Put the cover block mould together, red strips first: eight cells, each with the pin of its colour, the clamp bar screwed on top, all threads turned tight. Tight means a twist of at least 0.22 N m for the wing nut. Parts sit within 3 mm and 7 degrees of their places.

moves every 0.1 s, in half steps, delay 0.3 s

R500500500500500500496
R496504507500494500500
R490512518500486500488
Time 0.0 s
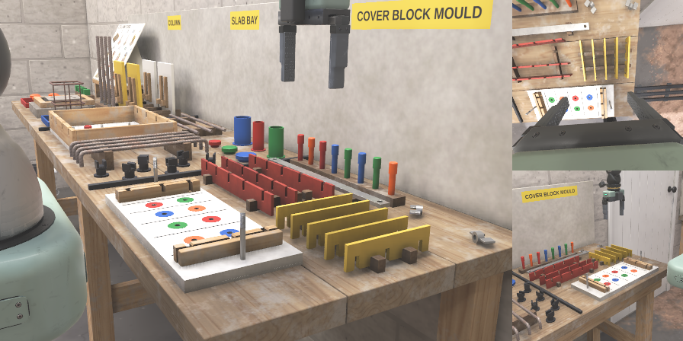C515 R521518445500600500551500414110e460417392

R481528538500472500500
R470544558500456500486
R458554575500444500500
R454560585500438500486
R456562586500436500500
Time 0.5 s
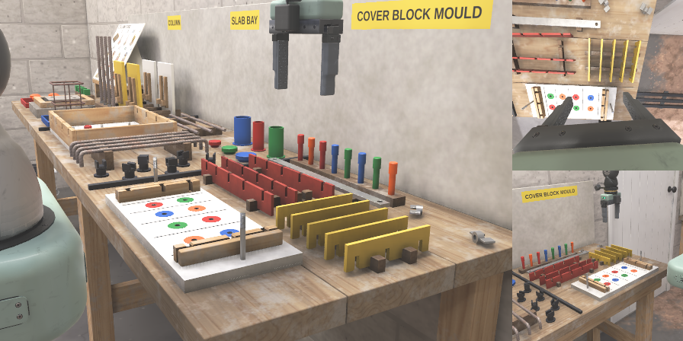C515 R517524453500600500568500427080e463420397

R454562585500436500486
R453562586501436499500
R453562586503436500487
R454562585501436501500
R456562586500436500488
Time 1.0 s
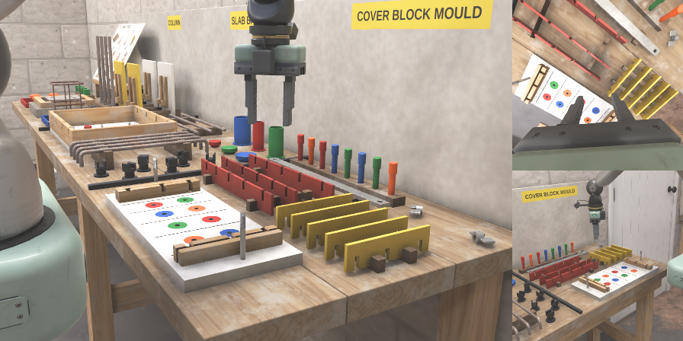C515 R504541476500600500598500479052e470430412

R457562582501438499500
R460560573501444499497
R468550556500458500500
R481536535500474500500
R493520516503488500500
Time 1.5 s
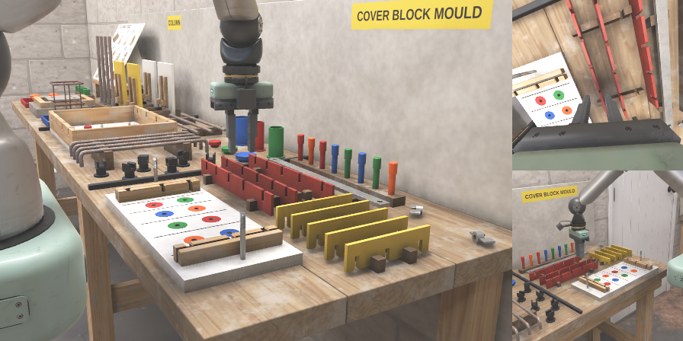C515 R492559499500600500592500538024e474446429

hold
R500500500500500500500
hold
hold
R500506500
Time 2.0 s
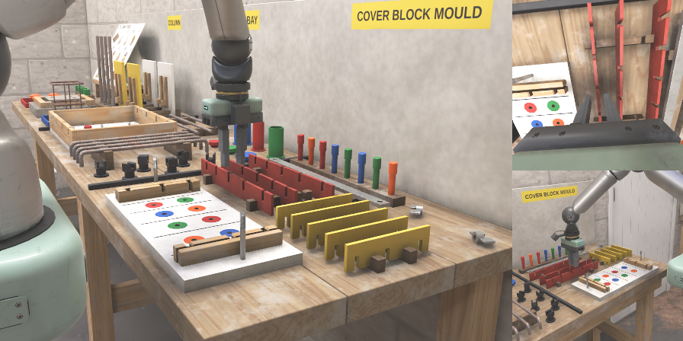C515 R489564504500600500587500550024e475451433

R500516500
R500528500
R500538500
R500540500
R500530500
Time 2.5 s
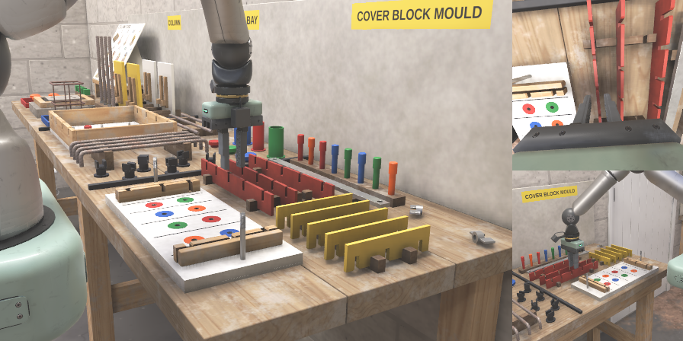C515 R489567504500600500587500550024e475452434

R500516500
R500506500
hold
R500500500500500500476
hold
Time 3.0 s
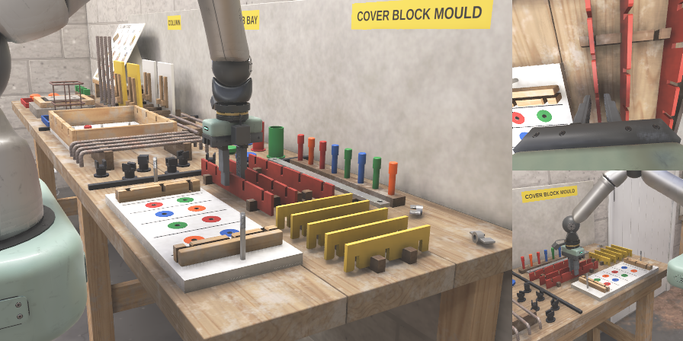C515 R489574504500600500587500550024e476456437

hold
hold
hold
hold
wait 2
R500484500
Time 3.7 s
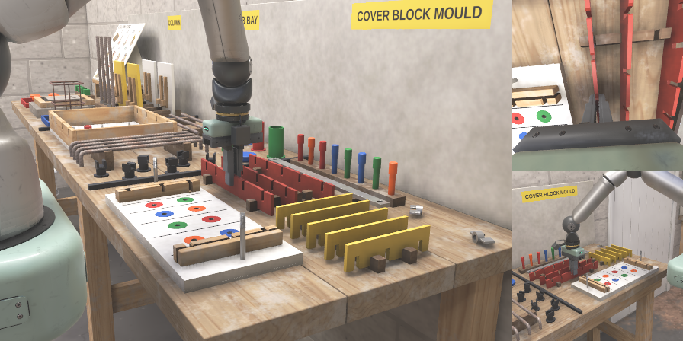C515 R489574504500600500587500550005e476456437

R499464499
R494436489
R489418474
R474422447
R458440421497500500500
R451458405
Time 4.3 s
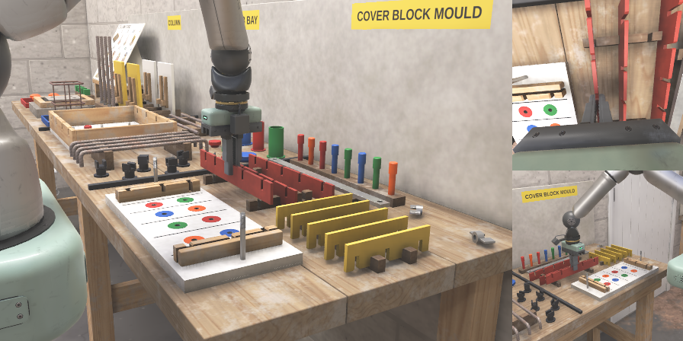C515 R488564502500600500587500550005e474447431

R448474399496500499500
R447486395
R446492394
R447498395497500500500
R448508399
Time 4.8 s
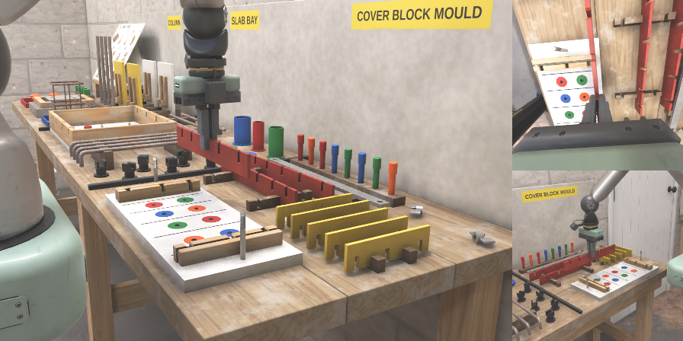C515 R476551479501600499587500550005e464428414

R453530412497500500500
R464548429497500500500
R479548459
R492536483
R497520497
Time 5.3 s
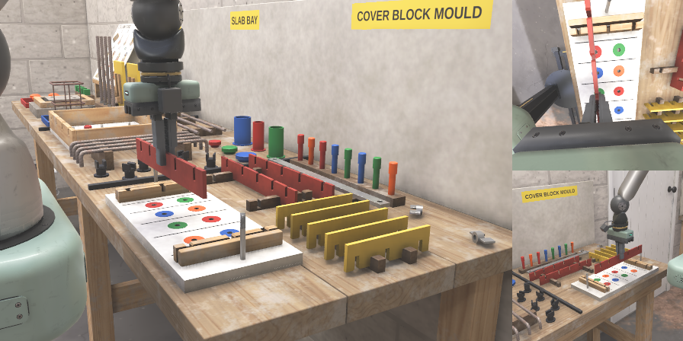C515 R462555452502600497587500550005e456420405

R500506500
hold
hold
R500508503
R500516503
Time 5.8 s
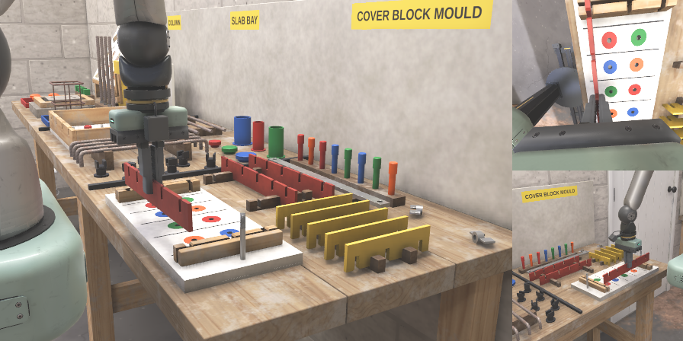C515 R461561448502600496587500550005e457422408

R499520504
R499520504
R499522504
R497522503
R499522501504500501500
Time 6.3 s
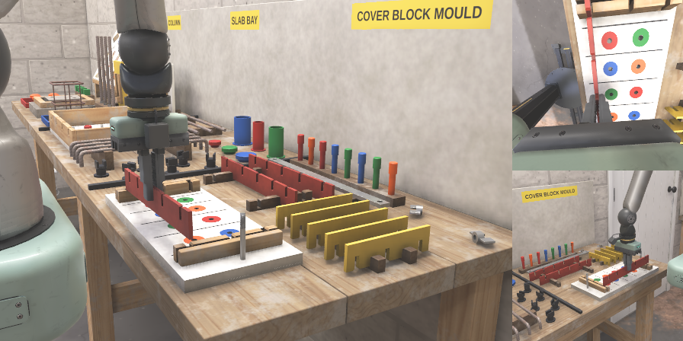C515 R460565449502600496587500550005e458425412

R501522499507500504500
hold
R500504500
R500504500
hold
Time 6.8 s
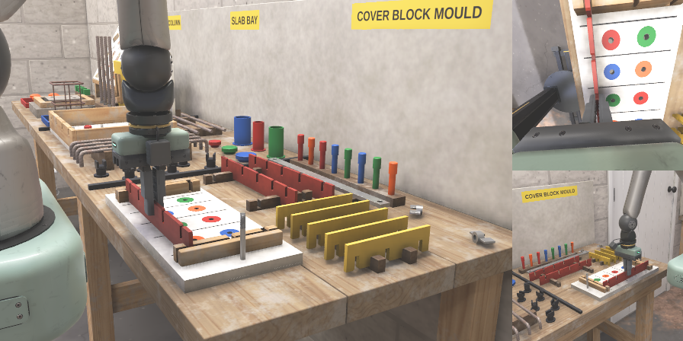C515 R460570449500600499587500549005e460427415

hold
hold
hold
R500490500
R500478500
R499470499
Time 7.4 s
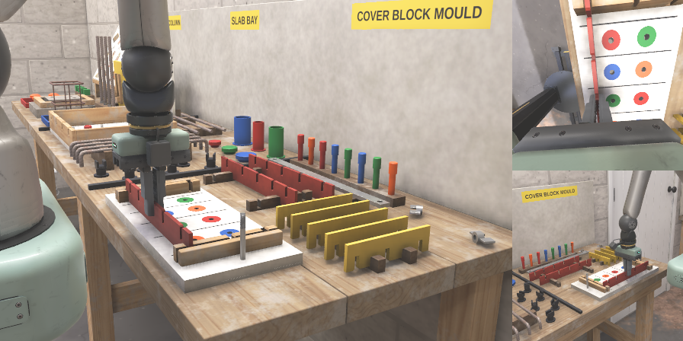C515 R460571449500600499587500549005e460428416

R501466499
R500470500
R500476500
R500486500
hold
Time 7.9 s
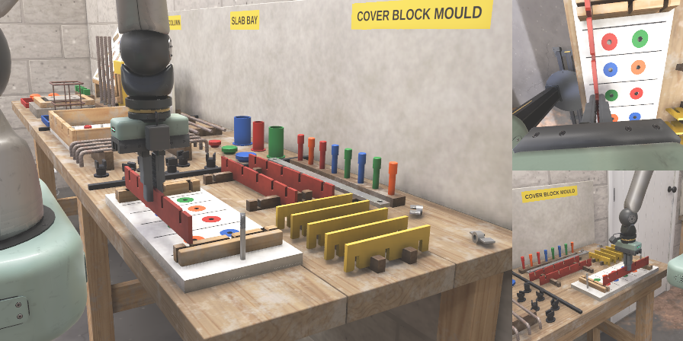C515 R460563449500600500587500549005e459423409

hold
hold
R501502499497500497500
R503502497494500494500
R501508499
R500514500
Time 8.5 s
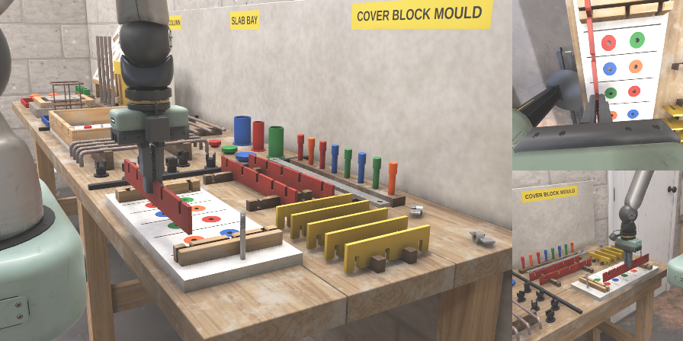C515 R460561449500600499587500549005e458422408

R500512500
hold
hold
hold
R499502501
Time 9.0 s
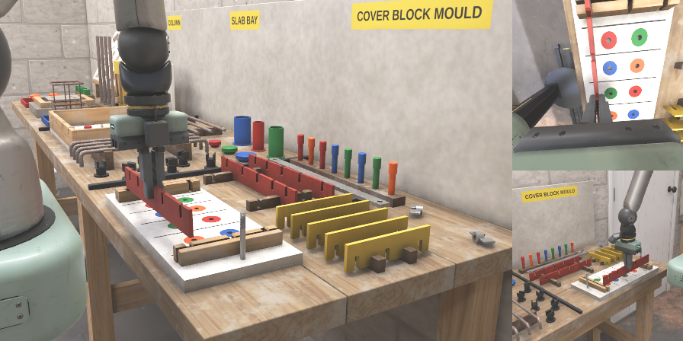C515 R461564448502600497587500549005e457424410

R499506501
R499510501
R499510504
R499510504
R499510501
R499512501
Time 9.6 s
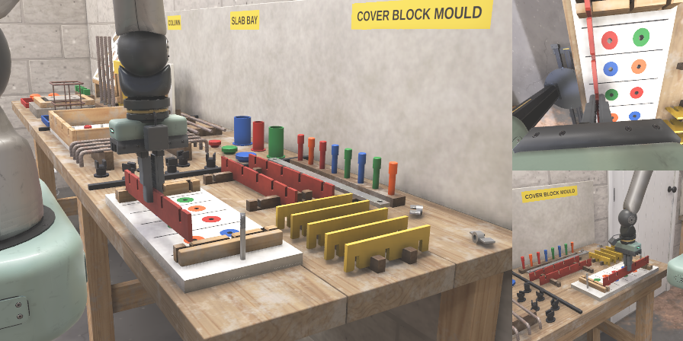C515 R460565449502600497587500549005e457425412

R497512503
R500510503501500501500
R500510503
R500512500503500503500
R500510500504500501500
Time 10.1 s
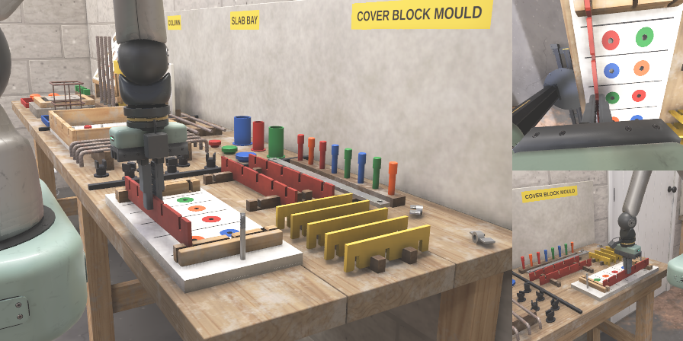C515 R460568449502600497587500550005e458426415

R500508500504500501500
hold
R500502500
hold
hold
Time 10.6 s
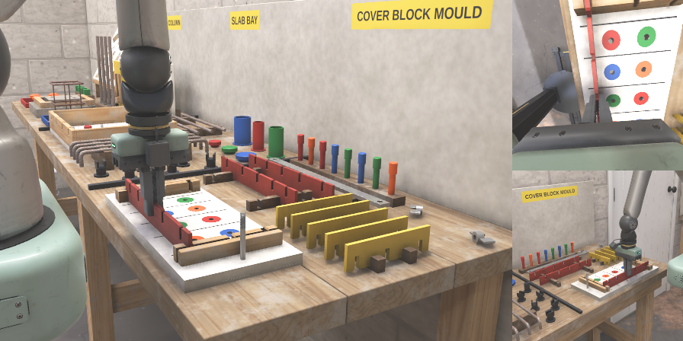C515 R460571449500600500587500549005e460427416

R500502500500500500519
hold
hold
hold
hold
hold
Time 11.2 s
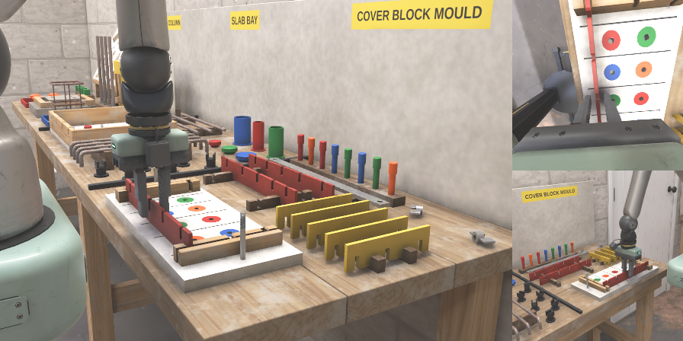C515 R460571449500600500587500549024e459428416

hold
R501486499
R501468501
R507444510
R515426524
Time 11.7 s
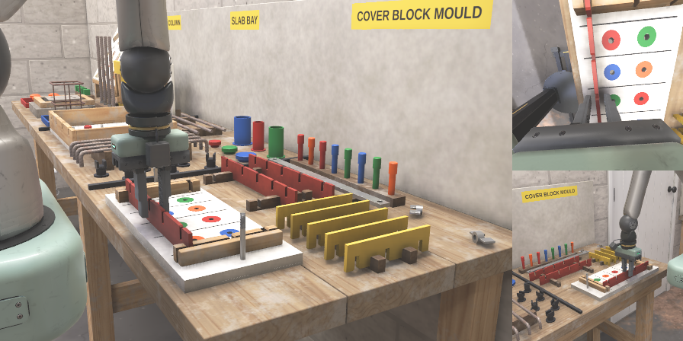C515 R460570449500600500587500549024e459427415

R531428548
R545444571
R555470587
R559490591
R562502594
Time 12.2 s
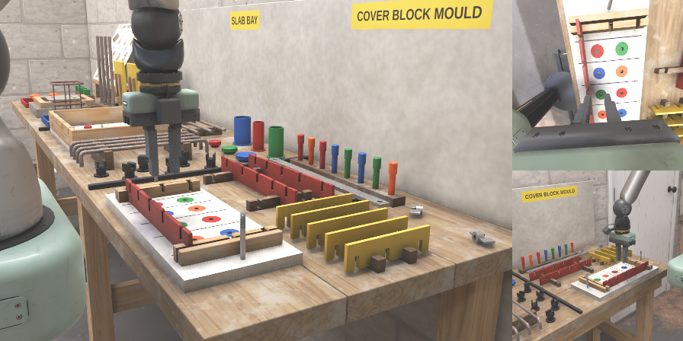C515 R467553459500600500587500549024e460422405

R562508594
R562510594
R562510594
R560514592
R559520591
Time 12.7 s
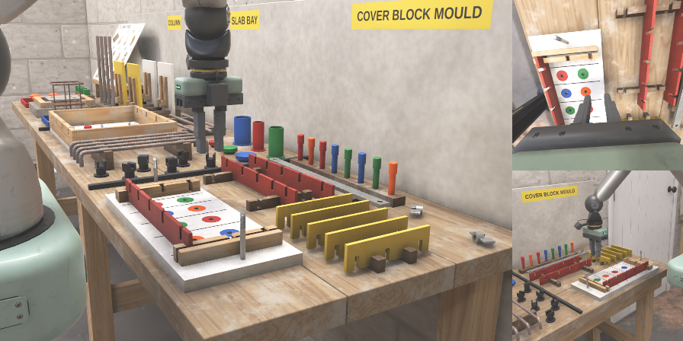C515 R484552485500600500587500549024e472434418

R552532581
R543542567
R525542543
R511532517
R501516504
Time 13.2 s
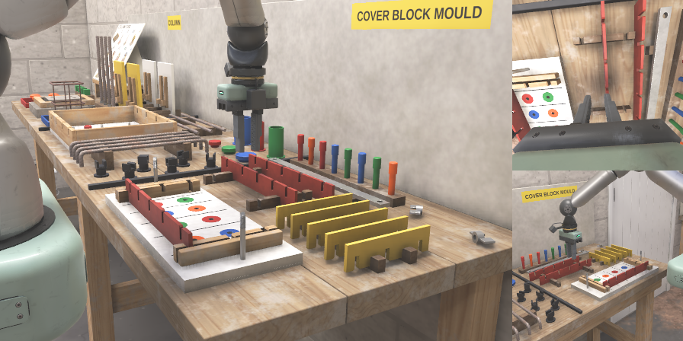C515 R499560508500600499587500549024e480454433

R500506500
hold
hold
R500510500
R500520500
R500534500
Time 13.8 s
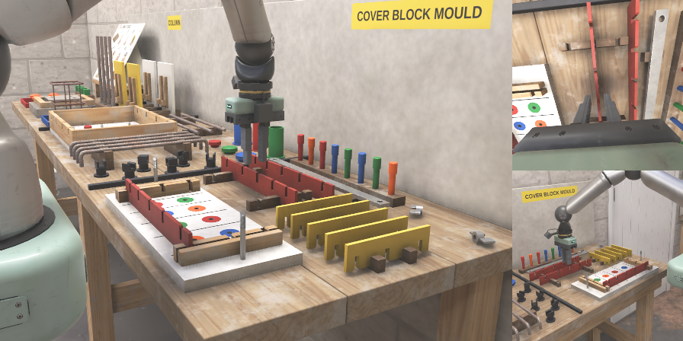C515 R500564510500600500587500549024e480458435

R500540500
R500536500
R499524501
R499512501
R500504500
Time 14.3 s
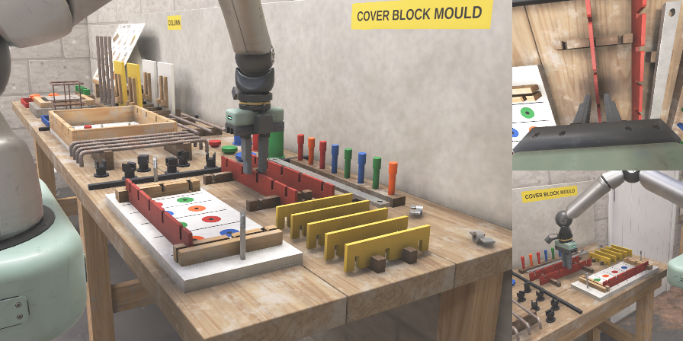C515 R500572510500600500587500549024e481463438

hold
R500500500500500500476
hold
R500500500
hold
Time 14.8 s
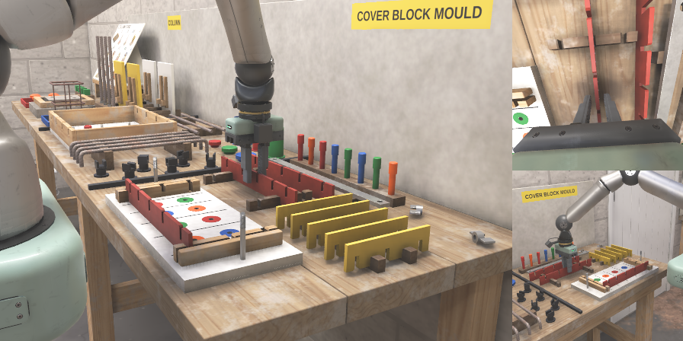C515 R500574510500600500587500549006e482464438

hold
hold
R500482500
R499460499500502500500
R497430491500514500500
R492412483500530500500
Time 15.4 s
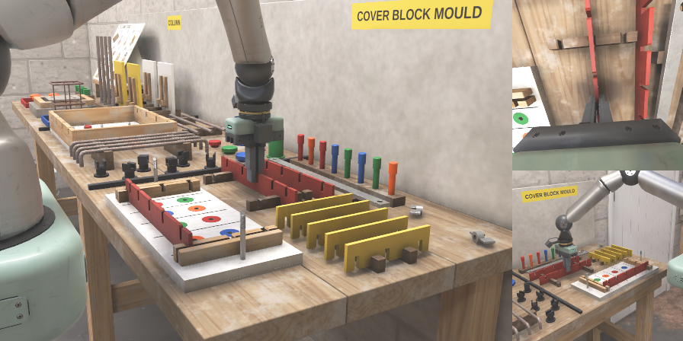C515 R500573510500600500587500549005e481463438

R483426466501554501500
R478454455501574501500
R476480450499584501500
R476494450500586500500
R476500450500586500500
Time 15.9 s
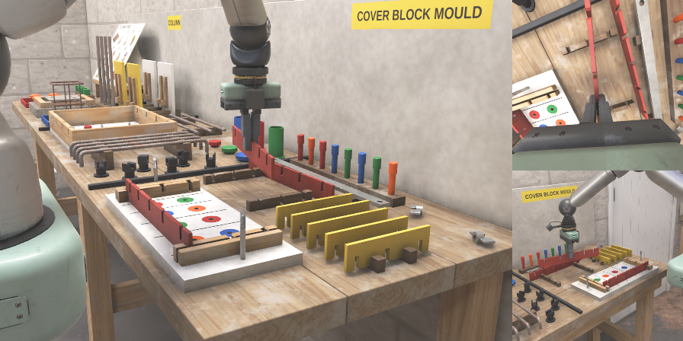C515 R497555503500600501599500511005e475447430

R478500449500584500500
R478502449500584500500
R475502449500586500500
R476500450500586500500
R476500450500584500500
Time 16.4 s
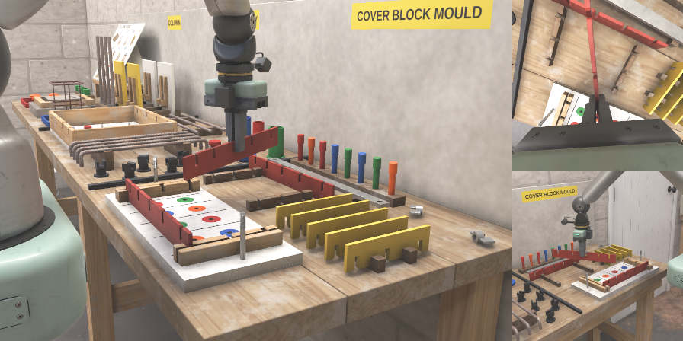C515 R490554489501600501576500435005e464436426

R475502449501584499500
R475502449500586497500
R478502449499586499500
R478502449500584500500
R476502450500584500500
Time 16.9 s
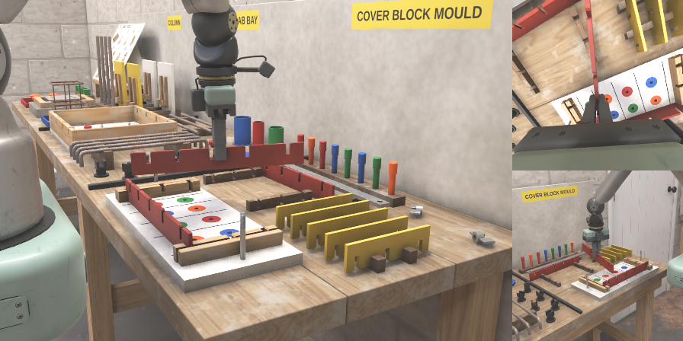C515 R483555475503600500503500400005e452429422

R475504449497584500500
R478510452497582500500
R479518456499574499500
R485526467499552499500
R492528483500528500500
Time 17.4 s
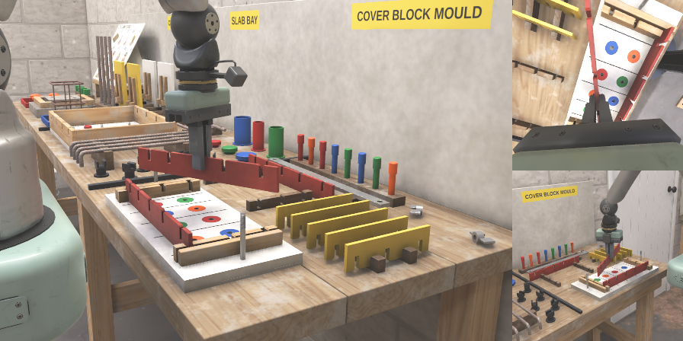C515 R477556461502600497430500429005e443425419

R497518494500512500500
hold
hold
R500500500
hold
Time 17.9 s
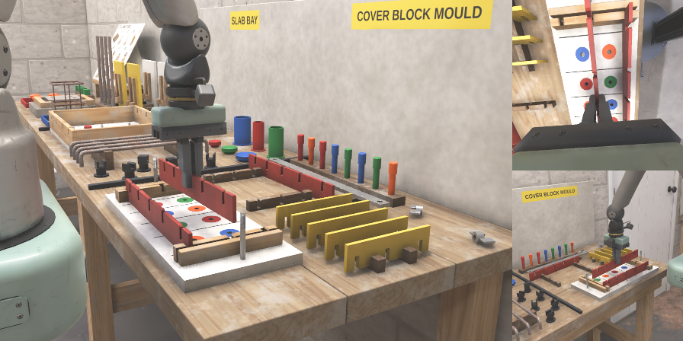C515 R475561456502600496413500450005e441427422

R500508500
R500516500
R497520503
R496520504
R497520506
R499522504501500501500
R500522500506500503500
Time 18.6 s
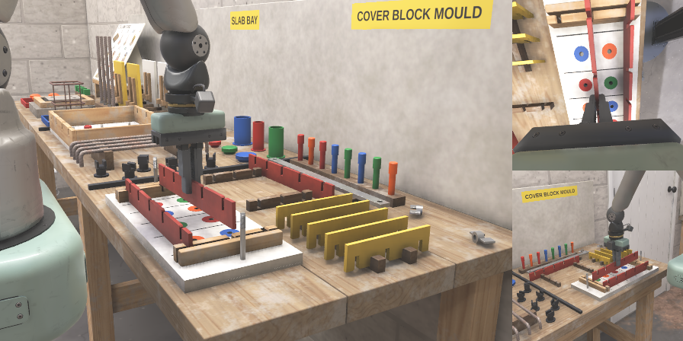C515 R474565457502600496413500450005e442429425

R501522499507500504500
R501514499
hold
hold
R500500500500500500519
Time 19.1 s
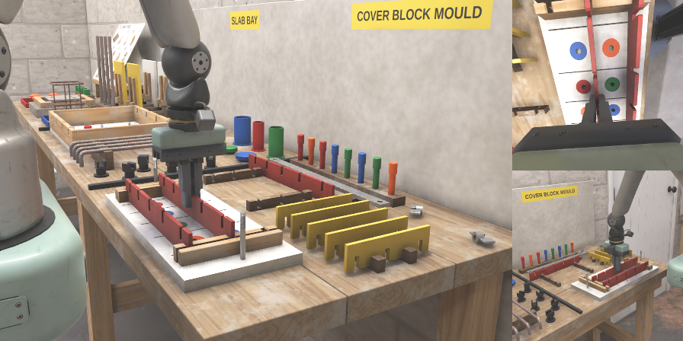C515 R474571457500600500413500451005e447431426

hold
hold
hold
hold
hold
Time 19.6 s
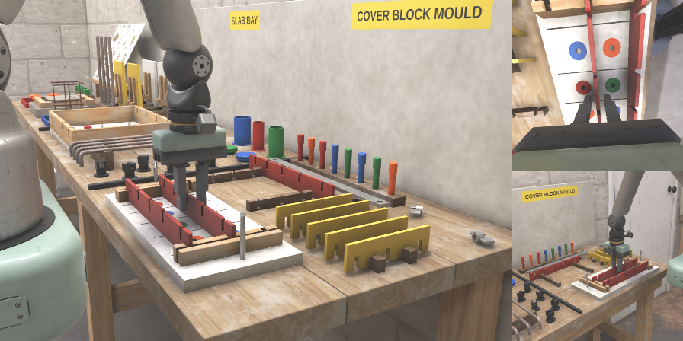C515 R474571457500600500413500450024e447431426

R500486500
R501468501
R507442510
R517426526
R534434551
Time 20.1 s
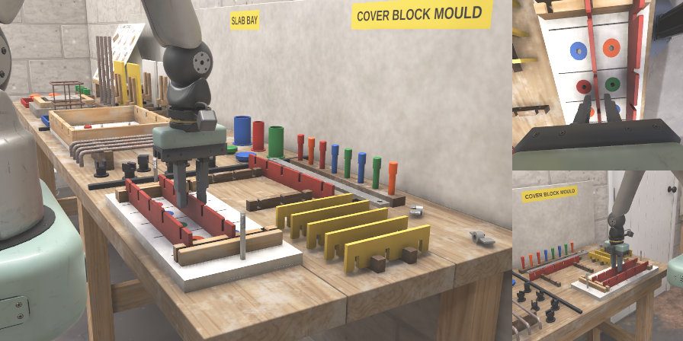C515 R475567457500600500413500450024e446429424

R549456575500498500500
R559482588
R560502592500498500500
R562516594
R562520594
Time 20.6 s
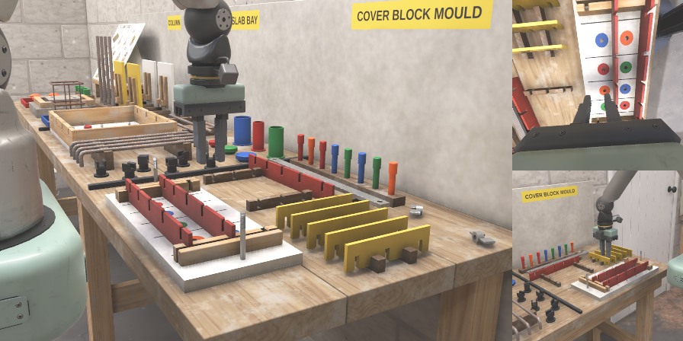C515 R485553473500600500414500450024e445429424

R560520592501498499500
R562520594
R563520592501498499500
R562520591
R557522587500498500500
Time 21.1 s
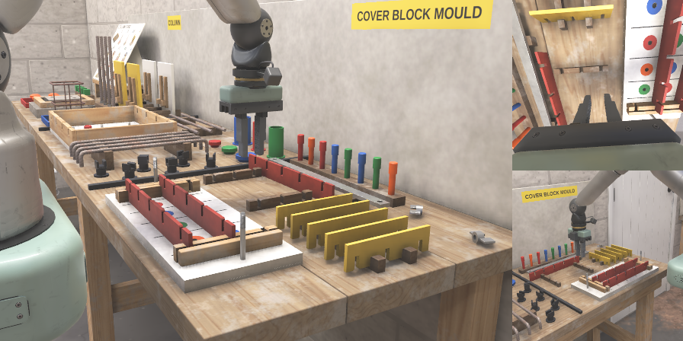C515 R502558499500600500414500448024e455448441

R550524577
R534524554
R520518531
R508510514
hold
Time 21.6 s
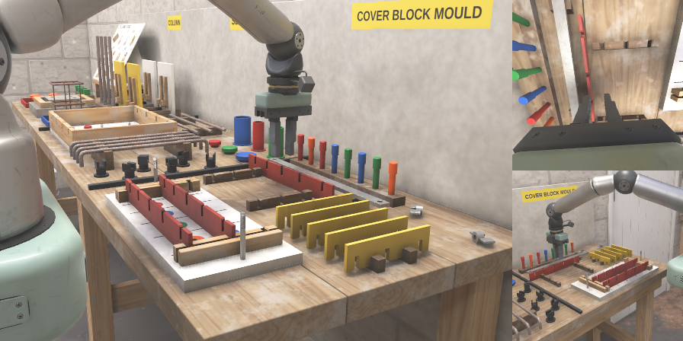C515 R516564520500600499415499447024e467474451

R500500500
hold
R500502500
R500510500
R500520500
R500532500
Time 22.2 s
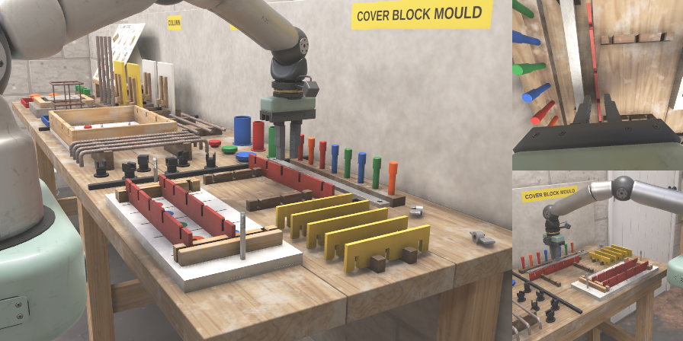C515 R517565522500600499415500447024e468478452

R500540500
R500536500
R500526500
hold
R500504500
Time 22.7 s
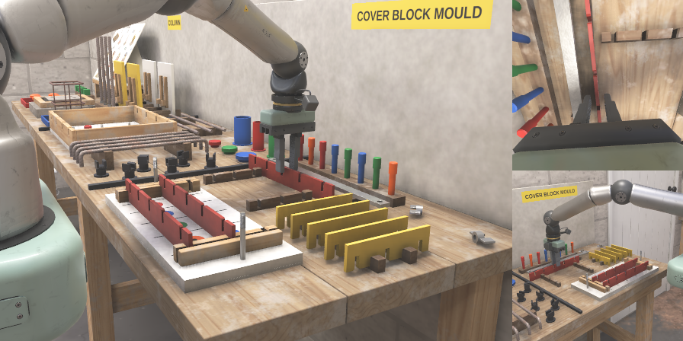C515 R517574522500600499415499447024e469482453

R500500500501500499476
hold
hold
hold
hold
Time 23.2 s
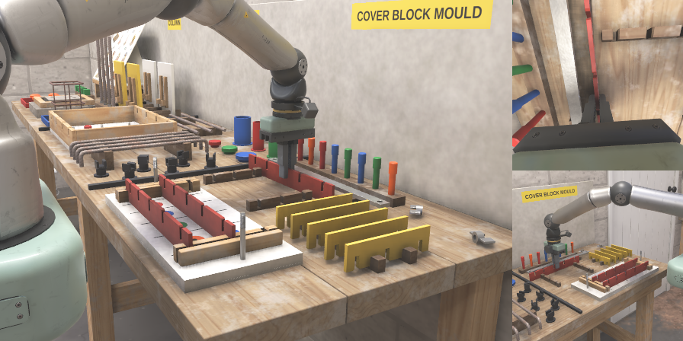C515 R517575522500600500415500447005e468483453

hold
R500486500
R499468499
R493446487
R486430472
R472438443499500501500
R458462418497500500500
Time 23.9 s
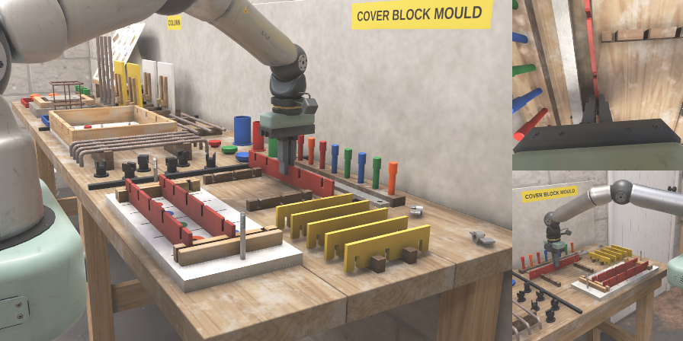C515 R517570521501600500415500447005e467477452

R448480405496502499500
R447490401
R450498401497502500500
R450500401497502500500
R450500401497502500500
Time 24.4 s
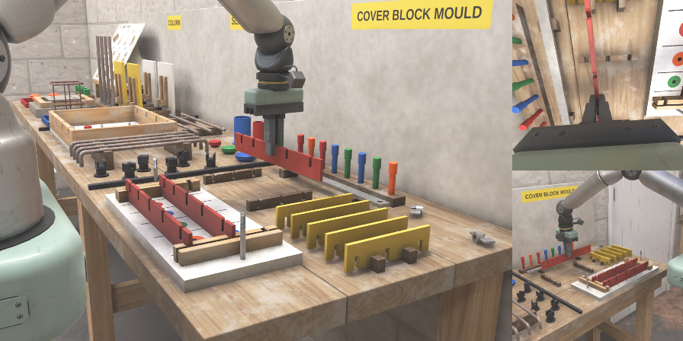C515 R507559502501600499415500448005e456450442

R448502402497502500500
R451504408496502499500
R458508421
R469510443497502500500
R483512466
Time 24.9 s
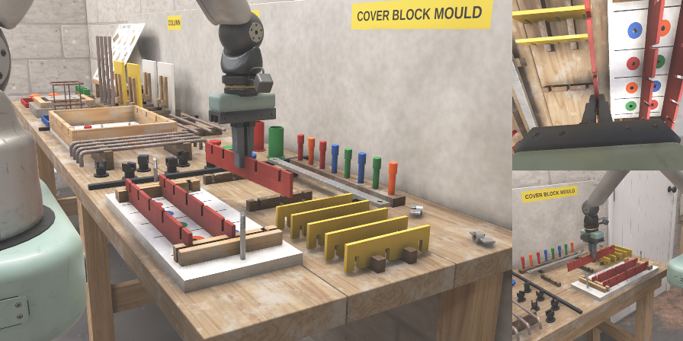C515 R493559474502600497414500449005e448434429

R493508487
hold
hold
R500508500
R500516500
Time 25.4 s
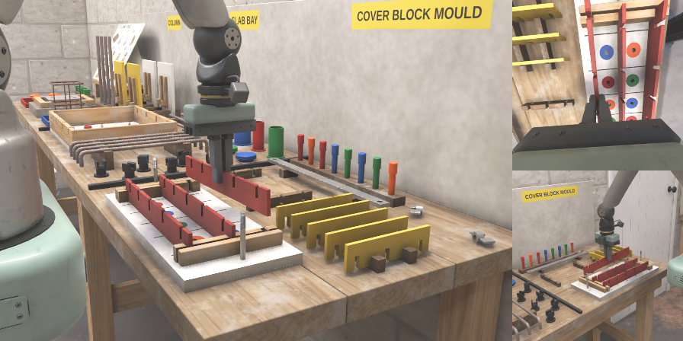C515 R487561463502600496413500450005e446431426

R497520503
R497520506
R497520506
R499522504
R500522500504500501500
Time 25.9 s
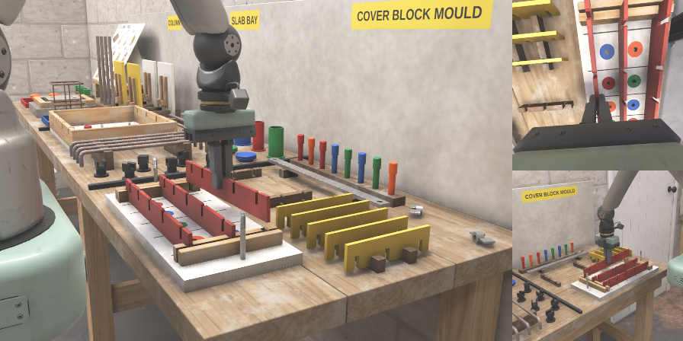C515 R486565464502600496413500451005e448433429

R501522499507500504500
R501514499506500503500
hold
R499500499
hold
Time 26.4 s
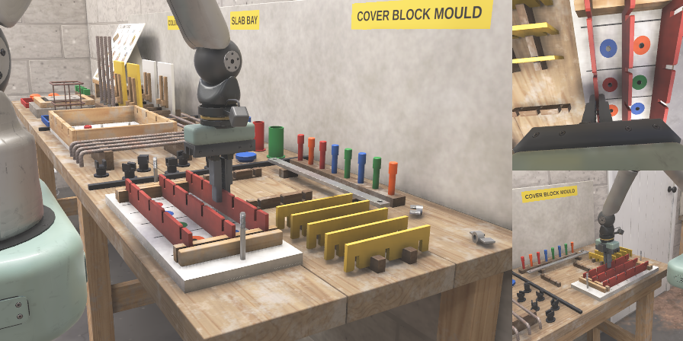C515 R486571464500600499413500450005e452435430

hold
hold
R500500500500500500519
hold
hold
hold
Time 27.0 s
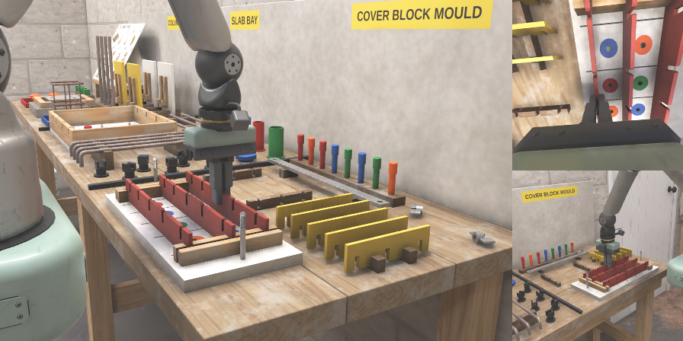C515 R486571464500600500413500450005e452435430

hold
hold
R500488500
R503470500500498500500
R510444499500488500500
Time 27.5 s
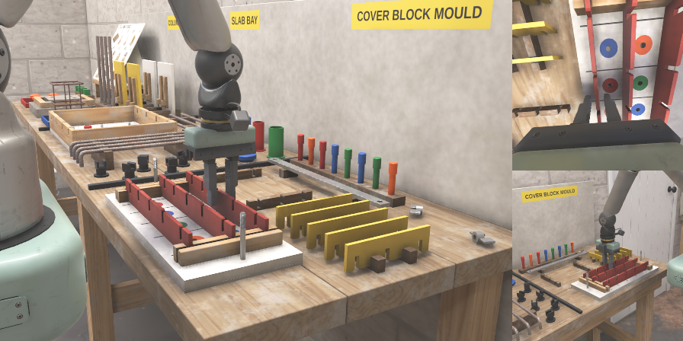C515 R486571464500600500413500450024e452435430

R521428499500474500500
R541440499500452500500
R558466499500434500500
R562490498499426501500
R562502498500424500500
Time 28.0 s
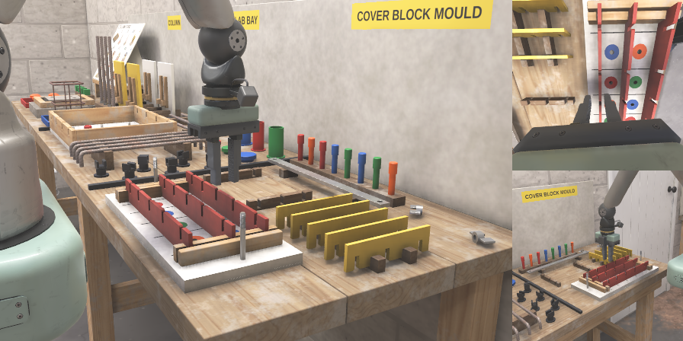C515 R490558463500600500422500438024e451428421

R564508499500424500500
R565508498500424500500
R562508498500424500500
R561510496500424500500
R559518498500430500500
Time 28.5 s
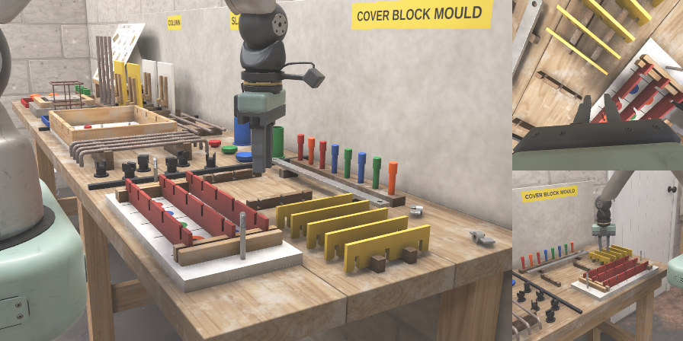C515 R507556463500600500482500402024e466432418

R552526499500438500500
R533530499500458500500
R516528499500480500500
R506516500
hold
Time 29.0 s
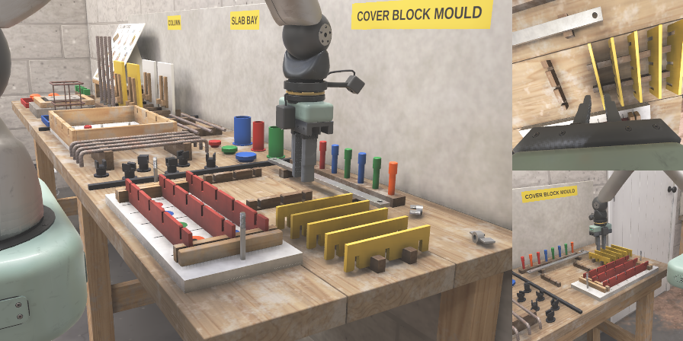C515 R523561462500600500545500411024e480439416

R500500500501500499500
hold
hold
R499508499
R499518499
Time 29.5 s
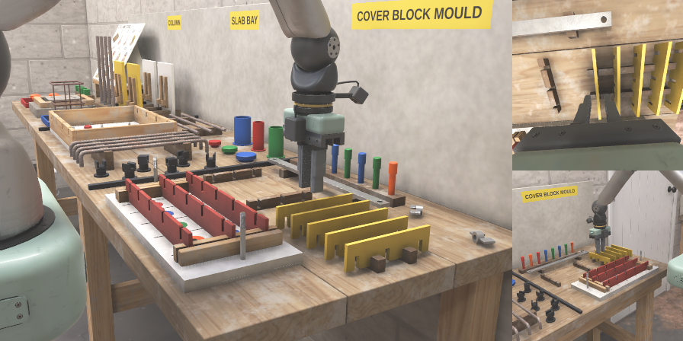C515 R524564462500600500550500413024e481440417

R500530500
R500538500
R500534500
R500522500
R500510500
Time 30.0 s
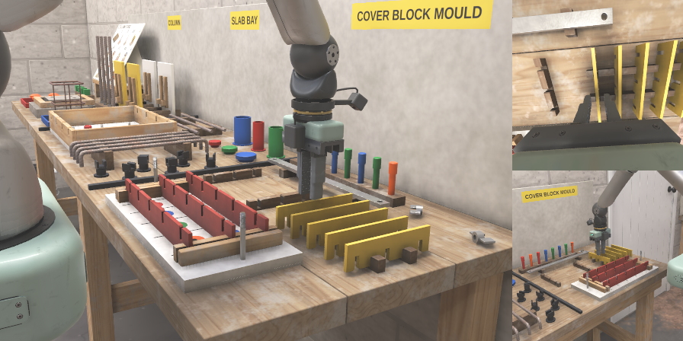C515 R524569462500600500550500413024e483443419

hold
R500500500500500500476
hold
hold
hold
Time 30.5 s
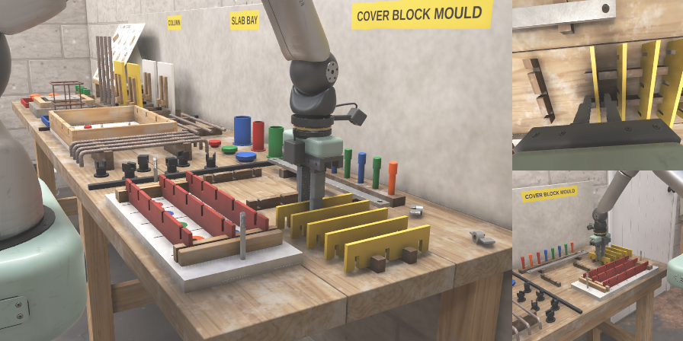C515 R524573462500600500550500413024e484445420

hold
hold
R500484500
R500466500
R496438496
R486418489
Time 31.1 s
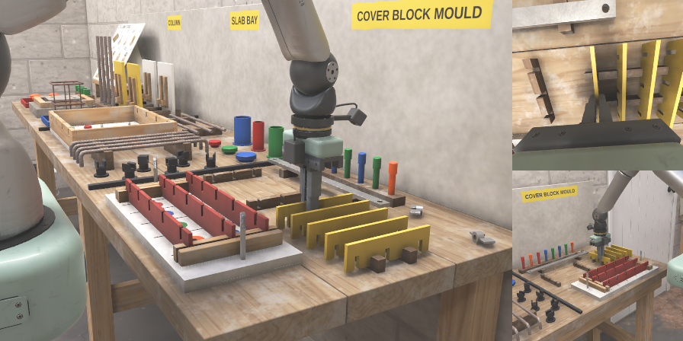C515 R524572462500600500550500413005e484444419

R463416469
R442434447
R426464433
R417490424
R416508423
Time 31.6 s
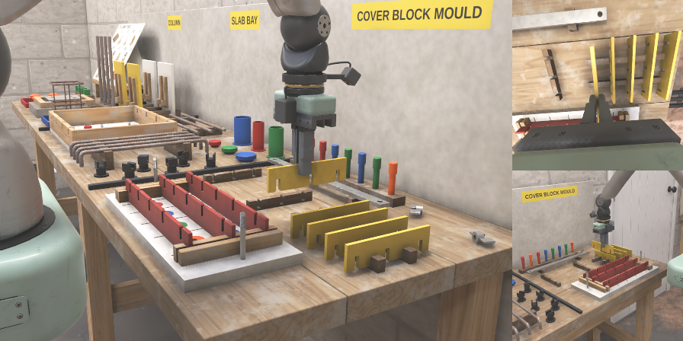C515 R515552453501600501550500413005e473429409

R417516424
R421518429
R428520436
R449520454
R472516474
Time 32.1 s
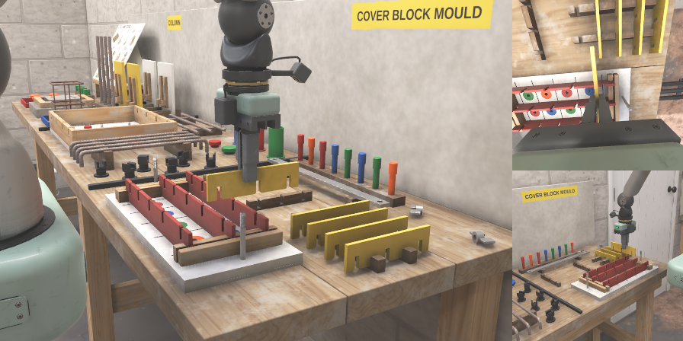C515 R494554434501600500550500413005e461419398

R489510489
hold
hold
hold
R500510500
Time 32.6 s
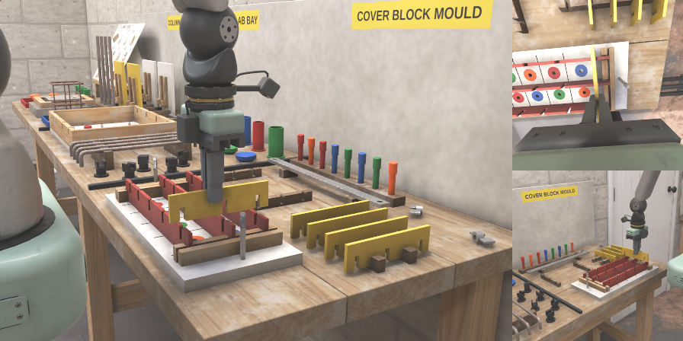C515 R486558427500600500550500413005e459418396

R500520500
R501526501
R500528500
R500530500
R500530500
R500528500
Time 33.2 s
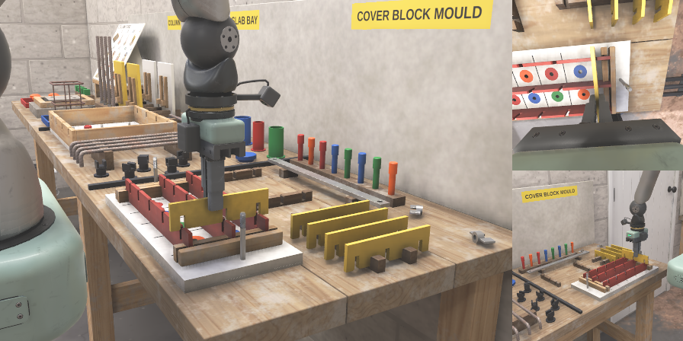C515 R486562428500600500550500413005e463421401

R500524500
R500512500
hold
hold
hold
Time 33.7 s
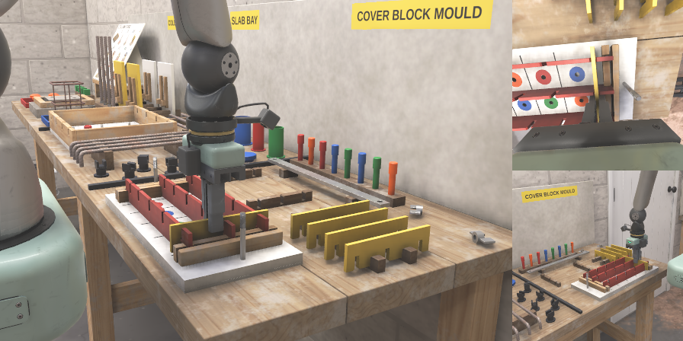C515 R486569428500600500550500413005e467425406

hold
hold
hold
R500500500500500500519
hold
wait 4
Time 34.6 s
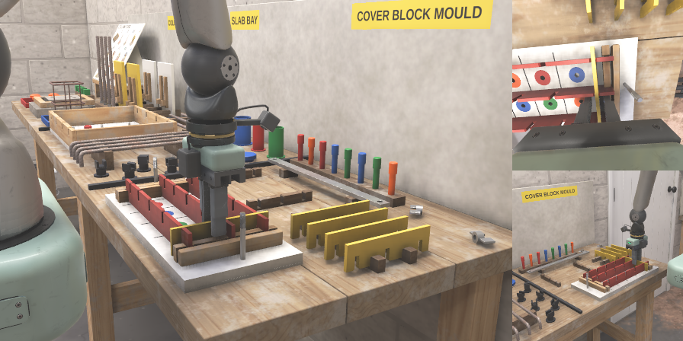C515 R486569428500600500550500413024e467425406

R500484500
R501462501
R510432507
R525412514
R554422529
R582448546
R599488557
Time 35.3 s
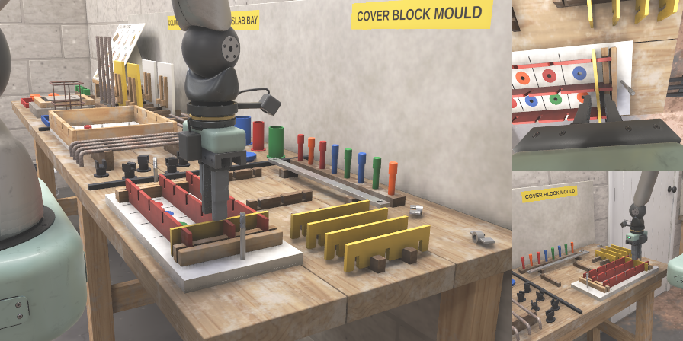C515 R488558429500600500550500413024e459418396

R601520557
R603538559
R601542557
R596544554
R586542550
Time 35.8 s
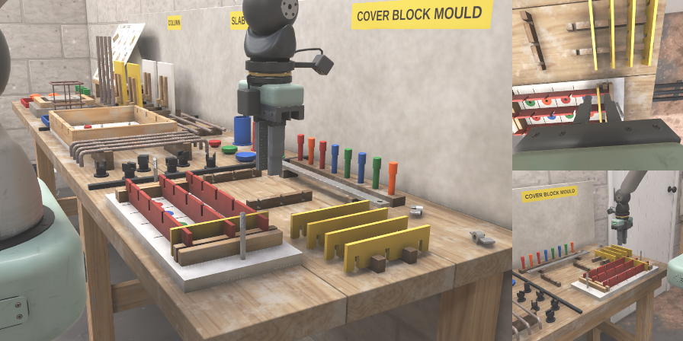C515 R512552442500600500550500413024e472426403

R562536534
R537528520
R514516509
hold
R500500500
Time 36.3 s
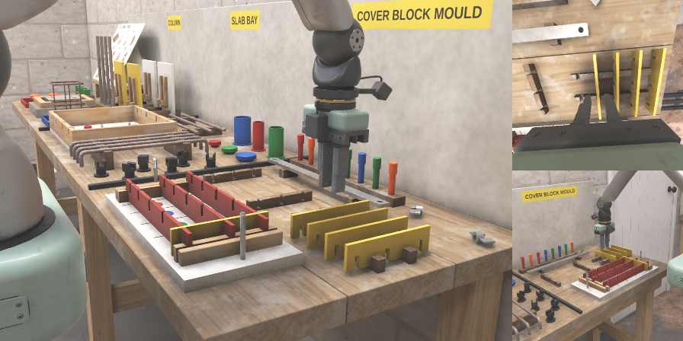C515 R534563455500600500550500413024e486441413

hold
hold
R500508500
R500518500
R500530500
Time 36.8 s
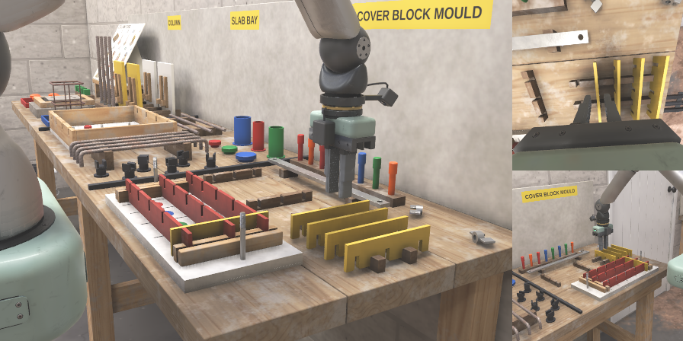C515 R535564455500600500550500413024e486441413

R500538500
R500534500
R501522501
R500510500
hold
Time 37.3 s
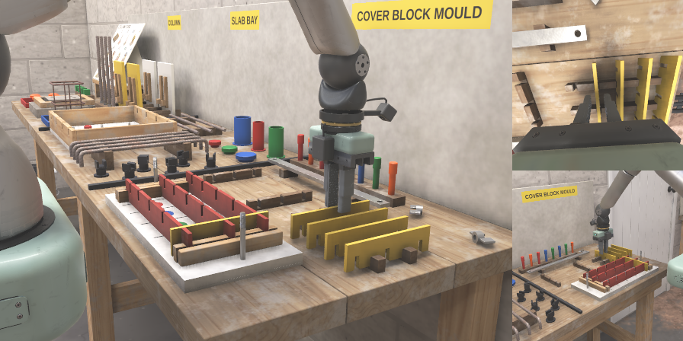C515 R535572455500600500550500413024e489446415

hold
R500500500500500500476
hold
hold
hold
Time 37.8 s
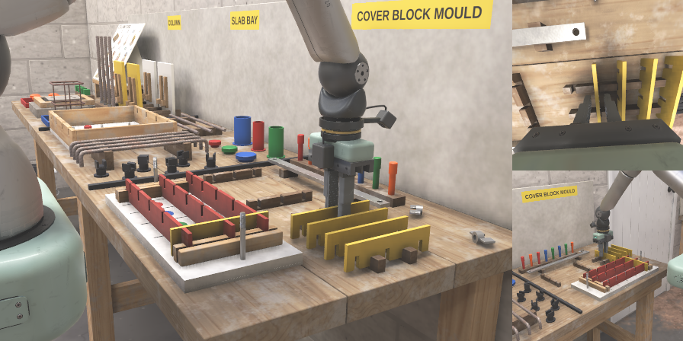C515 R535573455500600500550500413009e490446416

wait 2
R500482500
R499462501500498500500
R487432504500488500500
R474412508500472500500
R452426514499446501500
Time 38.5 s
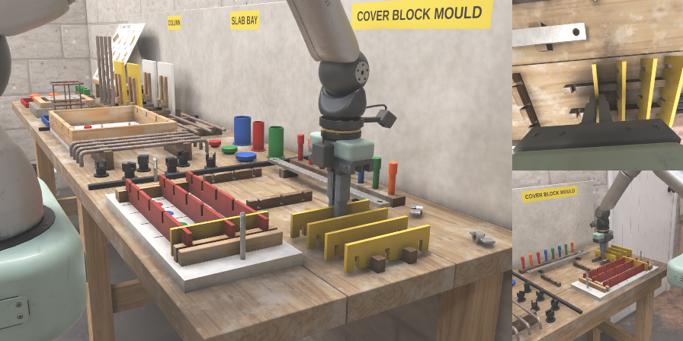C515 R535570455500600500550500413005e488444415

R435456522499426501500
R426480525500418500500
R423494525500414500500
R426502525500414500500
R428502526500416500500
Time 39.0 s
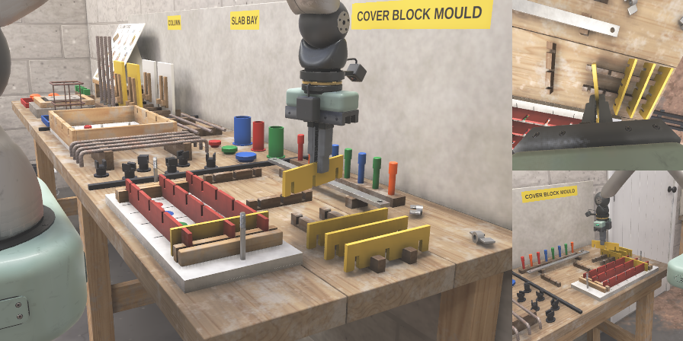C515 R523553459500600500584500445005e479433408

R426500525500416500500
R423502525499416501500
R425504526500416503500
R426504525501416501500
R426502525500416500500
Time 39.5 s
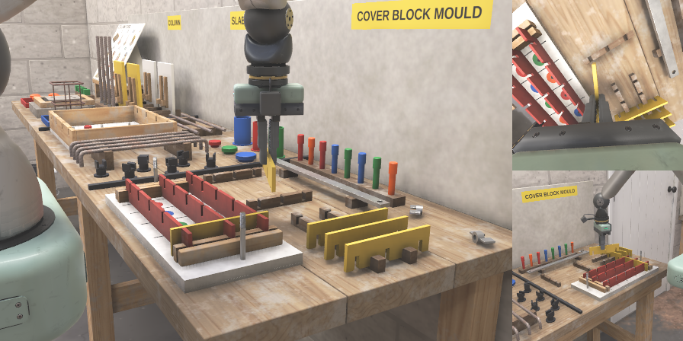C515 R502553466501600500597499525005e476431408

R423502525500416500500
R426502525500416500500
R426502525501416501500
R425504524501416501500
R425504524500416500500
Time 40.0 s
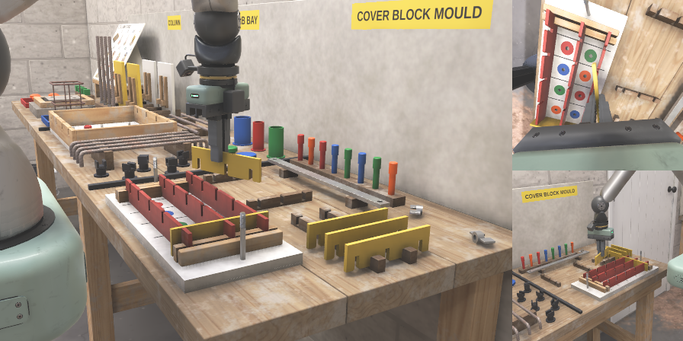C515 R481554473500600500548500588005e475431410

R429504525500420500500
R436508524500428500500
R453512515500446500500
R472514508500468500500
R487508504501484501500
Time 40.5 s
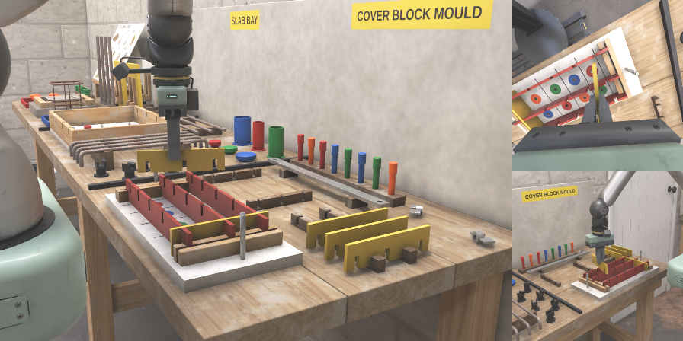C515 R461555480500600500471500596005e475435416

hold
hold
hold
R500510500499500499500
R500520500
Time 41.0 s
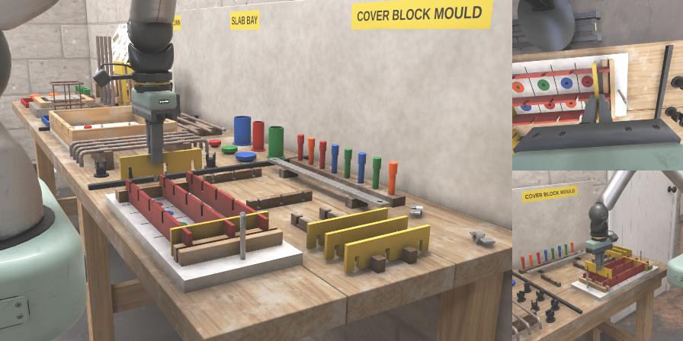C515 R455557482499600500450499587005e476437418

R500526500
R500528500
R500532500
R500532500
R500526500
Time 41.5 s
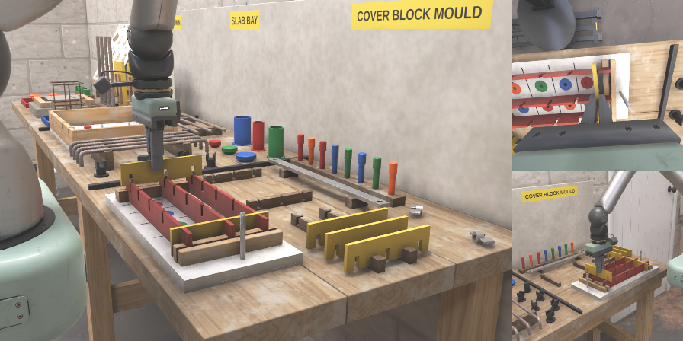C515 R455562482500600500450500587005e476440422

R500522500
R500512500
hold
hold
R500500500500500500519
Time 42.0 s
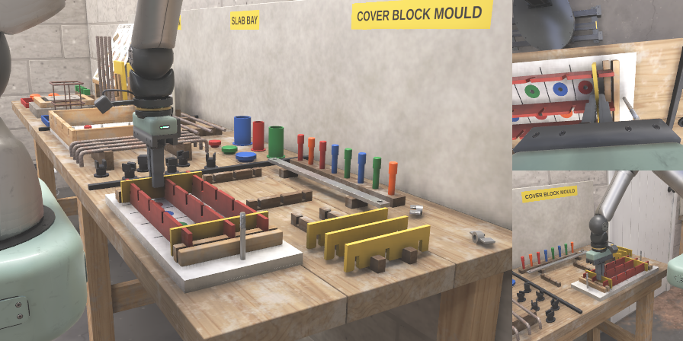C515 R455569482500600500450500587005e477444425

hold
hold
hold
hold
hold
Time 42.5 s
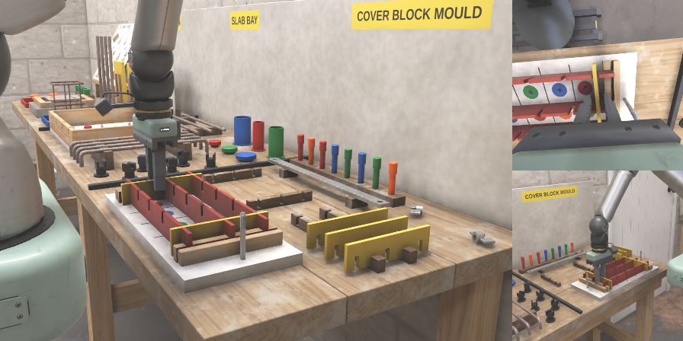C515 R455570482500600500450500587024e477444425

R500484500
R503462500500504500500
R514434494500516500500
R528416486500532500500
R548430475500554500500
R565458467499574501500
R574486464499584501500
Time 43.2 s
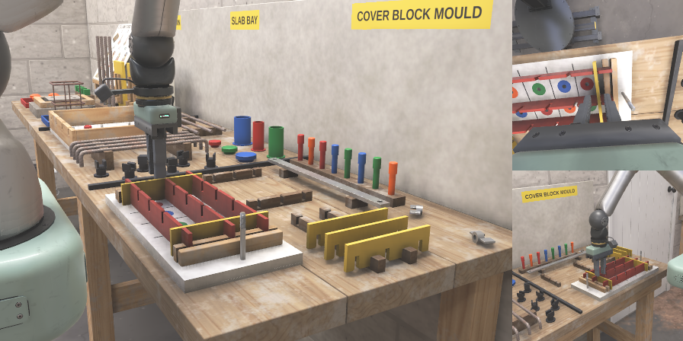C515 R458556480500600500462500592024e475435417

R575504462500586500500
R575512465500584500500
R577512464500584500500
R575512462499584499500
R574512464499584499500
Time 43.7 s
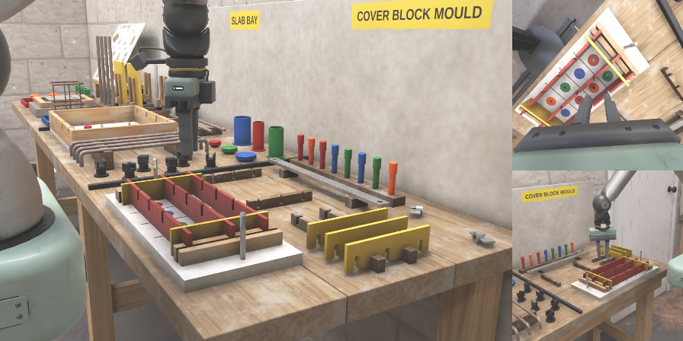C515 R476552472499600500530500595024e474429407

R575512465500584500500
R575512462500584500500
R574512464500584500500
R572512465500584500500
R574512464500582500500
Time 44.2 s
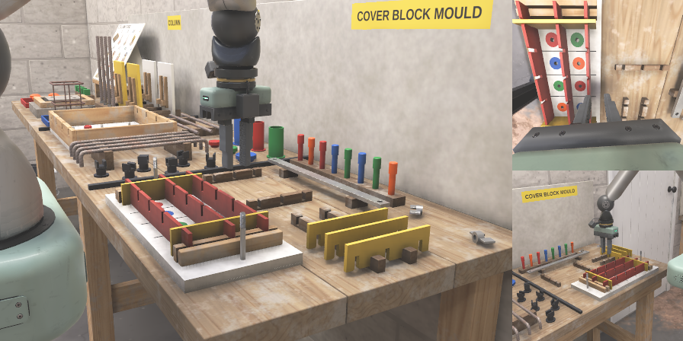C515 R497555461499600500590500543024e476429404

R575512462500582500500
R575514462500584500500
R574514464499584499500
R571516467499580499500
R564518468500572500500
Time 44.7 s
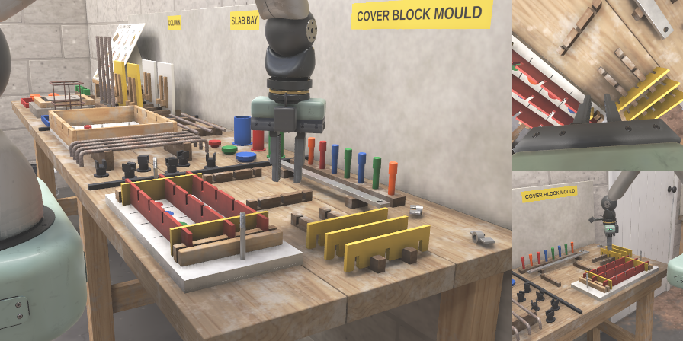C515 R518558451499600501593501464024e481432404

R547518476500552500500
R528516486500532500500
R511510494500516500500
hold
hold
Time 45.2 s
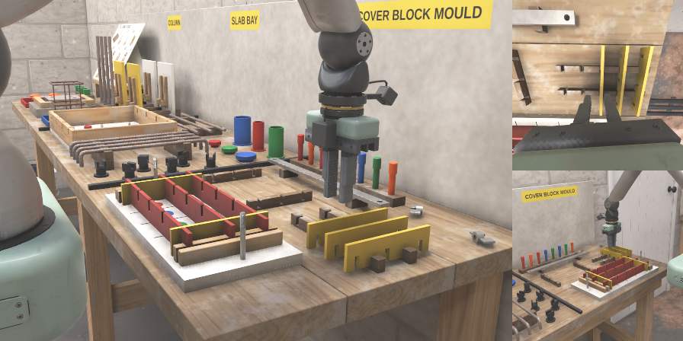C515 R534563443500600500553501415024e487437407

hold
R500508500
R500518500
R501530501
R501538501
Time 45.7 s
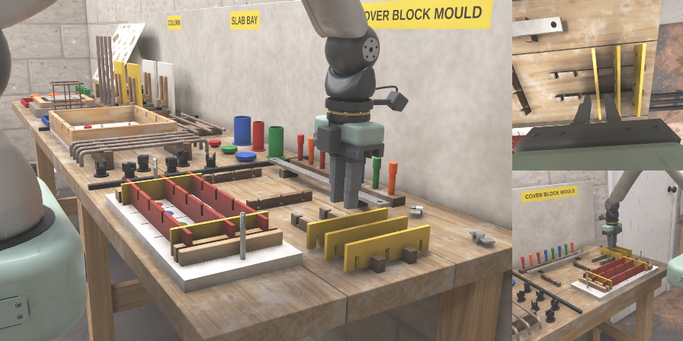C515 R535565443500600500549501413024e487438407

R500534500
R499522499
R500510500
R500504500
hold
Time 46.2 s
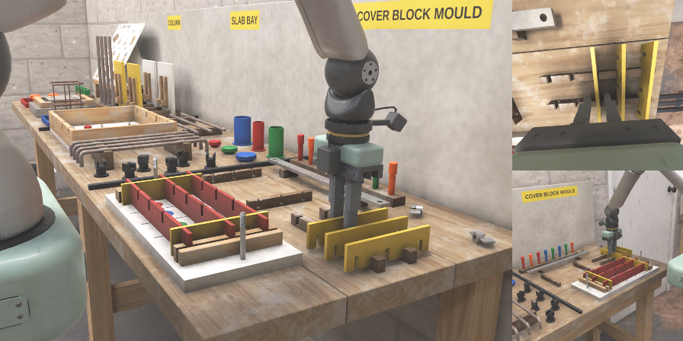C515 R535573443500600500549501413024e490443410

R500500500500500500476
hold
hold
hold
hold
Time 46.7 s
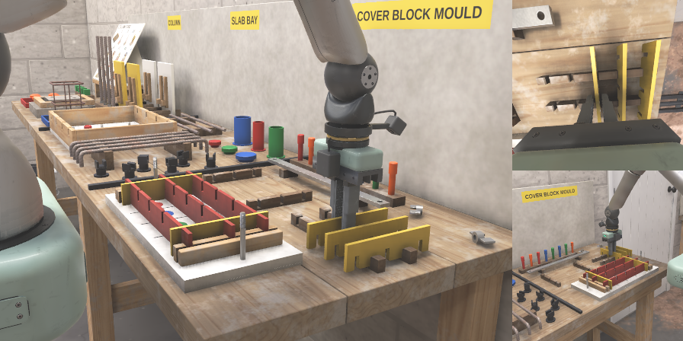C515 R535573443500600500549501413005e491443410

hold
R500484500
R497462500
R483434500
R465416501
R432424502
R401448502
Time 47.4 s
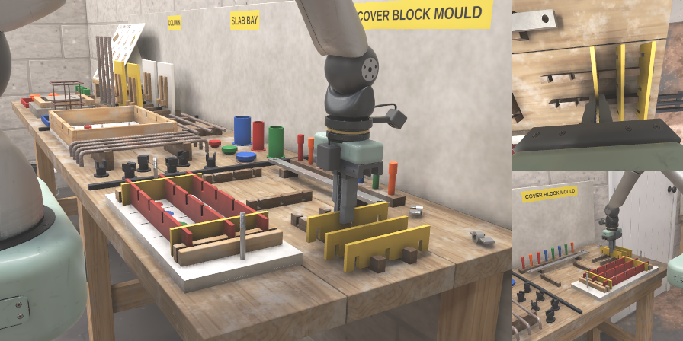C515 R534565443500600501549501413005e486438407

R385472503
R380488503
R377496503
R377500503
R385510503
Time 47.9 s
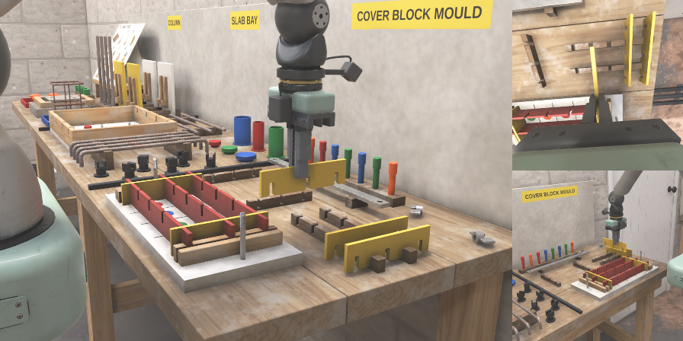C515 R511552443500600501549500413005e467423402

R398518502
R431524501
R465524501
R487516501
hold
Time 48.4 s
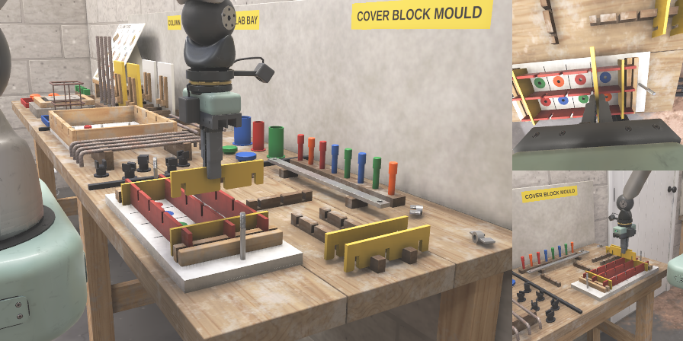C515 R480555444500600500549500413005e455420403

hold
hold
R500510500
R500520500
R501526499
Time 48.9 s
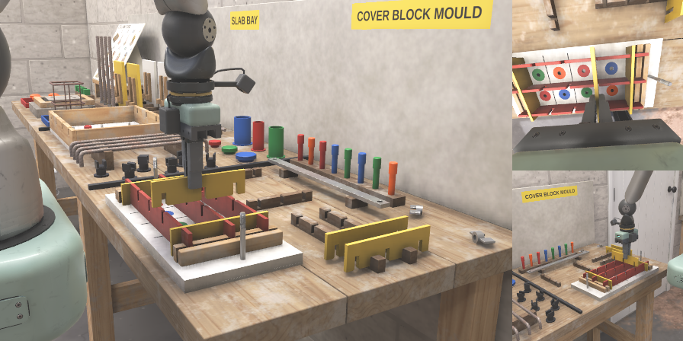C515 R477558444500600500549501413005e455420405

R501528499
R500530500
R500532500
R500528500
R500522500
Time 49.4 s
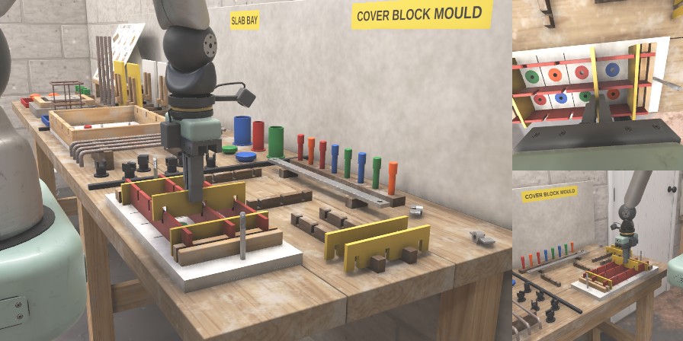C515 R477565444500600500549501413005e458424411

R499512499
hold
hold
hold
R500500500500500500519
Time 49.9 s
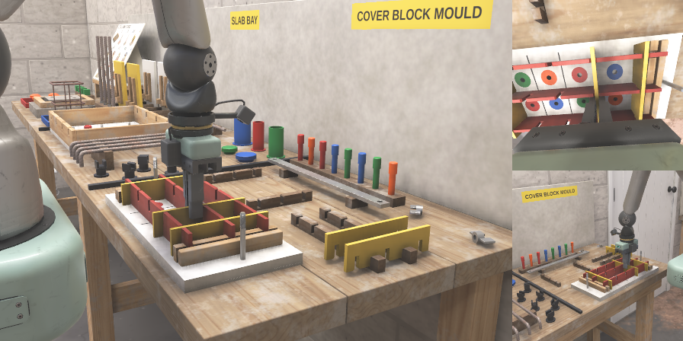C515 R477570444500600500549501413005e460427414

hold
hold
hold
hold
hold
hold
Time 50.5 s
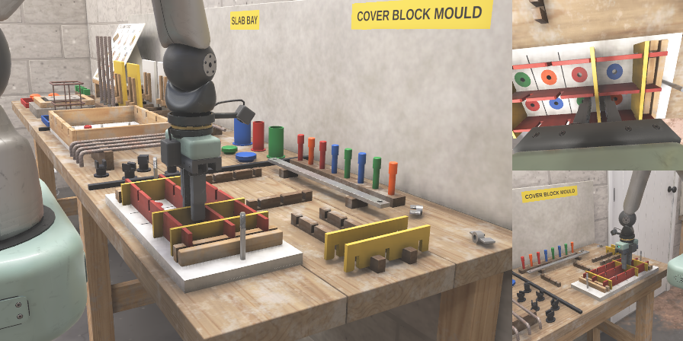C515 R477570444500600500549501413024e460427414

R500484500
R503464500
R510436499
R523416497
R551418492
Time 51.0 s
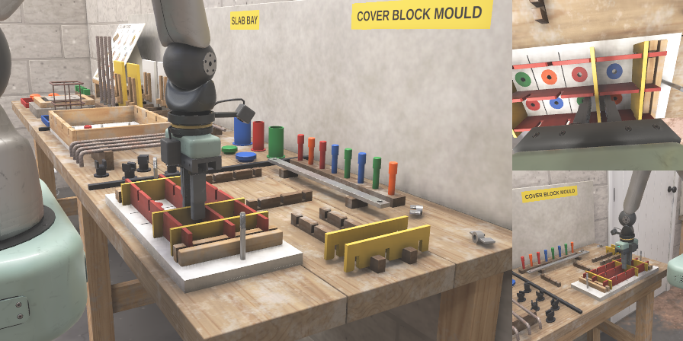C515 R477567444500600500549501413024e459424411

R582438486
R603474482
R609506480
R612526480
R613532481
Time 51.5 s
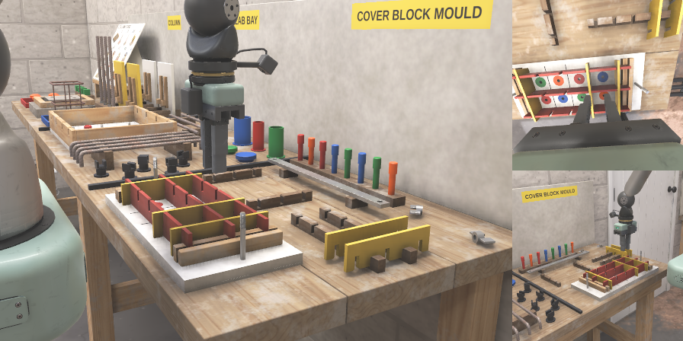C515 R491548442500600501549501413024e458419398

R612536482
R610536481
R602536481
R591534484
R565530489
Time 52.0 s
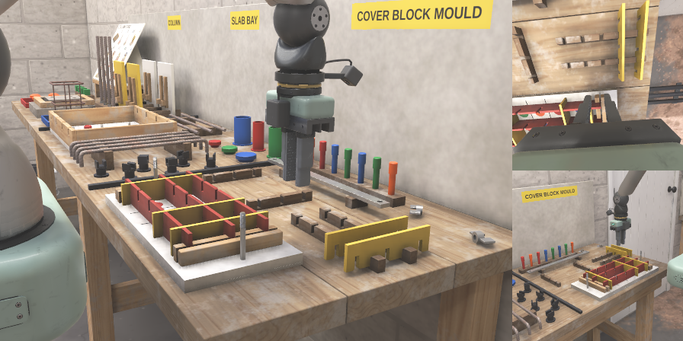C515 R522556436499600500549501413024e478429401

R538522493
R514512497
R503504500
hold
hold
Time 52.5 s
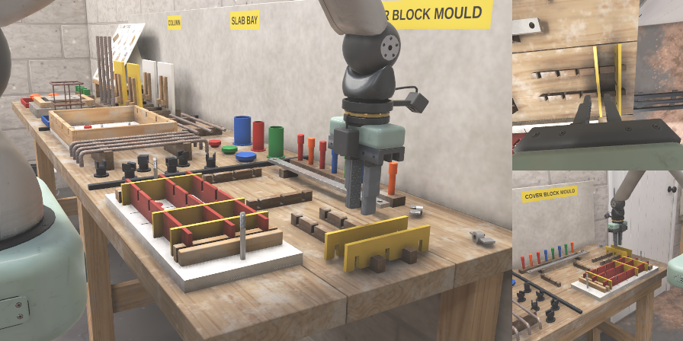C515 R541564433499600500549501413024e490437402

R500508500
R500518500
R500530500
R500536500
R500534500
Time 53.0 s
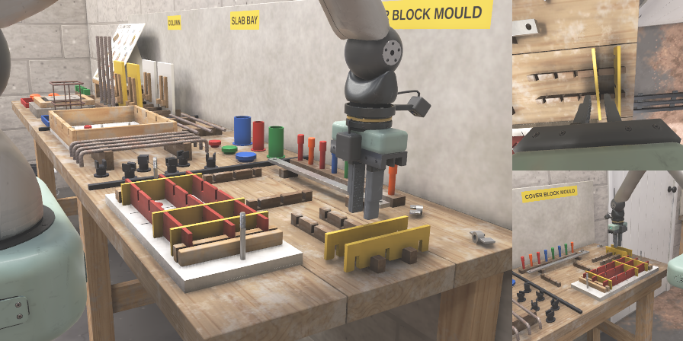C515 R541566433500600500549501413024e490438403

R501522501
R499510501
hold
hold
R500500500500500500476
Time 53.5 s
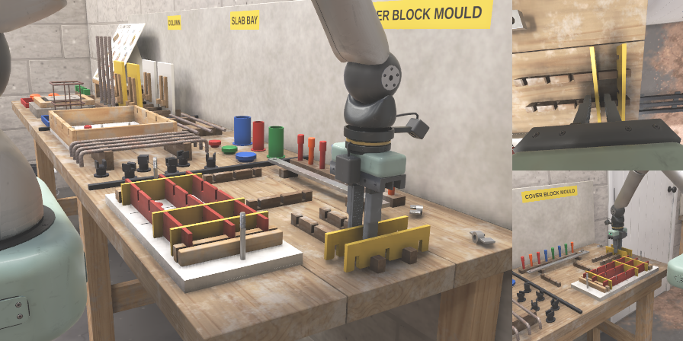C515 R541573433500600500549501413024e494442405

hold
hold
hold
hold
hold
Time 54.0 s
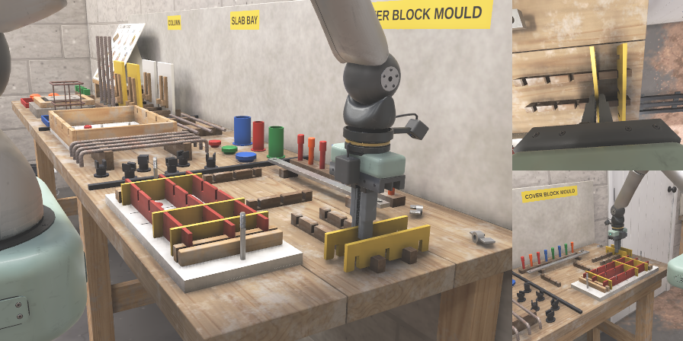C515 R541573433500600500549501413005e494442405

R500484500
R497462500
R483432506
R463414514
R431428524
R402456535
R387480542
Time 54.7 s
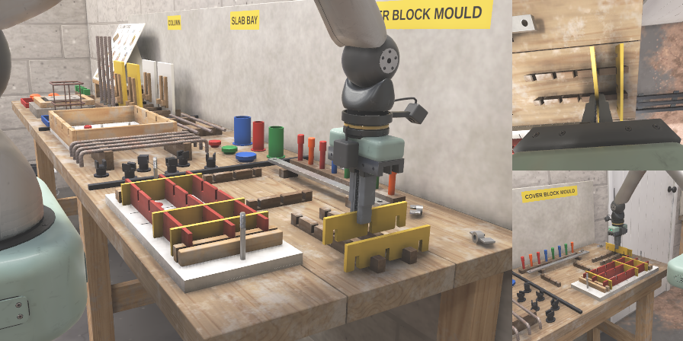C515 R538562434500600501549501413005e485434402

R382496540
R382502540
R381504542
R381504542
R382506540
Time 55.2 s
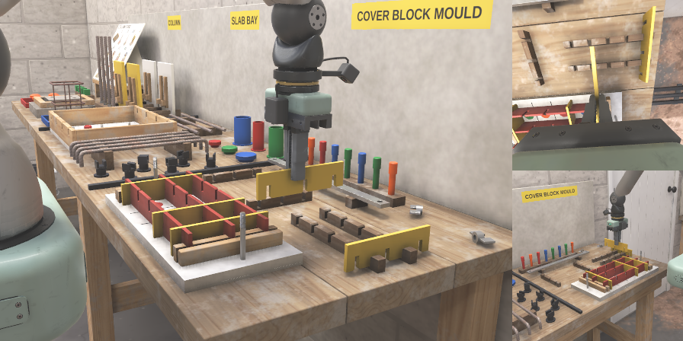C515 R510554444500600500549500413005e467424404

R388506540
R398510536
R425512526
R456514515
R482510507
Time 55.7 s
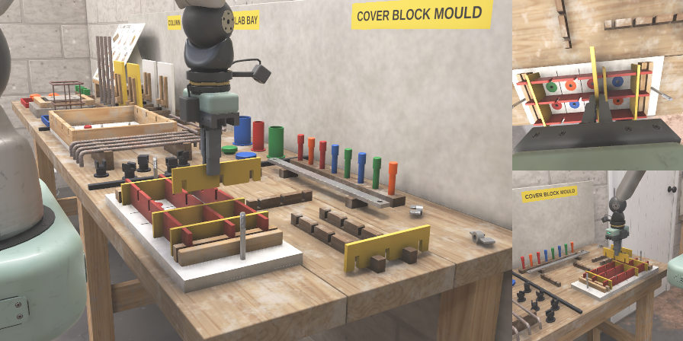C515 R477555455500600500549500413005e453422410

hold
hold
hold
R500508500
R500518500
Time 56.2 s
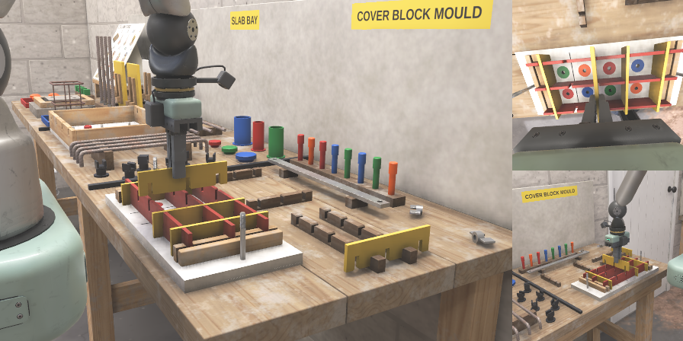C515 R469557458500600500549501413005e451423412

R500526500
R500530500
R500532500
R501530501
R501528501
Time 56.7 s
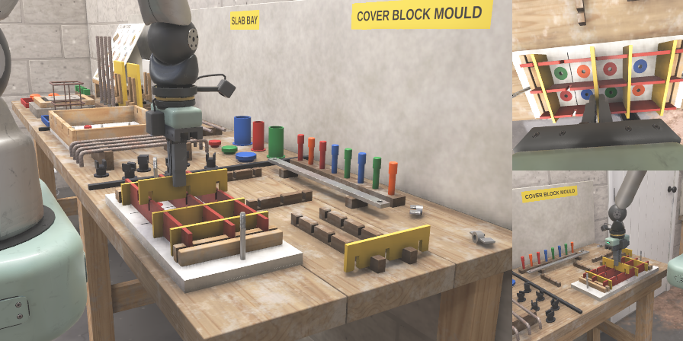C515 R469564458500600500549501413005e452425416

R500522500
R500512500
hold
hold
hold
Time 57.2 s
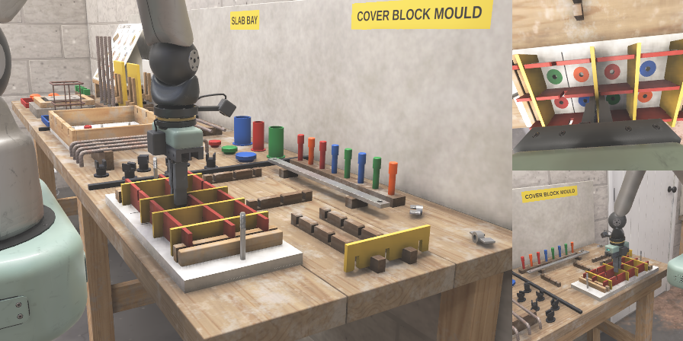C515 R469569458500600500549501413005e454429421

R499500499500500500519
hold
R500500500
hold
hold
hold
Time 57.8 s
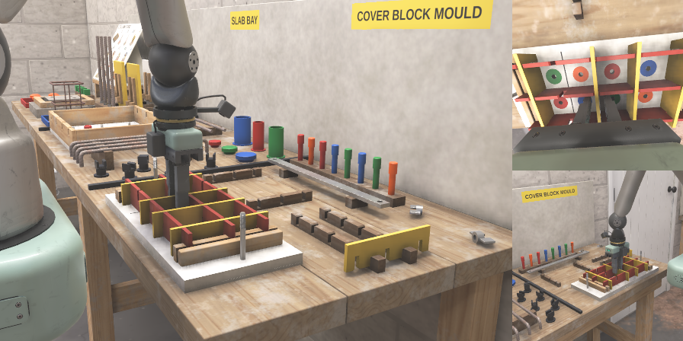C515 R469569458500600501549501413024e454429421

hold
R500486500
R503466500
R513440496
R528422489
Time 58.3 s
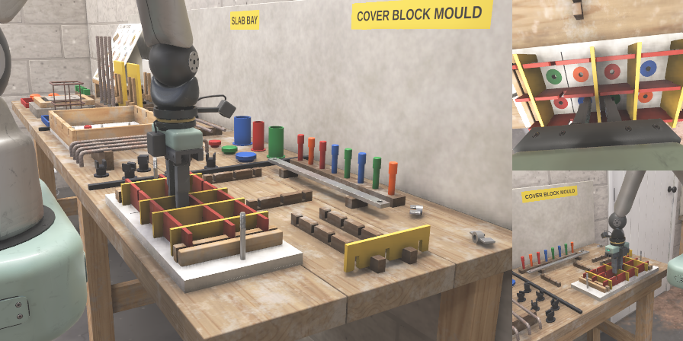C515 R469568458500600500549501413024e454428420

R558428476
R584448468
R599472461
R605490458
R606504460
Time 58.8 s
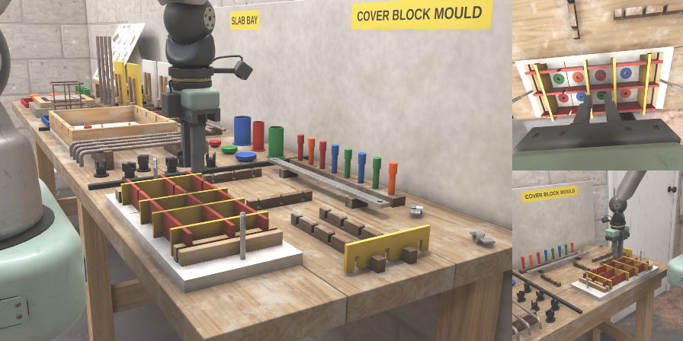C515 R481551453500600501549501413024e454420405

R606508460
R605510458
R608510458
R608508458
R605508458
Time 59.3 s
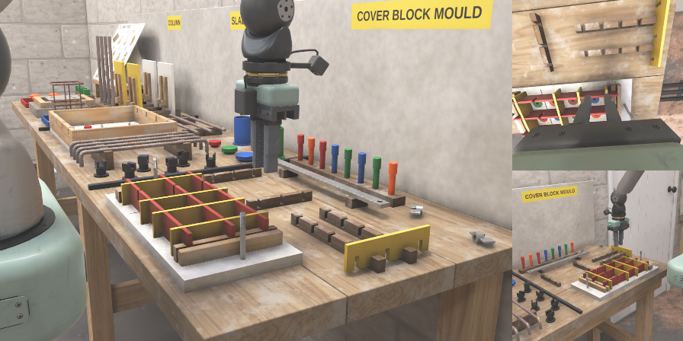C515 R510551442499600501549501413024e468424402

R605514458
R604520460
R594532464
R575542471
R547542482
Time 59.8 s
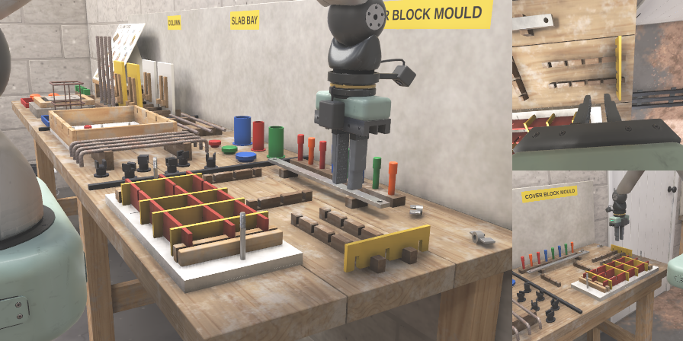C515 R540555430499600500549501413024e485432399

R521532493
R506518500
hold
hold
hold
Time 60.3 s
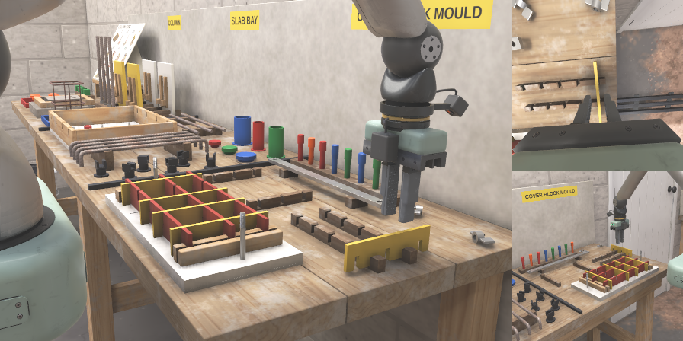C515 R552564426499600500549501413024e495441399

R500508500
R500518500
R500530500
R500538500499500499500
R500532500
R497522500
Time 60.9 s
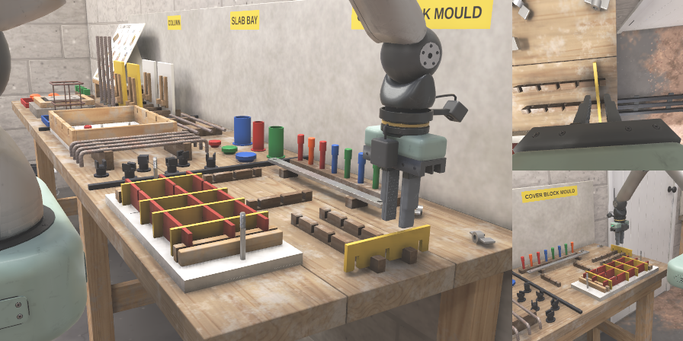C515 R552567426500600500549501413024e496443400

R500512500
hold
R500500500
R500498500500500500476
R500500500
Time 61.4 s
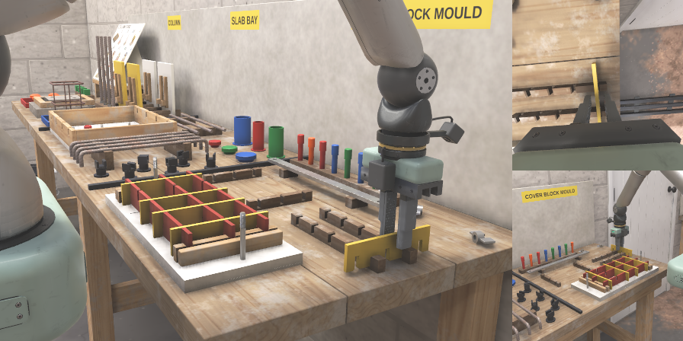C515 R552573426500600500549500413024e498446401

hold
hold
hold
hold
R500484500
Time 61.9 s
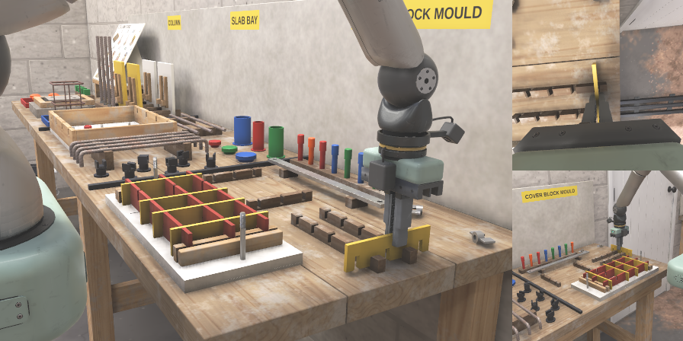C515 R552573426500600500549500413005e498445401

R497462500500498500500
R487432507500488500500
R472414514500472500500
R447426526500448500500
R425452538499426501500
R416478543499416501500
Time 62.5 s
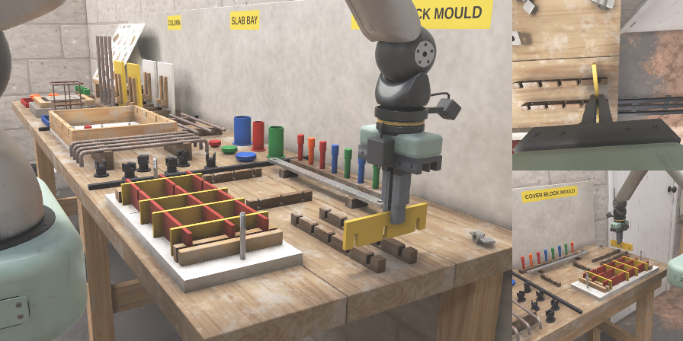C515 R548560428501600500558500419005e491437398

R415494542500414500500
R416502540501416501500
R416502543501416501500
R416502543500416500500
R415502542500416500500
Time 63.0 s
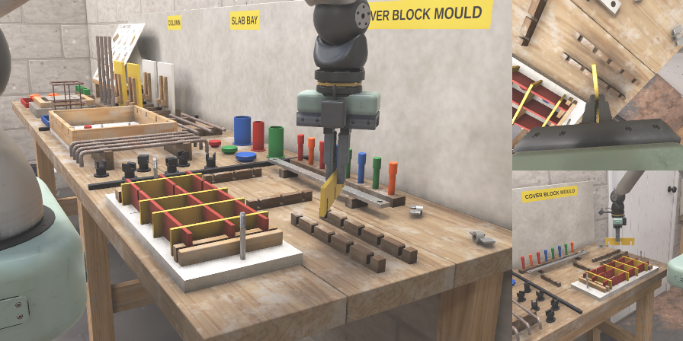C515 R526553439500600500599500483005e481428396

R415502542499416501500
R416502543499416501500
R416502543500414500500
R415502542501416501500
R415502542501416501500
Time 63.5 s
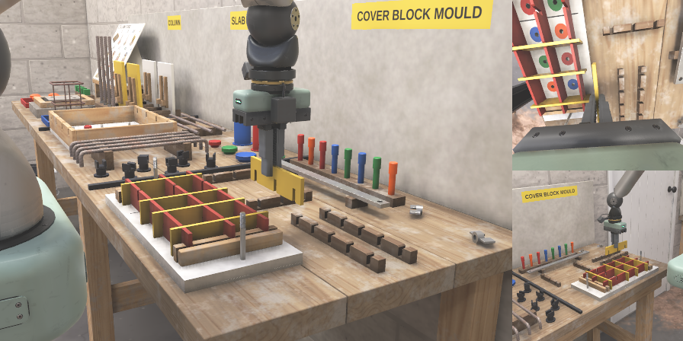C515 R500554452500600500574500567005e477426398

R415504542500416500500
R415504542500416500500
R416504543500416500500
R419504540500420500500
R426508536501428501500
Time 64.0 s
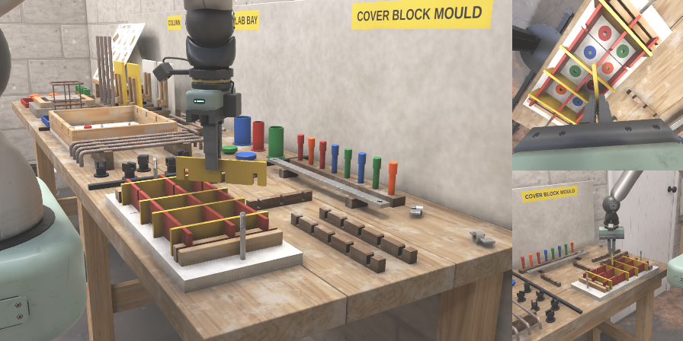C515 R476555464500600500501500600005e475428403

R447512526501446501500
R469514517500468500500
R486508508500486500500
hold
hold
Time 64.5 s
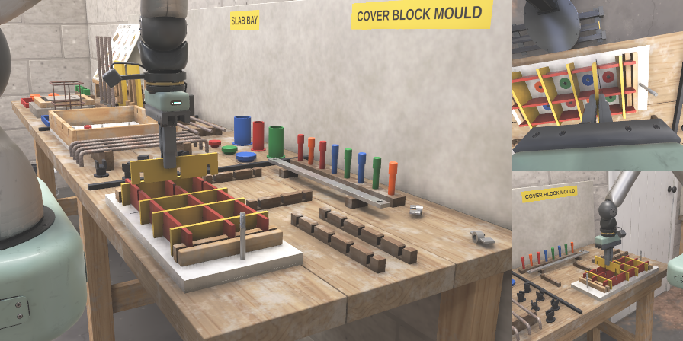C515 R462557471500600500452500588005e475432411

hold
hold
R500510500
R500520500
R500526500
R499528499
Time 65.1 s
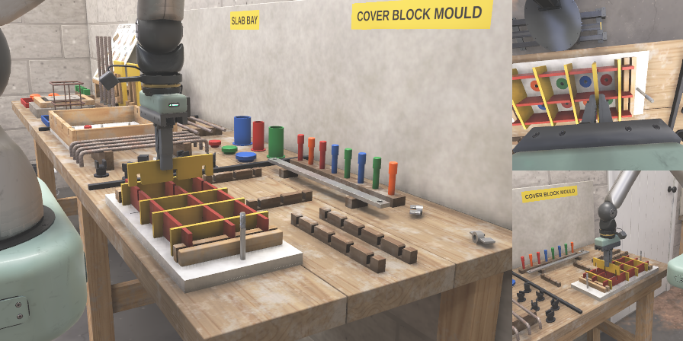C515 R461558471500600500451500587005e476433412

R500530500
R500530500
R500528500
R500522500
R500512500
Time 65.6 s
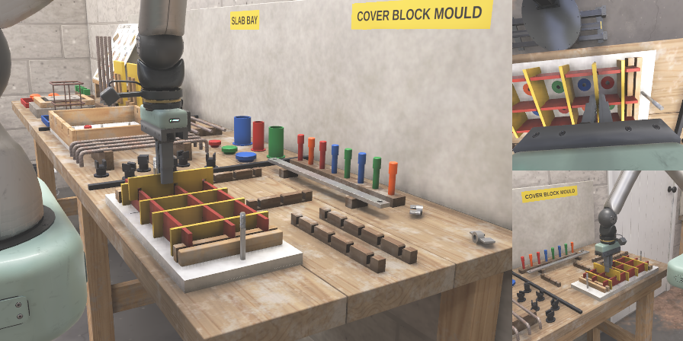C515 R461565471500600500451500587005e477437417

R500504500
hold
hold
R500500500500498500519
hold
hold
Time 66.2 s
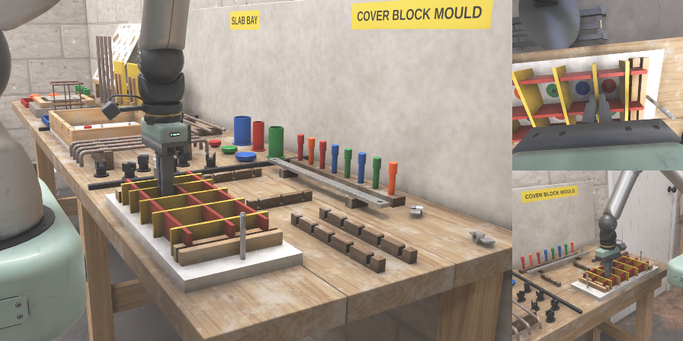C515 R461569471500600500451500587005e477438419

hold
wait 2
R500484500
R501464501500502500500
R510434501500508500500
R521412504499516501500
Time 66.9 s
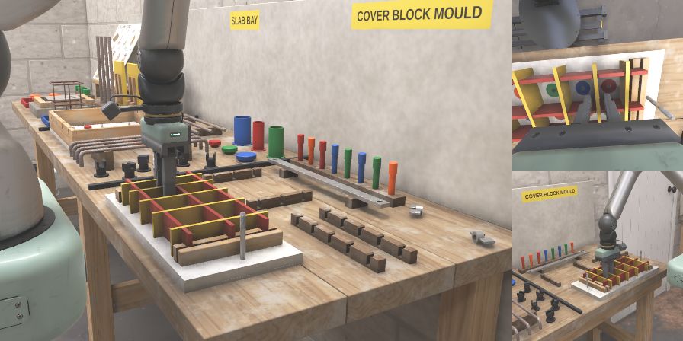C515 R461569471500600500450500587024e477438418

R548410509499532501500
R575424516499550501500
R597452519500566503500
R612480522500576503503
R617498525500578503500
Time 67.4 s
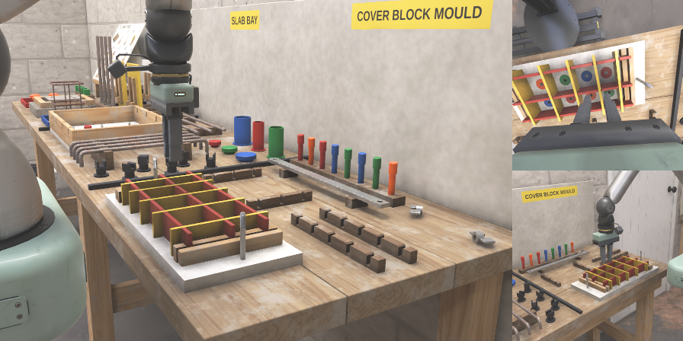C515 R469549473499600500468500595024e476429405

R614508525499578501500
R616512523500580500500
R617512525503580500500
R616510523503578500500
R617510525501578501500
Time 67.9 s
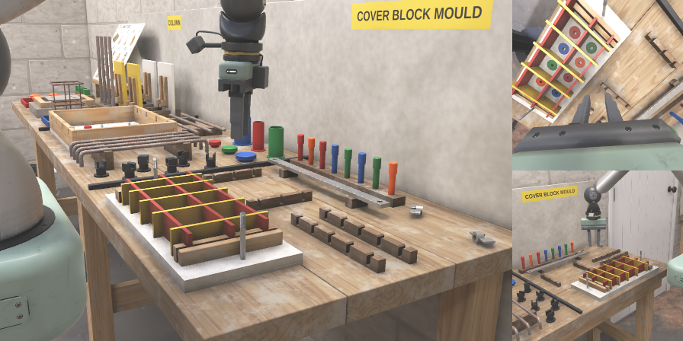C515 R500545479497600501540501592027e484436408

R617512525501578501500
R617512525503580500503
R617510525501580499500
R616512523501578499500
R610516523503574497500
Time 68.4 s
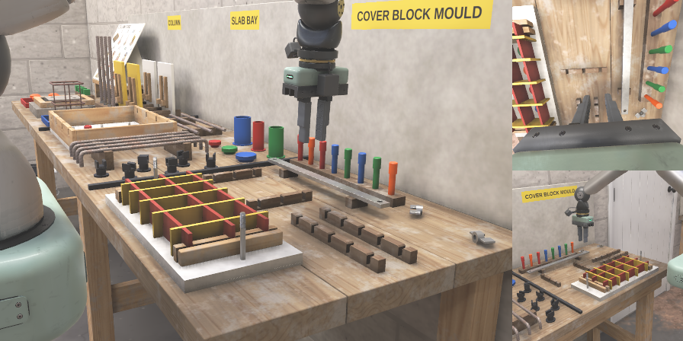C515 R533548486497600504592501538027e493450416

R602516521503568497500
R572516516501548499500
R542516509501528499500
R518508504501512499500
hold
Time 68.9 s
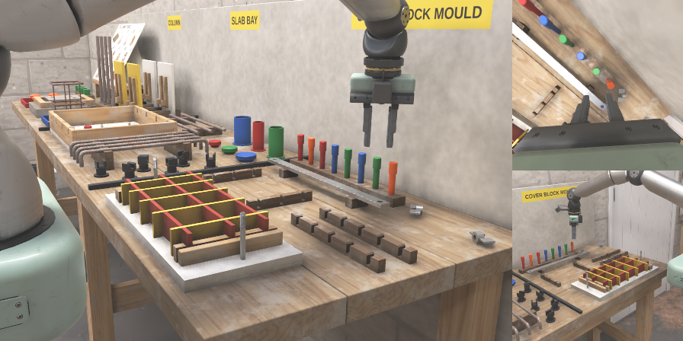C515 R563552492502600506595500470030e501474426

hold
hold
R500510500
R500520500
R501534499
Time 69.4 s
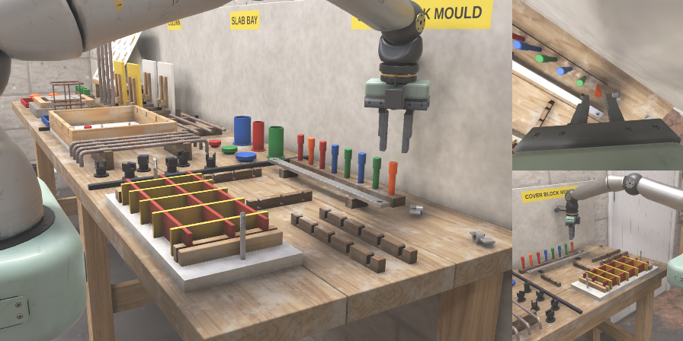C515 R566554493503600506593500462030e502477426

R501542499
R500536500
R500524500
R500512500
hold
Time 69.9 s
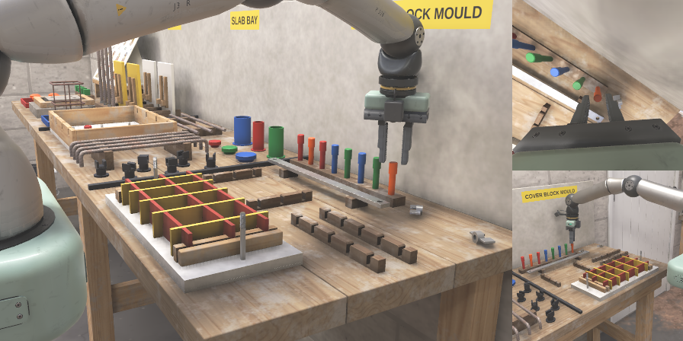C515 R566562493503600506593500462030e503481427

R500500500
R500500500500500500470
hold
hold
hold
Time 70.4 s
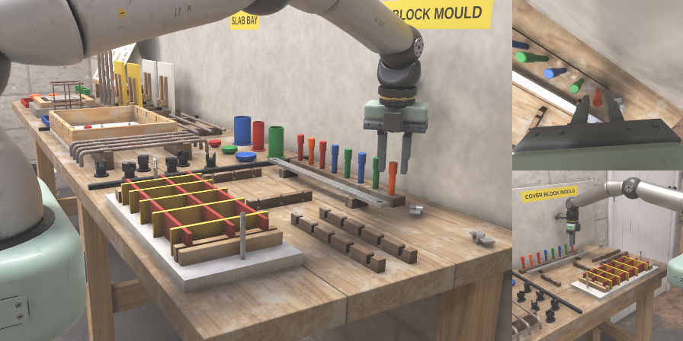C515 R566564493503600506593500462018e503482427

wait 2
R500482500
R496462499
R476440484500502500500
R452430469500504500500
R428440450500506500500
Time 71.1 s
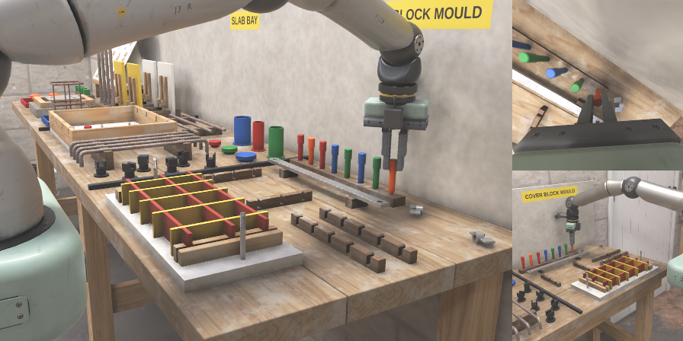C515 R566560492503600506593500462014e502479427

R410466440499508501500
R400482433499508501500
R396490431499508501500e447406449
R394494430499510501500
R394496430500510503500
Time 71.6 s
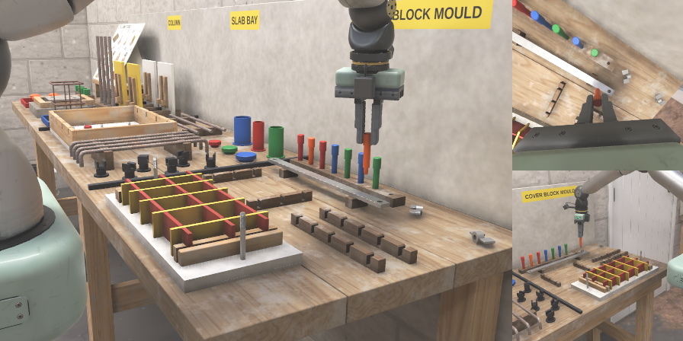C515 R546547479504600506590499457014e490446415

R394494430500508503500
R394494430499508501500
R393494431499508501500
R393496431499508501500
R394496430499508501500
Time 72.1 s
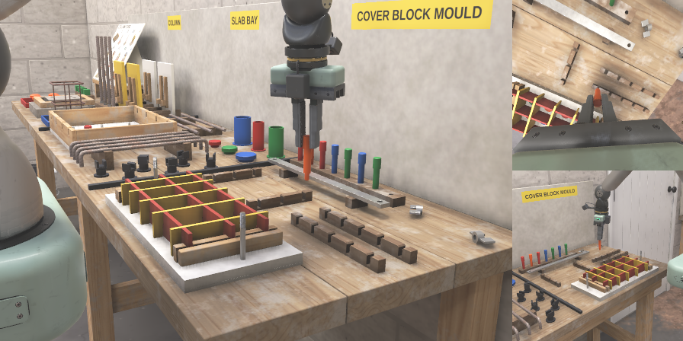C515 R517545459504600507586500449014e473426402

R397496430499510501500
R400504433499508501500
R409514439499508501500
R435520457
R465524479
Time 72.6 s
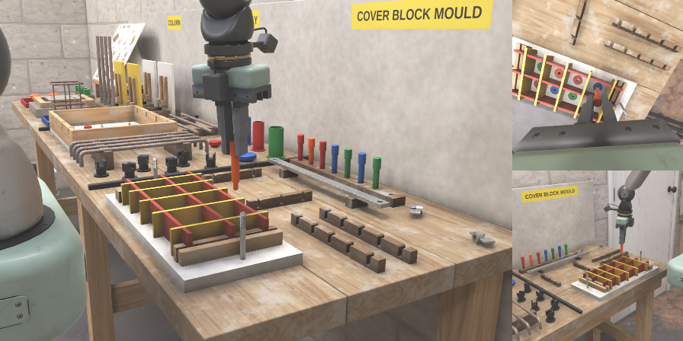C515 R488545440505600506581500442014e454415390

R486518491
hold
R500500500500502500500
hold
hold
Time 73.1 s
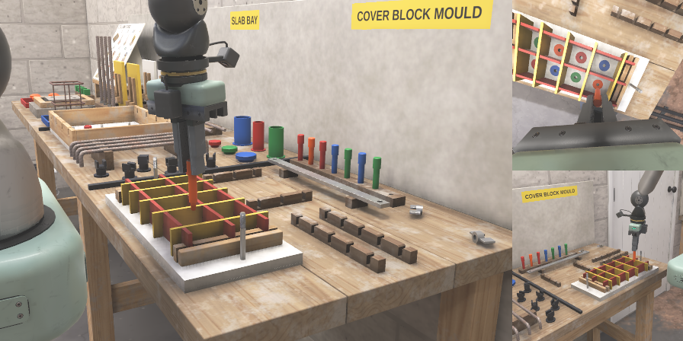C515 R478549434504600505580500440014e450414389

R500512500
R500524500
R501532501
R500538500
R500540500499500499500
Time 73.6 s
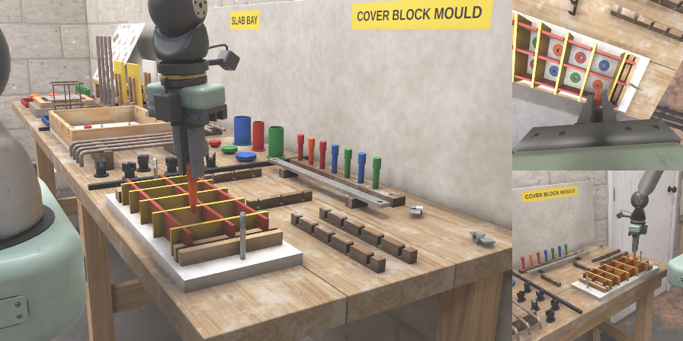C515 R478552434504600505580500439014e452415391

R500538500
R500534500
R500528500
R500516500
hold
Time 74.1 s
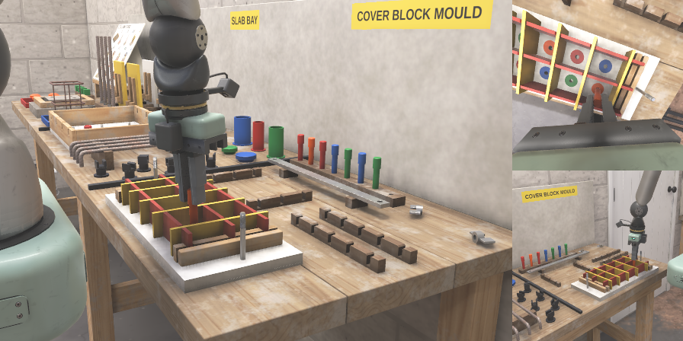C515 R478562434505600505580499439014e458420401

hold
hold
R500500500500500500516
hold
hold
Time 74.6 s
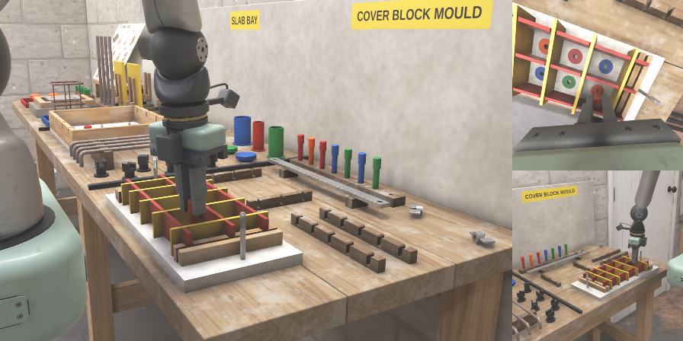C515 R478564434505600505580499439014e459421403

hold
hold
hold
R500486500
R501466501
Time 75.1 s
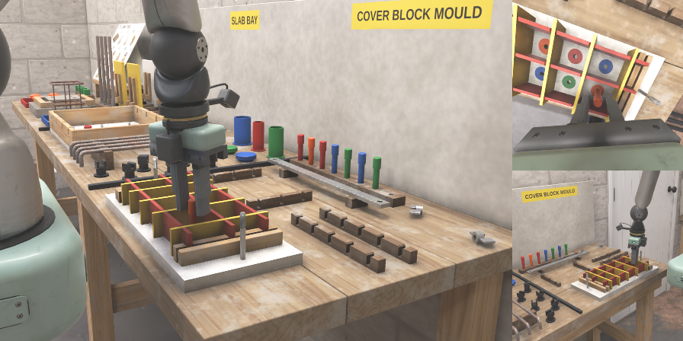C515 R478564434505600505580499439030e459421403

R511440509
R524422521
R548428540501502499500
R570448560503504500500
R584476571
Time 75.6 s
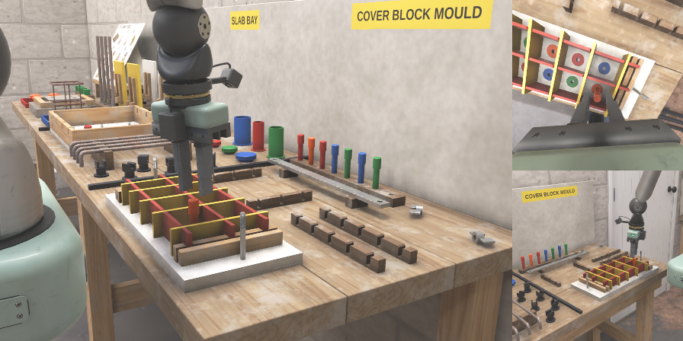C515 R481552436505600505580499439030e454416393

R589496573501502499500
R590506574503504497500
R590508574503504497500
R590510574501504499500
R590510574501504499500
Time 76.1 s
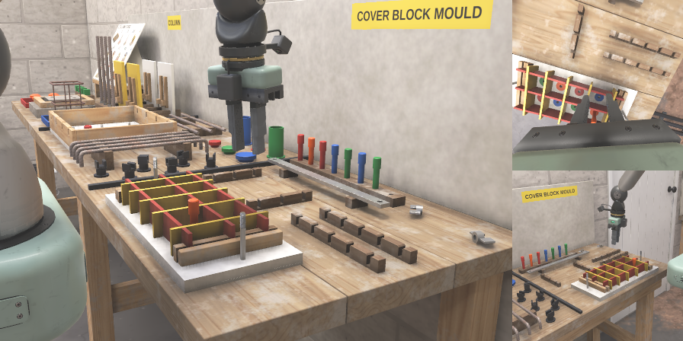C515 R503545455506600507578500437030e464421400

R589510573503504497500
R589510573503504497500
R590510574503504497500
R590510574
R589510576503502497500
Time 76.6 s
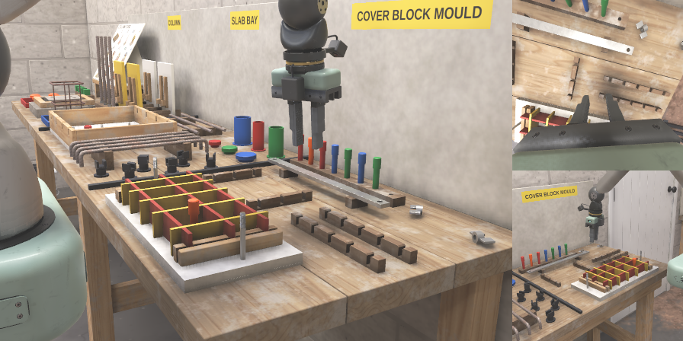C515 R528548475507599508575500434030e480436413

R587512574503504497500
R583514570503504497500
R576516563503504497500
R553516546
R530514527
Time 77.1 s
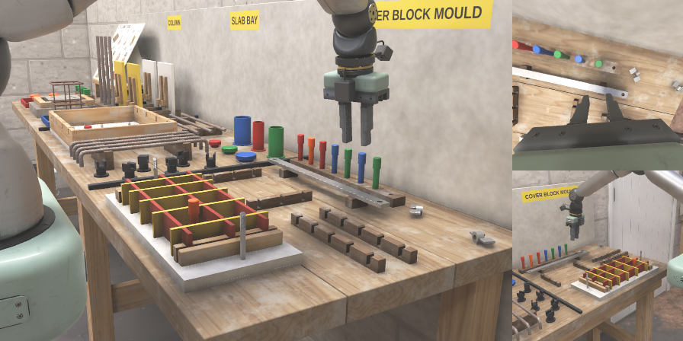C515 R553551495509599509573500432030e493460426

R513506513
R504502504501500499500
R500500500
hold
R500502500
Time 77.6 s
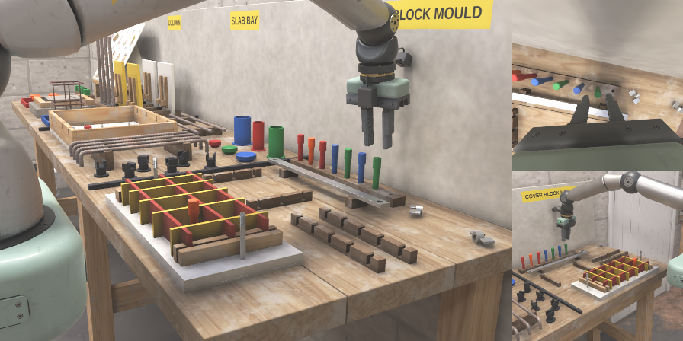C515 R561554502510599510572500431030e496474431

R500510500
R500520500
R500534500
R500542500
R500536500
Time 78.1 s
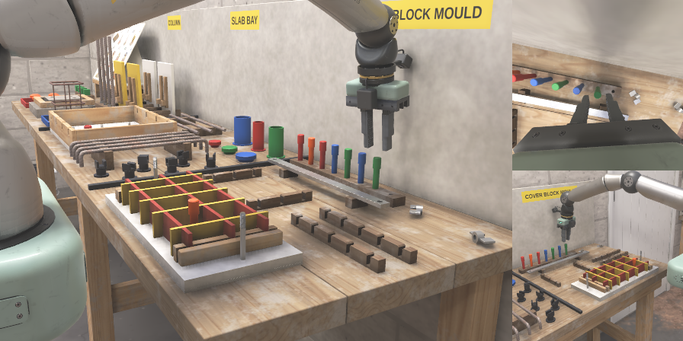C515 R561556502510599510572500431030e496475431

R500524500
R500512500
hold
R500500500
R500500500500500500470
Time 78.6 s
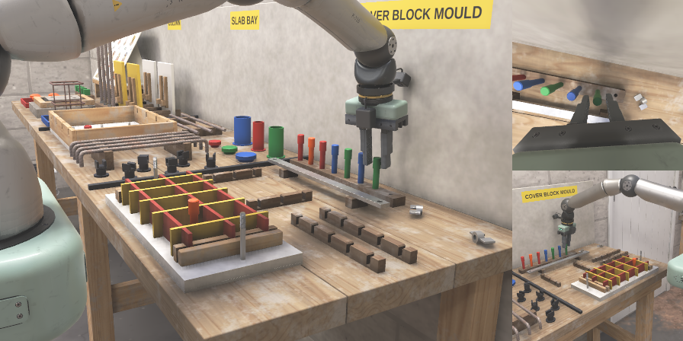C515 R561564502510599510572500431030e497479432

hold
hold
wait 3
R500482500
R496462499
R475440486
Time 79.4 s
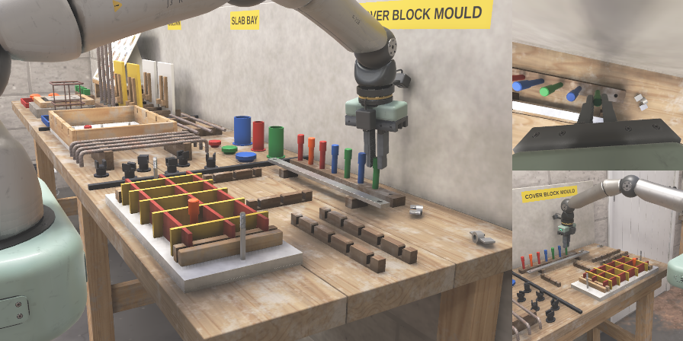C515 R561564502510599510572500431014e497479432

R451430470
R424440454
R403466444
R394482438
R392490436
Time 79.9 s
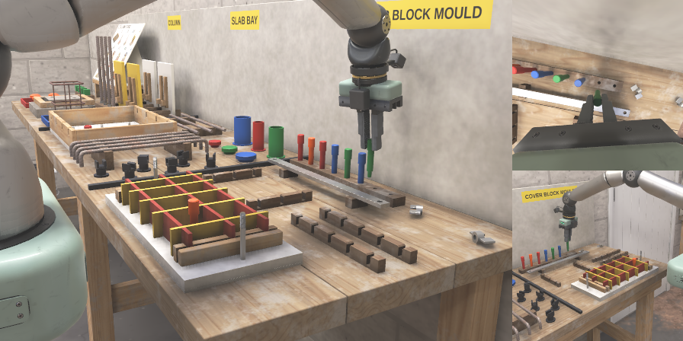C515 R553550498510599510572500431014e491457426

R390494437
R390494437
R392494436
R392496436
R392494438
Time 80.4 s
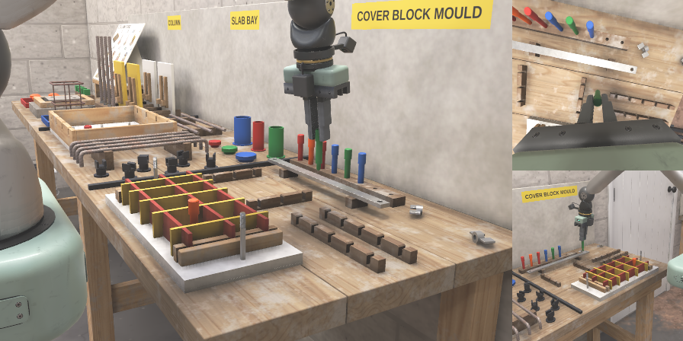C515 R524546481510599510572500431014e473433414

R392494438
R392496436
R393498437
R397504441
R407514446
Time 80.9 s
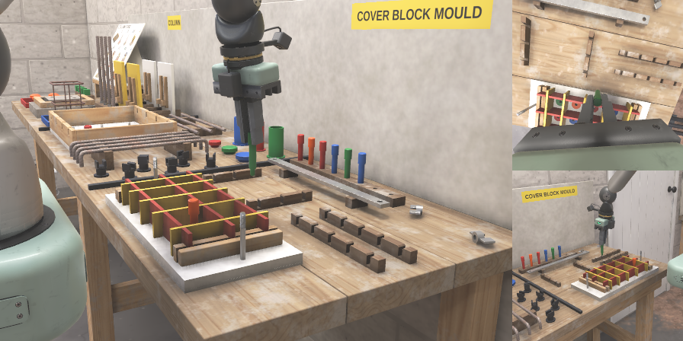C515 R494545463510599510572500431014e455419402

R435522463
R468524481
R489516494
hold
R500500500
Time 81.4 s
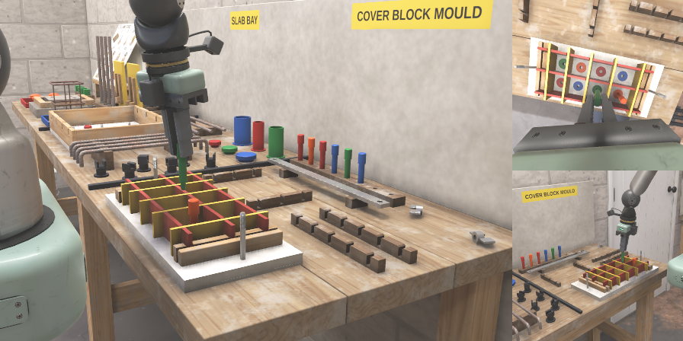C515 R470548449510599510572500431014e446415396

hold
R500502500
R500512500
R500522500499500499500
R500532500
R500538500
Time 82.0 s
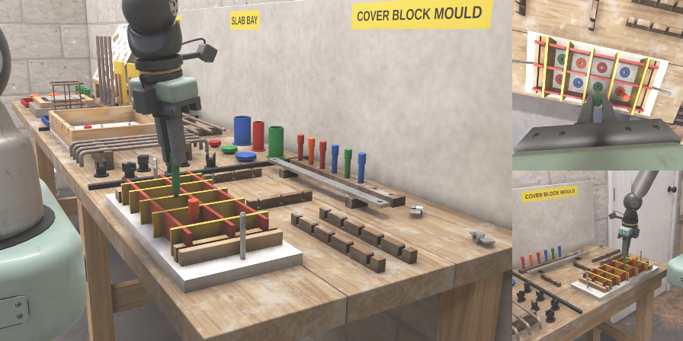C515 R469549449510599510572500431014e446416398

R500540500
R500538500
R500534500
R500528500
R500516500
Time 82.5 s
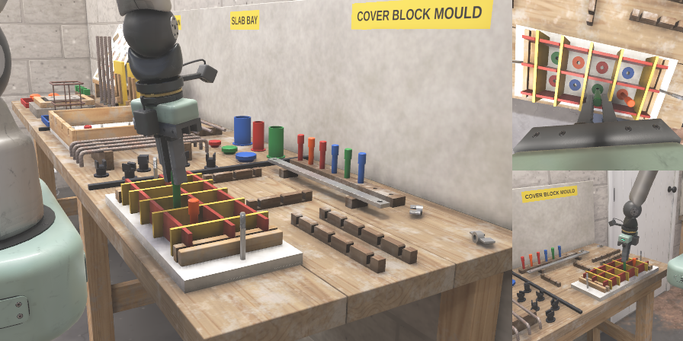C515 R469559449510599509572499431014e449420408

hold
hold
hold
R500500500500500500516
hold
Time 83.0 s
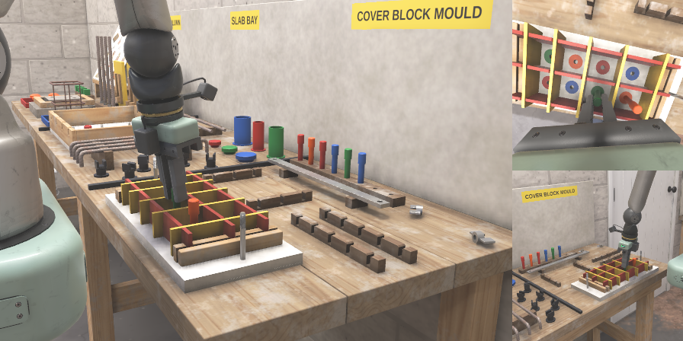C515 R470564449510599509572499431014e449422412

hold
hold
hold
hold
R500484500
R501466501
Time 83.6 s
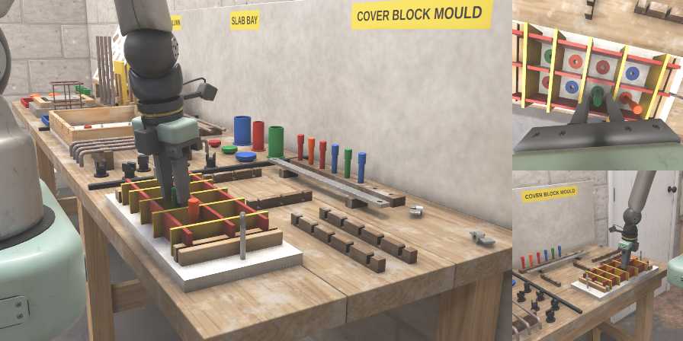C515 R470564449510599509572499431030e449422412

R511440509
R527424519
R552430536
R573448554500498500500
R587474566
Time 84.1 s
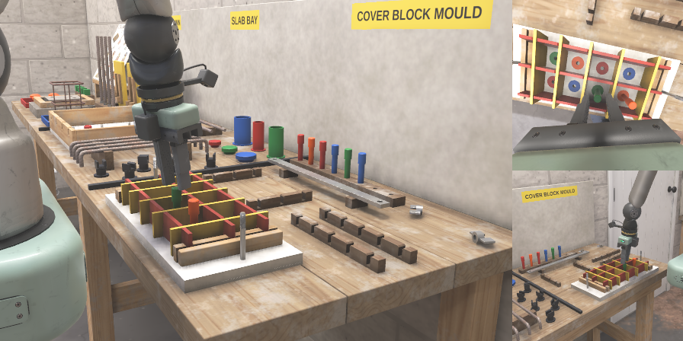C515 R471554451511599509572499431030e448417401

R591494567501498499500
R593506569
R593508569501498499500e565542540
R593510569e565546537
R594510567503498500500e559550540
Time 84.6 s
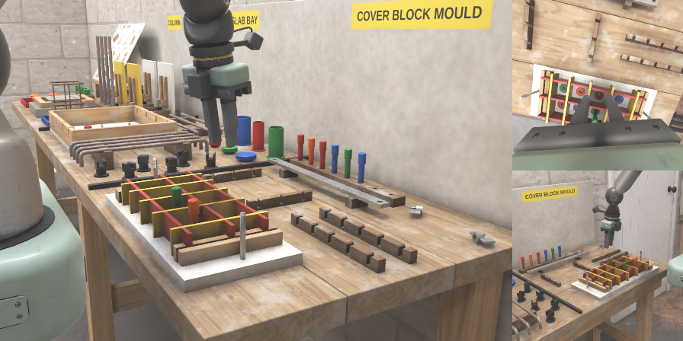C515 R493545466511599510573499432030e460422407

R591510567e555554541
R591510567501498499500e553560540
R591510570503498497500
R591510570
R593510569
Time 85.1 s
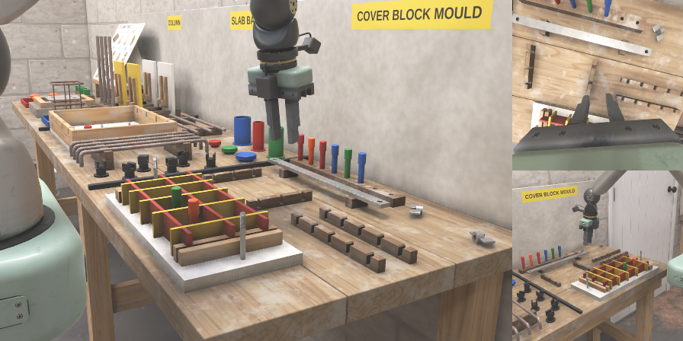C515 R519548485510599511574500433030e477438418

R591512567501498499500
R586512564
R577514559503498497500
R553516543
R531514526
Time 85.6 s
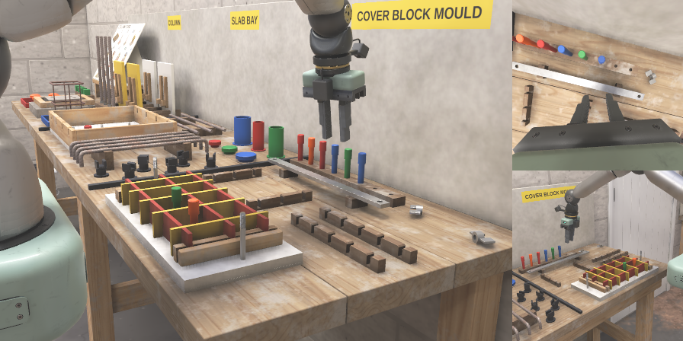C515 R545551504511599512575500434030e490462430

R514506511
hold
hold
hold
R500510503
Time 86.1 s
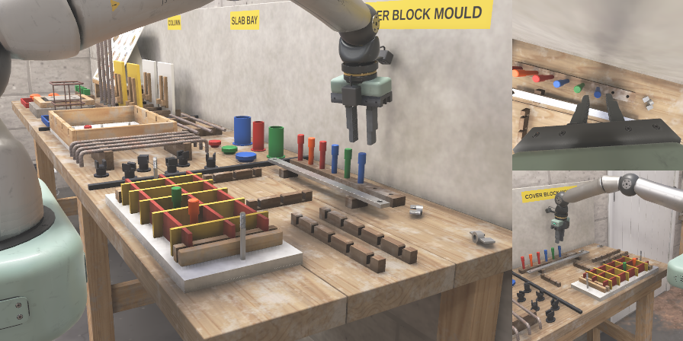C515 R555554512511599513576500435030e494477435

R500522503
R500536500
R499542499
R500536500
R500524500
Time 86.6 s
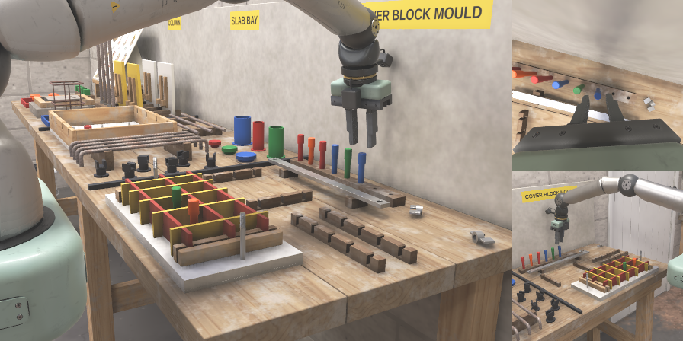C515 R555557512512598513576500435030e494479435

R500512500
hold
hold
R500500500500500500470
hold
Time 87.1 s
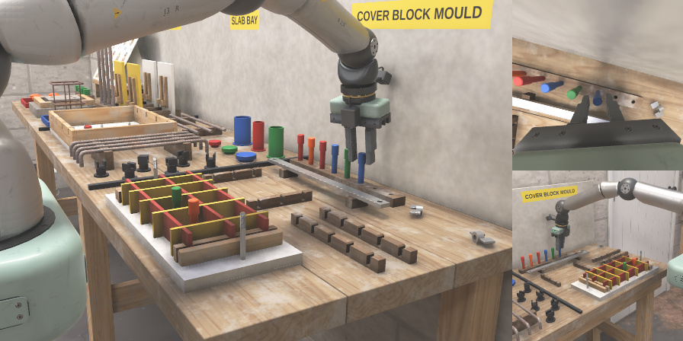C515 R555564512512598513576500435030e495482436

hold
hold
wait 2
R500482500
R496462496
R476448476
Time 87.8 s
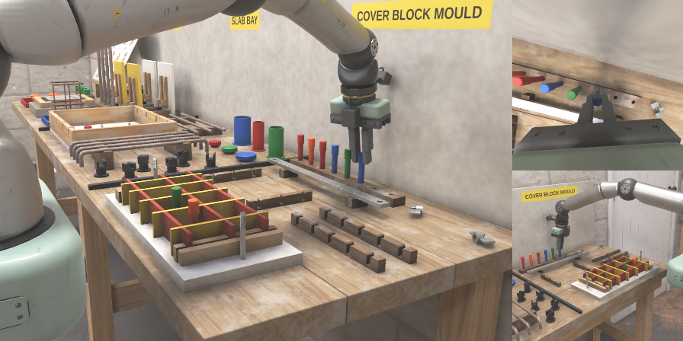C515 R555564512512598513576500435014e495482436

R452446449
R434456425
R421474412
R416488406
R414492405
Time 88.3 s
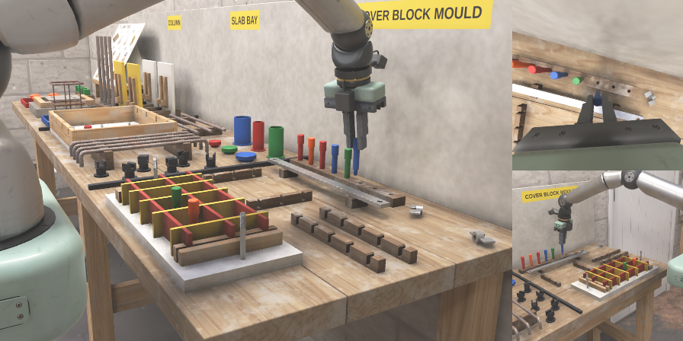C515 R548553504512598514576499435014e489458427

R414494405
R416496406
R416496406
R414494407
R414494407
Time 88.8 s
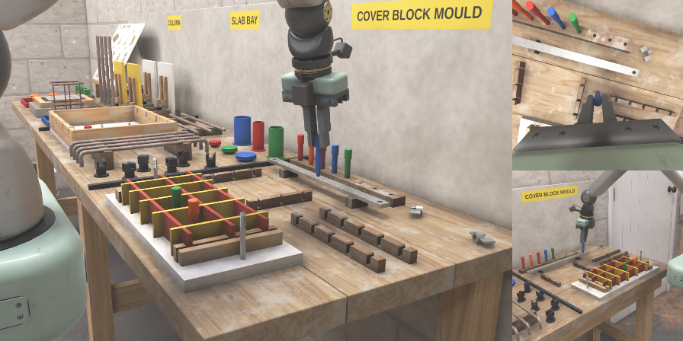C515 R525549479512598514576500435014e476433412

R417496407
R420498410
R426502419
R445506442
R469510466
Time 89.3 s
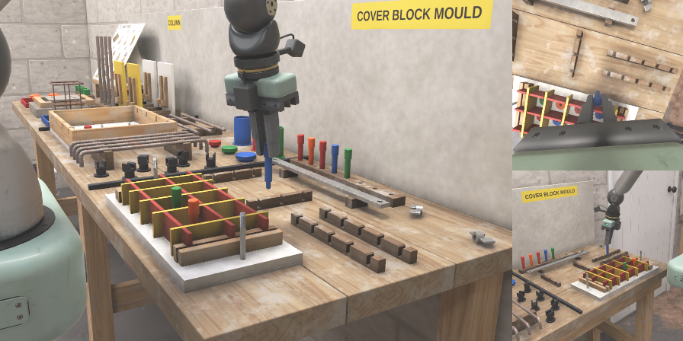C515 R502548453512598514576500435014e460419396

R487508484
hold
hold
hold
R500512500
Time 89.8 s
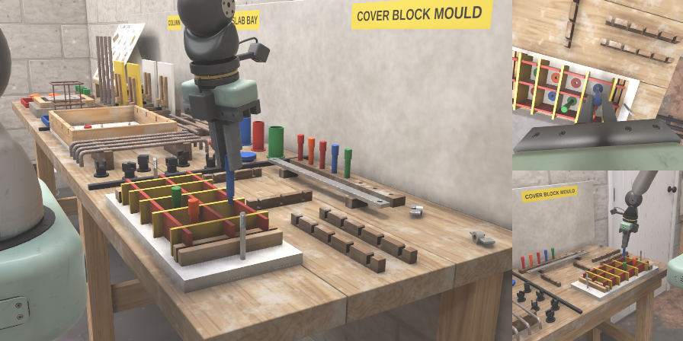C515 R491549441512598513576500435014e456416392

R500524500
R500532500
R500538500
R500540500
R500540500
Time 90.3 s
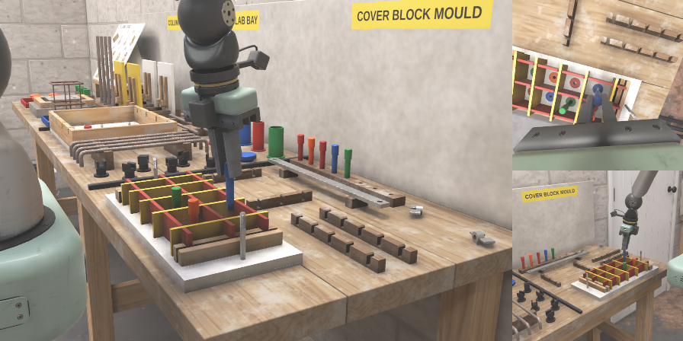C515 R491554441512599513576500435014e458418396

R500534500
R500528500
R500514500
R500504500
hold
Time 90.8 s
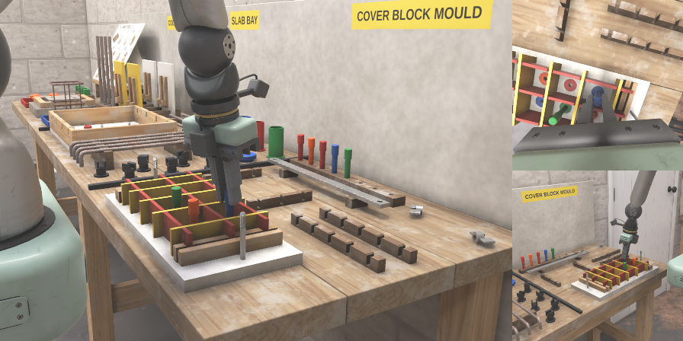C515 R491564441512598513576500435014e463423404

hold
R500500500500500500516
hold
hold
hold
hold
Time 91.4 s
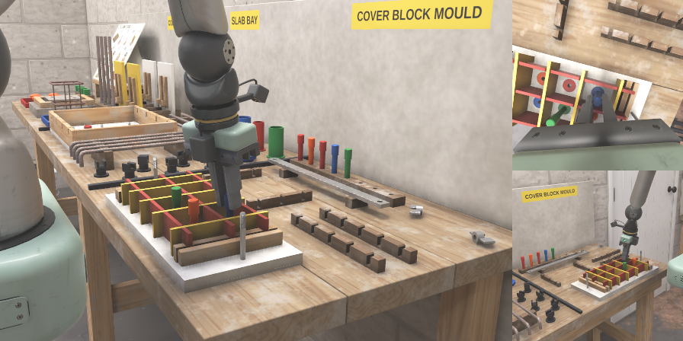C515 R491564441512598513576500435030e463423405

hold
R501484501
R501464504
R508438514
R522420531
R542428557500498500500
R559452580501498499500
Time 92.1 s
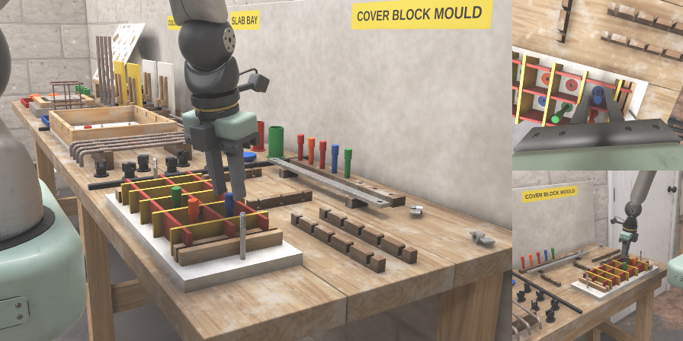C515 R492556443512598513576499435030e460419399

R567480594501498499500
R569498598501498499500
R571508598504498499500
R570512597
R571512598503498497500e555558553
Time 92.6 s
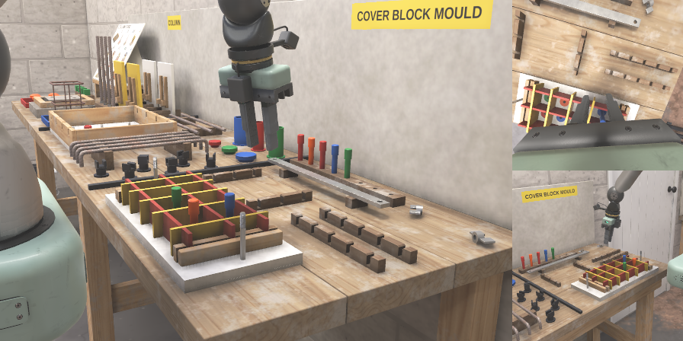C515 R508545464512598514577499436030e466423403

R571512598503498497500
R573510597503498497500
R571510598503498497500
R570512599503498497500
R570514597503498497500
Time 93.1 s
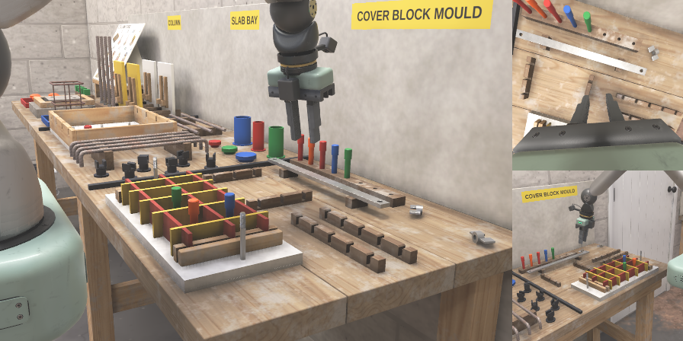C515 R528548491513598516578500438030e480440418

R567514594504498499500
R562516585504498499500
R542518560
R524518536
R511508517503500497500
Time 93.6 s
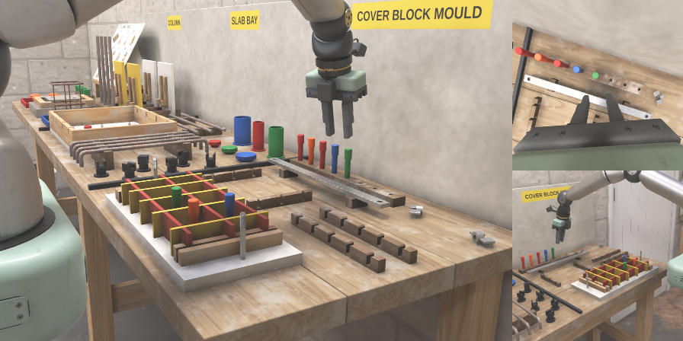C515 R546552517514597518579500439030e490469434

hold
hold
hold
R500512500
R500522500
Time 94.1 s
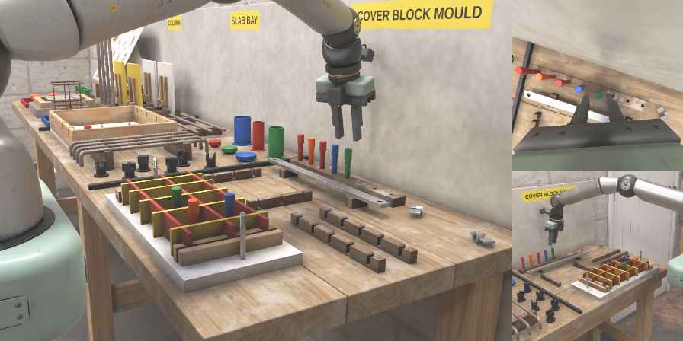C515 R549554522515597519579500439030e491478438

R500536500
R500540500
R500536500
R500526500
R500512500
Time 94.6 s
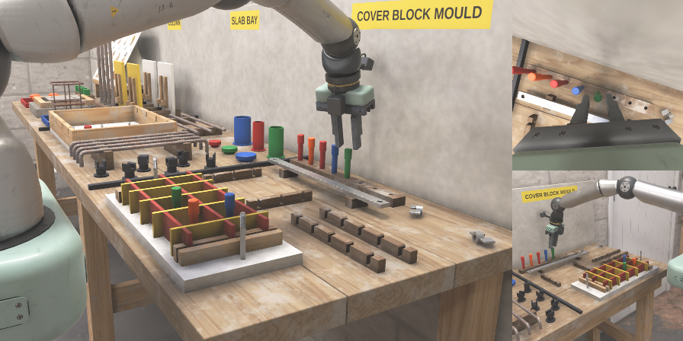C515 R550561522515597519579500439030e491481438

hold
hold
R500500500500500500470
hold
hold
hold
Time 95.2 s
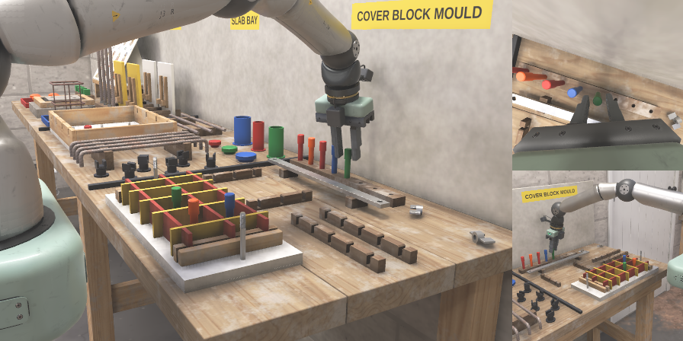C515 R550564522515597519579500439030e491482439

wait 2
R500482500
R496464499
R477442489
R452432477
R422442461
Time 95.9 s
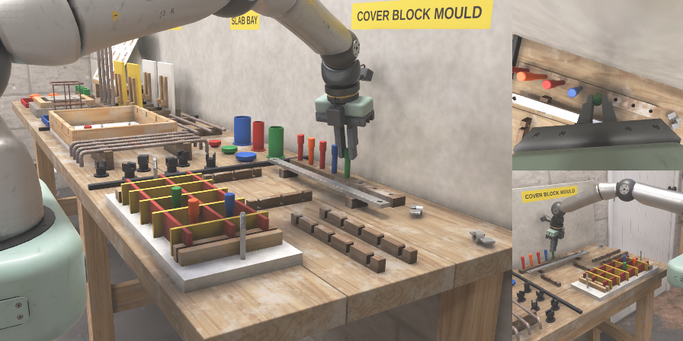C515 R549562522515597519579500439014e491480438

R401466451
R391484447
R389494444
R389500444
R390500445
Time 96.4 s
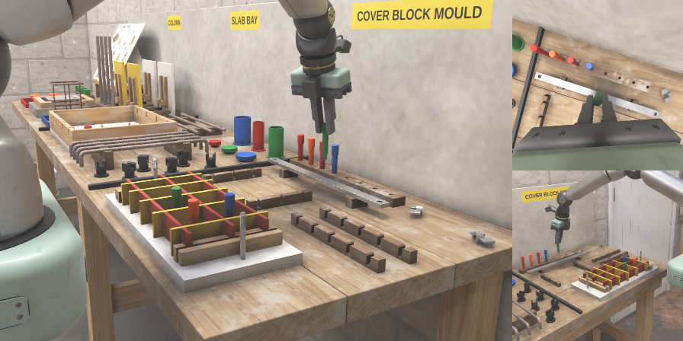C515 R530548513515597520579500439014e480450429

R390498445
R390498445
R390498445
R391500447
R396502448
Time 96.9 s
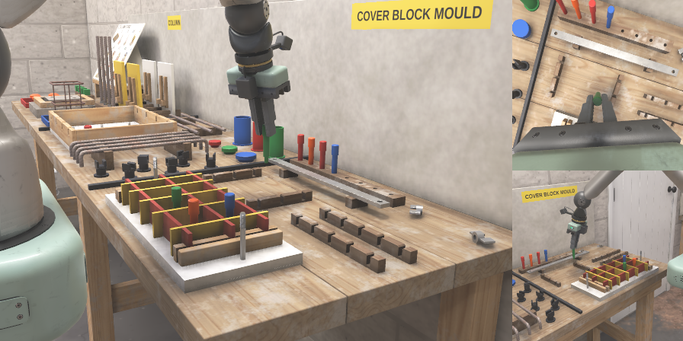C515 R500547498515597520579500439014e462432420

R404506454
R432510466
R461510480
R483506491
hold
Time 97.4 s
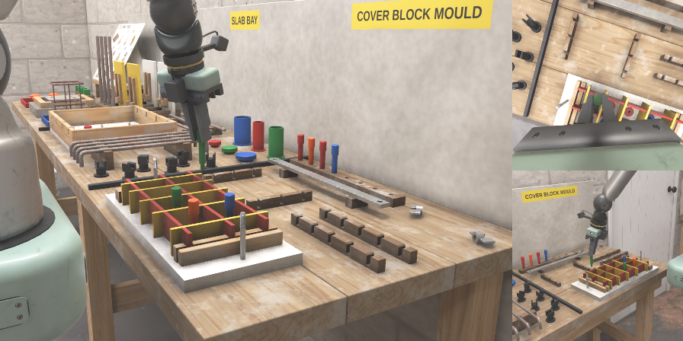C515 R471548484515597520579500439014e447423414

hold
hold
R499512501
R499524501
R500534500
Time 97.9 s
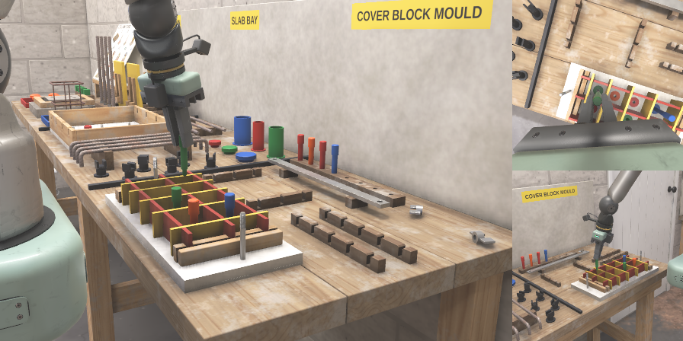C515 R468549482515597519579500439014e445423414

R500538500
R501540501
R500538500
R500534500
R500528500
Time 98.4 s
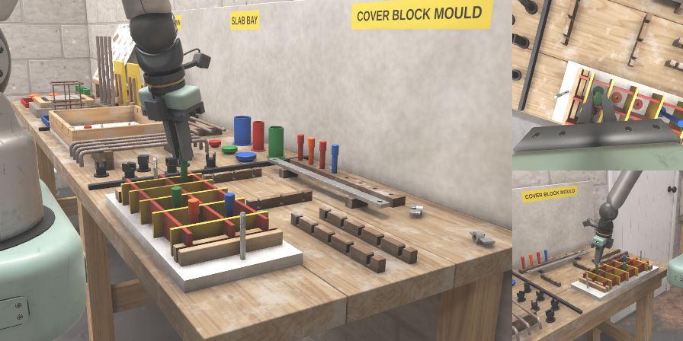C515 R468557482515597519579500439014e446427421

R500516500
hold
hold
R500500500500500500516
hold
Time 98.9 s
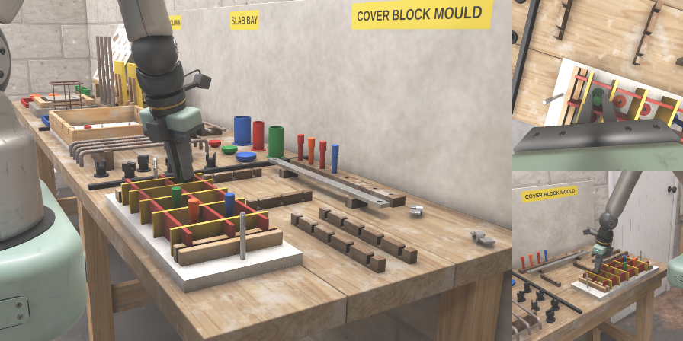C515 R468564482515597519579500439014e446430425

hold
hold
hold
hold
R500484500
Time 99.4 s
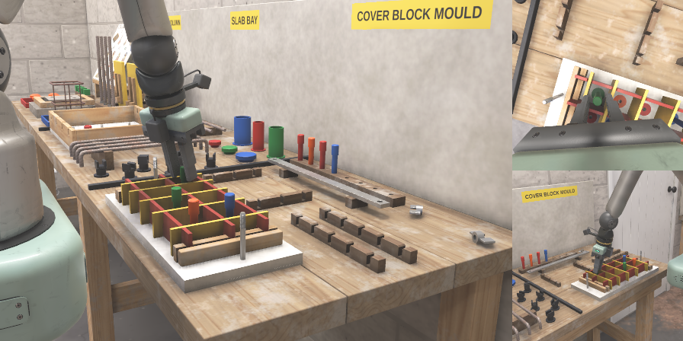C515 R468564482515597520579500439030e446430425

R501466501
R507438504
R517416511
R542412526501498499500
R563426541
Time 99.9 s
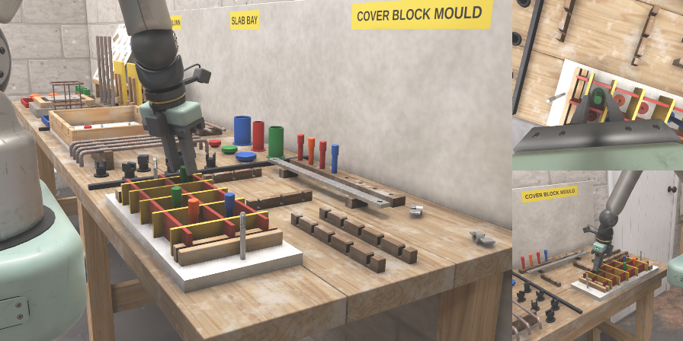C515 R468559482515597519579500439030e446426420

R582458554501500499500
R594488561503498497500
R599508566503498497500
R597516564504498499500
R596518563504498499500
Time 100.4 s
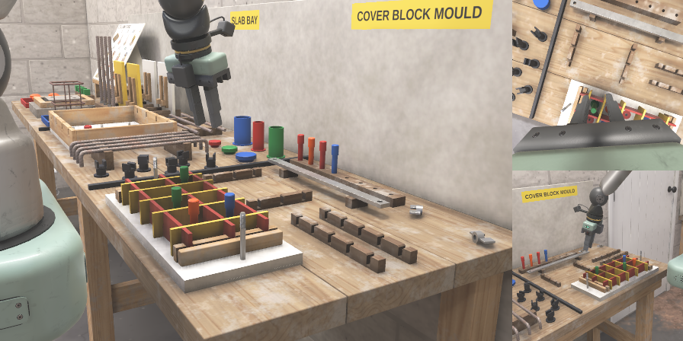C515 R484541493516596521580500440030e455426416

R599520563504498496500e565560537
R597520564504498496500e562566537
R597520561
R596520563503498497500
R596522563506498497500
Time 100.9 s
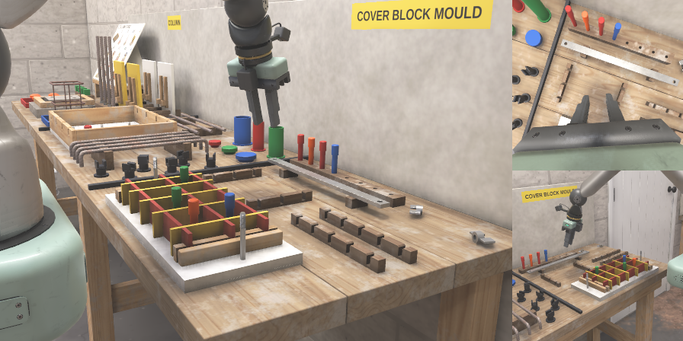C515 R512545511517596524581500442030e472443428

R591522561506498497500
R580522556504498496500
R555522539
R532520521
R514510511
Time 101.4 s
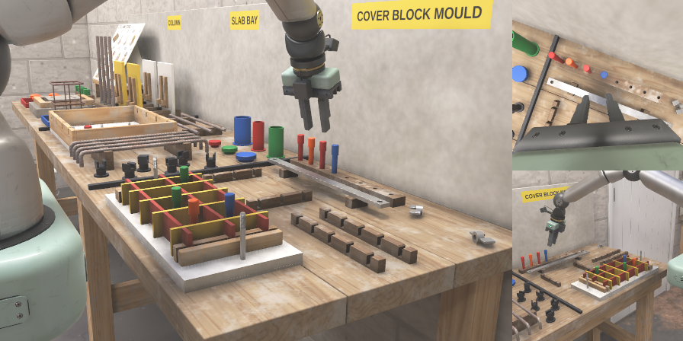C515 R538551527518595527582500443030e485469438

hold
hold
hold
R500510500
R500522500
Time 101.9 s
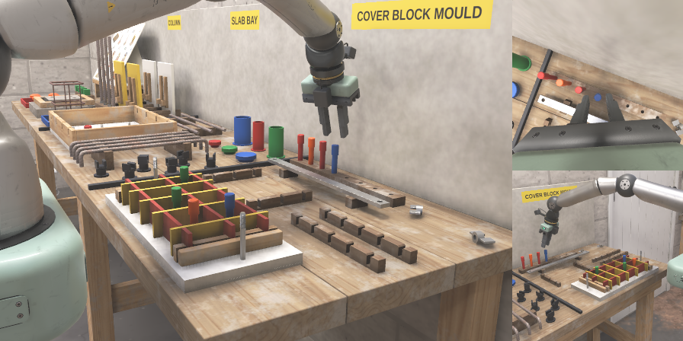C515 R544554532519594528582500443030e487477440

R500536500
R500542500
R500536500
R500526500
R499512501
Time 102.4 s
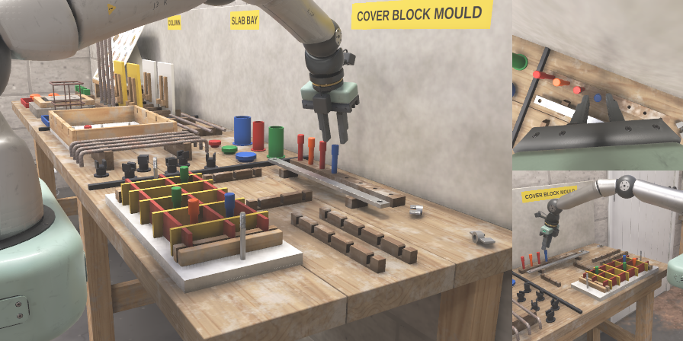C515 R544560532520594528582500443030e488480441

hold
hold
R500500500500500500470
hold
hold
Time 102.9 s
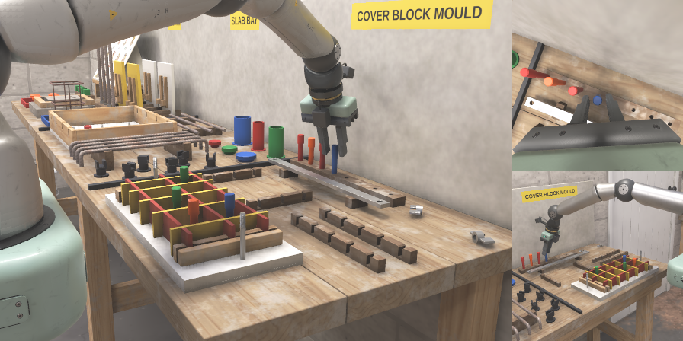C515 R544564532520594528582500443030e488482442

hold
hold
hold
R500482500
R497462497
R479440481
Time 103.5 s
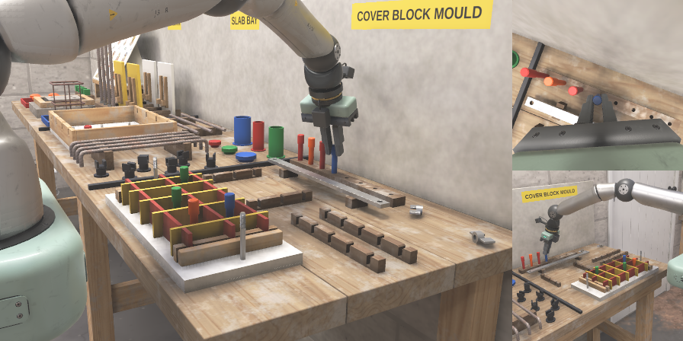C515 R544564532520594528582500443014e488482442

R455432463
R431444442
R413470426
R406486419
R404494417
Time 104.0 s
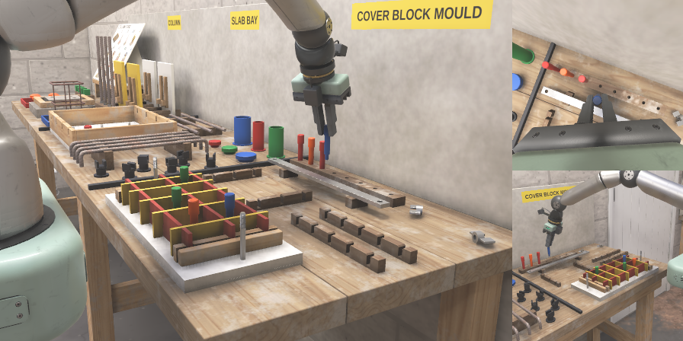C515 R535550524520594528582500443014e483460435

R403500419
R403500419
R403500419
R403500419
R404500420
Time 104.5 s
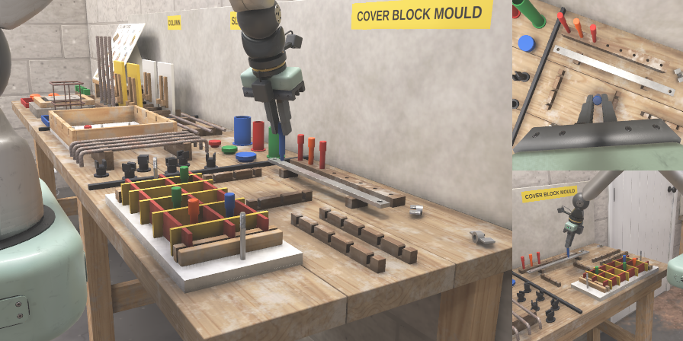C515 R508548502520594529582500443014e467435422

R404498420
R404498420
R404500420
R407504423
R416506432
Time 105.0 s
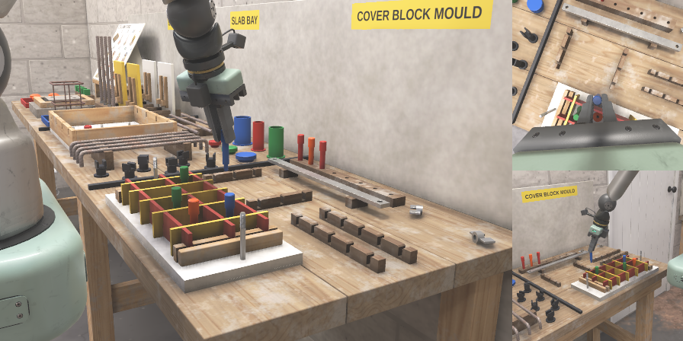C515 R482547479520594528582500443014e448421410

R440510450
R465512470
R485508487
hold
hold
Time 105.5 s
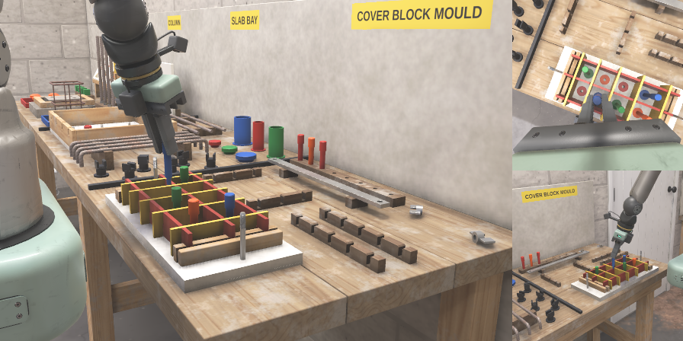C515 R463549463520594528582500443014e434416403

hold
R500510500
R500524500
R499534501
R500538500
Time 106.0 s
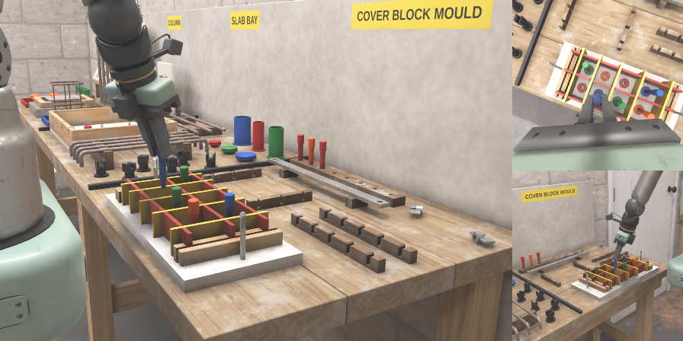C515 R462550463520594528582500443014e433417404

R500540500
R500540500
R500534500
R500528500
R500516500
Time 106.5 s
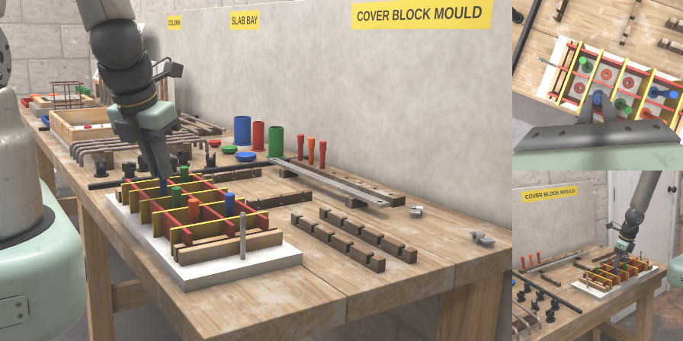C515 R462561463520594528582500443014e430423416

R500504500501500501500
hold
hold
R500500500500500500516
hold
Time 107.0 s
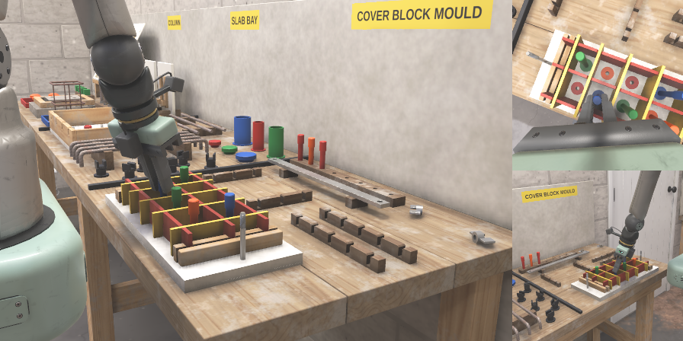C515 R462564463519594528582501443014e430425420

hold
hold
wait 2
R500484500
R501462501
R507432507
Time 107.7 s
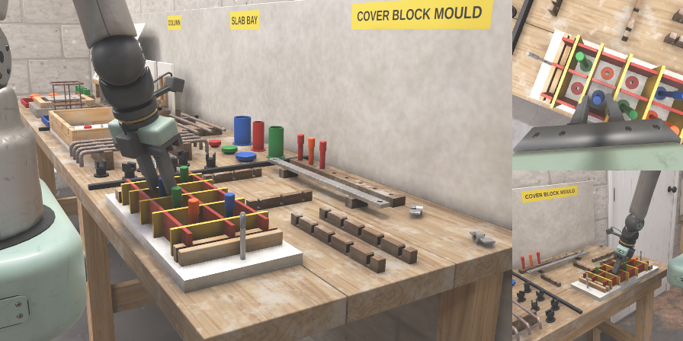C515 R462564463519594528582500443030e430425420

R517410517
R538412538
R559428560501498499500
R574460578
R580488584501498499500
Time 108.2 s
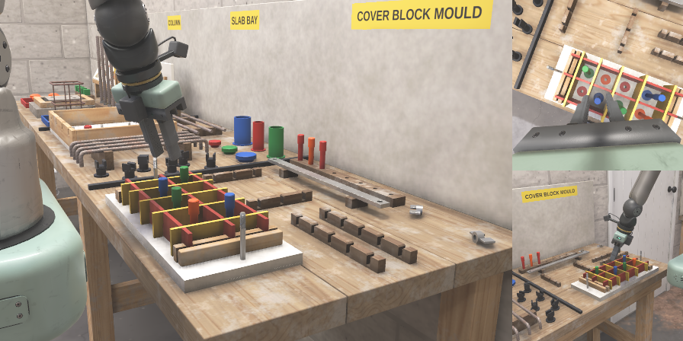C515 R468544469519594529582500443030e438416402

R584508588
R586514587503498497500
R586516587
R586516587
R584516588504498499500
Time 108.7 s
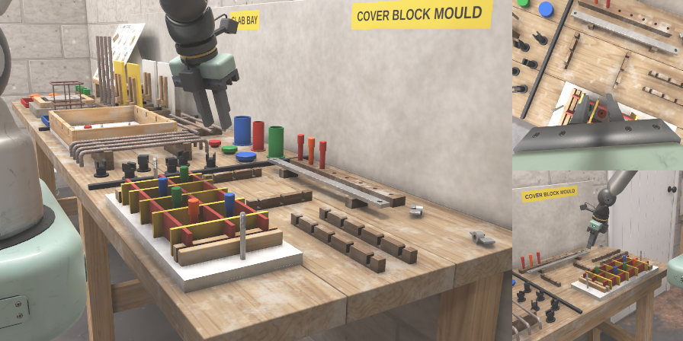C515 R488542490520593530584500445030e453423413

R584518588
R583518587503498497500
R584518588503498497500
R584516588
R584518585503498497500
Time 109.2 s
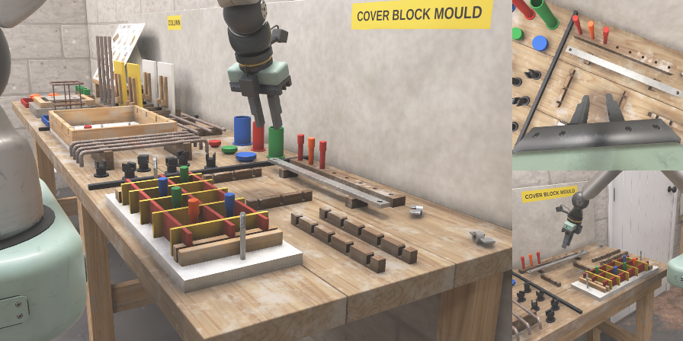C515 R514547517520593532584500446030e470441428

R580520584504498496500
R570522577
R549522556
R528518531
R513510516
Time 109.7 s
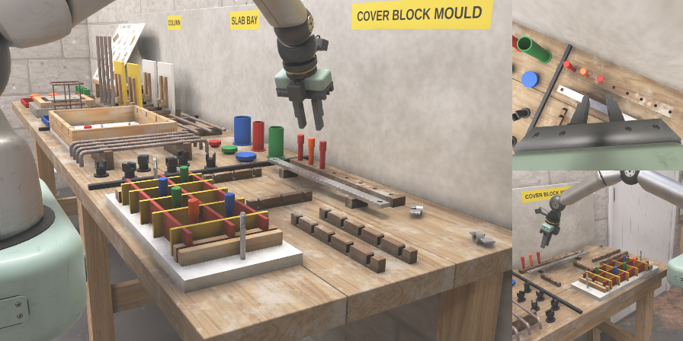C515 R535551537521592534585500447030e482470441

hold
hold
hold
R499510501
R499522501
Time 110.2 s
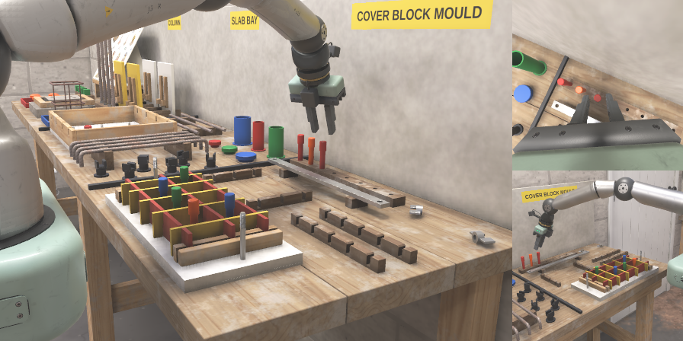C515 R539554541521592534585500447030e483480444

R500534500
R500540500
R500536500
R500526500
R500512500
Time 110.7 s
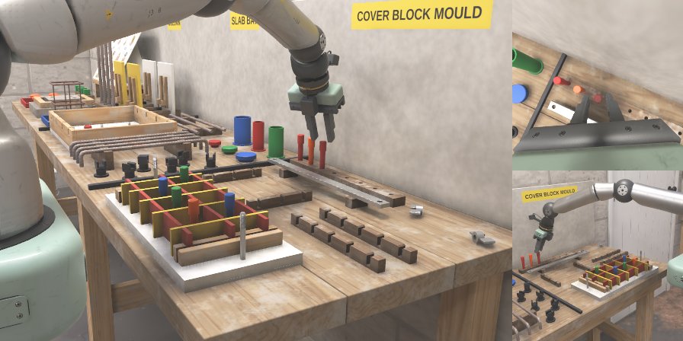C515 R538561542522592534585500447030e484483445

hold
R500500500
R500500500500500500470
R500500500
hold
hold
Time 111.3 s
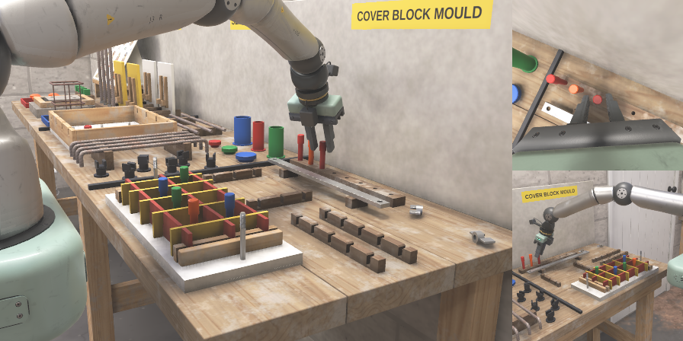C515 R538564542522592534585500447030e484485446

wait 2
R500486500
R497468497
R483442486
R465430473
R442438453
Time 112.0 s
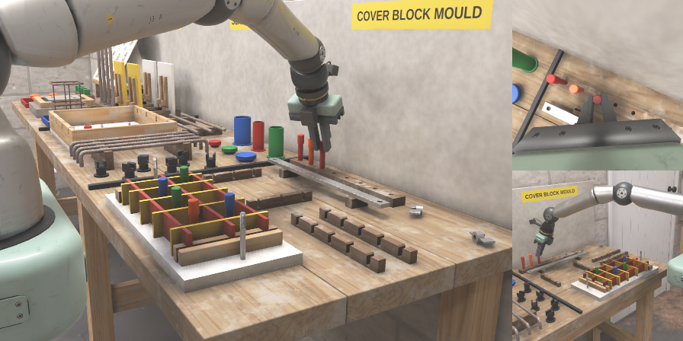C515 R538562542522591534585500447014e483482445

R423460439
R411474430
R409484427
R410490426
R409492427
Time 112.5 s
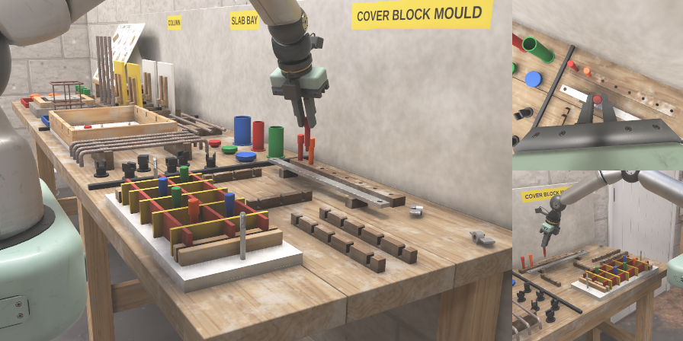C515 R524547530522591535585500447014e474452435

R409492427
R407492426
R409492427
R410492429
R410492429
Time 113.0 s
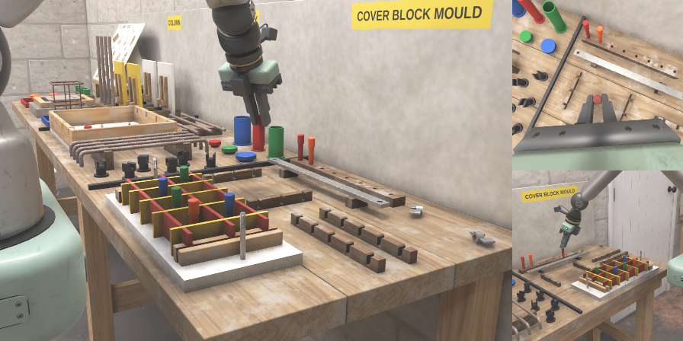C515 R498544509522591535585500447014e457431423

R409492427
R409494427
R410500429
R417516436
R430530446
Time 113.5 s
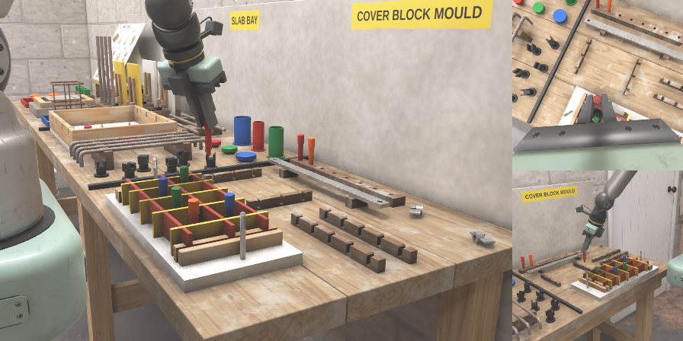C515 R473542489522591535585500447014e439420410

R456534464
R482530484
R494520497
hold
hold
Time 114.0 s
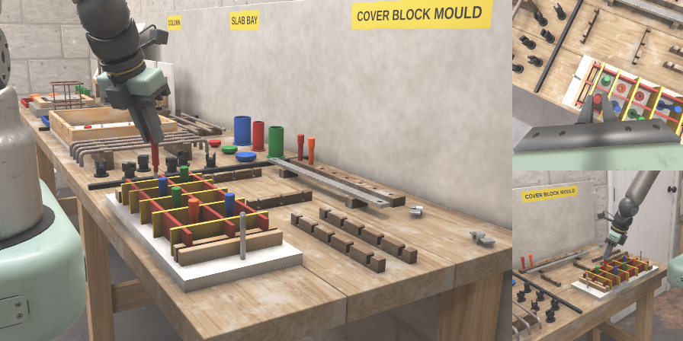C515 R455548475522591534585500447014e425419408

hold
R500510500
R501524499
R500534500
R500538500
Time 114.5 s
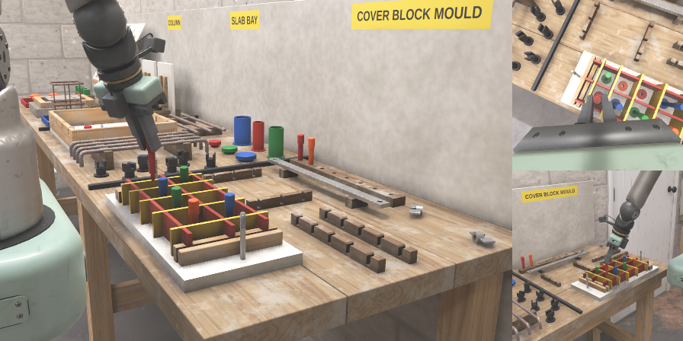C515 R455551475522591534585500447014e424420410

R500540500
R500538500
R500534500
R500528500
R500516500
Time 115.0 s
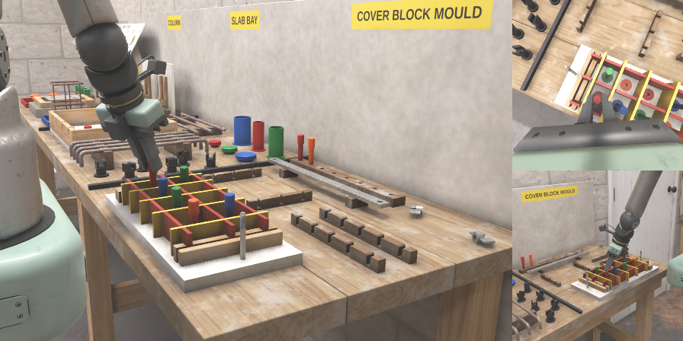C515 R455560475522592534585500447014e420426420

hold
hold
R500500500500500500516
hold
hold
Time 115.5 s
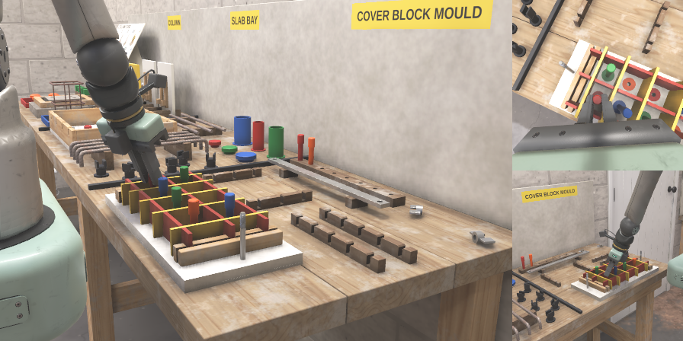C515 R455564475522591534585500447014e419429424

hold
hold
hold
hold
R500484500
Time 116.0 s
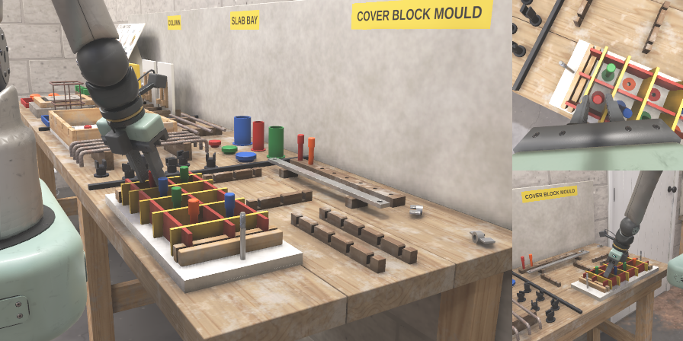C515 R455564475522591534585500447030e419429424

R501462501
R507432507
R517412517
R539412537501498499500
R560428558
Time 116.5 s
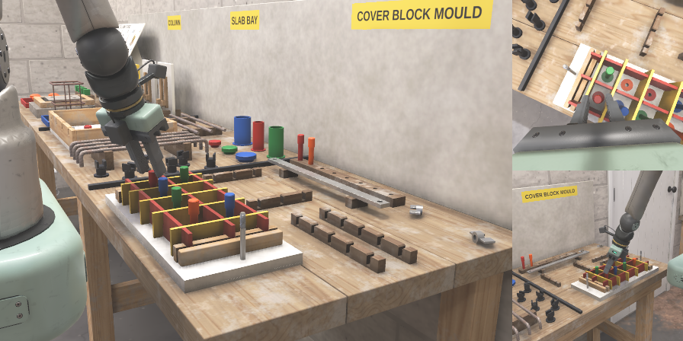C515 R456553476522591534585500447030e423423416

R574458575501498499500
R583488581504498499500
R586508584
R587514585504500499500
R587516585504498499500
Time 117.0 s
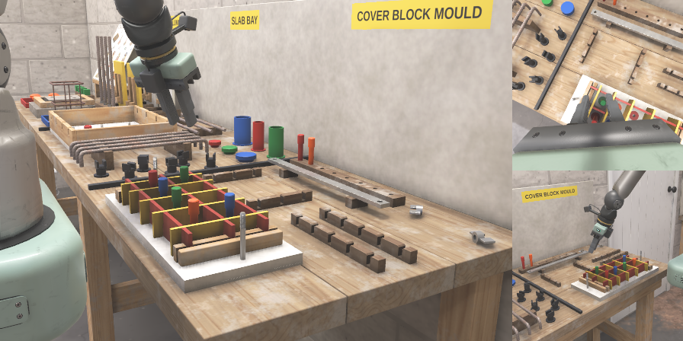C515 R472540492522591536586500449030e441421412

R586518584504498499500
R586518584504498496500
R584518585
R587516585504498499500
R587518585504498499500
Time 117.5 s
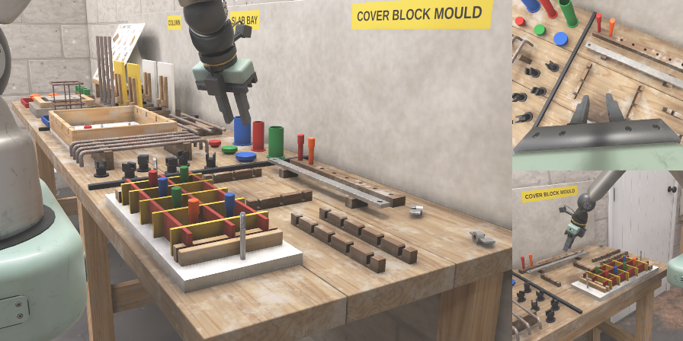C515 R497544515523589539586500450030e458435427

R584518585506498497500
R583520587
R581522583503500497500
R573522574503498497500
R549522553503498497500
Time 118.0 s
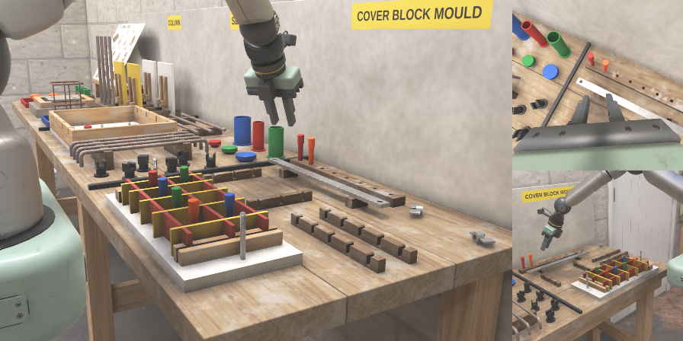C515 R523550541523588542587500451030e475459439

R528520531
R510510516
R500504506501500499500
hold
hold
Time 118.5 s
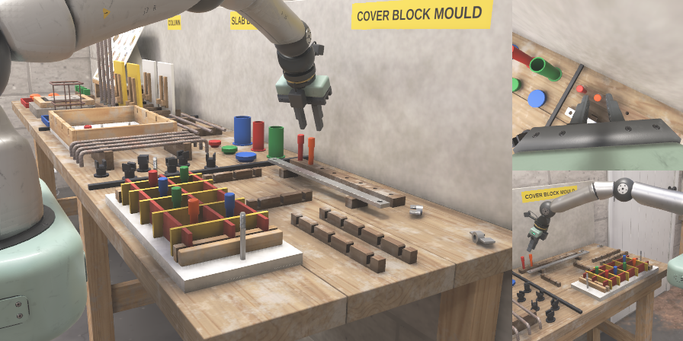C515 R533554551524587543587500452030e480482447

hold
hold
R500510500
R500522500
R501534501
R500540500
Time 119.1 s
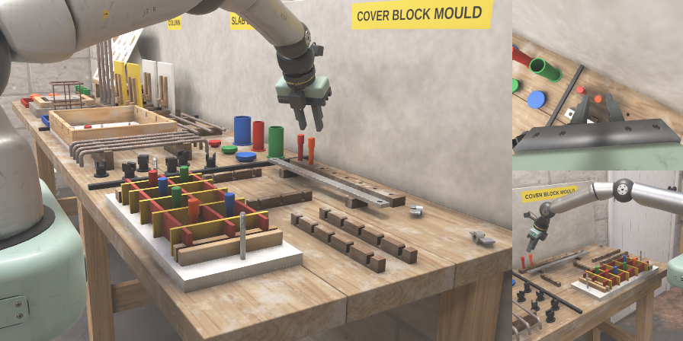C515 R533554551524587543587500452030e480481447

R500538500
R499526501
hold
R500504500
hold
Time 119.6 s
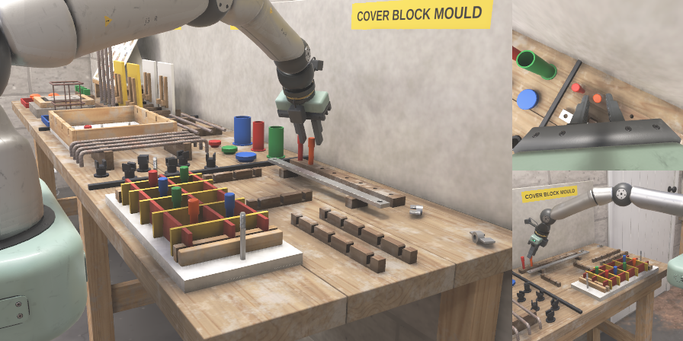C515 R533563551524587543587500452030e481487448

R500500500500500500470
hold
hold
hold
hold
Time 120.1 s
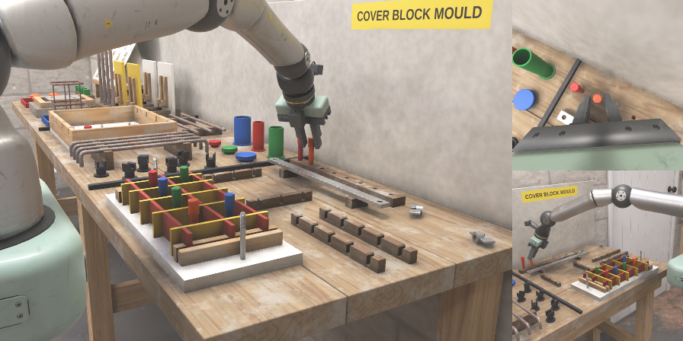C515 R533564551524587543587500452015e481487448

hold
R500486500
R497466497
R486444480
R472432460
R455442435
R441466415
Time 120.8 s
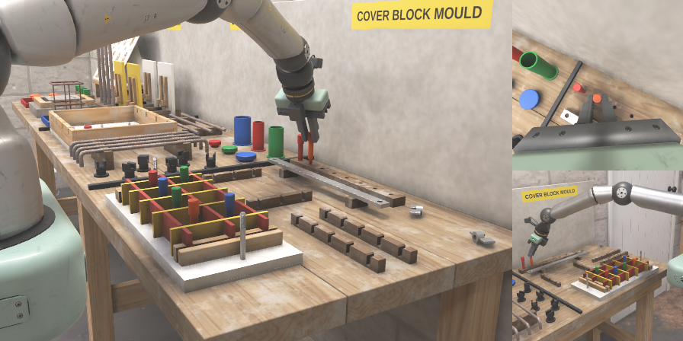C515 R532557550525587544587500452014e480479446

R434484405
R430494403
R430498403
R430500403
R430500403
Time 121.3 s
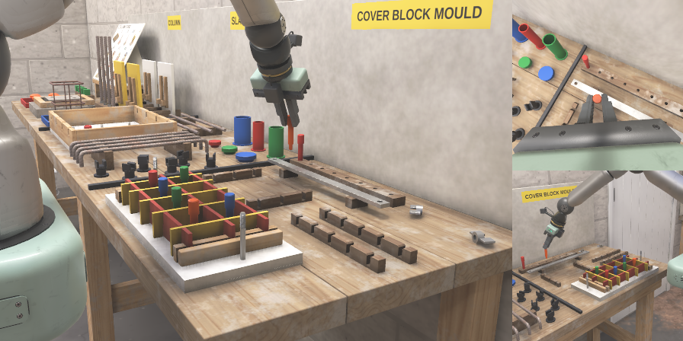C515 R516548527525586544587500452014e471447433

R430500403
R431500405
R431500405
R431500405
R431500405499500501500
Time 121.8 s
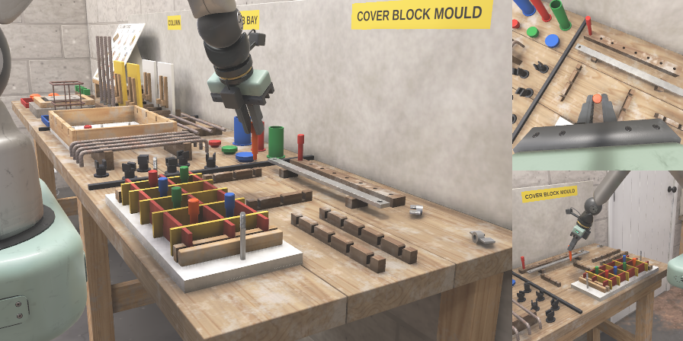C515 R495547497525586544587500452014e456429420

R434504410
R443506419
R458510443
R475512466
R490508484
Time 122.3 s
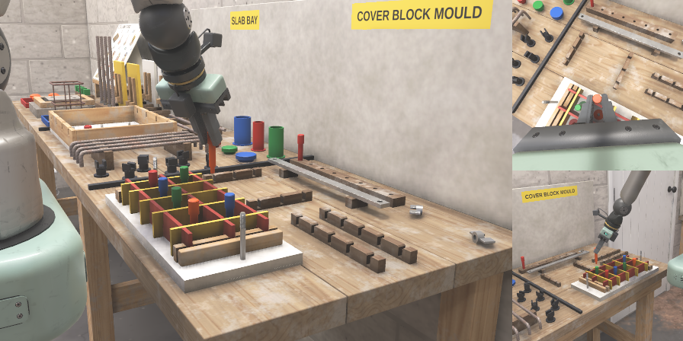C515 R478547475524587544588500452014e440419409

hold
hold
hold
hold
R499512501
R499524501
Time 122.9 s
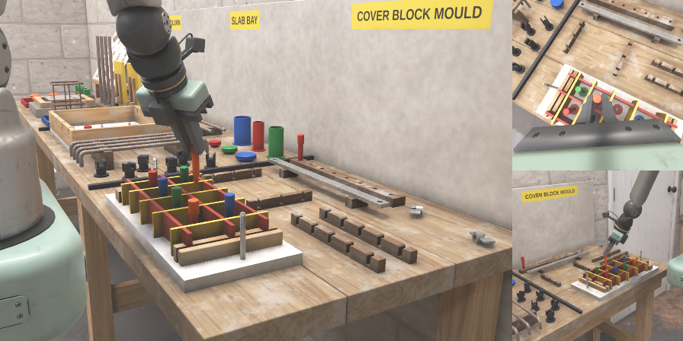C515 R475549470524587543588500452014e437419408

R500534500
R500538500
R500540500
R500540500
R500536500
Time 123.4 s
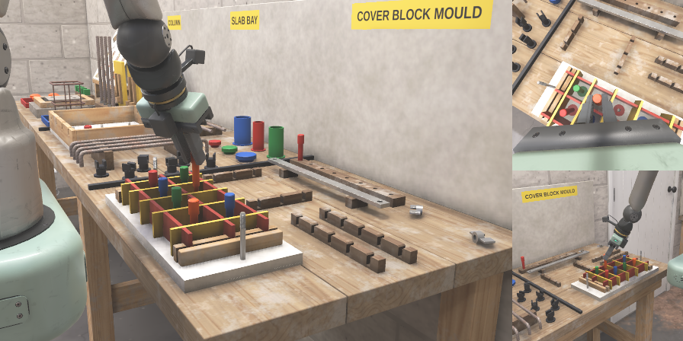C515 R475556470524587543587500452014e438422415

R500528500e496520530
R500516500
hold
hold
R500500500500500500516
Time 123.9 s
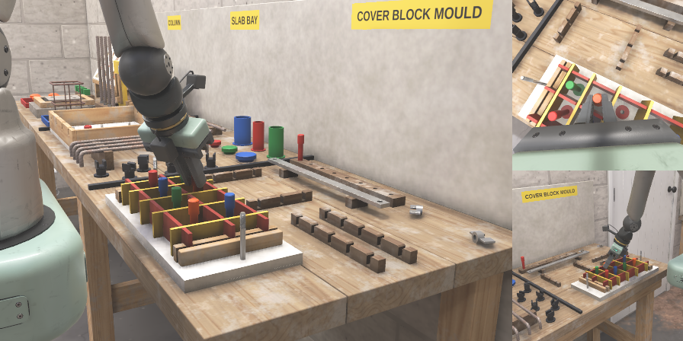C515 R475564470524587543588500452014e438428424

hold
hold
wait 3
R500486500
R501466501
R504436507
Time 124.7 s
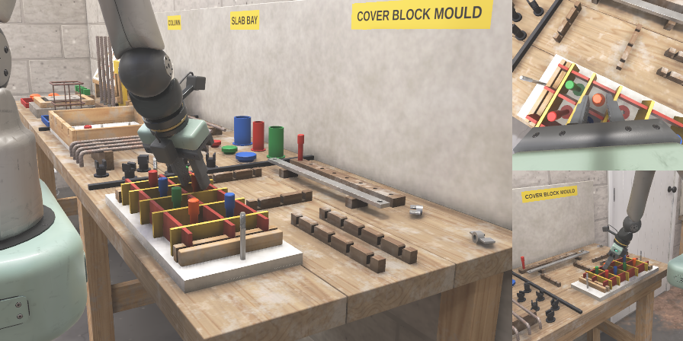C515 R475564470524587544588500452030e438428424

R510414518
R524412541501502499500
R541424567501504499500
R550456588503504497500
R557484598504506499500
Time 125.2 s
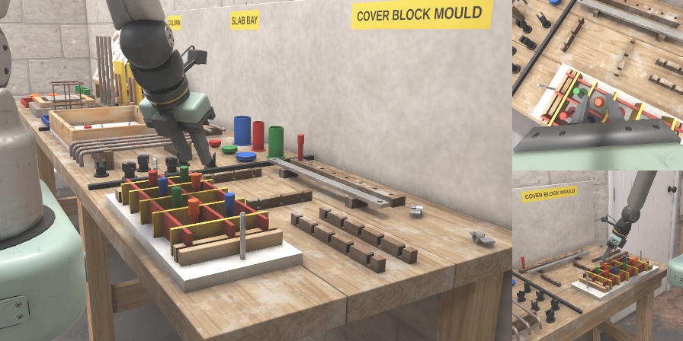C515 R478546475525586544587500451030e438419408

R557504601504506499500
R560512601506506497500
R557518601506504497500
R559520602504504496500
R559518602504506496500
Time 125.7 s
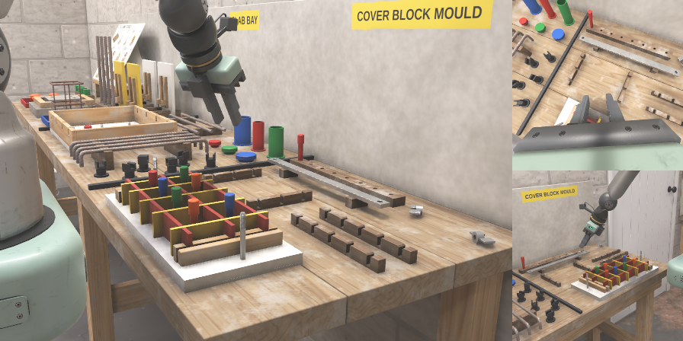C515 R491541499528585545585500447030e447426420

R557516604506506497500
R560516601506506497500
R559518602504504496500
R557518604504504496500
R557520601506506497500
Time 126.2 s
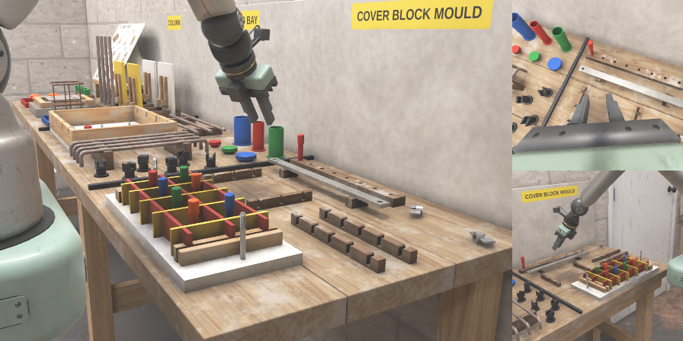C515 R508546527532582546582500443030e457444437

R554522595506504497500
R549524587504504496500
R535522561
R515518535503502497500
R506510517
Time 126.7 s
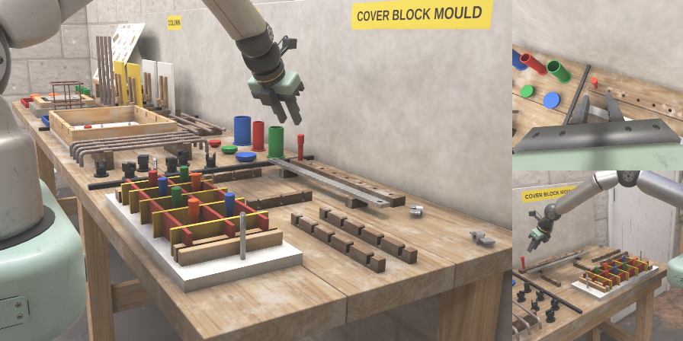C515 R524551554537580547579500439030e466474451

hold
hold
R500500500
R500502500
R500510500
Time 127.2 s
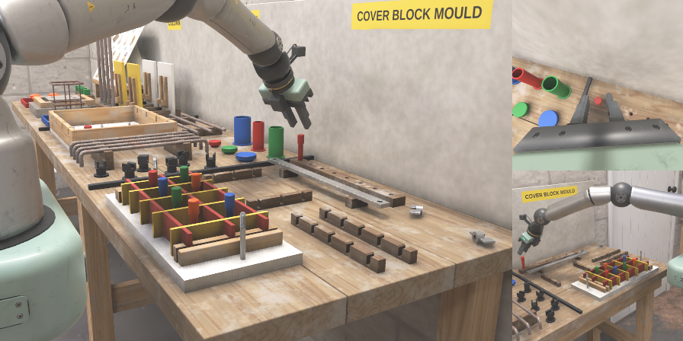C515 R527554561539579548578500438030e467484454

R500520500
R500534500
R499540501
R499536501
R500526500
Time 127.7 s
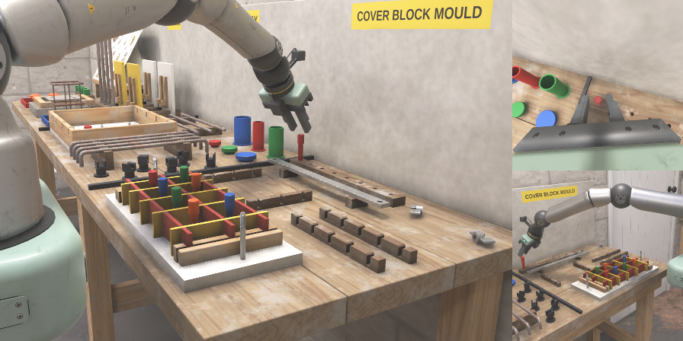C515 R527558561539579548578500438030e468486454

R501512499
hold
hold
R500500500500500500470
hold
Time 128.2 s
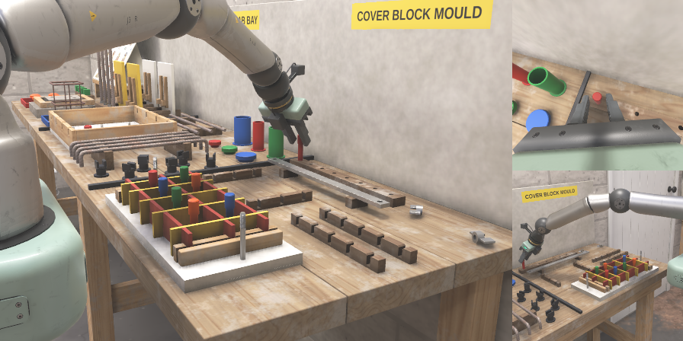C515 R527564561539579548578500438030e468490455

hold
hold
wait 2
R499484501
R499466499
R490444479500502500500
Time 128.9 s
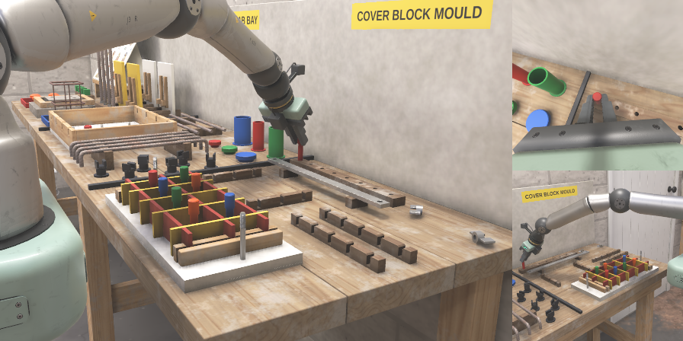C515 R527564561539579548578500438014e468490455

R482434456500506500500
R468442428500510500500
R458466404499514501500
R454484391499516501500
R454494388499518501500
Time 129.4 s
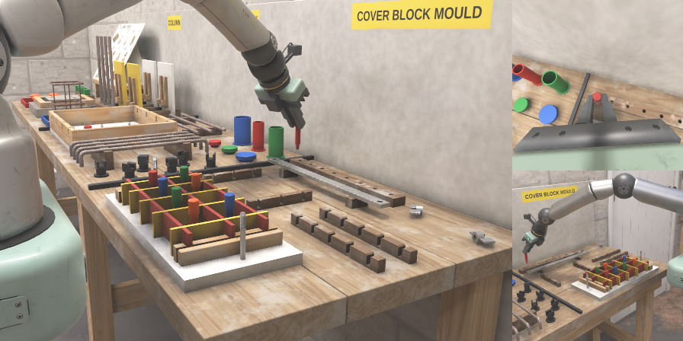C515 R522550549541578546575500434014e461468451

R454498391499518501500
R454498391499516499500
R454500391499516499500
R453500389499518501500
R454500391499518501500
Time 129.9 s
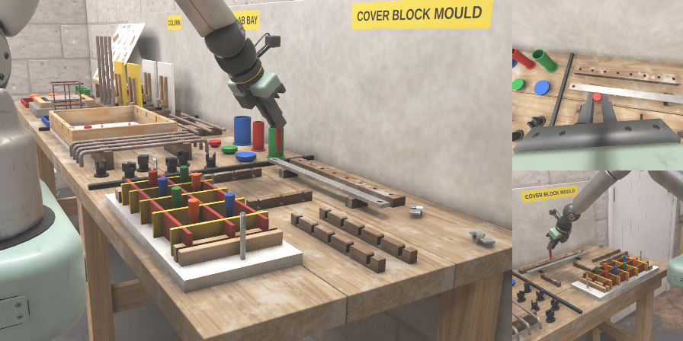C515 R510548521547579540565500424014e440445441

R454500391499516499500
R453500392499516499500
R454498391499516499500
R454498391497516500500
R453500392499516501500
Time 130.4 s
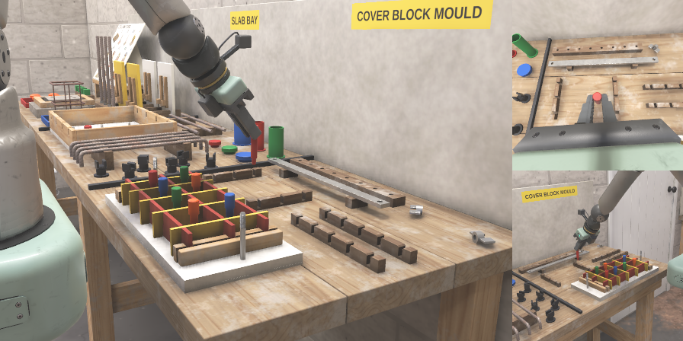C515 R497547491552579533552500415014e419435432

R455504398500516500500
R460506408499514499500
R472510435499510499500
R485512462500506500500
R494508483
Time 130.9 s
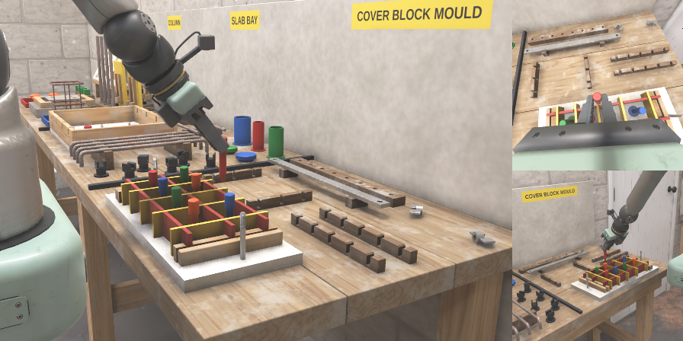C515 R485548462556579525540500408014e401431420

hold
hold
hold
hold
R499512501499502499500
R499524501
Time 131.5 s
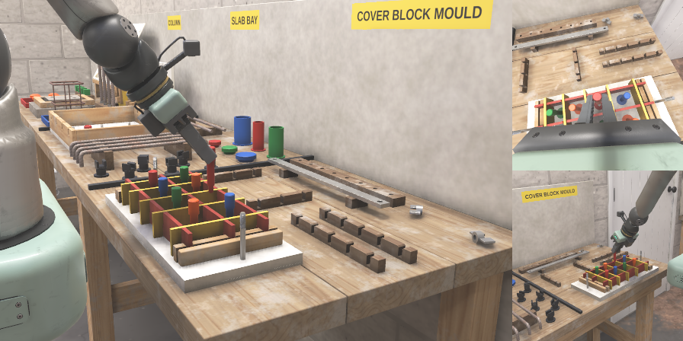C515 R483549456557579523537500407014e398432419

R500532500
R501538499
R500540500
R500538500
R500534500e500528528
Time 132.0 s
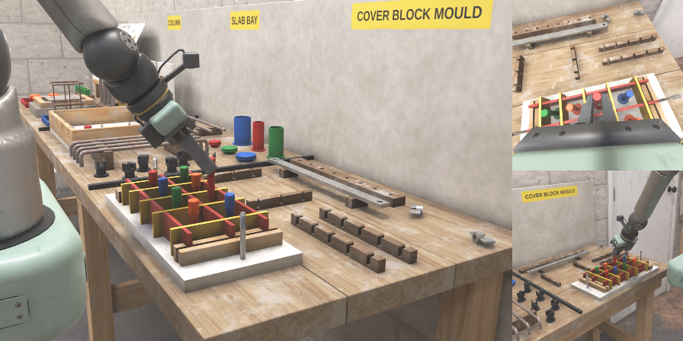C515 R483556456558579522536499407014e397437426

R500528500e498524524
R500516500e500514514
Re500504503
hold
hold
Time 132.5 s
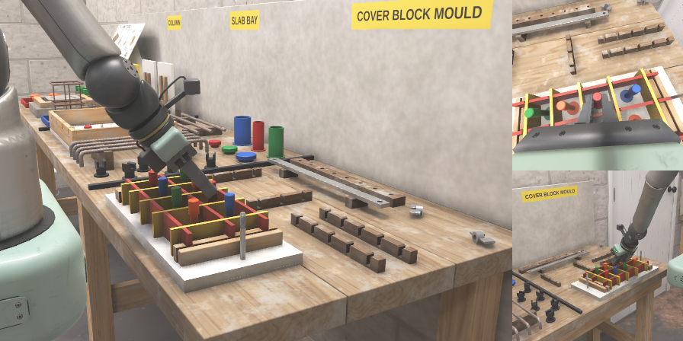C515 R483564456558579522536499407014e397444433

R499500501500500500516
hold
R500500500
hold
hold
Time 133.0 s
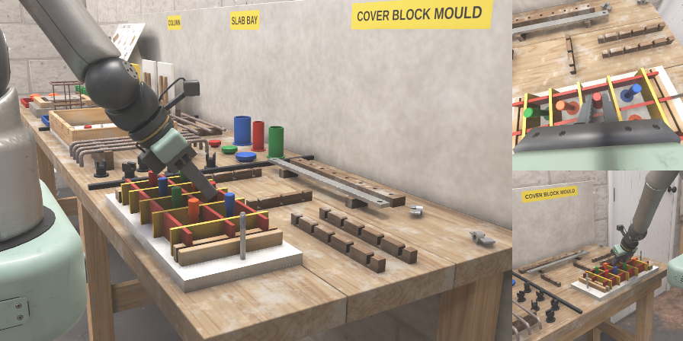C515 R482564457558579522536499407030e397445433

hold
hold
R500484500
R501462501
R507432507499504504500
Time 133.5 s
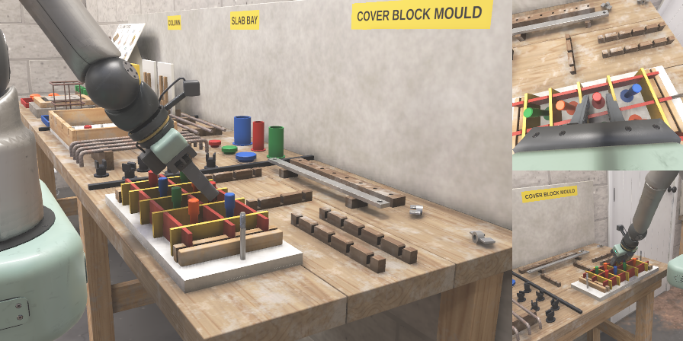C515 R483564456558579522536499407030e397444433

R518412519499514507500
R539422540497530514500
R556448563494546520503
R570486577496556524500
R570518580498558527500
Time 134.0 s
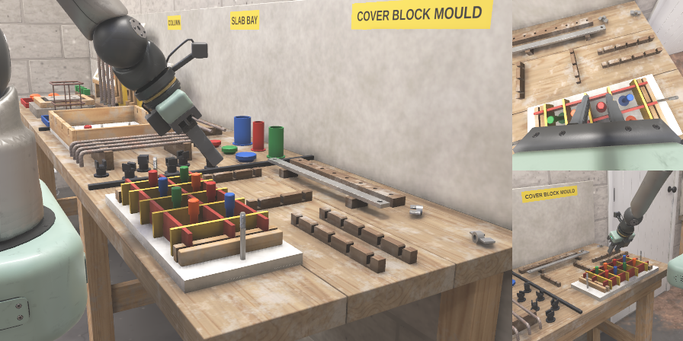C515 R487546461555582514525500403030e403431421

R573534583503560528500
R570538585507558527500
R569538587511558526500
R570538588514558526503
R569540590515558524500
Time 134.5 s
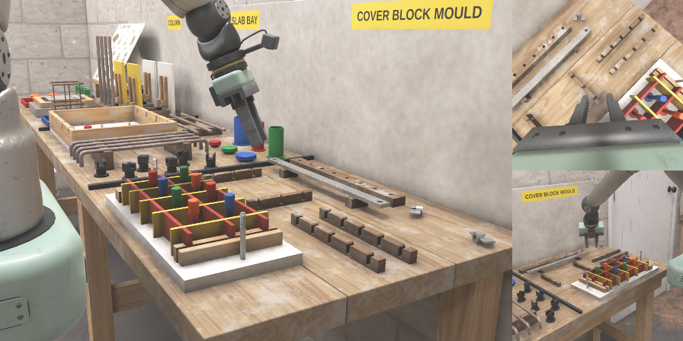C515 R507550484533594489470499405033e428445442

R570540591518558521500
R569540590520556517500
R560540581520550514500
R542534557515534510500
R525526534510520504500
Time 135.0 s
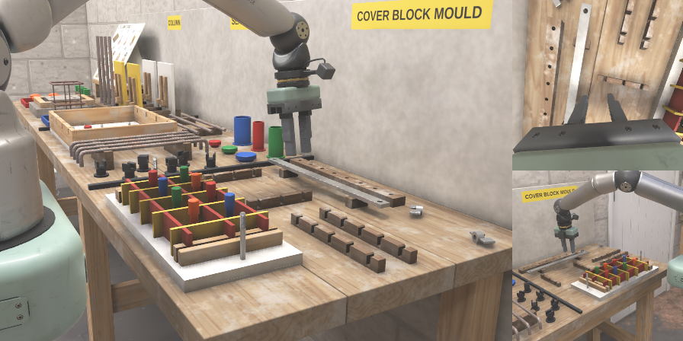C515 R526560508505600492424499435036e460474453

R510514518506510500500
hold
hold
hold
R501518501
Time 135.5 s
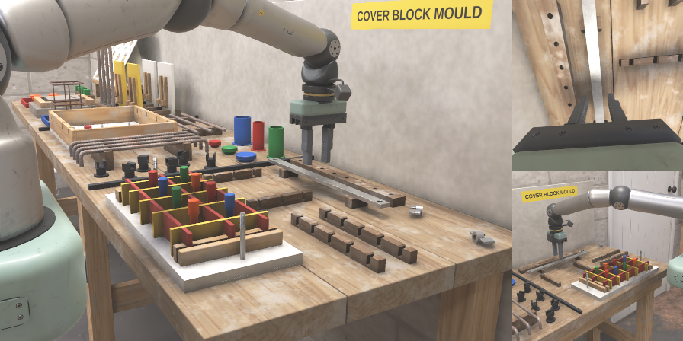C515 R532566517500600500413500451036e472487453

R501534501
R500542500
R500534500
R500522500
hold
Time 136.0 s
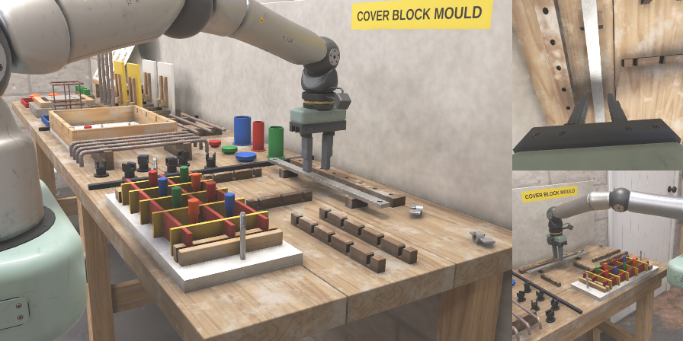C515 R532572517500600500413500450036e473491453

hold
R500500500500500500464
hold
hold
hold
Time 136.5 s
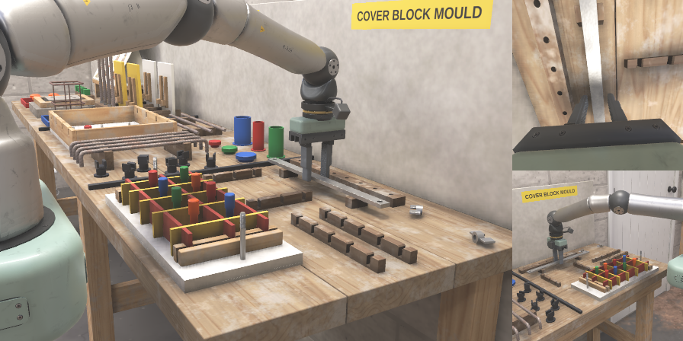C515 R532575517500600500413500450034e473492453

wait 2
R494486494
R485474484
R462462464
R440460442
R423462427
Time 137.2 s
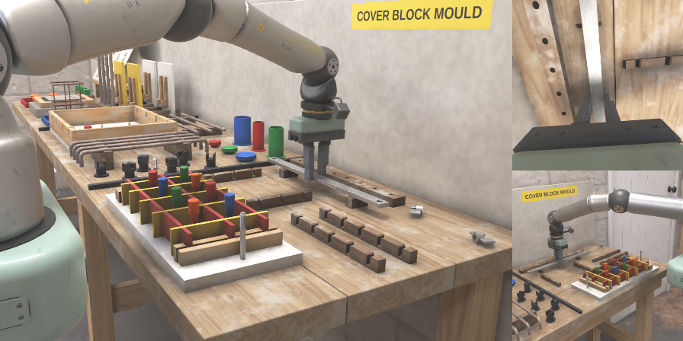C515 R531573515500600500413500450022e470487453

R416466420e414396481
R413470417
R411470416
R414472416
R414472416
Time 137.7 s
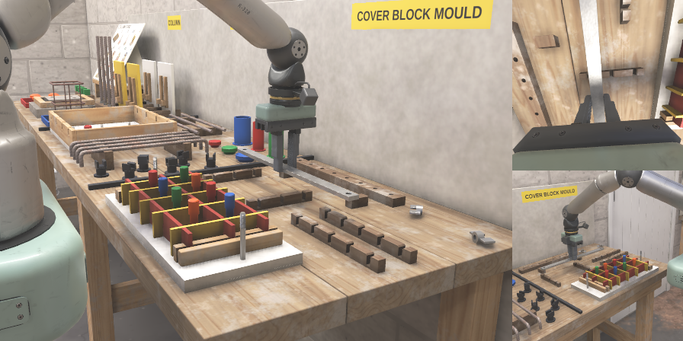C515 R510564496500600501413500450022e449458449

R414472416
R413474417
R417478422
R424482426
R444490446
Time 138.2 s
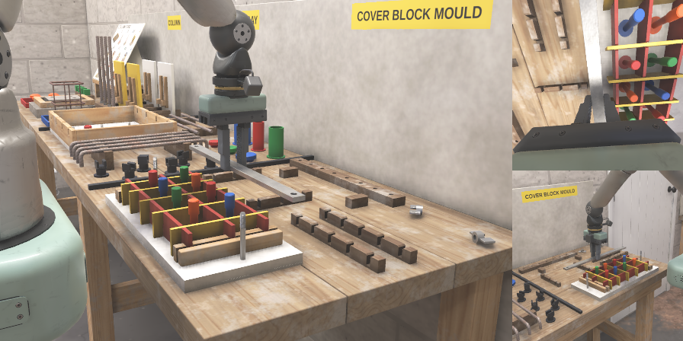C515 R486558473500600500413500450022e433436434

R465498467
R486502486
hold
R500498500
hold
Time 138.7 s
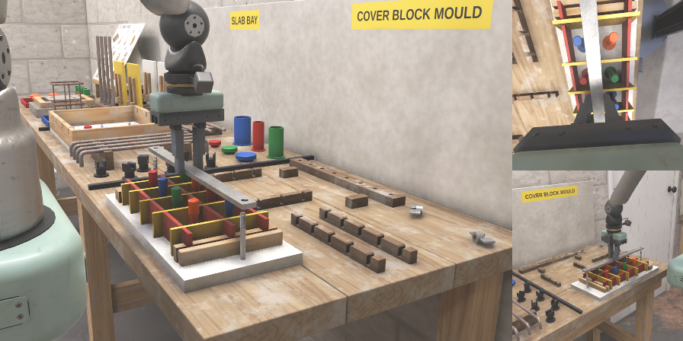C515 R473556460500600500413500450022e427428424

hold
R500506500e494508511
R500516500e497512517
R500524500499500499500
R501528499
R500526500
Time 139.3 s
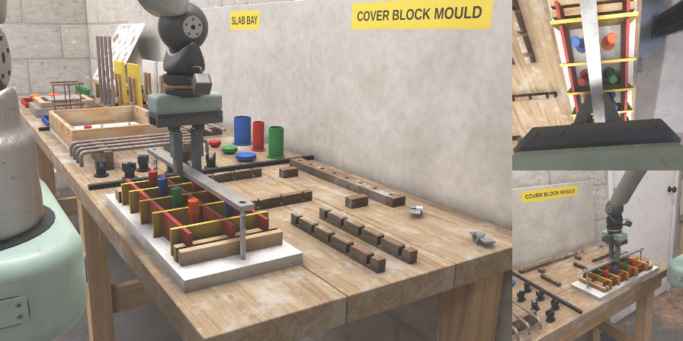C515 R473558460500600500413500450022e427429426

R500520500
R499510499
hold
hold
hold
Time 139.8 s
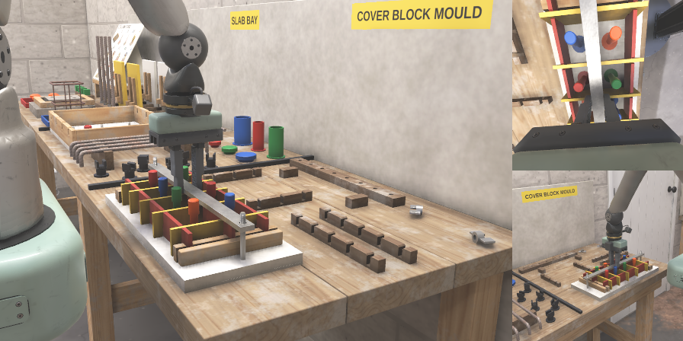C515 R473565460500600500413500450022e429433431

R500500500500500500514
hold
hold
hold
hold
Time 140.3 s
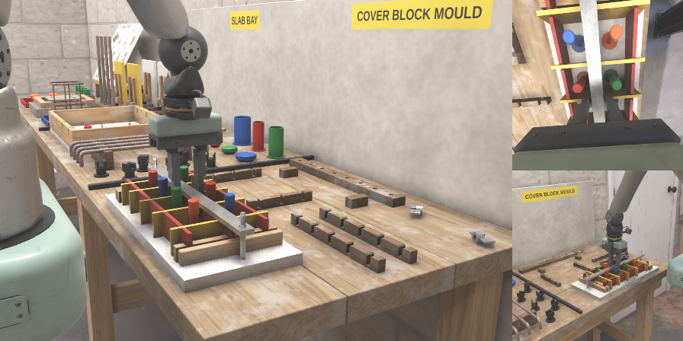C515 R473565460500600500413500450036e429433431

hold
R500484500
R506466500
R528446495494492497500
R558436488489482494504
R591454484486474491500
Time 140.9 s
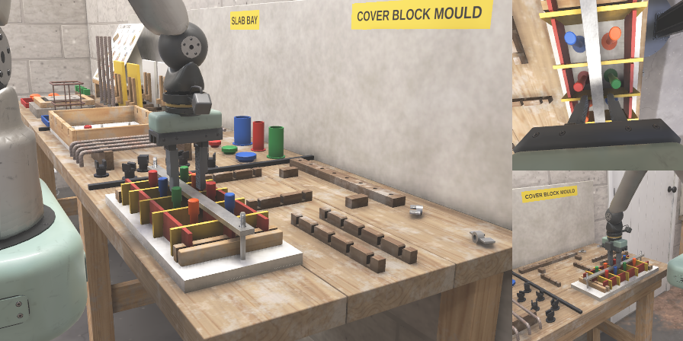C515 R473561460500600500413500450036e428431428

R613484478485468487500
R622506478482466484500
R623514480483466483504
R625520481485466482500
R623520480486464480500
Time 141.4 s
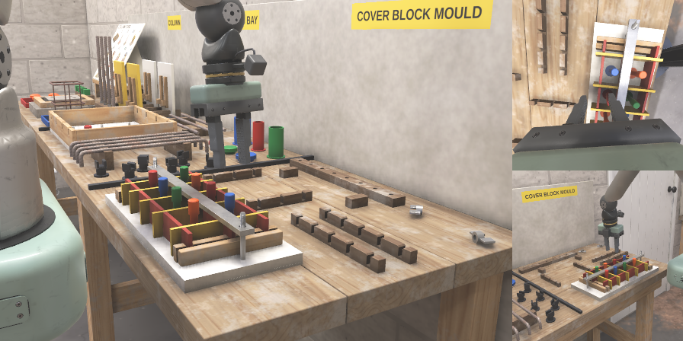C515 R498553455512599488429500430040e434433431

R622520481487464479500
R623520482490466479504
R625520484492466477500
R625518484492464477500
R623518485493464476500
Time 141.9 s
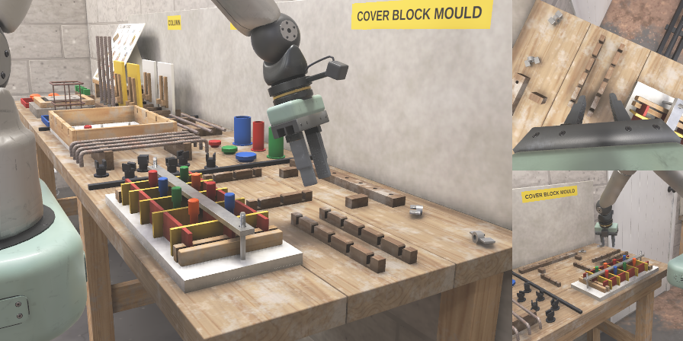C515 R533558450534592483455500410048e448444439

R623518488496464476504
R623518488496464476500
R622518487499466476500
R615520491502468476500
R603522491502470479500
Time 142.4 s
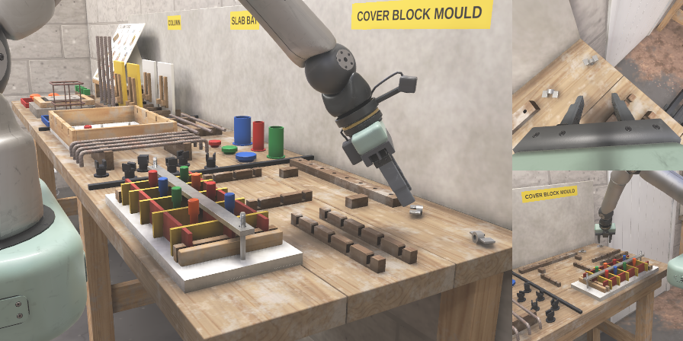C515 R568563445558581492488499401052e468454440

R574522495503478486500
R542516497503486492503
R516508502
hold
R499500501501500499500
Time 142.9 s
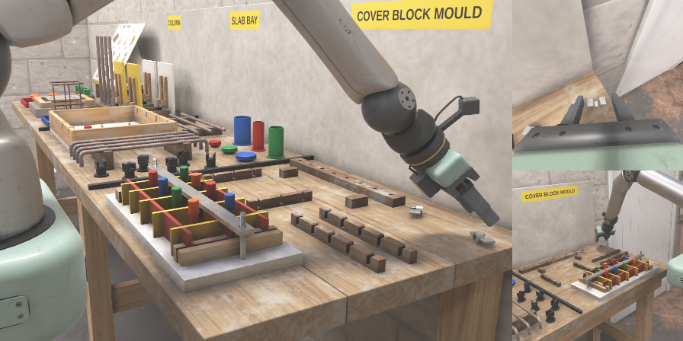C515 R591569443570571507511499401053e488462432

hold
hold
hold
R500508503
R501518507
R501528507500498500500
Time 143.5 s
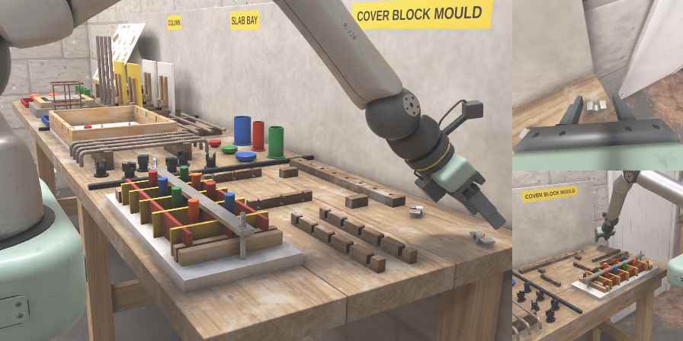C515 R592569443570571508512500401055e488462432

R500534506
R500530503
R501520501
R500510500
R500504500
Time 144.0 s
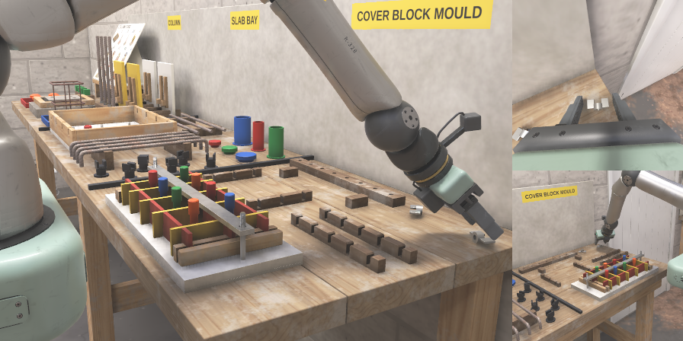C515 R592576444570571509513500401055e490468434

hold
R500500500500500500460
R500500500500500500460
R500500500500500500460
R500500500500500500490
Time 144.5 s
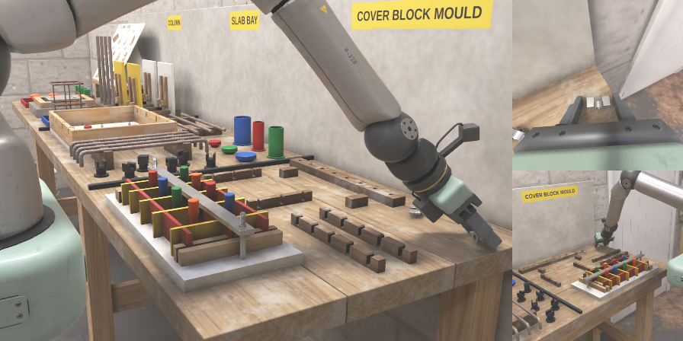C515 R592578444570571509513500401055e490469435

R500500500500500500490
R500500500500500500490
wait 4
R492488497499502504500
R477478491499504510500
R448470481497508525500
R417470470497514542500
R394470464498518552500
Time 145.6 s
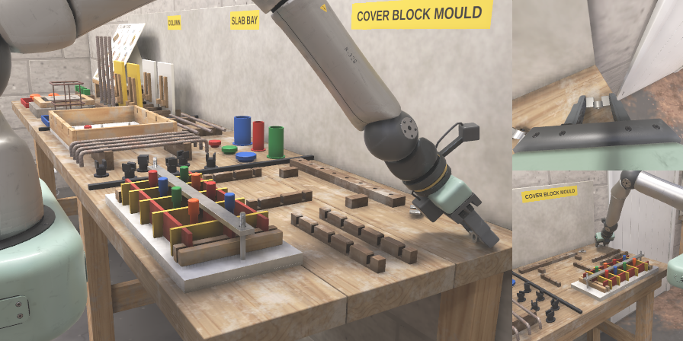C515 R591576444569572508512500401043e489465433

R381472462500518557500
R379474462501518558500
R377474464502520559500
R374472464504520561500
R376470465507518561500
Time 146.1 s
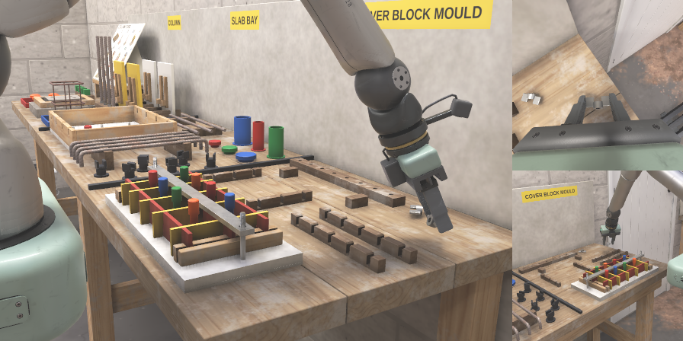C515 R561567434528596499496500400043e488443414

R377468467511520559500
R377466467514520559500
R377466467514518559500
R379468468515518558500
R384474471518520555500
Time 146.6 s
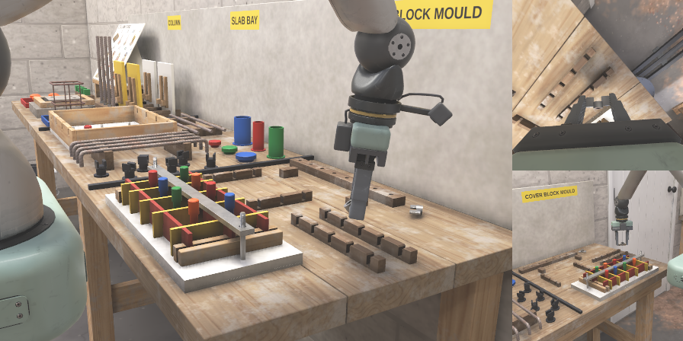C515 R530560426479598505479500402043e488434397

R397484475518518550500
R431502484512512535500
R460514491507506518500
R484512496503502509500
hold
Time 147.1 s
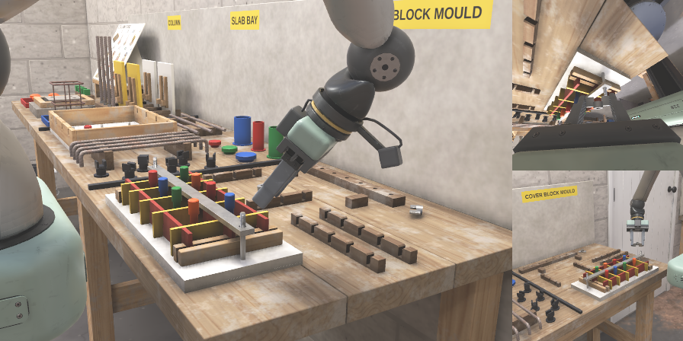C515 R500554418439575525462500407043e492433385

hold
R500500500
hold
R500504500
R499510499
R500512500
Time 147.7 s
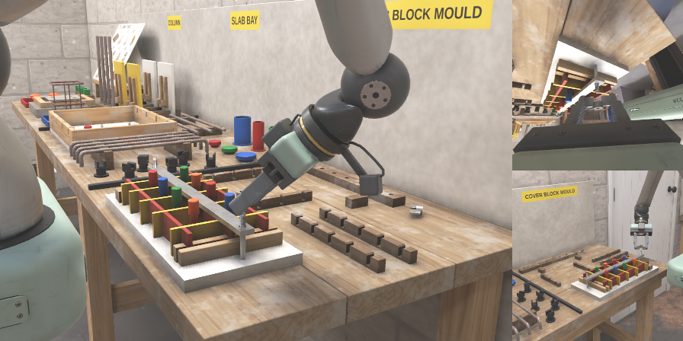C515 R497555417435571528461500408043e494435385

R500512500
R500510500
R500510500
R500512500
R500512500
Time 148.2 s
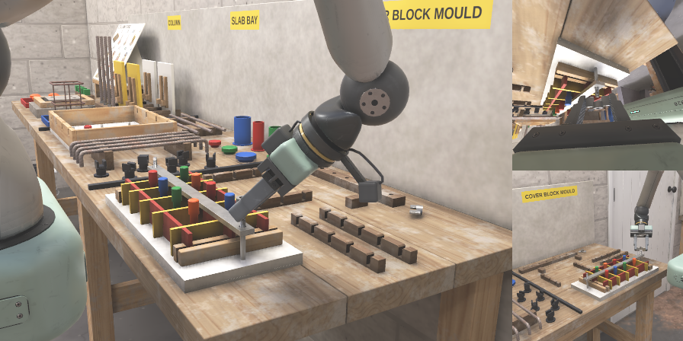C515 R497558417435571528461500408043e496437385

R500508500
R500504500
hold
hold
R500500500500500500511
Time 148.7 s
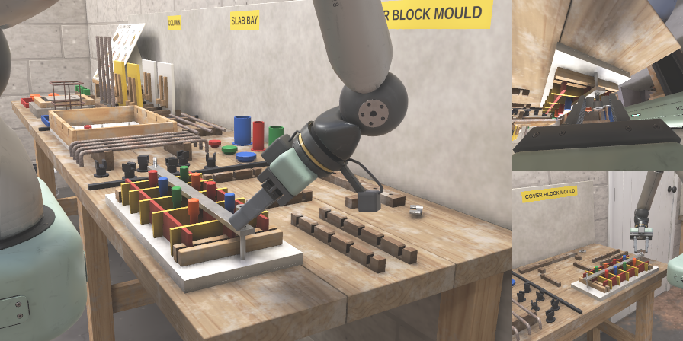C515 R497561417435571528461500408043e498438386

hold
hold
hold
R500500500499492493500
R500498500494480486500
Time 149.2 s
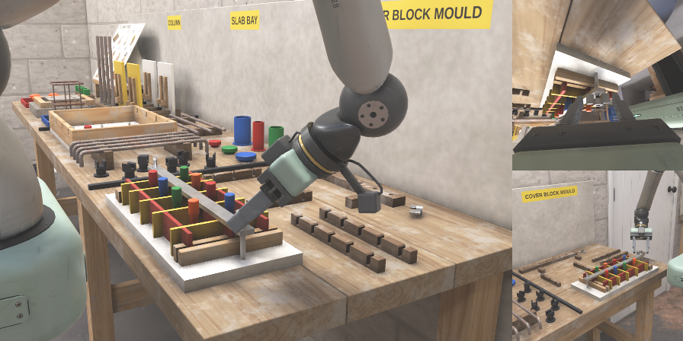C515 R497561417435571528461500408054e498438386

R499496501492464474500
R500496500492450463500
R500496500495444458500
R500496500499442456500
R500496500505442456500
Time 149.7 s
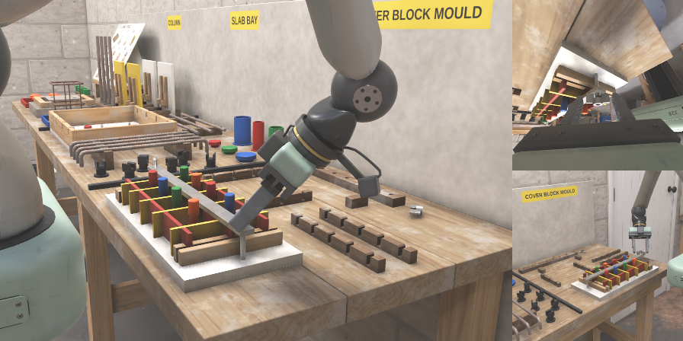C515 R497560417442581512481500402054e489433392

R500494500510442456500
R500494500513442459500
R500496500514446463500
R500498500514460472500
R500498500511476483500
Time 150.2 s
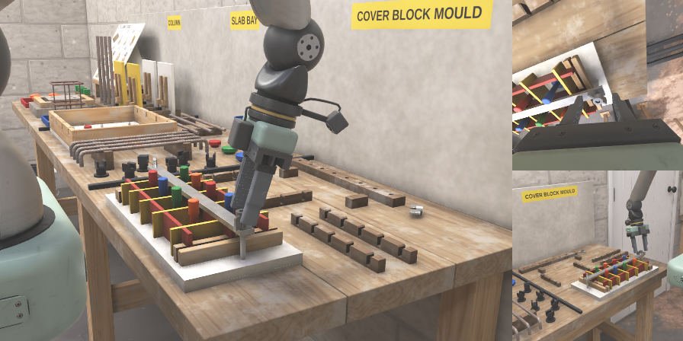C515 R497559417481598493536501407054e471422394

R501498501504488493500
R500500500
R500500500500500500500
hold
R501500499
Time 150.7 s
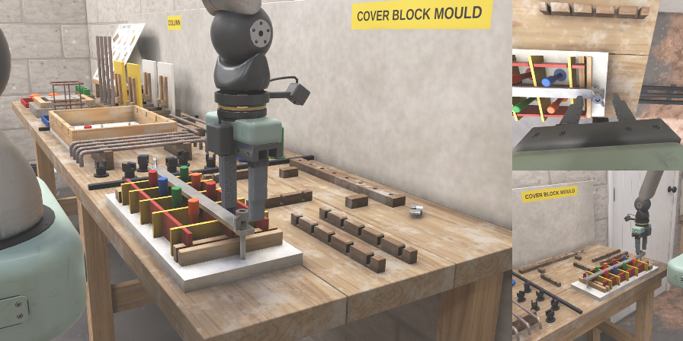C515 R497559417500600500560500420054e466419391

R507500490
R516500485
R535500496
R549500507
R547502493
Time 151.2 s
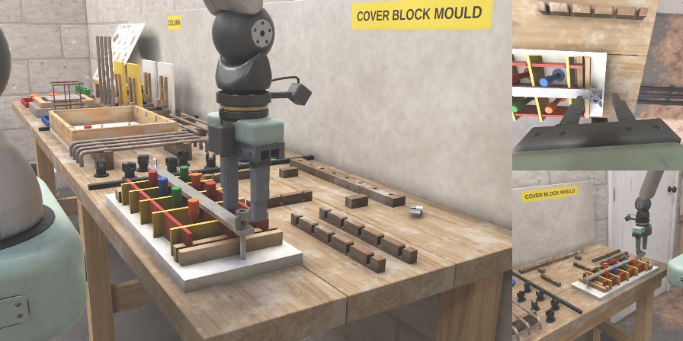C515 R499559415500600500560500420054e466419390

R531502469
R506502452
R479502448
R454502459
R442500481
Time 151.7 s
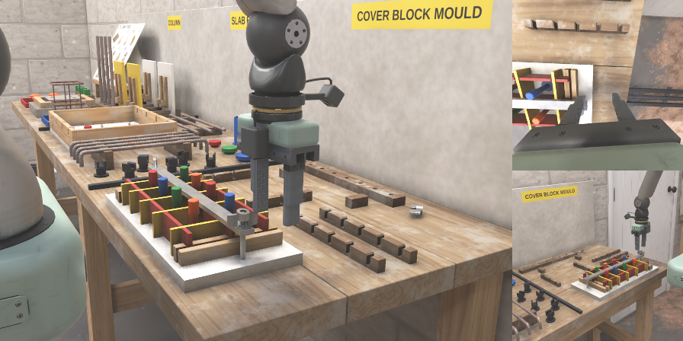C515 R508559410500600500560500420054e471420387

R450500510
R467500532
R495500549
R524500552
R546502539
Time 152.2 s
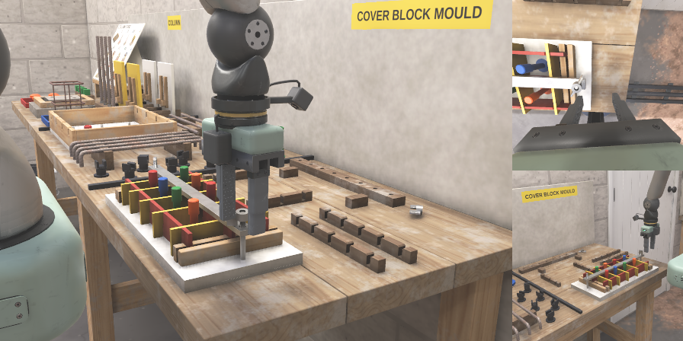C515 R496559408500600500560500420054e465418387

R555500519
R547500490
R534500466
R506500452
R478500449
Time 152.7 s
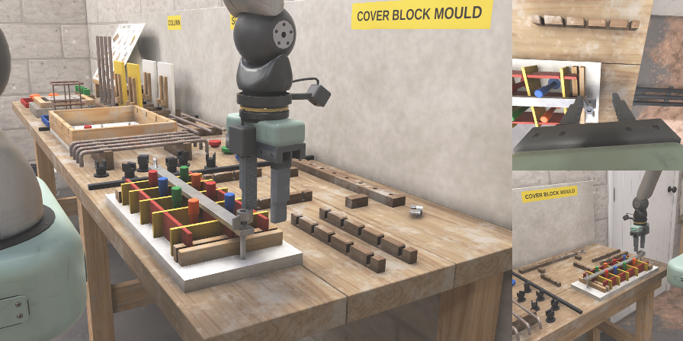C515 R506559415500600500560500420054e471421390

R454500461
R445500481
R450502510
R466502534
R495500547
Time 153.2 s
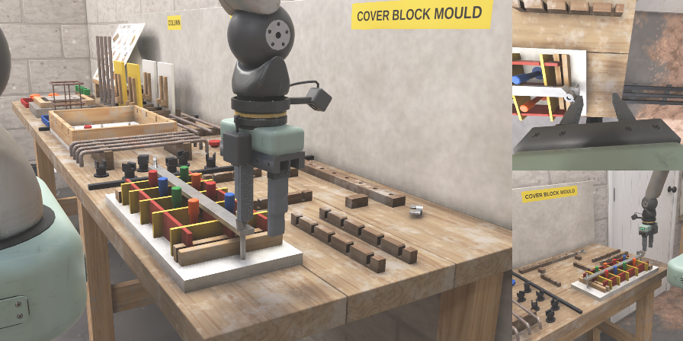C515 R500559405500600500560500420054e467418385

R522500551
R545502540
R555500519
R550500490
R534500466
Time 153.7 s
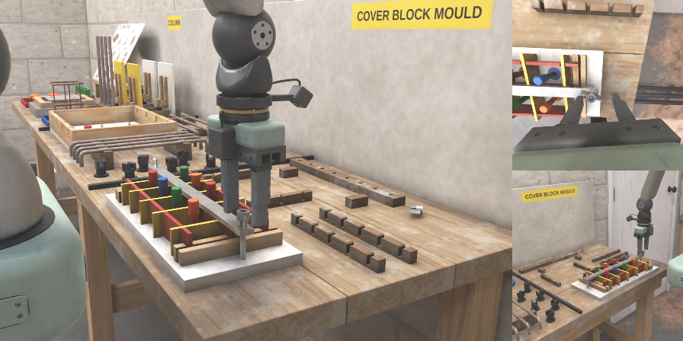C515 R501559416500600500560500420054e468420391

R506500452
R478500449
R454500461
R445500481
R450502510
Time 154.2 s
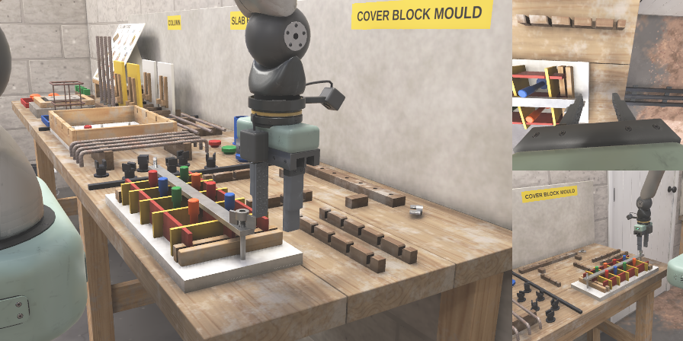C515 R506559407500600500560500420054e471420387

R466502534
R495500547
R522500551
R545502540
R555500519
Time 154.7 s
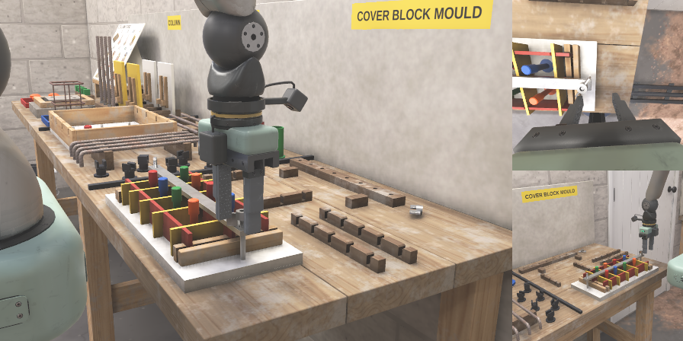C515 R496559411500600500560500420054e466418389

R550500490
R534500466
R506500452
R478500449
R454500461
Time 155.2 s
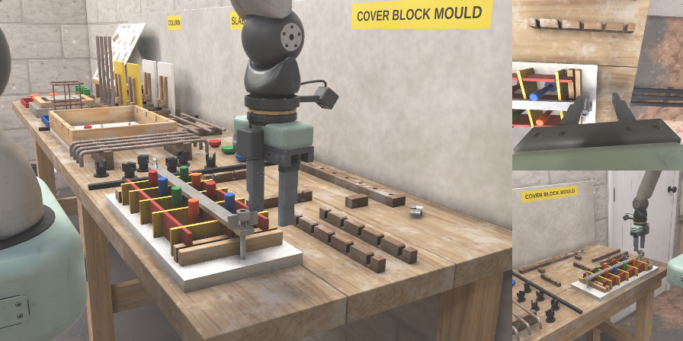C515 R508560413500600500560500420054e472421390

R445500481
R450500510
R467502532
R498502544
R524500544
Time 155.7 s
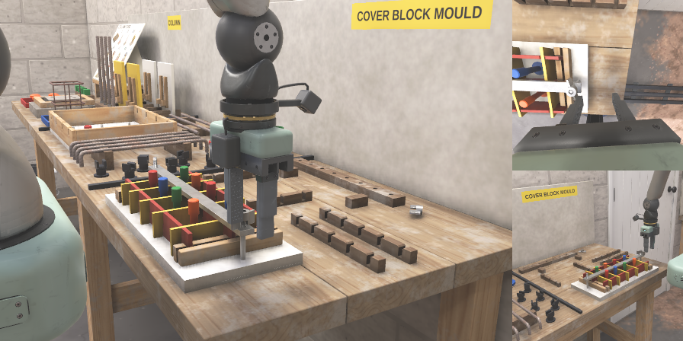C515 R497560406500600500560500420054e466418387

R521500527
hold
hold
hold
R501484501
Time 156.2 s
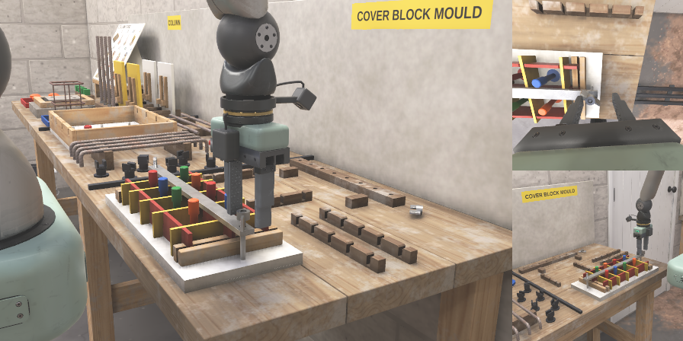C515 R499560414500600500560500420054e468420391

R508468506501502499500
R537466531507514490500
R567476560511526483500
R590494577513530479500
R597510581511534475500
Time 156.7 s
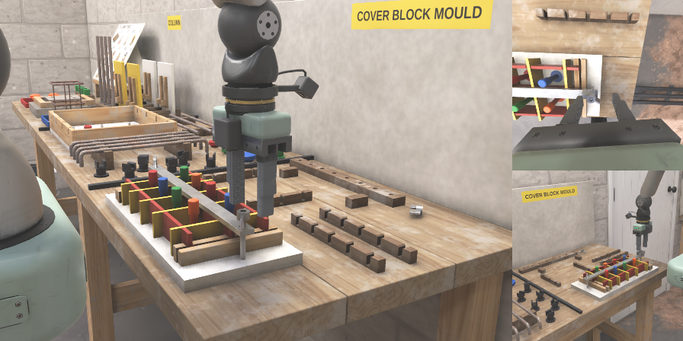C515 R503555417503600502556500417054e464418389

R598520583512536472500
R597522584510534470500
R600522581507534470500
R600522581507534470500
R598522580504534470500
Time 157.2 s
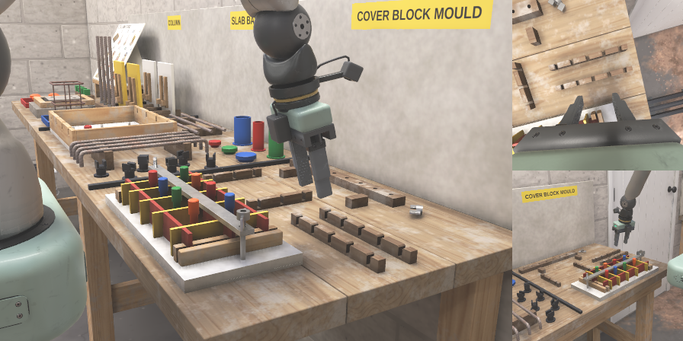C515 R529557439528596508527500404054e468426409

R598520577503536469500
R598520577499536467500
R597520576497534469500
R591522573496532470500
R582524566496530473500
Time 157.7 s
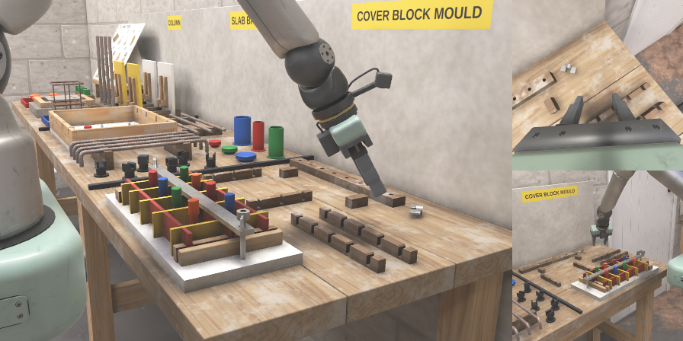C515 R556563461554584496493499400054e461452442

R556524548497522480500
R534520526497512489500
R517512509497506494500
hold
hold
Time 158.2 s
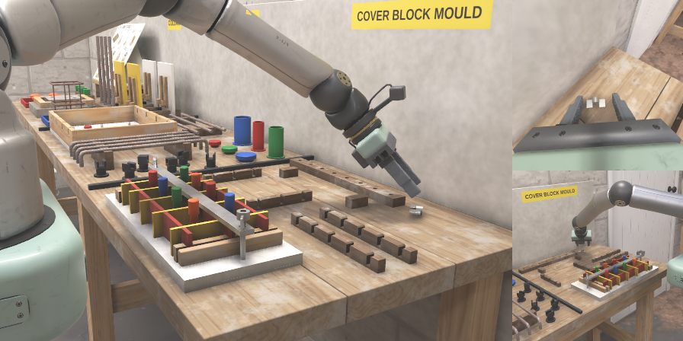C515 R574568476567572479470500404054e461485456

hold
R500508500
R500518500
R500528500500498500500
R500532500
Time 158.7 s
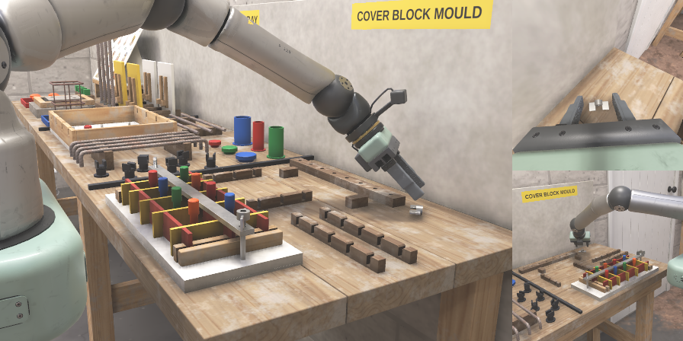C515 R575570476567571478469500405054e462487457

R500530500
R500522500
R499512499
hold
R500500500
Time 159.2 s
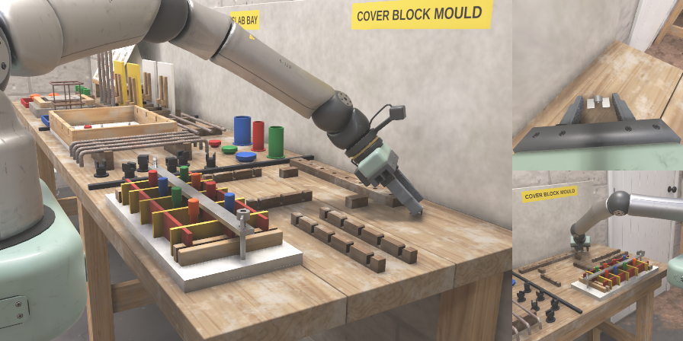C515 R575577476567571479470500405054e463492457

R500500500500500500460
R500500500500500500460
R500500500500500500460
R500500500500500500490
R500500500500500500490
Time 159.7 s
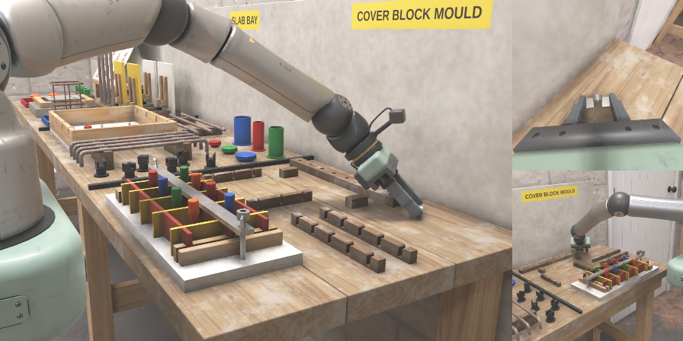C515 R575578476567571479470500405043e463492457

R500500500500500500490
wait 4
R496486501501500501500
R486472503501500504500
R453462507506500517500
R418460514508500528500
R394466518511502537500
R382476520512502544500
R378480519514500545500
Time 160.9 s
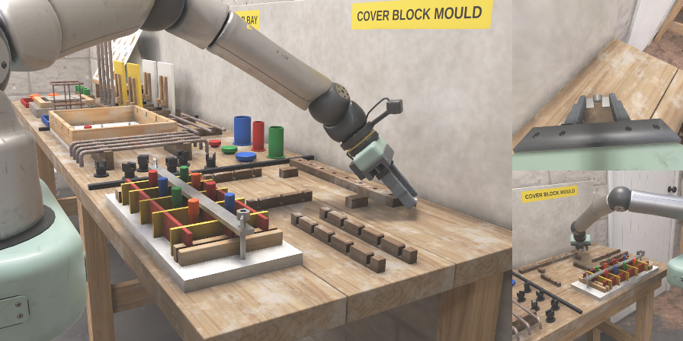C515 R565570478559579482471500404043e460478455

R375482519514500545500
R374484523514500545500
R375482522514500545500
R374480520514500545500
R373480522514500545500
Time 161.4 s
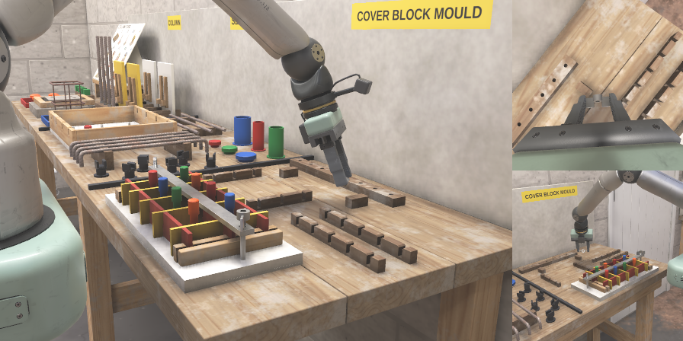C515 R535565483526596492470500405043e459454444

R373478522512500547500
R374478520512500547500
R374478520514502545500
R374476520514502545500
R374476520514500545500
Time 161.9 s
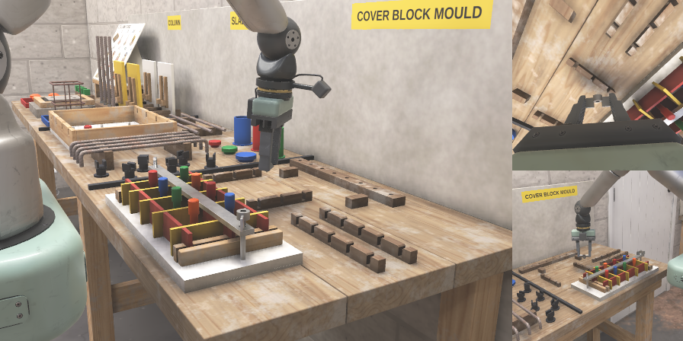C515 R500559489484599505471500404043e461443434

R377478520514500545500
R382484520514500545500
R397494518514500540500
R429510514510502527500
R463518505503502514500
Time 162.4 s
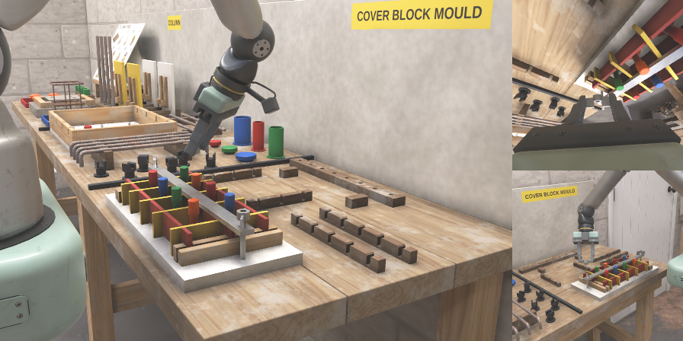C515 R465553494446583517470500405043e465441430

R486512503501500507500
hold
hold
R503502500
hold
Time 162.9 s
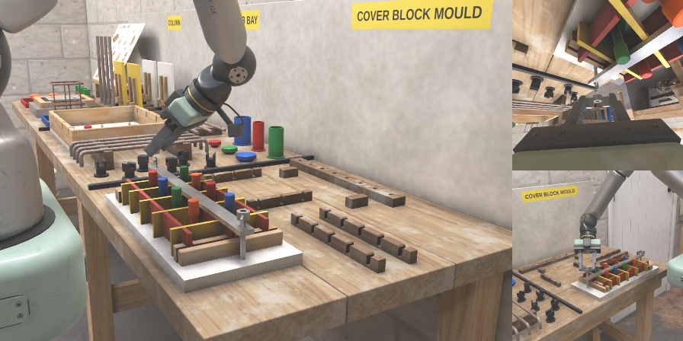C515 R452555497432571521470500405043e469444431

R500506500
R500508500
R500510500
R500510500
R500512500
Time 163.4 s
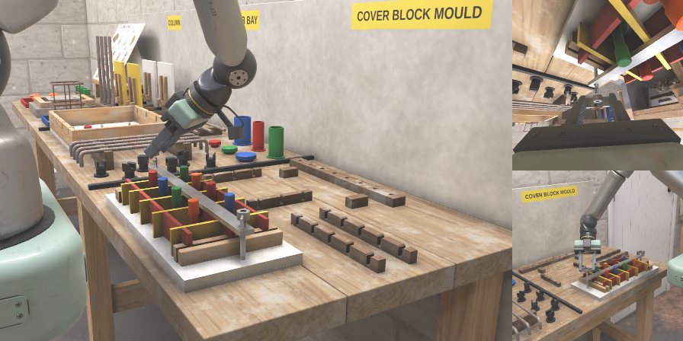C515 R452556497432571521470500405043e469445432

R500512500
R500512500
R500510500
R500508500
R500506500
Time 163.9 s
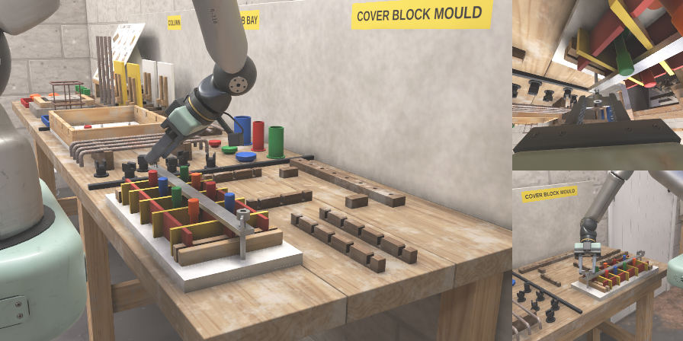C515 R452560497432571521470500405043e470447433

R500502500
hold
hold
R500502500500500500511
hold
hold
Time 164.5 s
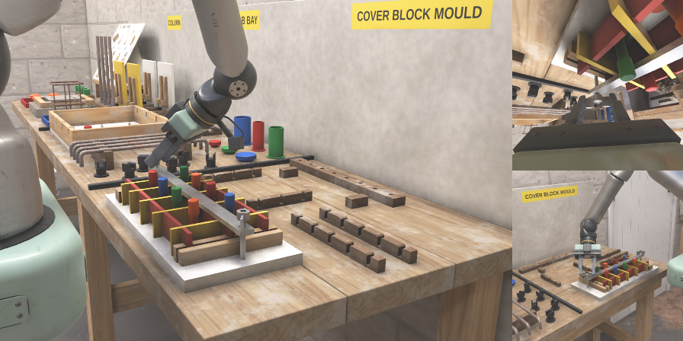C515 R452561497432571521470500405043e470447433

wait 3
R500500500499492493500
R500498500496480484500
R497496500495464475500
R500496500495452463500e431492524
R500496500499446456500
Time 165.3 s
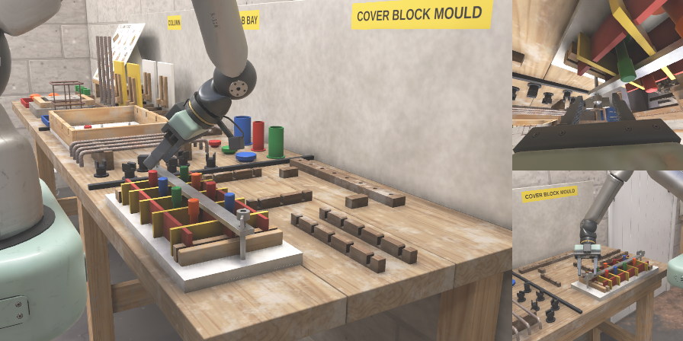C515 R452561497434573518475500403054e468447435

R497496500503442455500
R500496500509442455500
R501496501513442456500
R501496499517444461500
R500496500519448465500
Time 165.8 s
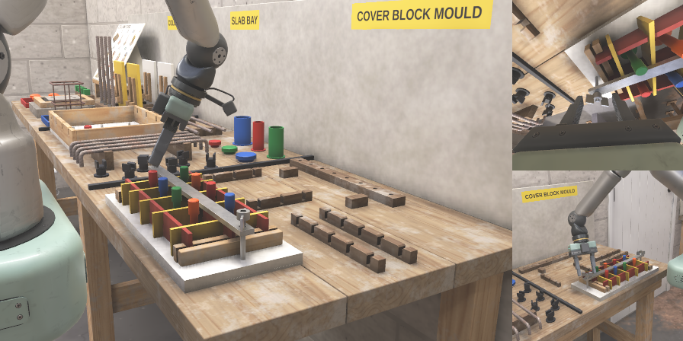C515 R452560497464593492523501403054e449443438

R500496500516460473500
R499498501511476483500
R500500500506488492500
R500500500
hold
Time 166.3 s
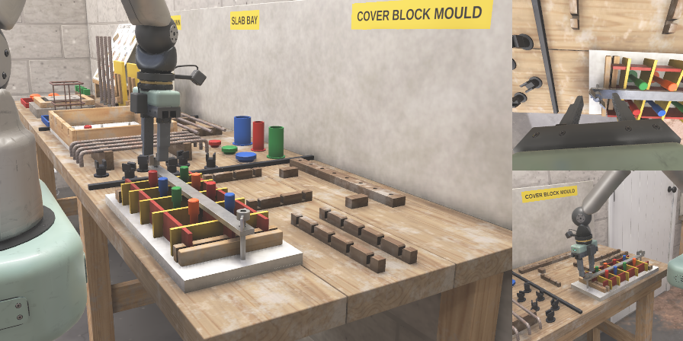C515 R452559497498600499564500423054e437437434

hold
R493500507
R483500511
R465500498
R451500490
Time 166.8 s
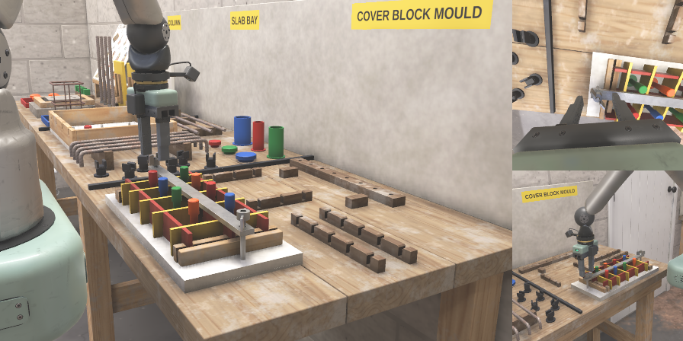C515 R452559497501600500567500425054e436437434

R452500505
R463502528
R490502547
R515500555
R542500546
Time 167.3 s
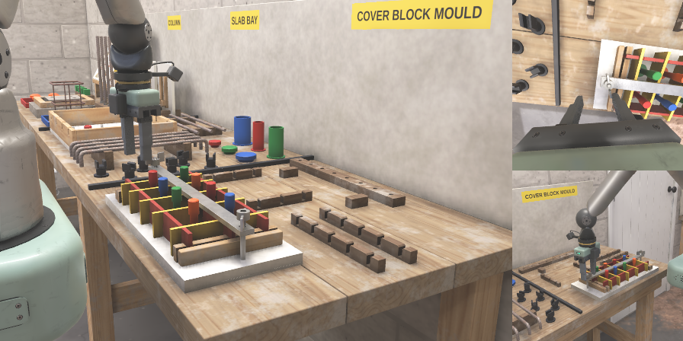C515 R442559499501600500566499425054e430437435

R556500526
R554500495
R538500468
R512500452
R486502446500500500500
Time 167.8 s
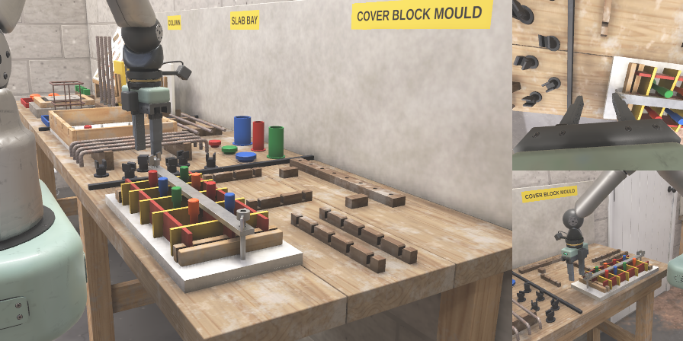C515 R451559508500600500566500425053e436442440

R459500456
R442500473
R446500502
R462500529
R490502549
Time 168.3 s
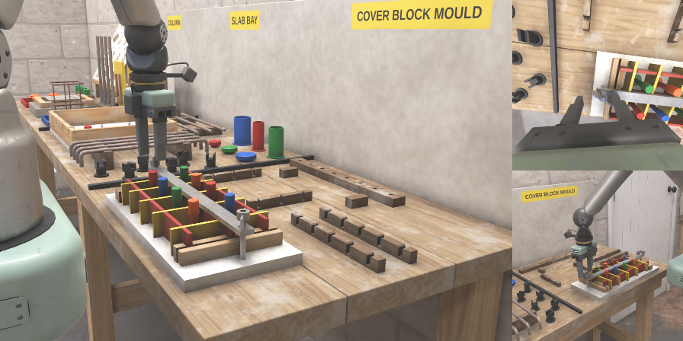C515 R447559497500600500566500425054e433436434

R515502555
R542500543
R556500526
R554500498
R537500469
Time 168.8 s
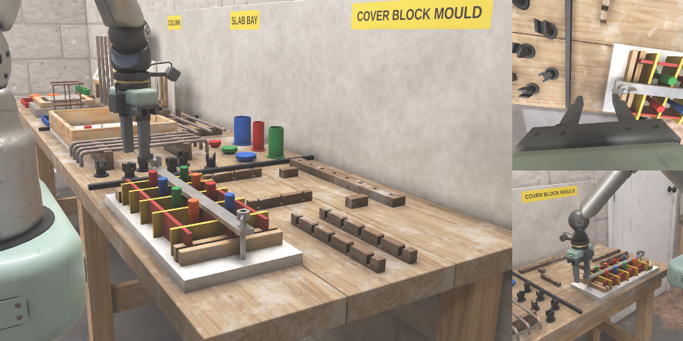C515 R443559507500600500566500425054e433442439

R510500451
R485500445e483470474
R458500454
R445500473
R448500504
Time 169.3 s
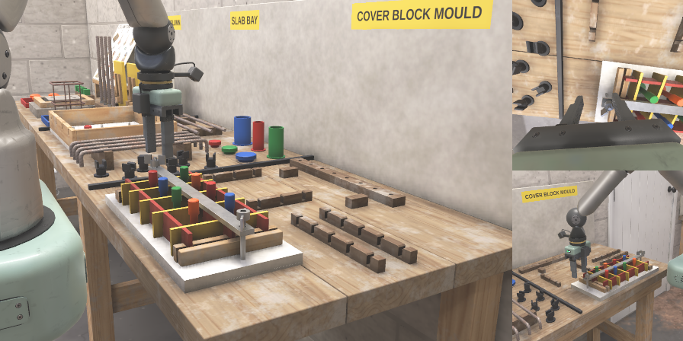C515 R452559501500600500566500425053e436438436

R460500531
R488502548
R517502554
R544502544
R556500526
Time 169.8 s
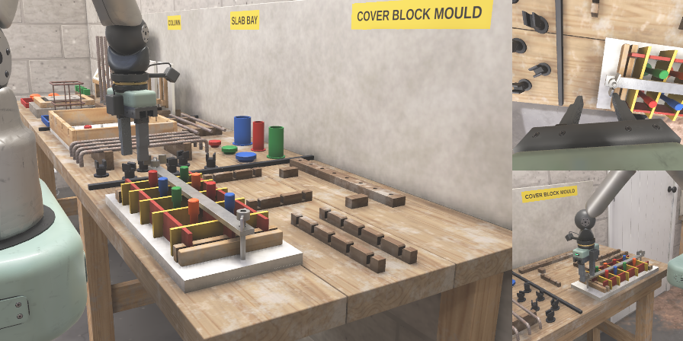C515 R440559501500600500566500425054e430439437

R552500496
R537500469
R512500452
R486500446
R459500456
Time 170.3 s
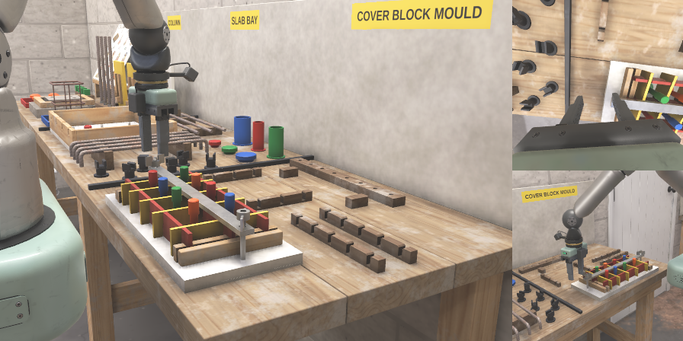C515 R451560507500600500566500425053e436441439

R444500474
R446500502
R462500529
R490502549
R515502555
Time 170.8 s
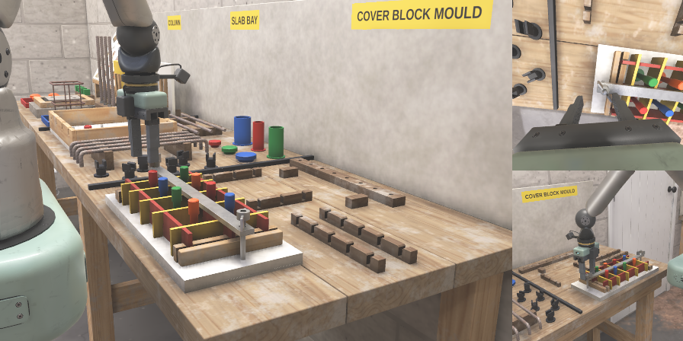C515 R444560497500600500566500425054e431437435

R541500544
R556500526
R554500498
R538500471
R507500456
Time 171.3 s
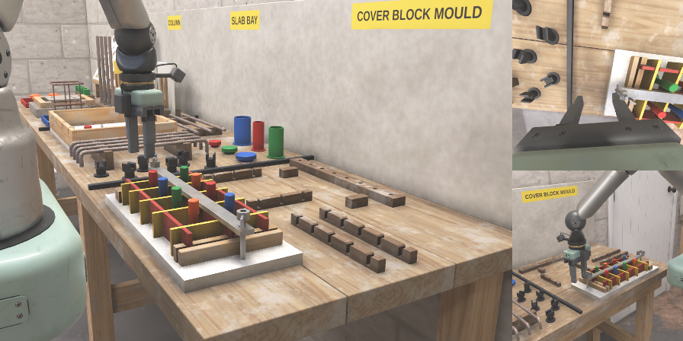C515 R446560508500600500566500425053e435443441

R485500450
R489500457
R506500469
R511500486
hold
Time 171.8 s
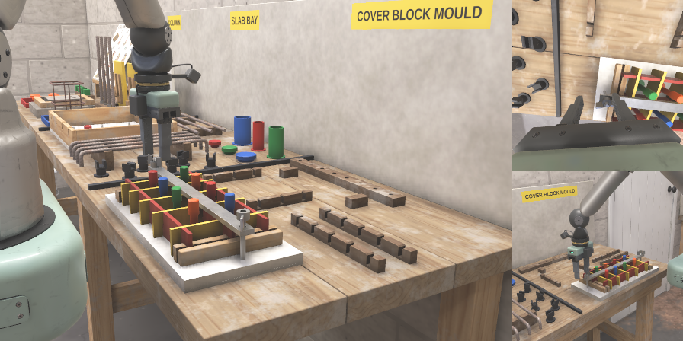C515 R450560500500600500566500425054e436438436

hold
R499500499500500500472
hold
R500500500
hold
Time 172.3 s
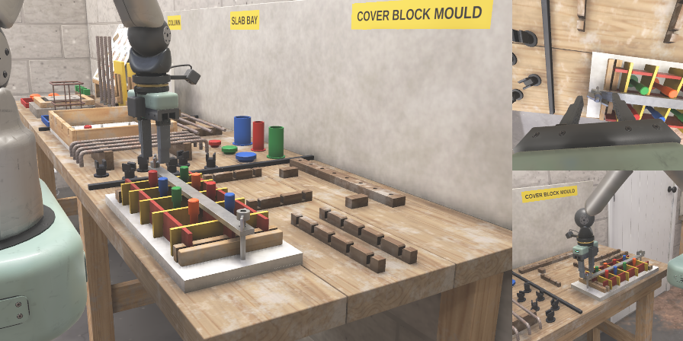C515 R452560497500600500566500425053e437437435

hold
hold
R500500500500506500500
R500500500500514500500
R500500500500524500500
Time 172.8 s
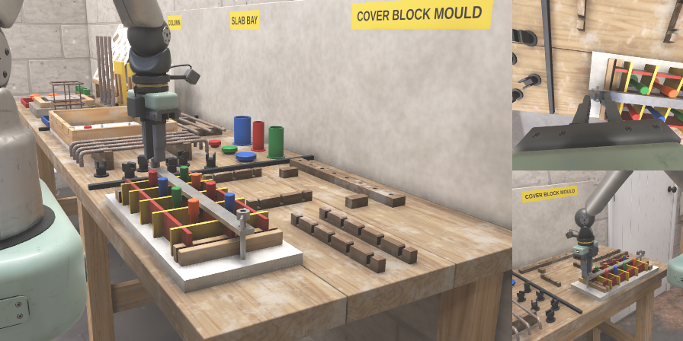C515 R452560497500600500566500425026e437437435

R500500500500534500500
R500500500500540500500
R500500500500542500500
R500500500500542500500
R500500500500542500500
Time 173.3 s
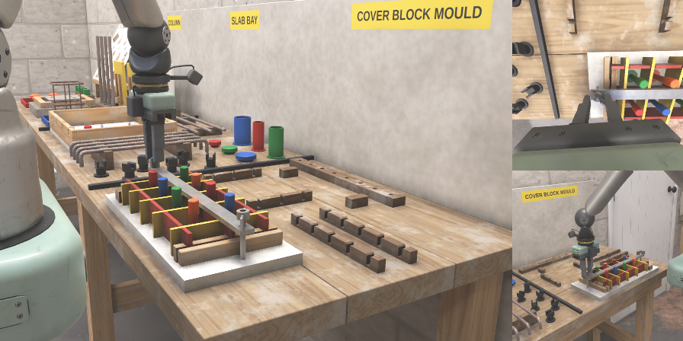C515 R452560497500600500549500413026e434437435

R500500500500542500500
R500500500500538500500
R500500500500528500500
R500500500500518500500
hold
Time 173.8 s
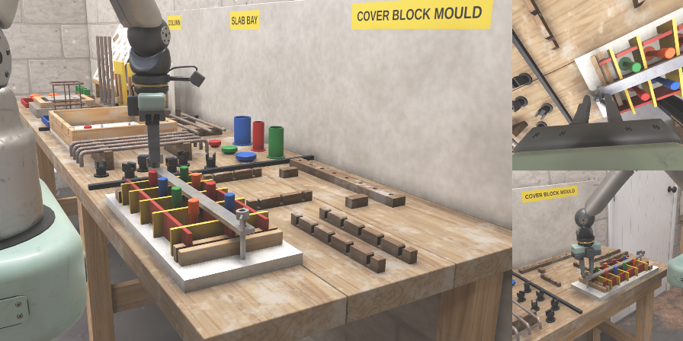C515 R452560497500600500508500400026e430438436

R500500500500504500500
hold
hold
R500500500500504500500
R500500500500508500500
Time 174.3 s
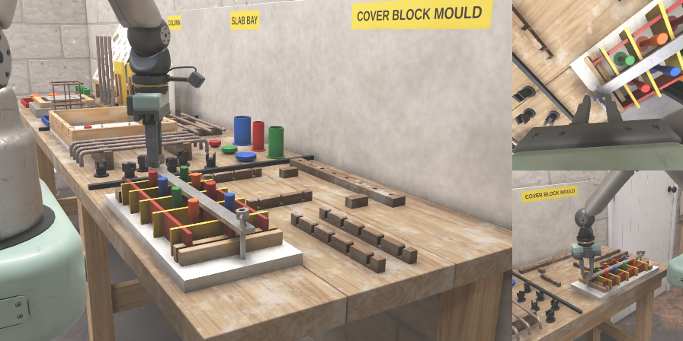C515 R452560497500600500499500400026e429438436

R500500500500512500500
R500500500500516500500
R500500500500516500500
R500500500500512500500
hold
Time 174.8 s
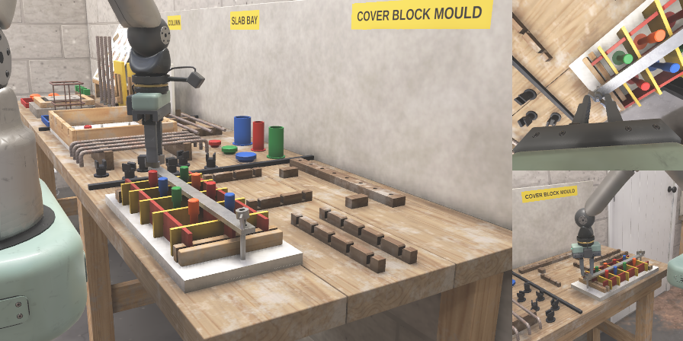C515 R452560497500600500492500400026e429438436

hold
R500500500500504500500
R500500500500508500500
R500500500500514500500
R500500500500518500500
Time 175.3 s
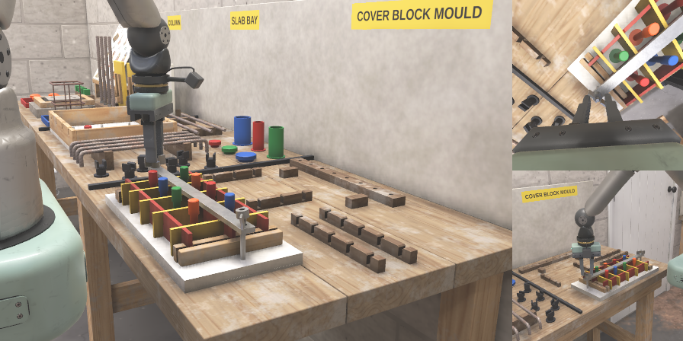C515 R452560497500600500486500401026e428438436

R500500500500516500500
R500500500500512500500
hold
hold
R500500500500508500500e490504501
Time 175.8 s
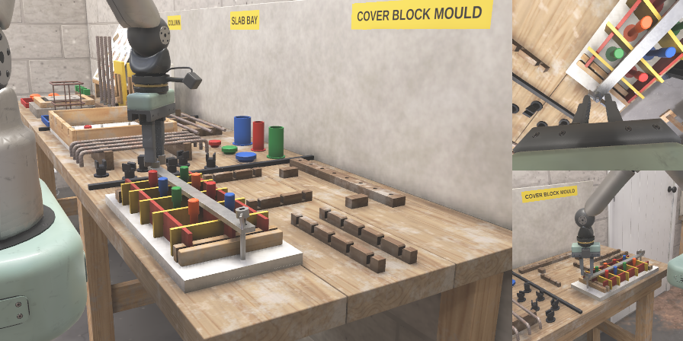C515 R452560497500600500473500404026e427438436

R500500500500516500500
R500500500500526500500
R500500500500536500500
R500500500500542500500
R500500500500544500500
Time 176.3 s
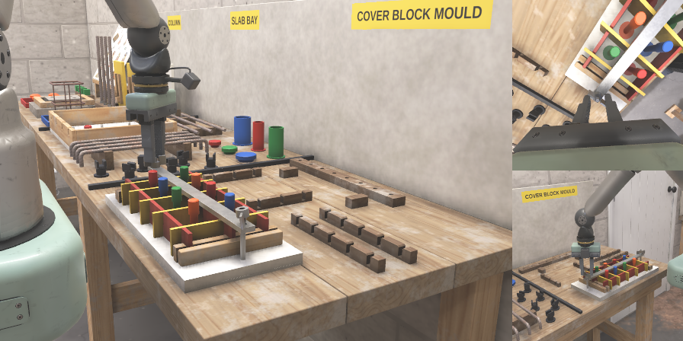C515 R452560497500600500464500407026e425439436

R500500500500544500500
R500500500500544500500
R500500500500544500500
R500500500500544500500
R500500500500544500500
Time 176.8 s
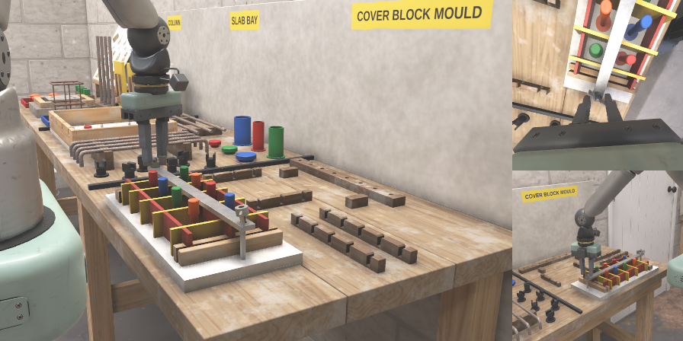C515 R452560497500600500431500428026e420440437

R500500500500544500500
R500500500500544500500
R500500500500544500500
R500500500500544500500
R500500500500544500500
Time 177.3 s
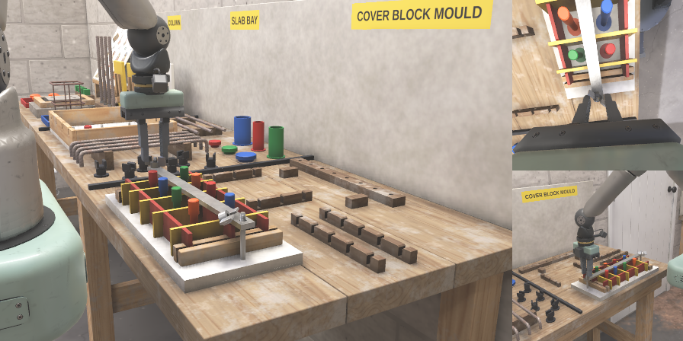C515 R452560497500600500406500467026e416442438

R500500500500544500500
R500500500500544500500
R500500500500544500500
R500500500500544500500
R501500499500544500500
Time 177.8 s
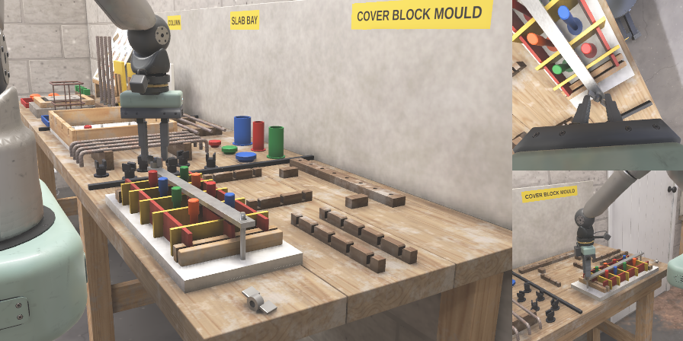C515 R452560497500600500400500505026e412444439

R500500500500544500500
R500500500499542499500
R500500500499540499500e470520507
R500500500500530500500e467522507
R500500500500518500500
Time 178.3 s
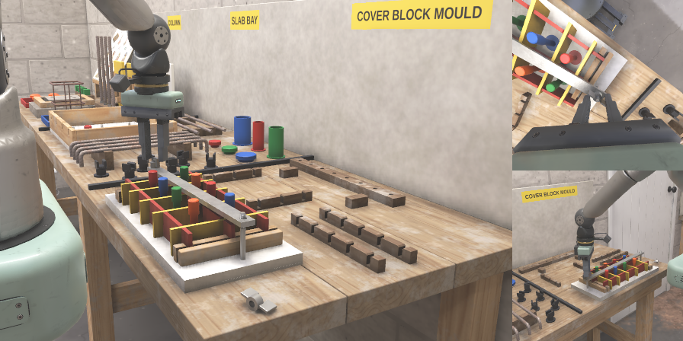C515 R452560497500600500411500545026e408446439

R500500500500510500500
hold
hold
R500500500500500500528
hold
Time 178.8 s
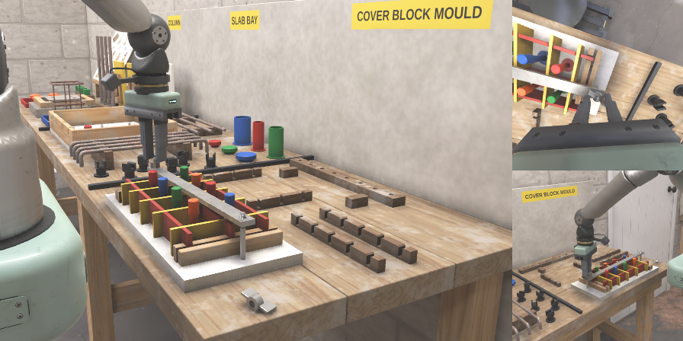C515 R452560497500600500422500562026e403449440

hold
hold
hold
hold
R500500500500488500500
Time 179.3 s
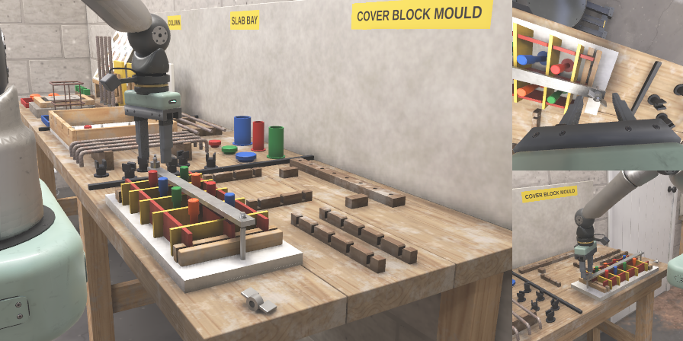C515 R452560497500600500422500562054e403449440

R500500500500476500500
R501500499500458500500e510494499
R501500499500440500500
R500500500500432500500
R500500500500430500500
R500500500500428500500
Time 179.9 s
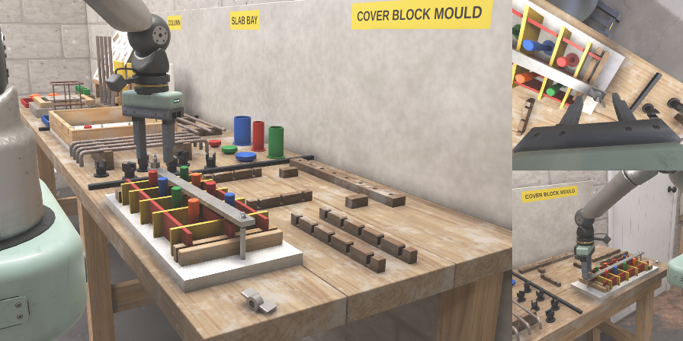C515 R452560497500600500406500534054e406448440

R500500500500428500500
R500498500500428500500
R500500500500428500500
R500500500500428500500
R500500500500428500500
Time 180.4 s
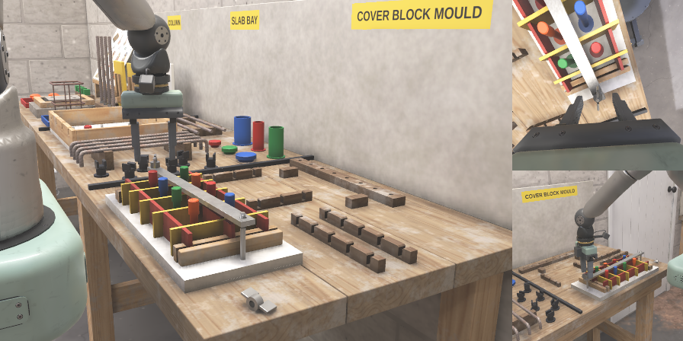C515 R452560497500600500406500466054e413443438

R500500500500428500500
R500500500500428500500
R500500500500428500500e520494497
R500500500500428500500
R500500500500428500500
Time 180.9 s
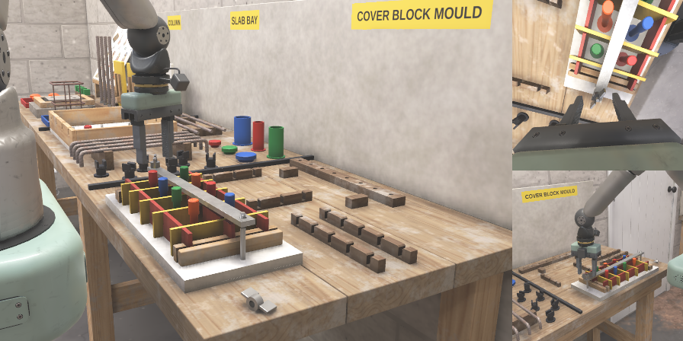C515 R452560497500600500450500413054e421440437

R501500499500428500500
R500500500499430501500
R499500501499430501500
R500500500500428500500
R500500500500428500500
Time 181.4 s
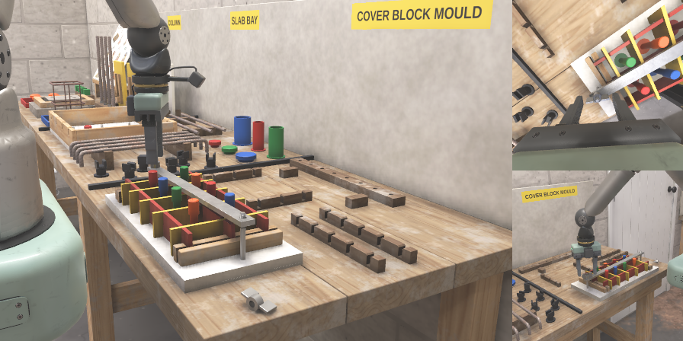C515 R452560497500600500517500401054e428438436

R500500500500430500500
R500500500500436500500
R500498500500452500500
R500500500500470500472
R500500500500486500500
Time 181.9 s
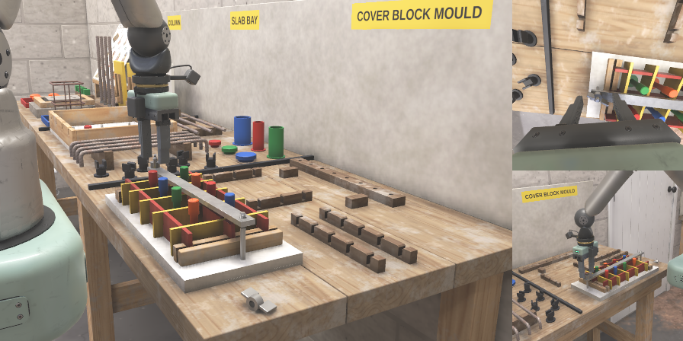C515 R452560497500600500575500434054e435437435

R500500500500496500500
hold
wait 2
R500500500500506500500
R500500500500512500500
R500500500500522500500
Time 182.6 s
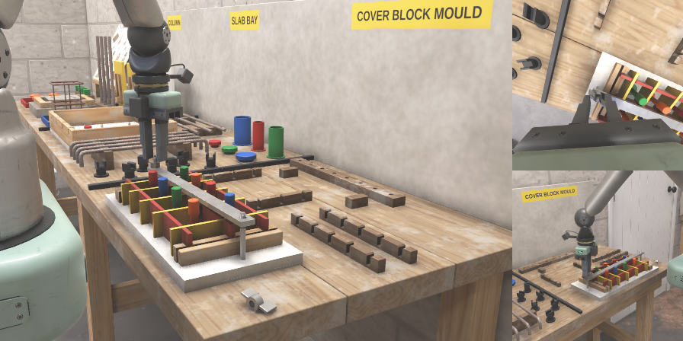C515 R452560497500600500584500445026e436437435

R500500500500532500500
R500500500500538500497
R501500499500540500500
R501502499500546500496
R500500500500494500500
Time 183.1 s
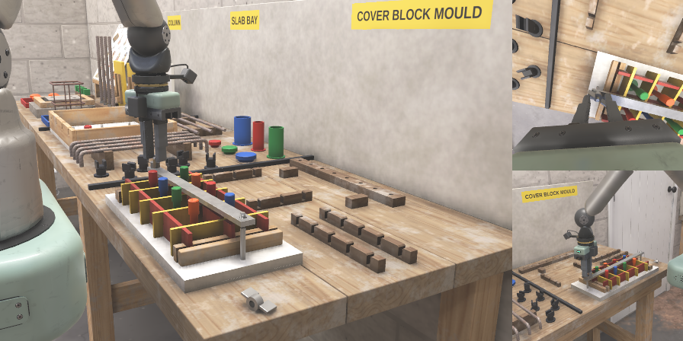C515 R452560497500600500572500430029e434437435

hold
hold
hold
hold
R500500500500516500500
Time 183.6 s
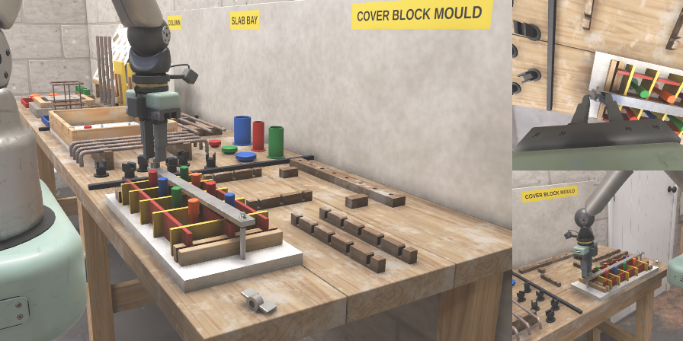C515 R452560497500600500572500430029e435437435

R500500500500526500500
R500500500500538500500
R500500500500546500500
R500500500500500500500
hold
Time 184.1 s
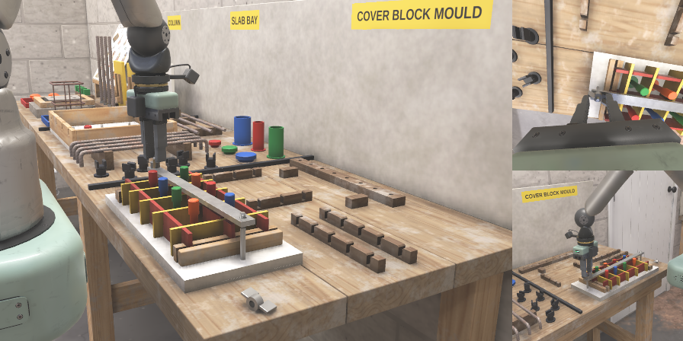C515 R452560497500600500566500425032e433437435

hold
hold
hold
R499498499500500500500
hold
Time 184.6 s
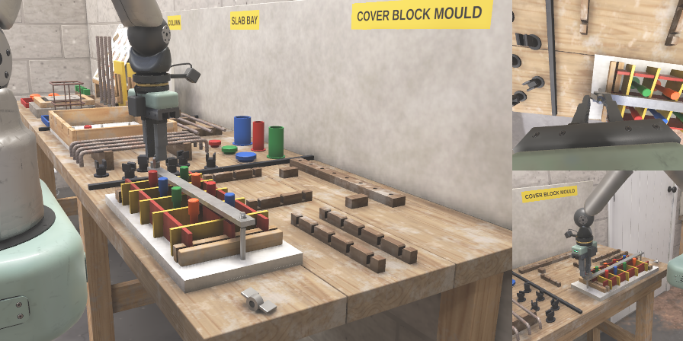C515 R452560498501600502566501425027e434437435

hold
R500500497
hold
R500500500500500500500
hold
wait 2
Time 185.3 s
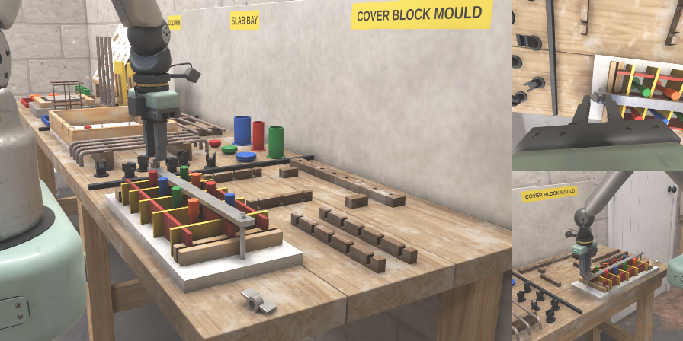C515 R452559499501600503566502425027e434437435

R499500499500500500511
hold
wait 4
R499484493494502500500
R502470482
R519462456
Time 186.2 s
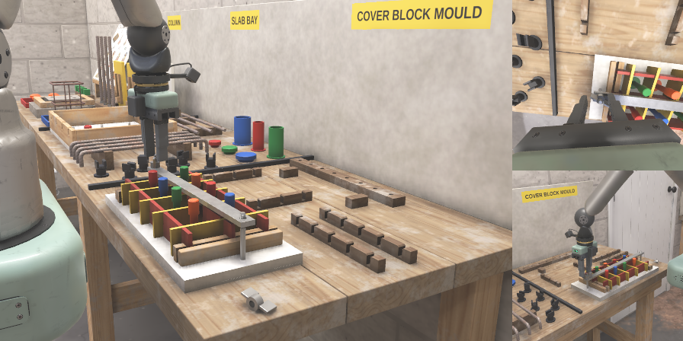C515 R452559498501600503566502425038e434437435

R539462431499498501497
R552474410499496501500
R556490400
R557498396500496500500
R559502394499496499497
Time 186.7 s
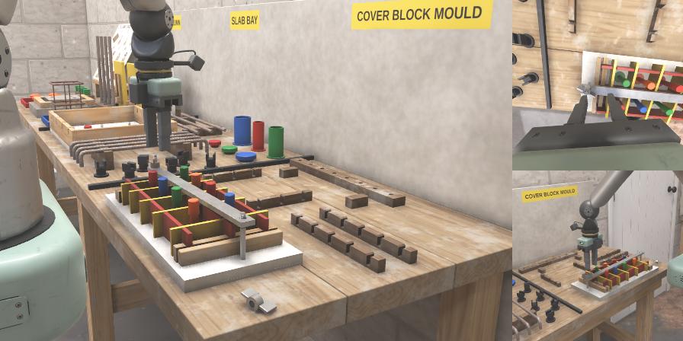C515 R458551487500600500566500425035e437428424

R559504394497496500500
R557504396499496501500
R559502394499496501500
R557502396497496500496
R557504396499496499500
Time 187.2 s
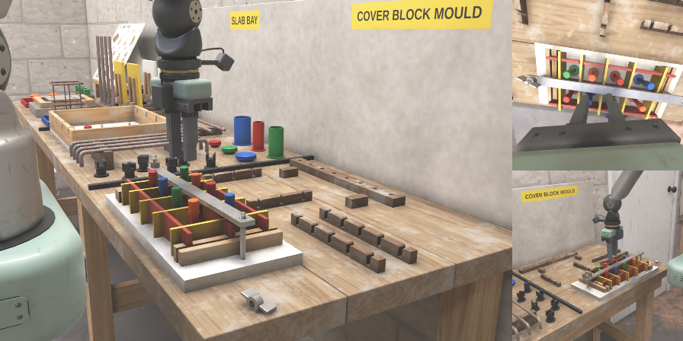C515 R474551457500600500569500427032e446420409

R557506396499496499500
R556508400
R550510411497498500500
R536512437
R521514462500498500497
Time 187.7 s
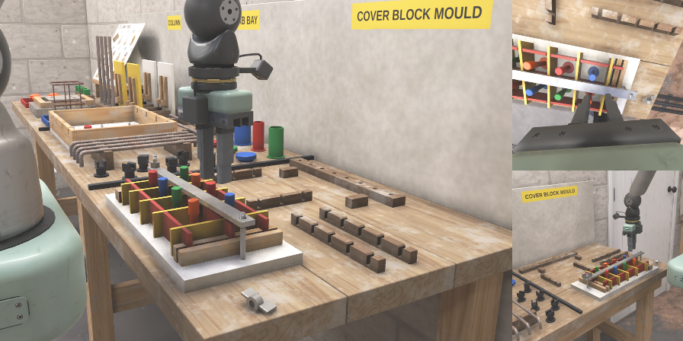C515 R490552428500600499571499430028e453417397

R509510483500498500497
hold
hold
hold
hold
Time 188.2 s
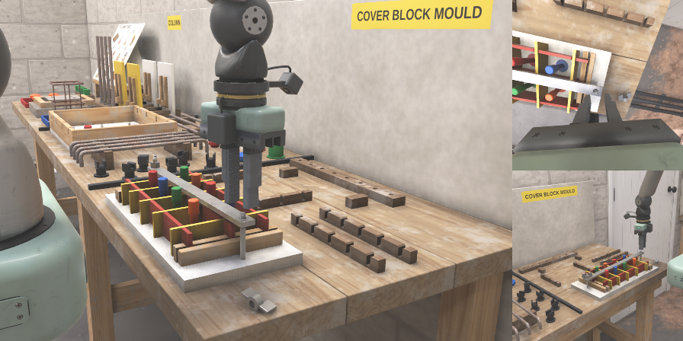C515 R497555415500600499573499431025e458418395

hold
R501500501500510500500
R501500501500520500500
R500502503500524500500
R500504503500528500500
R500504503500530500500e494502514
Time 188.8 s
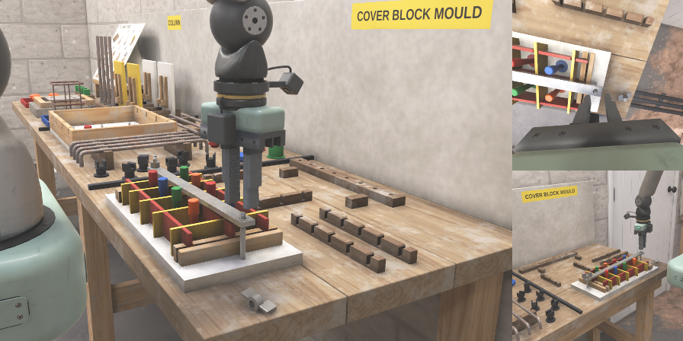C515 R497555416500600499569499427025e458418395

R500502503500530500500
R500502503501530499500
R500502500501530499500
R500502500500530500500
R501504501500530500500
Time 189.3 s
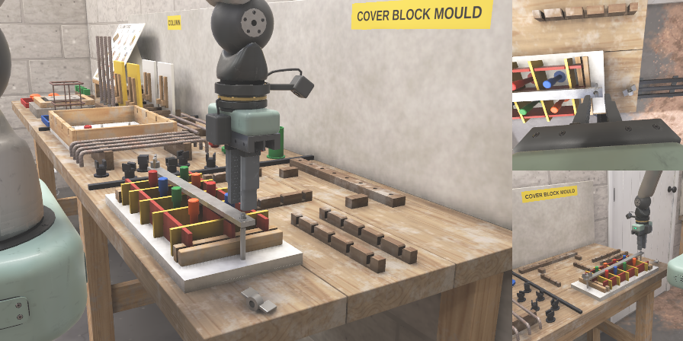C515 R497556417500600499544499410025e457418398

R501504504500530500500
R500504503500528500500
R500512500500520500500
R500520500500510500500
R500516500
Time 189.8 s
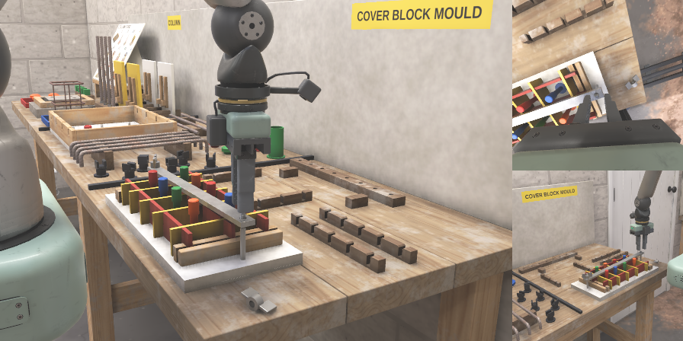C515 R497557417500600499519499402025e456419401

hold
hold
hold
R500500500500504500500
R500500500500512500500
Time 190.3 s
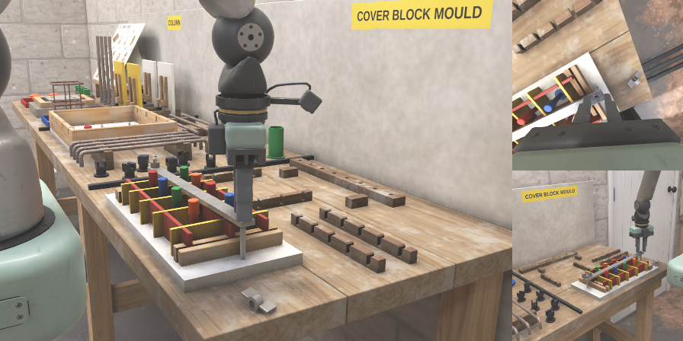C515 R497560417500600499512499401025e459421403

R500500500500522500500
R500500500500526500500
R499500501500522500500
R500500500500516500500
R500500500500508500500
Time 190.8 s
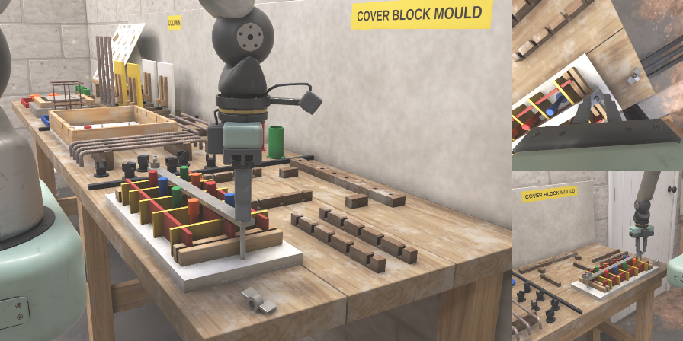C515 R497560417500600499495499400025e458421404

hold
hold
hold
R500500500500504500500
R500500500500508500500
R500500500500512500500
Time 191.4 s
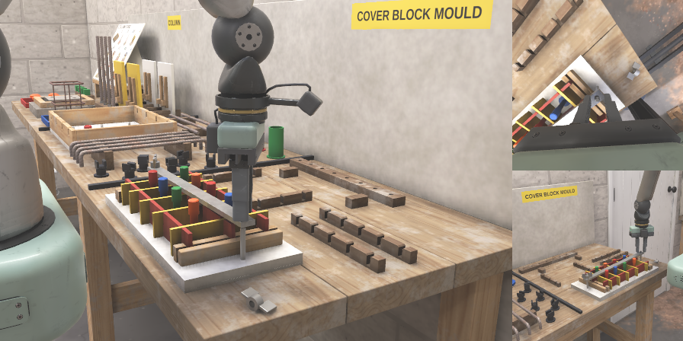C515 R497560417500600499490499401025e458421404

R500500500500516500500
R500500500500514500500
R500500500500510500500
R500500500500506500500
hold
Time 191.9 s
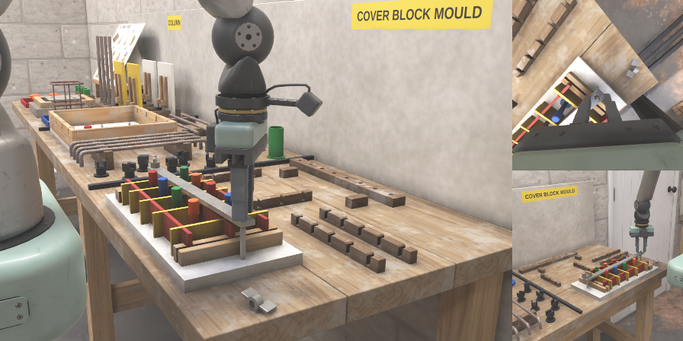C515 R497560417500600500480499402025e457421405

hold
R500500500500502500500
R500500500500508500500
R500500500500514500500
R500500500500516500500
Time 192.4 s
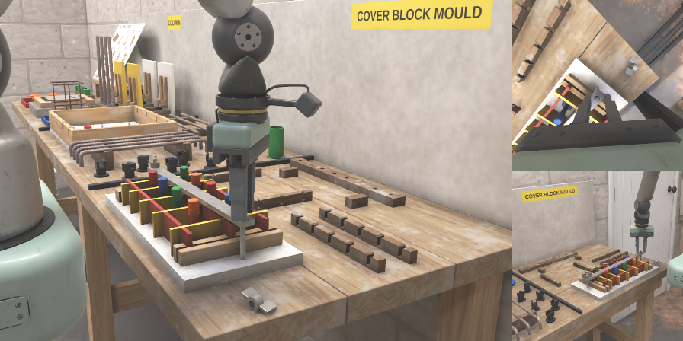C515 R497560417500600500475499403025e457421405

R500500500500514500500
R500500500500510500500
hold
hold
R500500500500508500500
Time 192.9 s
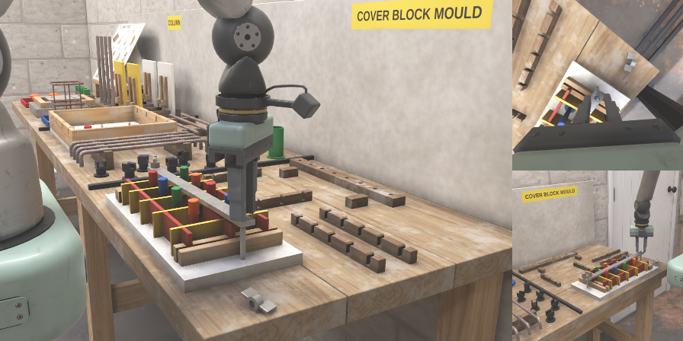C515 R497560417499600500464499407025e456421406

R500500500500518500500
R500500500500526500500
R500500500500536500500
R500500500500542500500
R500500500500544500500
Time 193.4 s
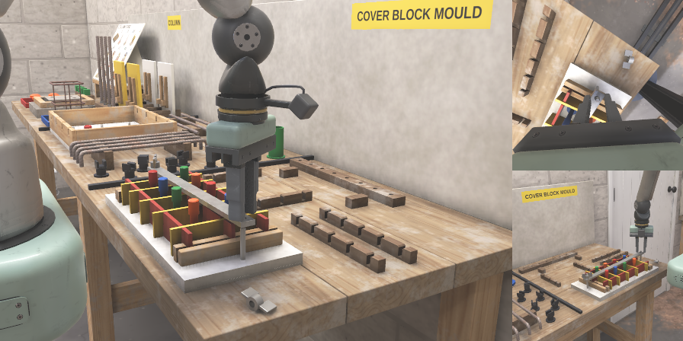C515 R497560417499600500449499414025e456421407

R500500500500544500500
R500500500500544500500
R500500500500544500500
R500500500500544500500e487506518
R500500500500544500500
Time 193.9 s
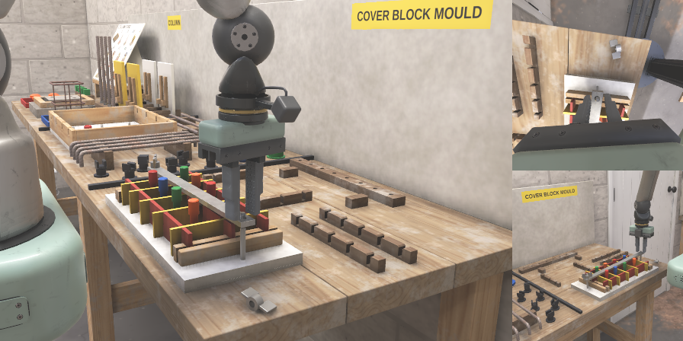C515 R497560417499600500418499443025e454422410

R500500500500544500500
R501500499500544500500
R500500500500544500500
R500500500500544500500
R500500500500544500500
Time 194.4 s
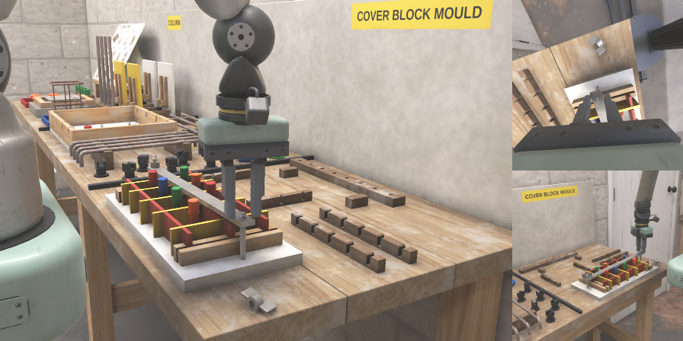C515 R497560417499600500402499479025e451424414

R500500500500544500500
R500502500500542500500
R500502500500544500500
R500500500500544500500
R500500500500544500500
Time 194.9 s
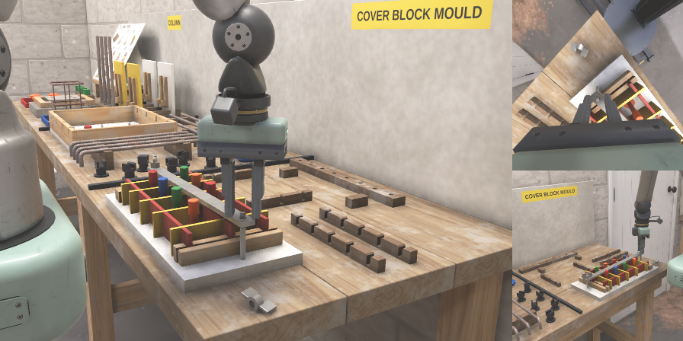C515 R497560417499600501402499521025e448425417

R500500500500544500500
R500500500500544500500
R500500500500544500500
R500500500500544500500
R500500500500544500500
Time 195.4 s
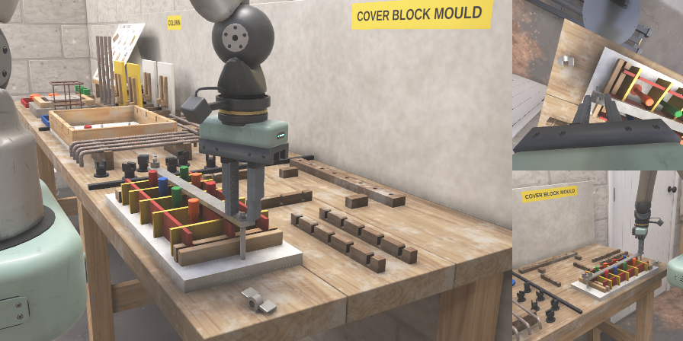C515 R497560417500600501420499560025e445427421

R500500500500544500500
R500500500499544501500e481516524
R500500500500544500500
R501500501499544499500
R500500500500544500500
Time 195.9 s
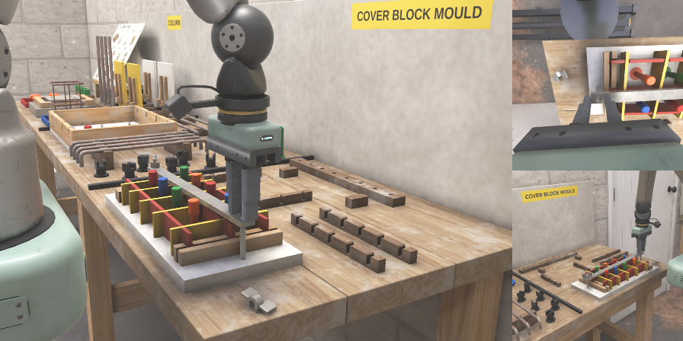C515 R497560417499600501453499588025e442430426

R499500501500542500500
R499500499500542500500
R500500500500538500500
R501500501500530500500
R500500500500520500500
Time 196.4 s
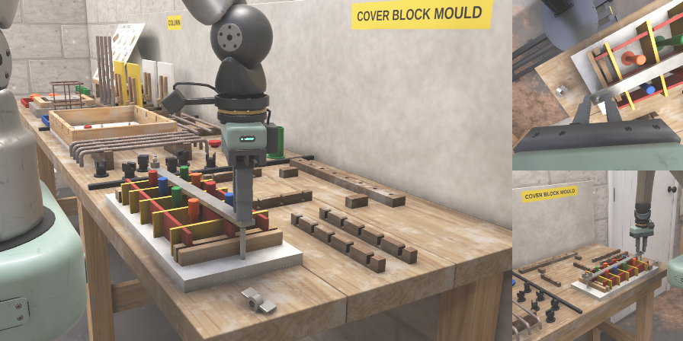C515 R497560417500600501494499600025e438433430

R500500500500510500500
hold
hold
hold
R500500500500500500529
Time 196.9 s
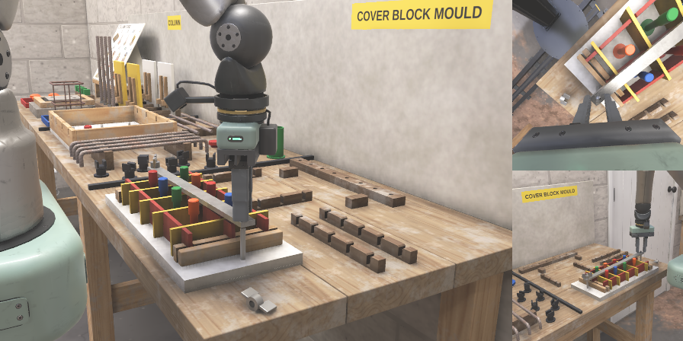C515 R497560417500600501510499599025e437435432

hold
hold
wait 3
R500500500500488500500
R500500500500474500500
R500500500500458500500
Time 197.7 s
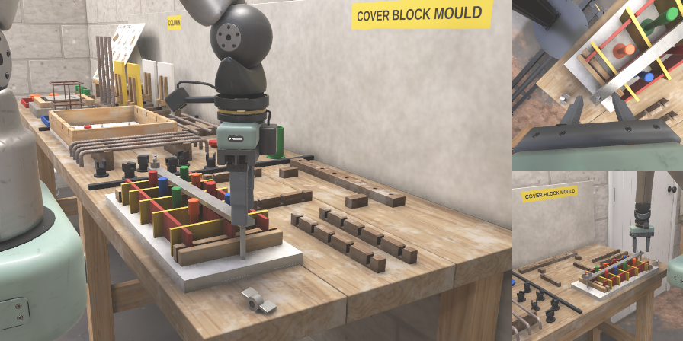C515 R497560417500600501510499599054e437435432

R500500500500442500500
R500500500500432500500
R501500499500428500500
R500500500500428500500
R500500500500428500500
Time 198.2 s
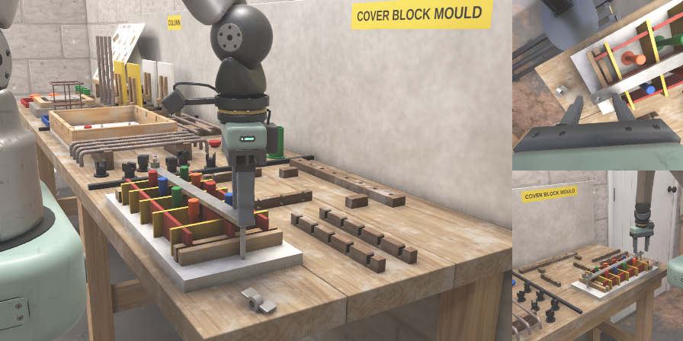C515 R497560417500600501472499596054e441431427

R500500500500428500500e516488482
R500500500500428500500
R497500500500428500500
R500500497500428500500
R500500500500428500500
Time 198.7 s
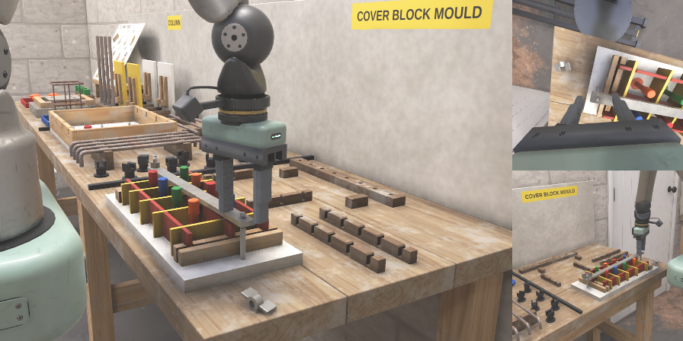C515 R497560417500600501417499556054e446427421

R501500501500428500500
R500498500500428500500
R500500500500428500500
R500500500500428500500
R500500500500428500500
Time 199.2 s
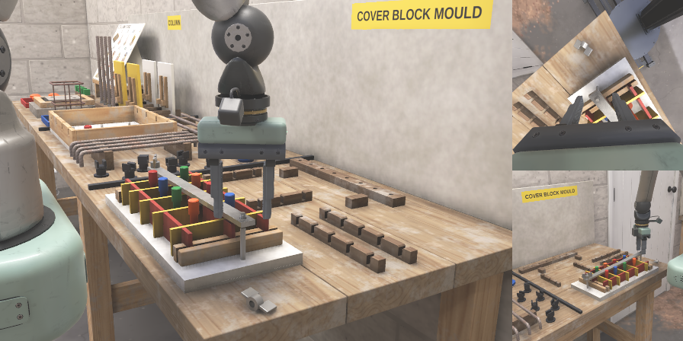C515 R497560417500600500402500482054e450424414

R499500499500428500500
R499500499500430500500
R500500500500428500500
R500500500500428500500
R500500500500432500500
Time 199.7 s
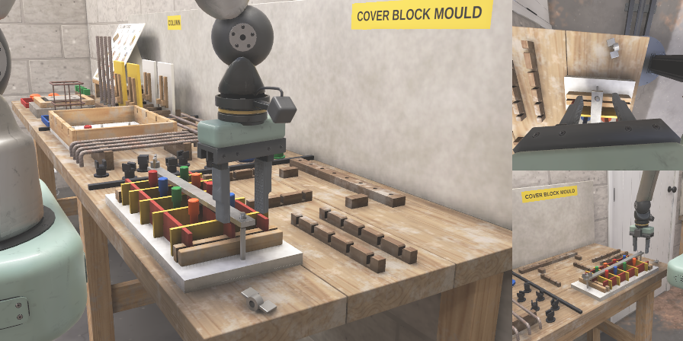C515 R497560417500600500431500427054e454422408

R500500500500436500500
R503500500499452501500
R501500499499470501472
R500500500500486500500
hold
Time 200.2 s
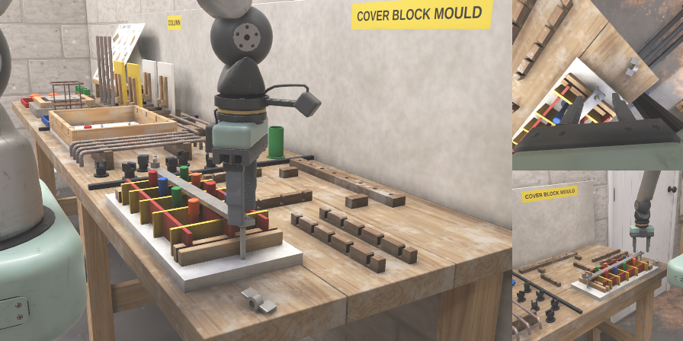C515 R497560417500600500489500401054e458421404

R500500500500500500500
hold
hold
R500500500500506500500
R500500500500512500500
R500500500500522500500
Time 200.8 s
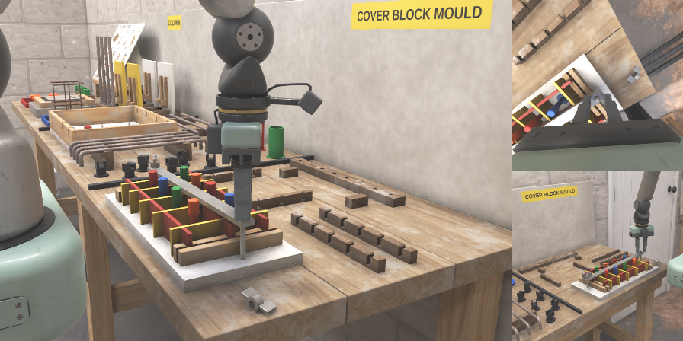C515 R497560417500600499499499400026e458421403

R500500500500528500500
R500500500500524500500
R500500500500516500500
hold
R500500500500502500500
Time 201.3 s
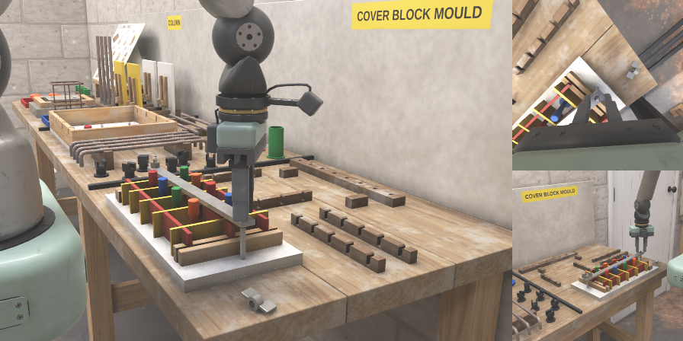C515 R497560417500600499481499402026e457421405

hold
hold
R499500501500502500500
R499500501500508500500
R499500499500514500500
R500500500500516500500
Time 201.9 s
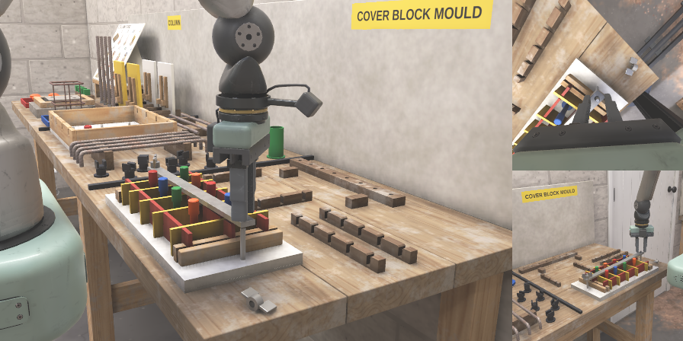C515 R497560417500600499476499403026e457421405

R500500500500514500500
R500500500500510500500
hold
hold
R500500500500508500500
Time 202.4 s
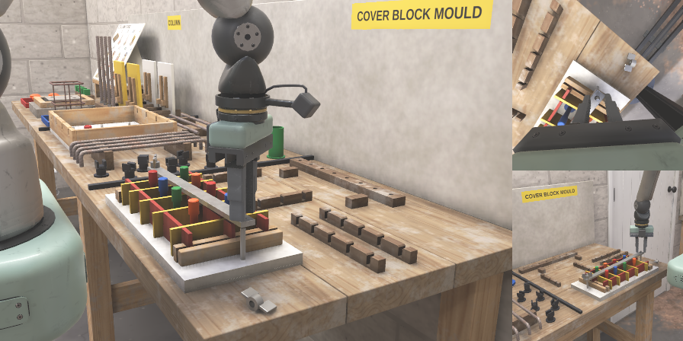C515 R497560417500600499464499407026e456421406

R500500500500516500500
R500500500500526500500e491504514
R500500500500536500500
R500500500500542500500
R500500500500544500500
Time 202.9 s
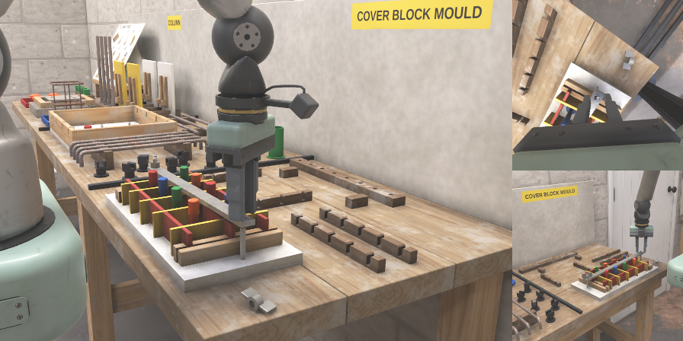C515 R497560417499600500455499411026e455421407

R500500500500544500500
R500500500500544500500
R500500500500544500500
R500500500500544500500
R500500500500544500500
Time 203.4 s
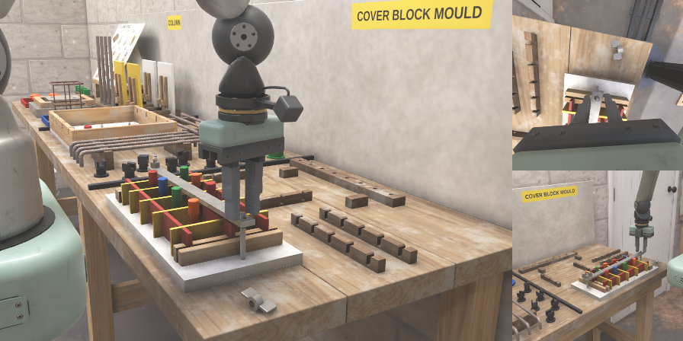C515 R497560417499600500423499436026e453422410

R500500500500544500500
R500500500500544500500
R500502500500544500500
R500500500500544500500
R500500500500544500500
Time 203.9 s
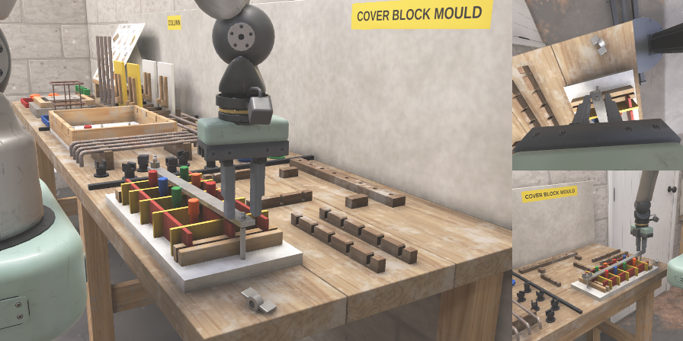C515 R497560417499600500403499474026e451424414

R500500500500544500500
R500500500500544500500
R500500500500544500500
R500500500500544500500
R500500500500544500500
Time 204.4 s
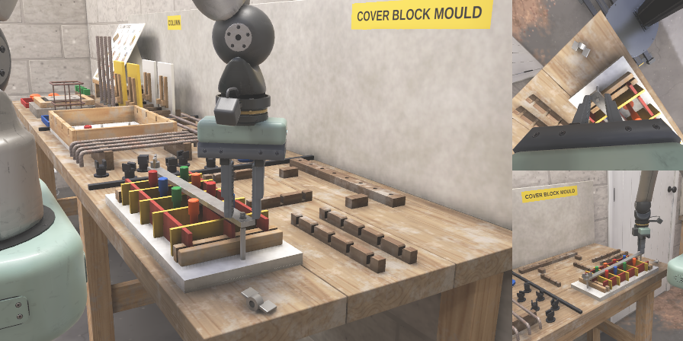C515 R497560417499600501401499517026e448425417

R500500500500544500500
R500500500499544499500
R501500501499544499500e483512523
R500500500500544500500
R500500500500544500500
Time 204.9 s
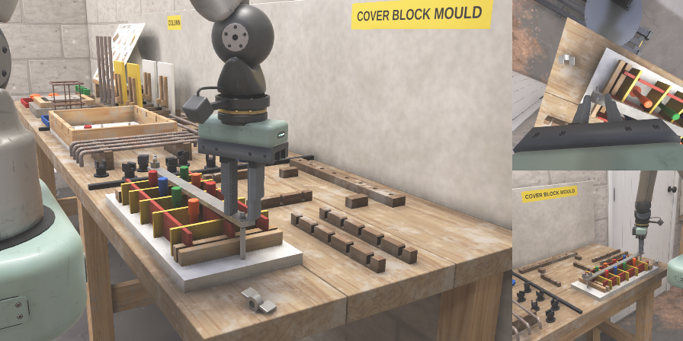C515 R497560417500600501418499557026e445427421

R500500500500544500500
R500500500500544500500
R500500500500544500500
R500500500500542500500
R500502500500544500500
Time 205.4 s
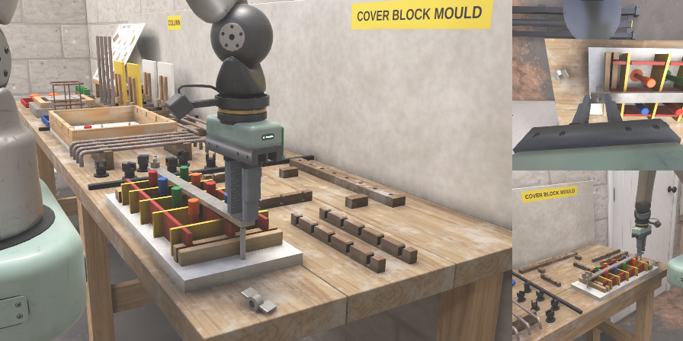C515 R497560417500600501453500588026e442430426

R500500500500544500500
R500500500500542500500
R500500500500538500500
R500500500500530500500e489514514
R500500500500520500500
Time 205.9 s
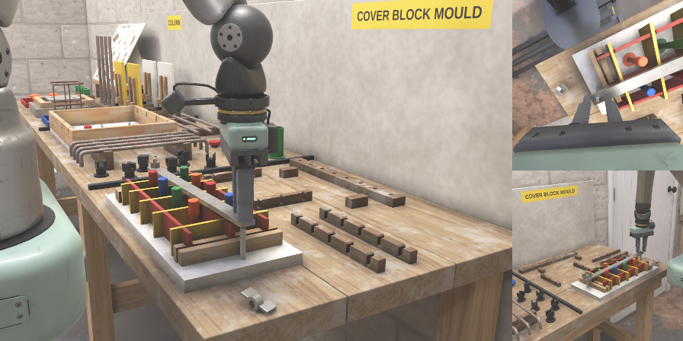C515 R497560417500600501494500600026e439433430

R500500500500510500500
hold
hold
R500500500500498500528
hold
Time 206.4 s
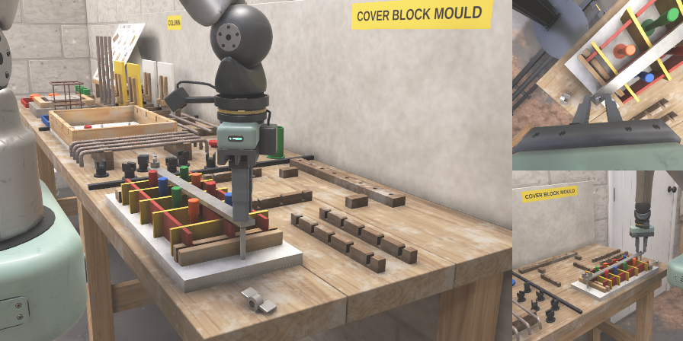C515 R497560417500600501510499599026e437435433

R500500500500500500500
hold
hold
hold
R500500500500490500500
R500500500500476500500
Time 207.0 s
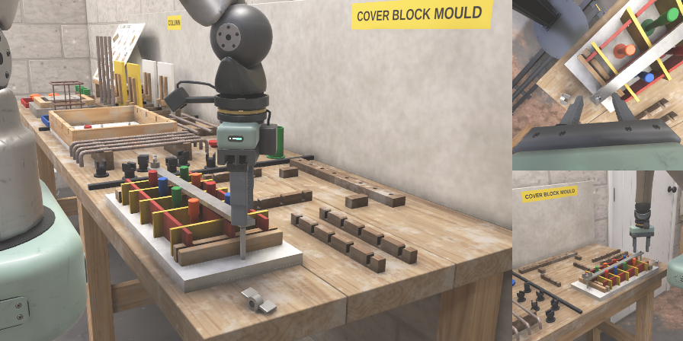C515 R497560417500600501510499599054e437435432

R500500500500456500500
R500500500500440500500
R500500500500432500500
R500500500500430500500
R500500500500428500500
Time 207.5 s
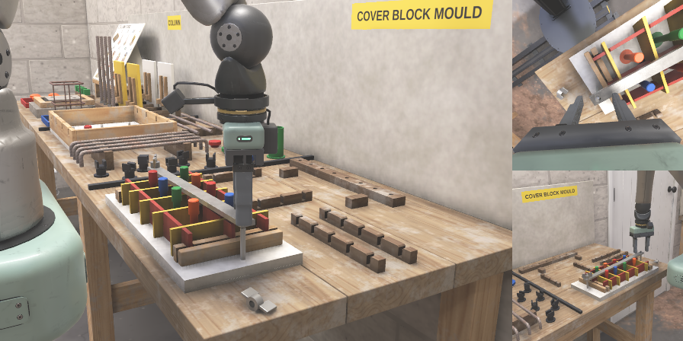C515 R497560417500600501478500598054e439432429

R500500500500428500500
R500500500500428500500
R500500500500428500500
R500500500500428500500
R500500500500428500500
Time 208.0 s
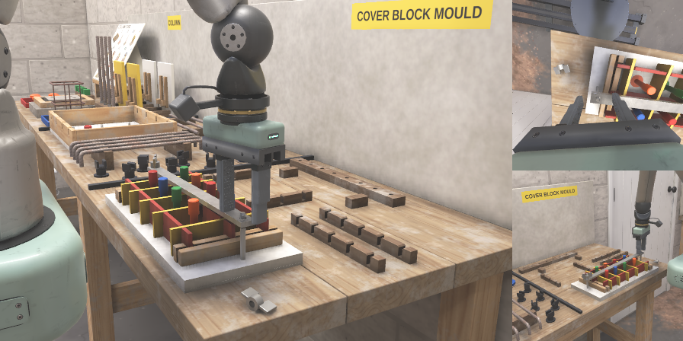C515 R497560417500600500421500561054e445427422

R500500500500428500500
R500500500500428500500
R500500500500428500500e513494485
R500500500500428500500
R500500500500428500500
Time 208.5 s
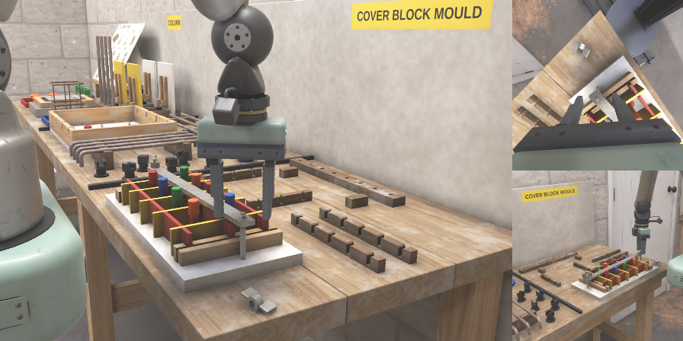C515 R497560417500600500400500496054e450424415

R500500500500428500500
R500500500499428501500
R500498500499428501500
R500500500500428500500
R499500499500430500500
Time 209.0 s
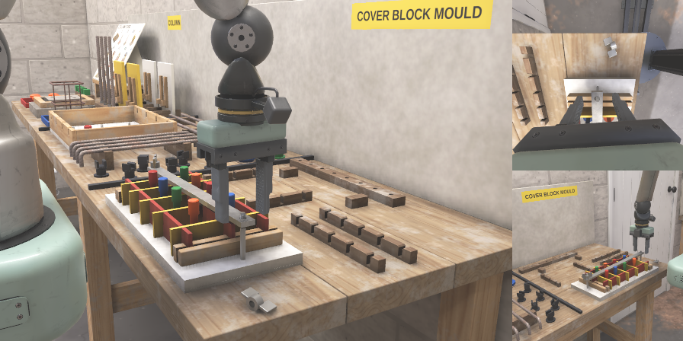C515 R497560417500600499431499427054e453422410

R500500500500432500500
R500500500501436501500
R500500500500452500500
R500500500500470500472
R500500500500484500500
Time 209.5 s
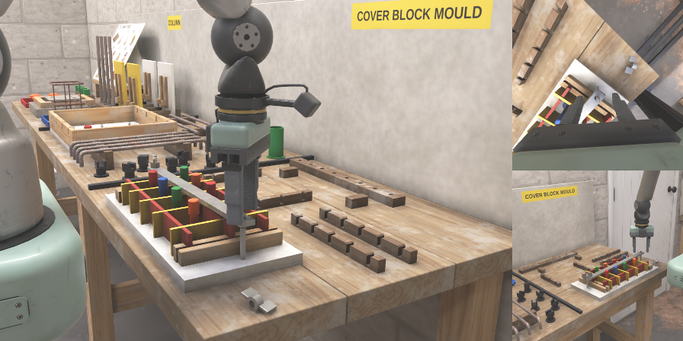C515 R497560417500600500489500401054e457421405

hold
hold
hold
hold
R500500500500506500500
R500500500500514500500
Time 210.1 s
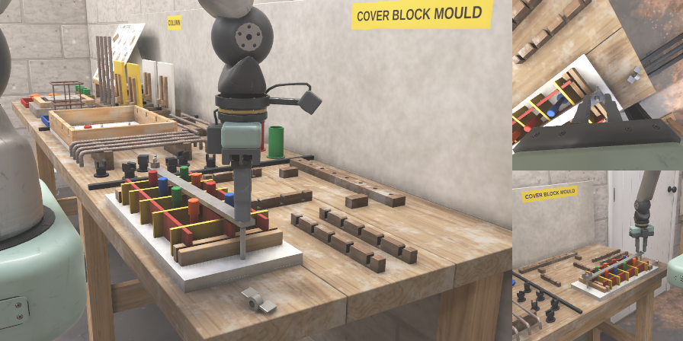C515 R497560417500600500499500400026e458421404

R500500500500522500500
R500500500500528500500
R499500501500524500500
R500500500500516500500
hold
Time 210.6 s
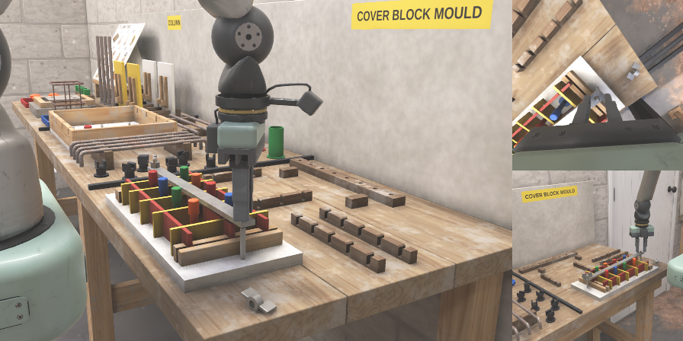C515 R497560417500600500483500401026e457421405

hold
hold
R500500500500504500500
R500500500500508500500
R500500500500514500500
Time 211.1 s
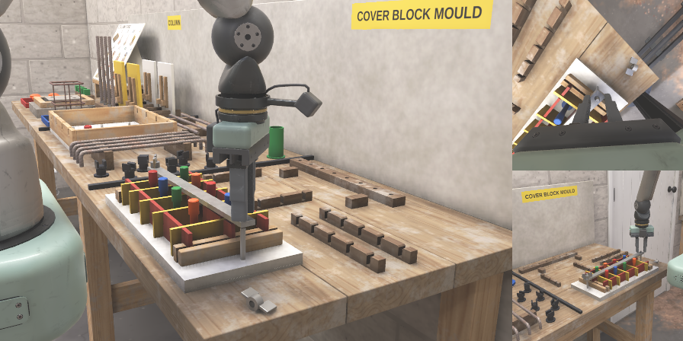C515 R497560417500600500476500403026e457421405

R500500500500518500500
R500500500500514500500
R500500500500508500500
R500500500500504500500
hold
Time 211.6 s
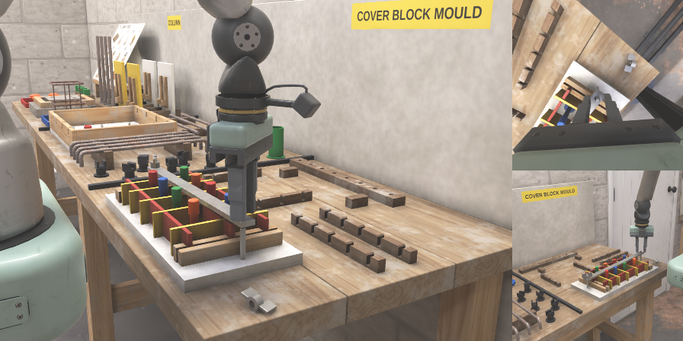C515 R497560417500600500465500406026e456421406

hold
R500500500500508500500
R500500500500516500500
R499500501500528500500
R500500500500536500500
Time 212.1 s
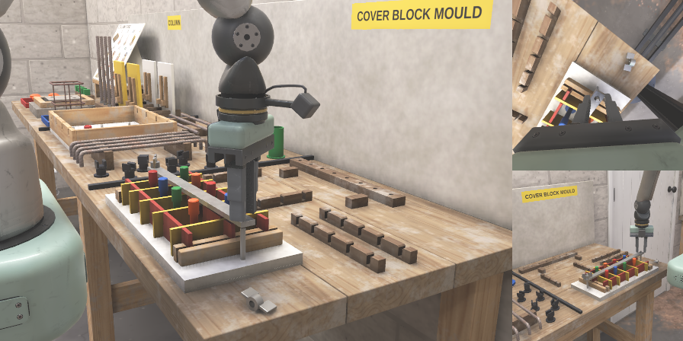C515 R497560417500600500461500408026e456421406

R500500500500540500500
R500500500500544500500
R500500500500544500500
R500500500500544500500
R500500500500544500500e489506517
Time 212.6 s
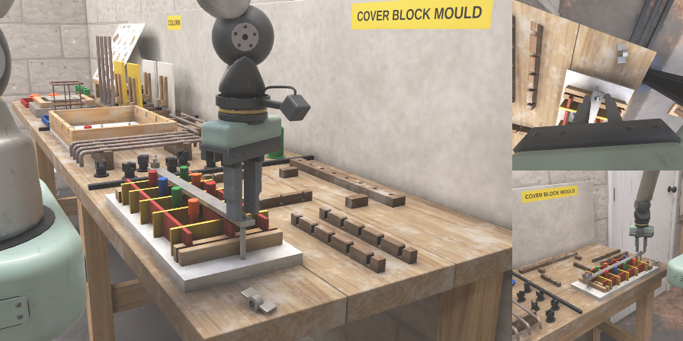C515 R497560417500600500432500427026e454422409

R500500500500544500500
R500500500500544500500
R500500500500544500500
R500500500500544500500
R500500500500544500500
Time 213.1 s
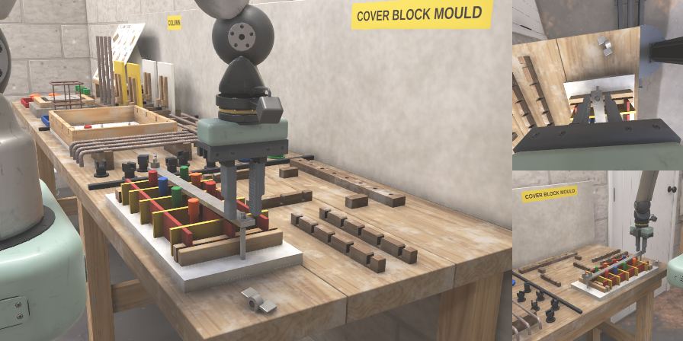C515 R497560417499600500408500462026e451423413

R500500500500544500500
R500500500500544500500
R500502500500544500500
R499502499500544500500
R500500500500544500500
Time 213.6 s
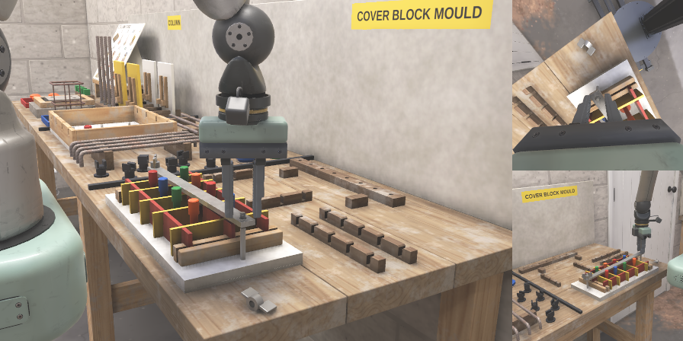C515 R497560417499600500400499504026e449425416

R500498500500544500500
R500500500500544500500
R500500500500544500500
R500500500500544500500e486512520
R500500500500544500500
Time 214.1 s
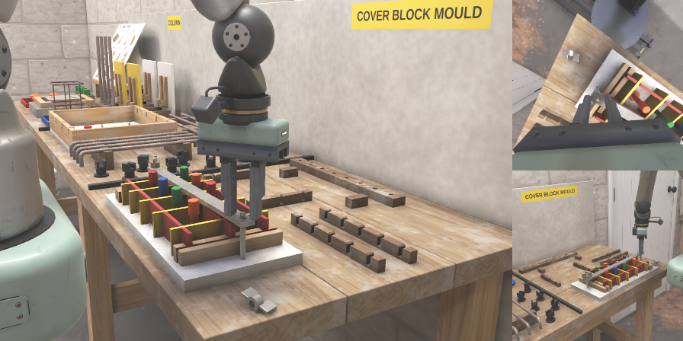C515 R497560417499600501411499546026e446426420

R500500500500544500500
R500500500500544500500
R500500500500544500500
R500500500500544500500
R500500500500544500500
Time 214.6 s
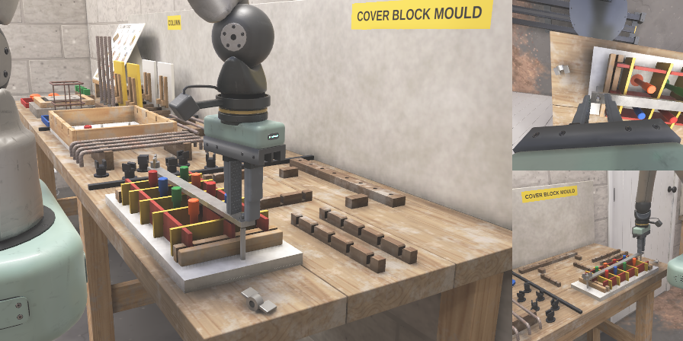C515 R497560417500600501438499579026e443429425

R500500500500544500500
R500500500500544500500
R500500500500542500500
R500502500500542500500
R500502500500538500500
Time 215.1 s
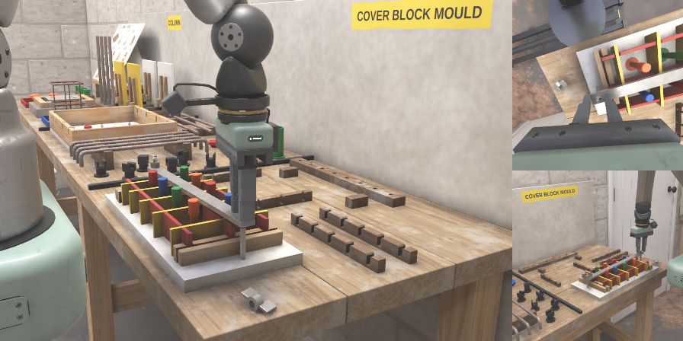C515 R497560417500600501477499597026e440432429

R500500500500530500500
R500500500500520500500
R500500500500510500500
hold
hold
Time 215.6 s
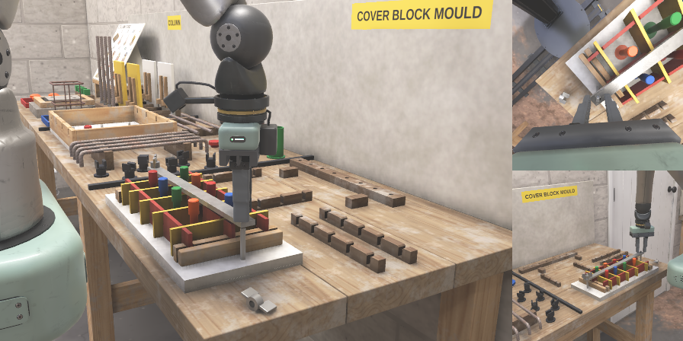C515 R497560417500600501509499600026e438434432

R500500500500500500528
hold
hold
hold
hold
hold
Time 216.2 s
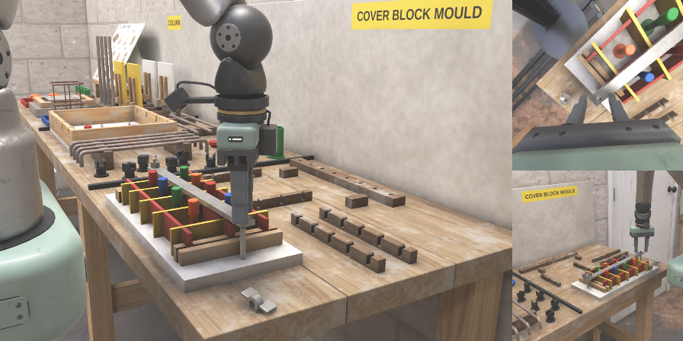C515 R497560417500600501510499599054e437435432

R500500500500488500500
R500500500500474500500
R500500500500458500500e506494492
R500500500500442500500
R501500501500432500500
R500500500500428500500
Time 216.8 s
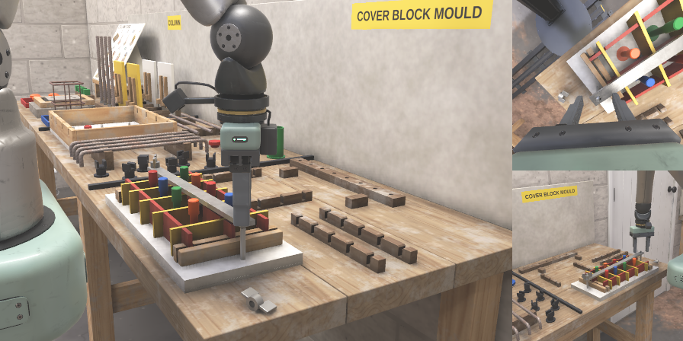C515 R497560417500600501491499600054e438433431

R500500500500428500500
R500500500500428500500
R500500500500428500500
R500500500500428500500
R500498500500428500500
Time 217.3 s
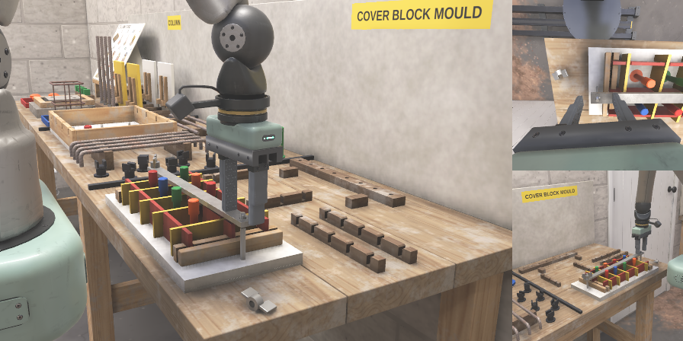C515 R497560417500600501430499572054e443429424

R500500500500428500500
R500500500500428500500
R500500500500428500500
R500500500500428500500
R499500499500428500500
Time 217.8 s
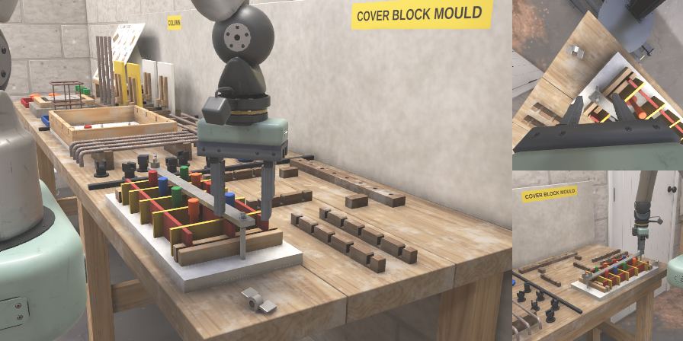C515 R497560417499600500400499510054e448425417

R500500500500428500500
R500500500500428500500
R501500499500430500500
R499500499500428500500
R500500500500428500500
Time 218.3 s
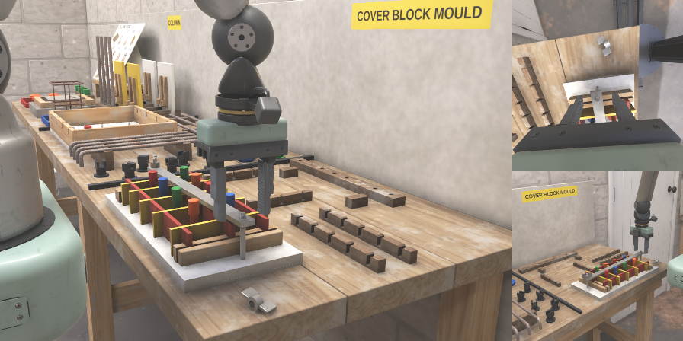C515 R497560417500600500418499443054e453423411

R500500500500430500500
R500500500500432500500
R500500500500436500500
R500500500500452500500
R500500500500470500472
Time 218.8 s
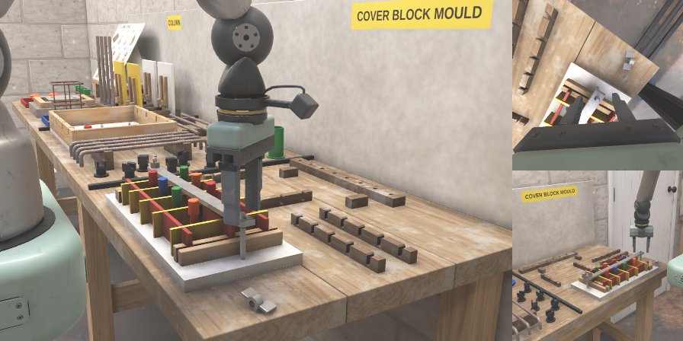C515 R497560417500600499478500402054e456421405

R500500500500484500500
hold
hold
hold
hold
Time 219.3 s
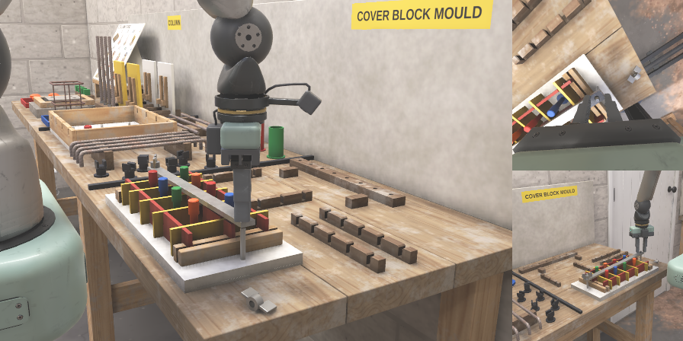C515 R497560417500600500499500400026e458421403

R500500500499506501500
R500500500500512500500
R500500500500522500500
R500500500500528500500e493502513
R500500500500524500500
R500500500500516500500
R500500500500508500500
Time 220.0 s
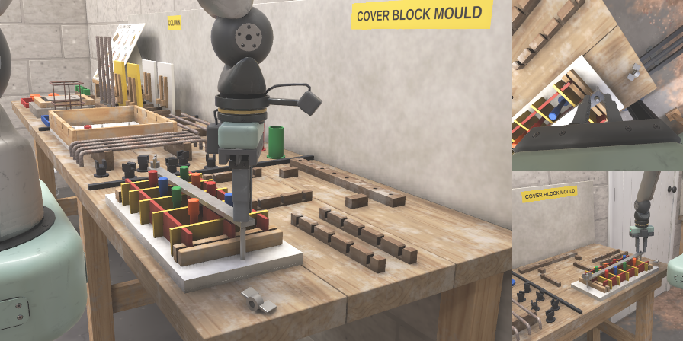C515 R497560417500600499486499401026e457421405

hold
hold
R500500500500504500500
R500500500500508500500
R500500500500512500500
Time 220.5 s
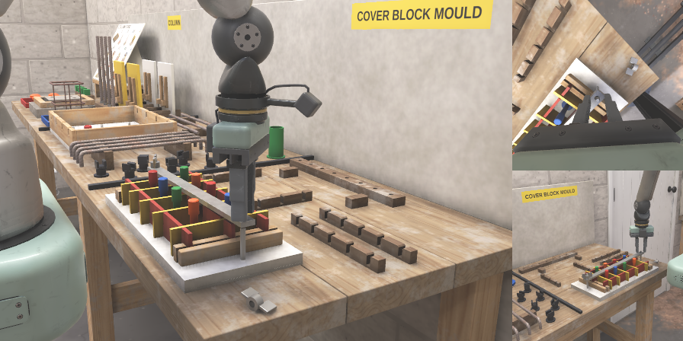C515 R497560417500600499476499403026e456421406

R500500500500516500500
R500500500500514500500
R500500500500510500500
hold
hold
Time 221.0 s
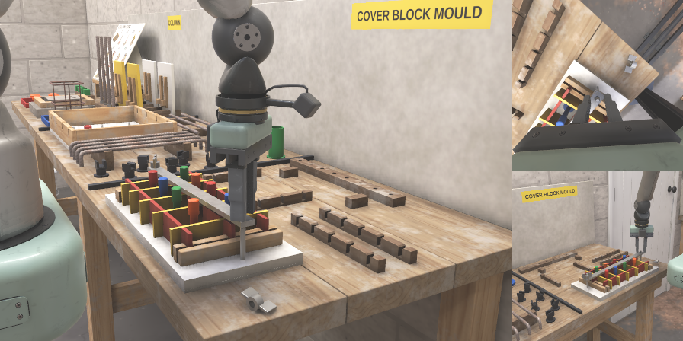C515 R497560417500600499465499406026e456421407

R500500500500508500500
R500500500500516500500
R500500500500526500500
R500500500500536500500
R500500500500542500500
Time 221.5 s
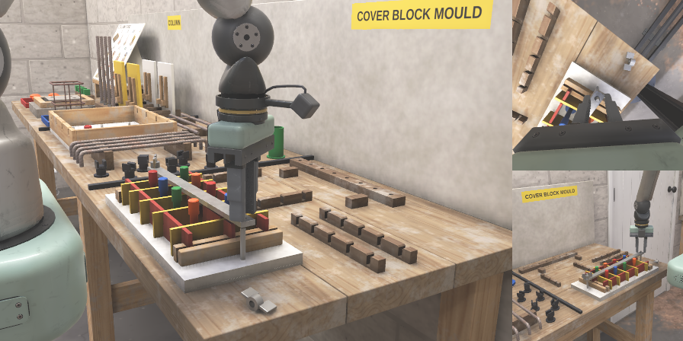C515 R497560417500600499459499409026e455421407

R500500500500544500500
R500500500500544500500
R500500500500544500500
R500500500500544500500
R500500500500544500500
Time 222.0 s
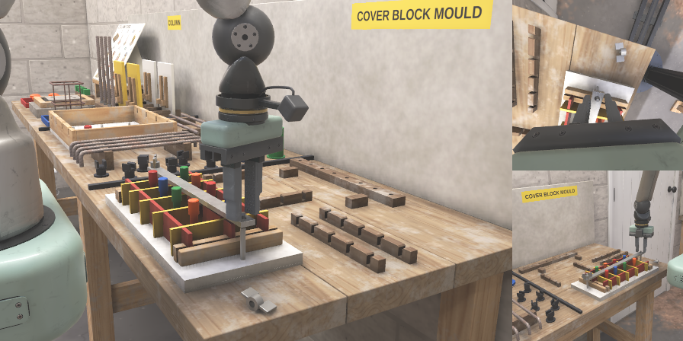C515 R497560417499600500429499430026e454422410

R500500500500544500500
R500500500500544500500
R500500500500544500500
R499500501500544500500
R500500500500544500500e486508517
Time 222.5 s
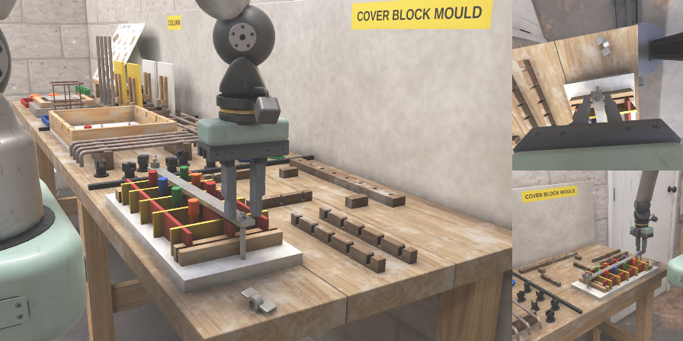C515 R497560417499600500406499466026e451423413

R500500500500544500500
R500500500500544500500
R500500500500544500500
R500500500500544500500
R500500500500544500500
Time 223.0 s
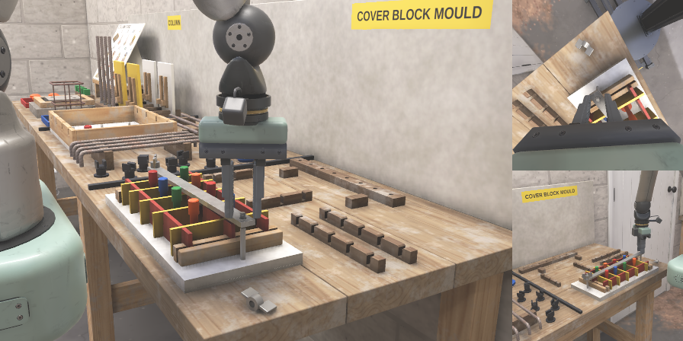C515 R497560417499600500400499508026e448425417

R499500499500544500500
R500500500500544500500
R500500500500544500500
R500500500499544499500
R500500500499544499500
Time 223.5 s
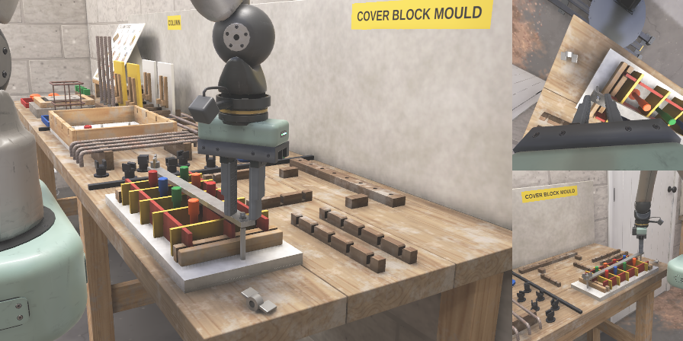C515 R497560417499600501413499550026e445427421

R500500500500544500500
R500502500500544500500
R500502500500544500500
R501500501500544500500
R500500500500544500500e486514520
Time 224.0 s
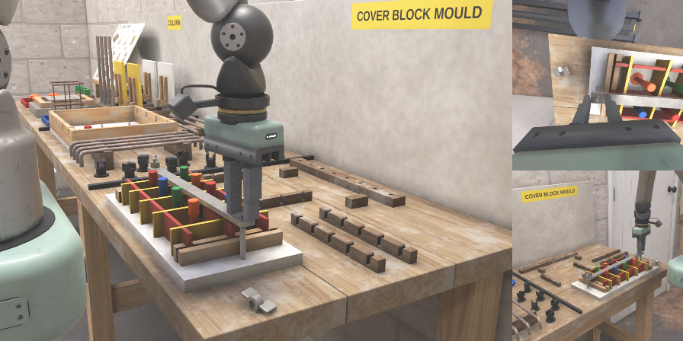C515 R497560417500600500442500581026e442430425

R500500500500544500500
R500500500500542500500
R500500500500542500500
R500500500500538500500
R500500500500530500500
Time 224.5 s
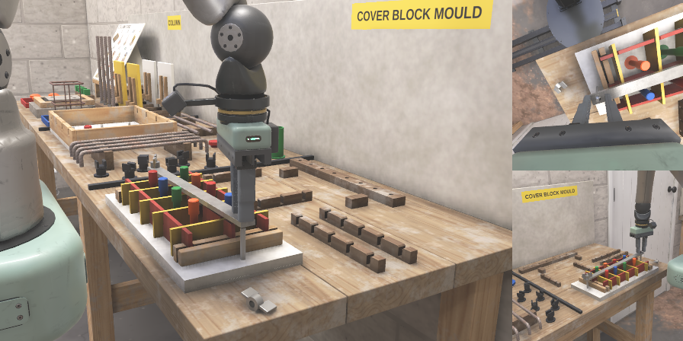C515 R497560417500600500481500598026e439433430

R500500500500520500500
R500500500500510500500
hold
hold
R500500500500498500528
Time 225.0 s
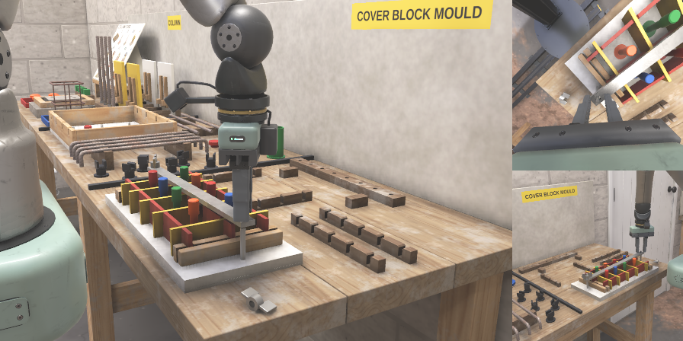C515 R497560417500600501510499600026e437435433

hold
R500500500500500500500
hold
hold
hold
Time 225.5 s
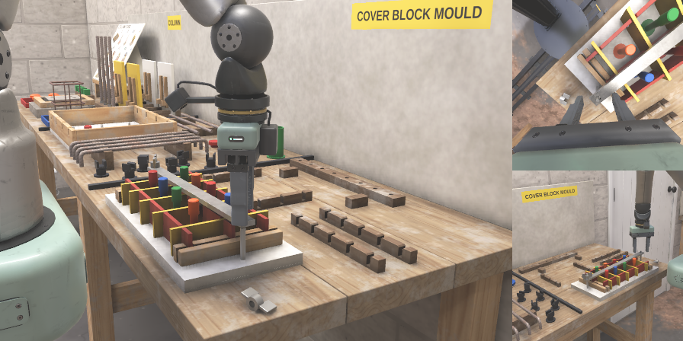C515 R497560417500600501510499600054e437435432

R500500500500490500500
R500500500500476500500
R500500500500456500500
R500500500500440500500
R500500500500434500500
R500500500500430500500e516484479
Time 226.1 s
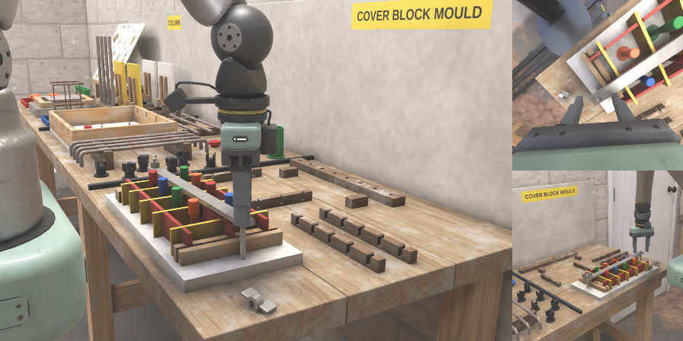C515 R497560417500600501491499600054e438433431

R500500500500428500500
R500500500500428500500
R500500500500428500500
R500498500500428500500
R500498500500428500500
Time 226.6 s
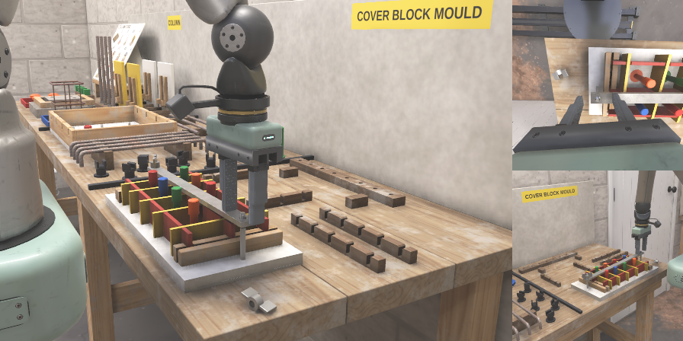C515 R497560417500600500430500572054e443429424

R500500500500428500500
R500500500500428500500
R499500499500428500500
R499500499501428501500
R500500500500428500500
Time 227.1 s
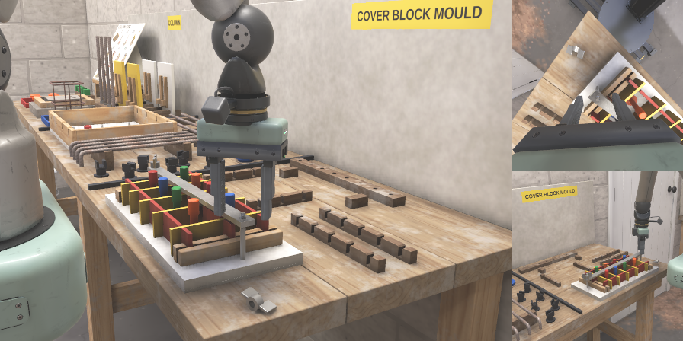C515 R497560417500600500400500510054e448425417

R501500501500428500500
R500500500500428500500
R501500499500430500500e511496486
R499500499500428500500
R500500500500428500500
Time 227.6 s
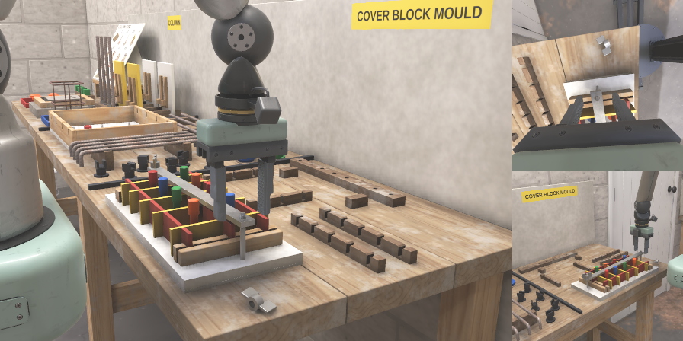C515 R497560417500600500418500443054e453422410

R501500499500430500500
R500500500500430500500
R500500500500436500500
R500500500500452500500
R500500500500470500472
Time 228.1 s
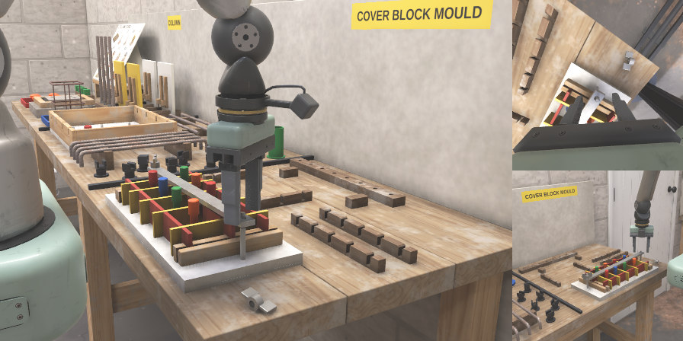C515 R497560417500600500473500404054e456421406

R500500500500486500500
hold
hold
hold
hold
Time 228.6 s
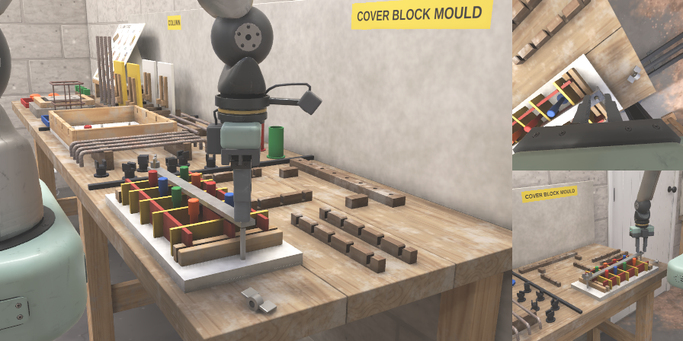C515 R497560417500600500499500400026e458421404

R500500500500506500500
R500500500500512500500
R500500500499520501500
R500500500500528500500
R500500500500524500500
R500500500500516500500
R500500500500508500500
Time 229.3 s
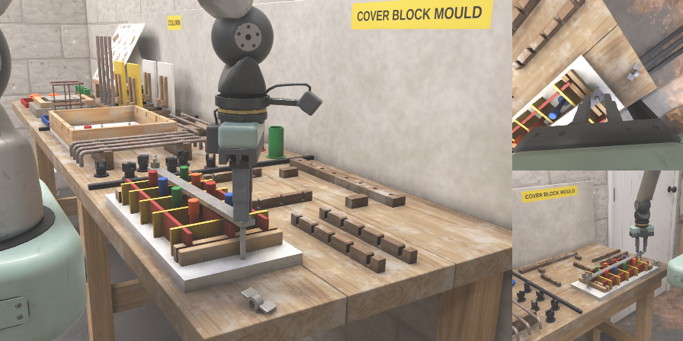C515 R497560417500600499487499401026e457421405

hold
R500500500
hold
hold
R500500500500504500500
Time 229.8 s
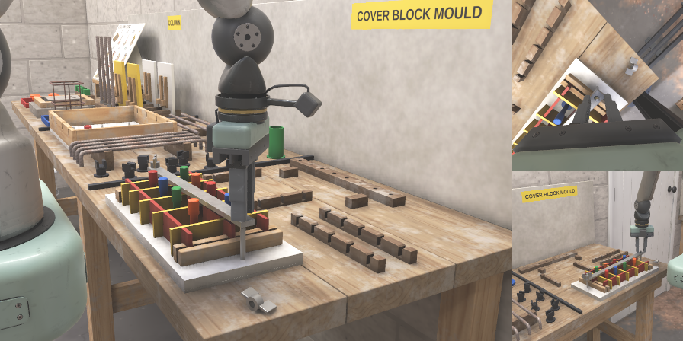C515 R497560417500600500476499403026e456421405

R500500500500508500500
R500500500500514500500
R500500500500516500500
R500500500500514500500
R500500500500510500500
hold
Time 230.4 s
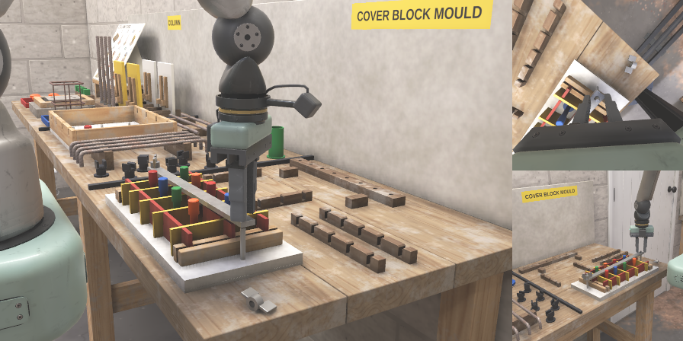C515 R497560417500600500467499405026e456421406

hold
R500500500500508500500
R500500500500518500500
R500500500500526500500
R499500501500536500500
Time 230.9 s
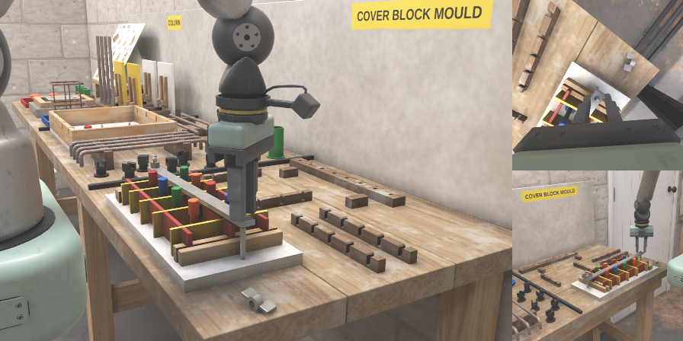C515 R497560417500600500461499408026e456421407

R499500501500542500500
R500500500500544500500
R501500499500544500500
R500500500500544500500
R500500500500544500500
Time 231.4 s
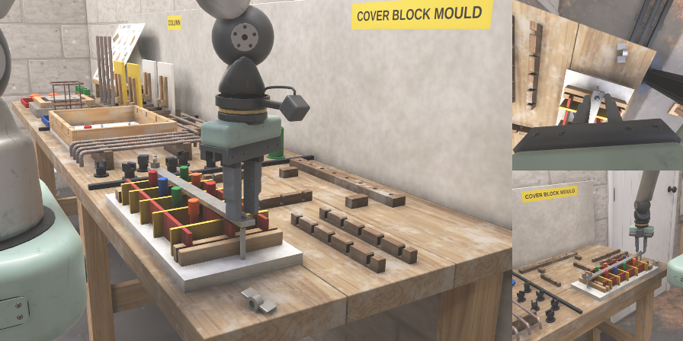C515 R497560417499600500432499427026e454422409

R500500500500544500500e487506518
R500500500500544500500
R499500501500544500500
R500500500500544500500
R500500500500544500500
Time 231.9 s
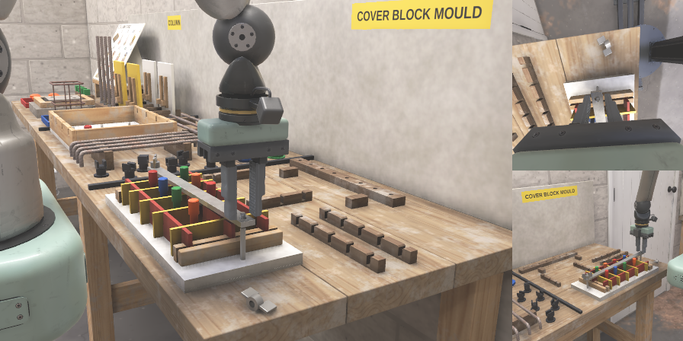C515 R497560417499600500407499462026e451423413

R500500500500544500500
R500500500500544500500
R500500500500544500500
R500500500500544500500
R500500500500544500500
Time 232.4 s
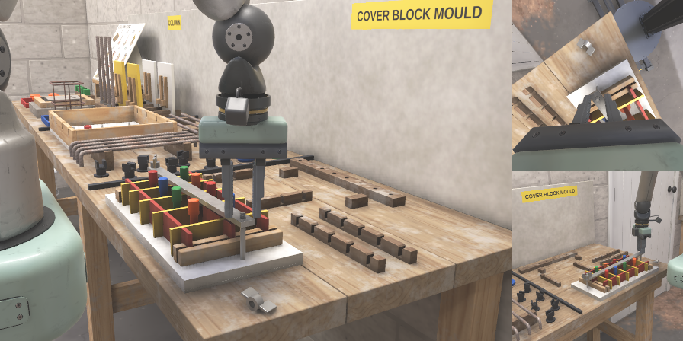C515 R497560417499600500400499504026e449425417

R500500500500544500500
R500500500500544500500
R500500500500544500500
R500500500500544500500
R500500500500542500500
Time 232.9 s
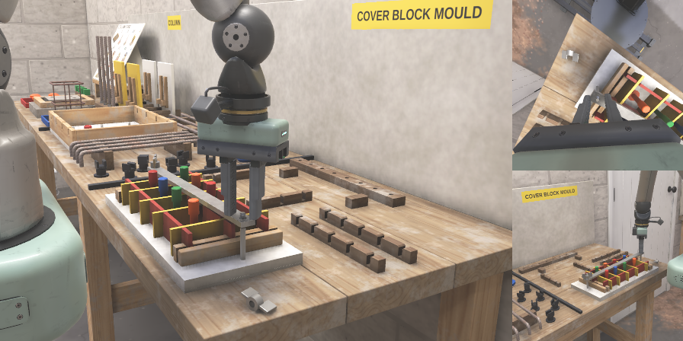C515 R497560417499600501411499546026e446427420

R500502500500542500500
R500500500500544500500e484514524
R500500500500544500500
R500500500500544500500
R500500500500544500500
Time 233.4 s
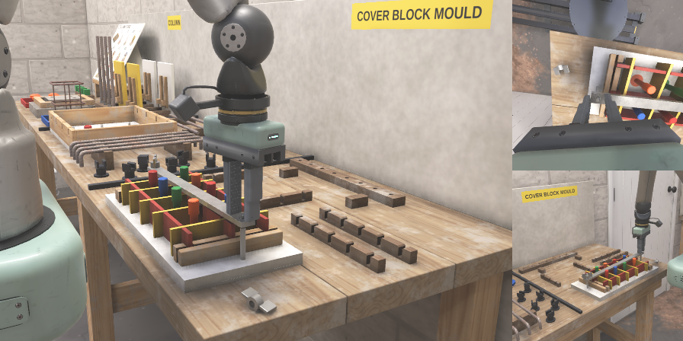C515 R497560417500600501438499579026e442429425

R500500500500544500500
R500500500500544500500
R500500500500544500500
R500500500500542500500
R500500500500538500500
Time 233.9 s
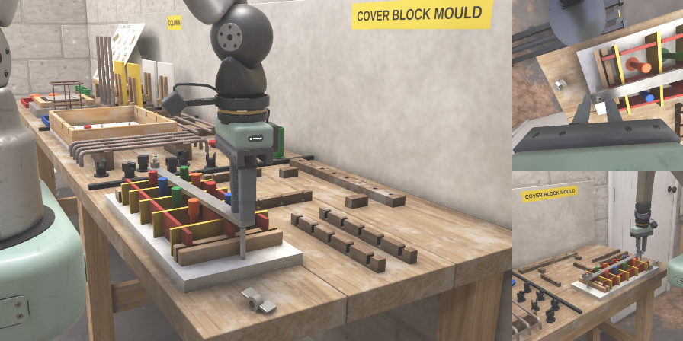C515 R497560417500600501477499597026e439432430

R500500500499530501500
R500500500499520501500
R501500501500510500500
R500500500
hold
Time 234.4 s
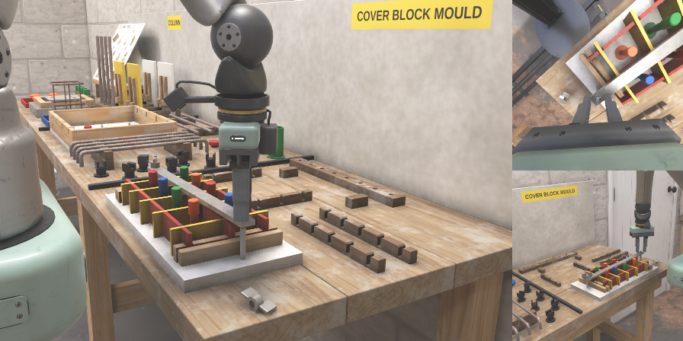C515 R497560417500600501510500600026e437435433

hold
R500500500500504500500
R500500500500508500500
R500500500500512500500
R500500500500516500500
R500500500500514500500
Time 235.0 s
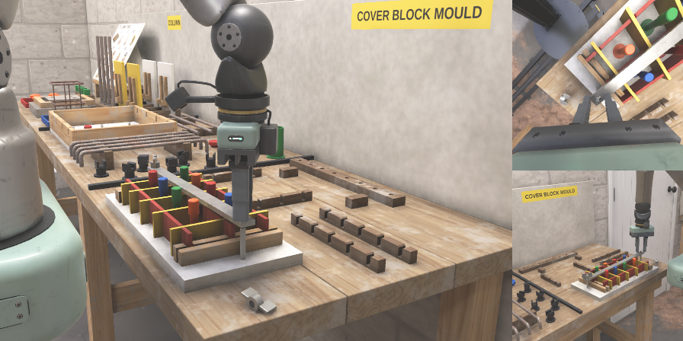C515 R497560417500600501512499599026e437435433

R500500500500510500500
hold
hold
R500500500500500500528
hold
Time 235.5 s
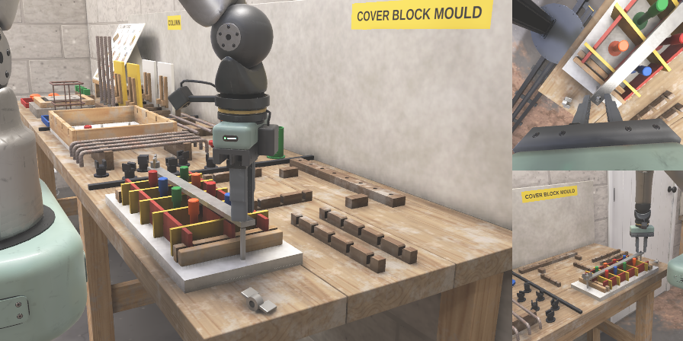C515 R497560417500600501524499597026e436436434

hold
hold
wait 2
R500500500500490500500
R500500500500476500500
R500500500500456500500
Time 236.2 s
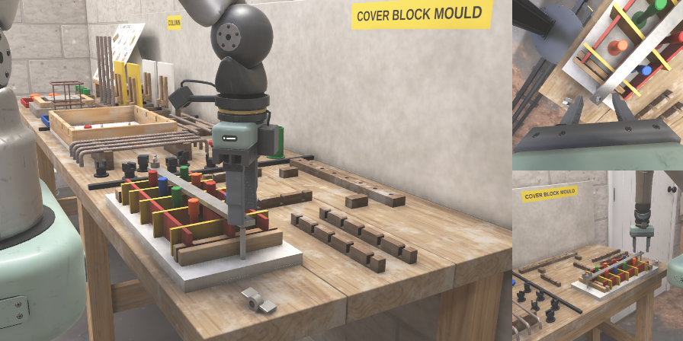C515 R497560417500600501524499597054e436436434

R500500500500440500500
R500500500500432500500
R500500500500430500500
R500500500500430500500e513486479
R500500500500428500500
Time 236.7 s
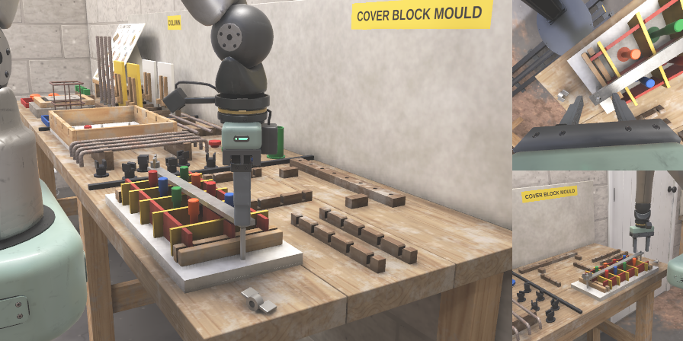C515 R497560417500600501479499598054e439432430

R500500500500428500500
R500500500500428500500
R500500500500428500500
R500500500500428500500
R500500500500428500500
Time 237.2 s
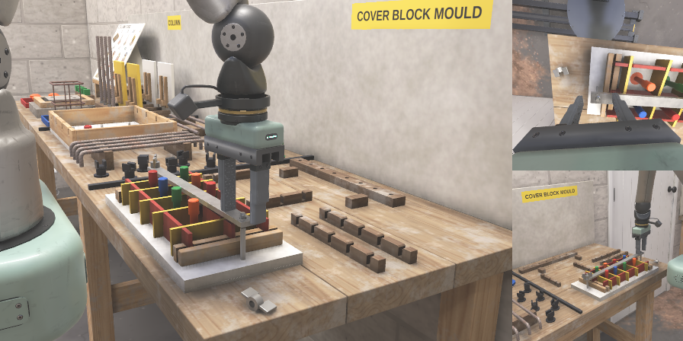C515 R497560417499600500421499561054e444428423

R500500500500428500500
R499500499500428500500
R500500500500428500500
R500500500501428501500
R500500500501428501500
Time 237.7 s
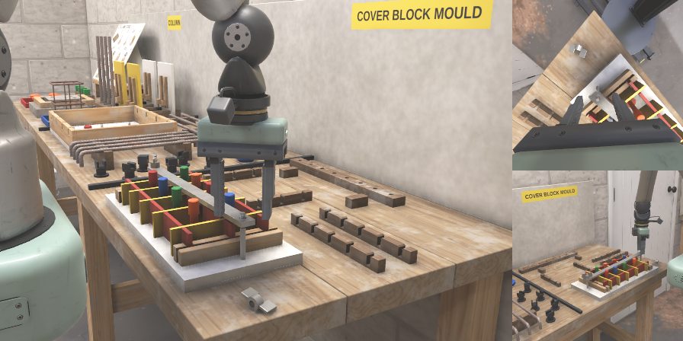C515 R497560417500600500400500503054e449425416

R499500499500428500500
R500500500500428500500
R500500500500428500500
R500500500500428500500
R500500500500432500500
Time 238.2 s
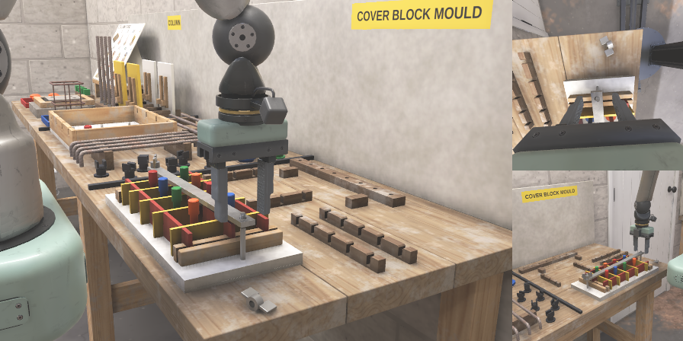C515 R497560417499600500422499438054e454422410

R500500500500438500500e507496490
R500500500500452500500
R500500500500468500472
R500500500500484500500
hold
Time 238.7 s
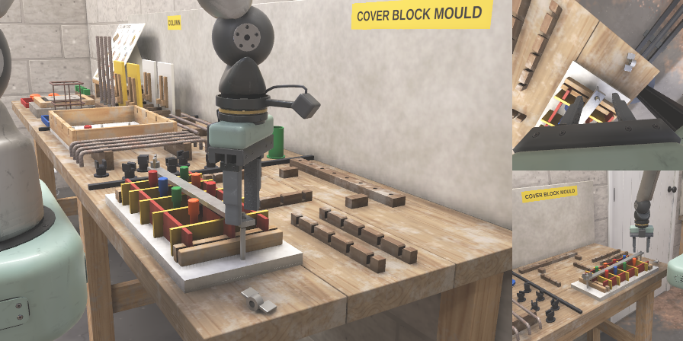C515 R497560417500600500475499403054e456421406

R500500500
hold
hold
R500500500500506500500
R500500500500514500500
R500500500500522500500
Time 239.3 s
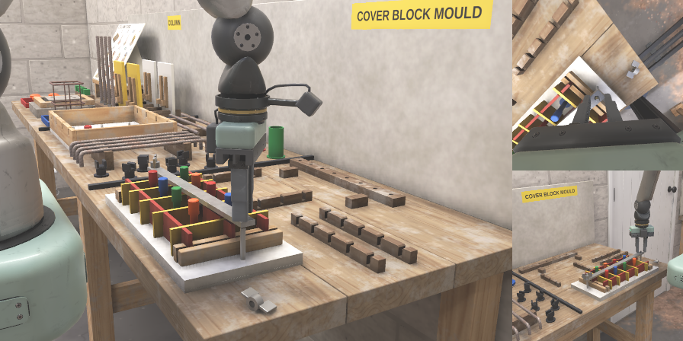C515 R497560417500600500485499401026e457421405

R500500500500528500500
R500500500500524500500
R500500500500516500500
hold
hold
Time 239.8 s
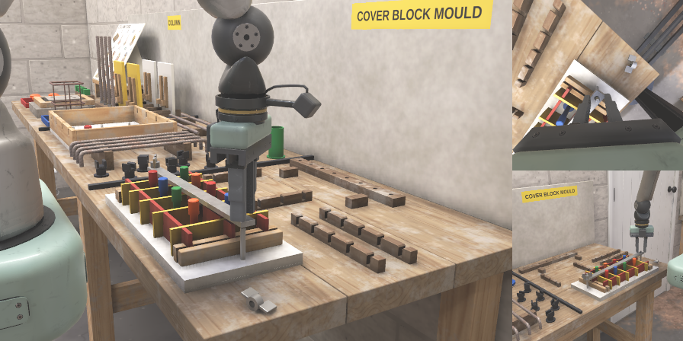C515 R497560417500600500466500406026e456421407

R500500500500508500500
R500500500500516500500
R500500500500526500500
R500500500500536500500
R500500500500542500500
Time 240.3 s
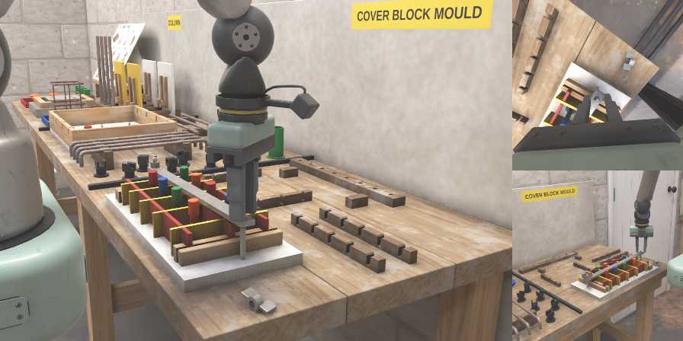C515 R497560417500600500457500410026e455421407

R500500500500544500500
R500500500500544500500
R500500500500544500500
R500500500500544500500
R500500500500544500500
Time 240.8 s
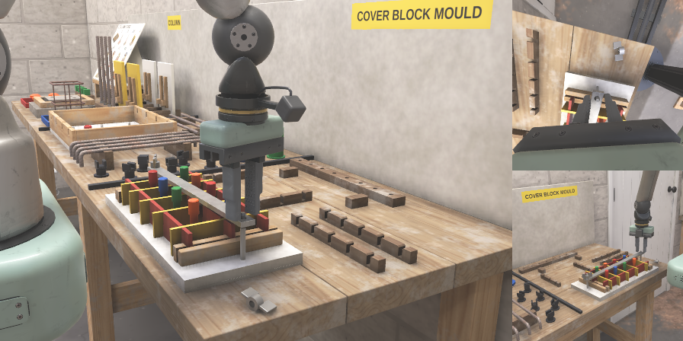C515 R497560417499600500426500433026e453422410

R500500500500544500500
R500500500500544500500
R500500500500544500500
R499500501500544500500
R500500500500544500500e486508520
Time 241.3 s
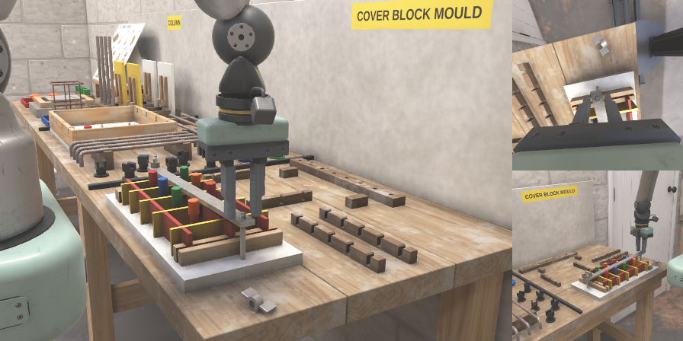C515 R497560417499600500405499470026e451423413

R500500500500544500500
R500500500500544500500
R500500500500544500500
R500500500500544500500
R500500500500544500500
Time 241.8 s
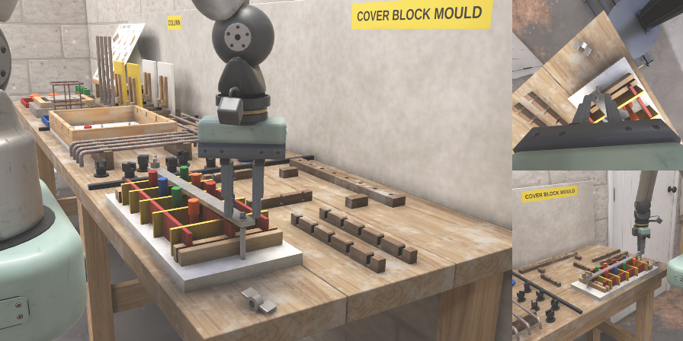C515 R497560417499600500401499513026e448425418

R500500500500544500500
R500500500500544500500
R500500500500544500500
R500502500500544500500
R500500500500544500500
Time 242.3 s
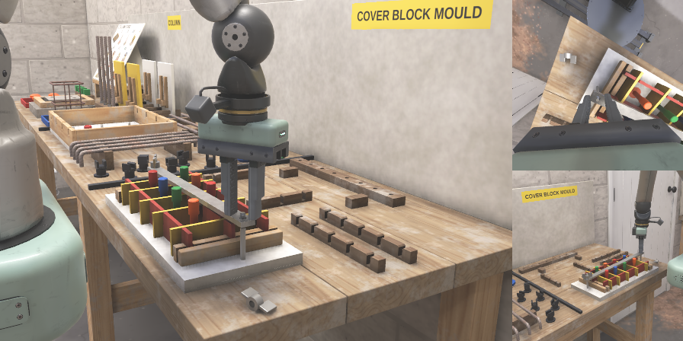C515 R497560417500600501415499553026e445427422

R500500500500544500500
R500500500500542500500
R500500500500542500500
R500500500500544500500
R500500500500544500500
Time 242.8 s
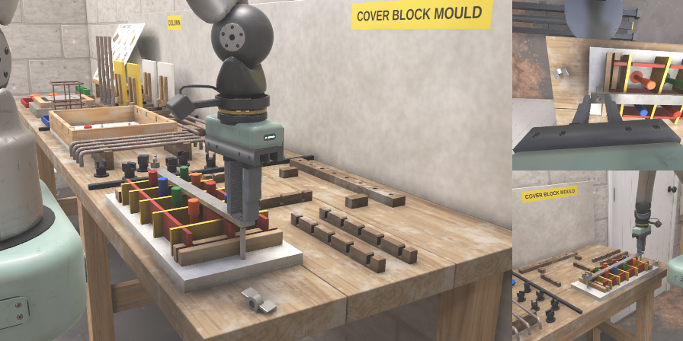C515 R497560417500600501445499584026e442430426

R500500500500544500500e484518524
R500500500500544500500
R500500500500542500500
R500500500500538500500
R500500500499530501500
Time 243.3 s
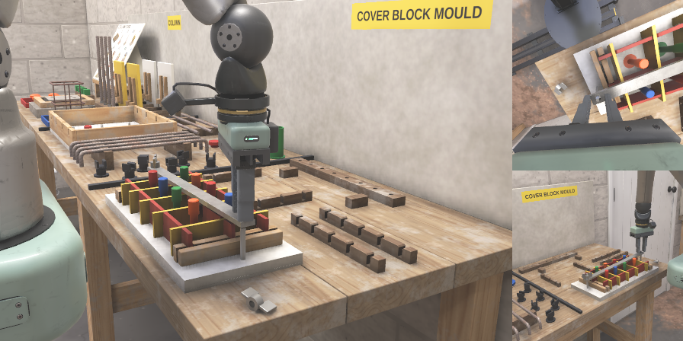C515 R497560417500600501485499599026e438434431

R500500500500520500500
R500500500500510500500
R500500500
hold
hold
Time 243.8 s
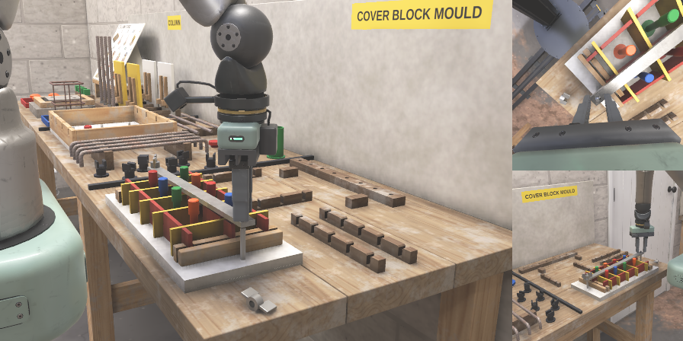C515 R497560417500600501510499599026e436436433

R500500500500502500500
R500500500500508500500
R500500500500514500500
R500500500500516500500
R500500500500514500500
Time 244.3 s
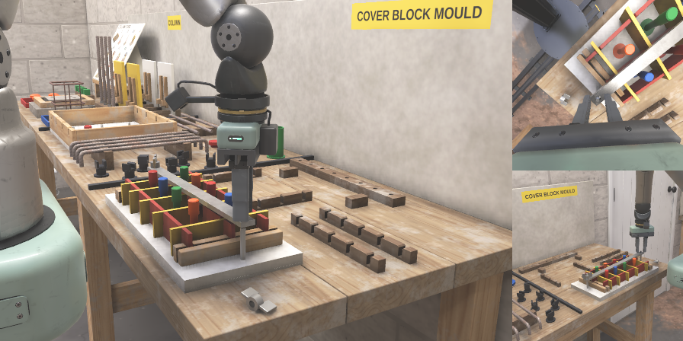C515 R497560417500600501514499599026e436436434

R500500500500510500500
hold
hold
R500500500500500500528
hold
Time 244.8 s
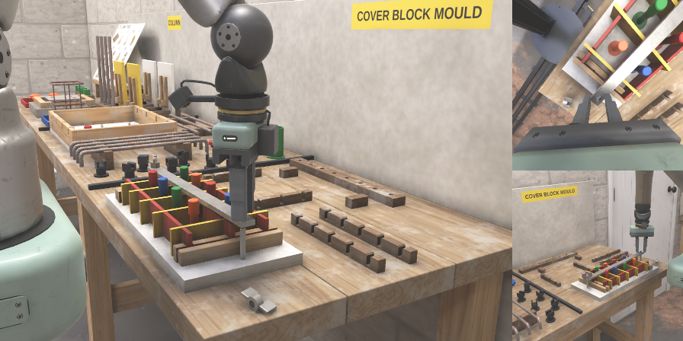C515 R497560417500600501524499597026e436437435

hold
hold
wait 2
R500500500500490500500
R500500500500476500500
R500500500500458500500
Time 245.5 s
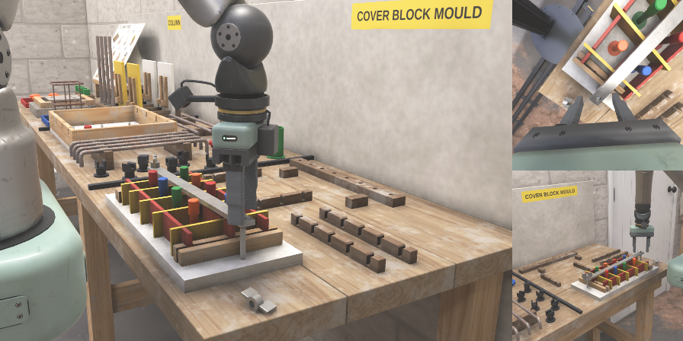C515 R497560417500600501524499597054e436437435

R500500500500440500500
R500500500500432500500
R500500500500430500500
R500500500500428500500
R500500500500428500500
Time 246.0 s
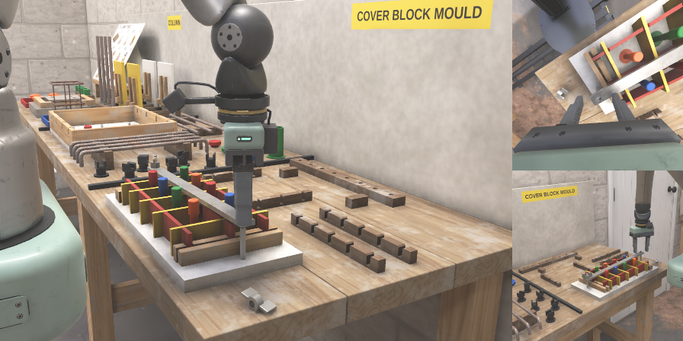C515 R497560417500600501479499598054e439433430

R500500500500428500500
R500500500500428500500
R500500500500428500500
R500500500500428500500e514488477
R500500500500428500500
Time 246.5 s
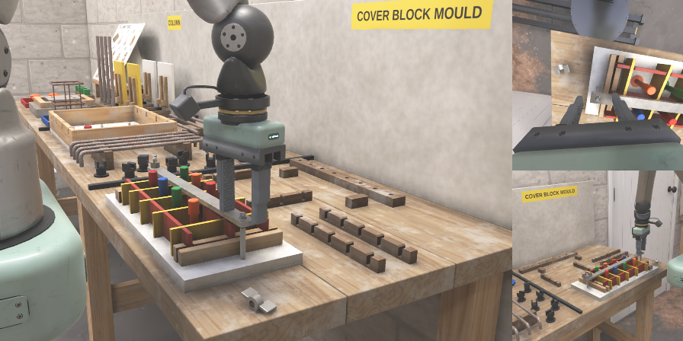C515 R497560417500600500421499561054e444428423

R500500500500428500500
R499500499501428501500
R500500500501428501500
R500500500500428500500
R500500500500428500500
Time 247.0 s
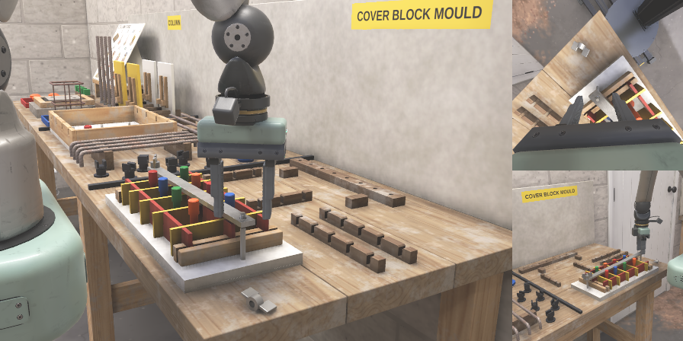C515 R497560417499600500400499496054e449425416

R499500499500428500500
R501500499500428500500
R500500500500428500500
R500500500500430500500
R500500500500432500500
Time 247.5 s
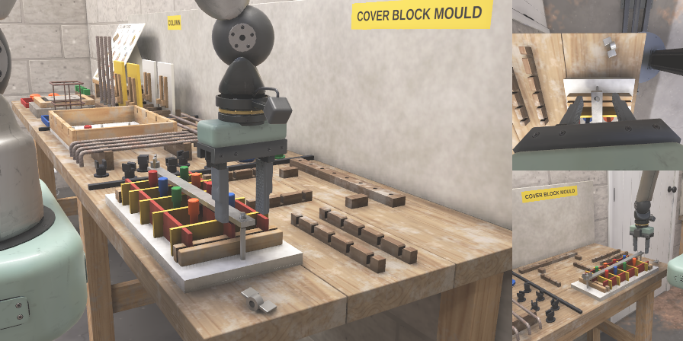C515 R497560417499600500426499432054e453422410

R500500500500436500500
R500498500500452500500
R500500500500468500472e501500499
R500500500
R500500500500496500500
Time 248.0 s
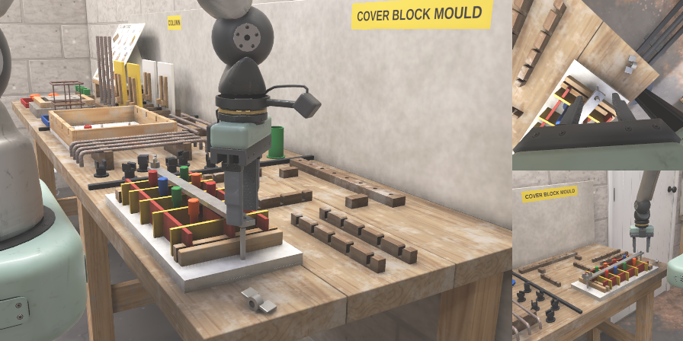C515 R497560417500600499478499402054e457421405

hold
hold
hold
R500500500500508500500
R500500500500514500500
R500500500500520500500
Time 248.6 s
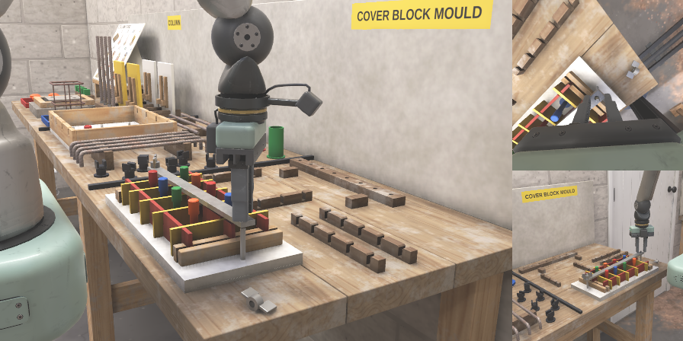C515 R497560417500600500485500401026e456421406

R500500500500526500500
R500500500500524500500
R500500500500516500500
R499500501500508500500
hold
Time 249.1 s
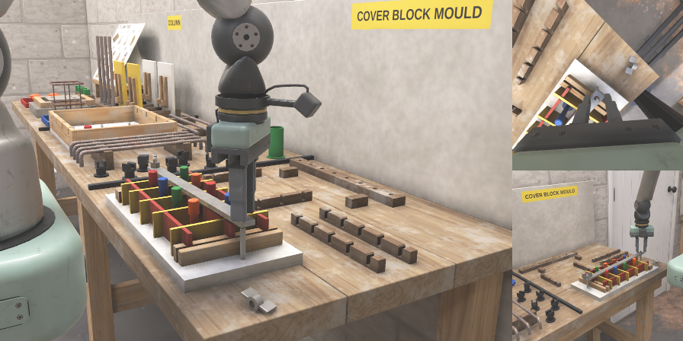C515 R497560417500600500468500405026e455421407

hold
hold
R500500500500508500500
R500500500500516500500
R500500500500526500500
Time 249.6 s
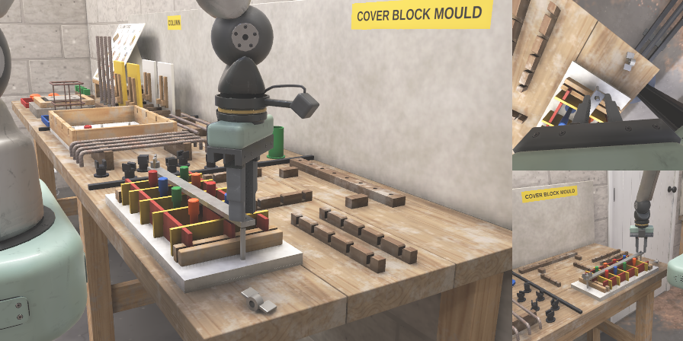C515 R497560417500600500463500407026e455421407

R501500499500536500500
R500500500500542500500
R500500500500544500500
R500500500500544500500
R500500500500544500500
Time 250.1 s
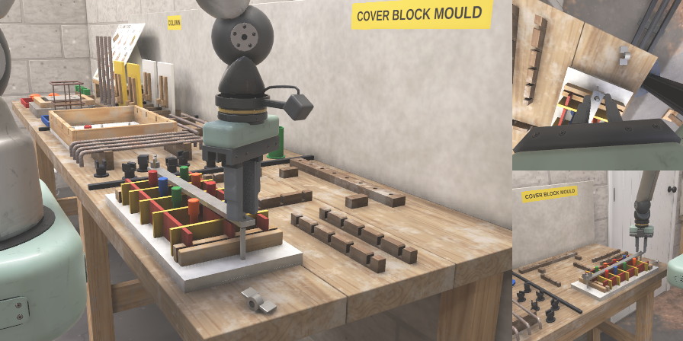C515 R497560417500600500435500424026e454422409

R500500500500544500500
R500500500500544500500
R500500500500544500500
R500500500500544500500
R500500500500544500500
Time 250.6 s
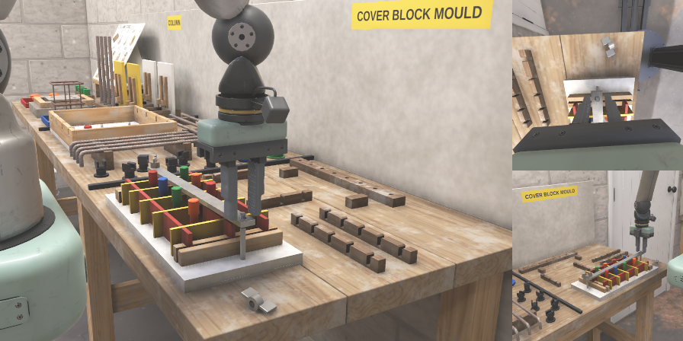C515 R497560417499600500411499454026e451423412

R500500500500544500500
R500500500500544500500
R500500500500544500500
R500500500500544500500
R500502500500544500500e486510520
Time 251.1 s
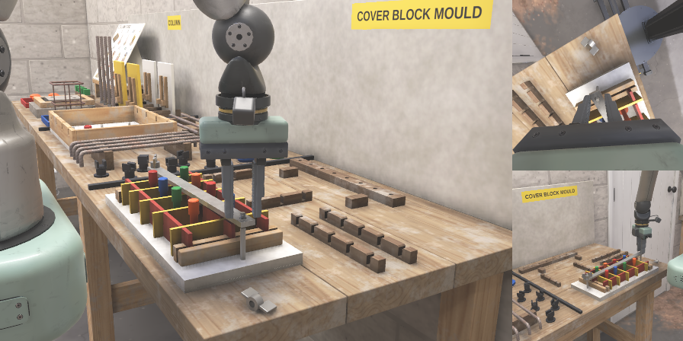C515 R497560417499600500400499496026e449424416

R500500500500544500500
R500500500500544500500
R500500500500544500500
R500500500500544500500
R500500500500544500500
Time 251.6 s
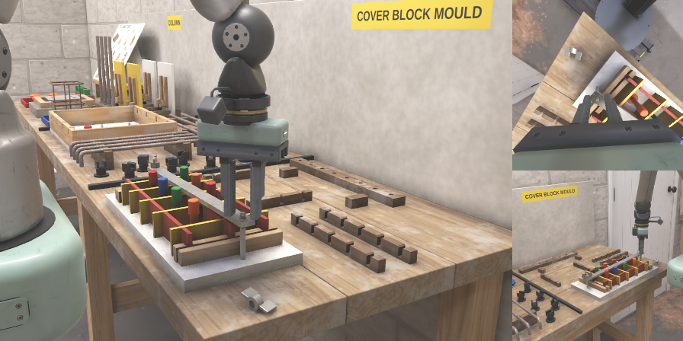C515 R497560417499600501408499538026e446427420

R500500500500544500500
R500500500500544500500
R500500500500544500500
R500500500500544500500
R500500500500544500500
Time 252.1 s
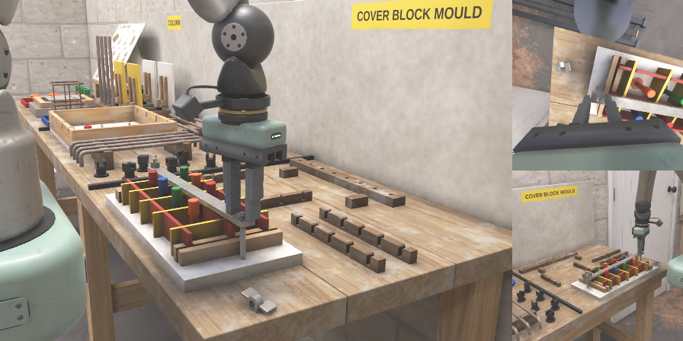C515 R497560417500600501432499573026e443429424

R500500500500542500500
R500500500500544500500
R500500500500544500500
R500502500500544500500
R500500500500542500500e486518523
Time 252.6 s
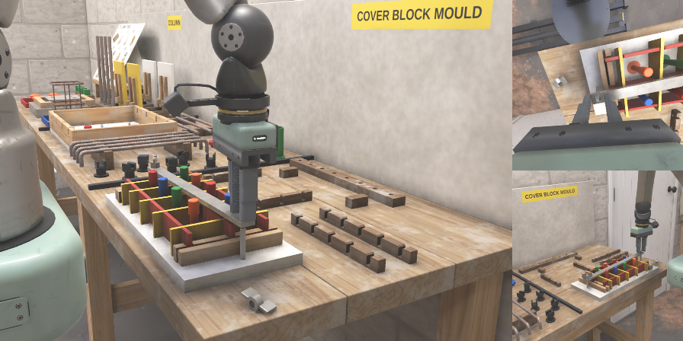C515 R497560417500600501473499596026e440432428

R500500500500538500500
R500500500500530500500
R501500501500520500500
hold
R500500500500502500500
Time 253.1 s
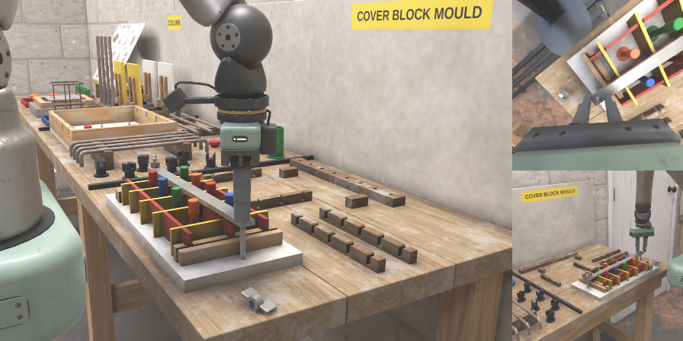C515 R497560417500600501506499600026e437436433

hold
hold
R500500500500504500500
R500500500500508500500
R500500500500512500500
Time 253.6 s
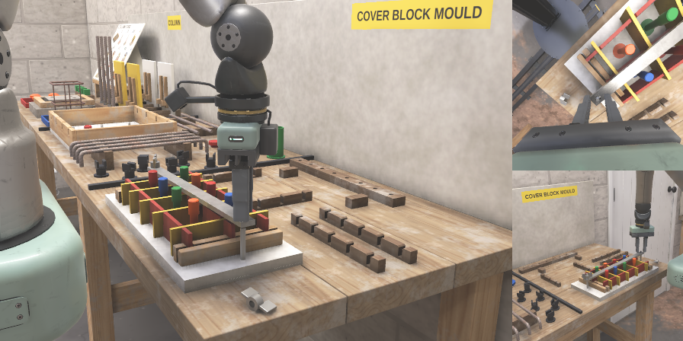C515 R497560417500600501510499599026e436436433

R500500500500516500500
R500500500499514501500
R500500500500510500500
hold
hold
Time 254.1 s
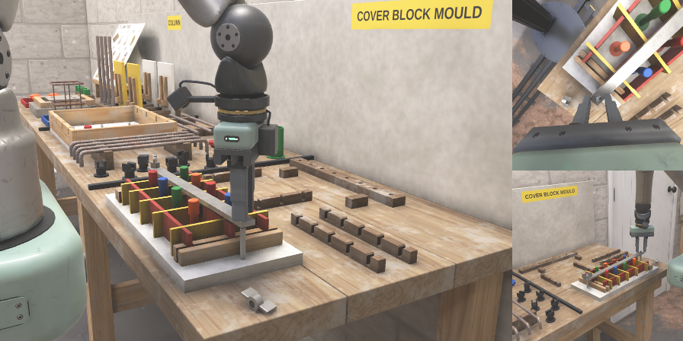C515 R497560417500600501522499598026e436437435

hold
R500500500500500500528
hold
hold
hold
hold
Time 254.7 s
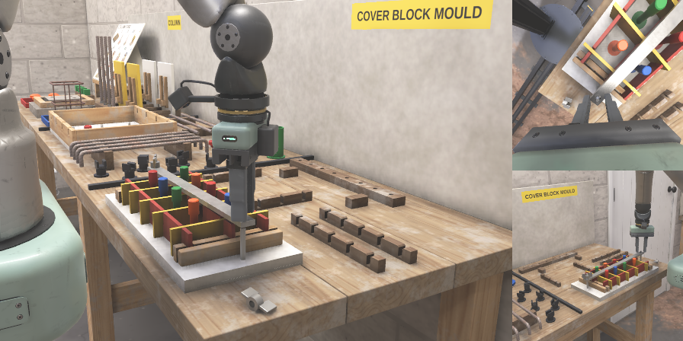C515 R497560417500600501524499597053e435437435

hold
R500500500500490500500
R500500500500476500500
R500500500500456500500
R500500500500440500500
R500500500500432500500
R500500500499430499500
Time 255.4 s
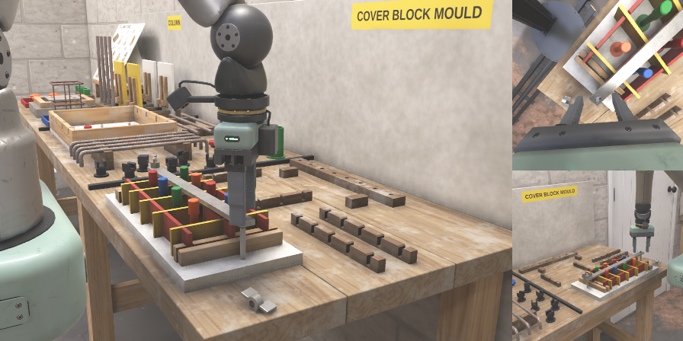C515 R497560417500600501511499599054e437435433

R500500500499428499500
R500500500500428500500
R500500500501428501500
R500500500500428500500
R500500500500428500500
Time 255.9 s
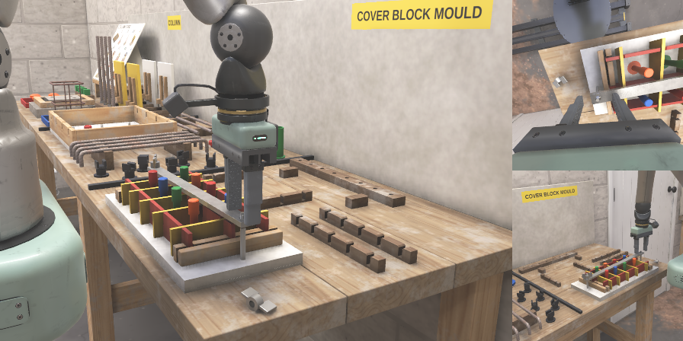C515 R497560417500600500447500585054e442430426

R500500500500428500500
R500500500500428500500
R499500501500428500500e511490483
R500500500500428500500
R500500500500428500500
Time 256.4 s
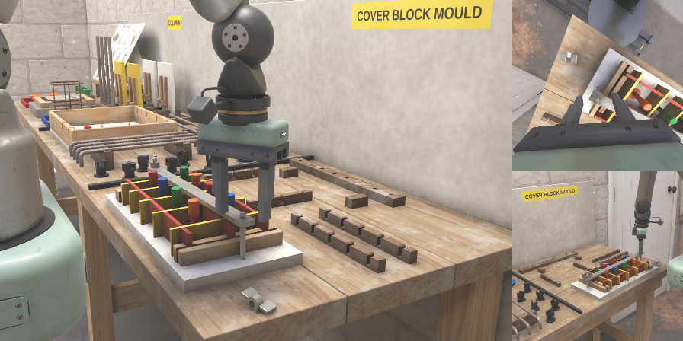C515 R497560417500600500405500530054e447426418

R499500499500428500500
R499500499500428500500
R500500500500428500500
R500500500500428500500
R500500500500428500500
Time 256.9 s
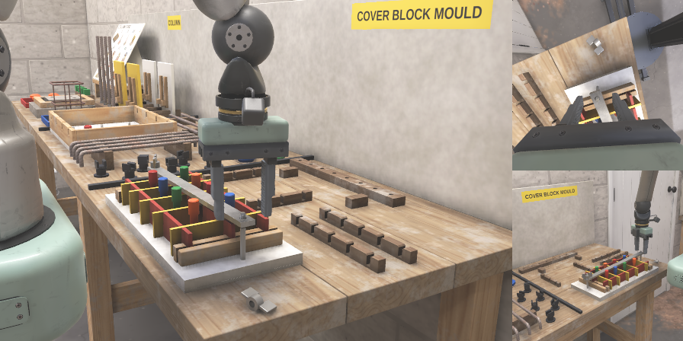C515 R497560417500600500408500462054e451423413

R500500500500430500500
R500500500500432500500
R500500500500436500500
R500500500500452500500
R500500500499470501472
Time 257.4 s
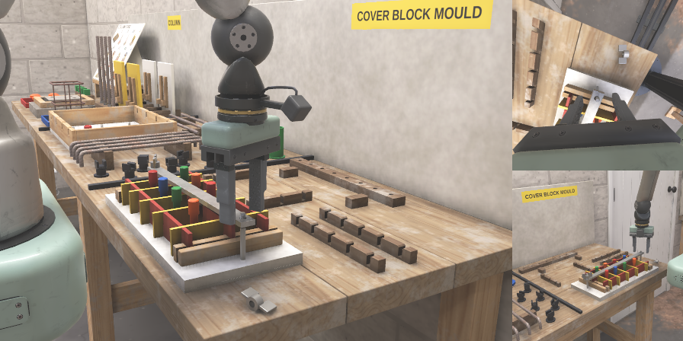C515 R497560417500600500453500412054e455421407

R500500500499484501500
R501500499500496500500
hold
hold
hold
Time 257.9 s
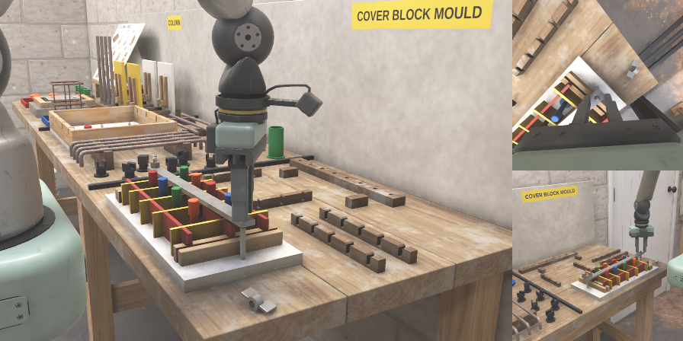C515 R497560417499600499485499401026e457421405

R500484500
R496468507500502500500
R479466535500508500500
R461474569500518500500
R448484590500524500500
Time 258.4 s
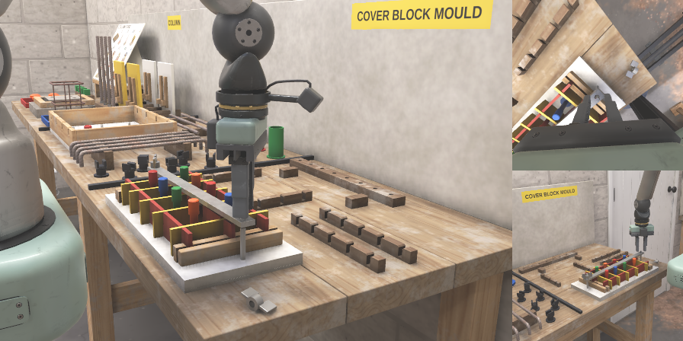C515 R496555419500600500483500401026e454419403

R444492600500526500500
R441498603500526500500e450516546
R441500603500526500500e449520548
R441500603500526500500e452522545
R441500603501526501500e454524545
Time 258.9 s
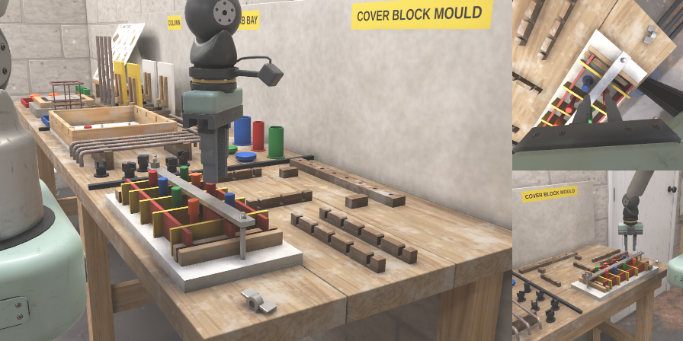C515 R483552442500600499464499407026e440420411

R441500603501526501500
R441502603500526500500
R443502601501526499500
R443502601503526500500
R446504596501526501500
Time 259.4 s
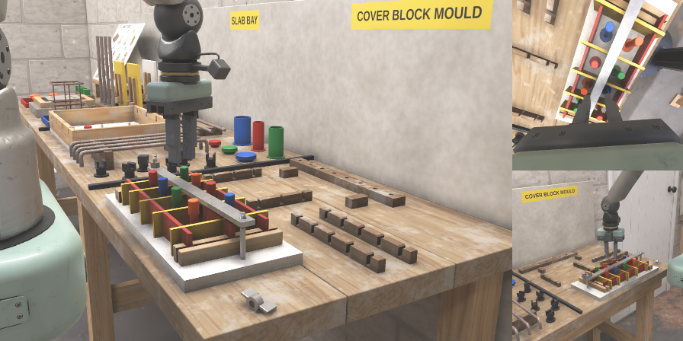C515 R467552470499600499442499419026e426428424

R451508587500522500500
R466510562500516500500
R480510537501510501500
R493506516
R499502504
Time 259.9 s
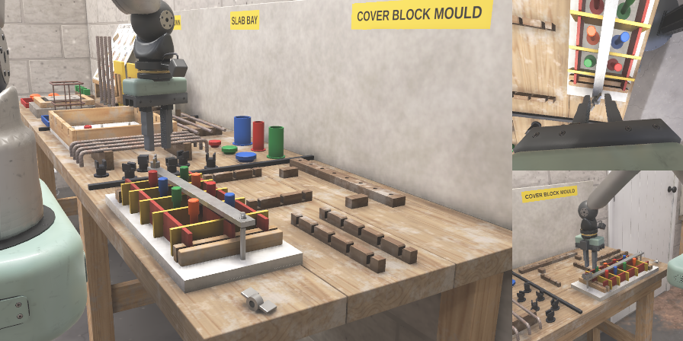C515 R453554495500600499425499433026e416439435

R500500500501500499500
hold
hold
R501510499500496500500
R501520499500492500500
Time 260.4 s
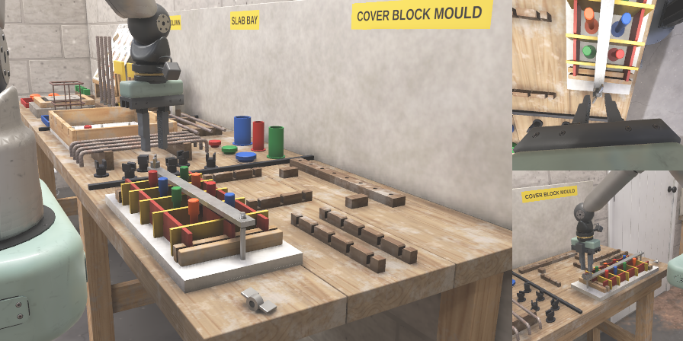C515 R452555497500600500424500435026e416440436

R500524500
R500522500500498500500
R500514500
hold
hold
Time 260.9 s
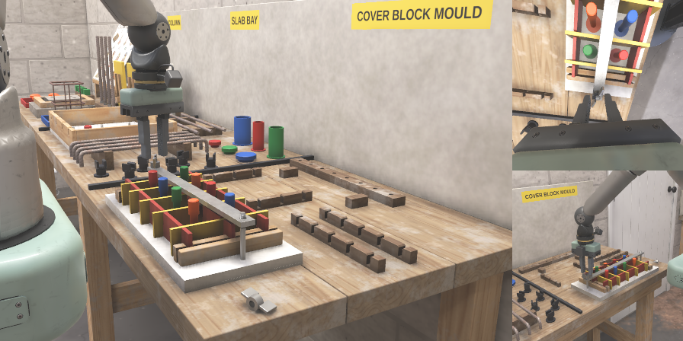C515 R452559497500600500427500432026e417442438

hold
R500500500500496500500
R500500500500490500500
R500498500500482500500
R500498500500476500500
R500500500500474500500
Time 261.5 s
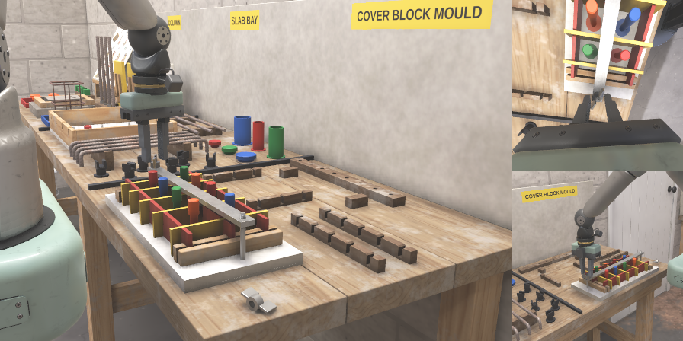C515 R452560497500600500428500430026e417442438

R500500500500472500500
R500500500500470500500
R500500500500472500500
R500500500500472500500
R500500500500472500500
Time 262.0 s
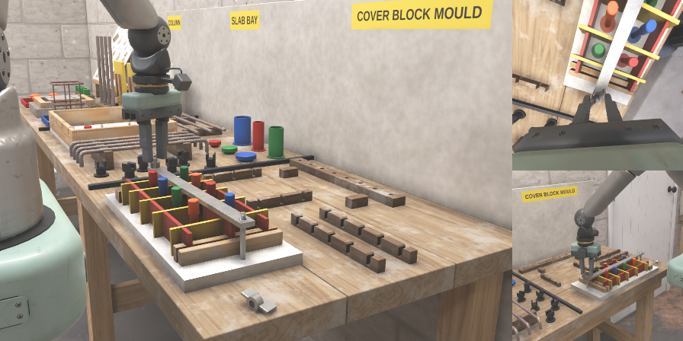C515 R452560497500600500449500414026e420441438

R500500500500470500500
R500500500500470500500
R500500500499472501500e506500500
R500500500499472501500
R500500500500472500500
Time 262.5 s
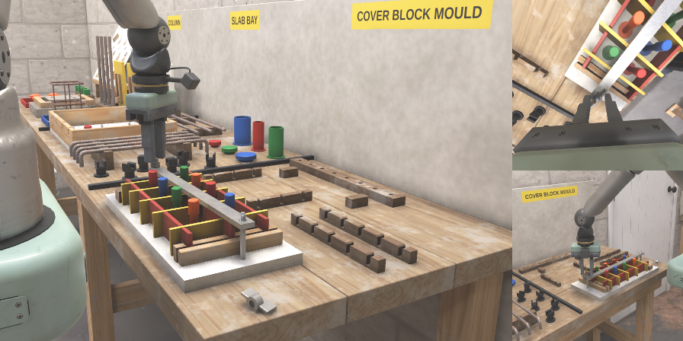C515 R452560497500600500472500404026e423440437

R500500500500474500500
R500500500500480500500
R500500500500486500500
hold
hold
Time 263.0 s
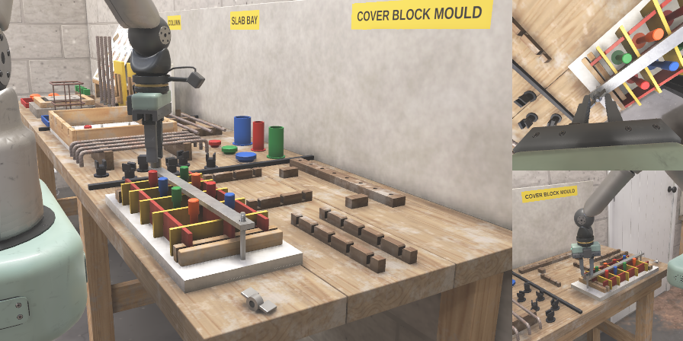C515 R452560497500600499497499400026e425439437

R500500500500510500500
R500500500500522500500
R500500500500540500500
R500500500500558500500
R500500500500568500500
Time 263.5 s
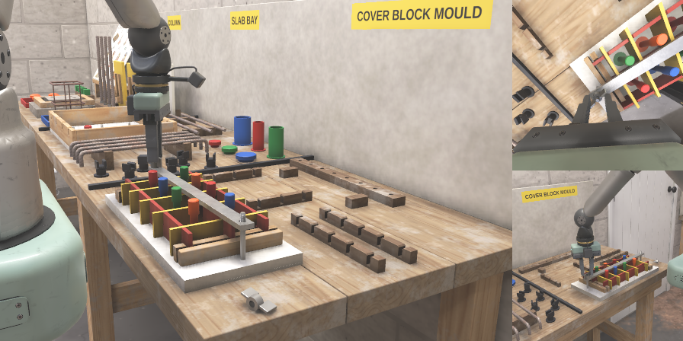C515 R452560497500600499496499400026e424440437

R500500500500570500500
R500502500500572500500
R500502500500572500500
R499500499500572500500
R499500499500572500500e467514504
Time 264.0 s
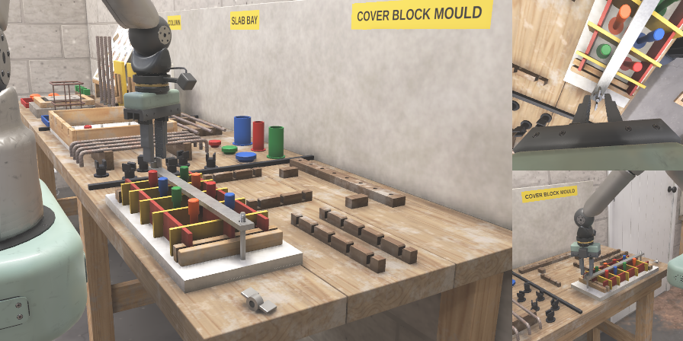C515 R452560497499600499441499419026e418442438

R500500500500568500500
R499500501500562500500
R500500500500548500500
R500500500500530500500
R500500500500514500500
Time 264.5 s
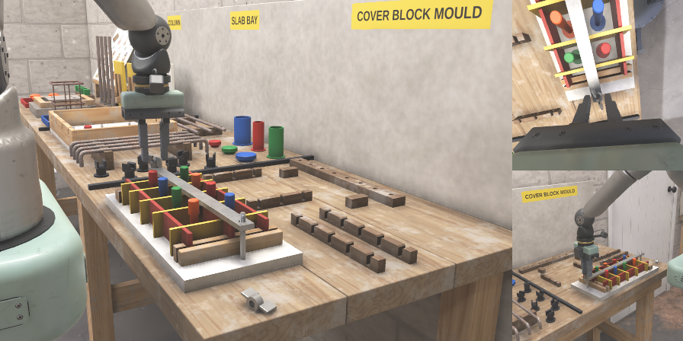C515 R452560497499600500403499474026e411445439

R500500500
hold
hold
R500500500500506500500
R500500500500512500500
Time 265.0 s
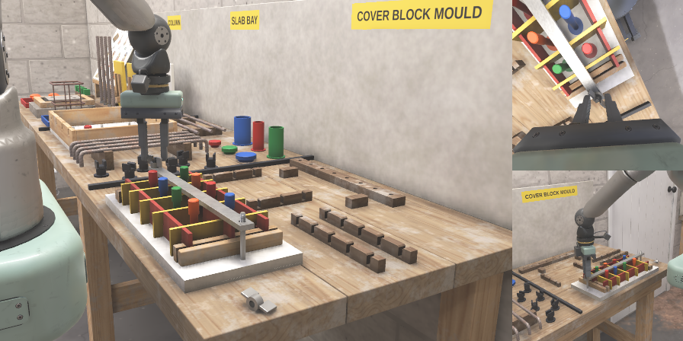C515 R452560497499600500400499494026e410446439

R500500500500520500500
R500500500500528500500
R500500500499524499500
R500500500499516499500
R500500500500508500500
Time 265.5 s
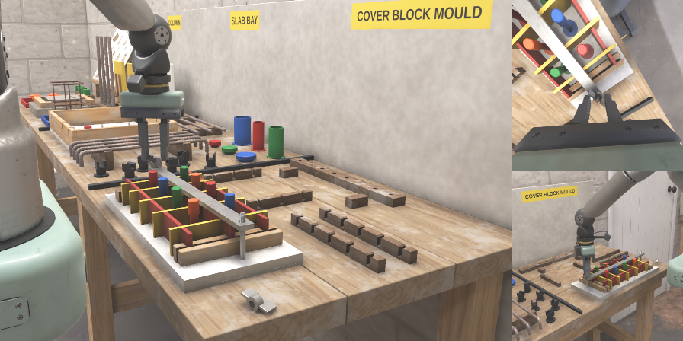C515 R452560497499600501400499509026e408446439

hold
hold
R500500500500506500500
R500500500500512500500
R500500500500520500500
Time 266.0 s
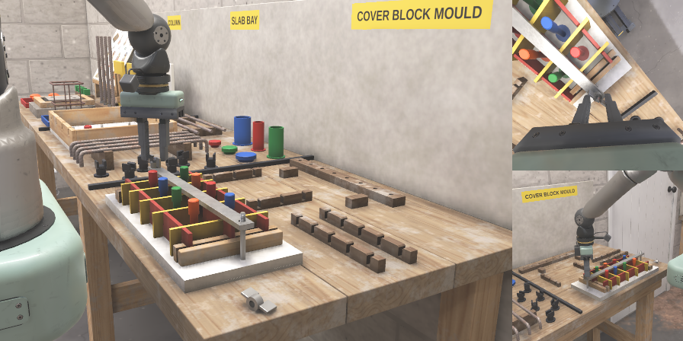C515 R452560497499600500401499516026e407447440

R500500500500526500500
R500500500500522500500
R500500500500516500500
hold
hold
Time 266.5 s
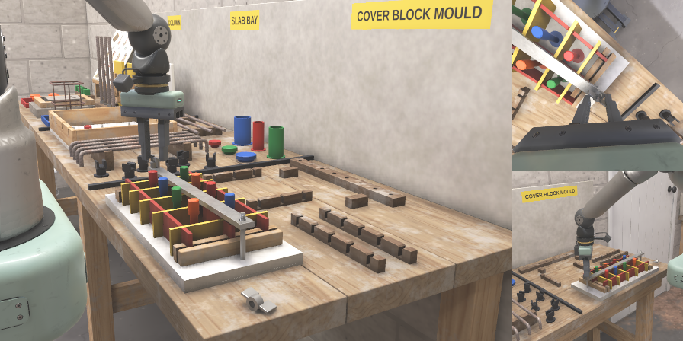C515 R452560497499600500406499533026e406448440

R500500500500504500500
R500500500500506500500
R500500500500512500500
R500500500500516500500
R500500500500518500500
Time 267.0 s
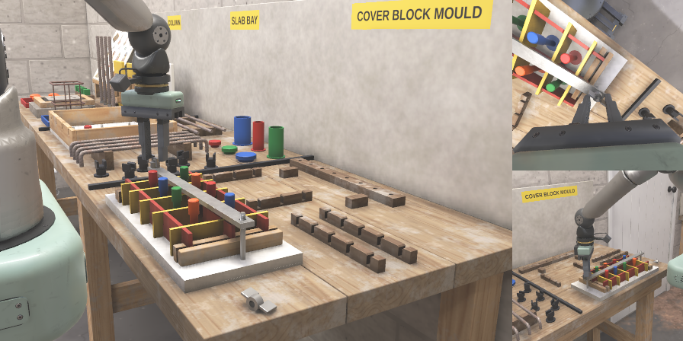C515 R452560497499600500408499538026e405448440

R500500500500518500500
R500500500500514500500
R500500500500508500500
hold
hold
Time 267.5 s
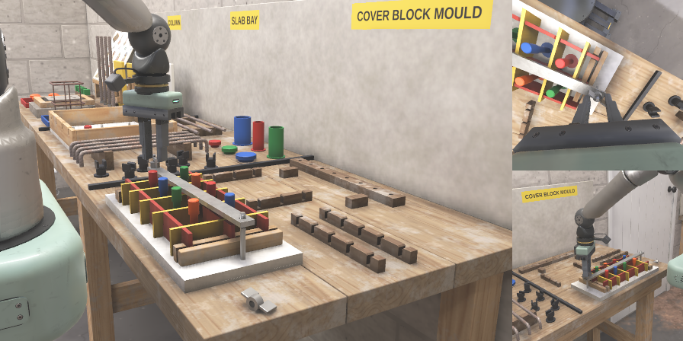C515 R452560497499600500414499551026e404449440

R500500500500504500500
R500500500500508500500
R500500500500512500500
R500500500500516500500
R500500500500518500500e486510503
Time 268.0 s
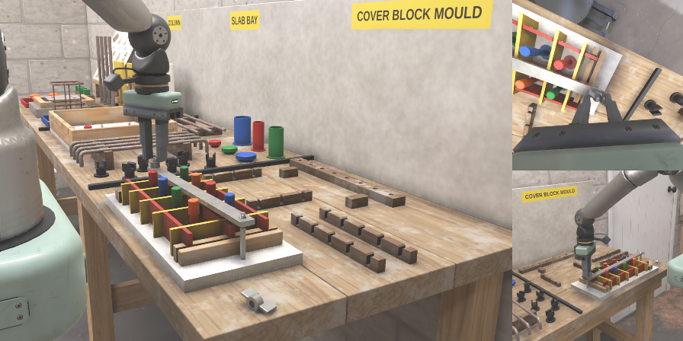C515 R452560497499600500417499555026e404449440

R500500500500518500500e479516504
R500500500500516500500e479518504
R500500500500510500500
Re487510501
hold
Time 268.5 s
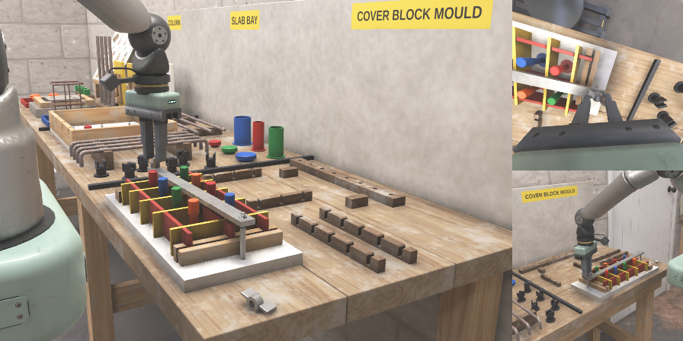C515 R452560497499600501425499567027e400452441

hold
R500502500500506500500e490508501
R501502499500510500500e482518504
R501502499500514500500e467536507
R501502499500516500500e456550510
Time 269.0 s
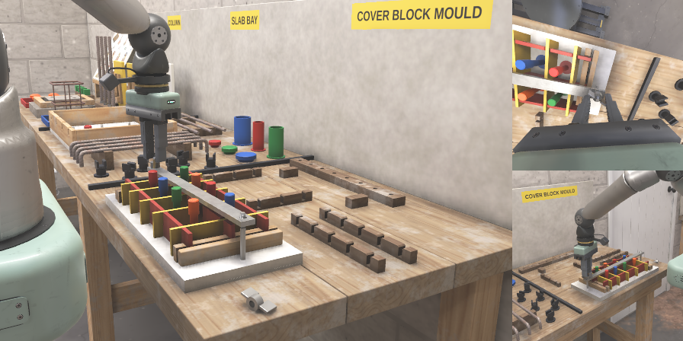C515 R452560497500600501426499567027e398454441

R500502500499516499500e460548508
R500502500499514499500e472536505
hold
R500500500500512500500
R500500500500500500500
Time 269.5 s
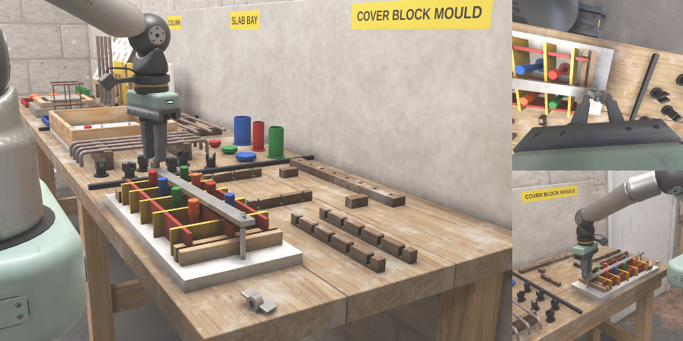C515 R452560497500600501430499572030e389464443

hold
hold
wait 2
R500500500500492500500
R500500500500474500500
R500500500500450500500
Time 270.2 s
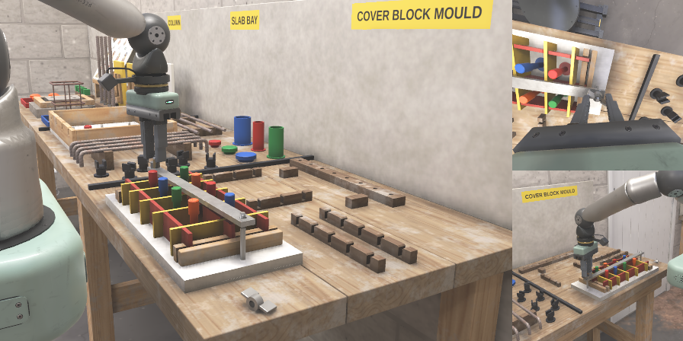C515 R452560497500600501429500570029e389464443

R500500500500430500500
R500500500500424500500e517480497
R500500500500452500500
hold
hold
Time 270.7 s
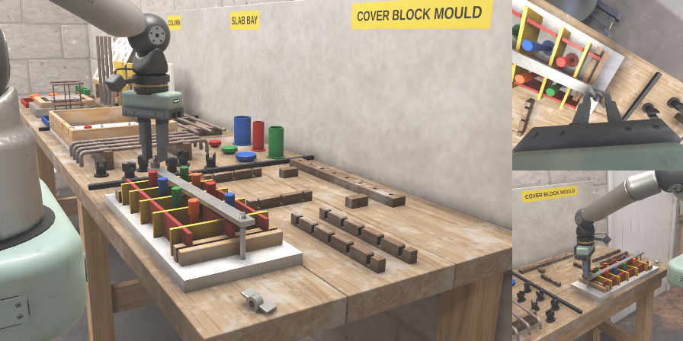C515 R452560497500600501406500533026e392460442

R500500500500486500500
R500500500500468500500
R500500500500446500500
R500500500500426500500
R500498500500416500500e521480496
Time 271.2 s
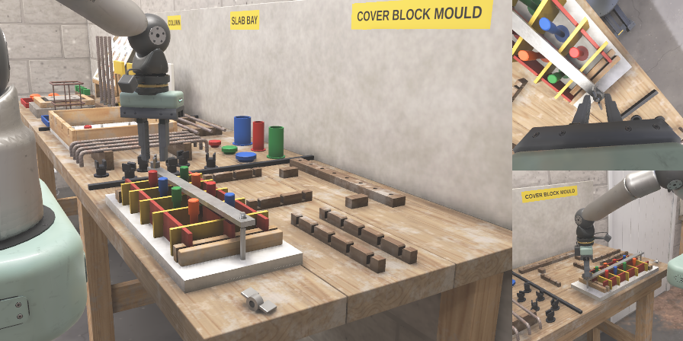C515 R452560497500600500401500511026e394458442

R500498500500412500500
R500500500500410500500
R500500500500410500500
R500500500500412500500e524480496
R500500500500412500500
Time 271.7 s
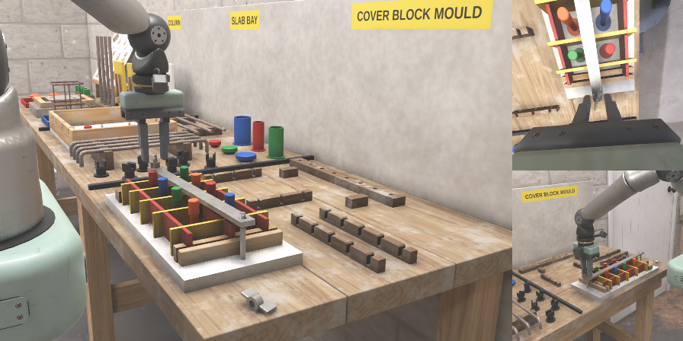C515 R452560497500600500419500441026e401452441

R500500500500410500500
R500500500500410500500
R500500500500410500500e528484495
R500500500500410500500
R500500500500410500500
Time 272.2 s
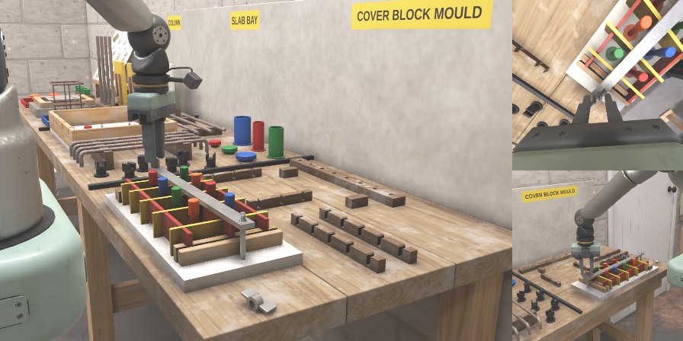C515 R452560497500600500492500400026e409446439

R500500500499410501500
R500498500500410500500e530486496
R500498500500410500500
R500498500500410500500
R500500500500410500500
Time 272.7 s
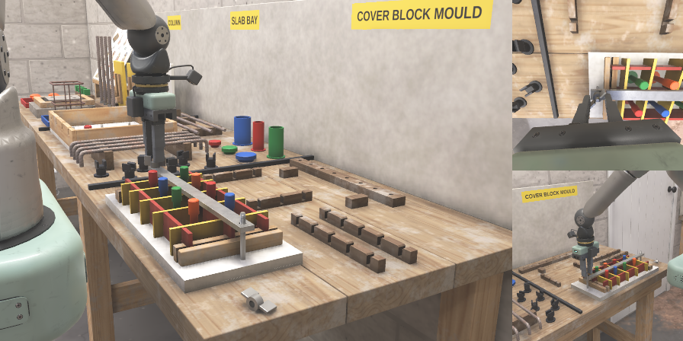C515 R452560497500600499571500429026e417442438

R500500500500412500500
R500498500500412500500e528492495
R500498500500412500500
R500498500500418500500
R500498500500438500500
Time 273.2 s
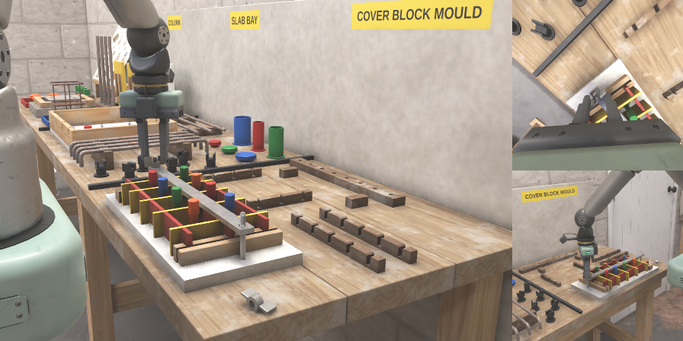C515 R452560497501600500600499507026e426438436

R500500500500460500500
R500500500500480500500
hold
hold
R500500500499500501512
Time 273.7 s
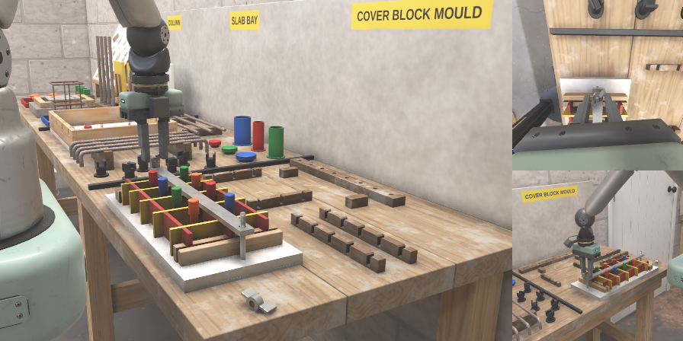C515 R452560497501600500579499561026e432437435

hold
hold
hold
hold
hold
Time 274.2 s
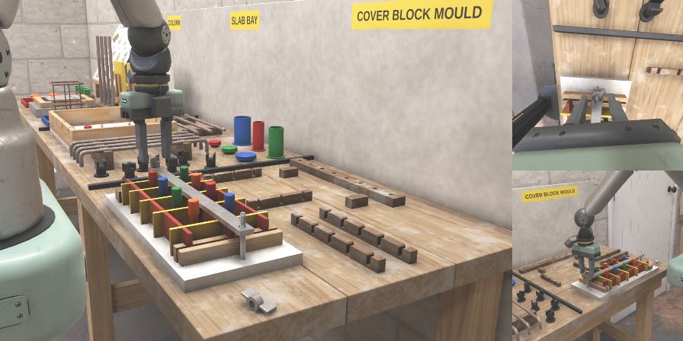C515 R452560497500600500578500562038e432437436

R501484499
R504466493499504499500
R520460461494516494500e485474470
R537464424487528490504e480468463
R552478401482536490500e488474467
R559494389479540490500e496482479
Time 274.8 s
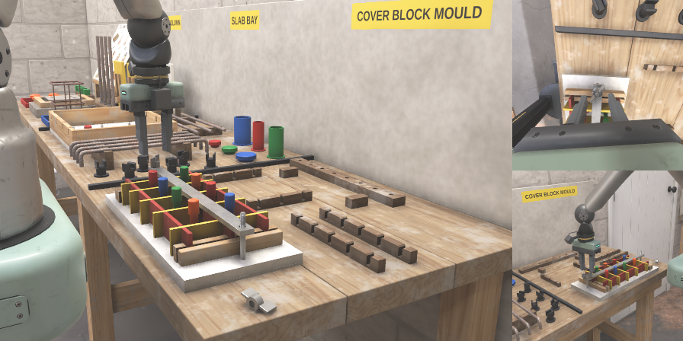C515 R454554493502600498581500558038e431434432

R557502384476542490500e502490487
R557504384476544493505e507496493
R557506384475544494500e514500500
R555504384475542497500e520504506
R553504386475542500500
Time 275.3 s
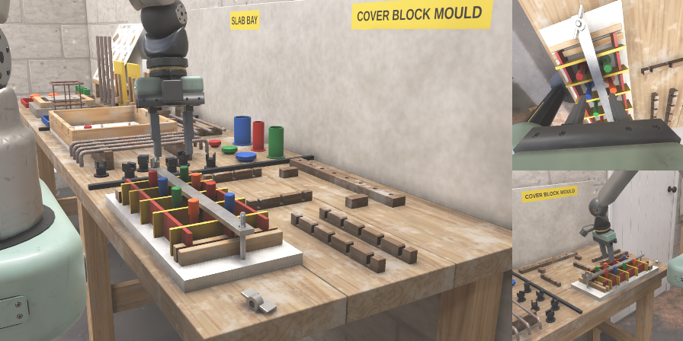C515 R469552463506597477597500523047e430429425

R553504386475542500504
R552504387475542503500
R549504387476542504500
R550504389476542507500e558530524
R549506390476540507505
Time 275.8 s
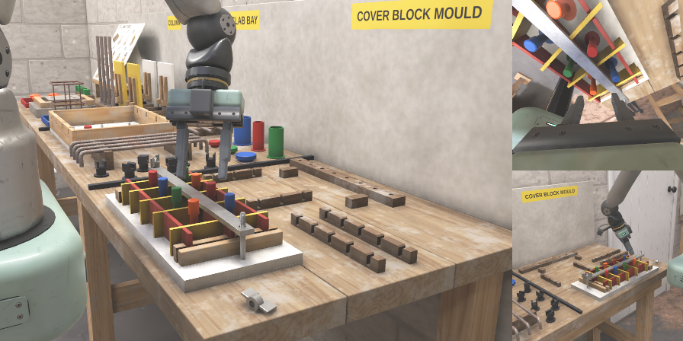C515 R484553431491589454598501482051e439431428

R549514393477540508500
R547526397480540511500
R539550417483532511500
R527566437487524507500e585580526
R514558463493514504500e556564520
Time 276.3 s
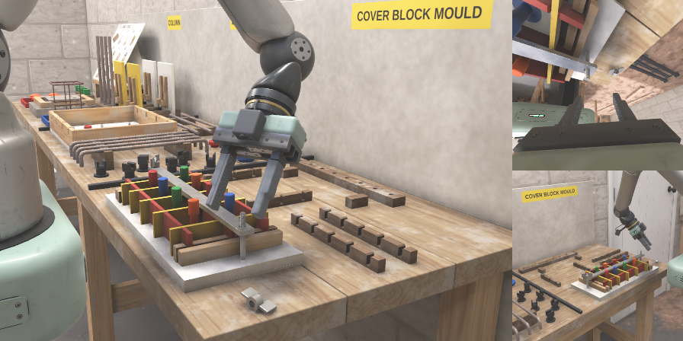C515 R497556401464576446584500445056e461442433

R506542486
R501522499
R501506501
hold
hold
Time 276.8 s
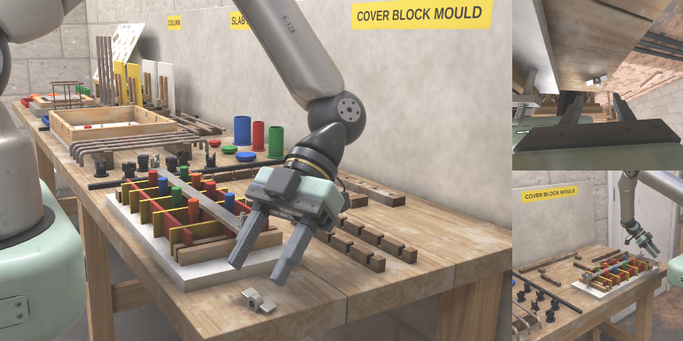C515 R501569391454570446576500435056e475456438

R500508500
R500518500
R501528501
R500534500500498500500
R500530500
R500520500
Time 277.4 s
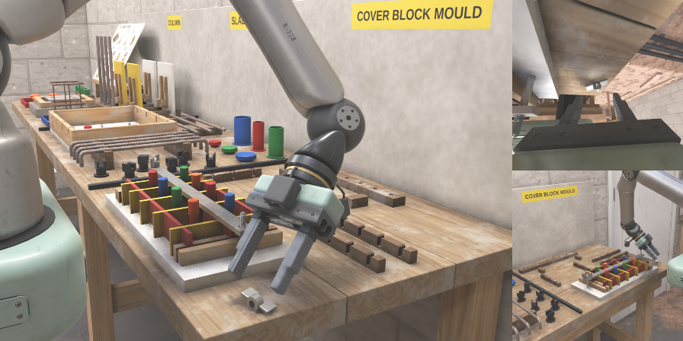C515 R501573392455571446577500436056e476459439

R500510500
hold
hold
R500500500500500500460
R500500500500500500460
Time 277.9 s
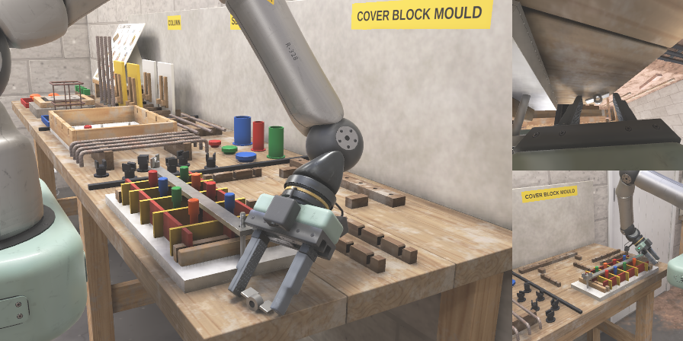C515 R501578392455571445577500436056e478463440

R500500500500500500460
R500500500500500500490
R500500500500500500490
R500500500500500500490
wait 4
R500484500
R500462500501500499500
R500432503504496496500e461438483
R501410507511488492500e439412470
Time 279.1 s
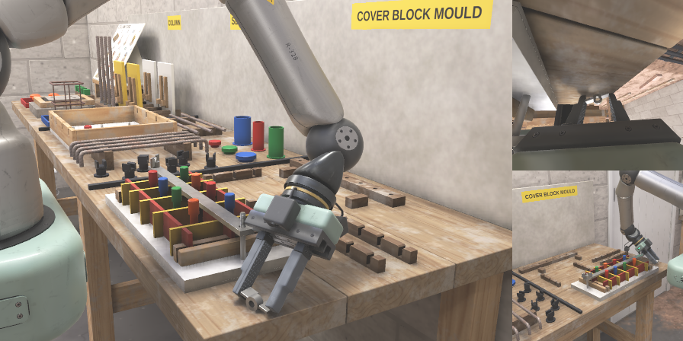C515 R501577392455571445577500436041e478461439

R503424517530470482500
R505454525547456473500
R505476534555450474500
R504488538558448476500
R501494535557452483500
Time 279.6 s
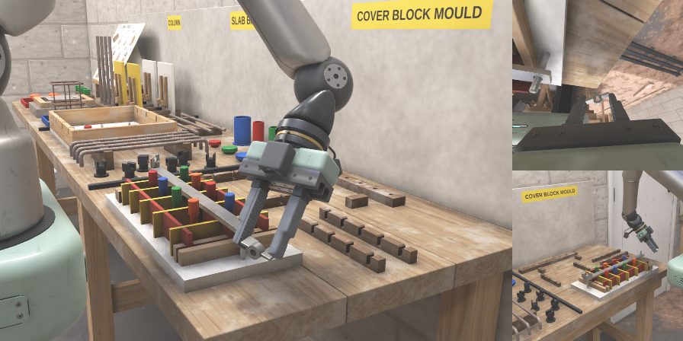C515 R502559395476587456589501454041e462436426

R498492533552456490500
R498490530550460496500e516468400
R496490527545464500500
R496490527542466503500
R494490528542464506500
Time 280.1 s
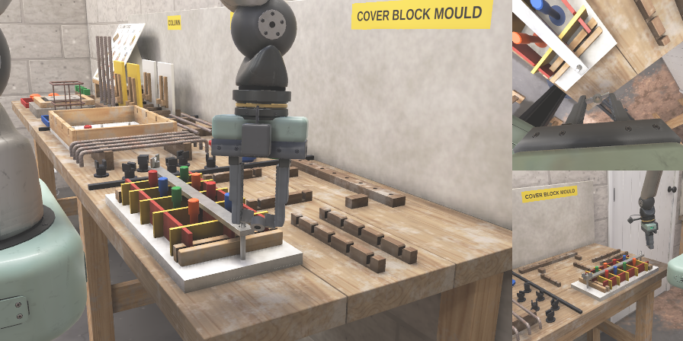C515 R502556404499600497600501494041e459418395

R487488532551458512500
R486484537559452517500
R487486535559452523500
R484496530551456526500
R487514518532470519500
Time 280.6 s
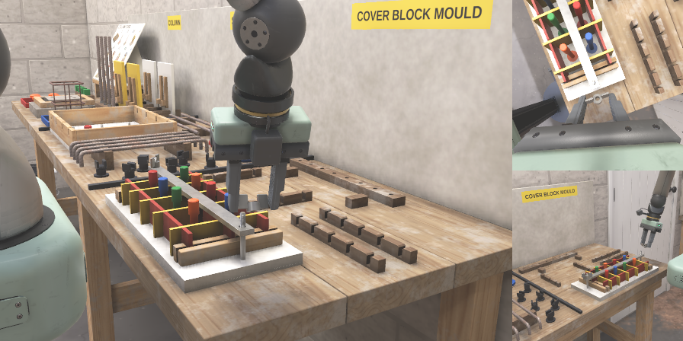C515 R500553412487591538595501531041e471419379

R494526508517486509500
R497518503
hold
hold
hold
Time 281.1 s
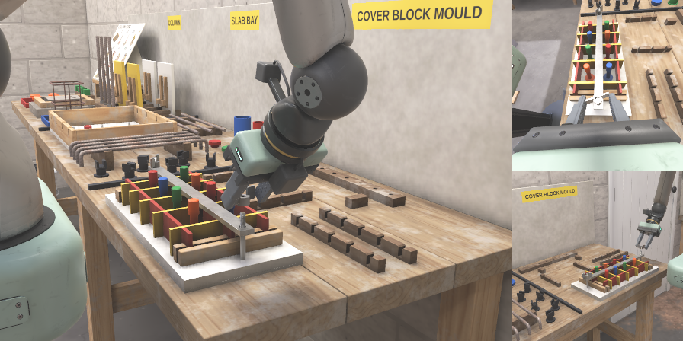C515 R497555417460571558582500557041e489429377

R500502500
R500506500
R500510500
R500510500
R500510500
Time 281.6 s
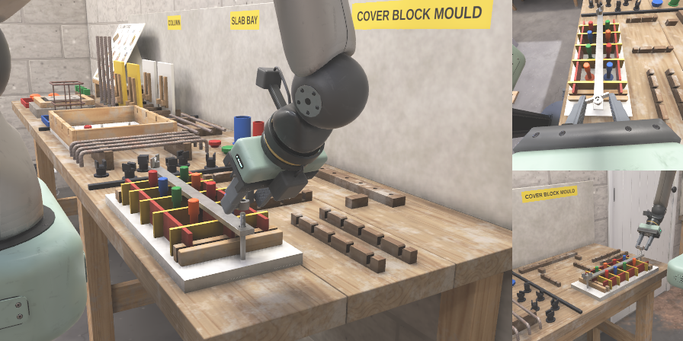C515 R497556417460571558582500557041e489429377

R501512501
R501512501
R500510500
R500510500
R500510500
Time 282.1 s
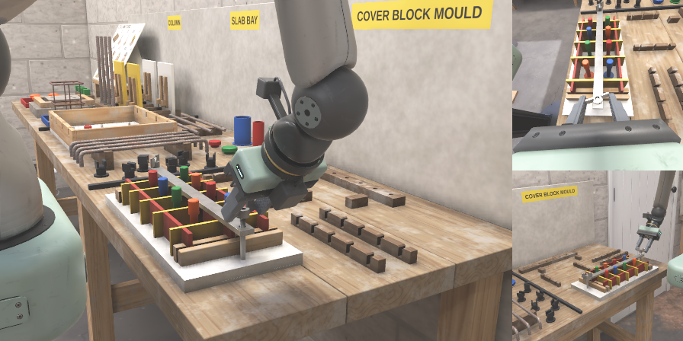C515 R497559417460571558582500557041e492432377

Re504506510
hold
hold
R500502500500500500513
hold
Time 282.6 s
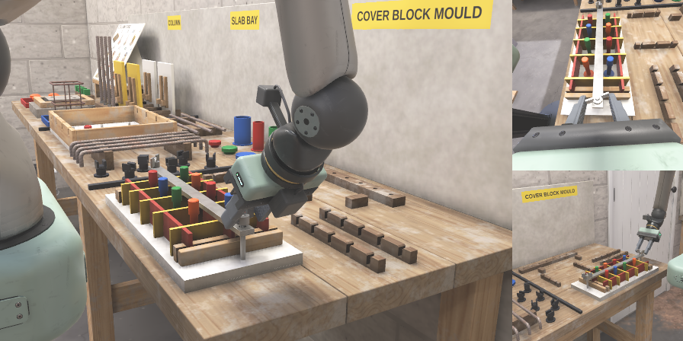C515 R497561417460571558582500557041e493433378

hold
hold
R500498500494490497500
R500498500490478493500
R501498501485462484500
R500498500479448479500
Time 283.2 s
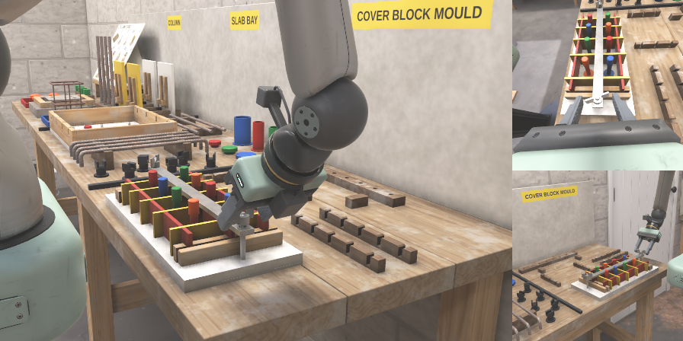C515 R497561417460571557582500557054e493433379

R500496500479440473500
R500496500480438469500
R500496500483438466500
R500496500488438465500
R500496500493438465500
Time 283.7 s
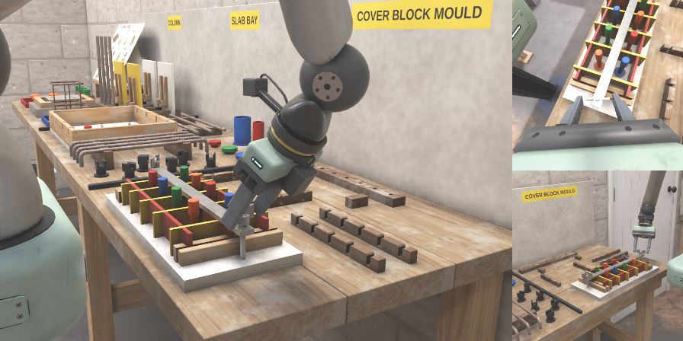C515 R497560417457587525549499587054e483428390

R500496500499438465500
R500498500502440465500e463478483
R499496499504444468500e475480472
R501496499506458475500e483484474
R500498500504472484500
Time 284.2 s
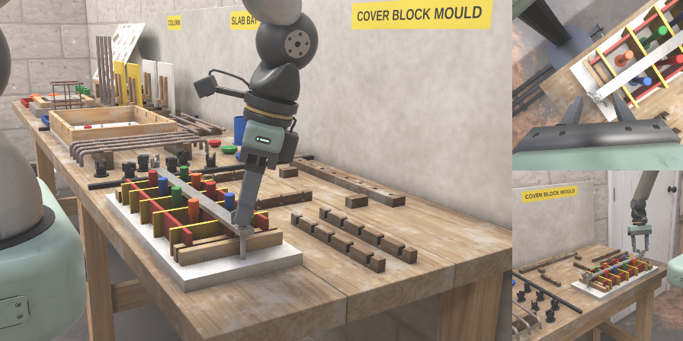C515 R497559417483599499490499600054e470421393

R500500500503486494500
hold
hold
R504500490
R513500482e510500482
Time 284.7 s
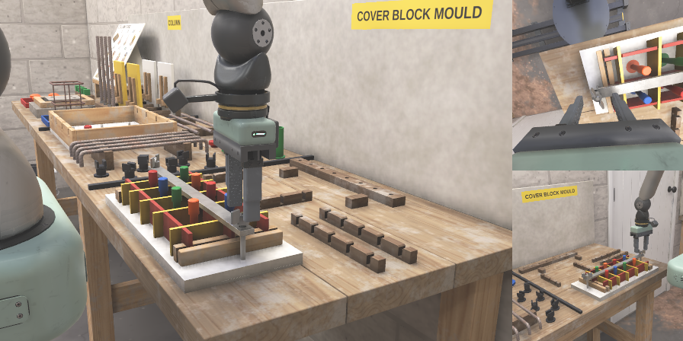C515 R497559417500600500462500592054e467419389

R533500488e526506478
R551502495e537512478
R543502481e531510472
R523500461e516502465
R493500450e497492466
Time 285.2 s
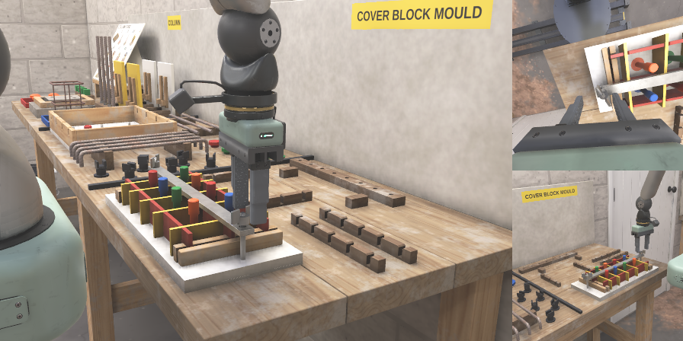C515 R502559415500600500462499592054e472420385

R466500454e482488470
R445500473499500499500e473486484
R438500494e472488503
R453500521e480492520
R476502541
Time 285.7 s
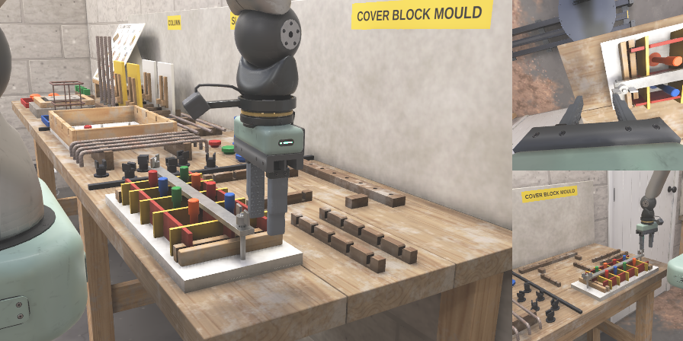C515 R502559405500600501462499593054e471419377

R507502550
R532500547
R554500529
R562500506
R550500479
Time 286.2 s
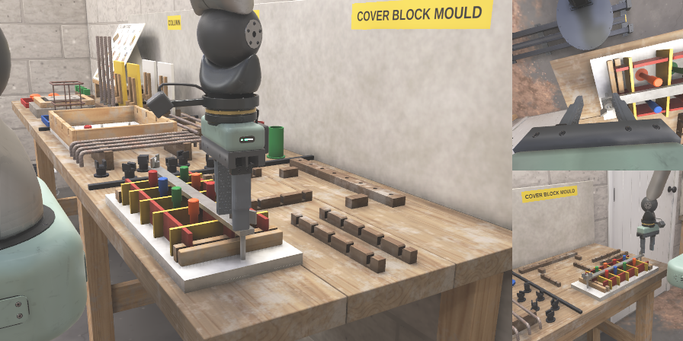C515 R496559413500600500462501593054e471419383

R524500459
R495500452
R466500454
R446502471
R438502494
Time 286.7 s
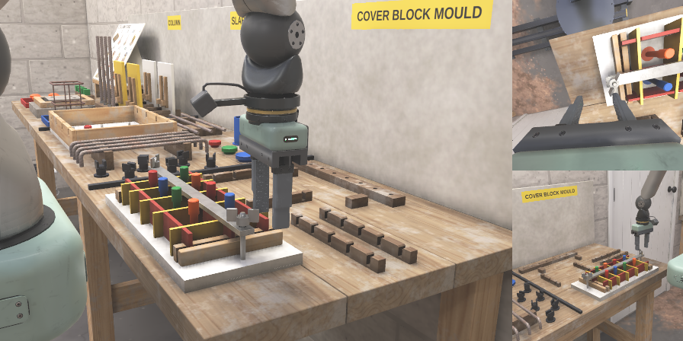C515 R506559408500600500462500593054e475420378

R450500521
R476500541
R507500550
R534500545
R554500529
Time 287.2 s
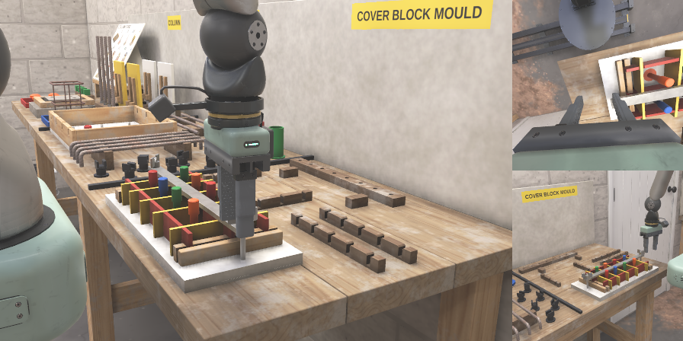C515 R494559407501600500462500593054e469418381

R562502506
R550502479
R524500459
R493498450
R466500454
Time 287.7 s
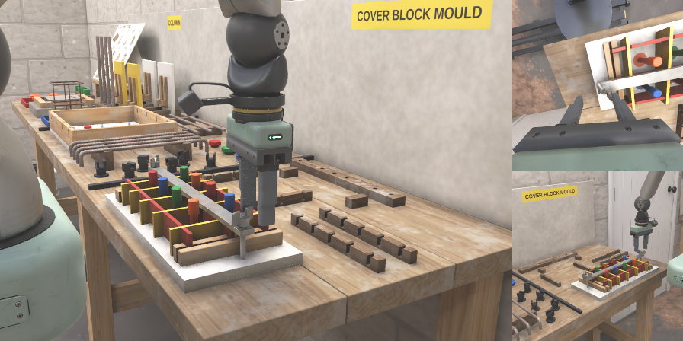C515 R506559413500600500462500592055e476422381

R445500473
R438500494
R452500519
R476502541
R507502550e508508528
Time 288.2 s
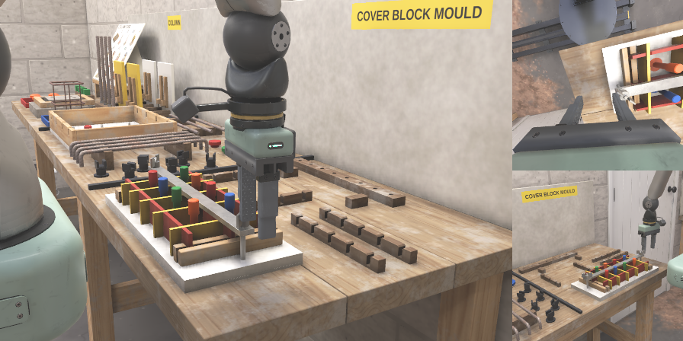C515 R498559405500600500462500593054e470418378

R535500547e521514521
R554500529e531516506
R561500508e533514493
R547500479e521508482
R524502459e507500476
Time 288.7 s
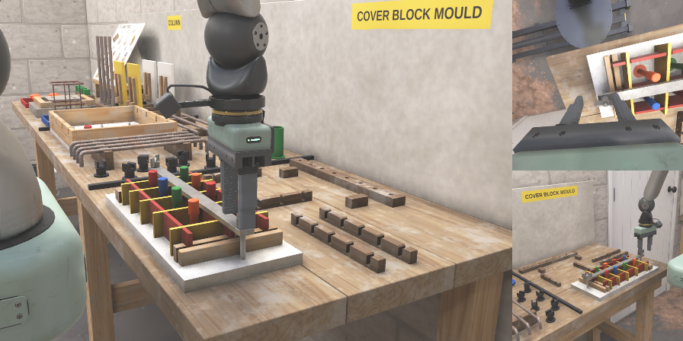C515 R498559415500600500462500592054e473421383

R493500450
R468500453
R446500471
R439500495
R450500521
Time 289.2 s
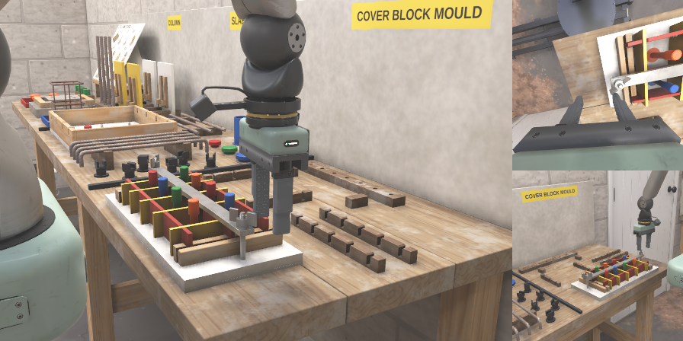C515 R505560407500600500462500593054e473420378

R474502539
R507502544
R532500541
R525500534
R503500531
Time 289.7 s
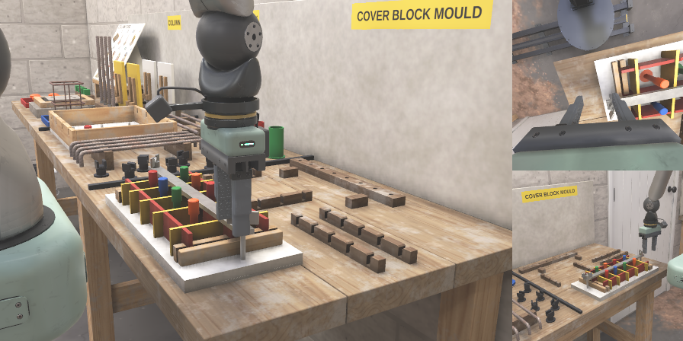C515 R494560410500600500462500593054e470419382

R494500517
R499500504
hold
R500500500500500500472
hold
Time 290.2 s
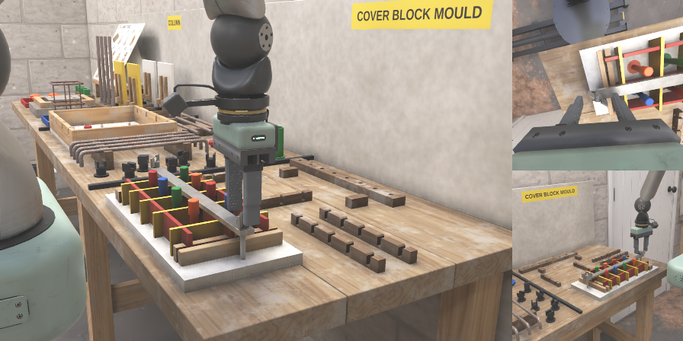C515 R497560417500600500462500593054e472420385

hold
hold
hold
hold
R500500500500504500500
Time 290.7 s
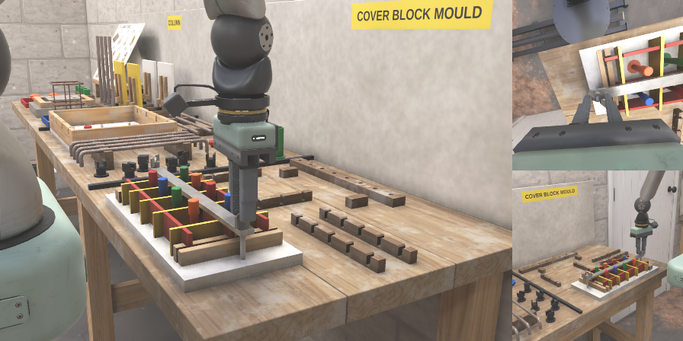C515 R497560417500600500462500593026e472420385

R500500500500508500500
R500500500500512500500
R500500500500518500500
R500500500500522500500
R500500500500524500500
R500500500500524500500
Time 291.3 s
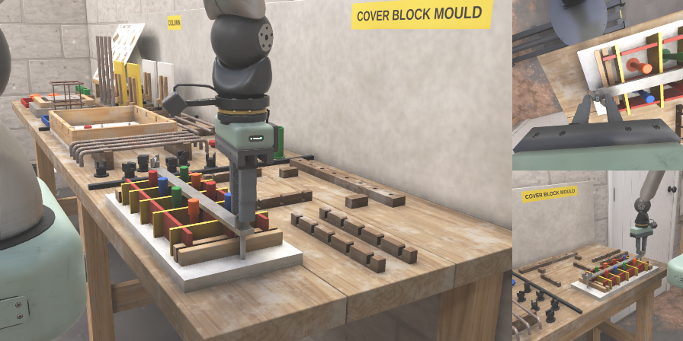C515 R497560417500600500471500596026e472420385

R500500500500520500500
R500500500500514500500
R500500500500510500500
R500500500500506500497
R500500500500502500509
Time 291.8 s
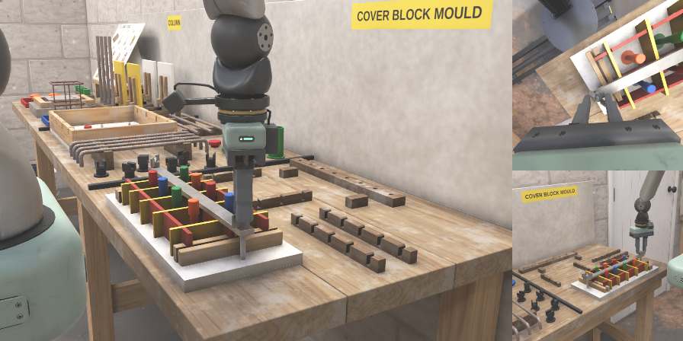C515 R497560417500600500490500600026e471420386

hold
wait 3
R500500500500502500500
R500500500500508500500
R500500500500514500500
R500500500500516500500
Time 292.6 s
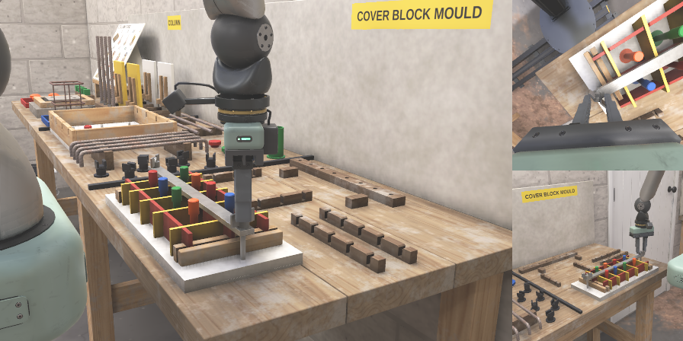C515 R497560417500600500493500600025e471420387

R500500500500514500500
R500500500500510500500
R500500500500506500500
hold
hold
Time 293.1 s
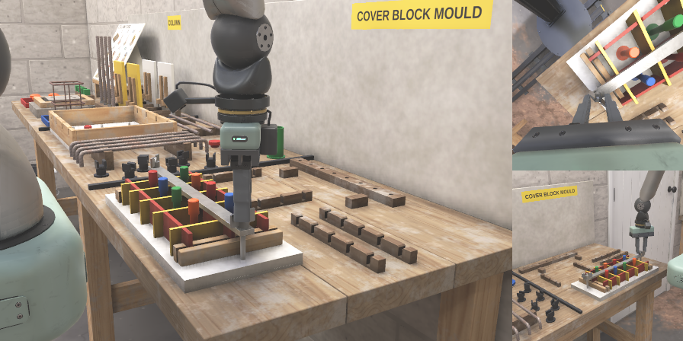C515 R497560417500600500505500600026e470420387

R500500500500504500500
R500500500500510500500
R500500500500516500500
R500500500500518500500
R500500500500516500500
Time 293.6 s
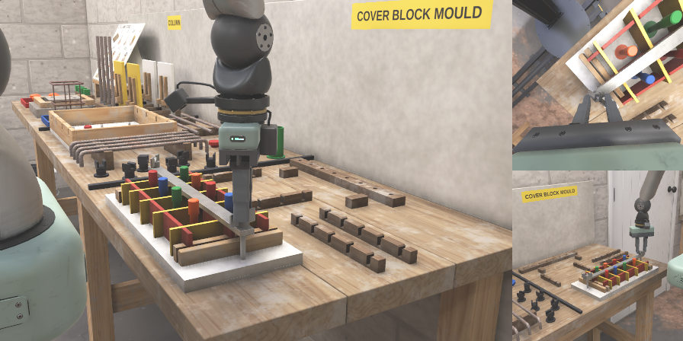C515 R497560417500600500510500599026e470420387

R500500500500512500500
hold
hold
R500500500500502500512
hold
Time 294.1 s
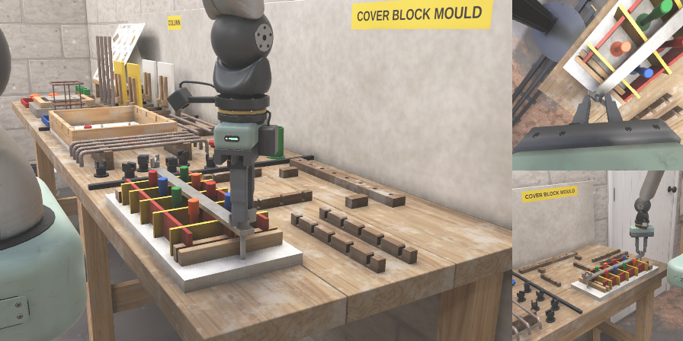C515 R497560417500600500519500598026e470420388

hold
hold
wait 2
R500484500
R496468507500498500500
R480460534500488500500
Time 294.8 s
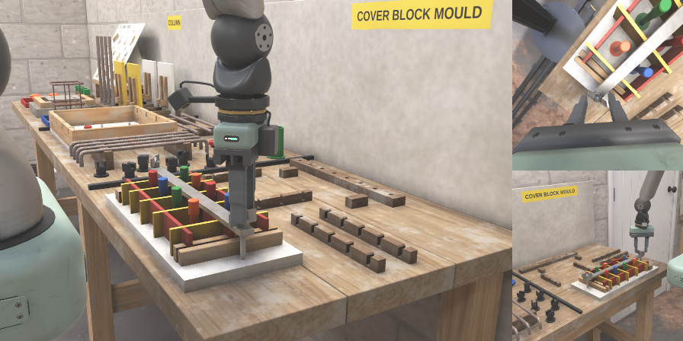C515 R497560417500600500520500598038e470420388

R464462566500476500497
R450474589500466500500e472496528
R443490599500462500500
R441500603500462500500
R441502603501462501496
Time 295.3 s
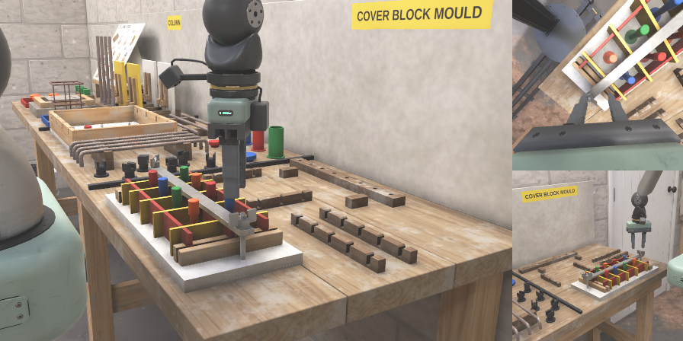C515 R491551427500600500507500600035e461417389

R443502604501462501500
R441504603500462500500
R441504603500462500500
R441504603501462501497
R441504603501460501500
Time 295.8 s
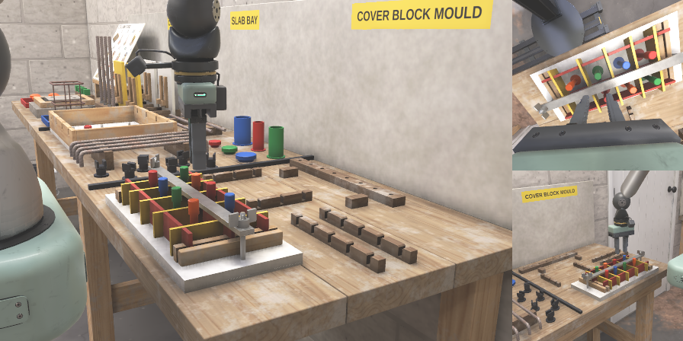C515 R475551456500600500470500596031e462422404

R441504603500460500500
R446506599501464499500e491540565
R451510587503468500500e490540558
R464512561501478501500e495532544
R480512537500486500497
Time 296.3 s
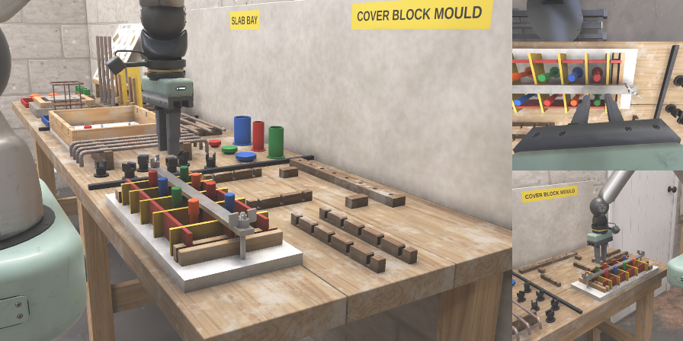C515 R459552485500600499437501578028e462432421

R491508517
hold
hold
hold
hold
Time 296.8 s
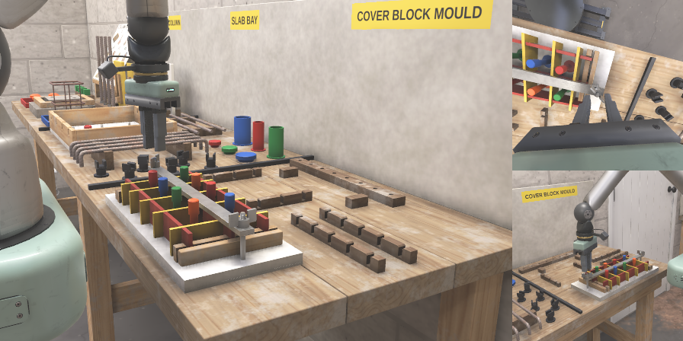C515 R452555497500600500426501567025e461438429

hold
R500510500
R500520500
R500524500
R499520499
R499512499
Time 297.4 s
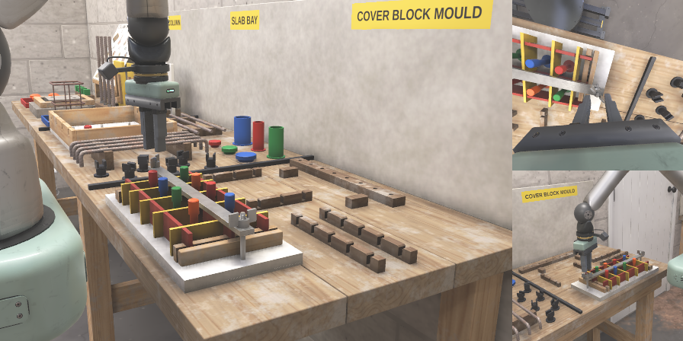C515 R452556497500600500426500567025e461438430

hold
hold
hold
R500500500501504501500
R500500500501508501500
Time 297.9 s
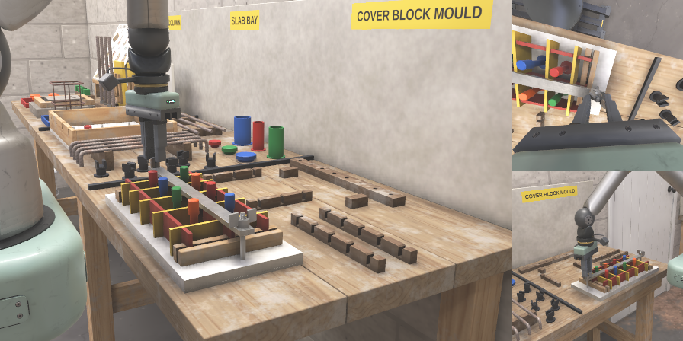C515 R452560497500600500426500567025e462440431

R500500500500514500500
R500500500499520499500
R501500501500524500500
R500500500500526500500
R500500500500526500500
R500500500500522500500
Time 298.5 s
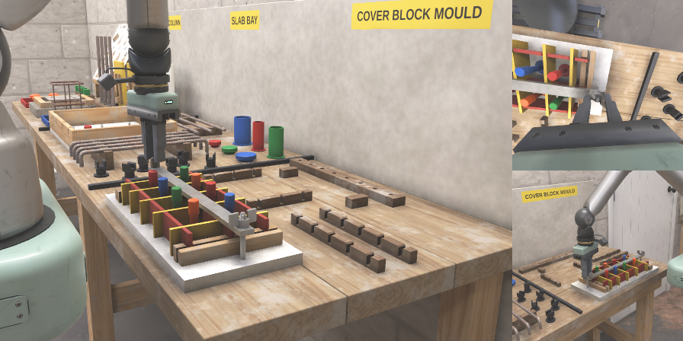C515 R452560497500600500435500576025e460439431

R500500500500516500500
R500500500500512500500
hold
hold
R500500500500504500500
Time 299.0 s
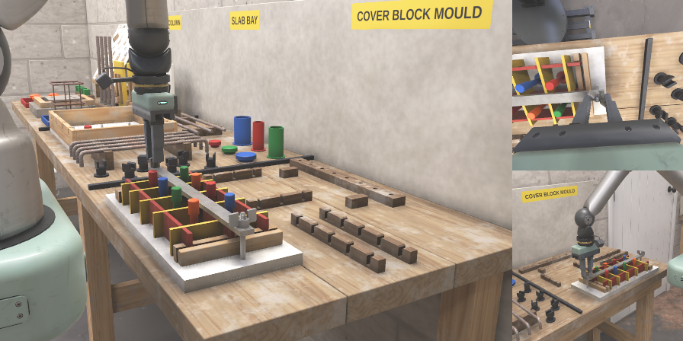C515 R452560497500600500452500588026e458439431

R500500500500508500500
R500500500500514500500
R500500500500518500500
R500500500500516500500
R500500500500510500500
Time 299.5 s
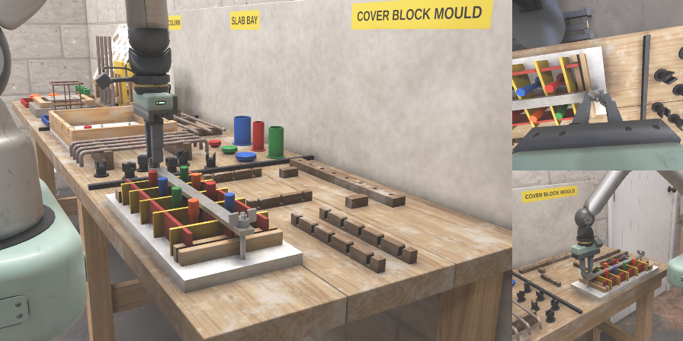C515 R452560497500600500457500590026e458439431

R500500500500506500500
hold
hold
R500500500500504500500
R500500500500508500500
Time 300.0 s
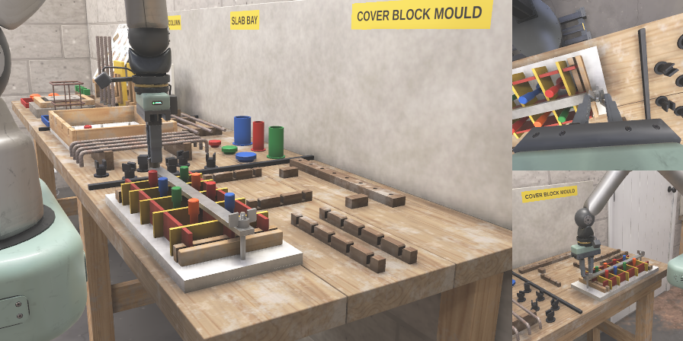C515 R452560497500600500466500594026e457438432

R500500500500514500500
R500500500500520500500
R500500500500518500500
R500500500500512500500
hold
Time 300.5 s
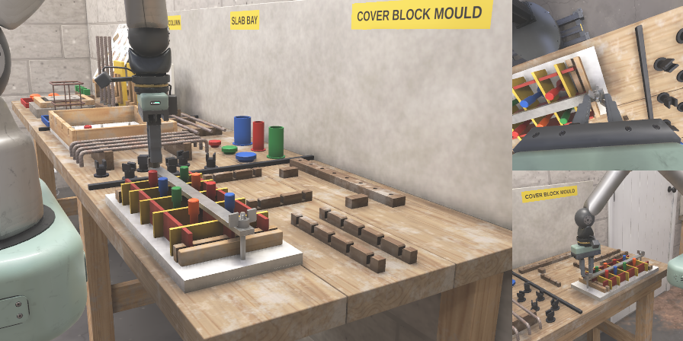C515 R452560497500600500474500597026e456438432

hold
R500500500500506500500
R500500500500508500500
R500500500500512500500
R500500500500518500500
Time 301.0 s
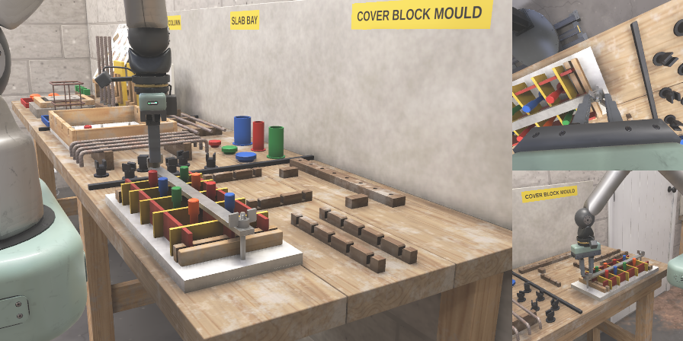C515 R452560497500600500479500598026e456438432

R500500500500520500500
R500500500500518500500
R500500500500516500500
R500500500500512500500
hold
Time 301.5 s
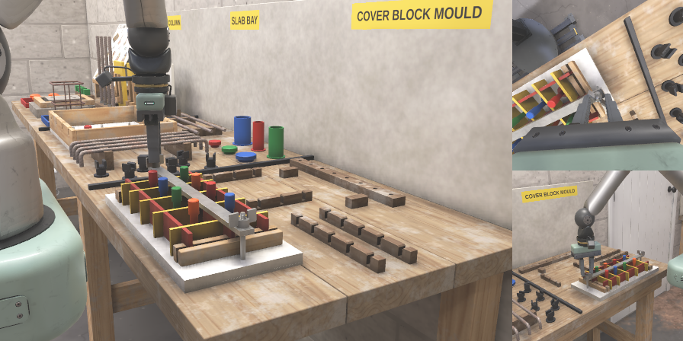C515 R452560497500600500492500600026e454438432

hold
R500500500500506500500
R500500500500510500500
R500500500500514500500
R500500500500518500500
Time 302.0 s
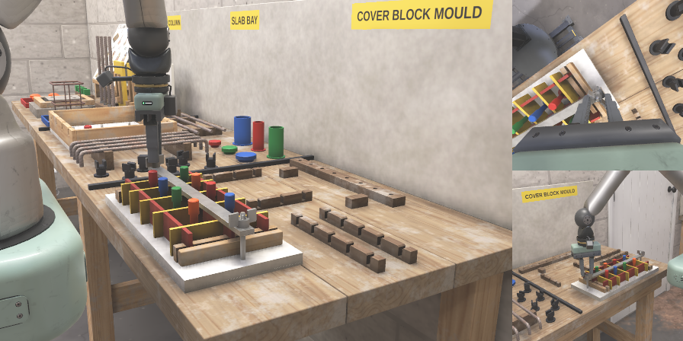C515 R452560497500600500496500600027e454438432

R500500500500522500500
R500500500500522500500
R500500500500516500500
R500500500500512500500
hold
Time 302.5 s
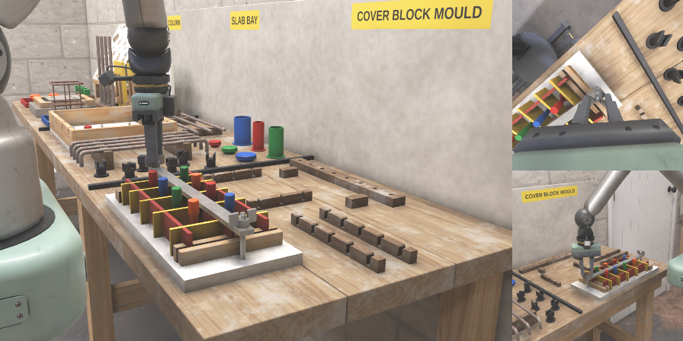C515 R452560497500600500509500600027e453438432

hold
R500500500500506500511
hold
hold
hold
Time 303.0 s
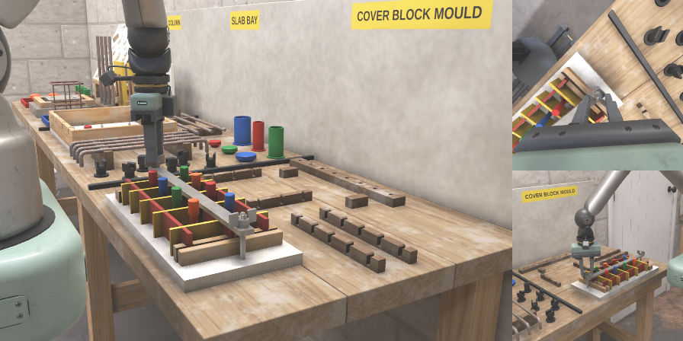C515 R452560497500600500513500599038e452438432

hold
hold
R500484500
R504468493
R519460465500498500500
R536462434500496500497
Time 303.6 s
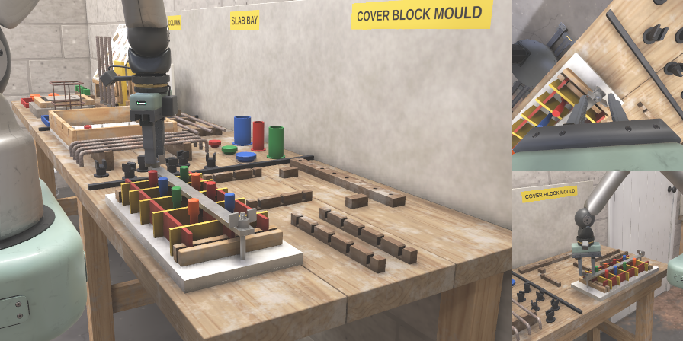C515 R452560497500600500514500599038e452437432

R552474413500494500500
R557488401499492501500e515462435
R559498397499492501500
R559502397500494500496
R559504397499494499500
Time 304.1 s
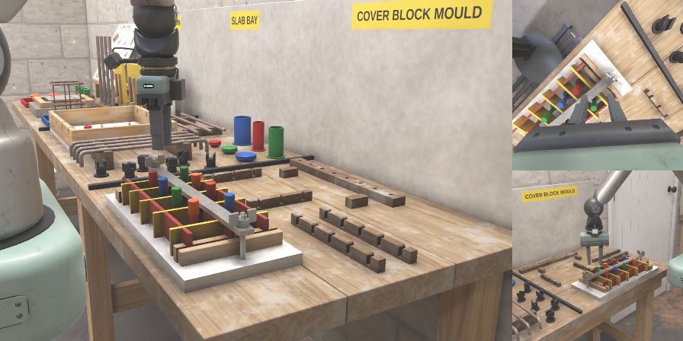C515 R461551481500600500511499599035e455426416

R559502397499494499500
R559502397500492500500
R559504397500492500497
R559504397499494501500
R559504397497494500500
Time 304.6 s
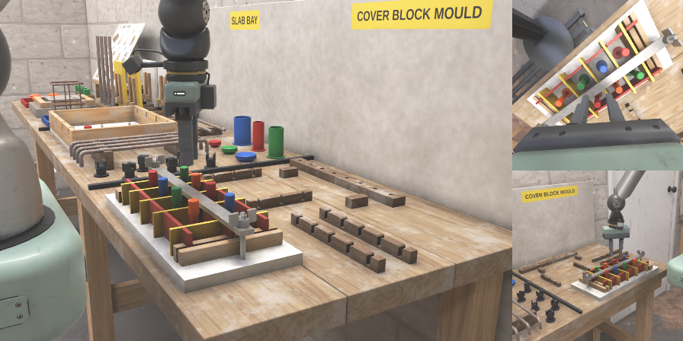C515 R477551452500600501504499600031e459419399

R556508403499494499500
R549510413500494500500
R536512437500496500500
R520512463499498499497
R507508484
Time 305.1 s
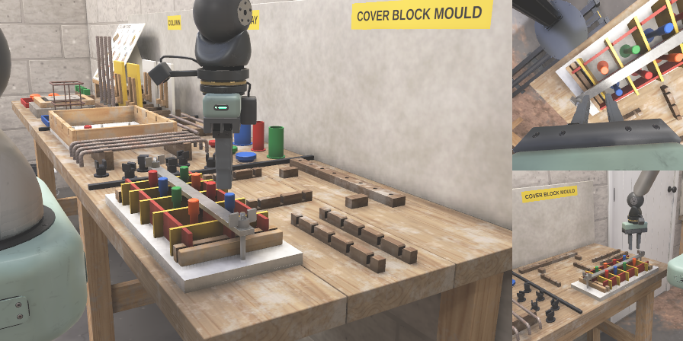C515 R493553424500600500498500600028e464417386

R504502496
R501500501500500500500
hold
R500500500
hold
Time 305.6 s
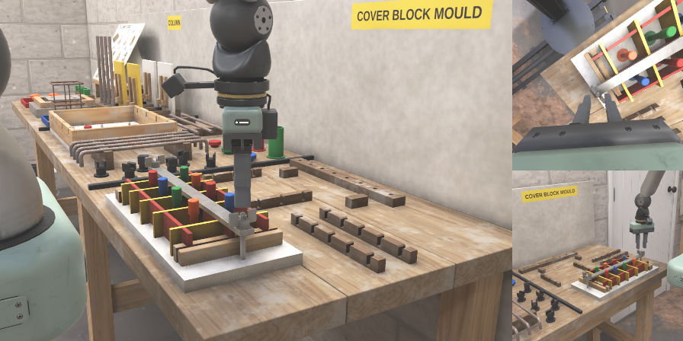C515 R497555417500600500496500600025e466418385

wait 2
R500510500500504500500
R500520500500508500500
R500522500
R499520501
R499512501
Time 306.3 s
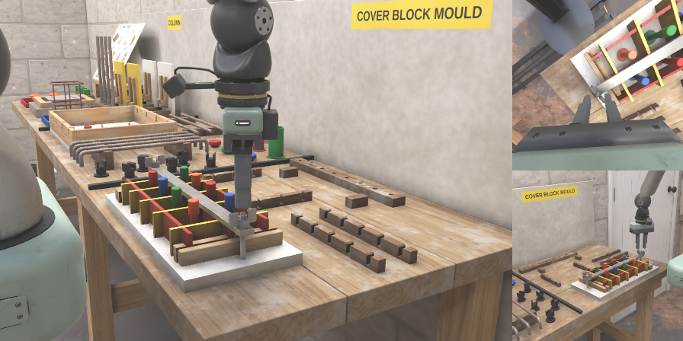C515 R497556417500600500498500600025e468419386

hold
R501500499
hold
hold
hold
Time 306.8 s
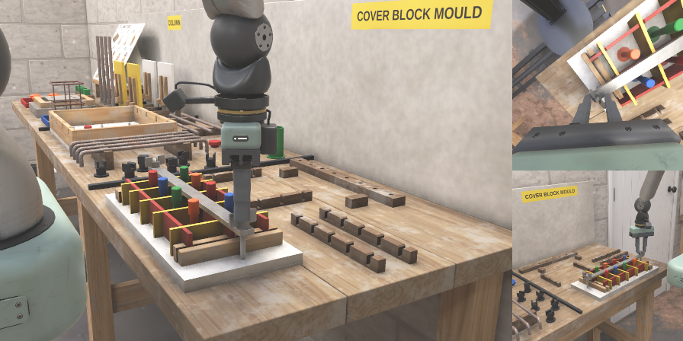C515 R497560417500600500499500600025e470420388

R500500500500506500500
R500500500500512500500
R500500500500520500500
R500500500500528500500
R500500500500532500500e490498513
R500500500500534500500
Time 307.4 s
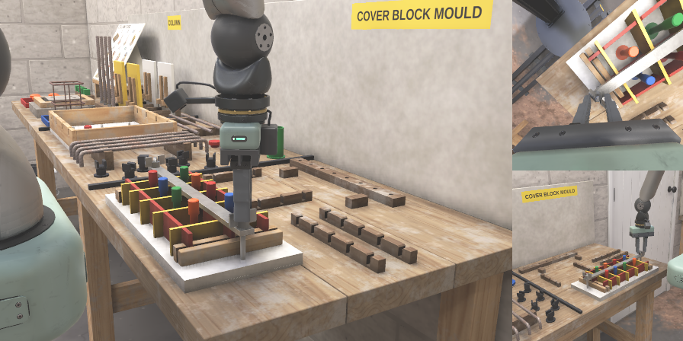C515 R497560417500600500509500600025e469420388

R500500500500534500500
R500500500500534500500
R500500500500526500500
R500500500500518500500
hold
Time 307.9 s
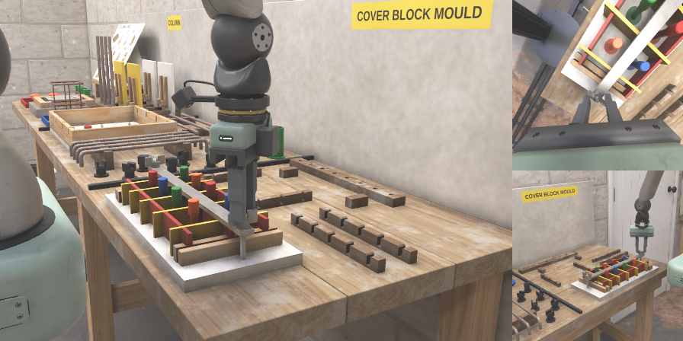C515 R497560417500600500539500592027e468420391

hold
R500500500500506500511
hold
hold
hold
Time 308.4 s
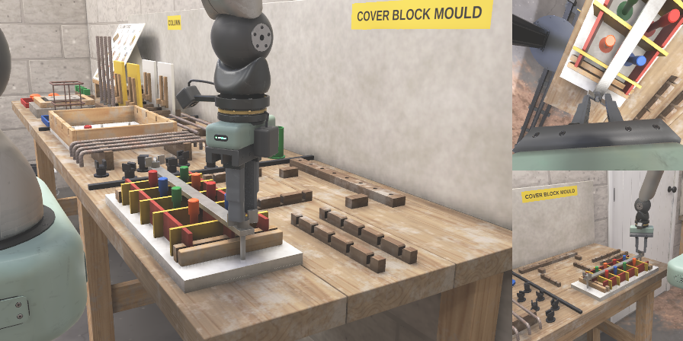C515 R497560417500600500544500590038e467420391

hold
hold
R500482500500500500517
R500462497500500500539
R509438486
R516424473
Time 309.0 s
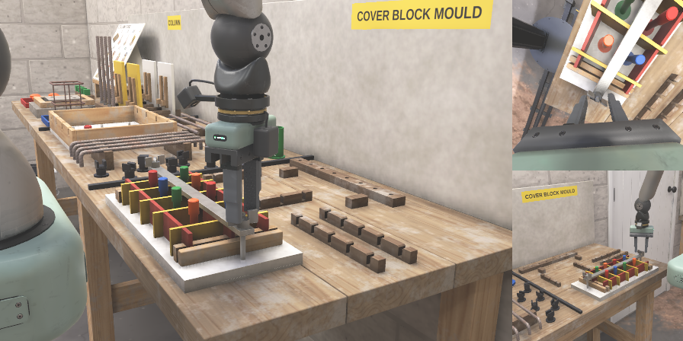C515 R497559417500600500545500589038e466419390

R516438470
R513464476
R510486487
R503496494
hold
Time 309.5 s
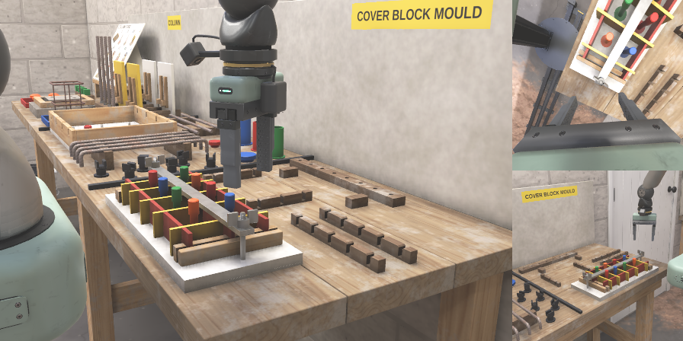C515 R500543412500600500545500589077e454413380

hold
hold
hold
hold
hold
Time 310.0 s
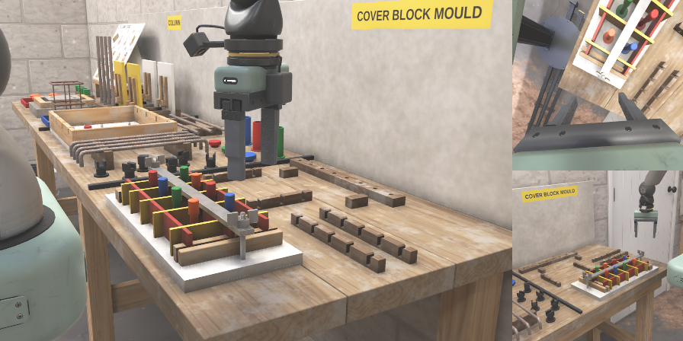C515 R501542411500600500545500589077e453413379

hold
hold
hold
hold
hold
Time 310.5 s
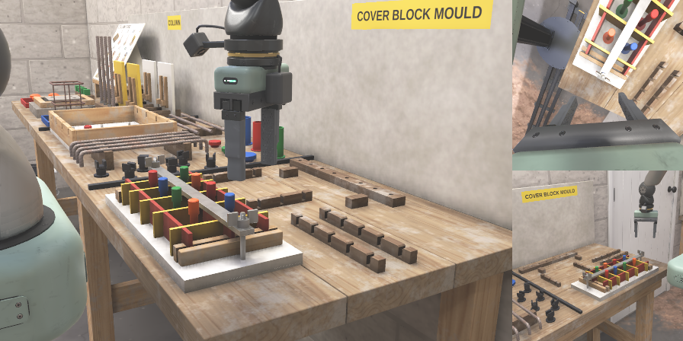C515 R501542411500600500545500589077e453413379

done
